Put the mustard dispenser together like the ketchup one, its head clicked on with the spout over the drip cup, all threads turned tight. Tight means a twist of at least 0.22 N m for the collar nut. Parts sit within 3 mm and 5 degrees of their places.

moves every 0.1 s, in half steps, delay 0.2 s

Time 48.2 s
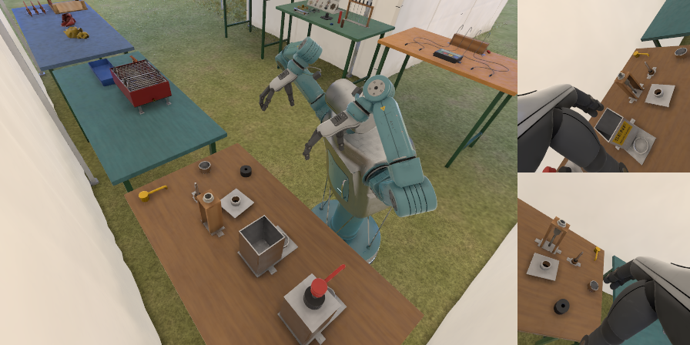C547 R525648482500600500404500473096t515488623i521606624m504606625e539634553 L556640407500600500596500527096t515512623i521394624m504394625e602635360

hold
R502496500 L502496500
R502484502e493496493 L504486501e504486501
R504470501e488490488 L505472503e509474503
R506460501500500502500e492480489 L505460503500500502500e509464505
R504454501e498472488 L502452500e507460507
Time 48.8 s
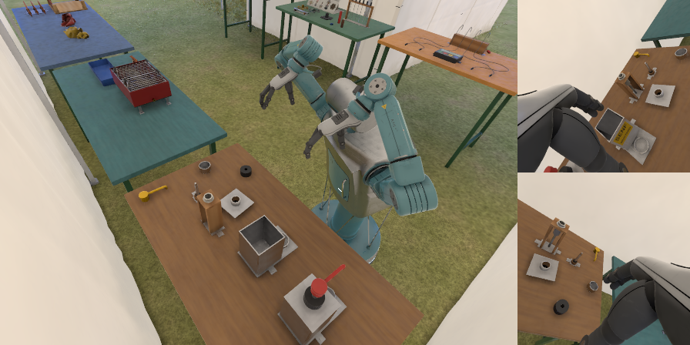C547 R525647482500600500404500473096t515488623i521606624m504606625e538634553 L556638407500600500596500527096t515512623i521394624m504394625e602634361

R502444500e502466486 L502444500e504456512
R500450500500500500500e504466489 L502450502e506458509
R500458500e505468495 L500458500e507460507
R500460500e506468497 L500460498498500500500e507462505
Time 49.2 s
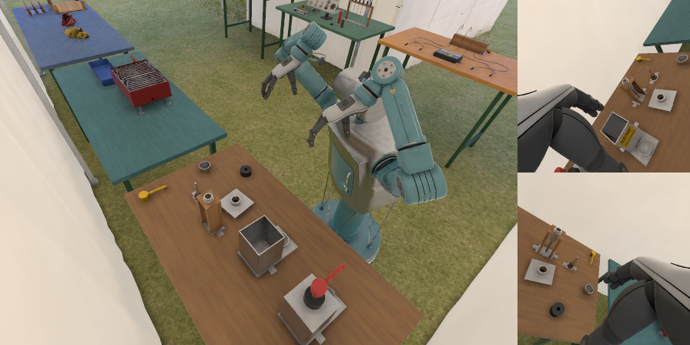C547 R526636483499600500404499472096t515488623i521606624m504606625e538628550 L557628408499600500596501527096t515512623i521394624m504394625e604625362

R500458500e507466495 L500458500e505462505
R500458500e508466497 L500458500e505462505
R498460500e508466497 L498458500e505462505
R498460498e510464498 L498460498e507462505
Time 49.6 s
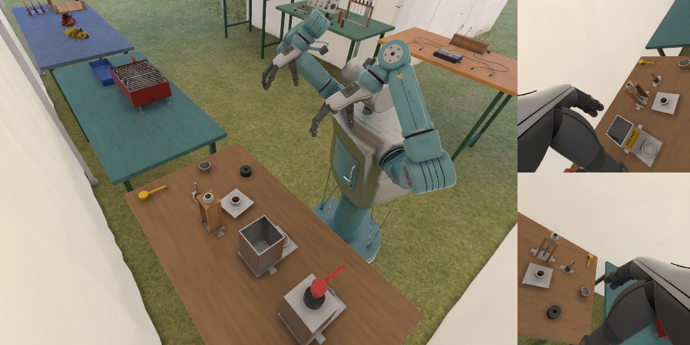C547 R526626483499600500404499473096t515488623i521606624m504606625e539621548 L557617408499600499596501527096t515512623i521394624m504394625e605616364

R500460500e510464498 L498462500e507464505
R498460500e508466497 L500460500e503464506
R498460500e508464497 L498458500e503462506
R498460498e510462498 L498458498e505460505
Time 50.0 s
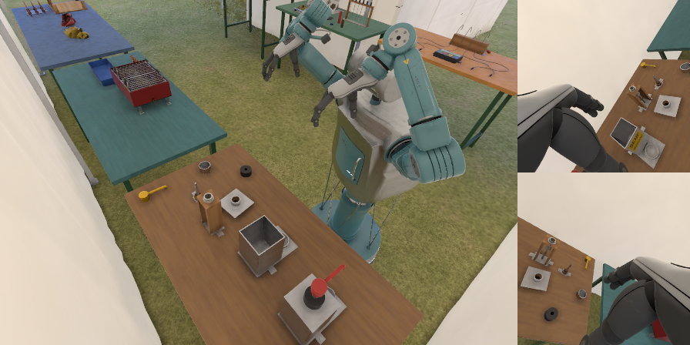C547 R526617483499600500404499473096t515488623i521606624m504606625e541613548 L557608408499600499596501527096t515512623i521394624m504394625e606608365

R498462498e508464499 L496462499e505462505
R496470499500500498500e506468499 L496470499502500498500e504466501
R496482499e504478501 L496482499e502476500
R496494499 L496492499
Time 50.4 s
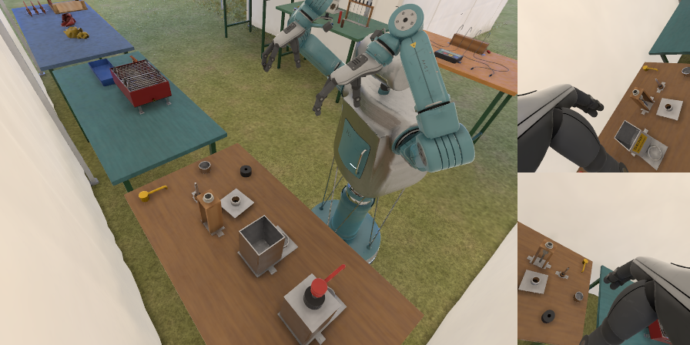C547 R526609483499600500404499473096t515488623i521606624m504606625e543605547 L556600407500600499596501527096t515512623i521394624m504394625e607600366

hold
L498500500
hold
hold
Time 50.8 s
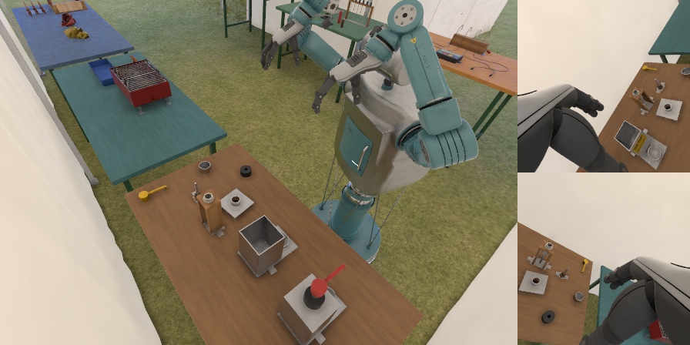C547 R525608482500600500404500473096t515488623i521606624m504606625e543603548 L556598407500600500596500527096t515512623i521394624m504394625e607597366

B501500500
B508499503
B521497509
B536496514
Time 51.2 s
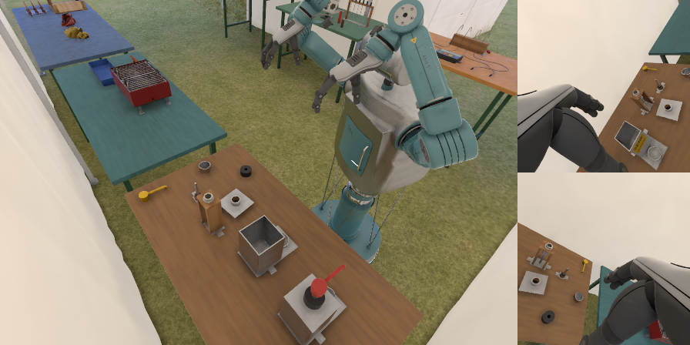C547 R525607482500600500404500472096t515488623i521606624m504606625e543603548 L555598407500600500596500527096t515512623i521394624m504394625e607597366

B548495518
B555494521
B556494522
B552494520
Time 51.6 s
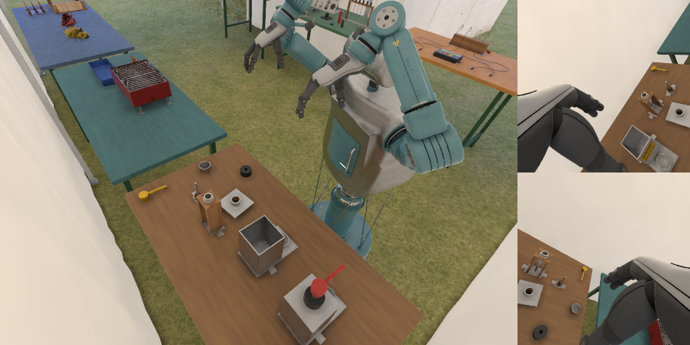C547 R508607474500600500405500468096t515488623i521606624m504606625e526603541 L542598400500600500595500532096t515512623i521394624m504394625e597597362

R502498500 B544495517
B533496513
B519498508
hold
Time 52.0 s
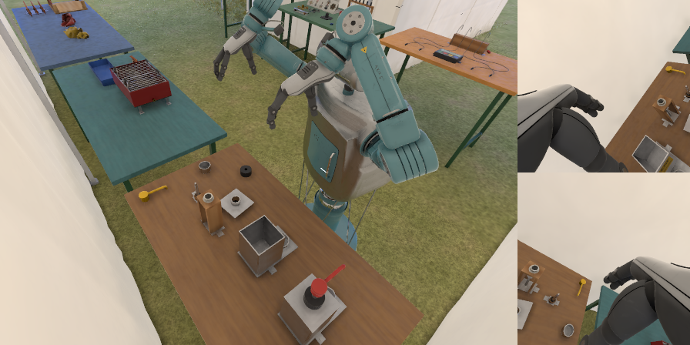C547 R486608461500600500407500462096t515488623i521606624m504606625e500602529 L524599390500600500593499537096t515512623i521394624m504394625e582597356

hold
hold
hold
hold
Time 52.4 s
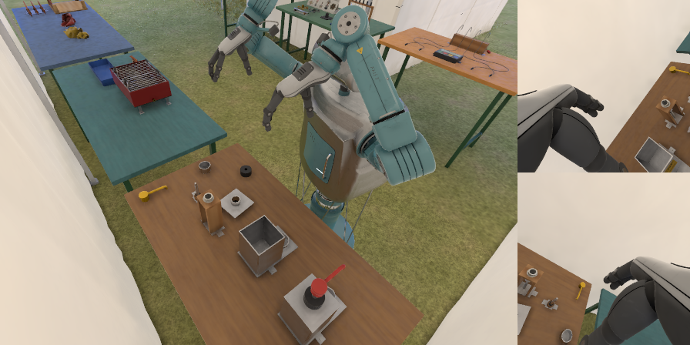C547 R484607460500600500408500462096t515488623i521606624m504606625e494602527 L523598389500600500592500538096t515512623i521394624m504394625e579597354

hold
hold
L493522507t500496501i500504501m500504500e505504495
L483546517500502500500t500490501i500510501m500510500e511506490
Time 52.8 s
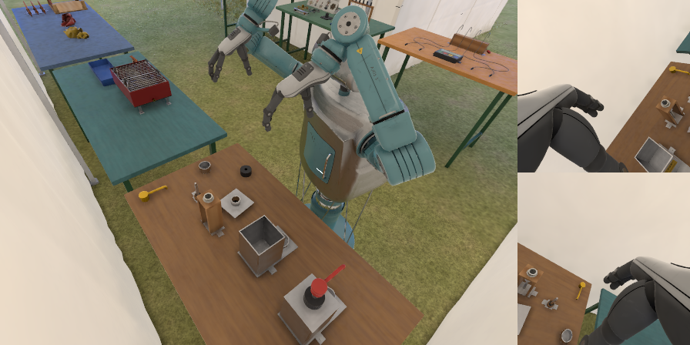C547 R484607460500600500408500462096t515488623i521606624m504606625e495602527 L523598389500600500592500538096t515512623i521394624m504394625e579597354

L476570524500504500500t500489501i500512501m500512500e512508488
L471586531500506500500t500487500i500512500m500512500e502514488
L467596536500508500500t500488500i500511500m500512500
L465598536502510500500t500486501m500505500
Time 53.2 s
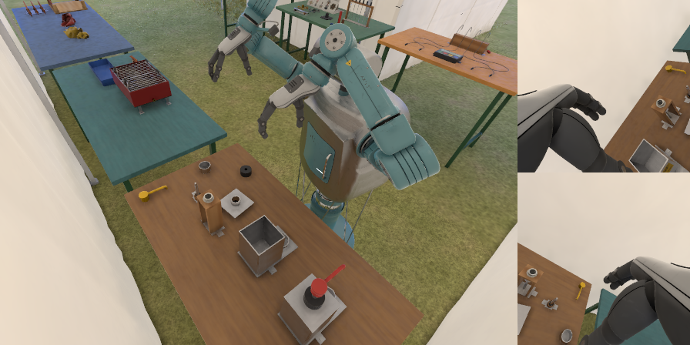C547 R484607460500600500408500462096t515488623i521606624m504606625e494602527 L519610393500600500593500536082t515502624i521406626m504404625e580598353

L467598536502510500500t500498500i500501500m500501500
L467598536500510502500t500496500i500502500m500502500
L465598536500510502500t501478497i500515499m500509499
L465596536500510500500t500501500i500501500m500502500
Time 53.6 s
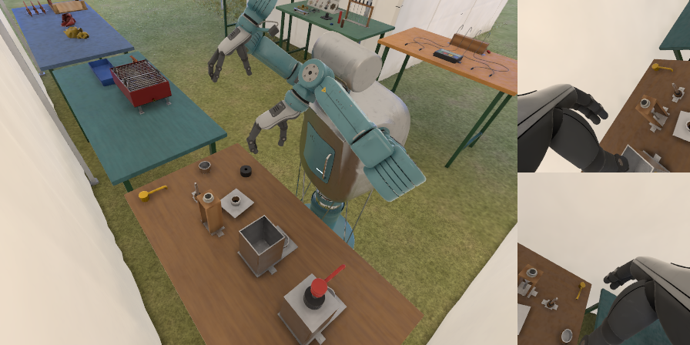C547 R484607460500600500408500462096t515488623i521606624m504606625e494602527 L512631400501600500595499530063t515491625i521413626m504411625e575604350

L467598534500510500500m500501500
L467598536500512500500m500498500
L467598536502512500500m500499500
L465598536502512502500
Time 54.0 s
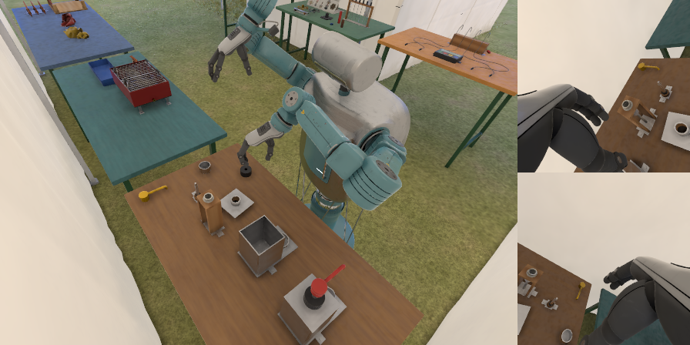C547 R484607460500600500408500462096t515488623i521606624m504606625e494602527 L504652408500600499597500523058t515489625i521416626m504415625e566613351

L465598534500510502500
L467598534500510500500e459546519
L467598536500510500500e459546523
L467598536500510502500e461550525
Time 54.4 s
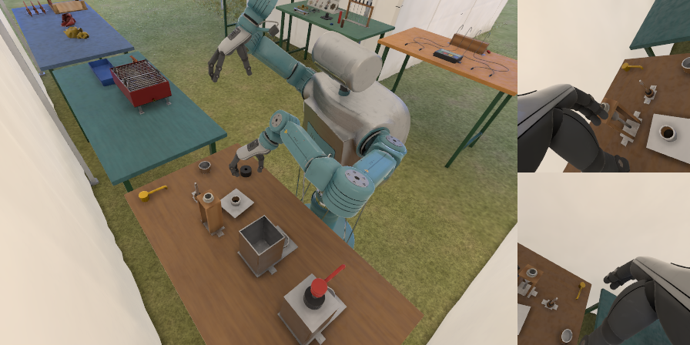C547 R484607460500600500408500462096t515488623i521606624m504606625e494602527 L497673416500600500599500514062t515492625i521415626m504415625e557623353

L467598534500510502500
L469598533500510500500
L471598531500508500500
L472596529500506502500e473556531
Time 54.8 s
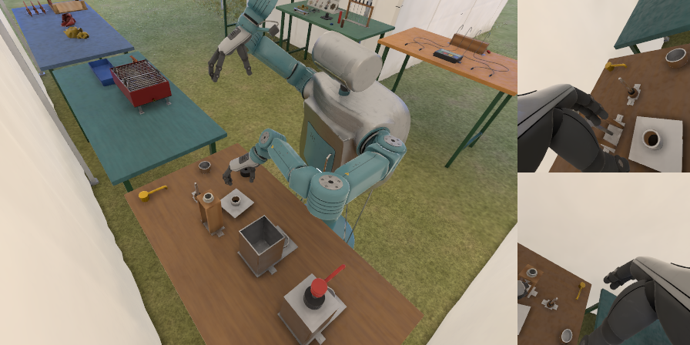C547 R484607460500600500408500462096t515488623i521606624m504606625e494602527 L490694423500600500600500507062t515492625i521415626m504415625e548634359

L479580522500504502500
L488560512
L495532505
hold
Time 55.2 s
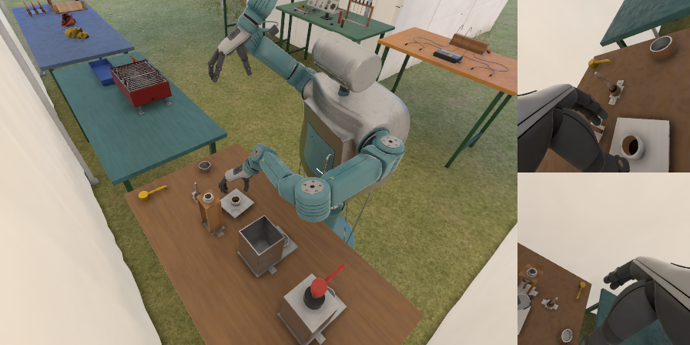C547 R484607460500600500408500462096t515488623i521606624m504606625e494603527 L485713429500600500600500503062t515492625i521415626m504414625e542646365

hold
hold
L500518498t500496500i500504500m500505500
L500538498
L502552500t500496500i500504500m500505500
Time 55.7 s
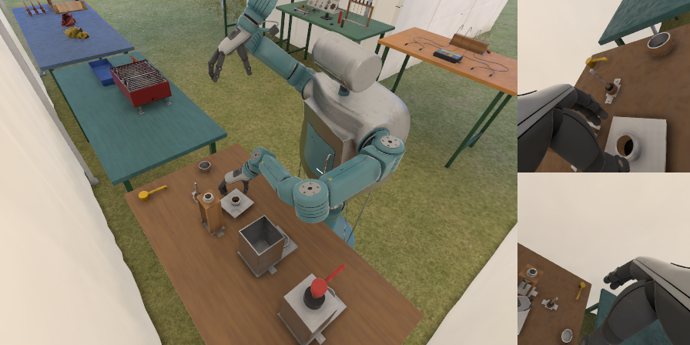C547 R484607460500600500408500462096t515488623i521606624m504606625e494602527 L485716429500600500600500503062t515492625i521415626m504415625e542649366

L500554500t500497500i500505500m500505500e501528506
L500546500t500496500i500505500m500505500
L500530502i500505500m500505500
L500516500t500496500i500506500m500505500
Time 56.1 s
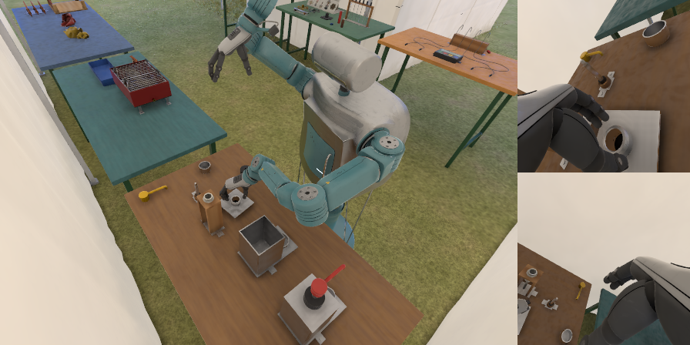C547 R484607460500600500408500462096t515488623i521606624m504606625e494602527 L485724429500600500600500503054t516488625i521419626m504420625e542655367

Lt500496500i500505500m500505500
Lt499496500i500506500m500505500
Lt499495500i500506500m500505500
Lt500495500i500506500m500499500
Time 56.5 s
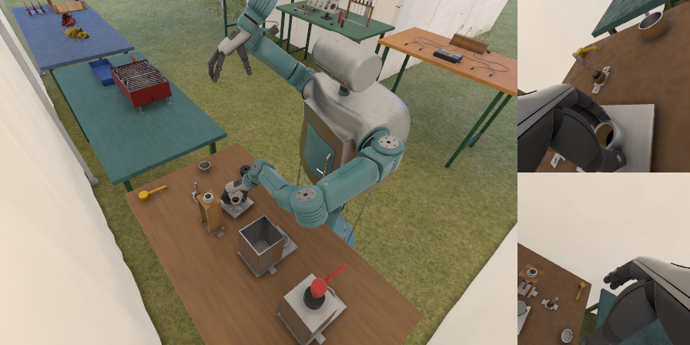C547 R484607460500600500408500462096t515488623i521606624m504606625e494602527 L485730429500600500600500503042t516483625i521426626m504427625e542657368

Lt500498500i500502500m499500500
Lt501492498i500505498m500502499
Lt501484496i500510497m500505498
Lt501480495i499512496m500506498
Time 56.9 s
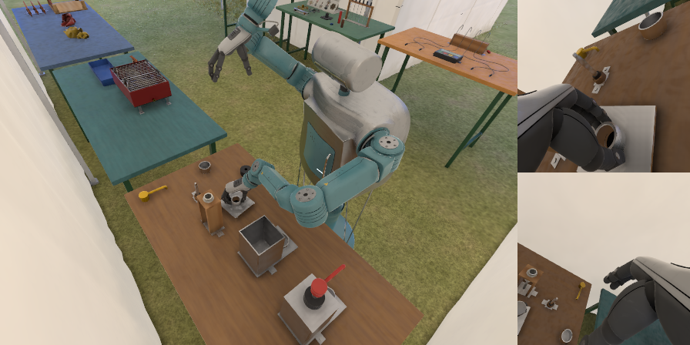C547 R484607460500600500408500462096t515488623i521606624m504606625e494602527 L485730429500600500600500503037t515481625i521430626m504428625e542657368

Lt501482496i499512497
Lt502482496i499513497m500507499
hold
hold
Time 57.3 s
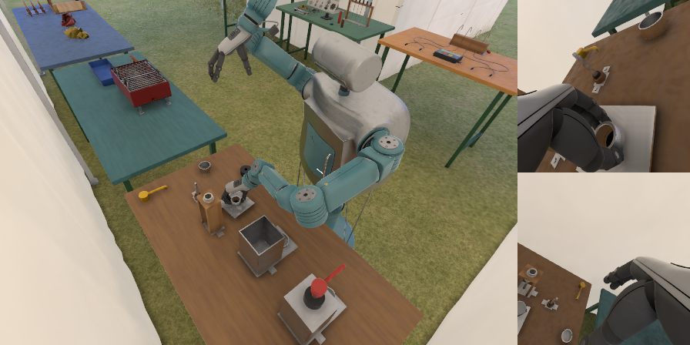C547 R484607460500600500408500462096t515488623i521606624m504606625e494602527 L485730429500600500600500503034t515479624i521431625m504430625e542657368

L500496502
hold
L500498500
hold
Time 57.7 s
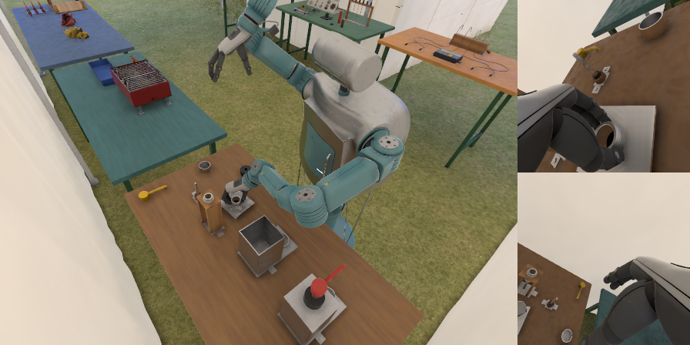C547 R484607460500600500408500462096t515488623i521606624m504606625e494602527 L485729429500600500600500503034t515479624i521431625m503431625e542657368

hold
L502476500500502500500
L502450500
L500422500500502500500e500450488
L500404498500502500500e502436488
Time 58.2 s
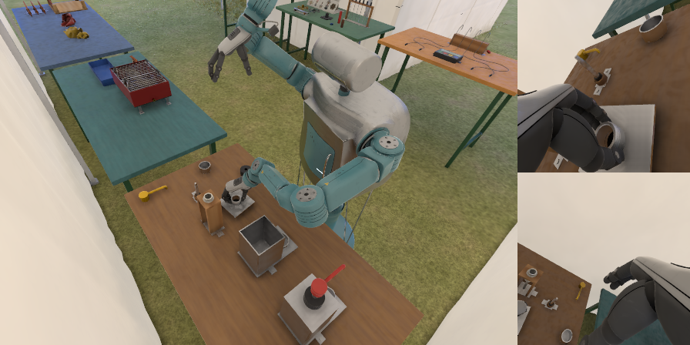C547 R484607460500600500408500462096t515488623i521606624m504606625e494602527 L485726429500600500600500502034t515479624i521431625m503431625e542656367

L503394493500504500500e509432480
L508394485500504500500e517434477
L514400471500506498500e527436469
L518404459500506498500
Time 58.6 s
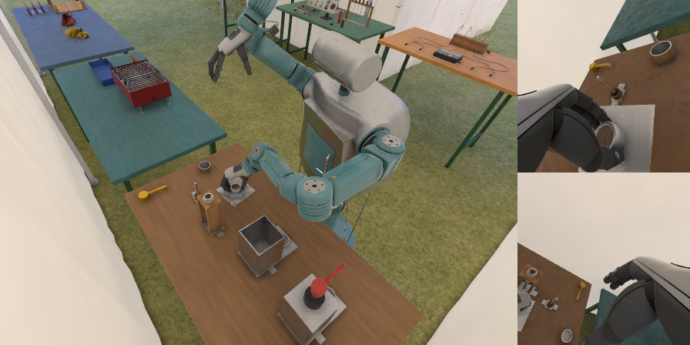C547 R484607460500600500408500462096t515488623i521606624m504606625e494602527 L485706428499600500600501500034t515479624i521431625m503431625e543644364

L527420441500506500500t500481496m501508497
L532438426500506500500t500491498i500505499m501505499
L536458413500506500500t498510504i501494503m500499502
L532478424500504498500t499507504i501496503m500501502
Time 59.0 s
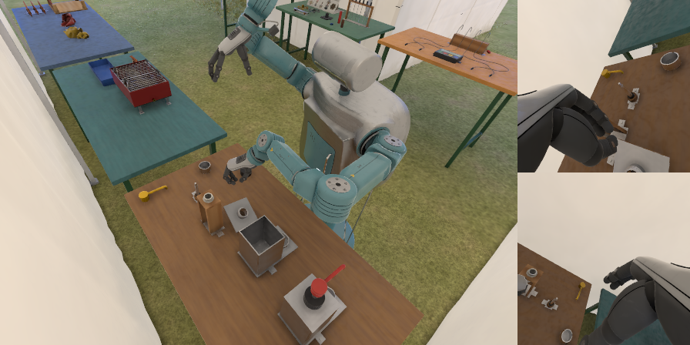C547 R484607460500600500408500462096t515488623i521606624m504606625e494602527 L490687418499600500600501495007t517462621i520443622m504437623e551633355

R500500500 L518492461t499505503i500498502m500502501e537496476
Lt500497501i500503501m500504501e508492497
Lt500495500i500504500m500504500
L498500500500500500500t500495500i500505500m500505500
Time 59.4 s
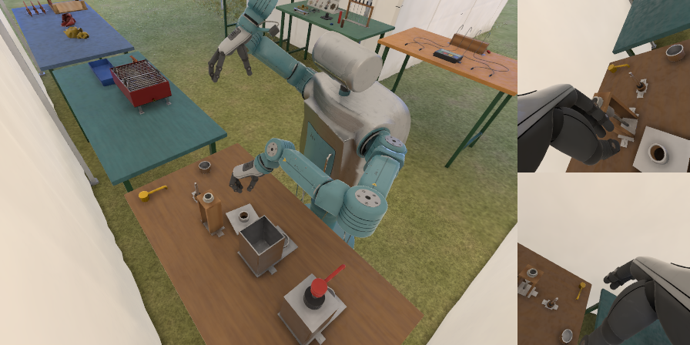C547 R484607460500600500408500462096t515488623i521606624m504606625e494602527 L495683405500600500600500493014t515468624i521440625m504438625e565631345

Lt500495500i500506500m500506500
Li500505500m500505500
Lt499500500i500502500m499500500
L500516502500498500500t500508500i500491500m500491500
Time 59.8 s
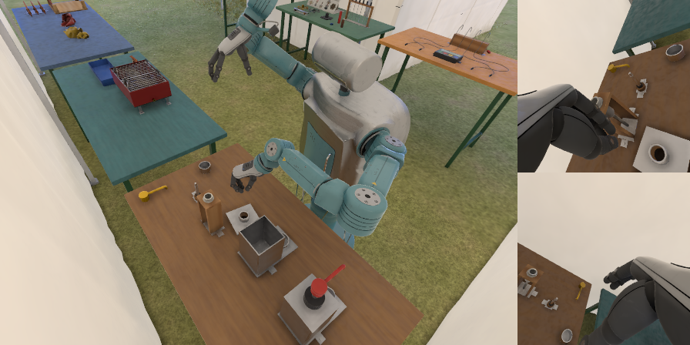C547 R484607460500600500408500462096t515488623i521606624m504606625e494602527 L495683406500600500600500493001t516461624i521446626m504445626e565630345

L499538506500492500500t500514500i500484500m500485500
L498564511500484500500t500518500i500480500m500482500
L496586513500476500500t500519500i500480500m500482500
L496598513500472500500t500519500i500481500m500482500e463550522
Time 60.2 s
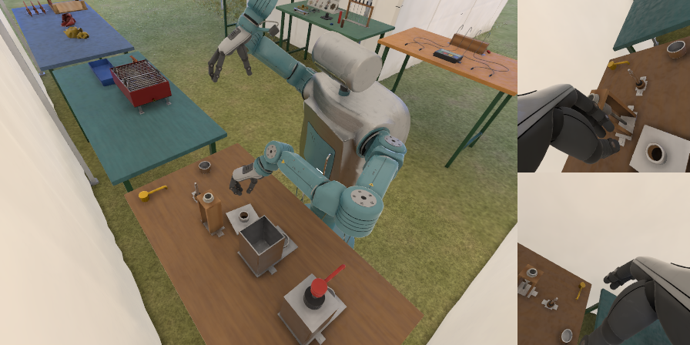C547 R484607460500600500408500462096t515488623i521606624m504606625e494602527 L495686406500600500600500495013t515467624i521440626m504438625e563632346

L496600513500470500500e462554527
L498586511500476500500e471552523
L499568506498486500500e483542517
L500540502498494502500
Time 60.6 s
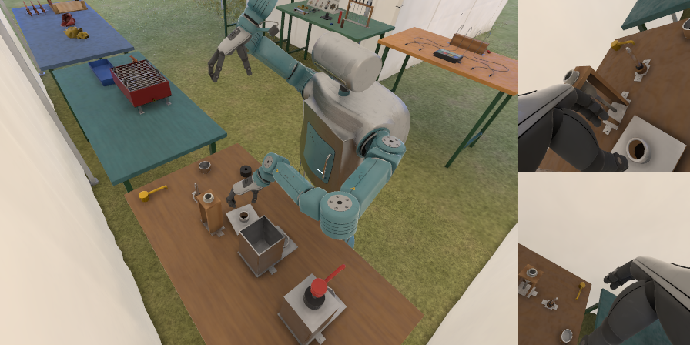C547 R484607460500600500408500462096t515488623i521606624m504606625e494603527 L494709409501600500599499517059t515490625i521416626m504416625e556643350

hold
L500502500
hold
L500500500t500497500m500501500
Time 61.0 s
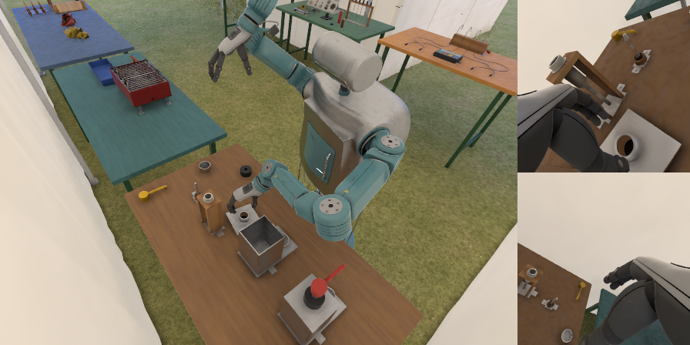C547 R484607460500600500408500462096t515488623i521606624m504606625e494602527 L494716410500600500598500522062t515491625i521415626m504415625e554649353

L500512500t500494500i500504500m500505500
L500530500502500498500t500494500
L500546500t500495500i500504500m500505500
L502556500t500496500i500505500m500505500
L502550500t500496500i500505500m500505500e497526507
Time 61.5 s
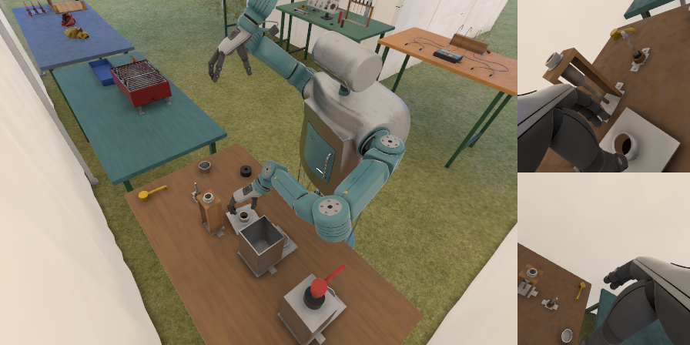C547 R484607460500600500408500462096t515488623i521606624m504606625e494602527 L494719410500600500598500522054t515487625i521417626m504418625e554651353

L500534500i500505500m500505500
L500518500t500496500i500506500m500505500
Lt500496500i500506500m500505500
Lt500496500i500506500m500505500
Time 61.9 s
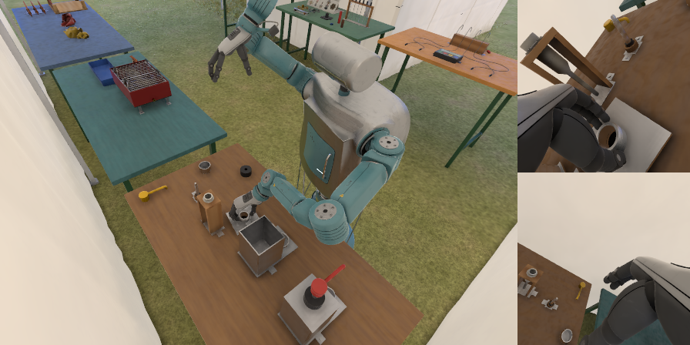C547 R484607460500600500408500462096t515488623i521606624m504606625e494603527 L494729409501600500598499522044t516483625i521423626m504424625e553656354

L500500500t500496500i500506500m500500499
Lt500499500i500502500m500501500
Lt500491498i500505498m500503499
Lt501484496i500510497m500506499
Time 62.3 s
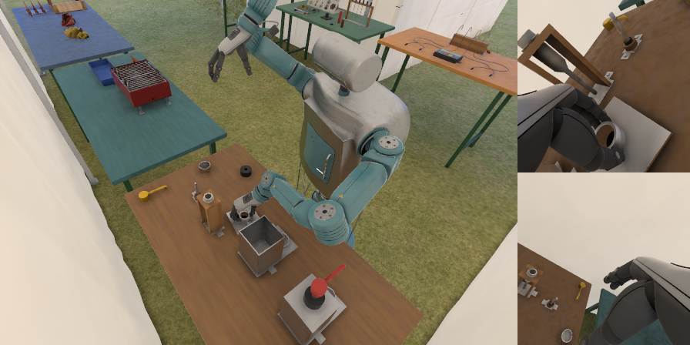C547 R484607460500600500408500462096t515488623i521606624m504606625e494603527 L494729410501600500598499522037t516480625i521429626m504428625e553657354

Lt501486497i500508498m500504499
Li499509498m500505498
Lm500505499
hold
L500484500t501487497
L500460500500498500500
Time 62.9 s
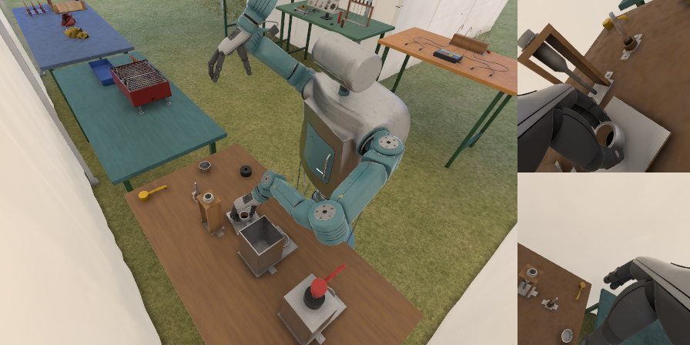C547 R484607460500600500408500462096t515488623i521606624m504606625e494603527 L494730410501600500598499522034t516478624i521430625m504429625e553657354

L498430498t501486497i500510498
L499408496500496500500t501484497i500511498m501506498e501444492
L503394491500494500500t501482496i500512497e505436491
L506392487500492500500m501507498e512436488
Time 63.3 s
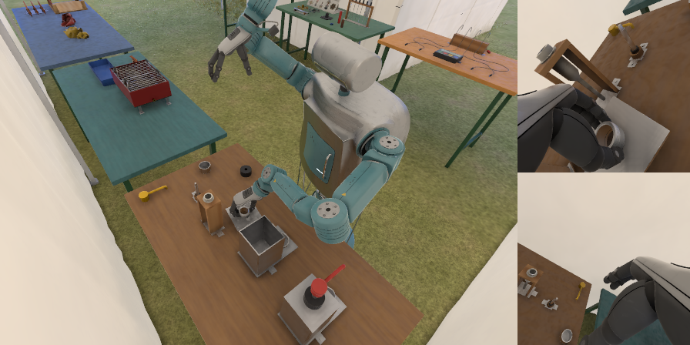C547 R484607460500600500408500462096t515488623i521606624m504606625e494603527 L494722409500600500597499522034t516478624i521430625m504429625e554653353

L512398474500492500500i499512497e523440482
L516404461500492498500e535444476
L523418444500492498500e551456467
L531434428500492500500e569470460
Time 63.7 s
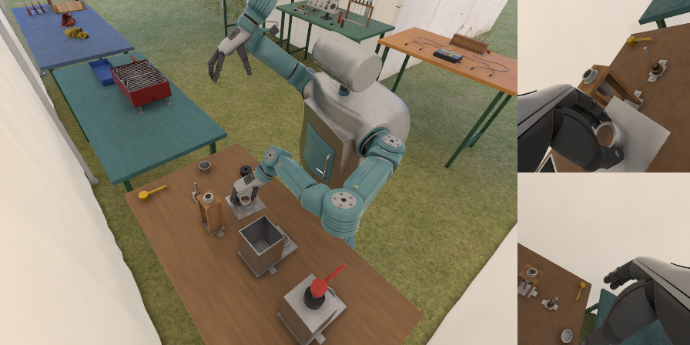C547 R484607460500600500408500462096t515488623i521606624m504606625e494602527 L496697405500600500596500528034t516478624i522430625m504429625e557640350

L538458413500492500500e584484456
L541480404500492500500
L541498406500492500500
L538508411500494498500
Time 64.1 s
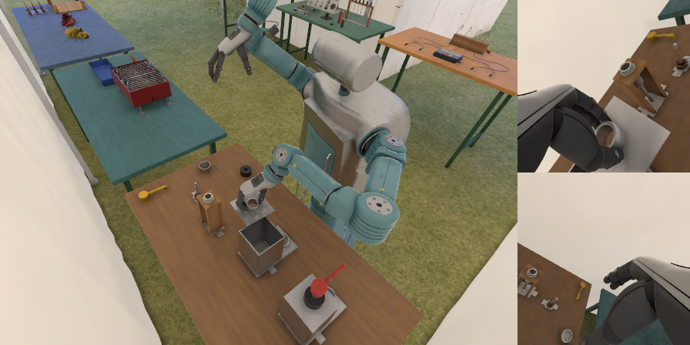C547 R484607460500600500408500462096t515488623i521606624m504606625e494602527 L503685389500600501594500534034t516478624i521430625m504429625e571633341

L528518435498496498500
L516528463
L506524485
hold
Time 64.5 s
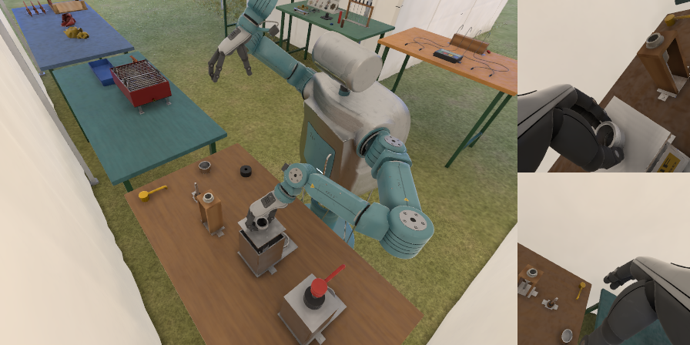C547 R484607460500600500408500462096t515488623i521606624m504606625e494602527 L510687373501600501593499537034t516478624i521430625m504429625e589636335

L500500498
hold
hold
hold
hold
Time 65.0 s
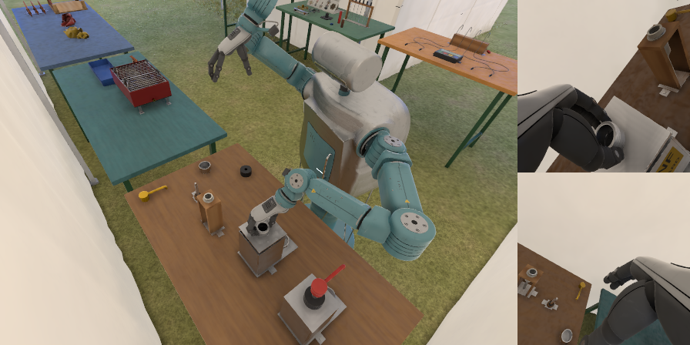C547 R484607460500600500408500462096t515488623i521606624m504606625e494602527 L510690371501600500593499538034t516478624i521430625m504429625e591638334

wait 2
L498502500
L496506503496498501500
L496508503494496499500
L498508502
L500510500
L502510500
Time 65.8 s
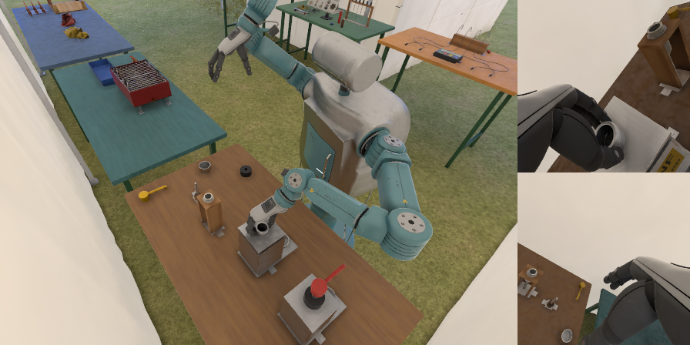C547 R484607460500600500408500462096t515488623i521606624m504606625e494602527 L510691371501600498592500538034t516478624i521430625m504429625e589638335

L500510500
L500510500
L500510502
hold
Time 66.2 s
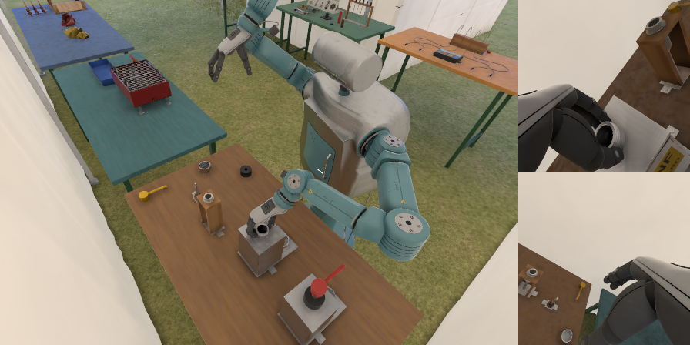C547 R484607460500600500408500462096t515488623i521606624m504606625e494602527 L510693371501600497592500539034t515478624i521430625m504429625e588639335

L500502500
Lt503482495m500507497e500494500
hold
hold
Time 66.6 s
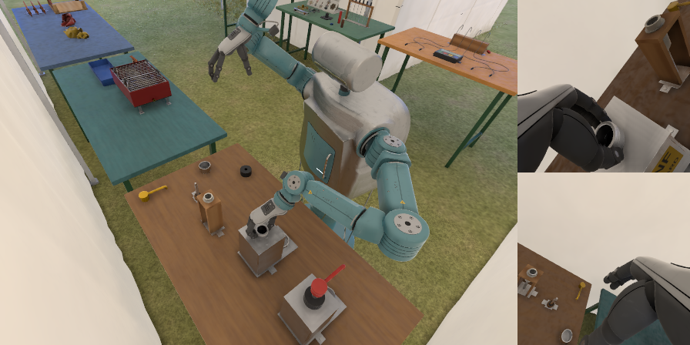C547 R484607460500600500408500462096t515488623i521606624m504606625e494602527 L510694371501600497592500539034t515478624i521430625m504429625e588640335

Lt502488498i499508499m500504499
Lt500497500i500502500m500501500
L500500500t500501500i500499500m500499500
L500496502t500501500i500499500m500498500
L496480503500502500500t500502500i500498500m500498500
L489462508500504500500t500502500i500498500m500498500
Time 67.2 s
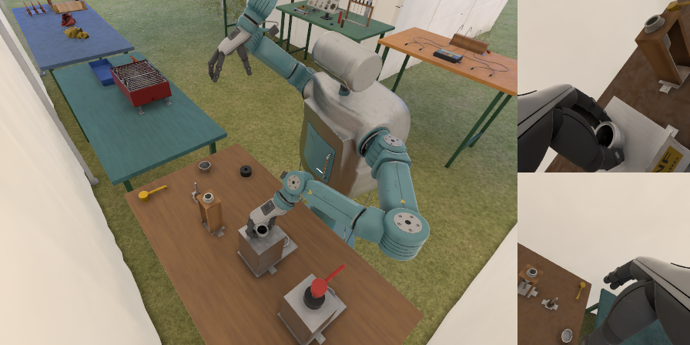C547 R484607460500600500408500462096t515488623i521606624m504606625e494602527 L510694371501600497592500539036t515480624i521429626m504429625e588639335

L467454522500510500500t500506500i500493500m500494500
L444456540500516500500t500506500i500493500m500494500
L425460551502522502500t500504500e431472525
L418464556502528502500
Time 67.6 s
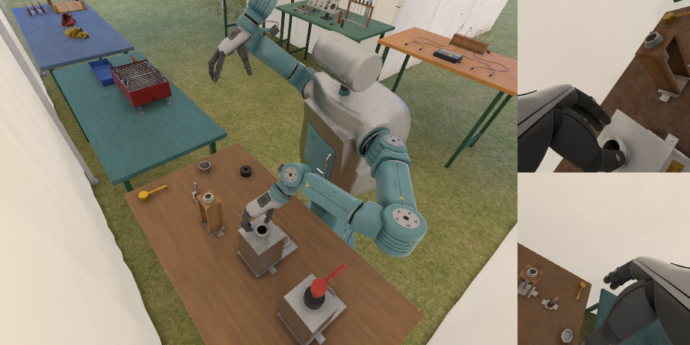C547 R484607460500600500408500462096t515488623i521606624m504606625e494602527 L505687375501600497594500534045t515484624i521424626m504424625e585636336

L416468558502532502500
L415472561502532502500
L413474561502532502500
L413478561502530502500
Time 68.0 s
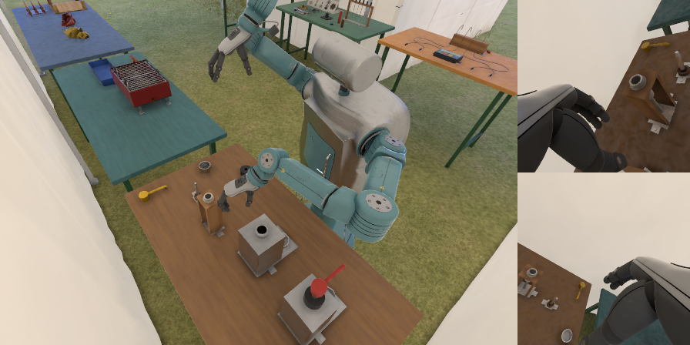C547 R484607460500600500408500462096t515488623i521606624m504606625e494602527 L488679387500600499599500514051t515486624i521421626m504421625e570631342

L416484558502526502500
L424492553502522502500e440498554
L445506537500516502500
L467518522500508502500
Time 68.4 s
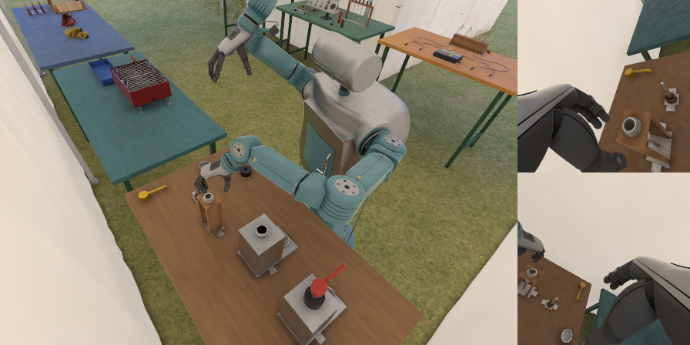C547 R484607460500600500408500462096t515488623i521606624m504606625e494602527 L469675400500600500600500493051t515486624i521421626m504421625e554631353

L487516508
L496506503
hold
hold
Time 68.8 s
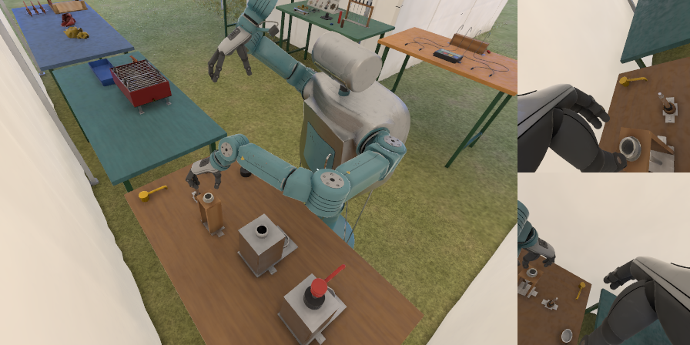C547 R484607460500600500408500462096t515488623i521606624m504606625e494602527 L463678404500600501599500487051t515486624i521421626m504421625e548632359

L502518498t500493500i500505500m500505500
L502538498
L500552500498500498500i500506500m500505500
L500556500t500496500i500506500m500505500
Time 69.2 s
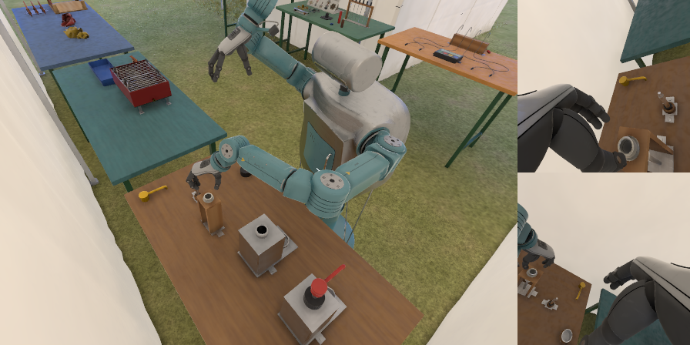C547 R484607460500600500408500462096t515488623i521606624m504606625e494602527 L463680404500600501599500487046t515483624i521423626m504423625e548633359

L500544500t500496500i500506500m500505500
L500530500i500506500m500505500
L500514500t500496500i500506500m500505500
Lt500496500i500506500m500505500
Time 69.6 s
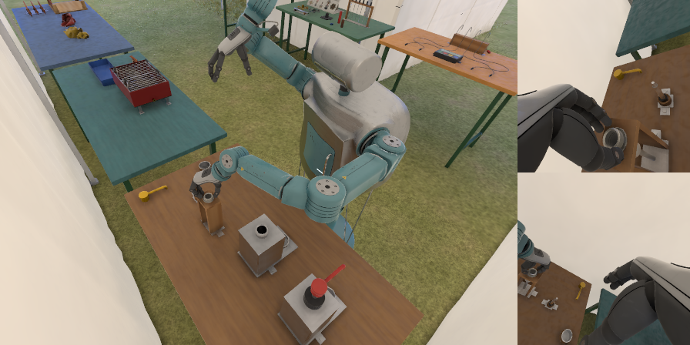C547 R484607460500600500408500462096t515488623i521606624m504606625e494602527 L463690404500600500599500487033t515478624i521430626m504429625e547638359

Lt500496500i500506500m500505500
Lt500501500i500501499m500505500
Lt500497500i500504499m500501500
Lt501490498i499508498m501502499
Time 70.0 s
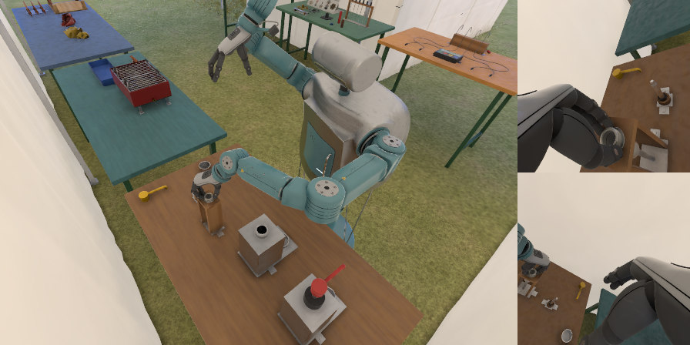C547 R484607460500600500408500462096t515488623i521606624m504606625e494602527 L463691404500600500599500487026t515476625i522435626m504434626e547639359

Lt501487497i499509498
Lm500503498
Lt501487497i499510497m500505498
hold
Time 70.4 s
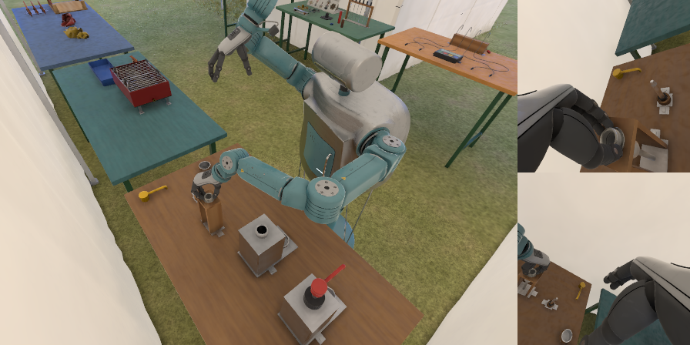C547 R484607460500600500408500462096t515488623i521606624m504606625e494602527 L463691404500600500599500487024t515474624i521436626m504434626e547639359

L500496500i499511497
L500478500t500487497
L500452500e504474499
L502422500t501486497e506454501
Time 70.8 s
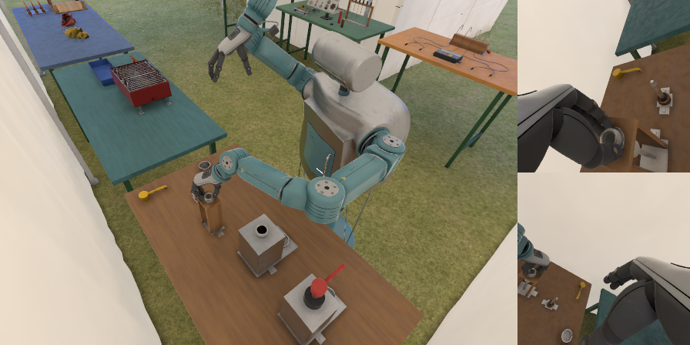C547 R484607460500600500408500462096t515488623i521606624m504606625e494602527 L463691404500600500599500487024t516474624i521436626m504435625e547639359

L500402500
L500392500t501484496i500511497
L500392502500502500500i500512496m500505498
L502392500t501483495
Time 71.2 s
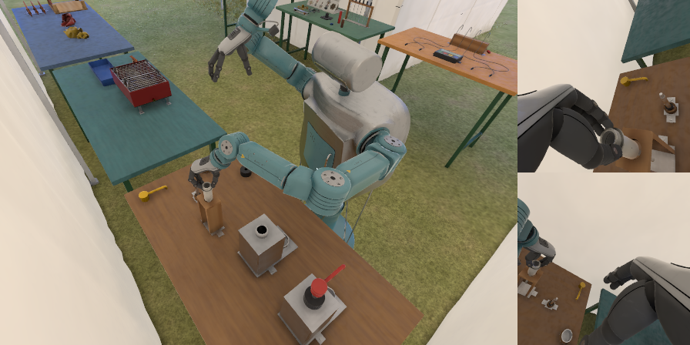C547 R484607460500600500408500462096t515488623i521606624m504606625e494602527 L463673404500600500599500488024t515474625i521437626m504435625e548631360

L507394495500500502500m500506498e508450511
L526410484t502483495e523456494
L545430468498500500500e539466475
L567456451
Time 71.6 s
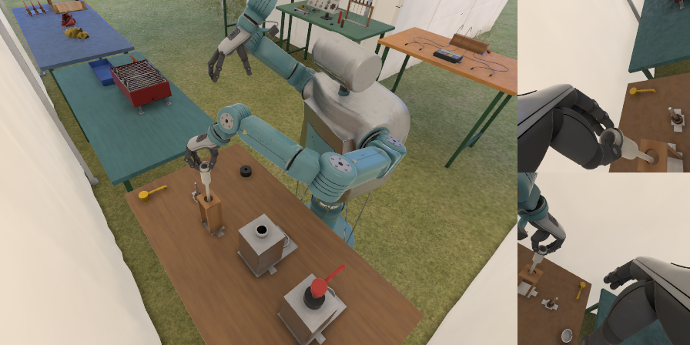C547 R484607460500600500408500462096t515488623i521606624m504606625e494603527 L464651403499600500599501487023t514474624i522437626m503435625e548621362

L582480442500500500500
L589492439
L589496439500500500500
L589496437e589510447
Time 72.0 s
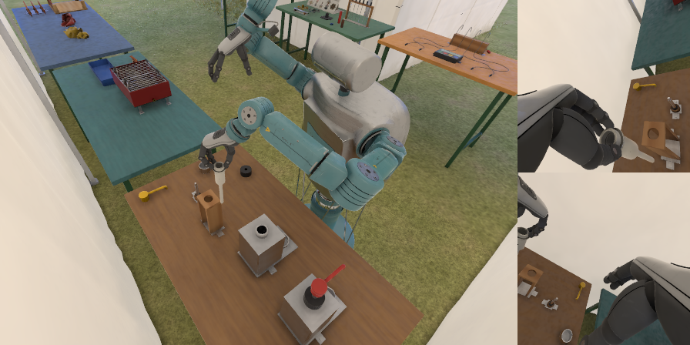C547 R484607460500600500408500462096t515488623i521606624m504606625e494603527 L477643394499600499599501487023t514474624i522437626m503435625e560617353

L589498437
L589500439
L582506442
L560518458500500500500t503483496
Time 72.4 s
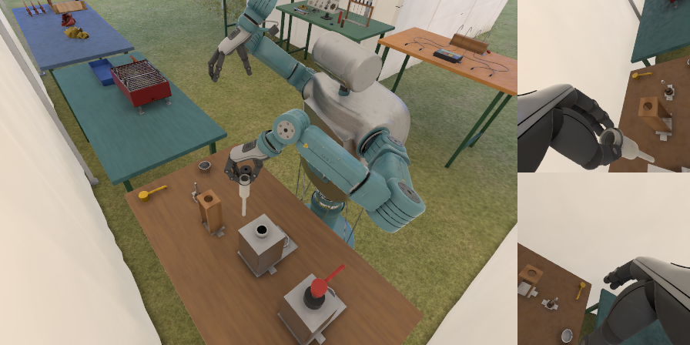C547 R484607460500600500408500462096t515488623i521606624m504606625e494602527 L499642379498600499599502487023t514474624i522437626m503435625e578620341

L538528473
L518520487
hold
hold
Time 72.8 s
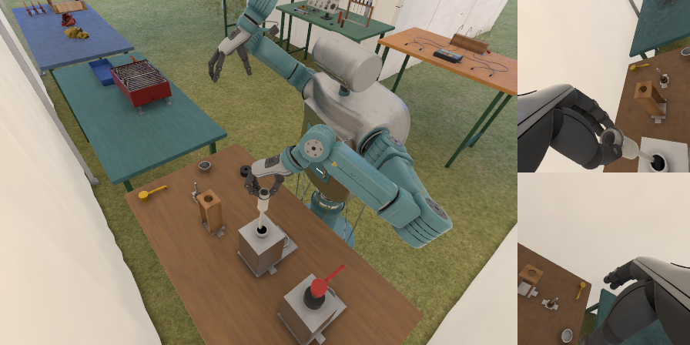C547 R484607460500600500408500462096t515488623i521606624m504606625e494603527 L510646371498600499599502487023t515474624i522437626m503435625e593626336

hold
L496522501501500496500
L494546503503500493500
L494568503
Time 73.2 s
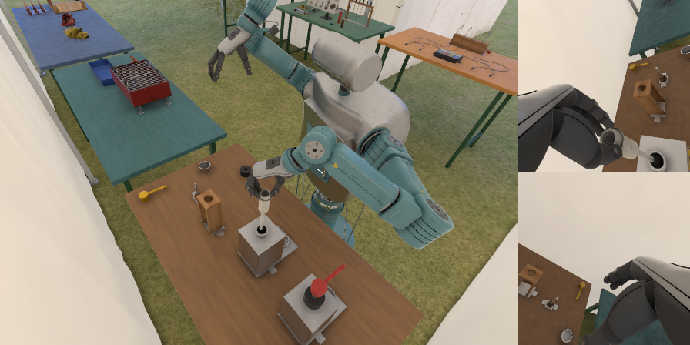C547 R484607460500600500408500462096t515488623i521606624m504606625e494602527 L510646371498600499599502487023t515474624i522437626m503435625e594626336

L498580500502500498500
L500584500e515528493
L502580500e515522495
L500566500
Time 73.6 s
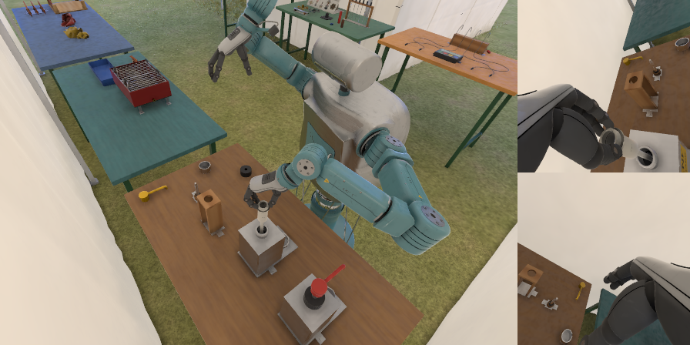C547 R484607460500600500408500462096t515488623i521606624m504606625e494602527 L510661372502600501599499487023t515474624i522437626m503435625e594631335

L500552500
L500542500
L500540500
L500540500
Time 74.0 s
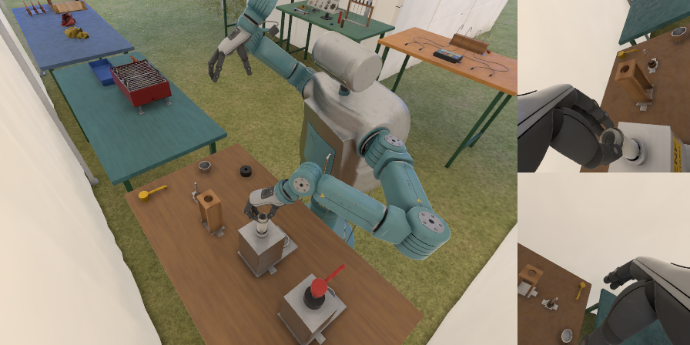C547 R484607460500600500408500462096t515488623i521606624m504606625e494602527 L510675372501600501599499487023t515474624i522437626m503435625e596636334

L500542500
L502540500
L500534500
L502532498
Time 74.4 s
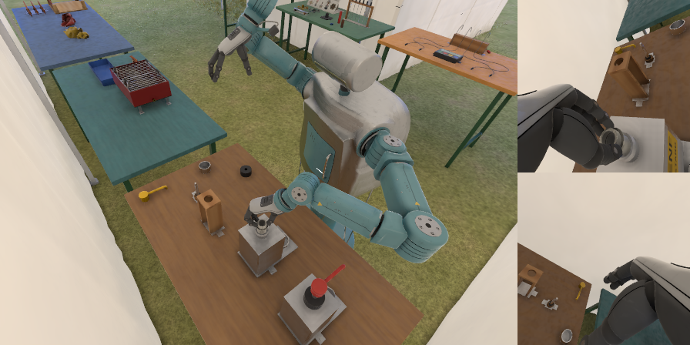C547 R484607460500600500408500462096t515488623i521606624m504606625e494602527 L510683372501600501599499487023t515474624i522437626m503435625e597639334

L500526498
L502518498
L500508500
hold
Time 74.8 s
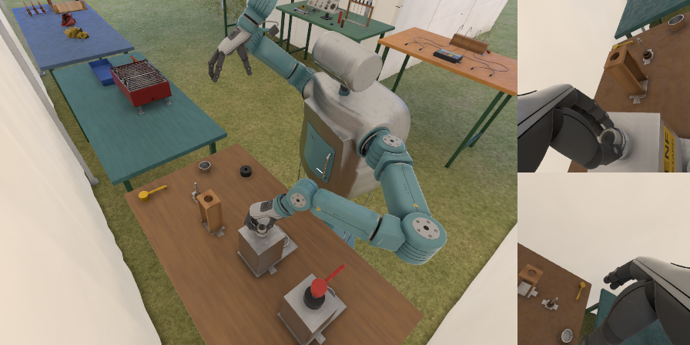C547 R484607460500600500408500462096t515488623i521606624m504606625e494602527 L510689371501600501599499487023t515474624i522438625m503436625e597641333

hold
Lt502487497i499508498m501504499
L500502500t501496499i499503499m500501500
Lt500501500i500499500m500499500
L500498500t500501500i500499500m500499500
L498484502t500501500i500498500m500498500
L491468510t500502500i500498500m500497500
L470468529t500505500i500493500m500494500e457478507
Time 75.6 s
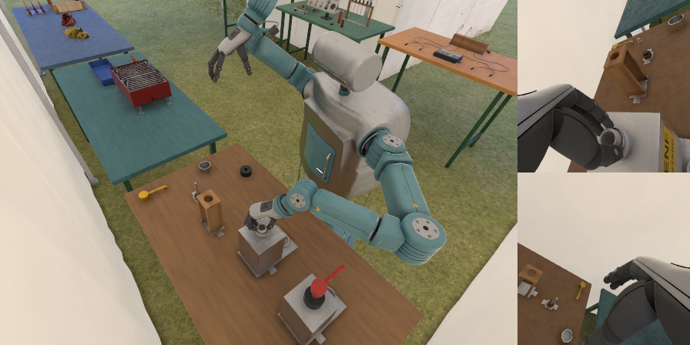C547 R484607460500600500408500462096t515488623i521606624m504606625e494602527 L510689372501600501599499487026t515476625i522436626m503435625e597641333

L448480551t500508500i500488500m500490500
L430492568t500505500
L423498575i499494500
L422502578m501498500
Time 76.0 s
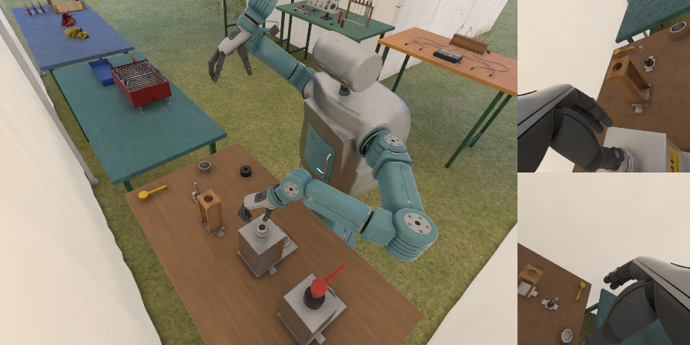C547 R484607460500600500408500462096t515488623i521606624m504606625e494602527 L504683378501600501599499487037t515481625i522429626m503428625e589638335

L422506580e401494549
L420510580e404496556
L420510578498500502500e409498564
L422510578e416502568
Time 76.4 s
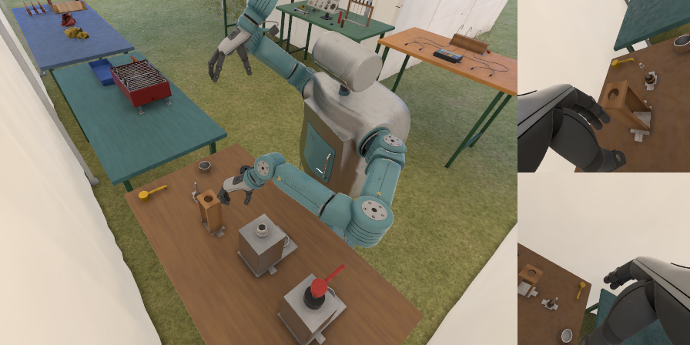C547 R484607460500600500408500462096t515488623i521606624m504606625e494602527 L487683394502600501599498487045t515483625i521424626m504423625e567637343

L422510578e421506576
L422512578e428508581
L422516578e435510588
L423524575e439516595
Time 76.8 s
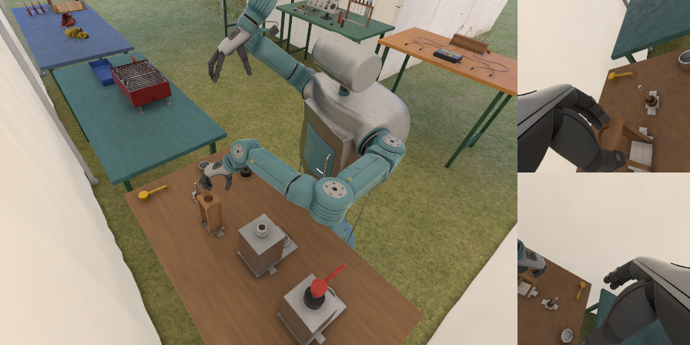C547 R484607460500600500408500462096t515488623i521606624m504606625e494602527 L472685409502600500599498487045t515483625i521424626m504423625e548637358

L425532575e447522600
L432550568
L440562556
L461564535499500504500
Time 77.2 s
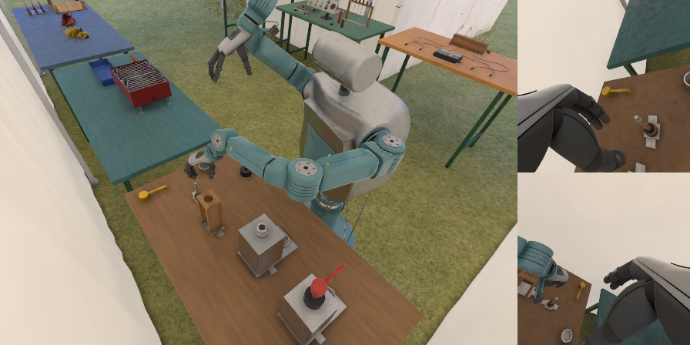C547 R484607460500600500408500462096t515488623i521606624m504606625e494602527 L456689426502600500599498487045t515483625i521424626m504423625e534640379

L482556515
L494536501
hold
hold
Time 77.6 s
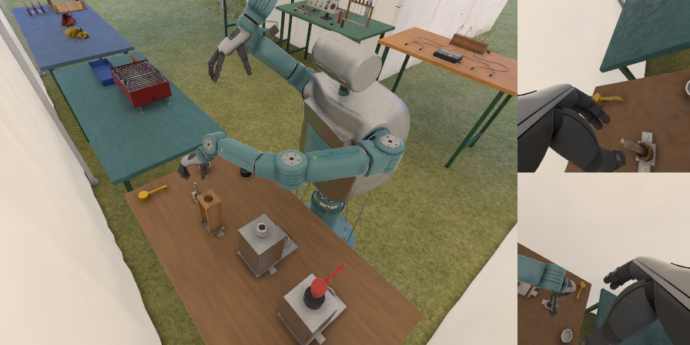C547 R484607460500600500408500462096t515488623i521606624m504606625e494602527 L445703436501600500599499487045t515483625i521424626m504423625e530648394

hold
hold
hold
L500500498
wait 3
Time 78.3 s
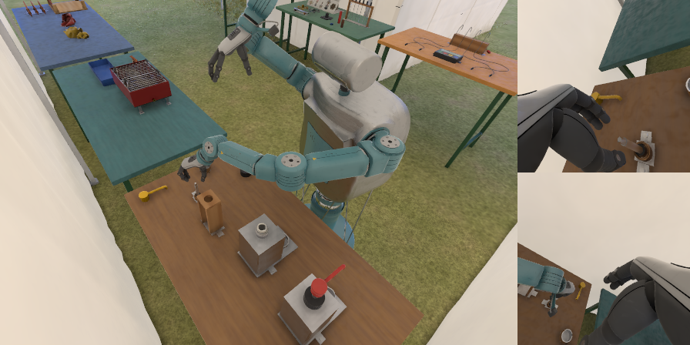C547 R484607460500600500408500462096t515488623i521606624m504606625e494602527 L445705436500600500599500487045t515483625i521424626m504423625e530649394

L498520500t500494500i500506500m500505500
L498542500
L498556502502502500500t500494500i500506500
L498558500t500495500i500506500m500505500
L498550500500500500500t500495500i500506500
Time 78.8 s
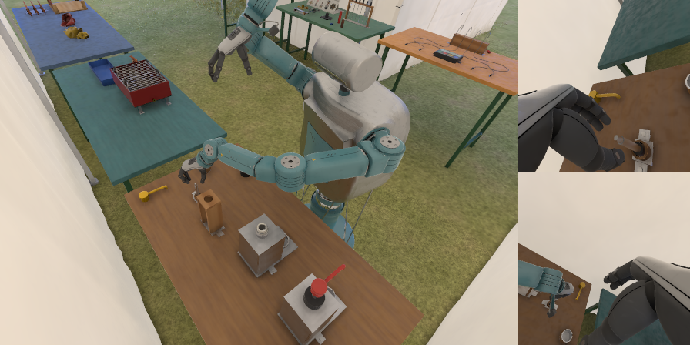C547 R484607460500600500408500462096t515488623i521606624m504606625e494602527 L445709436500600500599500487037t515479625i521428626m504427625e530652395

L500534502t500495500i500506500m500504501
L500516502t500495500i500506500m500505501
Lt500495500i500506500m500505500
L500500498t500495500i500507500m500506500
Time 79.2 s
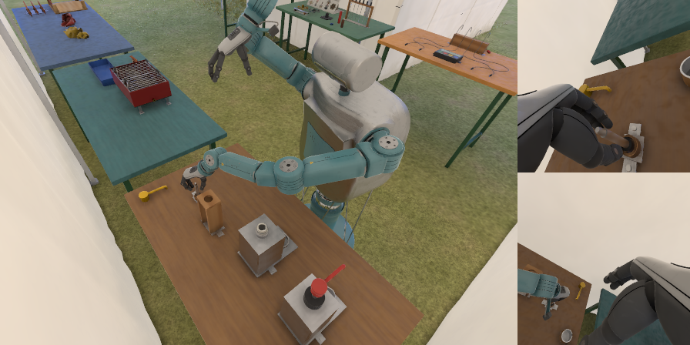C547 R484607460500600500408500462096t515488623i521606624m504606625e494602527 L444719436500600500599500486026t515474625i521435626m504431625e531658397

Lt500495500i500507500m500506500
Lt500495500i500507500m500506500
Lt500495499i500507499m500506499
Lt500499499i500502499m500506499
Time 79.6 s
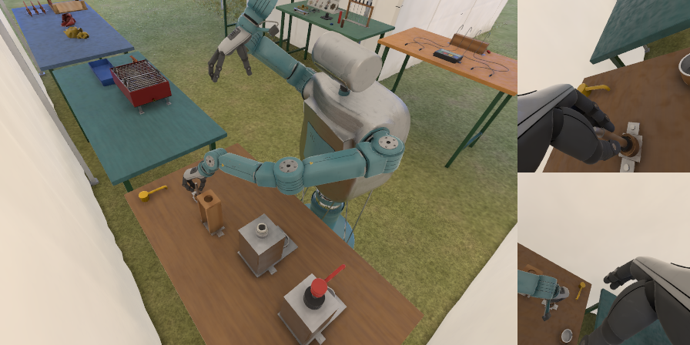C547 R484607460500600500408500462096t515488623i521606624m504606625e494602527 L444720436500600500599500486013t516468625i521442626m504438626e531658398

Lm500506500
Lt500496499i500503499m500500499
Lt500490498i499507498m500500499
hold
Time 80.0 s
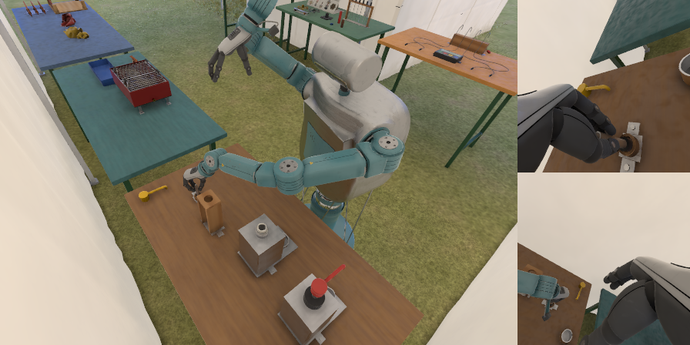C547 R484607460500600500408500462096t515488623i521606624m504606625e494602527 L444720436500600500599500486007t516467624i521446625m504444626e531658397

Lm500502499
Li500503499m500504498
Lm500506498
L500496500t500494498
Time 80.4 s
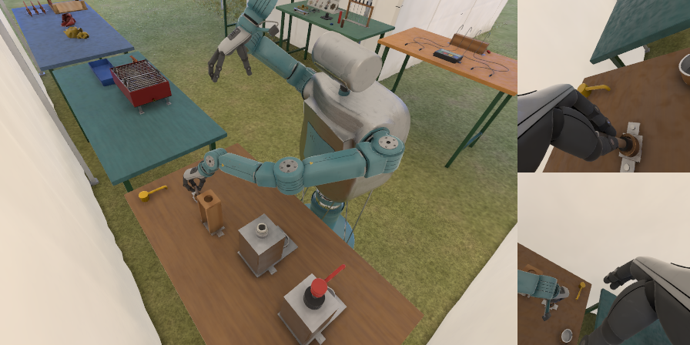C547 R484607460500600500408500462096t515488623i521606624m504606625e494602527 L444720436500600500599500486002t515463624i520450625m504442626e531658397

L502476500
L508452497
L530434487
L555424477
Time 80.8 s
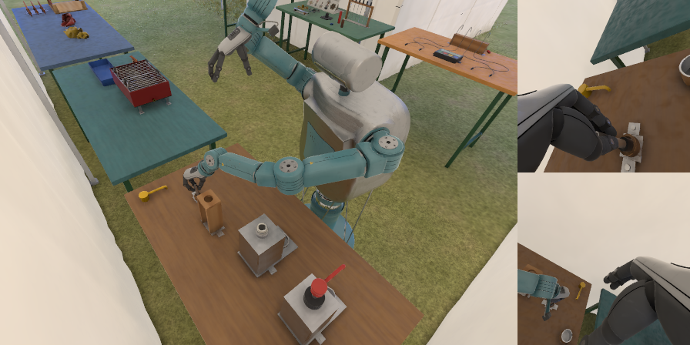C547 R484607460500600500408500462096t515488623i521606624m504606625e494602527 L444719436500600500599500486001t516463624i521451624m504442626e531657397

L574428468t500492497i500503499m501506497
L585438464500500500500t500491497i500504499
L591448461t500490497i500505499
L593452459500500500500m500507497
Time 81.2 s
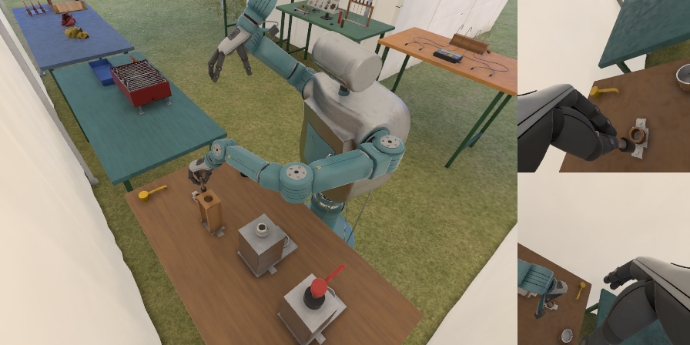C547 R484607460500600500408500462096t515488623i521606624m504606625e494602527 L454703432500600500599500486001t516463624i521451624m504443626e534649380

L592454453i499505498m500506497
L589456447t499490497i499506497m500507497
L583454440502500500500
L578454434e576472431
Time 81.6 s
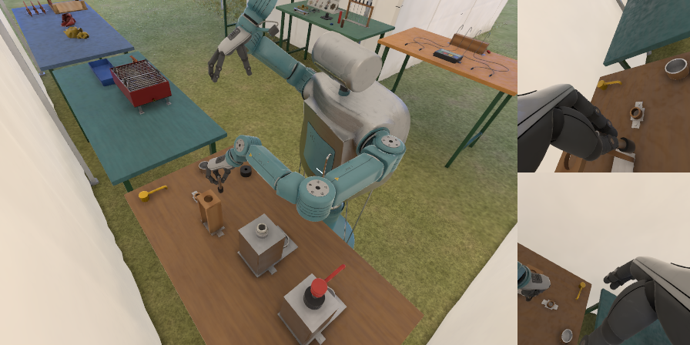C547 R484607460500600500408500462096t515488623i521606624m504606625e494602527 L471693424498600500599502486000t516463624i521452625m504443626e545643362

L571454428e581470438
L566456422
L559454415500500500500
L552456410
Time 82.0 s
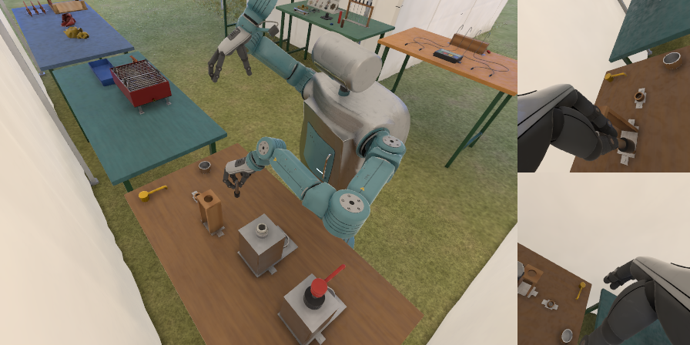C547 R484607460500600500408500462096t515488623i521606624m504606625e494602527 L490682409497600500599503487000t516463624i521453624m504443626e561638347

L546458407
L544460408
L542466410
L537478419498500500500t499491497i499503499
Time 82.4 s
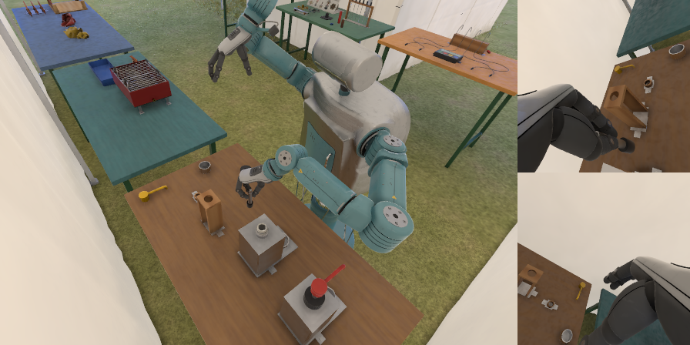C547 R484607460500600500408500462096t515488623i521606624m504606625e494602527 L500674392497600501599503487000t516463624i521453624m504443626e581636337

L525500443t499493498i499502499m501506497
L513518469
L506518489
hold
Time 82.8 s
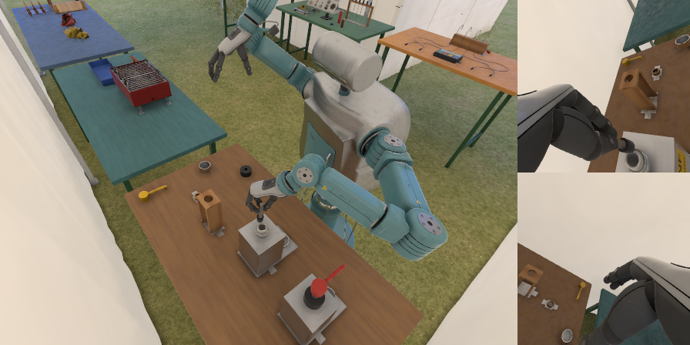C547 R484607460500600500408500462096t515488623i521606624m504606625e494602527 L509668374496600500599504487000t516463624i521453624m504443626e596637334

L500500500
hold
hold
L502504500496500501500
L504506499492500499500
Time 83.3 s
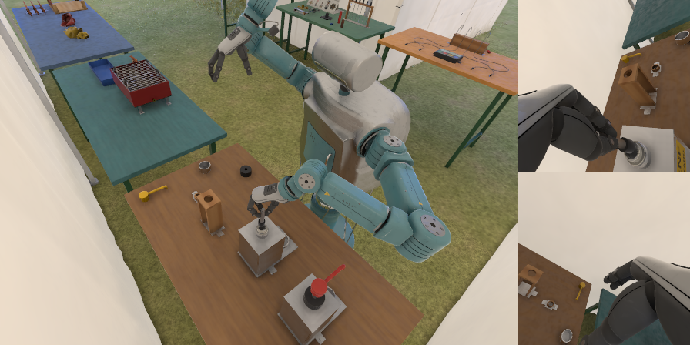C547 R484607460500600500408500462096t515488623i521606624m504606625e494602527 L510671372497600500599503487001t515463624i521453624m504443626e598638334

L504510499e502494500
L502510500
L500508498
L500508500
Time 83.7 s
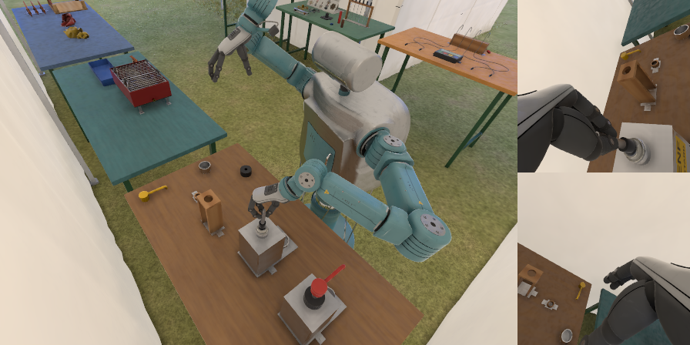C547 R484607460500600500408500462096t515488623i521606624m504606625e494602527 L511672372497600496599502486001t515463624i521453624m504443626e598638334

L500510500
L500512500
L500512500
L500512500
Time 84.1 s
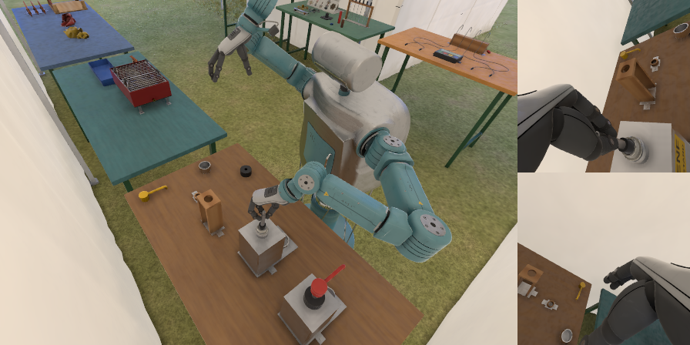C547 R484607460500600500408500462096t515488623i521606624m504606625e494602527 L511674372497600496599502486001t515463624i521453624m504443625e598638333

L500512500
L500512500
L500512500
L500510500
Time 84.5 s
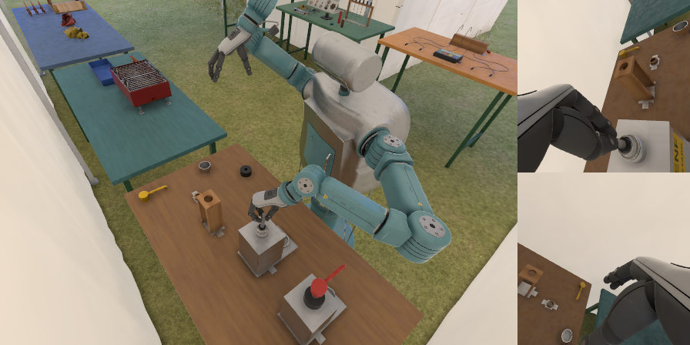C547 R484607460500600500408500462096t515488623i521606624m504606625e494602527 L511677372497600496599503486001t515463624i521453624m504443625e598639333

L500510500
L500512500
L500512500
L500512500
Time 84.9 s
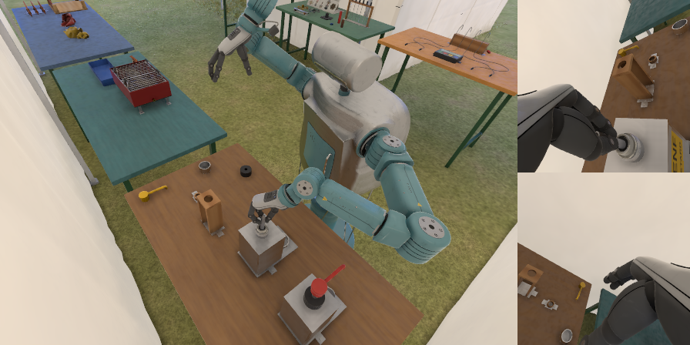C547 R484607460500600500408500462096t515488623i521606624m504606625e494602527 L511679372497600496599502486001t515463624i521453624m504443625e599640333

L500512500
L500510500
L500510500
L500510500
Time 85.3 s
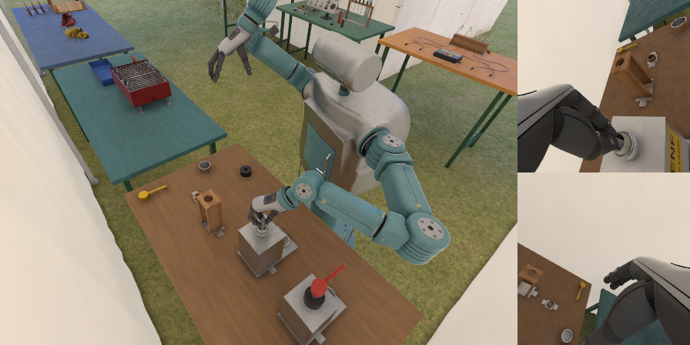C547 R484607460500600500408500462096t515488623i521606624m504606625e494602527 L511682372497600496599502486001t515463624i521453624m504443625e599641333

L500508500
hold
hold
L500498500t499495498m500505498
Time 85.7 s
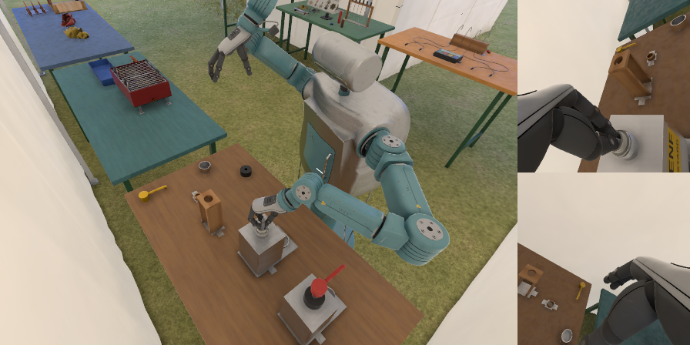C547 R484607460500600500408500462096t515488623i521606624m504606625e494602527 L511684372497600496599503486001t515463624i521453624m504443625e599641333

Lt500498500i500501500m500502500
Lt500501500i500499500m500499500
L500498500t500501500i500498500m500499500
L500498500t500502500i500497500m500498500
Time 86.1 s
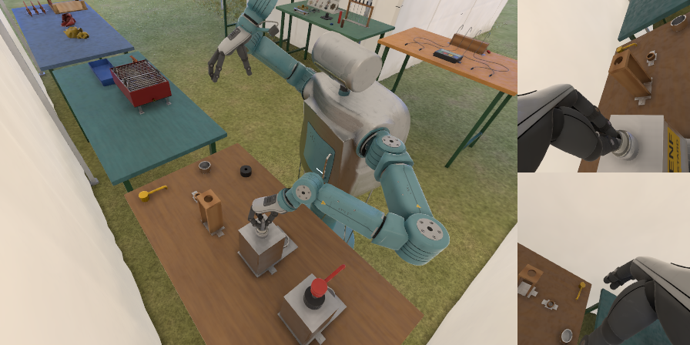C547 R484607460500600500408500462096t515488623i521606624m504606625e494602527 L511684372497600496599502486002t515464625i521452624m504442626e599641333

L500498500t500502500i500497500m500498500
Lt500505500i500491500m500494499
Lt500507500i500486501m500493499
Lt500505500i500487501m500495500
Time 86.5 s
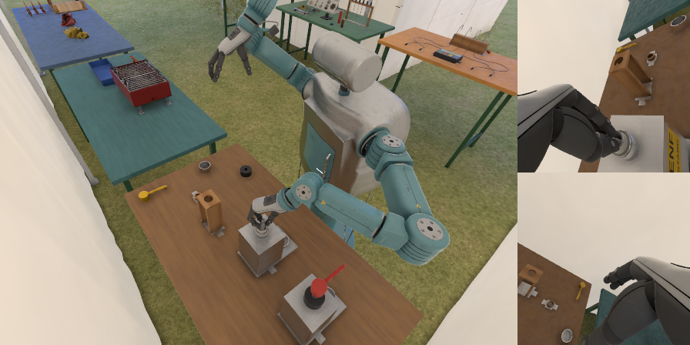C547 R484607460500600500408500462096t515488623i521606624m504606625e494602527 L511683372497600496599503486007t515466625i521449624m504440626e599641333

Lm500498500
hold
Li500498500
L500498500t500502500i500497500m500499500
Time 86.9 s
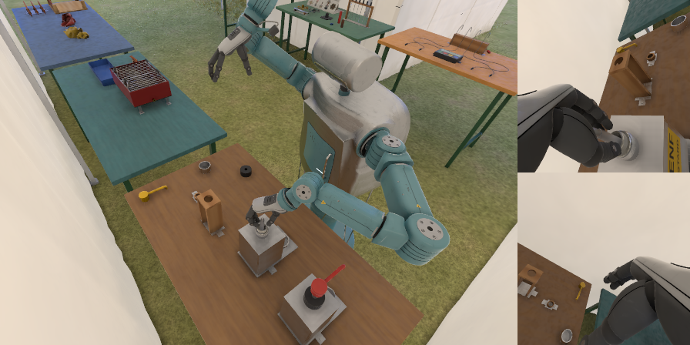C547 R484607460500600500408500462096t515488623i521606624m504606625e494602527 L511683372497600496599503486022t515472625i521436625m504434625e599641333

L499484504t500507500i500492500m500493500
L498470514t500513500i500487500m500488500
L494480539t500517500i500484500m500484500
L489498569t500518500i500483500m500482500
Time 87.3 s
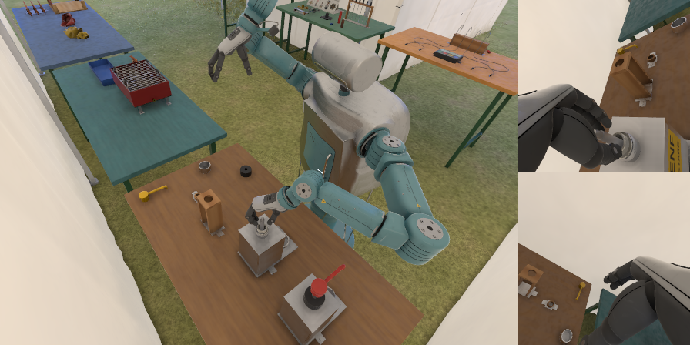C547 R484607460500600500408500462096t515488623i521606624m504606625e494602527 L510681372497600496599503486030t515476625i521430625m504430625e599641333

L485516592t500515500i500486500m500485500e429494512
L483526604e416496518
L483532608e405504528
L483536608502500500500e403510536
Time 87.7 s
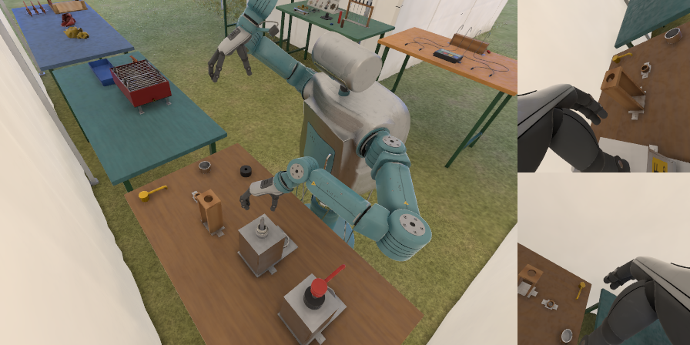C547 R484607460500600500408500462096t515488623i521606624m504606625e494603527 L508682388497600496599502486070t515495625i521411625m504410626e588639335

L483538606
L483538606502500498500
L483538606
L483536606502500500500
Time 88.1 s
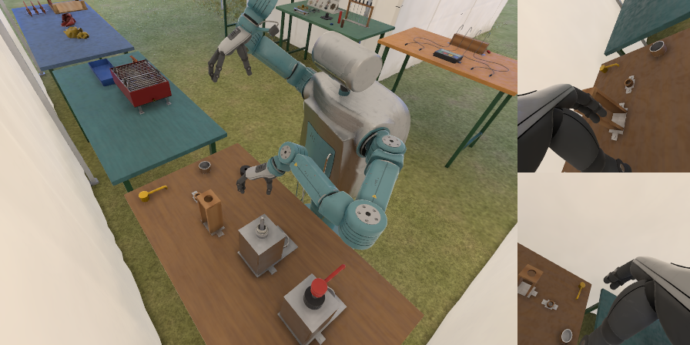C547 R484607460500600500408500462096t515488623i521606624m504606625e494602527 L505688408497600497599502487075t515498625i521409625m504408625e568641343

L483536604502500500500e420522578
L483538604e426520583
L483538606502500500500e434524590
L483538606e442526593
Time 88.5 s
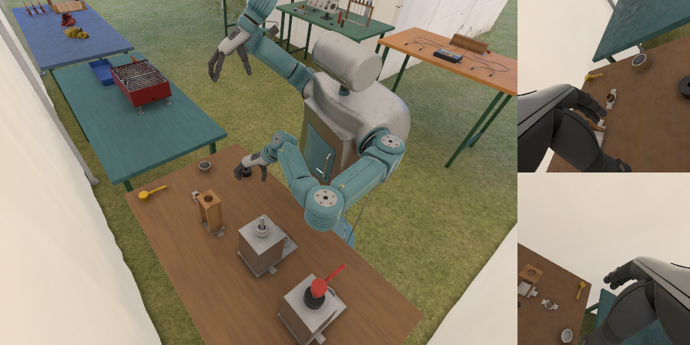C547 R484607460500600500408500462096t515488623i521606624m504606625e494602527 L501697434499600497599501487075t515498625i521409625m504408625e548646358

L483538604502500500500
L485542604
L484544602502502500500e475548595
L485548594e490570589
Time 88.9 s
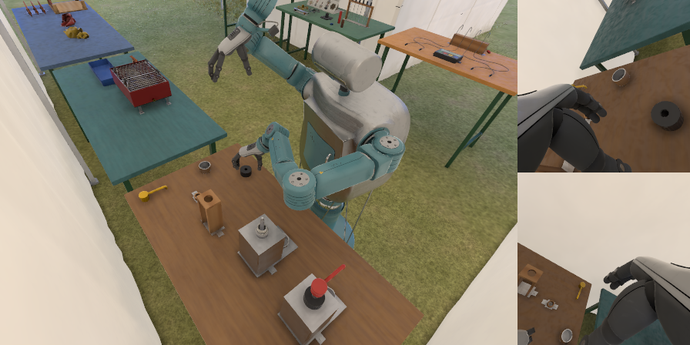C547 R484607460500600500408500462096t515488623i521606624m504606625e494602527 L497704453500600498599500487075t515498625i521409625m504408625e535652378

L489548569e505576566
L493544542502500502500e511562543
L497526517e509536519
hold
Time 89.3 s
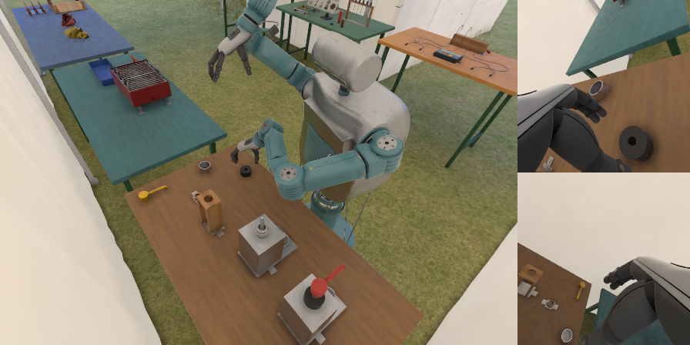C547 R484607460500600500408500462096t515488623i521606624m504606625e494602527 L494715474500600499599500486075t515498625i521409625m504408625e532665397

L500500500
hold
L500504500t500499500i500504500m500503500
L500518500t500496500i500506500m500505500e509522503
L500534500e517542505
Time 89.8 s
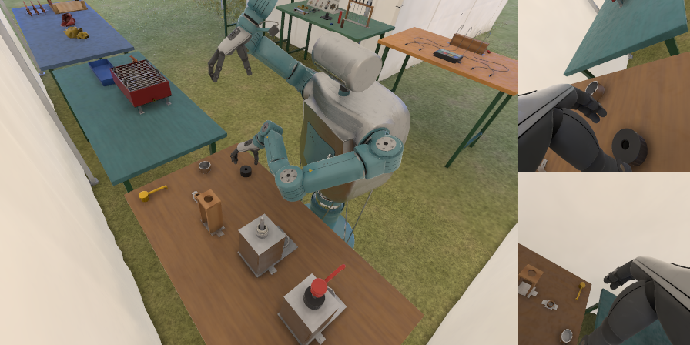C547 R484607460500600500408500462096t515488623i521606624m504606625e494602527 L494718475500600500599500486075t515498625i521409625m504408625e533669400

L500548500t500496500i500506500m500505500e525558506
L498554500t500497500i500505500m500505500e525552506
L500544500t500497500i500505500m500505500
L500530500t500497500i500505500m500505500
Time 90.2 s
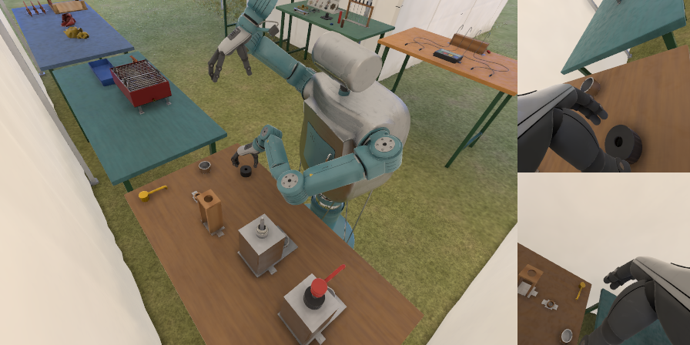C547 R484607460500600500408500462096t515488623i521606624m504606625e494603527 L494724475500600500599500486066t515495625i521415625m504413625e537677400

Lt500496500i500505500m500505500
L500504500t500496500i500505500m500505500
Lt500496500i500505500m500505500
Lt500496500i500505500m500505500
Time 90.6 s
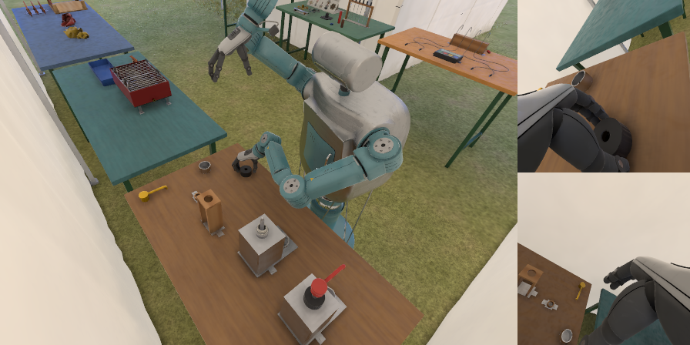C547 R484607460500600500408500462096t515488623i521606624m504606625e494602527 L494731475500600500599500486056t515491625i521421625m504419626e539681401

Lt500501500i501500500m500505500
Lm500506500
Lt500494499i500503499m500501499
Lt501486499i500508499m500502499
Lt501480498i499511499m500503499
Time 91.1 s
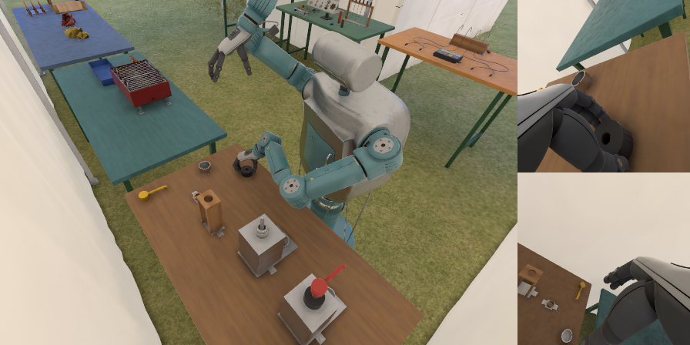C547 R484607460500600500408500462096t515488623i521606624m504606625e494602527 L494731475500600500599500486051t515491625i521424625m504426626e539681401

Lt501483498m500505498
L500496498t501483498i499512498m500507498
L499480494500498498500
L502458486500494498500
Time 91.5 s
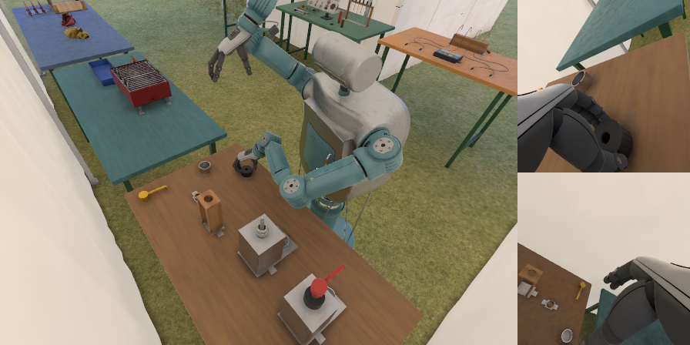C547 R484607460500600500408500462096t515488623i521606624m504606625e494602527 L494731475500600500599500486047t515487624i521426626m504425626e539681401

L506442461500486500500
L512434435500478500500
L513432417500470500500e501480445
L513436409500464500500e503478445
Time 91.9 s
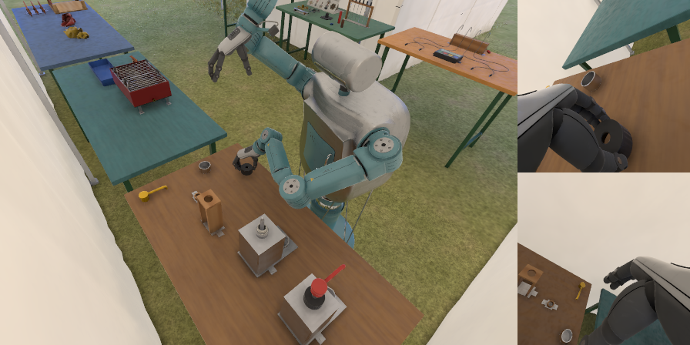C547 R484607460500600500408500462096t515488623i521606624m504606625e494602527 L495723471500600500600500491047t515487624i521426626m504425625e538679398

L513440409500462500500e504478449
L512444413500460498500e498458450
L511448417500460498500e492434449
L511450419498460500500e494420448
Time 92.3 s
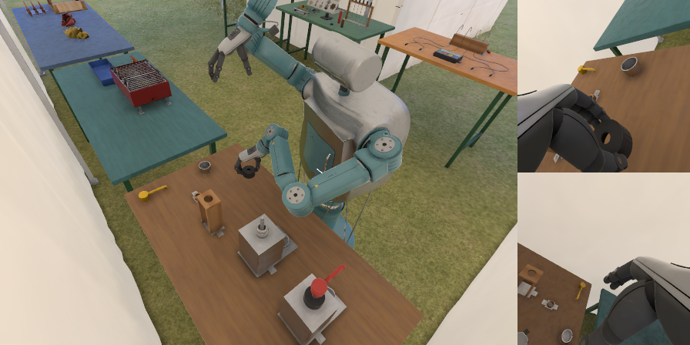C547 R484607460500600500408500462096t515488623i521606624m504606625e494603527 L497709453500600501599500516047t515487624i521426626m504425625e539675386

L513452421498460500500e498416452
L512452423500460498500t500483498e503412455
L510454423500460498500e509412458
L510454425500460498500e516410459
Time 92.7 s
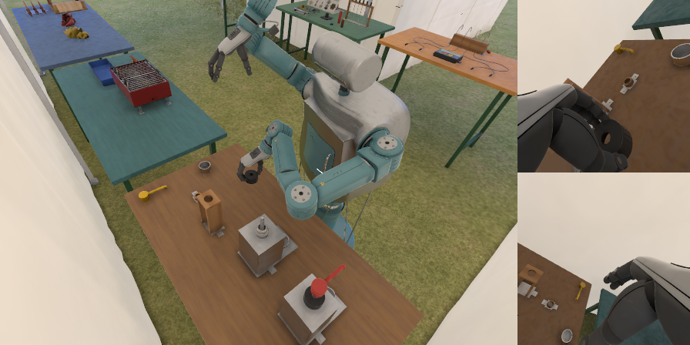C547 R484607460500600500408500462096t515488623i521606624m504606625e494602527 L500699435499600500590500544047t515487624i521426626m504425625e538660375

L512454425498462498500e520410464
L512452425498462498500e527408467
L512452423500460500500e535412468
L512452423500460500500e542408473
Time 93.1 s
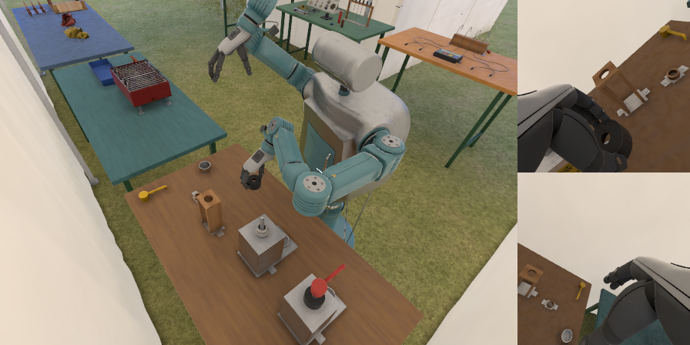C547 R484607460500600500408500462096t515488623i521606624m504606625e494603527 L502690421500600501576500565047t515487625i521426625m504425625e541641366

L511450419500462498500e548410474
L512448415500462498500e556414481
L514448411500462500500e562424480
L513448407498462500500e564430483
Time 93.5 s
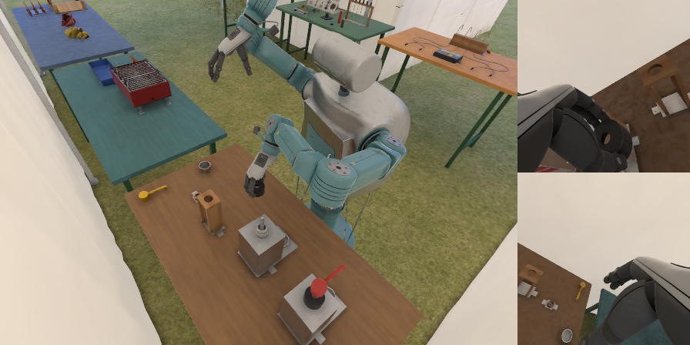C547 R484607460500600500408500462096t515488623i521606624m504606625e494603527 L505678402500600500551500586047t515487625i521426625m504425625e551621360

L514456402498466500500e565438487
L515468404500470500500e558466480
L512492425500478500500
L508522448500484498500
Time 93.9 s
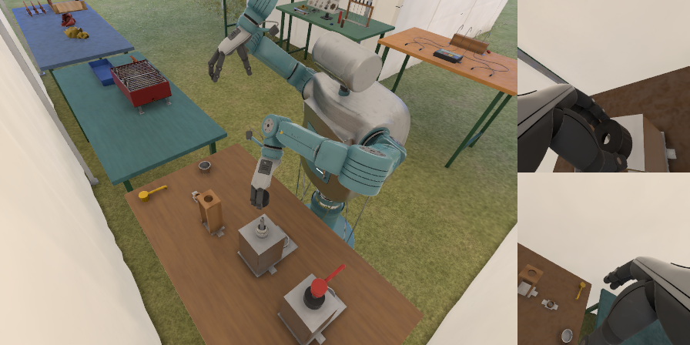C547 R484607460500600500408500462096t515488623i521606624m504606625e494602527 L508668382500600500525500597047t515487624i521426625m504425625e564606356

L502542475
L501548494498498500500
L500532502
hold
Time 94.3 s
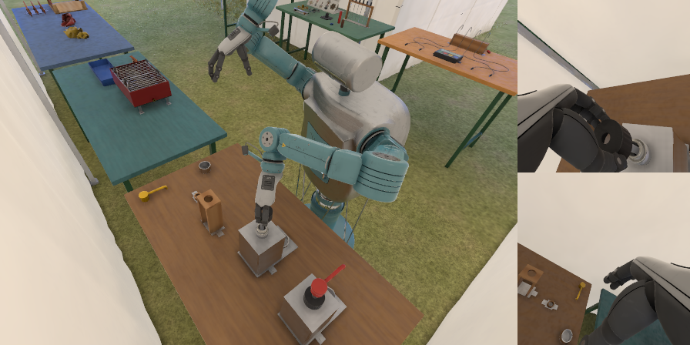C547 R484607460500600500408500462096t515488623i521606624m504606625e494602527 L510671370500600501513499599047t515487625i521426625m504425625e569608351

L500500500
hold
L500500500
L498504498
L495506497
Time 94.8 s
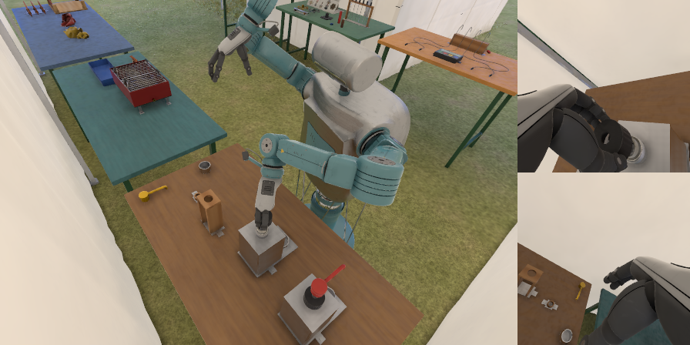C547 R484607460500600500408500462096t515488623i521606624m504606625e494602527 L510675371500600500513500599047t515487624i521426625m504425625e568610351

L497508496
L500510498
L500510500
L500510500
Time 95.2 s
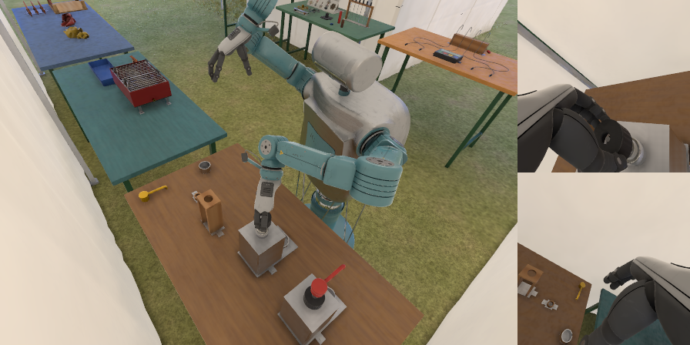C547 R484607460500600500408500462096t515488623i521606624m504606625e494602527 L509676370500600500513500599047t515487624i521426625m504425625e568611351

L500510500
L500510500
L500508500
L500508500
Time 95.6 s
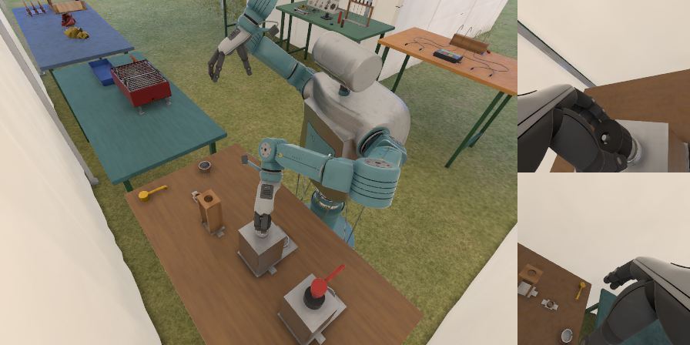C547 R484607460500600500408500462096t515488623i521606624m504606625e494602527 L509679370500600500513500599047t515487624i521426625m504425625e567612351

L500510500
L500510500
L500510500
L500512500
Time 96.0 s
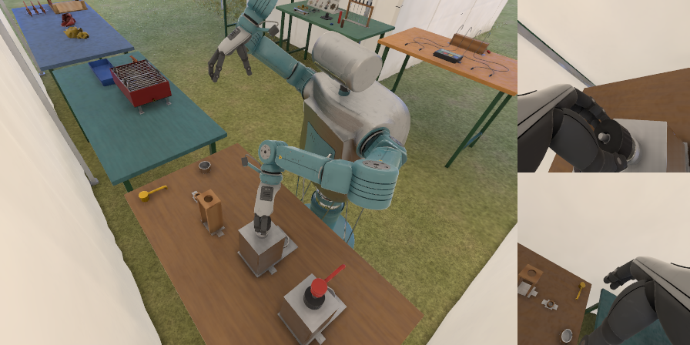C547 R484607460500600500408500462096t515488623i521606624m504606625e494602527 L509680370500600500513500599047t515487624i521426625m504425625e567613350

L500512500
L500512500
L502510500e498498502
L502510500
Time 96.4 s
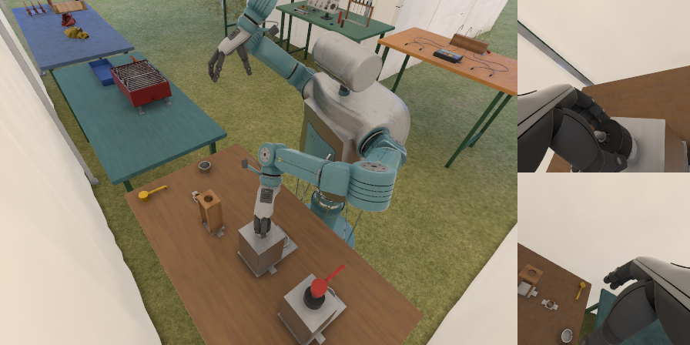C547 R484607460500600500408500462096t515488623i521606624m504606625e494602527 L509683370500600500513500599047t515487624i521426625m504425625e566614350

L500510500
L500510500
L500510500
L500510500
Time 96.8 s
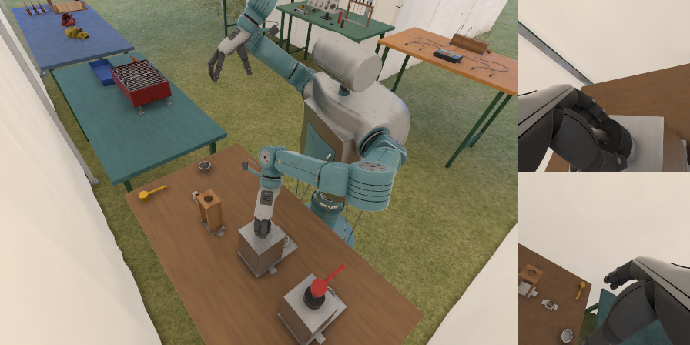C547 R484607460500600500408500462096t515488623i521606624m504606625e494602527 L509685370500600500513500599047t515487624i521426625m504425625e565614350

L500510500
L500508500
hold
L500502500
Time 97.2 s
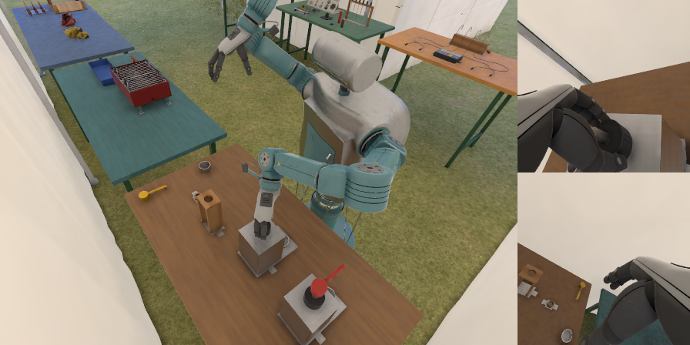C547 R484607460500600500408500462096t515488623i521606624m504606625e494602527 L509687370500600500513500599047t515488625i521426625m504425625e565615350

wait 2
L500502500500512500500
L500502500500526500500
L498502500500544500500
L498502502502560500500t500483498m501506500e543502477
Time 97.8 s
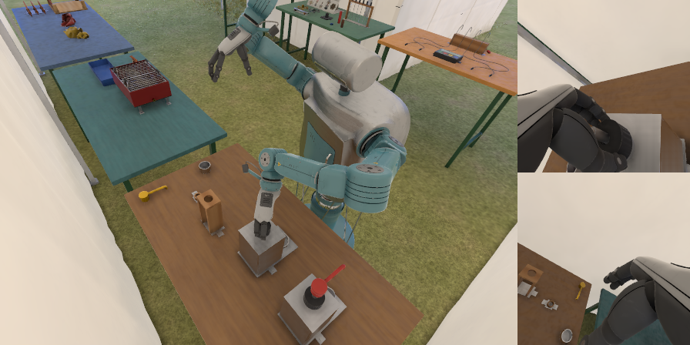C547 R484607460500600500408500462096t515488623i521606624m504606625e494602527 L509687370500600500516500599047t515488625i521426625m504425625e565616350

L498502502502578500500
L499502504500590500500
L501502504500596500500e585528460
L501502504502598500500
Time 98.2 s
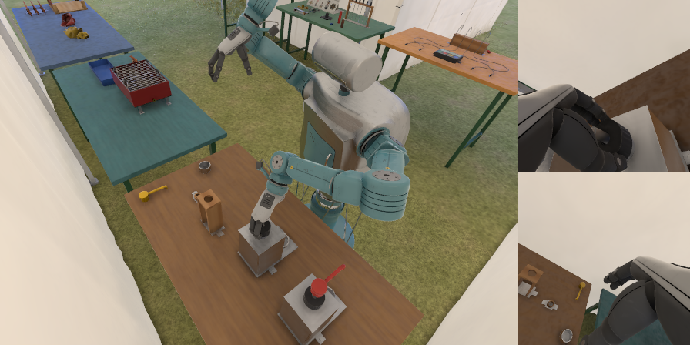C547 R484607460500600500408500462096t515488623i521606624m504606625e494603527 L509687370500600500555500583047t514488625i521427625m504425626e575616344

L501502504502600500500e578548469
L503502504500598500500
L503502504500590500500
L502502502500582500500
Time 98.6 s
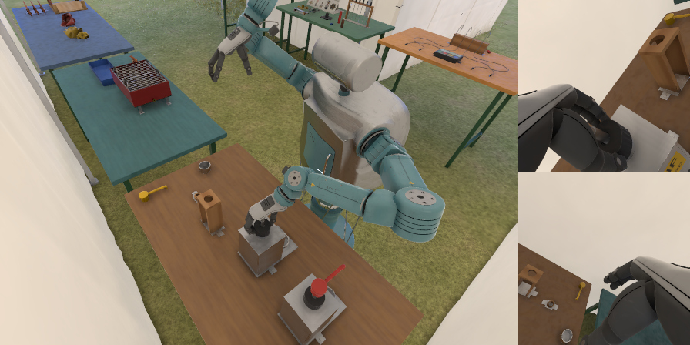C547 R484607460500600500408500462096t515488623i521606624m504606625e494602527 L509687371501600500593499536047t514488625i521427625m504425626e592624337

L502502502502578500500
Re500500498 L502502502500580500500e491536495
L502502502500582500500e477548496
L504502499500590498500
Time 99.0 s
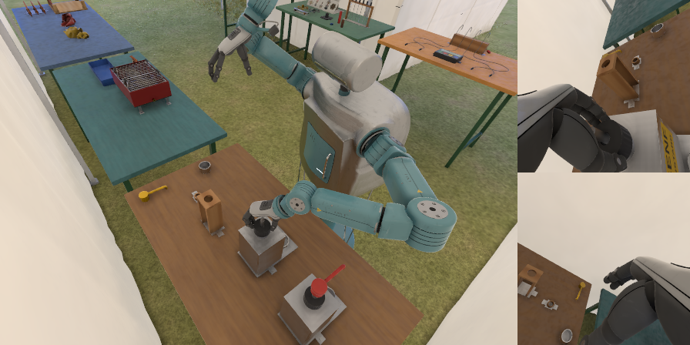C547 R484607460500600500408500462096t515488623i521606624m504606625e494602527 L510688372500600500596500472047t514488625i521427625m504425626e597629335

L504502499500596498500
L504502499500598500500
L504502499500598500500
L504502499498598500500e417504526
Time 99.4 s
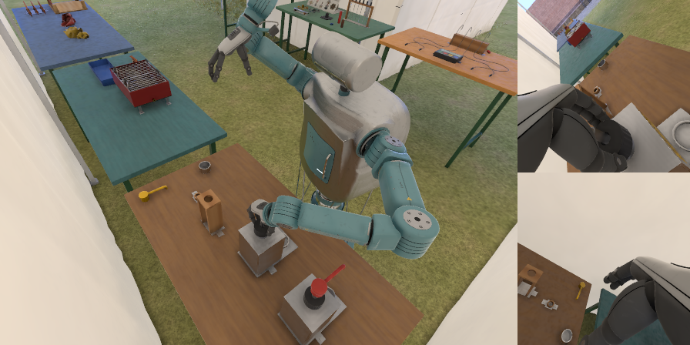C547 R484607460500600500408500462096t515488623i521606624m504606625e494603527 L510688372500600500562500421047t514488625i521427625m504426626e590636335

L504502499498598500500t502482498m500506498
L504502497498600498500e415492540
L502502498498600498500
L502502498498598500500e426488544
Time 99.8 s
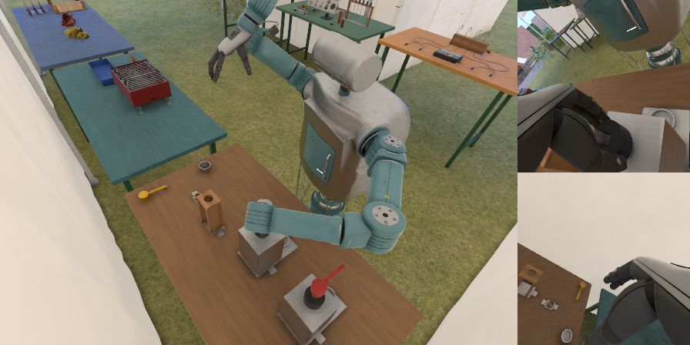C547 R484607460500600500408500462096t515488623i521606624m504606625e494603527 L511688371499600501486501401047t514488625i521427625m504426626e574638340

L501502496498598500500
L499502496496598501500e446472543
L499502496496590499500e460464539
L499502496496556499500t499482498m500505499
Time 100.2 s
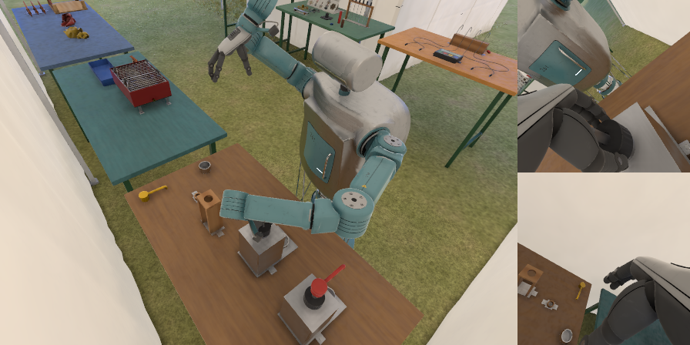C547 R484607460500600500408500462096t515488623i521606624m504606625e494602527 L512688371500600502424501435047t516488625i521427625m504426626e559636348

hold
hold
hold
L500502500498498500500t499487499i500508499m500504499
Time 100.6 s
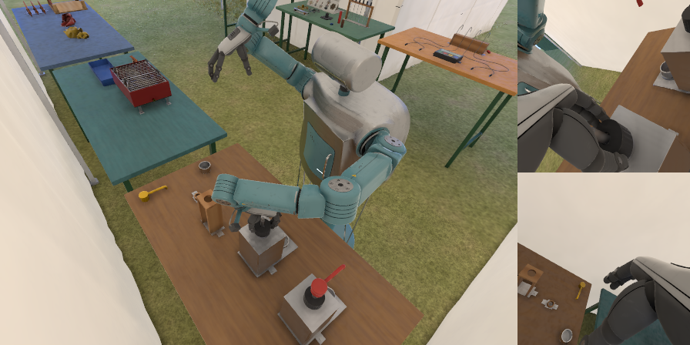C547 R484607460500600500408500462096t515488623i521606624m504606625e494603527 L511688370501600501404501472047t516488625i521427625m504426626e553632354

L500502500498494500500t500496500i500502500m500501500
L500502500498486500500t500501500i500499500m500499500
L500502500498472500500t500501500i500499500m500498500e511498492
L500502500498446500500t500502500i500498500m500498500
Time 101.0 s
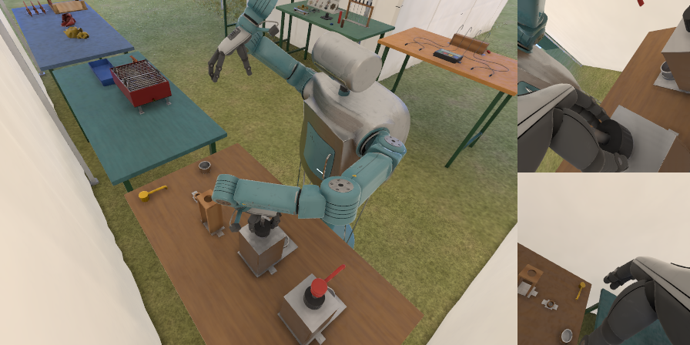C547 R484607460500600500408500462096t515488623i521606624m504606625e494603527 L511688370500600501404501471047t515488625i521427625m504426626e554632353

L500500502498420500500t500502500i500498500m500497500e536496472
L500500502498408500500t500505500i500491500m500492500
L500498502500406500500t500506500i500489500m500489500
L499498504500406500500t500503500e568500458
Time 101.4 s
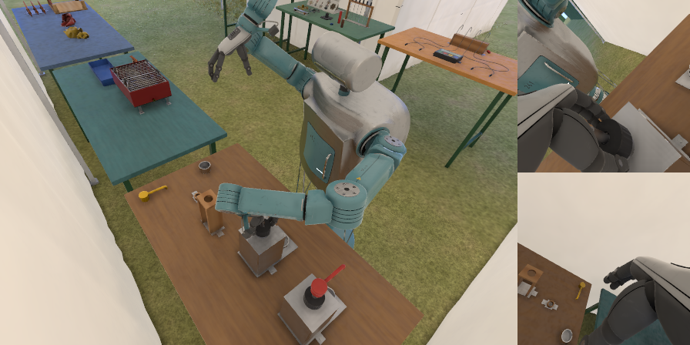C547 R484607460500600500408500462096t515488623i521606624m504606625e494603527 L511688371500600500422500437053t515491625i521424626m504423626e558632350

L498500502500406500500t500499499m500496499
L498500502500406500500e579494465
L496500503500406502500t500498500
L496500503500406502500e579492475
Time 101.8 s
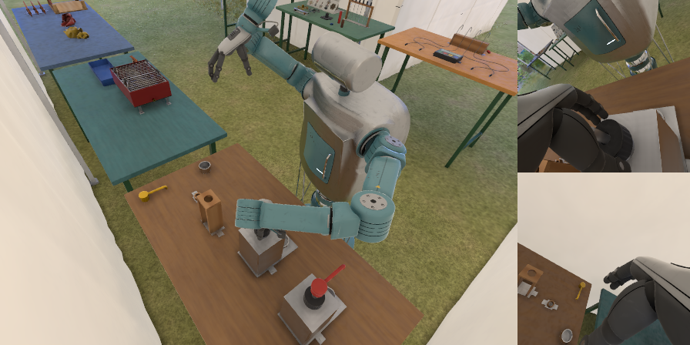C547 R484607460500600500408500462096t515488623i521606624m504606625e494603527 L511688372501600499481499402067t515495625i521414626m504413626e572632341

L496500501500406502500
L496498499502408500500e565484491
L496498499502410500500
L498500500500416500500
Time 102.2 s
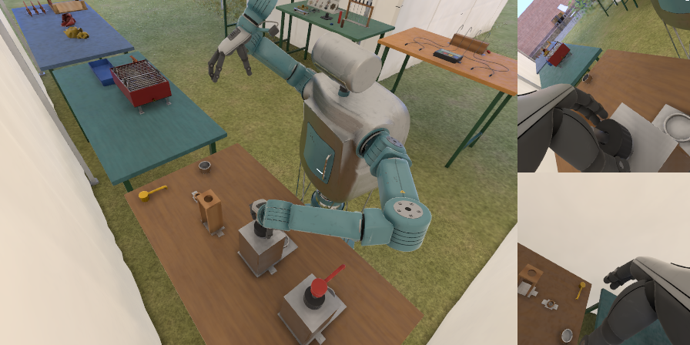C547 R484607460500600500408500462096t515488623i521606624m504606625e494603526 L511688372500600499541499409065t515493624i521413626m504413625e588630336

L498502500500422500500
L496500501500426500500e514490500
L496498501500424500500e500508498
L497500496500420502500e489516498
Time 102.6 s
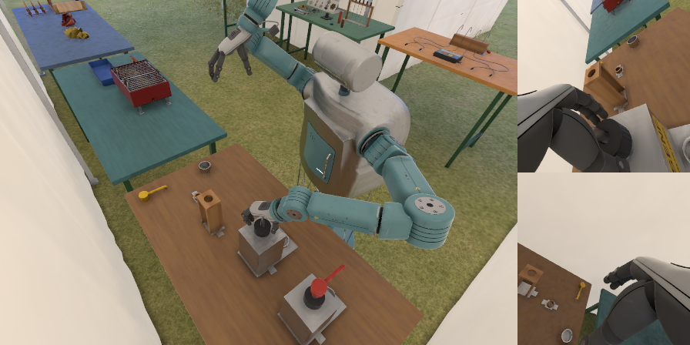C547 R484607460500600500408500462096t515488623i521606624m504606625e494603527 L510688372501600499590499457065t515493625i521413626m504413625e596625336

L495500495500414502500
L495498495500408502500
L497498496500406502500
L497500496500404502500e421472527
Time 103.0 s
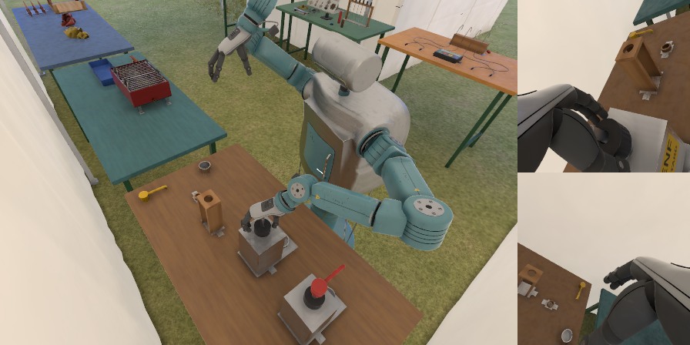C547 R484607460500600500408500462096t515488623i521606624m504606625e494603527 L509688371501600500599499514065t515493625i521413626m504413625e594627336

L499500496500404500500
L499500496500406498500e415474540
L501502496500406498500e418478546
L501500496500408500500
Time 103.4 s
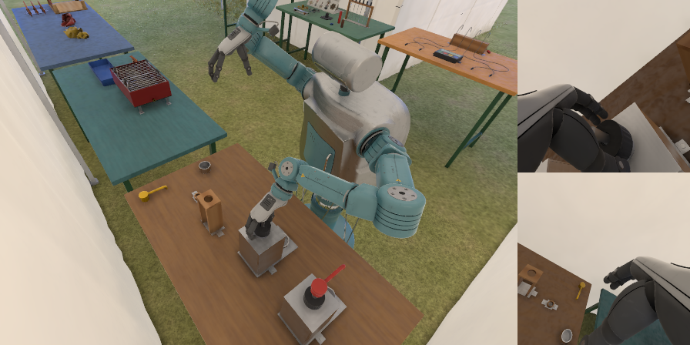C547 R484607460500600500408500462096t515488623i521606624m504606625e494603527 L509688371500600500573500568065t515493625i521413626m504413625e579622341

L502500500498440500500e456490529
hold
L500500500500496500500
hold
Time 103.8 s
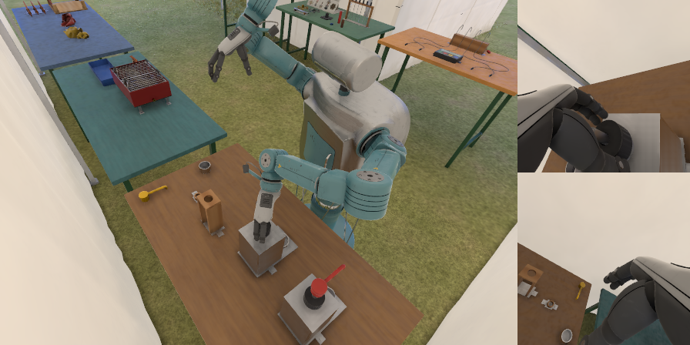C547 R484607460500600500408500462096t515488623i521606624m504606625e494603527 L509688370500600500513500599065t515493625i521413626m504413625e565619349

L500500500t500499500i500501500m501502500
L500500502500502500500t500496500i500504500m501505500
L503498506500504500500
L503498504500506500500t500496500i500504500m500505500
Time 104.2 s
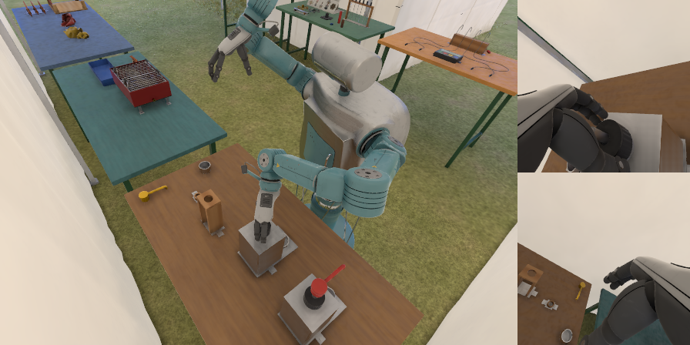C547 R484607460500600500408500462096t515488623i521606624m504606625e494603526 L509688370500600500511500599065t515493625i521413626m504414625e564618349

L500500502500506500500t500496500i500504500m500505500
L500500500500508500500t500496500i500505500m500505500
L500500500500516500500t500496500i500505500m500505500
L500500500500546500500t500501500i500505500m500505500
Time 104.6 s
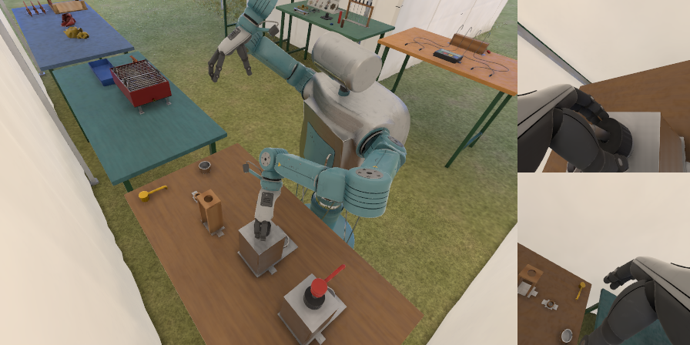C547 R484607460500600500408500462096t515488623i521606624m504606625e494603527 L510688371500600500515500599055t515489625i521418626m504420625e565618349

L500500500500580500500i500506500m500499500e565504463
L500500502500600500500t500495499i500503499m500501499
L501500504502604500500t500487499i500505499m500503499
L502500502502604500500t500482498i500509499m500506499e597530462
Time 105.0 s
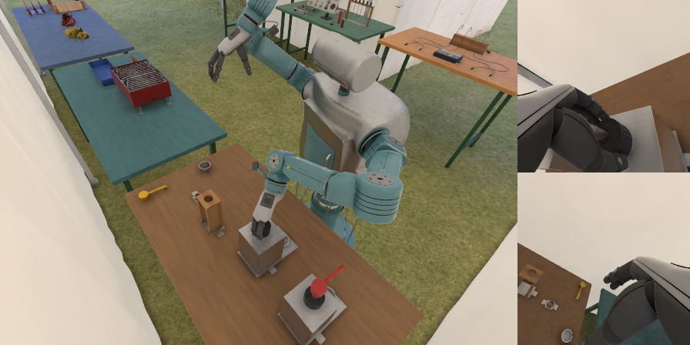C547 R484607460500600500408500462096t515488623i521606624m504606625e494603527 L510688371500600500546500589050t516488625i521423626m504423626e572619345

L502500500500604500500t500484498i500510499
L502500500500596502500t500483497i499511498m500507499
L500502500500588500500
L500502500500584500500e524510496
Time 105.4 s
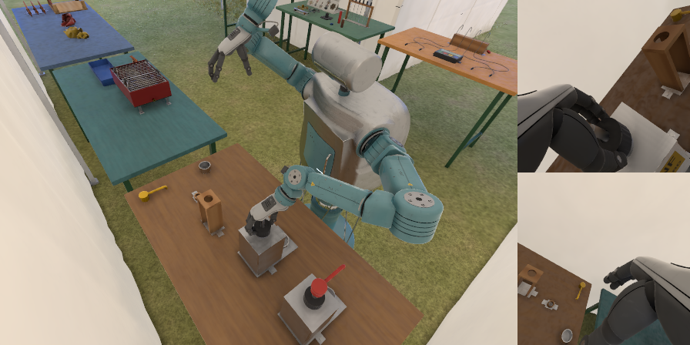C547 R484607460500600500408500462096t515488623i521606624m504606625e494603527 L510688371501600500591499540047t516485624i521423626m504423625e591624337

L500500500500582500500e508514497
Re500500502 L500500500500580500500e497536494
L500500500500586500500e479552495
L502500500500592500500e465550498
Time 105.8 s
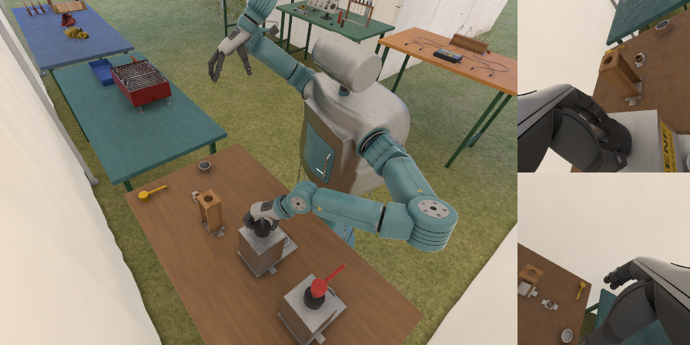C547 R484607460500600500408500462096t515488623i521606624m504606625e494603527 L510688371501600500597499477047t516486624i521424625m504424625e598628335

L502502500500598500500
L500502500500602500500
L500500500500606500500
L502500500500606500500e408502529
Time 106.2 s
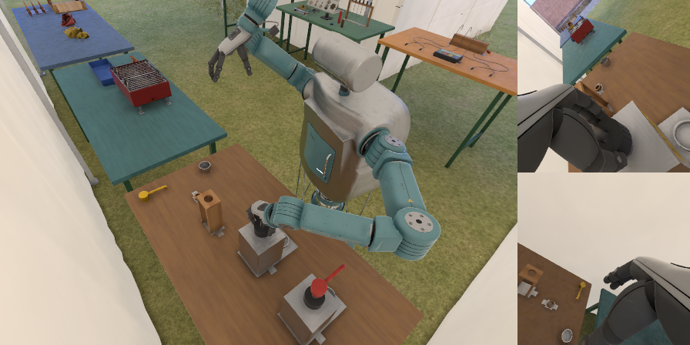C547 R484607460500600500408500462096t515488623i521606624m504606625e494603527 L510688371500600500565500424047t516486624i521424625m504424625e591638334

L500502500498606498500
L500502500498606498500e408492543
L500500500498606498500
L500500500498606498500t498483498e425492549
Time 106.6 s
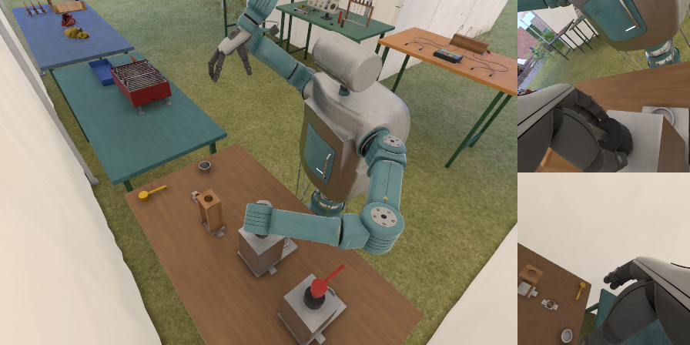C547 R484607460500600500408500462096t515488623i521606624m504606625e494602527 L511688371499600501494501400047t517486624i521424625m504424625e573639340

L500502500498606498500e433474551
L500500502498606498500e446454551
L498500502498580498500
L498500502498540498500e483482519
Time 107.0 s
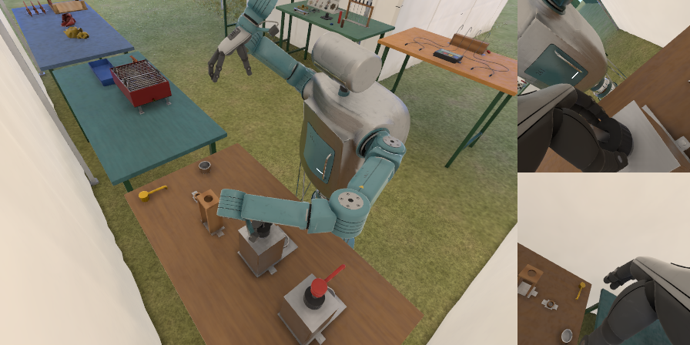C547 R484607460500600500408500462096t515488623i521606624m504606625e494602527 L511688370499600501420500439047t517486624i521424625m504424625e557636350

hold
hold
L500500500500500500500
Lt496483497
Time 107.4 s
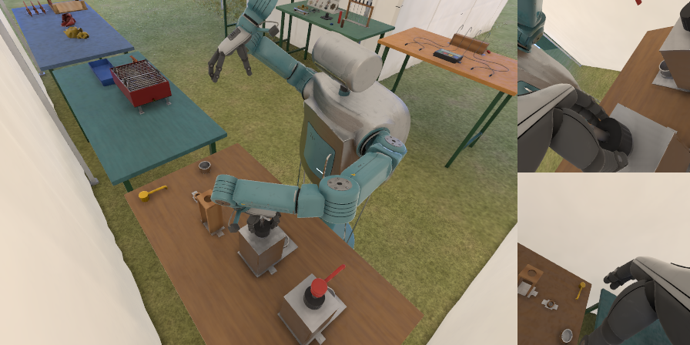C547 R484607460500600500408500462096t515488623i521606624m504606625e494603527 L511688370500600501404500471047t517486624i521424625m504424625e553631354

hold
L498500502
hold
Lt499491499i500506499m500504499
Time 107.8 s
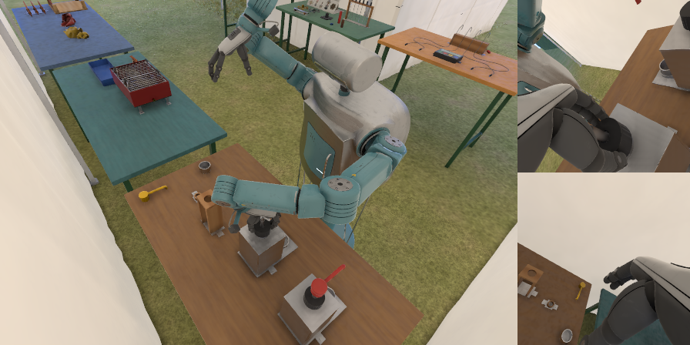C547 R484607460500600500408500462096t515488623i521606624m504606625e494603527 L511688370500600502404500471047t516486624i521424625m504424625e553631354

L501500504496498499500t500499500i500501500m500501500
L501500504496492499500t500501500i500499500m500499500
L498500502498484498500t500501500i500498500m500498500
L500500502498460498500t499501500i500498500m500498500
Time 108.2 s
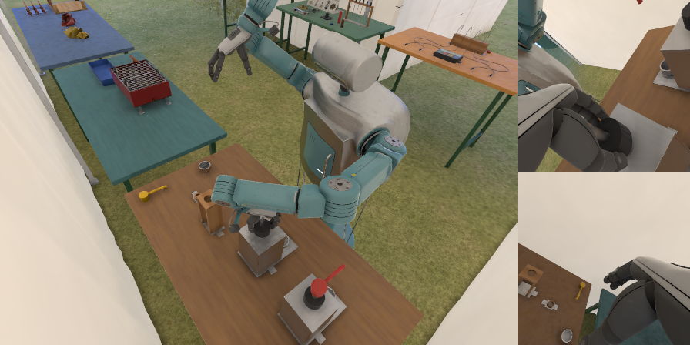C547 R484607460500600500408500462096t515488623i521606624m504606625e494603527 L511688370500600501405500470049t516487624i521423625m504423625e553631354

L502500500498424500500t499502500i500498500m500497500e528500473
L502500500498400500500t499505500i499495500m500494500
L502500500500390500500t500504500i500495500m500495500
L500500502502388500500t500501500e579498451
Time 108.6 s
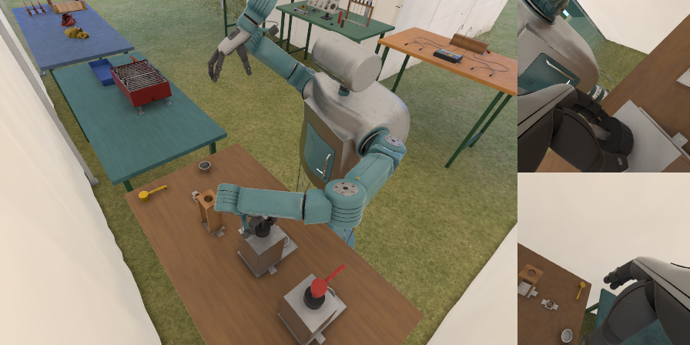C547 R484607460500600500408500462096t515488623i521606624m504606625e494602527 L510688371500600500424500435054t515489624i521421625m504420626e556632351

L500500500500388500500
L500498502500390500500
L500500502500390500500t500499500e596490466
L500500500500392500500
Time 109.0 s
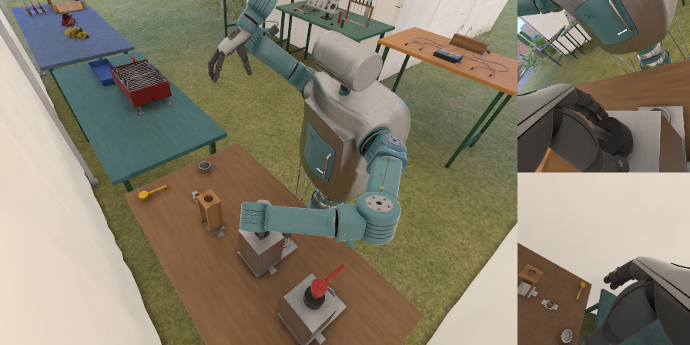C547 R484607460500600500408500462096t515488623i521606624m504606625e494602527 L510688371500600499496499400060t515491624i521416625m504416625e572631341

L500500500500400502500
L500498500500406502500e562480494
L498500502500414502500
L498500502502422500500
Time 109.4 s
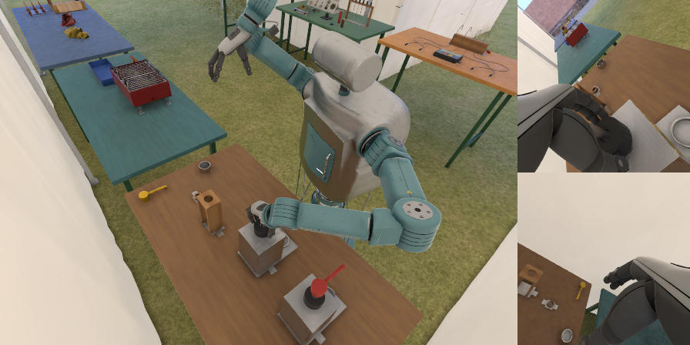C547 R484607460500600500408500462096t515488623i521606624m504606625e494602527 L510689371501600499567499426059t515490624i521416625m504416625e591630335

L500500502502426500500e514490502
L500500500500424500500e508508497
L498500498500422500500e491524495
L496498499500416502500
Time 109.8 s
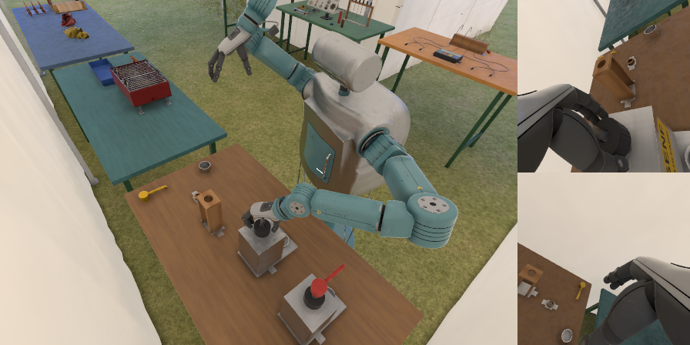C547 R484607460500600500408500462096t515488623i521606624m504606625e494603527 L510689371501600500595499468059t515490624i521416625m504416625e597625336

L496498499500406502500
L496498499500396502500
L498500498500392500500
L498500498500390500500e396470543
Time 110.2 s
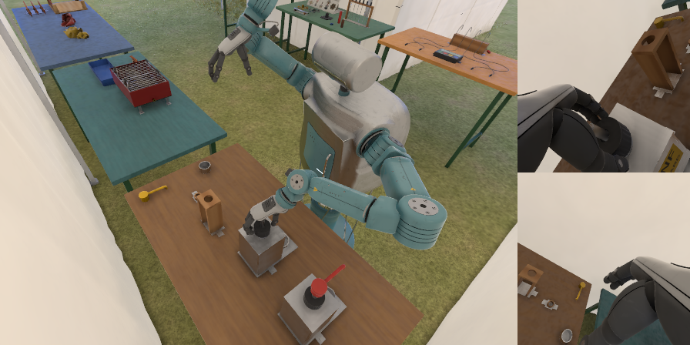C547 R484607460500600500408500462096t515488623i521606624m504606625e494603527 L510688371501600500596499529059t515490624i521416625m504416625e592627336

L500500498500388500500
L500500498498398498500
L502502500498438498500
L500500500500476500500
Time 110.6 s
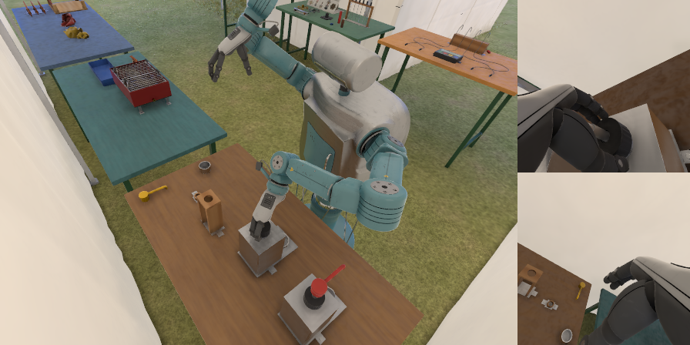C547 R484607460500600500408500462096t515488623i521606624m504606625e494602527 L510688371499600500537500593059t515490624i521416625m504416625e572622343

L502500500
hold
L500502500500502498500t500497500i500504500m500504500
L500502500500504498500t500495500i500505500m500505500
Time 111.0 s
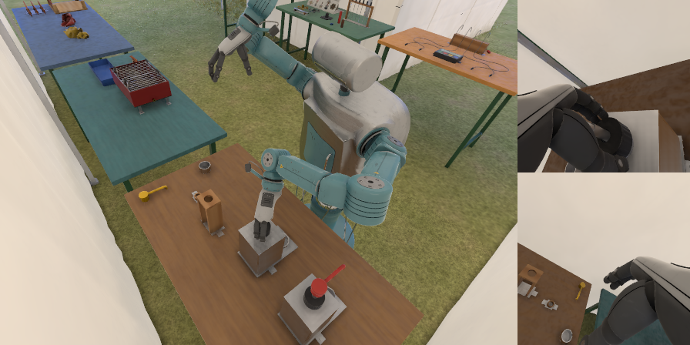C547 R484607460500600500408500462096t515488623i521606624m504606625e494602527 L510688371500600500519500598059t515490624i521416625m504416625e566622347

L500500500500504500500i500505500m500505500
L500500500500504500500t500496500i500505500m500505500
L500500500500506500500t500501500i500505500m500505500
L500500500500510500500i500499500m500502500
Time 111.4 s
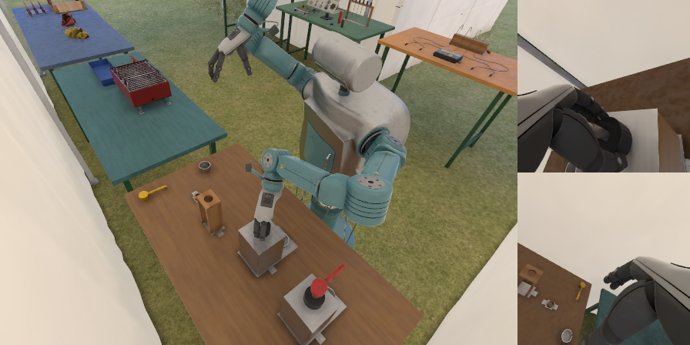C547 R484607460500600500408500462096t515488623i521606624m504606625e494603527 L510688371500600500521500598051t515487625i521421625m504421626e566622347

L500500500500522500500t500494499i500503499m500501499e515496493
L500500502500558500500t500487499i500507499m500503499
L500500502502592500500t501483498i500511499m500505499e582508458
L500500502502608500500
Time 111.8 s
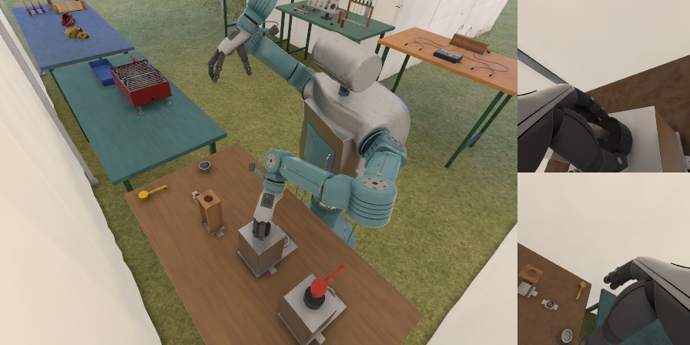C547 R484607460500600500408500462096t515488623i521606624m504606625e494603527 L510689371500600500535500594049t516486624i521422625m504423625e568622346

L500500502500610500500t500484498i499511499m501508499
L500500502500606502500m501508498e594528470
L502502502500602500500
L502502502500594500500
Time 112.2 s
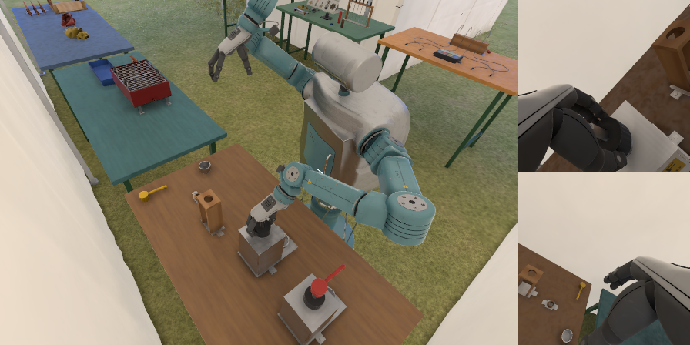C547 R484607460500600500408500462096t515488623i521606624m504606625e494603527 L510689371501600500591499542047t516485624i521423625m504423626e586626337

L502502500502586500500
L502500500500580500500
L500500500500580500500
L500500500500580500500e480528499
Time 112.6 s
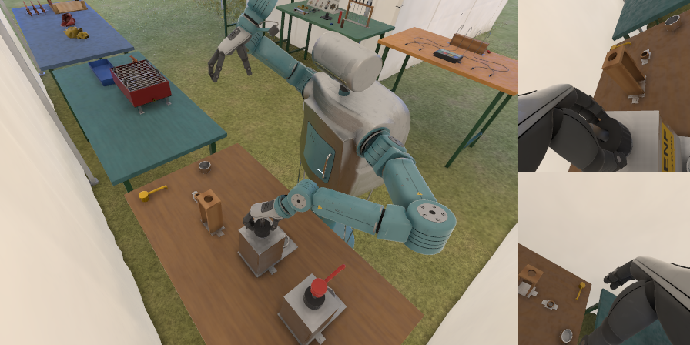C547 R484607460500600500408500462096t515488623i521606624m504606625e494602527 L510689371501600500599499484047t515485625i521423625m504423625e598630334

L500500500500586500500e464540500
L502502500500598500500
L502502500500608500500
L502502500500612502500
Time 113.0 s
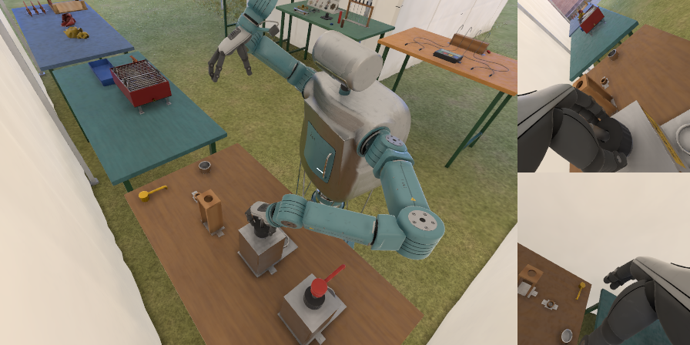C547 R484607460500600500408500462096t515488623i521606624m504606625e494602527 L510689371501600500567499425047t516485625i521424625m504424625e594636334

L500502500500614502500
L500502500498614500500e401502538
L500502500498612500500e404486546
L500500500498612500500
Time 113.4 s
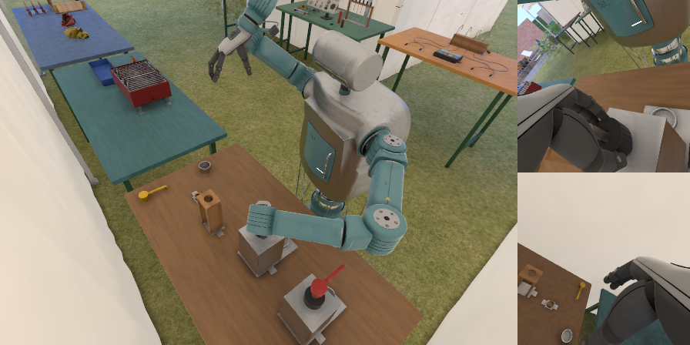C547 R484607460500600500408500462096t515488623i521606624m504606625e494602527 L511689371500600501491501400047t516486625i521424625m504424625e577640338

L500500500498614500500e425492551
L498502500498614500500e437472551
L498502498498600500500e451450547
L500500498496558499500t499483497m501505499
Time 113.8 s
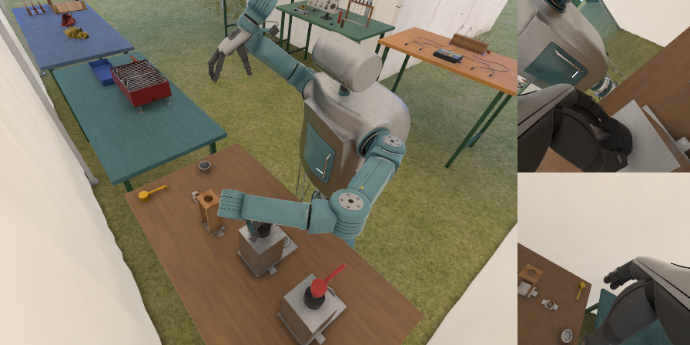C547 R484607460500600500408500462096t515488623i521606624m504606625e494603527 L511689371500600501420501439047t516486625i521424625m504424625e559638348

L500500500496520501500
hold
hold
L500500500498498500500t499489499i500506499m500504499
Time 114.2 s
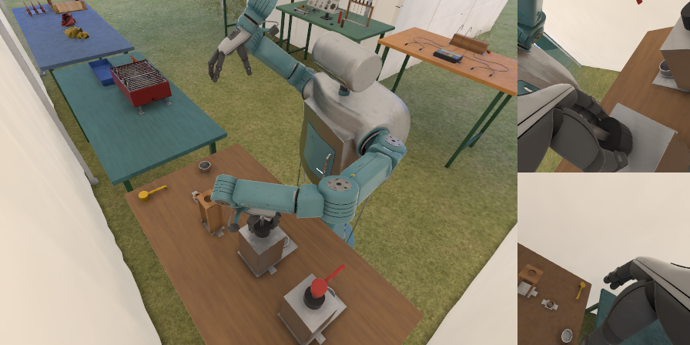C547 R484607460500600500408500462096t515488623i521606624m504606625e494602527 L511689371500600501404500471047t517486624i521424625m504424625e553632354

L500500500498494500500t500497500i500501500m500501500
L500500500500486500500t500501500i500499500m500499500
L500500500500472500500t500501500i500499500m500499500
L500502500500440500500t500502500i500498500m500498500e523502480
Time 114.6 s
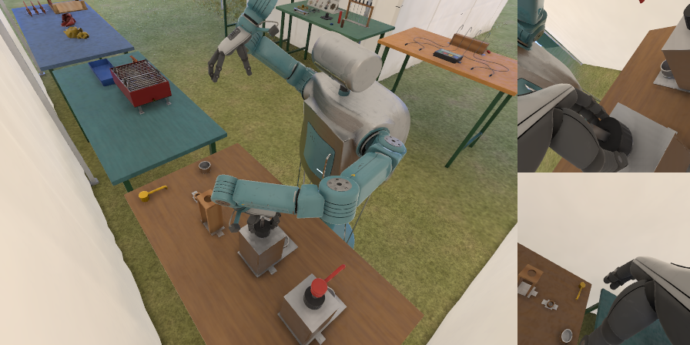C547 R484607460500600500408500462096t515488623i521606624m504606625e494603527 L511689371500600500405500470048t516486625i522423626m504424625e553632354

L500502500500408500500t500502500i500498500m500497500
L502500500500394500500t500505500i499494500m500494500e559502454
L502500500500392500500t499503500
L500498500500392500500t499501500e583496452
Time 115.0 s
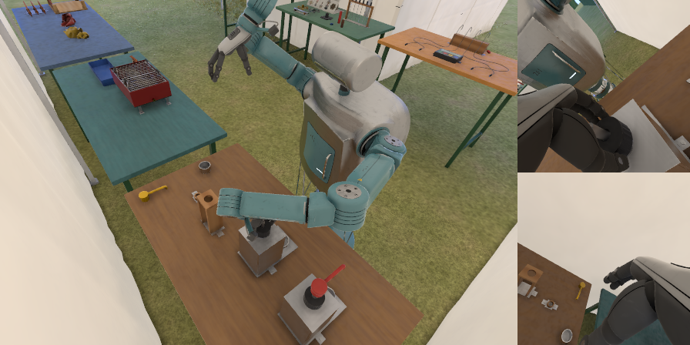C547 R484607460500600500408500462096t515488623i521606624m504606625e494602527 L511689371500600500425500434053t516489625i522421626m504421626e558633350

L498498502500392500500i500499500
L498500502500392500500e593488464
L500500500500392502500
L500498500500396502500
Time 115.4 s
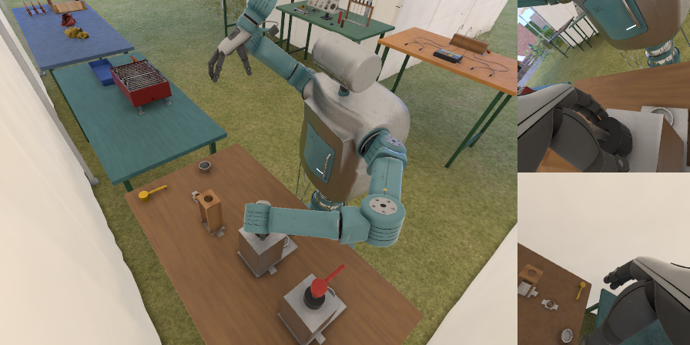C547 R484607460500600500408500462096t515488623i521606624m504606625e494603527 L511689371501600499505499400060t516491625i521416626m504417625e575632340

Re500502498 L498500500500400502500e573484488
L498500500500410502500
L500498502500422502500
L500498502500428500500
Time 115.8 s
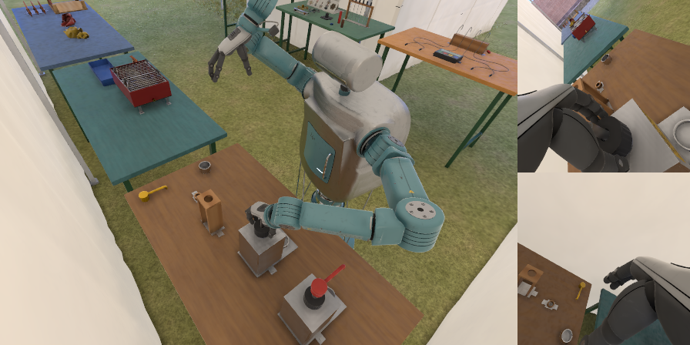C547 R484607460500600500408500462096t515488623i521606624m504606625e494602527 L510689371501600499573499431060t515491625i521416626m504417625e592629335

L500500502502428500500e512494500
L498502500502426500500e500510498
L498500498500422500500e485524496
L497498496500412500500
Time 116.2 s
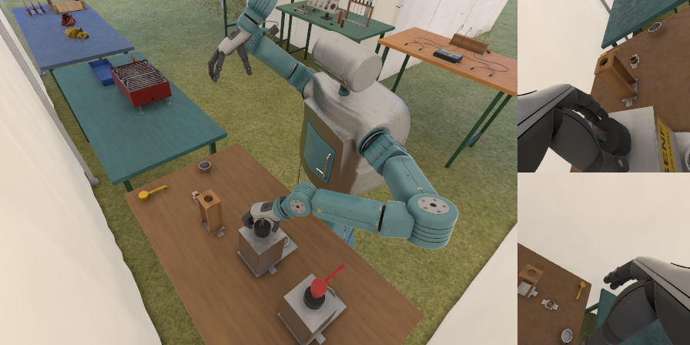C547 R484607460500600500408500462096t515488623i521606624m504606625e494602527 L510689372501600500598499478060t515491625i521416626m504417625e598626335

L497498496500398502500
L496500499500392502500
L496500501498392500500
L498500498500390498500e396474543
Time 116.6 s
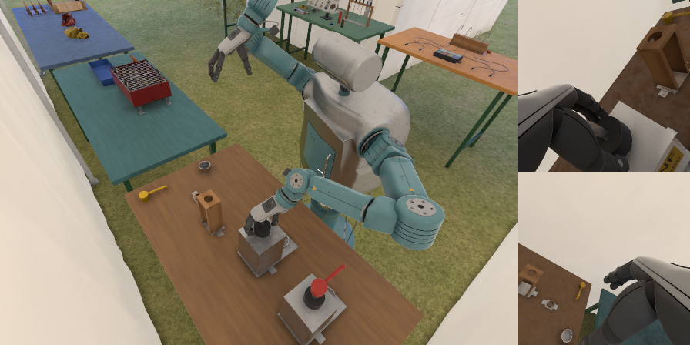C547 R484607460500600500408500462096t515488623i521606624m504606625e494602527 L510689371500600501590499544060t515491625i521416626m504417625e591627336

L500500498500394500500e406472548
L502500500498430500500
hold
hold
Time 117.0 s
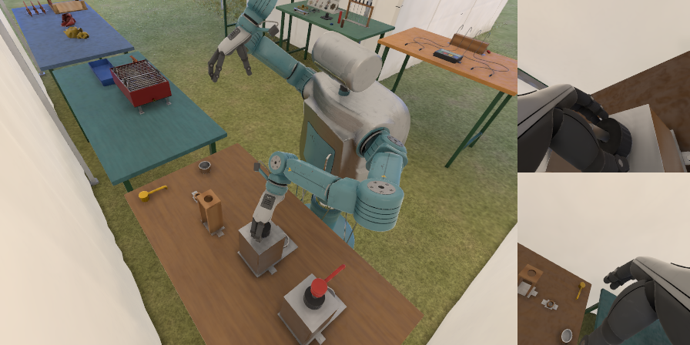C547 R484607460500600500408500462096t515488623i521606624m504606625e494602527 L510689371499600500535500594060t515491625i521416626m504417625e571622344

hold
L498498500t500498500i500502500m500502500
L498498500500504500500t500495500i500504500m500505500
L500498500500506500500i500505500m500505500
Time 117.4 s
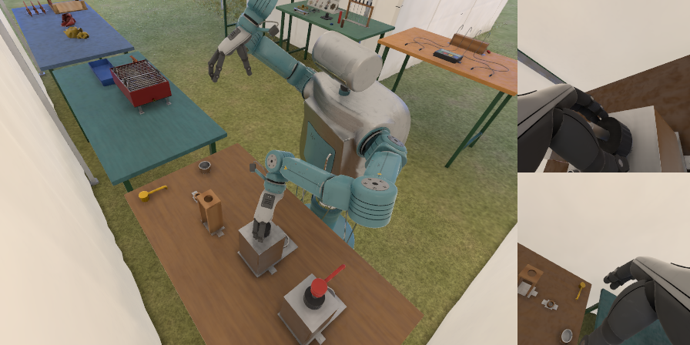C547 R484607460500600500408500462096t515488623i521606624m504606625e494602527 L510689371500600500530500595060t515491625i521416626m504417625e568622346

L500498500500506500500t500496500i500505500m500505500
L500500500500508500500t499501500i500505500m500505500
L500500500500518500500i500505500m500505500
L500500500502552500500t500497500i500502500m500501500
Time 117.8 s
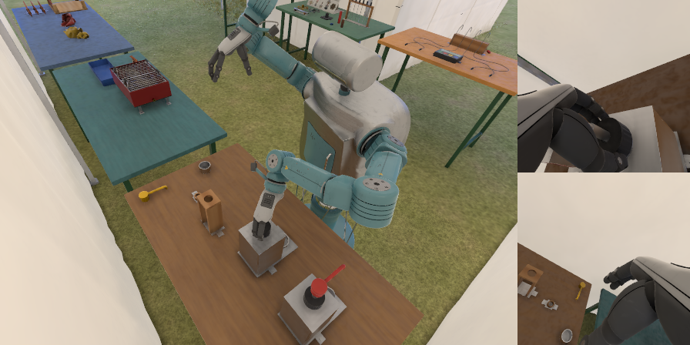C547 R484607460500600500408500462096t515488623i521606624m504606625e494602527 L510689371500600500534500594051t516487625i521421626m504422626e569622345

L500500502502588500500t500490499i500505499m500502499e579514463
L501500504500606500500t501484498i500508498m500504498
L500500502500608500500t500484498i500510498m500506498
L502500502500602500500t500484497i500511498m501508498e585526476
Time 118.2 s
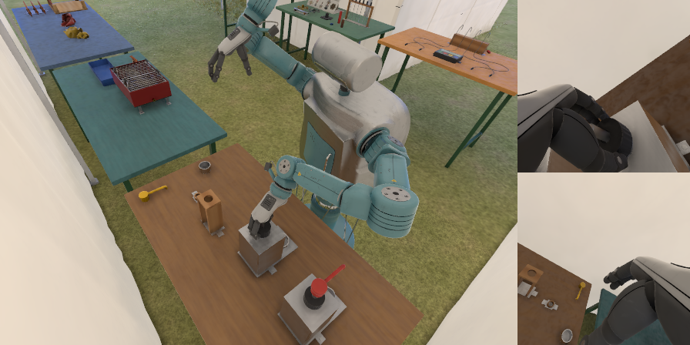C547 R484607460500600500408500462096t515488623i521606624m504606625e494603527 L510689371500600500572499569048t516486625i521423625m504423626e578623340

L502500502500596500500
L502500502500590500500t500484498
L500500500500586500500
L500500500500582502500
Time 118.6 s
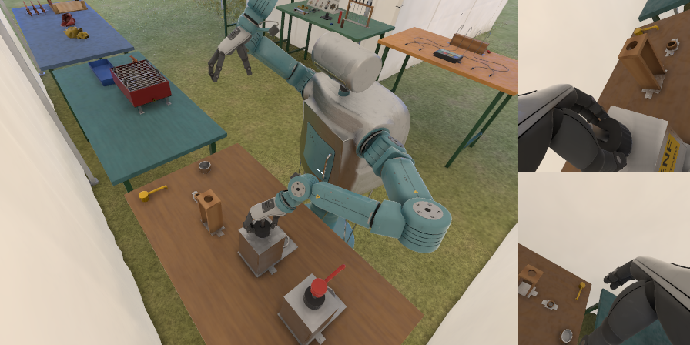C547 R484607460500600500408500462096t515488623i521606624m504606625e494603527 L510689371501600500600499503047t515485624i522424625m504423625e595629335

L500500500500582502500
Re500500502 L500500500500584500500e475534498
L502500500500590500500
L502500500500600500500
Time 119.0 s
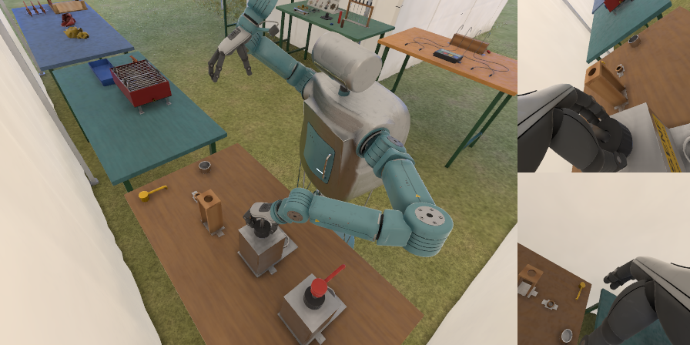C547 R484607460500600500408500462096t515488623i521606624m504606625e494603527 L510689371500600500588500452047t515486624i522424625m504424625e597632334

L502500500500608500500
L502500502500610500500
L500500500500610500500
L500500500500610500500e403504540
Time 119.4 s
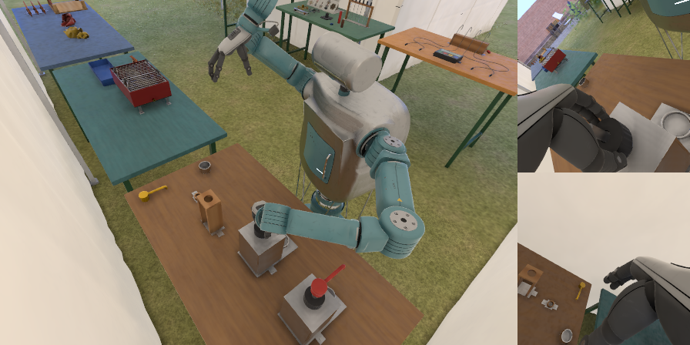C547 R484607460500600500408500462096t515488623i521606624m504606625e494602527 L511689371500600500525500403047t515486625i522424625m504424625e585638336

L502500500500612500500e408492547
L502500500498612500500
L500500500496612499500e428482552
L500500500498610498500e436460553
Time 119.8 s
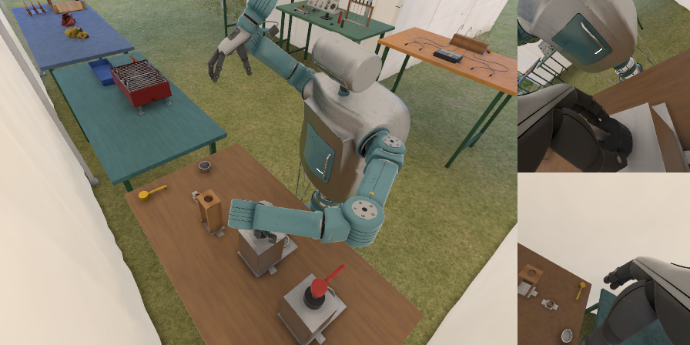C547 R484607460500600500408500462096t515488623i521606624m504606625e494602527 L511689371499600501448501415047t515486625i522424625m504424625e566639343

L498500498498594498500e456454544
L500500500498552500500
L500500500498518500500
hold
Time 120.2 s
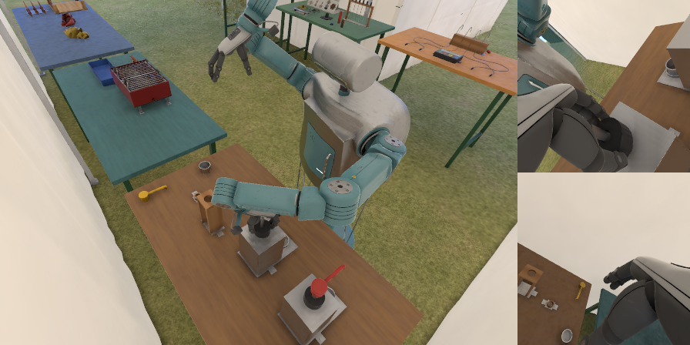C547 R484607460500600500408500462096t515488623i521606624m504606625e494602527 L511689371500600501405500469047t517486625i522424625m504424625e554633353

hold
L500500500498498498500t499490499i499506500m500504500
L500500500498494498500t500498500i500501500m500501500
L500500500498486498500t500501500i500499500m500499500
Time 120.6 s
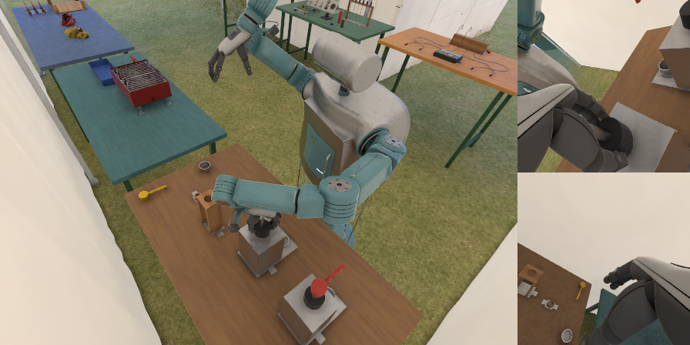C547 R484607460500600500408500462096t515488623i521606624m504606625e494602527 L511689371500600501404500472047t517486625i522424625m504424625e553632354

L500500500498472500500t500502500i500499500m500499500
L500500500498438500500t500502500i500498500m500498500e523498480
L500502500498406500500t500502500i500498500m500497500
L502500500498392500500t500504500i500495500m500494500
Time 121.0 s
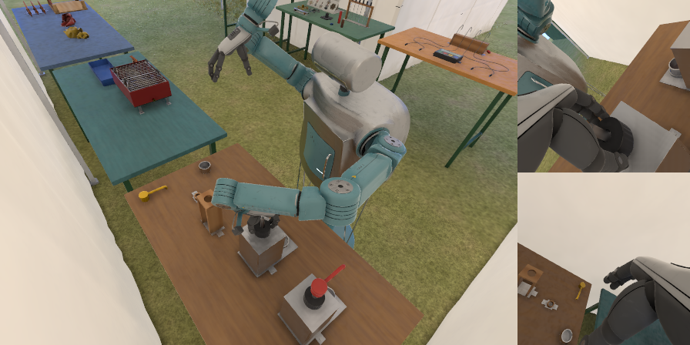C547 R484607460500600500408500462096t515488623i521606624m504606625e494602527 L511689371500600501410500456051t516488625i522422625m504423626e554632353

L502500500500390500500t499502500i499495500e575502449
L500500500500390500500
L500500500500388500500e594492456
L500498502500388500500t499499500
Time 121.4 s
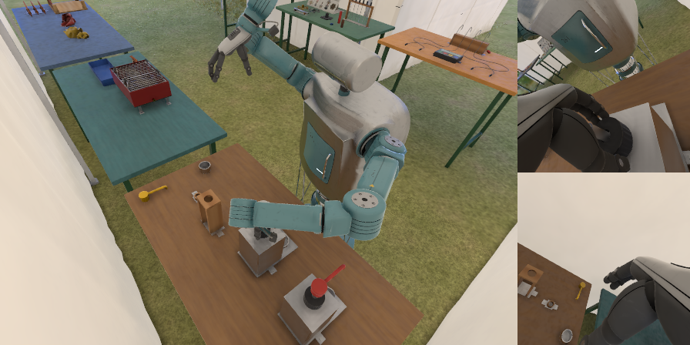C547 R484607460500600500408500462096t515488623i521606624m504606625e494602527 L511689371500600500458500409058t516491625i522418626m504418626e566633344

L500498502500390502500e594490470
L500500500500396502500
L498500500502404502500e569482491
L498498502502412502500
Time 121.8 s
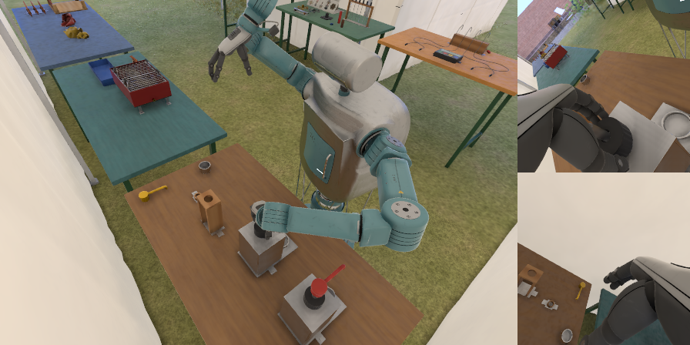C547 R484607460500600500408500462096t515488623i521606624m504606625e494603527 L510689371501600499547499412059t515490625i521416625m504417626e585631336

L500500502500420500500
L500502502500424500500
L498500500500424500500e512502498
L500500500500422500500e499516496
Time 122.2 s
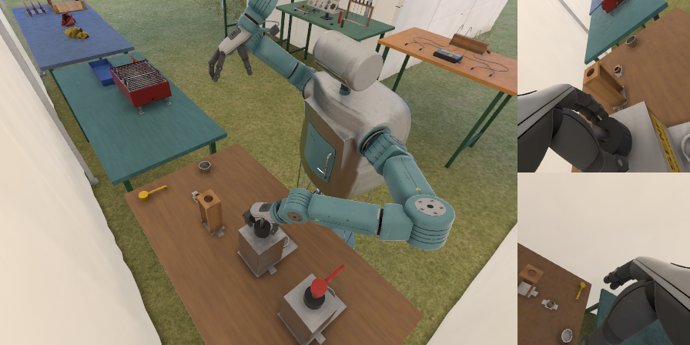C547 R484607460500600500408500462096t515488623i521606624m504606625e494602527 L510689371501600499587499450059t515490625i521416625m504417626e596627335

L498500498500420500500
L496498499500412502500
L496498499500404502500
L498500498500396502500e417472526
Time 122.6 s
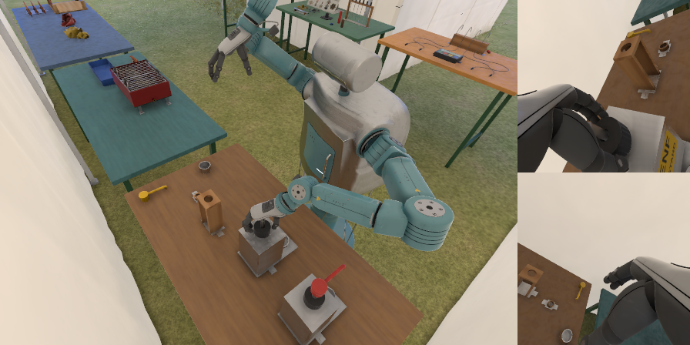C547 R484607460500600500408500462096t515488623i521606624m504606625e494602527 L510689371501600500599499512059t515490625i521416625m504417626e596627335

L498500498500392500500
L498500498500388500500e396472547
L500500498500388500500
L502500500498416498500
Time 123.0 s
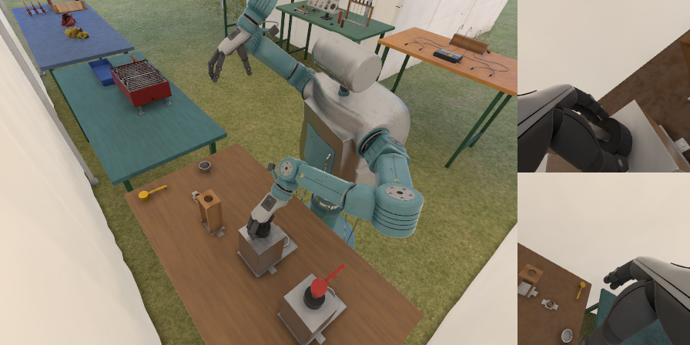C547 R484607460500600500408500462096t515488623i521606624m504606625e494603527 L510689371500600501563500578059t515490625i521416625m504417626e580622340

L502502502500460498500
L500500500
hold
Lm500501500
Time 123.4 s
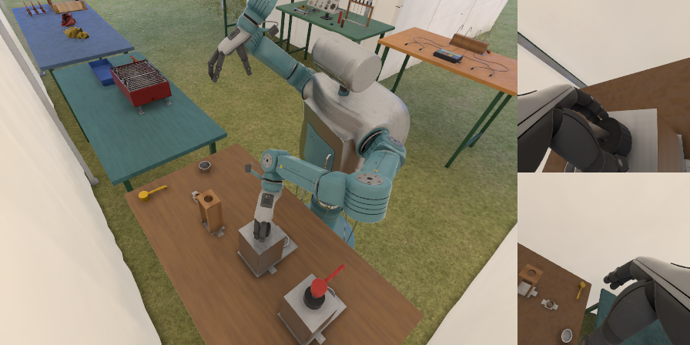C547 R484607460500600500408500462096t515488623i521606624m504606625e494602527 L510689371500600500519500598059t515490625i521416625m504417626e566621348

L500500500500502500500t500496500i500505500m500505500
L500500500500504500500
L500500500500504500500t500496500i500505500m500505500
L500502500500504500500t500496500i500505500m500505500
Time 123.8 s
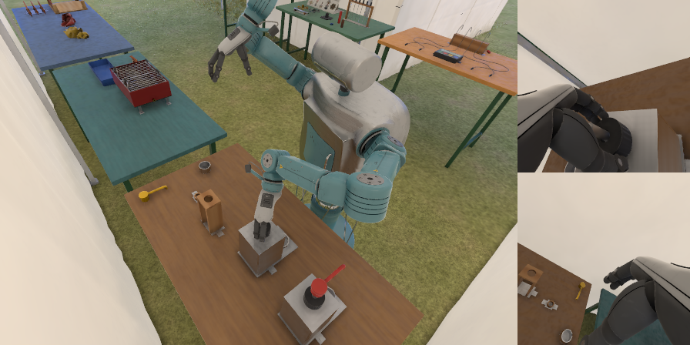C547 R484607460500600500408500462096t515488623i521606624m504606625e494602527 L510689371500600500520500598055t515489625i521418626m504419626e566620348

L500502500500508500500t500501500i500505500m500506500
L500500500500512500500i500502500m500500499
L500500500500534500500t500492499i500504499m500502499e528494485
L500500502500568500500t500482497i500509498m500504498
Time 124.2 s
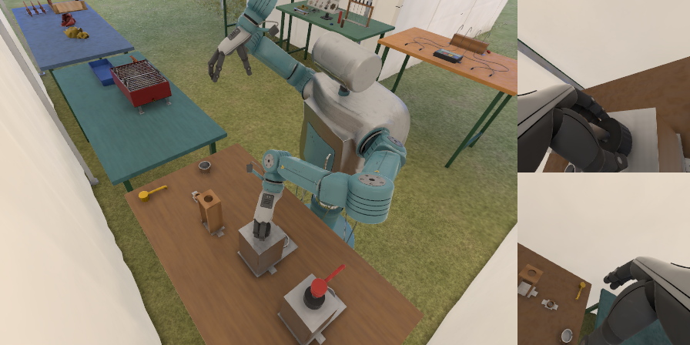C547 R484607460500600500408500462096t515488623i521606624m504606625e494602527 L510689371500600500524500597050t515487625i521422626m504423626e566621347

L500500502500588500500t501477496i499513498m500507499
L500500502500594500500e587520459
L500500502500596500500t500478496i499515497m500509498
L502500502502596500500
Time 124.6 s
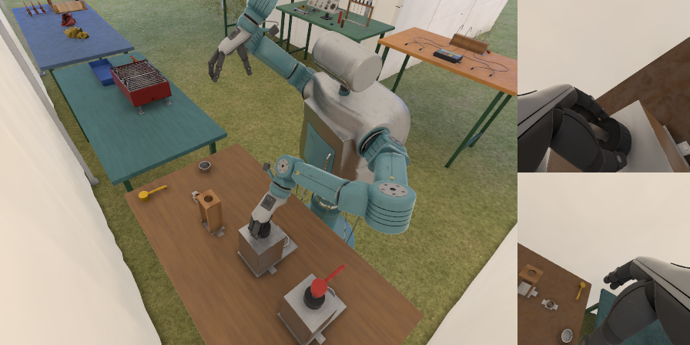C547 R484607460500600500408500462096t515488623i521606624m504606625e494602527 L510689371500600500568500573047t516485624i521423625m504423625e576622342

L502500500502594500500e576522480
L502500500500590500500
L502500500500586500500
L500500500500582500500
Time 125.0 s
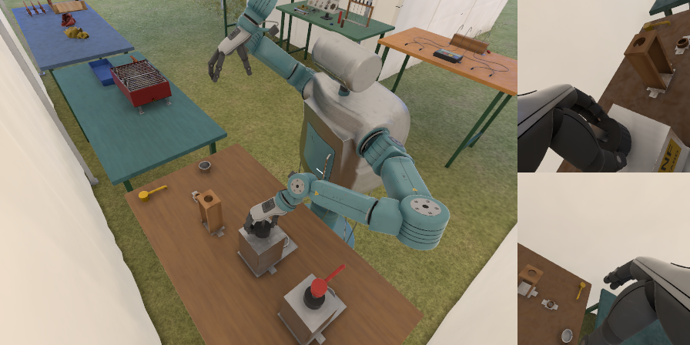C547 R484607460500600500408500462096t515488623i521606624m504606625e494602527 L510689371501600500599499512047t515485624i521424625m503424625e594627336

L500498500500578500500e499522494
L500498500500580500500e487542496
L500500498500586500500
L500500500500580502500
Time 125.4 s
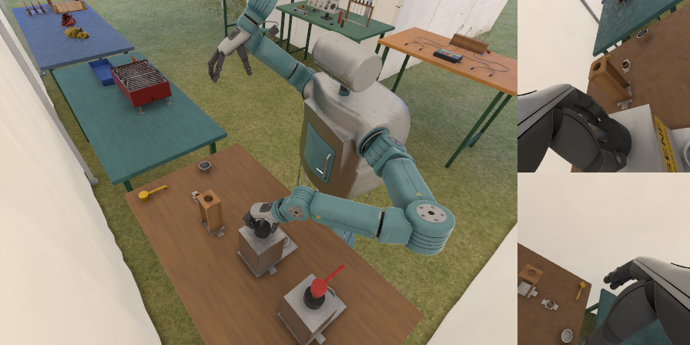C547 R484607460500600500408500462096t515488623i521606624m504606625e494602527 L510689371501600500589499454047t515485624i521424625m503424625e598630334

L500498500500566502500
L500500500500558500500
L500500500500556498500
L500500500498556498500
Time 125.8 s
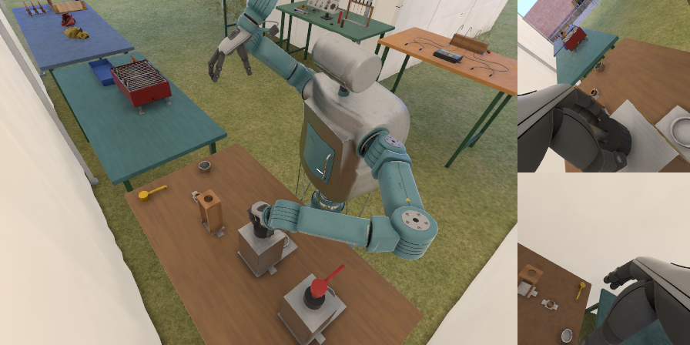C547 R484607460500600500408500462096t515488623i521606624m504606625e494603527 L510689371500600500557501418047t516485624i521424625m504424625e591636334

L500500500498556500500
L500500502500556500500
L500500500500556500500
L500500500498556500500
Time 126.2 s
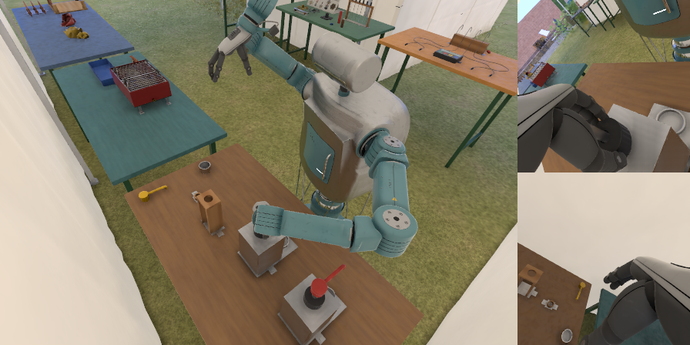C547 R484607460500600500408500462096t515488623i521606624m504606625e494603527 L511689371500600500520500402047t516485624i521424625m504424625e582638337

L500500502498556498500e451496522
L500500502498556498500
L500500502498556498500t498478496i500513498e454492526
L500500500498556500500
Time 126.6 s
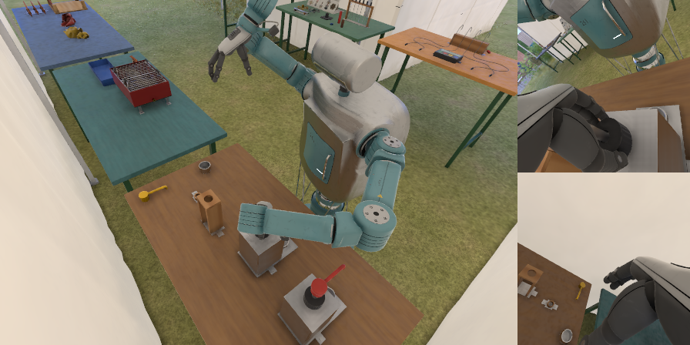C547 R484607460500600500408500462096t515488623i521606624m504606625e494603527 L511689371500600501476501403047t517486624i521424625m503424625e572639340

L500500500500556500500t494478496i500514498m501506499e458490527
L500500500500546498500
L500500500498532498500t492478496
L500500500500500500500
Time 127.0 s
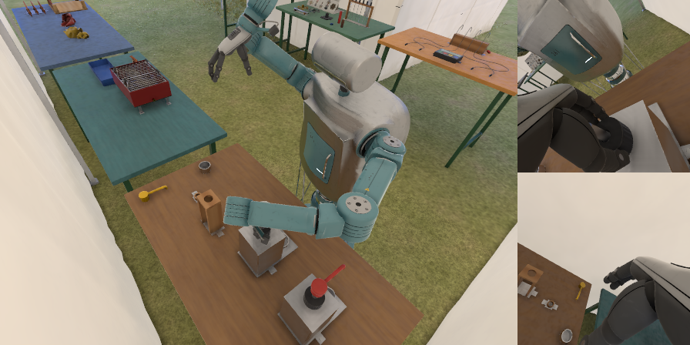C547 R484607460500600500408500462096t515488623i521606624m504606625e494603527 L511689371499600501444501417046t520485624i521424625m503425625e563638345

hold
Lt491478495m501508498
hold
hold
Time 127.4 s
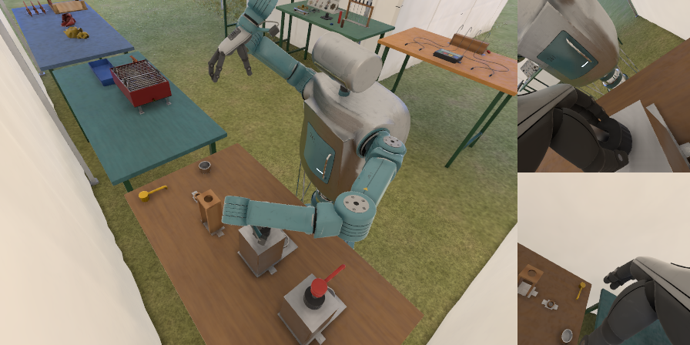C547 R484607460500600500408500462096t515488623i521606624m504606625e494603527 L511689370500600502439501421046t518485625i521424625m504424626e562638346

hold
L498500502498508500500
L498500502498514500500t491479496m501508498
L498500502500516500500
L498500502500516500500
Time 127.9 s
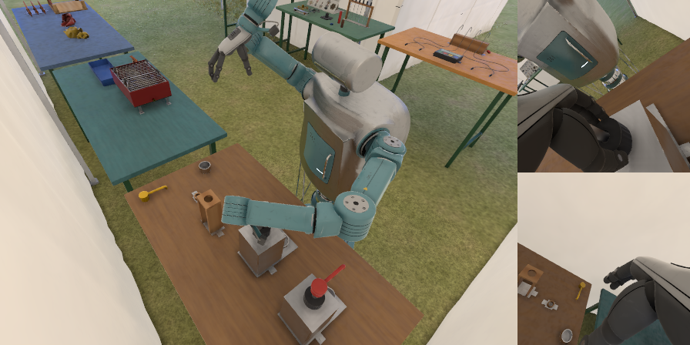C547 R484607460500600500408500462096t515488623i521606624m504606625e494603527 L511689370500600502438501422046t518485624i521424625m504424626e561638346

L498500502498516500500
L498500502498516500500t490479495
L498500502498512500500
hold
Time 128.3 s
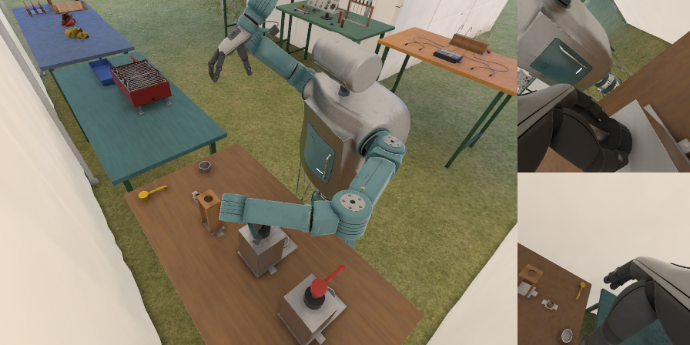C547 R484607460500600500408500462096t515488623i521606624m504606625e494603527 L511689370500600502431501428046t518485624i521424625m504424626e560638348

Lt489479495i501514497
hold
L500500500500500500500
hold
hold
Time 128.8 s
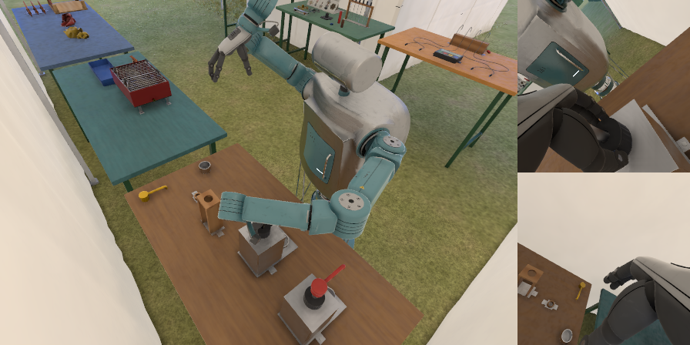C547 R484607460500600500408500462096t515488623i521606624m504606625e494603527 L511689370500600502428501430046t518485624i521424625m504424626e559638348

hold
Rt500501501i500499501m500498500 L498500502t492482497i500511498m501507498
Rt500507501i500493501m500493500 L497500505t496492499i500505499m501503499
Rt500511501i500488501m500488500 L497500505498496498500t500501500i500499500m500499500
Rt500508501i500493501m500488500 L498498502498486498500i500499500
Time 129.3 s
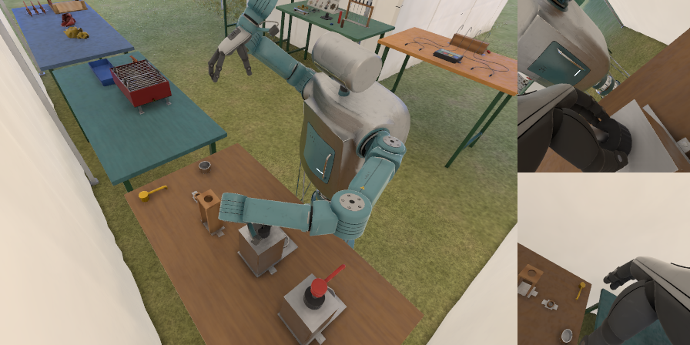C547 R484607460500600500408500462096t515489623i521604625m504605625e494603527 L511689370500600503429502429046t517485624i522424625m504424625e560638348

Rt500506500i500495500m500495500 L498498502498464498500t499501500i500498500m500498500
Rt500506501i500497500m500499500 L500498502498444500500t499502500i500498500m500498500
Rt501525500i500484501m500494500 L502500502500434500500t499504500i500495500m500495500e550496470
R500502500t500502500i500499500m500499500 L502496500500436498500t499510500i499490500m500490500
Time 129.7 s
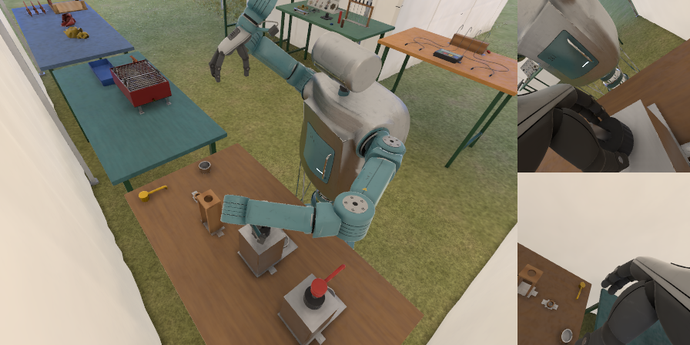C547 R484607460500600500408500462080t515499624i521594626m504594625e494603527 L510689371500600501444501417051t517488624i522422625m504422626e561638346

R493522505500498500500t501517499i500490500m500493500e497508517 L502478500500456498500t499509500m500490500
R483546509500496500500t499488499i500507499m500502500e496516535 L500456498500478500500t499505500
R472570513502494502500e497522555 L503436491500480500500t499500500
R466588516502490502500e500524563 L507426483500474500500
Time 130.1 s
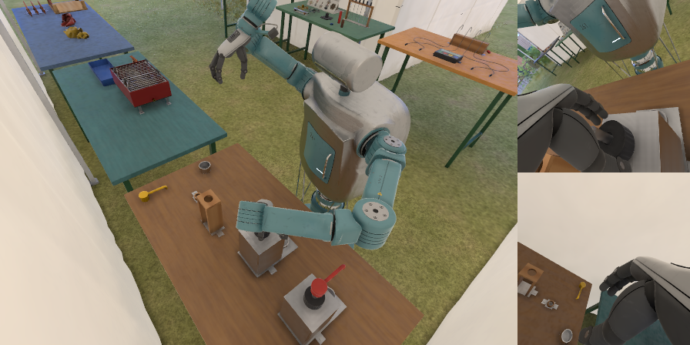C547 R483610460500600500408500461059t516513625i521585626m504589625e494603528 L511686371500600501479501402069t516497625i521412625m504412626e571637341

R466598518502488500500e494540560 L512428472500468500500
R465600520502486502500e488554549 L513440466500466500500
R462602518504486501500e487562547 L514452461500464500500
R462602518504484501500 L515460457500464500500
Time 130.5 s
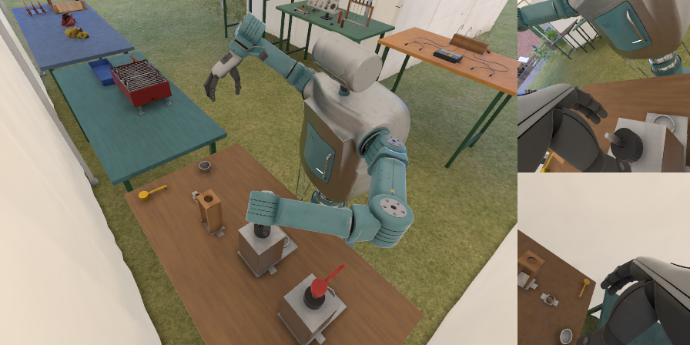C547 R477627463499600501411500455075t515502624i521592625m504592625e493609540 L512673367500600501496501400070t515496625i521412625m504411626e577632339

R464600518504484501500 L517464455500464500500
R464598518503484504500 L517470453500464498500
R464600518503482504500 L518476450498466498500
R464602518505482503500 L518478448498466500500
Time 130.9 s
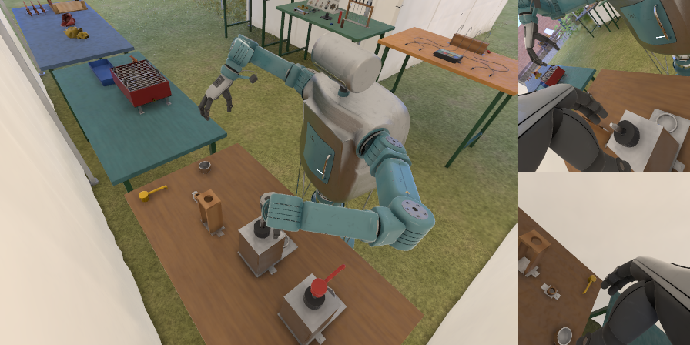C547 R469648467497600504416500445076t515501624i521592625m504592625e491622549 L515663359500600501523501403070t515496625i521412625m504411626e586629336

R464602518505484503500 L520482448500464500500e542494495
R464600518503484504500 L520482446500464500500
R464600518503484504500 L521482444498464500500
R464602518502484502500 L521482442498466500500
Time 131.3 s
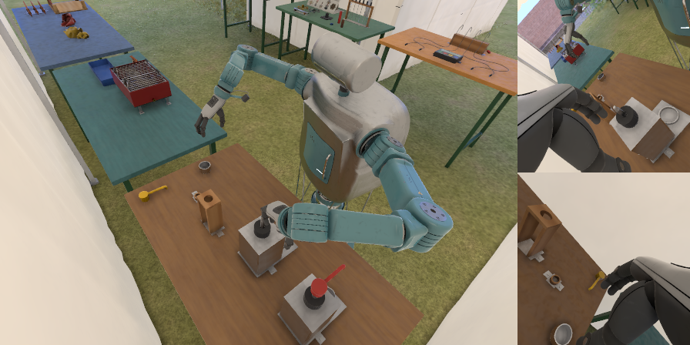C547 R460673472494600507425500434076t515501624i521592625m504592625e492635556 L520658346500600500551500414070t515496625i521412625m504411626e595629335

R464600518502484502500 L524480435500466500500
R464600518503486504500 L526480433500466500500
R468600515503488504500e505534505 L523480440498474500500
R472598515500490502500e502528500 L517484453498482500500
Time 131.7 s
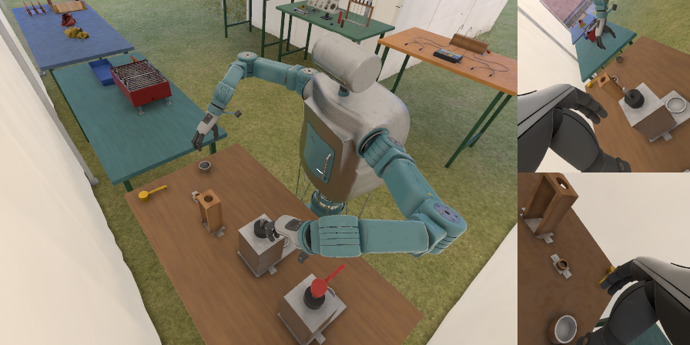C547 R453692475492599508433500426076t515501624i521592625m504592625e493644560 L524655335500600500569500427070t515496625i521412625m504411626e602629334

R480582511500492502500 L510492474500490498500
R487562506 L503498491
R494532501500498502500
L500500500
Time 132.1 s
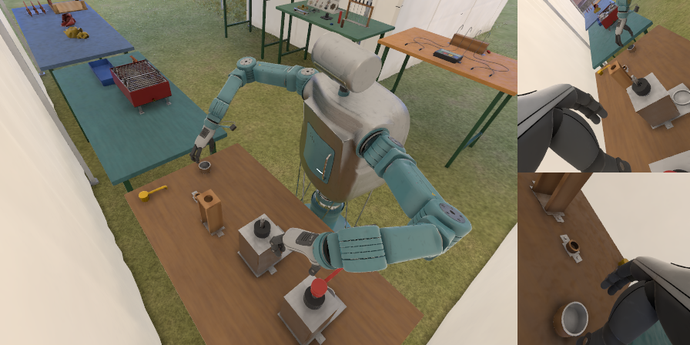C547 R447712478490599508438500421076t515501624i521592625m504592625e494651560 L528651325500600500579500439070t515496625i521412625m504411626e604629334

R500500500
hold
R500502500t500504500i500497500m500497500
R500516502t500506500i500495500m500495500
R500534502m500495500
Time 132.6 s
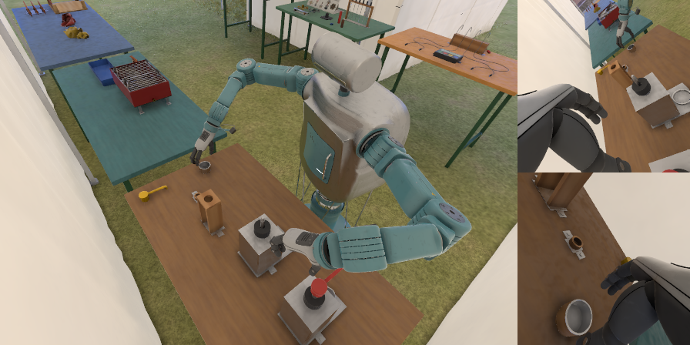C547 R446716478489599508439500421076t515501624i521592625m504592625e494653559 L528651325500600500579499439070t515496625i521412625m504411626e604629334

R498550502t500505500i500495500m500495500
R498556500t500505500i500495500m500495500
R500546500t500505500i500495500m500495500
R502530500t500505500i500495500m500495500
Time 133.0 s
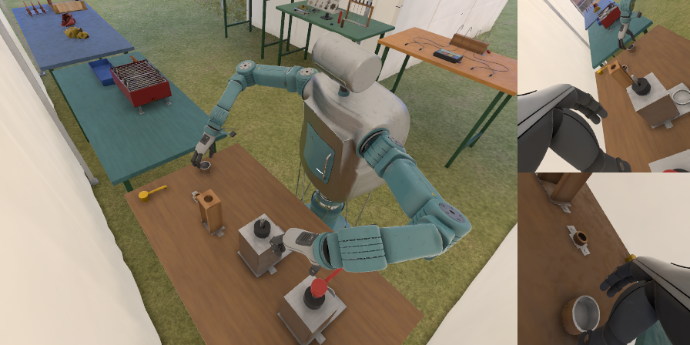C547 R446723479489599508439500421065t515507624i521587625m504587625e494656558 L528651325501600499579499439070t515496625i521412625m504411626e604629334

R500514500500500500500t500504500i500495500m500495500
Rt500504500i500495500m500495500
Rt500504500i500495500m500495500
Rt500499500i500495500m500495500
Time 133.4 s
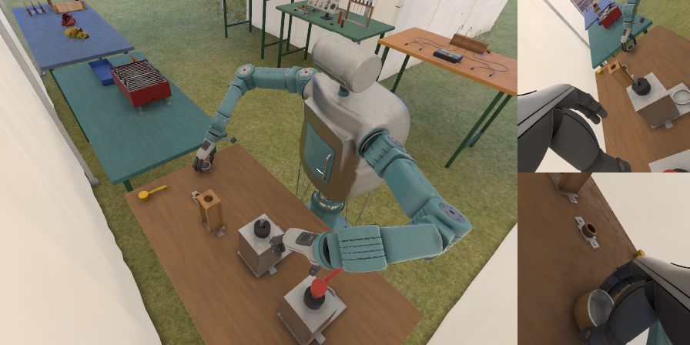C547 R446730479489599509439500421055t515512624i521582625m504582625e494659557 L528651325501600499579499439070t515496625i521412625m504411626e604629334

Rt500502500i500499500m500499500
Rt501508499i500497499m500499499
Rt501515498i500495499m500498499
Ri500493499m500497499
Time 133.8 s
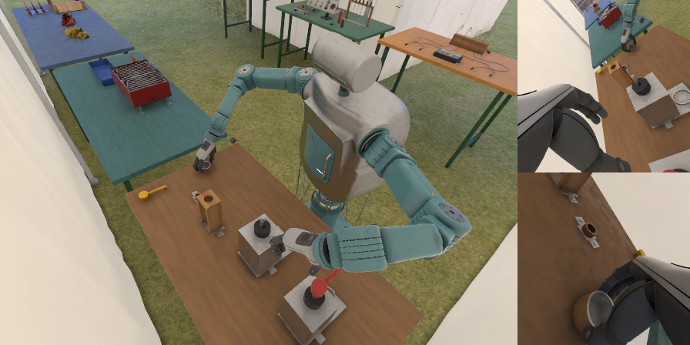C547 R446730479489599509439500421050t515512624i521577626m504577626e494659557 L528651325500600499579499439070t515496625i521412625m504411626e604629334

Rt501514498i500491499m500494499
hold
R500496500
R504482497i499491499
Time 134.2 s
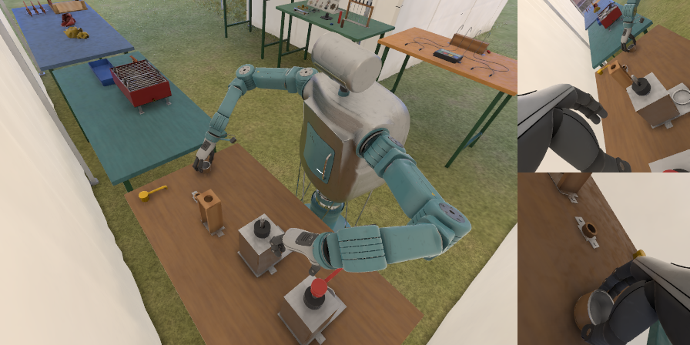C547 R446730479489599509439500421047t515515624i522577625m504578625e494659557 L528651325501600499579499439070t515496625i521412625m504411626e604629334

R511466494500498500500
R533464478500494500500
R559472462500488500500e495488497
R579480449500484500500e492494489
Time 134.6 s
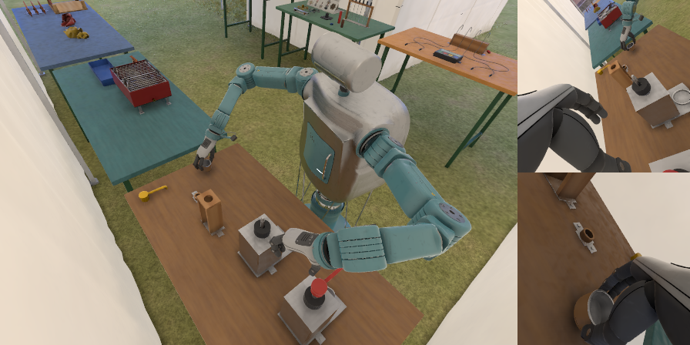C547 R448725478489599508440500420047t515515624i521577625m504578625e494658558 L528651325501600499579499439070t515496625i521412625m504411626e604629334

R588486445500480498500e491502481
R592490442500478498500e490508475
R592494440500474500500e487510468
R591496438500472500500e483512460
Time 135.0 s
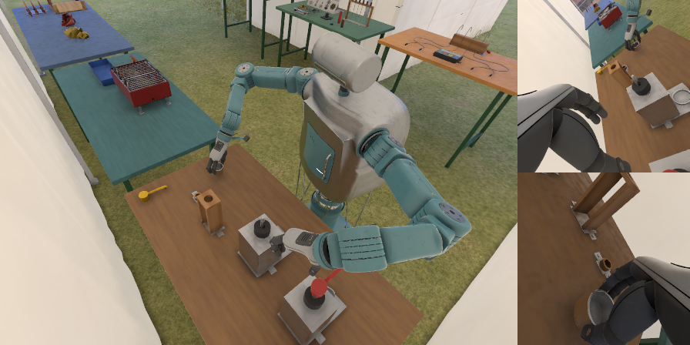C547 R462721468488599507449500414047t515515624i521577625m504578625e493657556 L528651325501600500579499439070t515496625i521412625m504411626e604629334

R591498438500472500500e482514452
R587496435500472498500e480512442
R584496430500470498500t500513499e481512432
R579496424500468500500e481512422
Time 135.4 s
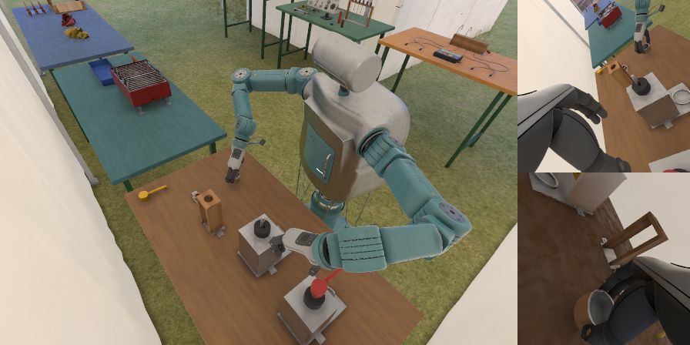C547 R484720453487599504469500405047t515515624i521577625m504578625e489659548 L528651325501600499579499439070t515496625i521412625m504411626e604629334

R574496421500468500500e484510415
R570496418500470498500e489506411
R565496414500470498500e495502406
R562496411498470500500e500500403
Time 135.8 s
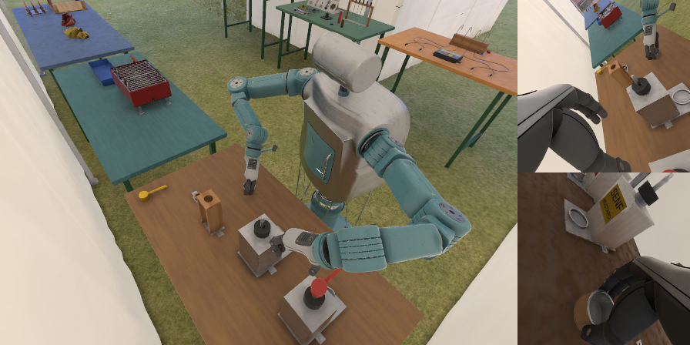C547 R501720437486599502492500400047t515515624i521577625m504577625e485662531 L528651325501600499579499439070t515496625i521412625m504411626e604629334

R558496407498470500500
R552496406500472500500
R549496405500474500500
R549498403498476500500
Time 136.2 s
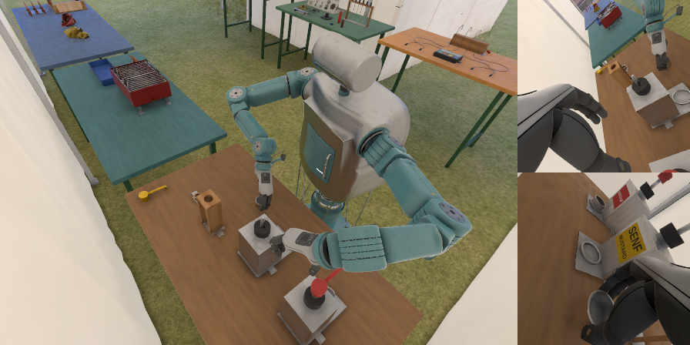C547 R514719417487599498514500401047t515515624i521577625m504577625e485662510 L528651325501600499579499439070t515496625i521412625m504411626e604629334

R549500403498478498500
R546506407498480500500
R541512416498484500500e553536427
R529524443498490500500e547552454
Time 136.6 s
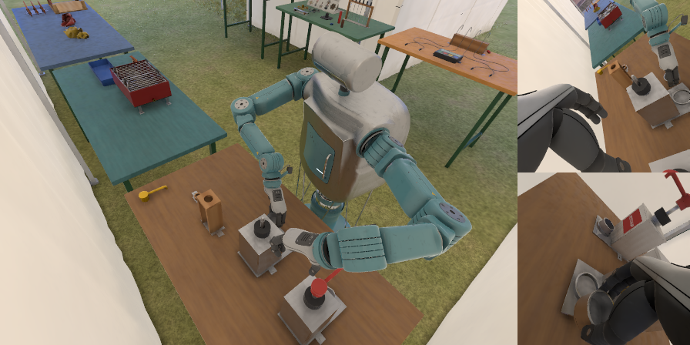C547 R524719397487599496531500405047t515515624i521577625m504577625e491662489 L528651325501600499579499439070t515496625i521412625m504411626e604629334

R515530469498494500500e531540477
R504520487e515520491
hold
hold
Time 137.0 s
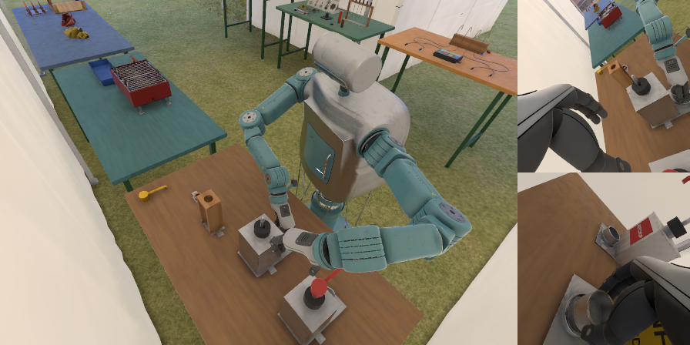C547 R530724386487599495538500407047t515515624i521577625m504577625e501669478 L528651325501600499579499439070t515496625i521412625m504411626e604629334

Rt500514498
hold
hold
R500502500
R500506500
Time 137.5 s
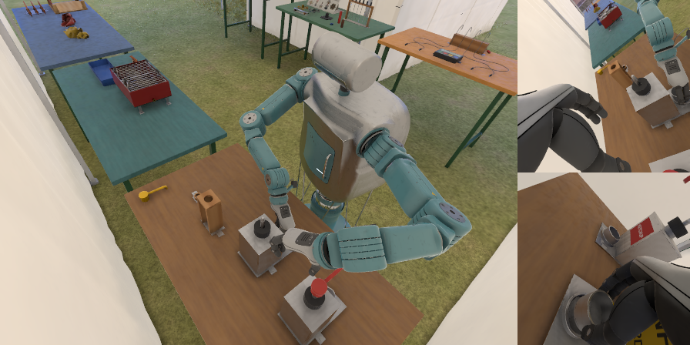C547 R530724385487599494538499407047t515515624i521577625m504577625e501670477 L528651325501600499579499439070t515496625i521412625m504411626e604629334

R502508500
R502508500
R502508500
R502508502
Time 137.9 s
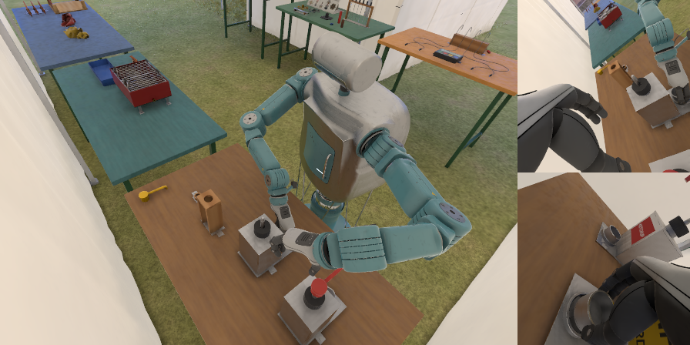C547 R530725385487599494538499407047t514515624i521577625m504577625e501670477 L528651325501600500579499439070t515496625i521412625m504411626e604629334

R500510502
R500512500
R500512500e508518501
R500510500e511524502
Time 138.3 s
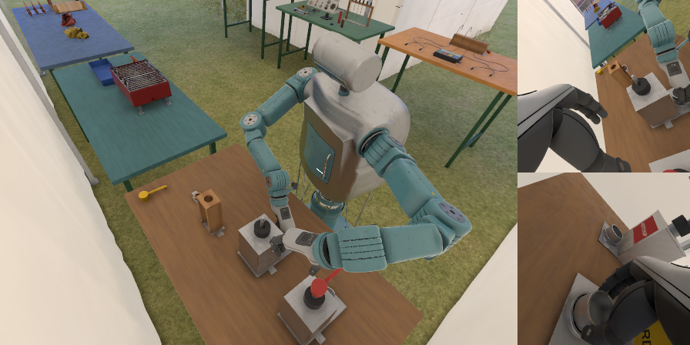C547 R530727386487599494538499407047t514515624i521577625m504577625e502671477 L528651325501600500579499439070t515496625i521412625m504411626e604629334

R498508500e509518503
Re504506499
hold
hold
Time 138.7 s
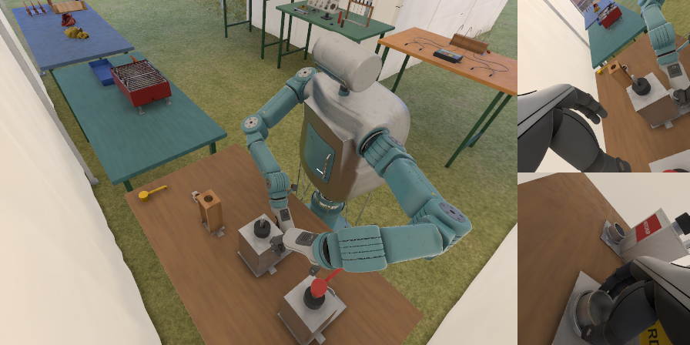C547 R530729385487599494538499407047t514515624i521577625m504577625e504675478 L528651325500600499579499439070t515496625i521412625m504411626e604629334

R500502500t500507500i500496500m500498500
Rt501500500i500500501m500499500
R500500500t500499500i500501500m500501500
R500496500t500499500i500502500m500502500
R500476502t500498500i500502499m500502500
R499454506500502500500t500497500i500503500m500503500
R497442521502506500500t500493500i500508500m500508500
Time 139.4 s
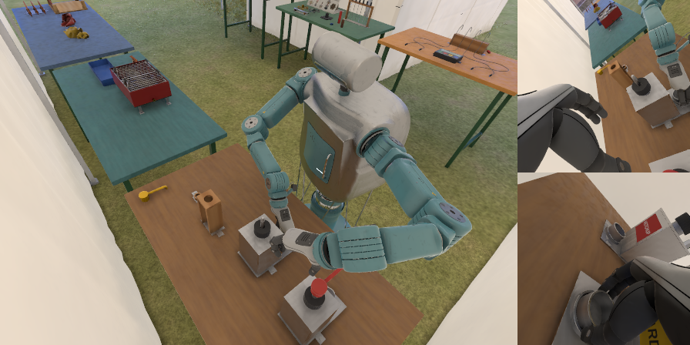C547 R530729385487599494538500407051t514513624i521579626m504579626e504675478 L528651325501600500579499439070t515496625i521412625m504411626e604629334

R495442541502508500500
R484460565500510498500t501496500
R471482584500512498500
R458494592502514498500
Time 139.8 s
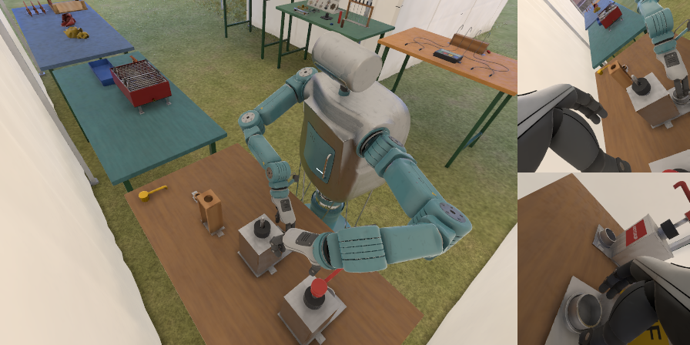C547 R530719389487599495535500406060t514509625i521584626m504584626e499671481 L528651325500600500579499439070t515496625i521412625m504411626e604629334

R450498593502516498500e463498593
R444500594502518498500
R442498593502518498500
R442498591502518498500
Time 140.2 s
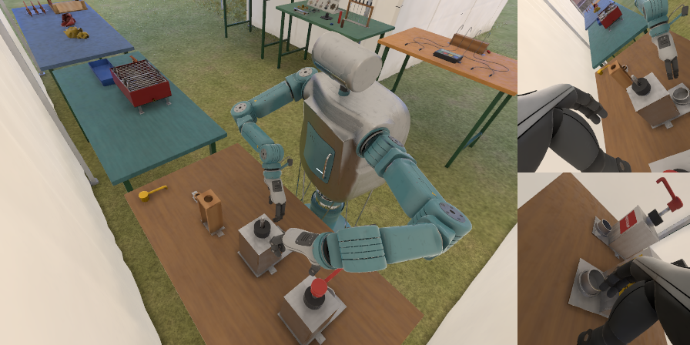C547 R523715406488599496526499403066t515506625i521587626m504587626e490671500 L528651325500600500579499439070t515496625i521412625m504411626e604629334

R442498591502520498500
R440498591504522497500
R440498589502522498500
R440498589502522498500e512476599
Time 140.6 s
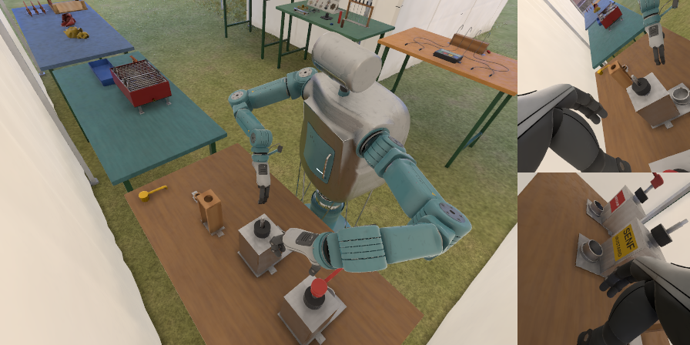C547 R511714426489599498513499401066t515506625i521587626m504587626e487670522 L528651325500600500579499439070t515496625i521412625m504411626e604629334

R438498589502522498500
R438498589502522498500
R440498589502524498500
R440498589500524498500
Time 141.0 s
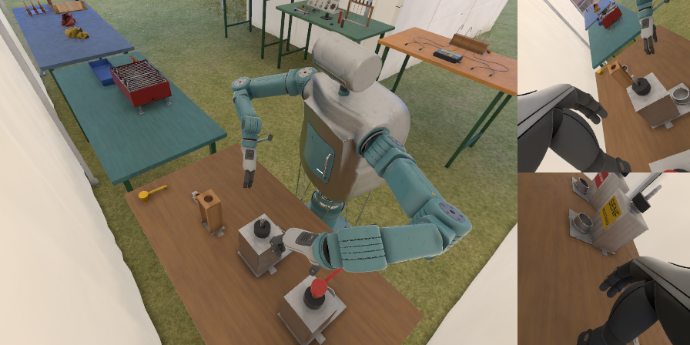C547 R498714446491600500496500400066t515506625i521587626m504587626e490666544 L528651325500600500579499439070t515496625i521412625m504411626e604629334

R438498589500524498500
R438498589502524498500
R437498587500524498500
R437498587500524498500
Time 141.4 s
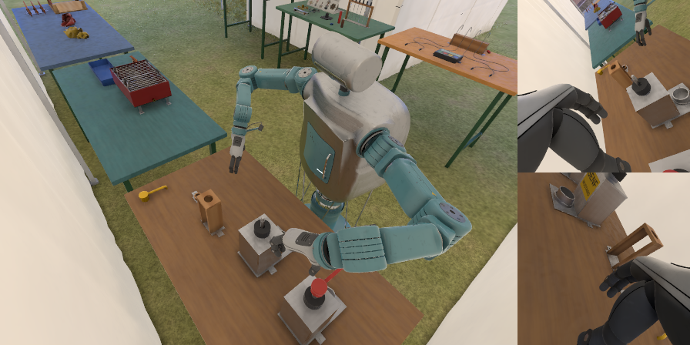C547 R485713465493600501479500402066t515506625i521587626m504587626e498661562 L528651325500600500579499439070t515496625i521412625m504411626e604629334

R438498589500524498500
R436498590500524498500
R436498590500524498500
R438498589500524498500
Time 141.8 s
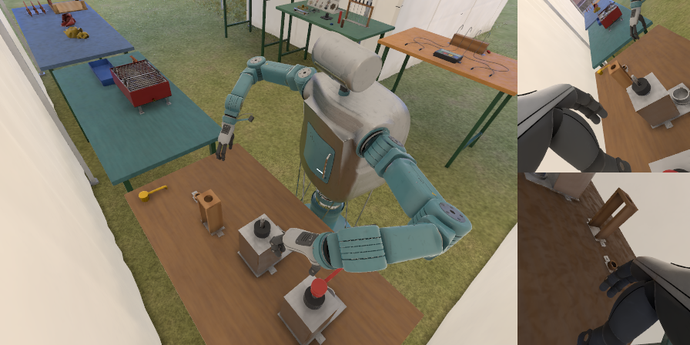C547 R470713487495600502460500409066t515506625i521587626m504587626e507655575 L528651325500600500579499439070t515496625i521412625m504411626e604629334

R438498589500522498500
R438498589500522498500
R438498589500522498500
R438496589500520500500
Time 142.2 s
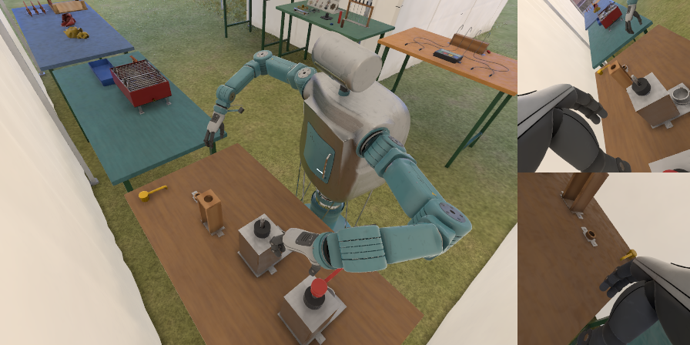C547 R458712504497600502446500416066t515506625i521587626m504587626e514651581 L528651325500600500579499439070t515496625i521412625m504411626e604629334

R438496589500520500500
R438498589500520498500
R438498589500518498500
R438498589500516500500
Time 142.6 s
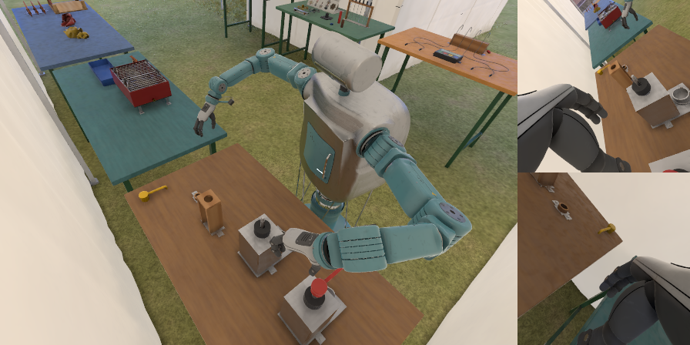C547 R443712525498600502432500426066t515506625i521587626m504587626e516649583 L528651325500600500579499439070t515496625i521412625m504411626e604629334

R438498589500516500500e482502487
R439498587500514500500
R441496583500512500500
R451500571500510500500
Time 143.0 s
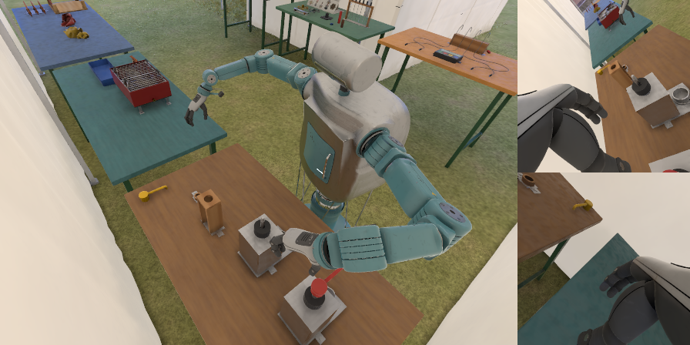C547 R430711544500600501424501436066t515506625i521587626m504587626e514650581 L528651325500600499579499439070t515496625i521412625m504411626e604629334

R462500553500508500500
R481500530
hold
hold
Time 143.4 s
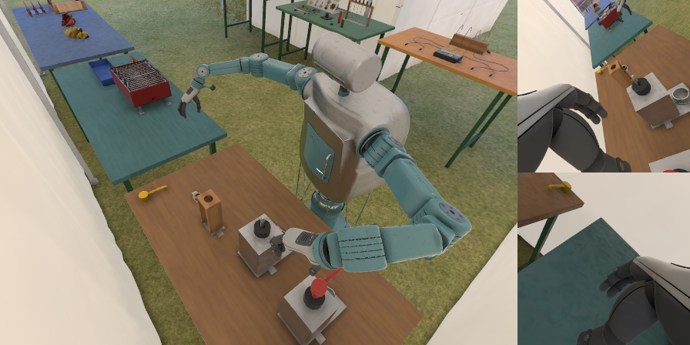C547 R419711559501600500419501441066t515506625i521587626m504587626e507653575 L528651325500600499579499439070t515496625i521412625m504411626e604629334

hold
hold
B500498506
B499495516
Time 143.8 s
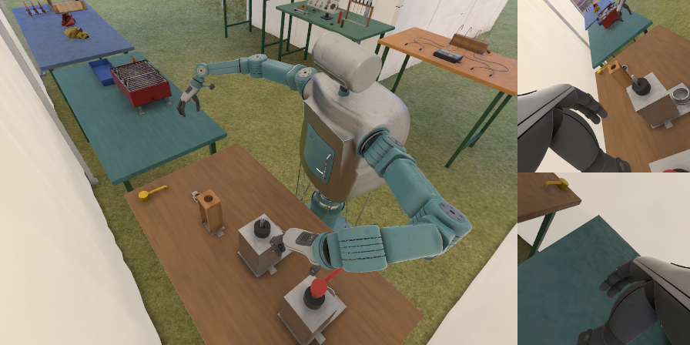C547 R418711560501600500419501442066t515506625i521587626m504587626e506653575 L528651325500600499579499439070t515496625i521412625m504411626e604629334

B499491527
B499488537
R498500500 B499484547
B499481555
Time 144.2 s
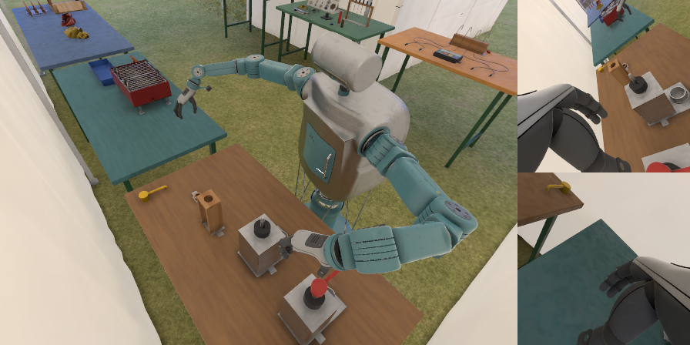C547 R415711556500600500421501439066t515506625i521587626m504587626e501653572 L532651324501600500581499441070t515496625i521412625m504411626e610629337

B499479562
B499478568
B499477572
B499476575
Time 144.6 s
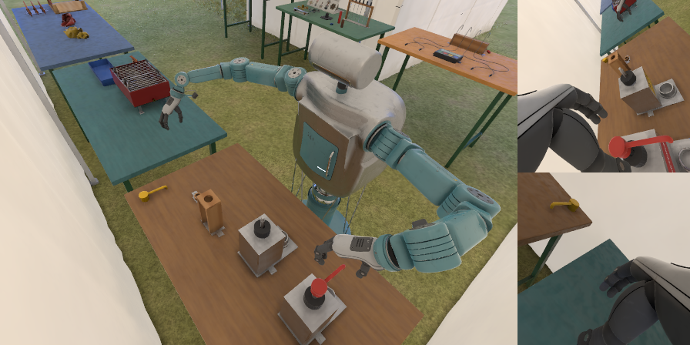C547 R400711529500600500433501426066t515506625i521587626m504587626e483653561 L557651322501600500590499457070t515496625i521412625m504411626e629629348

B499475576
B498475575
B498476572
B499478568
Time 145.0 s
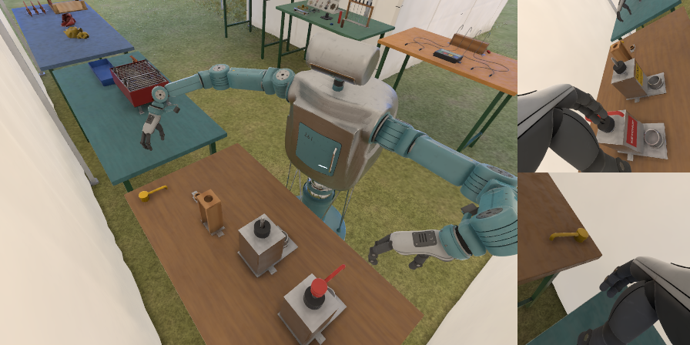C547 R388711491500600501452501412066t515506625i521587626m504587626e461653541 L589651326501600500598499479070t515496625i521412625m504411626e654629368

B499479563
B499482556
B499485547
B499487538
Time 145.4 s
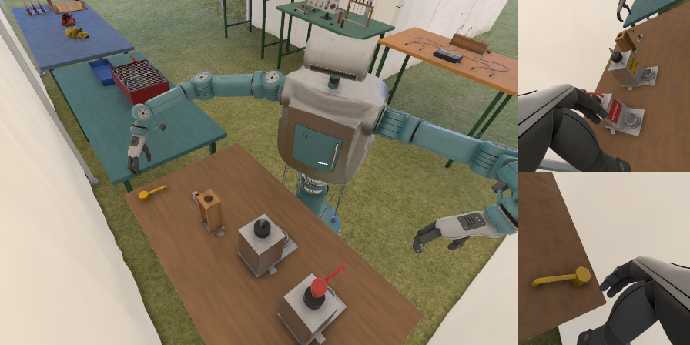C547 R385711458500600501470501405066t515506625i521587626m504587626e446653520 L614651335501600500600499498070t515496625i521412625m504411626e671629391

B499490528
B500494518
hold
hold
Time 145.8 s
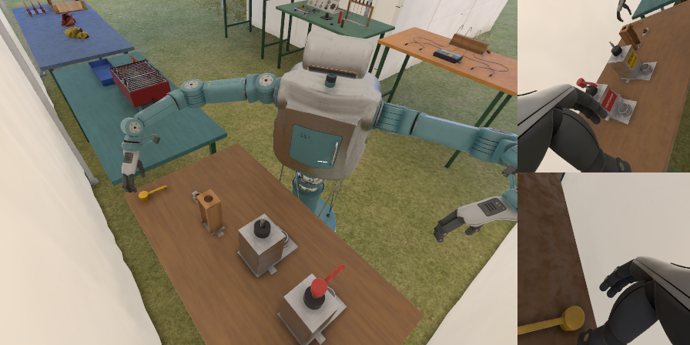C547 R387711433500600501484501401066t515506625i521587626m504587626e439653506 L632651345501600500599499513070t515496625i521412625m504411626e679629406

hold
hold
hold
hold
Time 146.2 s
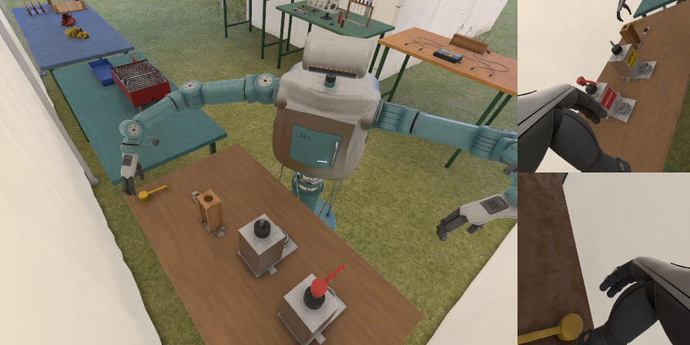C547 R388711431500600501485501401066t515506625i521587626m504587626e439653504 L633651346501600500599499514070t515496625i521412625m504411626e679629407

R503500508t500501500
R505502515500502500500t500506500i500497500m500498500
R504516513t500502500i500499500
R503528506498502500500t500503500i500499500
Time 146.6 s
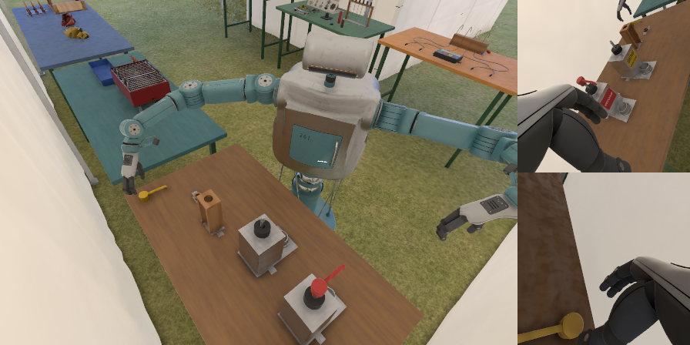C547 R388711432500600501485501401066t515506625i521587626m504587626e439653505 L633651346501600500599499514070t515496625i521412625m504411626e679629407

R500524502t500499500i500499500m500499500
hold
R500500500
hold
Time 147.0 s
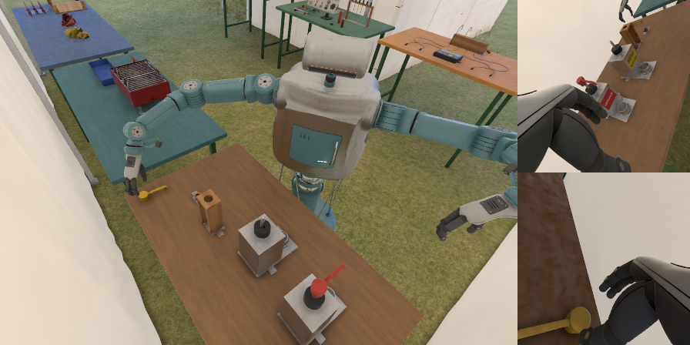C547 R388715434500600500484500401061t515510625i521585626m504586626e439653507 L633651346501600500599499514070t515496625i521412625m504411626e679629407

R500502500t500502500i500498500m500497500
R500518500t500504500i500496500m500495500
R500536498i500496500m500495500
R500550498502500500500t500504500i500495500m500495500
R500554500t500504500i500495500m500495500
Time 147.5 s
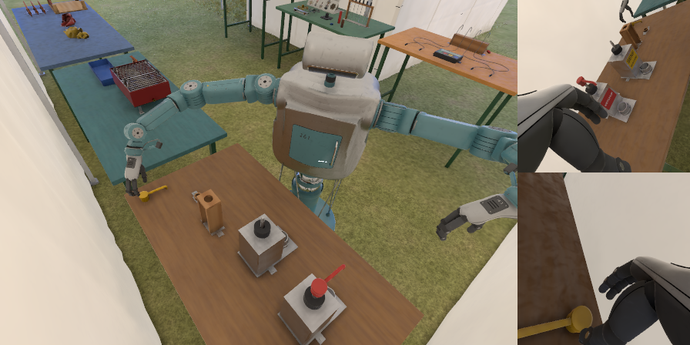C547 R388718434500600500484500401056t515511625i521582626m504582626e439654507 L633651346501600500599499514070t515496625i521412625m504411626e679629407

R500544500t500504500i500495500m500494500
R500530500t500504500i500494500m500494500
R500514500t500504500i500494500m500494500
Rt500504500i500494500m500494500
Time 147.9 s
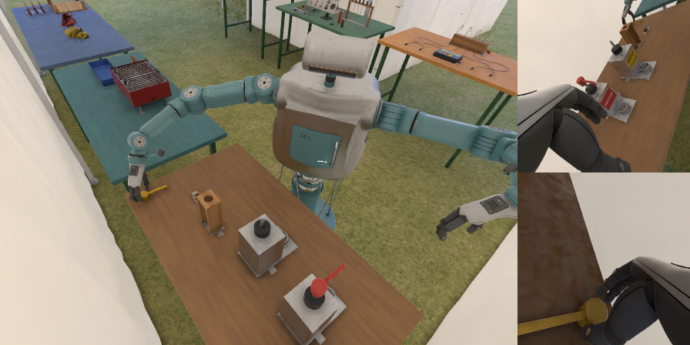C547 R388728434500600501484501401045t515516625i521576626m504576626e440659503 L633651346501600500599499514070t515496625i521412625m504411626e679629407

R500500500t500504500i500494500m500494500
Rt500505500i500494500m500494500
Rt499500500i500494500m500497500
Rt500504499i500497499m500498499
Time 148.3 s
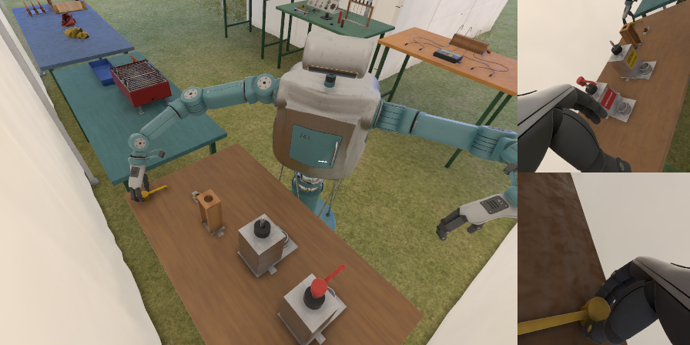C547 R388729434500600501484501401035t516519625i521569626m504569626e440660503 L633651346501600500599499514070t515496625i521412625m504411626e679629407

Rt500510498i500495498m500497498
Rt501517496i500493497m500496498
Rt501518496i499491497m500495498
Ri499490497m501494498
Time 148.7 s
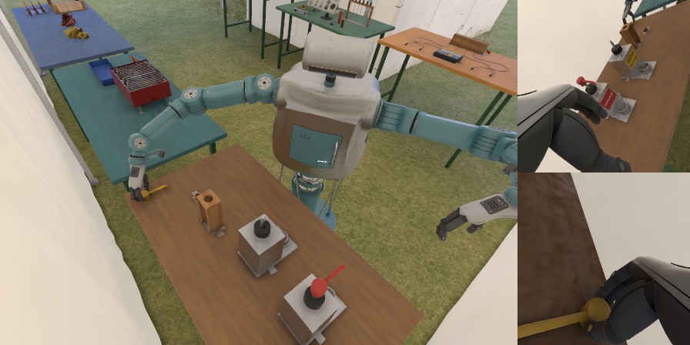C547 R388729434500600501484501401032t515520624i521567625m504568625e440660503 L633651346501600500599499514070t515496625i521412625m504411626e679629407

R500496500i499490498
R500474500
R502448498
R513422494
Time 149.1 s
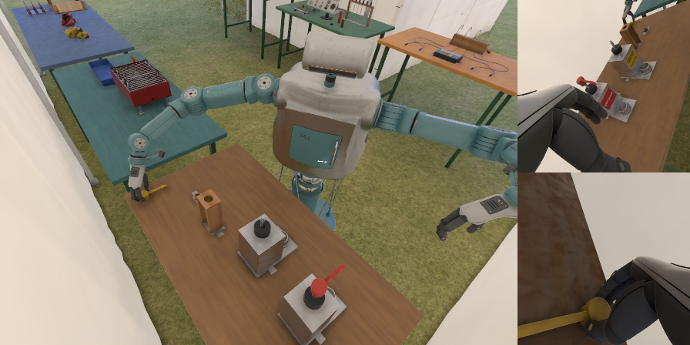C547 R388728434500600501484501401031t515521624i521567625m504568625e440659503 L633651346501600500599499514070t515496625i521412625m504411626e679629407

R526406488
R541404479
R556412469500498498500
R571424462
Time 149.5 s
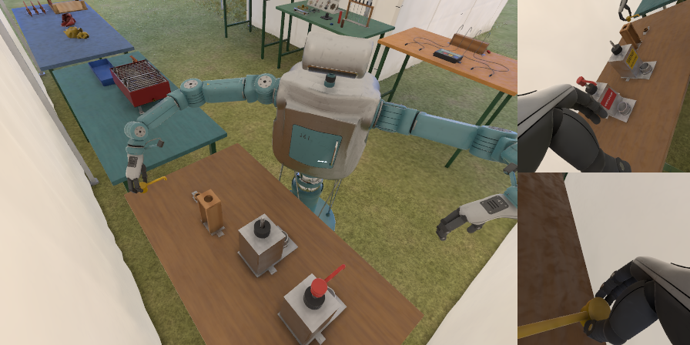C547 R391713432500600501484501401031t515521624i521567625m504568625e439653508 L633651346501600500599499514070t515496625i521412625m504411626e679629407

R580436458
R588448455
R592456453e499488492
R593464450500498498500e497488480
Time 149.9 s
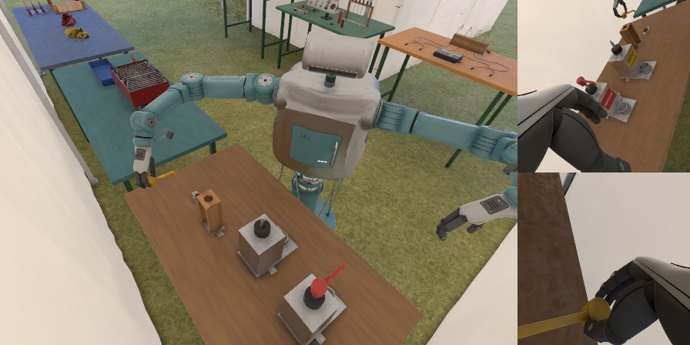C547 R408695423500600501485501401031t515521624i521567625m504568625e439648512 L633651346501600500599499514070t515496625i521412625m504411626e679629407

R595466450e497496472
R597468450500498500500t502516497e498502464
R595468450e499500456
R595468450500498498500e500498449
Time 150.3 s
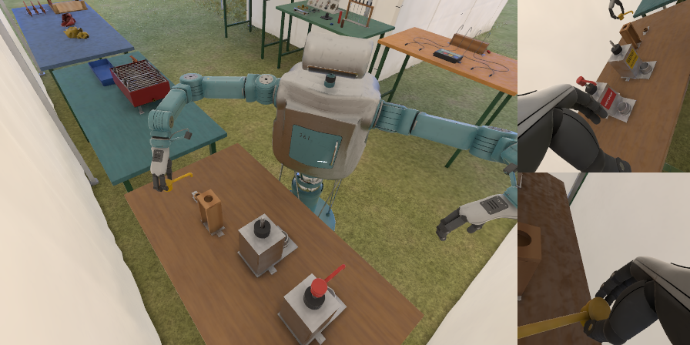C547 R428687413500600501486501401031t515521624i521567625m504568625e438646509 L633651346501600500599499514070t515496625i521412625m504411626e679629407

R595470450500498498500
R595470450
R595468450500498500500
R595468450
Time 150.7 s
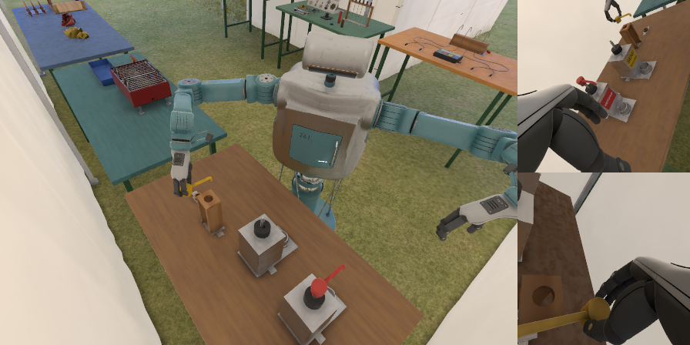C547 R448681402500600500487500401031t516521624i521567625m504568625e438646498 L633651346501600500599499514070t515496625i521412625m504411626e679629407

R595468450
R595468452500498498500e524482421
R595468450e530478420
R595468450500498500500e537478417
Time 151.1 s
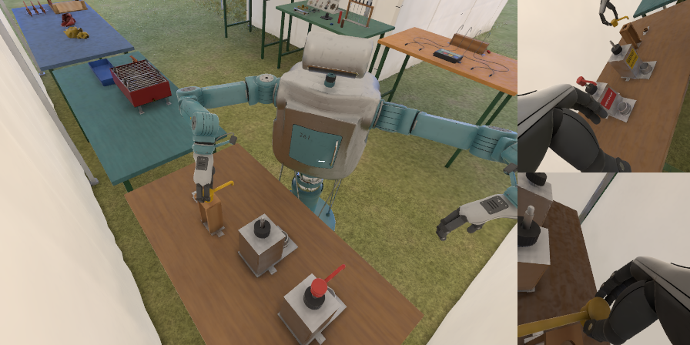C547 R466675393500600501488501401031t516521624i521567625m504568625e441645482 L633651346501600500599499514070t515496625i521412625m504411626e679629407

R595468450
R595470450
R595474452
R592482453498498500500
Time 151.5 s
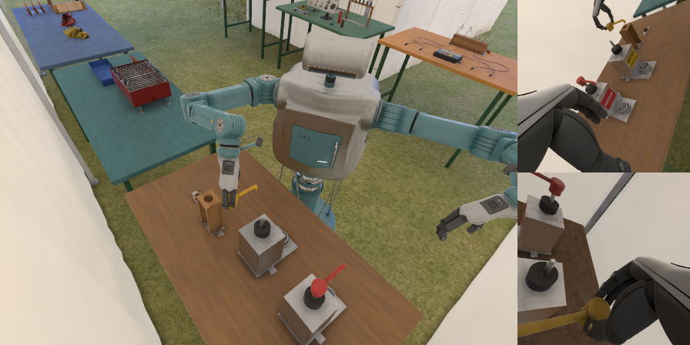C547 R487668382501600501489501401031t516521624i521567625m504568625e449641464 L633651346501600500599499514070t515496625i521412625m504411626e679629407

R584490456
R558504470e542488461
R532518485e519500483
R511516494
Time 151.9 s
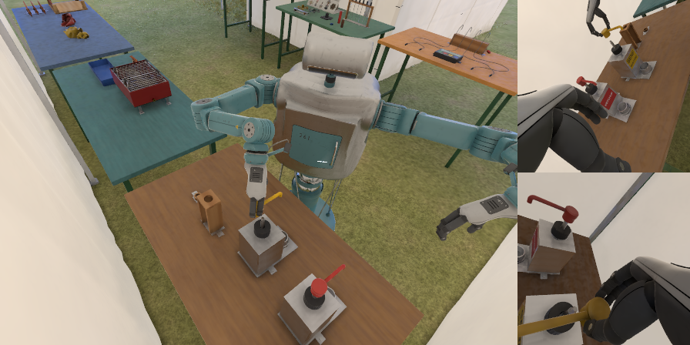C547 R508664371500600500490500401031t516521624i521567625m504568625e462637449 L633651346501600500599499514070t515496625i521412625m504411626e679629407

hold
hold
hold
R500500500t502520495i500487496m500493498
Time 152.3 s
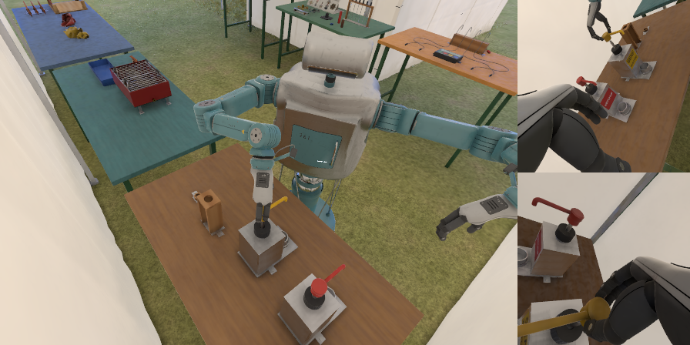C547 R510666370500600500490500401031t516521624i521567625m504568625e465637446 L633651346501600500599499514070t515496625i521412625m504411626e679629407

R500504502t503530491i499481493m500489496
R503504504498502498500t504532490i499479493m500488496
R503504504497502496500t504533489i499479493
R502504502497500496500
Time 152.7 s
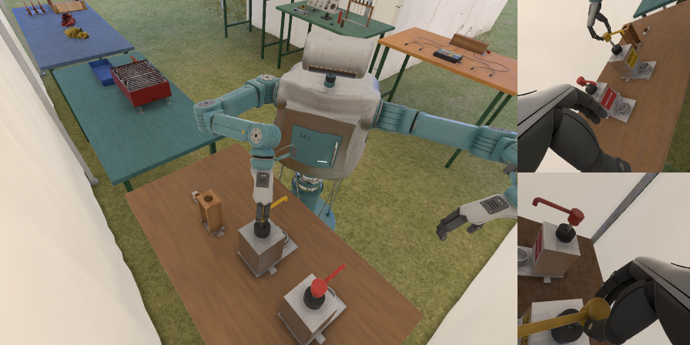C547 R510667370500600500490500401030t516521624i521566625m504567625e464638446 L633651346501600500599499514070t515496625i521412625m504411626e679629407

R500508502
R500508500
R500508500
R500508500
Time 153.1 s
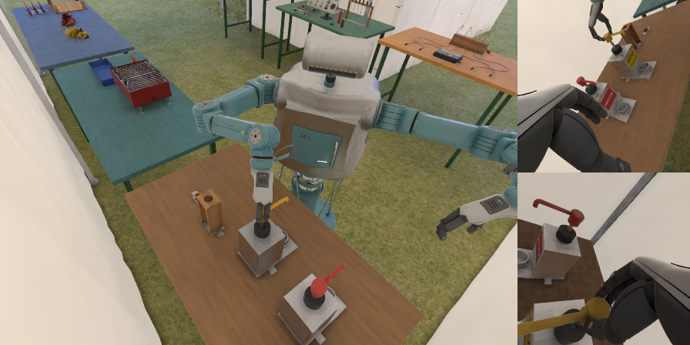C547 R511668370502600498489498401030t516522624i521566625m504567625e463639447 L633651346501600500599499514070t515496625i521412625m504411626e679629407

R500510500
R500510500
R500512500
R500514500
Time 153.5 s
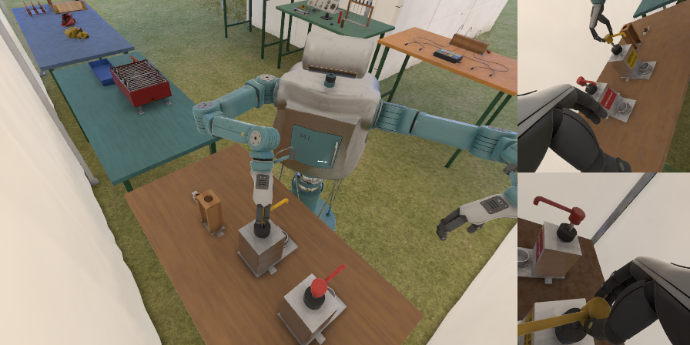C547 R511670370502600498489498401030t516522624i521566625m504567625e463640447 L633651346501600500599499514070t515496625i521412625m504411626e679629407

R500516500
R500520500
R498522500
R498524502
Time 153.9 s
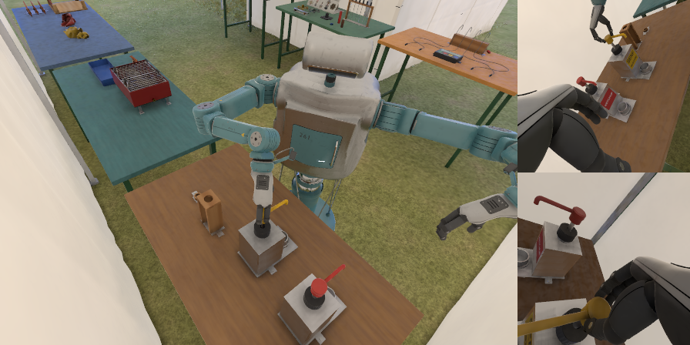C547 R511670370502600497489498401030t516522624i521566625m504567625e463641447 L633651346501600500599499514070t515496625i521412625m504411626e679629407

R498528502
R498532500
R498534500
R498536500
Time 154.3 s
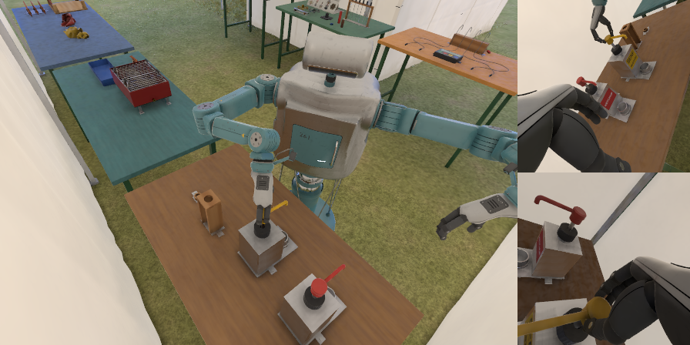C547 R511671370502600496489497401029t516522624i521566625m504567625e463641447 L633651346501600500599499514070t515496625i521412625m504411626e679629407

R498532500
R496526501
R496522501
R496518503
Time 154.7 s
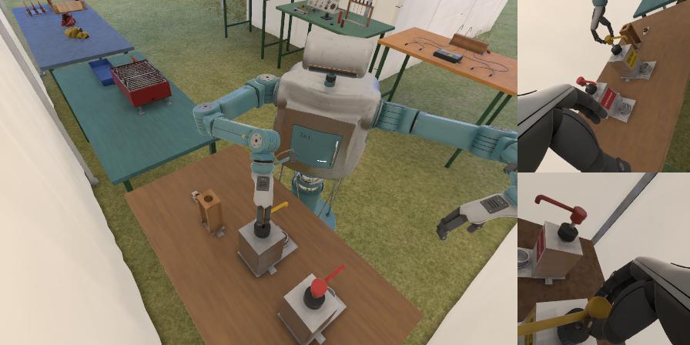C547 R511672370503600496489497401029t517522624i521566625m504567625e463642447 L633651346501600500599499514070t515496625i521412625m504411626e679629407

R498514502
R498510500
R498508500
R498504500
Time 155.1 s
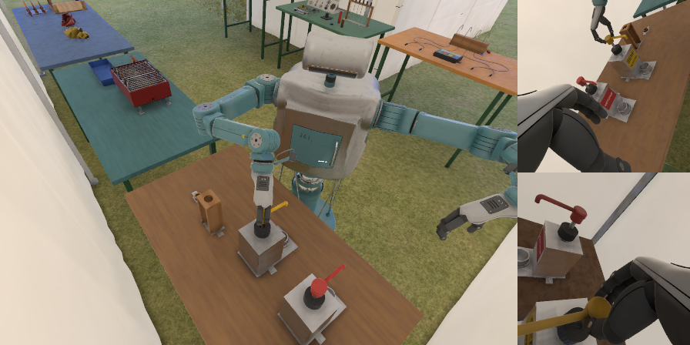C547 R511671370502600497489497401029t518522624i521566625m504567625e463642447 L633651346501600500599499514070t515496625i521412625m504411626e679629407

hold
hold
Rt502537486i499476491m501486495
R498508500t502540484i498473489m501485494
R498514500t502541483
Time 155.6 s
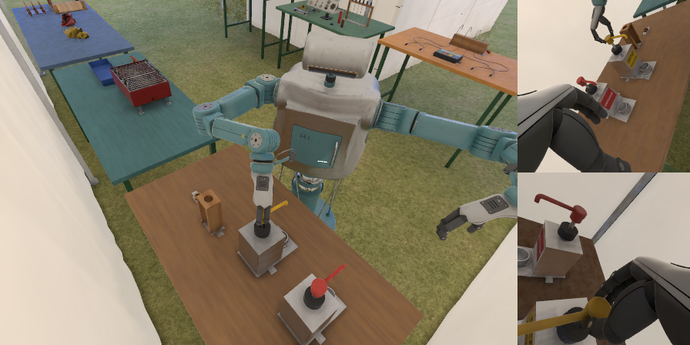C547 R511671370502600498489498401029t517522624i521566625m504567625e463641447 L633651346501600500599499514070t515496625i521412625m504411626e679629407

R500518500t503541483
R498520500
R496524501
R496528503
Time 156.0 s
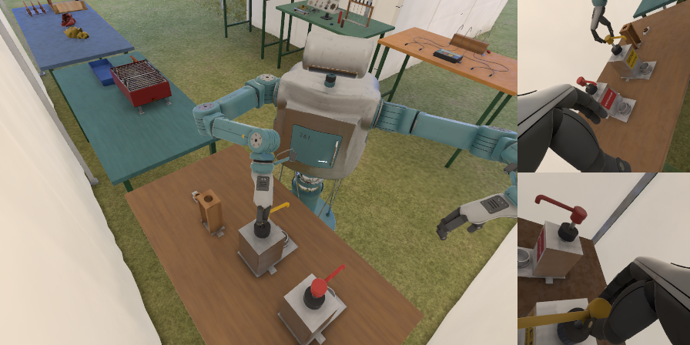C547 R511671370503600497489497401029t517522624i515566625m503566625e463642447 L633651346501600500599499514070t515496625i521412625m504411626e679629407

R496532503
R496536501
R494540501
R494540501
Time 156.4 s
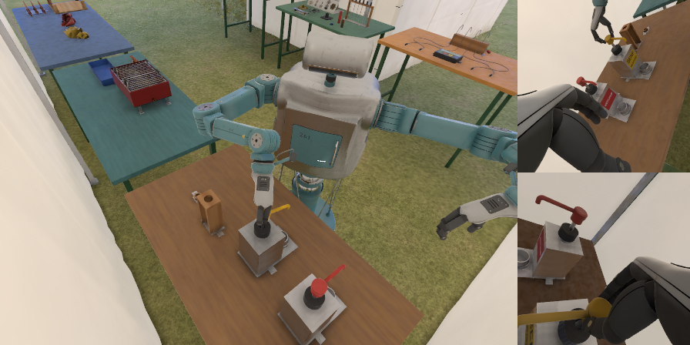C547 R512672370503600496489497401029t518522624i515566625m503566624e463642447 L633651346501600500599499514070t515496625i521412625m504411626e679629407

R496540503
R496544503
R496540503
R496536503
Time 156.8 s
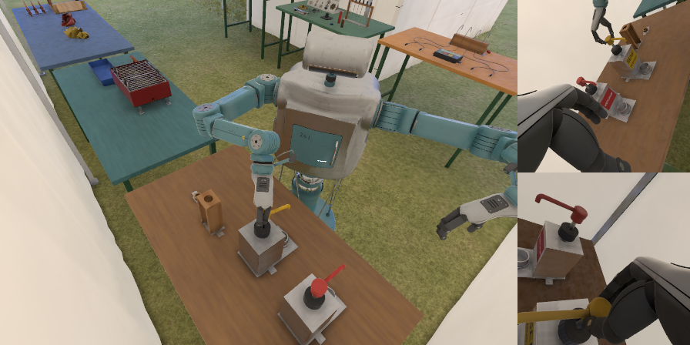C547 R512673370503600496489496401028t519523624i515566625m503566624e463643447 L633651346501600500599499514070t515496625i521412625m504411626e679629407

R496532503
R496528503
R496524503
R496520503
R496516503
R496512503e498496502
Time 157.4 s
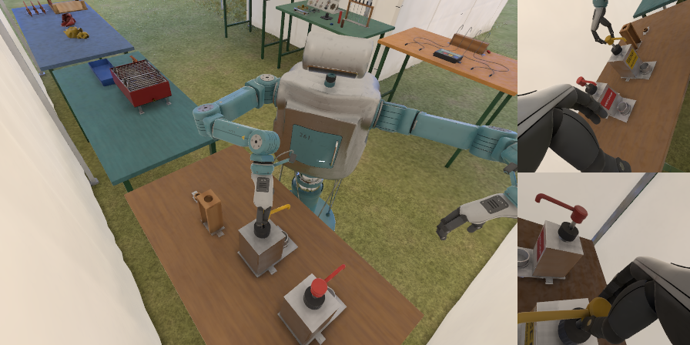C547 R511672370503600496489497401028t520523624i516566625m503566624e463643447 L633651346501600500599499514070t515496625i521412625m504411626e679629407

R496508503
R496504503
R498500500
R498498500
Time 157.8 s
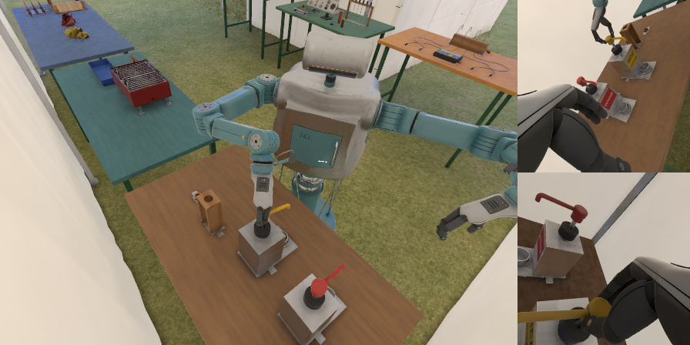C547 R511672370503600497489497401028t520523624i516566625m503566624e463642447 L633651346501600500599499514070t515496625i521412625m504411626e679629407

R498496502
hold
hold
hold
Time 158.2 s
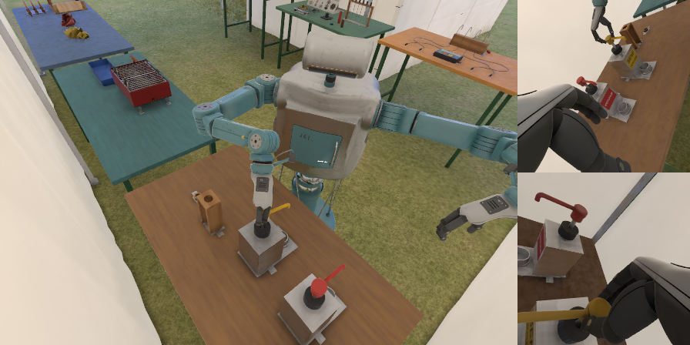C547 R511672370503600498489498401028t520522624i516566625m503566625e463641447 L633651346501600500599499514070t515496625i521412625m504411626e679629407

R500500500500496500500t500538485i504475491m501487495
R500500500500490500500t499532489i504479493m501489496
R500500500500486500500t499528491i503482494m501491497
R500500500500486500500t498525493i501484495m501492497
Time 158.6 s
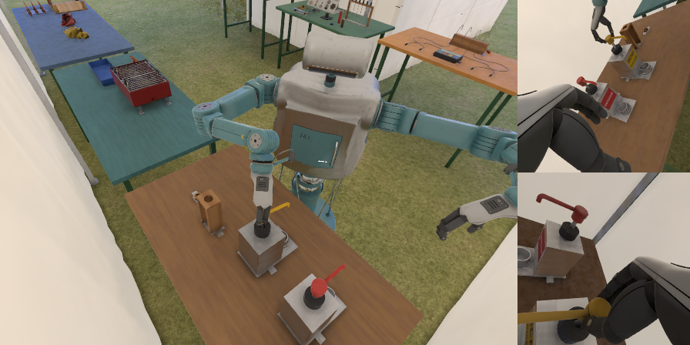C547 R511672370503600498491498400029t520522624i518566625m503566625e463641448 L633651346501600500599499514070t515496625i521412625m504411626e679629407

Rt499522494i501486496
Rt499521494i501487496m501492497
Rt500520495m501493497
Rt500519496i500488497m501493498
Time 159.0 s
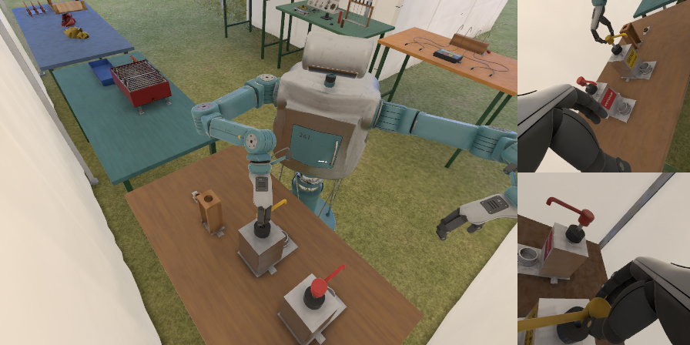C547 R511672370503600498499498400030t519522624i520566625m504566625e462642448 L633651346501600500599499514070t515496625i521412625m504411626e679629407

Ri499489497m500493498
Rt501518496
R500500500500506500500
R500500500500512500500t502518496i500490497
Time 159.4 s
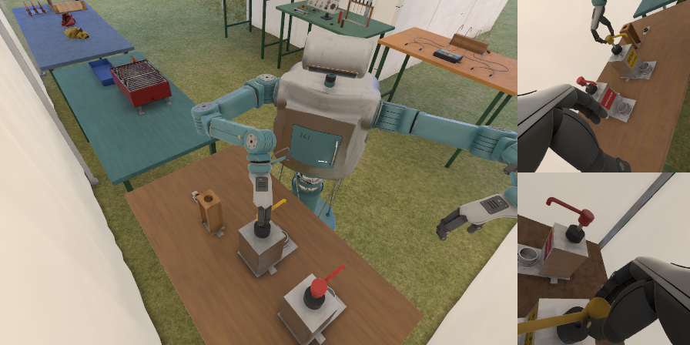C547 R511672370503600498498498400030t519521625i520566625m504567625e462642448 L633651346501600500599499514070t515496625i521412625m504411626e679629407

R500500500500514500500
R500500500502512500500
R500500500500508500500
hold
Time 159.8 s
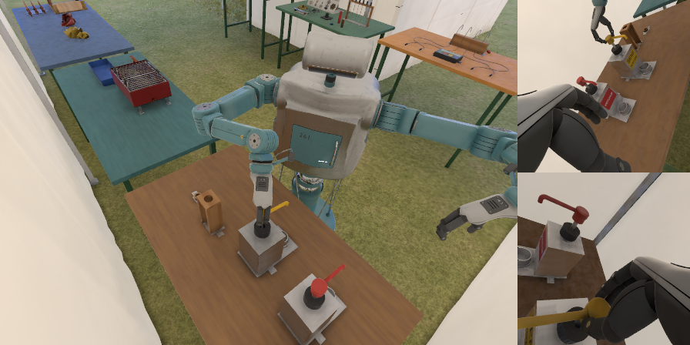C547 R511672370503600498492498400030t520521625i520566625m504566625e463642448 L633651346501600500599499514070t515496625i521412625m504411626e679629407

hold
hold
R500500500502494500500
R500500500502488500500
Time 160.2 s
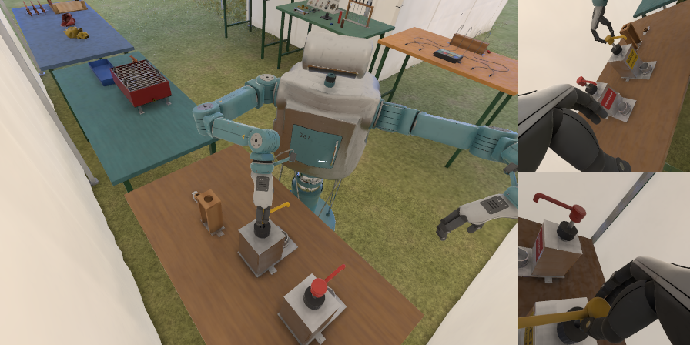C547 R511672370502600497488498401030t520521625i520566625m504566625e463641447 L633651346501600500599499514070t515496625i521412625m504411626e679629407

Rt502518496
hold
R500500502
hold
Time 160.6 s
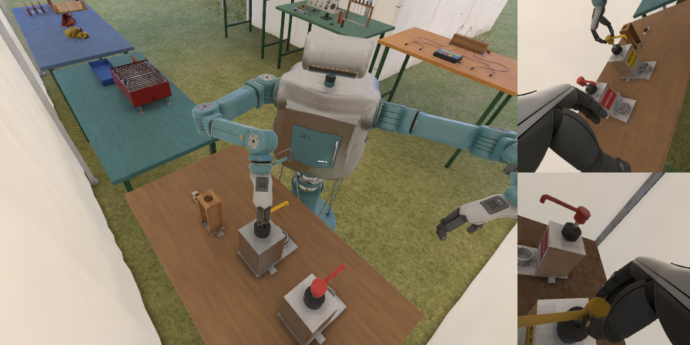C547 R511672370503600498493498400030t521521625i520566625m504566625e463642448 L633651346501600500599499514070t515496625i521412625m504411626e679629407

hold
Rt500512497i500493498m501496498
R500498500t500504500i500498500m500499500
Rt500499500i500501500m500501500
R500496500t500499500i500501500m500501500
R500496500t500498500i500502500m500502500
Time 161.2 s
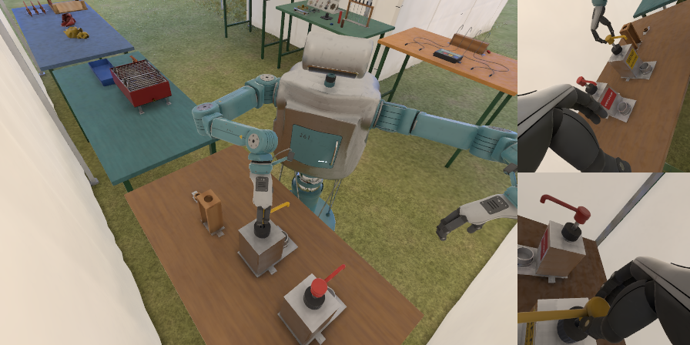C547 R511672370503600498493498400030t522521625i520567625m504566625e462642448 L633651346501600500599499514070t515496625i521412625m504411626e679629407

R500494500t500498500i500502500m500503500
R500482502t498495500i500507500m500508500
R495470505t496491500i500512500m500513500
R474468512500502502500t495487500i500516500m500517500
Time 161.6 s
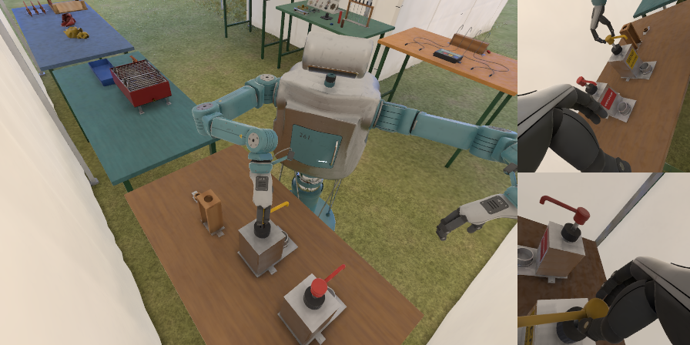C547 R511671370503600498493498400035t522518625i520569625m504568625e463641448 L633651346501600500599499514070t515496625i521412625m504411626e679629407

R453476524500504502500t495484500i501518500m500518500
R435488535500506500500t497489500m500513500e457494546
R420496543502510502500e451498557
R414502546502512502500e453502560
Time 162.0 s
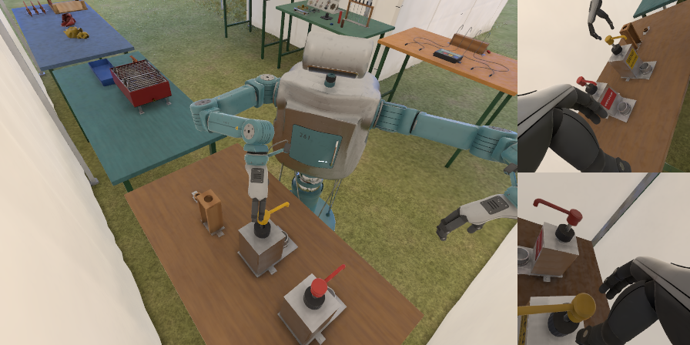C547 R506665373502600498492498400065t517506625i521586626m504586626e460639451 L633651346501600500599499514070t515496625i521412625m504411626e679629407

R414506544502512502500i500501500e457504562
R418508544502510502500t499501500
R422508541502508502500
R437506535502506502500
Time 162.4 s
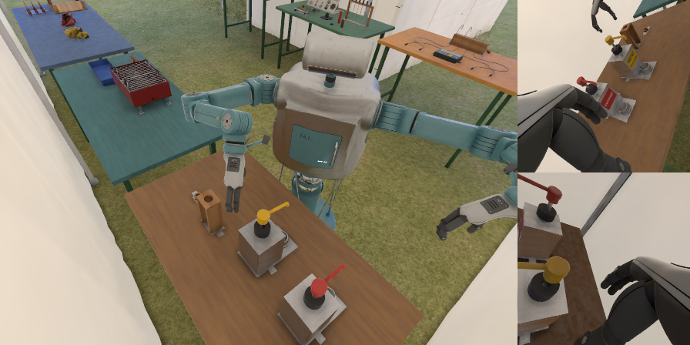C547 R488665383501600499484499401078t516499625i521593626m504593625e450639464 L633651346501600500599499514070t515496625i521412625m504411626e679629407

R453504524
R476502512
hold
hold
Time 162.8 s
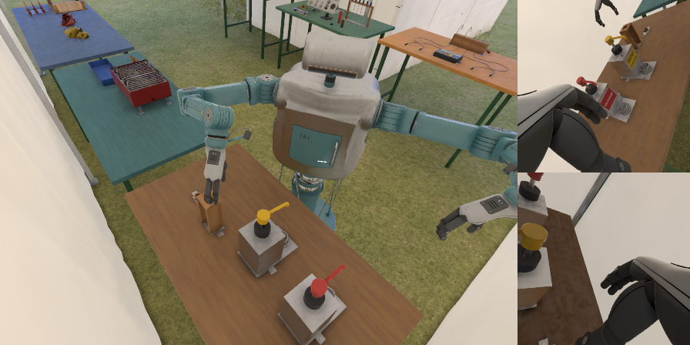C547 R474666390500600500480500402078t515500625i521593626m504593625e444641474 L633651346501600500599499514070t515496625i521412625m504411626e679629407

hold
R515496493500494500500t500503500i500496500m500495500
R532492485500484502500t500509500
R543488477502474502500i500496500m500495500
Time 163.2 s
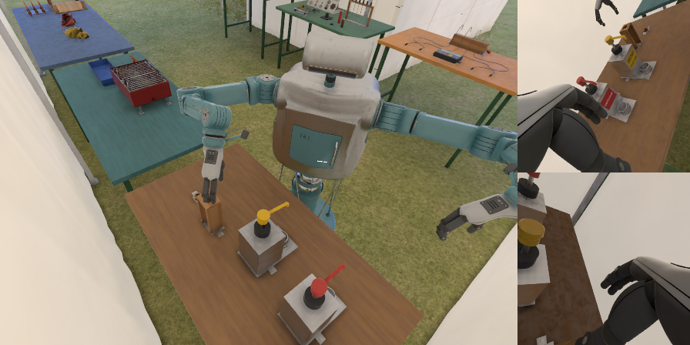C547 R473666390500600500480500402078t515500625i521593626m504593625e444641475 L633651346501600500599499514070t515496625i521412625m504411626e679629407

R546486474502466502500t500502500i500496500m500495500
R547488476502464502500t500502500i500496500
R543488477500462502500t500500499i500499500m500499500
R539488479500462502500t500507500i500496500m500499500e518490471
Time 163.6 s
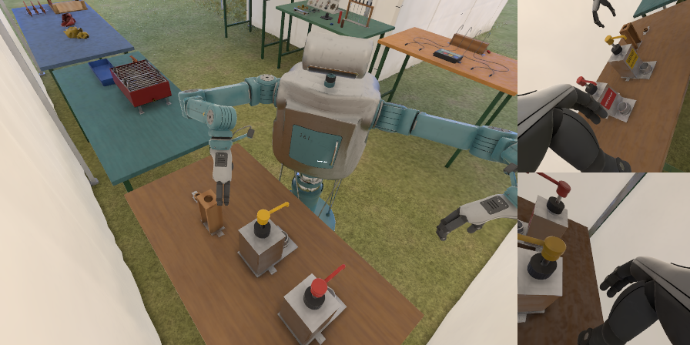C547 R483664386499600501501501400065t515507625i521588626m504586626e447640469 L633651346501600500599499514070t515496625i521412625m504411626e679629407

R537490480503462504500t500501500i500499500
R537490480503464504500t500504500i500496500m500497500
R537490480502464502500t500498500i500501500m500499500
R537490480502462502500
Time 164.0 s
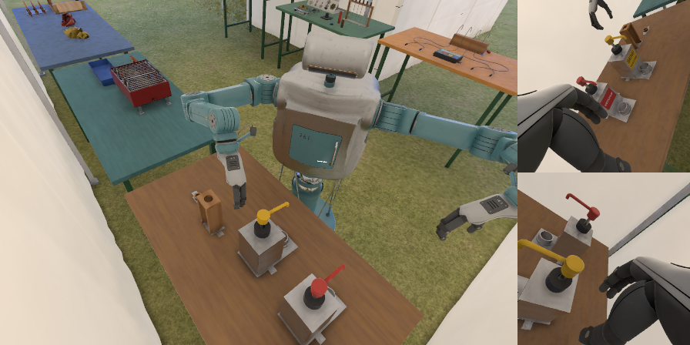C547 R491661381496600502529503404059t515511625i521585626m504585626e451638462 L633651346501600500599499514070t515496625i521412625m504411626e679629407

R540492481504462501500i500501500m500501500
R541492479504462501500
R543492477502464502500
R547496476502464502500
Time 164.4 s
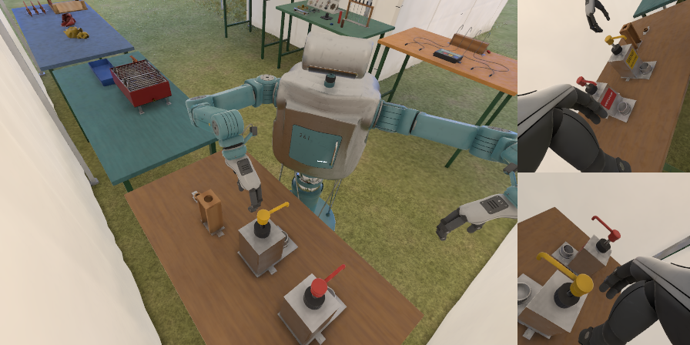C547 R498660378494600503551506414060t515510625i521585626m504584626e457638454 L633651346501600500599499514070t515496625i521412625m504411626e679629407

R547502476504466501500
R537514480504474501500
R524522486502482500500
R511518494500492500500
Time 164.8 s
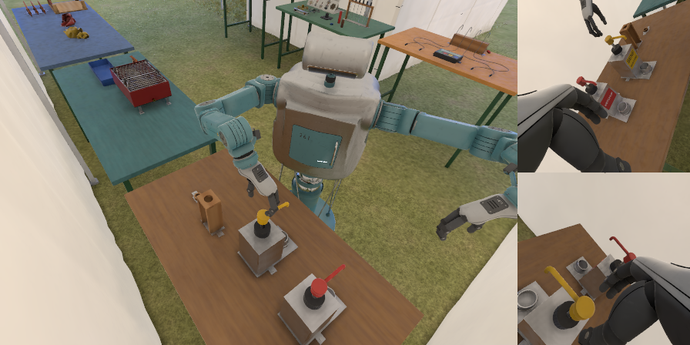C547 R508659373492600504572509431060t515509625i521585626m504585626e466636445 L633651346501600500599499514070t515496625i521412625m504411626e679629407

hold
hold
hold
R498518500t500502500i500498500m500497500
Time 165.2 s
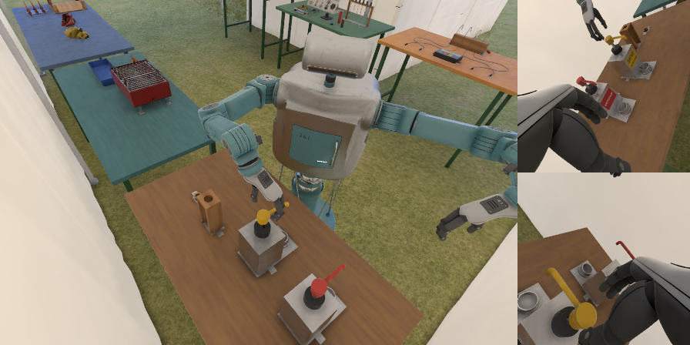C547 R511662371491600504577509437060t515509625i521585626m504585626e469638442 L633651346501600500599499514070t515496625i521412625m504411626e679629407

R498534500t500504500i500496500m500495500
R498540500i500496500m500495500e492516503
R498538500t500504500i500495500m500495500e492512503
R500528500502500500500t500503500i500495500m500495500
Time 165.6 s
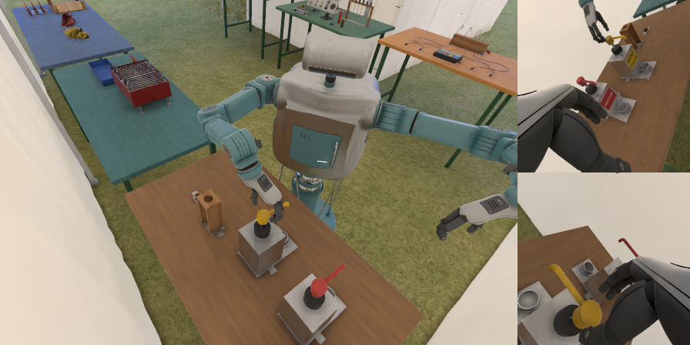C547 R511667371491600504577509437055t515512625i521582626m504581626e468640443 L633651346501600500599499514070t515496625i521412625m504411626e679629407

R500518500t500504500i500495500m500495500
Rt500504500i500495500m500495500
Rt500504500i500494500m500494500
Rt500505500i500494500m500494500
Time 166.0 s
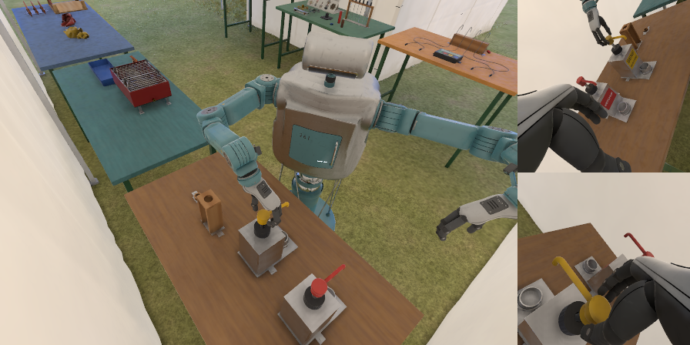C547 R511672371491599505577510437045t515516625i521577626m504575626e468642443 L633651346501600500599499514070t515496625i521412625m504411626e679629407

Rt500505500i500494500m500494500
Rt500505500i500494500m500494500
Rt500501500i500494500m500499500
Rt500506499i500497499m500498499
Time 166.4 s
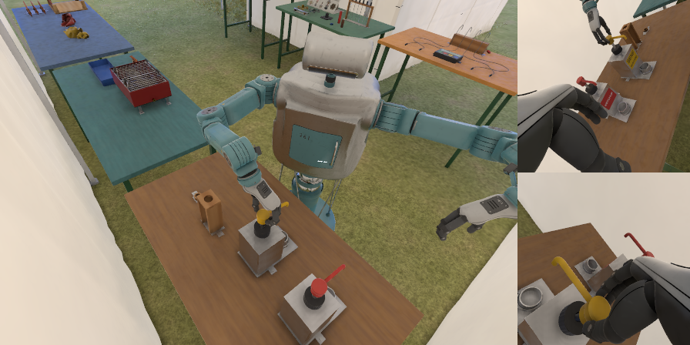C547 R511672371491599505577510437035t516520625i521570626m504569626e467642443 L633651346501600500599499514070t515496625i521412625m504411626e679629407

Rt500513497i500494498m500496498
Rt501520495i499490497m500494498
Rt501520495i499489497m500493498
Rt501520495i499487496m500492497
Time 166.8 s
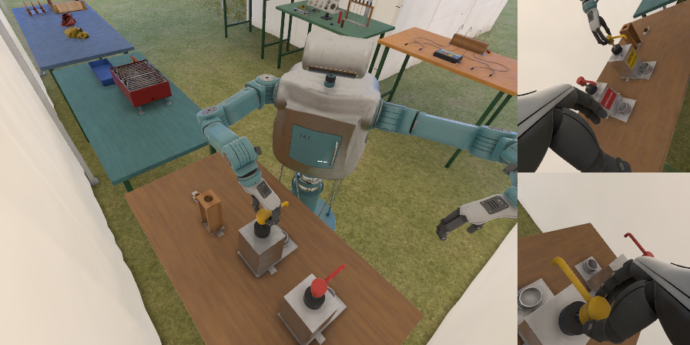C547 R511672371491599505577510437032t515521625i521568625m504568626e467642443 L633651346501600500599499514070t515496625i521412625m504411626e679629407

hold
Rm501491497
R498500500498498498500
R498500502495496495500
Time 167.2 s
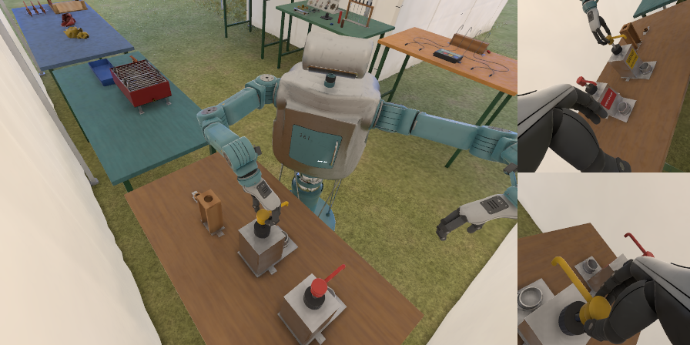C547 R511672371491599505577510437031t515522624i521568625m504568625e467642443 L633651346501600500599499514070t515496625i521412625m504411626e679629407

R496500503494496491500
R496500503496496490500
R496500501497496492500
R498502500497496492500
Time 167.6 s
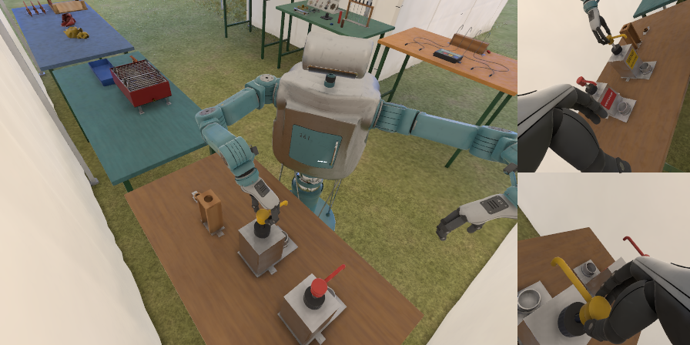C547 R511672371495600502579505438031t515522624i521568625m504568625e466644445 L633651346501600500599499514070t515496625i521412625m504411626e679629407

hold
hold
R500500500
hold
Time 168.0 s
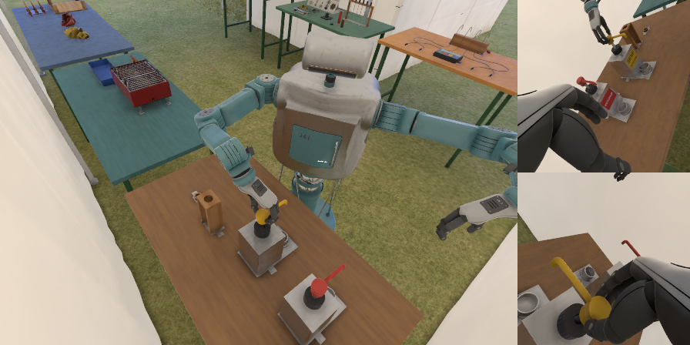C547 R510672371500600500580500440031t515522624i521568625m504568625e465646446 L633651346501600500599499514070t515496625i521412625m504411626e679629407

hold
R502500500500502500500
R502502498
R502504498500502500500
R502508500
R500510500
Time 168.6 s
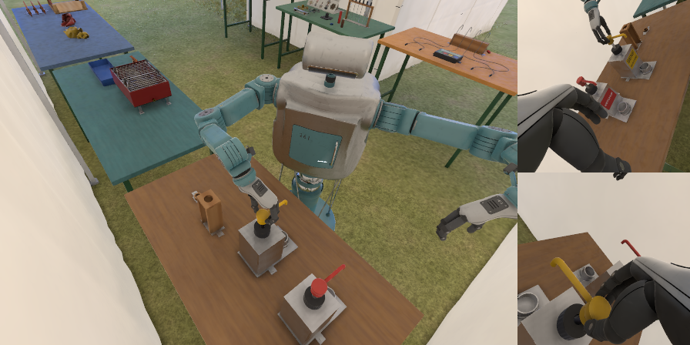C547 R510672371500600500580500440031t515522624i521568625m504568625e465646446 L633651346501600500599499514070t515496625i521412625m504411626e679629407

R498510500
R498508500
R500506500
R500502498
R500500498500500500500t503520495i500488497
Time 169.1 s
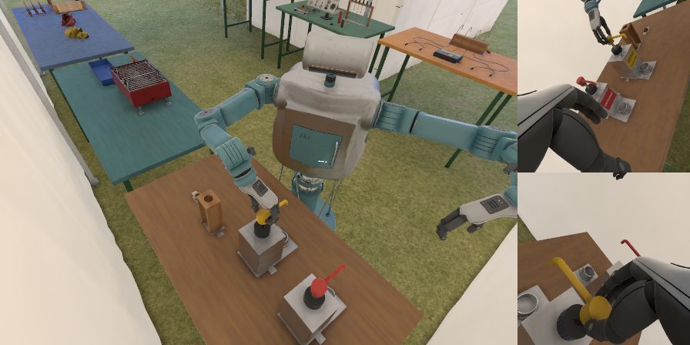C547 R511672371500600500579500439031t515522624i521567625m504568625e465646446 L633651346501600500599499514070t515496625i521412625m504411626e679629407

R500500500
hold
hold
R500500500t501515497i499491498m500494498
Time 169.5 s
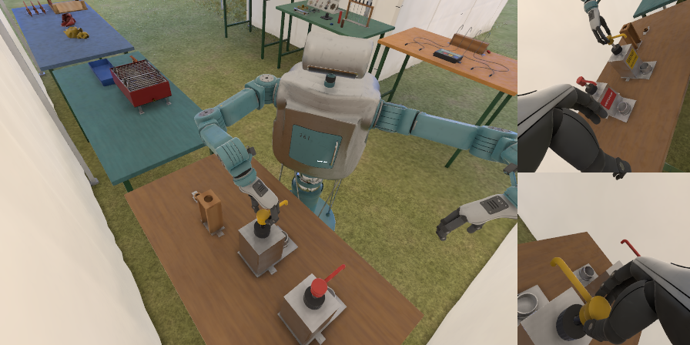C547 R511672371500600500579500439031t515522624i521567625m504568625e465646446 L633651346501600500599499514070t515496625i521412625m504411626e679629407

R500498500t500505499i500497499m500498499
Rt500499500i500501500m500501500
R500496500t500499500i500501500m500501500
Rt500499500i500502500m500502500
R500496500t500498500i500502500m500502500
Rt500495500i500507500m500507500
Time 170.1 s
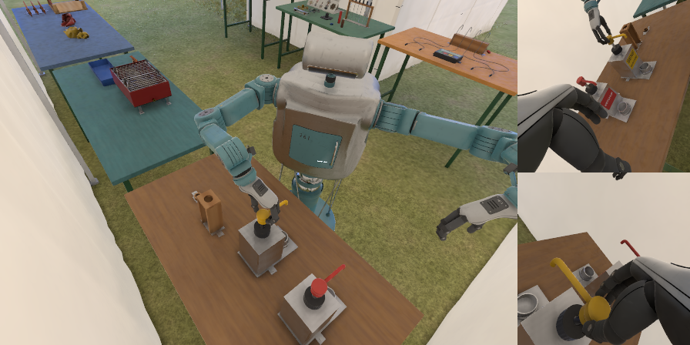C547 R511672371500600500579500439035t516519625i522569625m504569625e465646446 L633651346501600500599499514070t515496625i521412625m504411626e679629407

Rt500492500i500510500m500510500
Rt500495500
Ri499505500
hold
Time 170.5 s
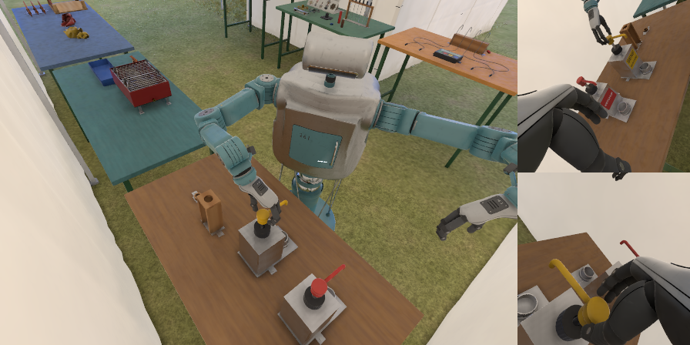C547 R511671371500600500579500439049t516514625i522578625m504578626e465645446 L633651346501600500599499514070t515496625i521412625m504411626e679629407

R500498500t500499500i499502500m500502500
R498480500500502500500t500494500i500507500m500507500
R494460503t500488500i500512500m500512500
R478450512500506500500i500511500m500511500
R455452524500510500500
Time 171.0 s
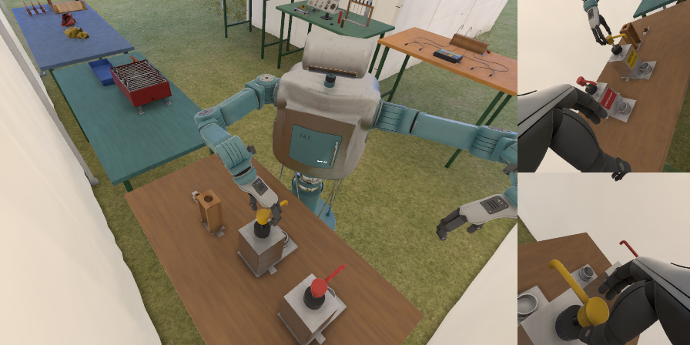C547 R511671371500600500579500439054t516512625i521581625m504581626e465645446 L633651346501600500599499514070t515496625i521412625m504411626e679629407

R431468536500512500500
R416484544500514500500e447496557
R410498547500518500500e446502564
R410504545500518500500e450508567
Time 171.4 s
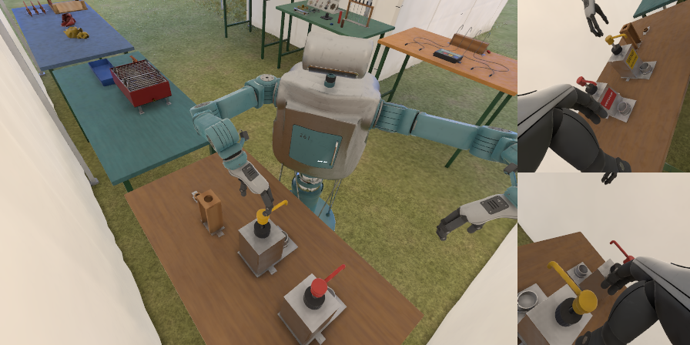C547 R502660376500600500575500434077t516501625i521593626m504593626e460641450 L633651346501600500599499514070t515496625i521412625m504411626e679629407

R412514545502516500500e458514564
R418520542502514500500e464516563
R438526532500510500500e474514549
R461528521500506500500
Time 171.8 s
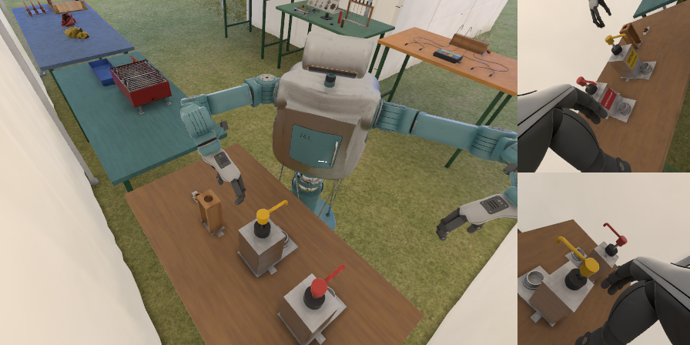C547 R485660384500600499567500426077t516501625i521593626m504593626e449642464 L633651346501600500599499514070t515496625i521412625m504411626e679629407

R481520509
hold
hold
hold
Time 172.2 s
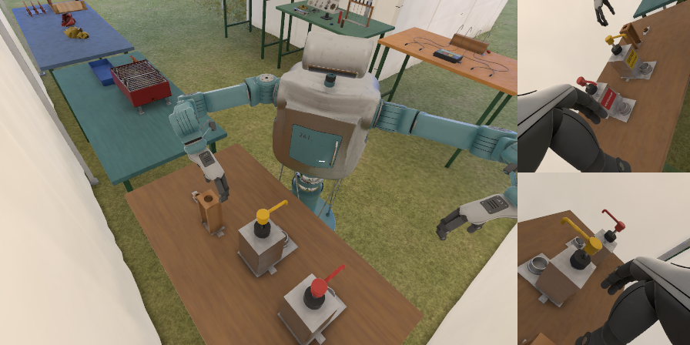C547 R473666390500600500562500422077t516501625i521593626m504593626e445645472 L633651346501600500599499514070t515496625i521412625m504411626e679629407

hold
hold
hold
hold
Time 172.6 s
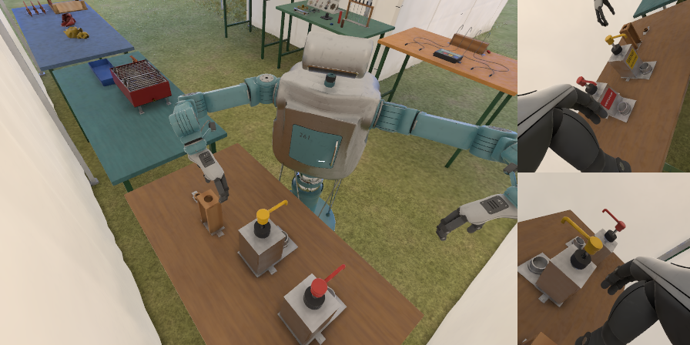C547 R473666390500600500562500422077t516501625i521593626m504593626e445645472 L633651346501600500599499514070t515496625i521412625m504411626e679629407

hold
hold
hold
hold
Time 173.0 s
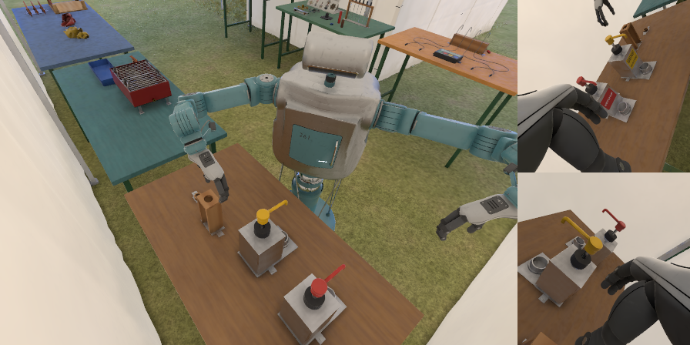C547 R473666390500600500562500422077t516501625i521593626m504593626e445645472 L633651346501600500599499514070t515496625i521412625m504411626e679629407

done
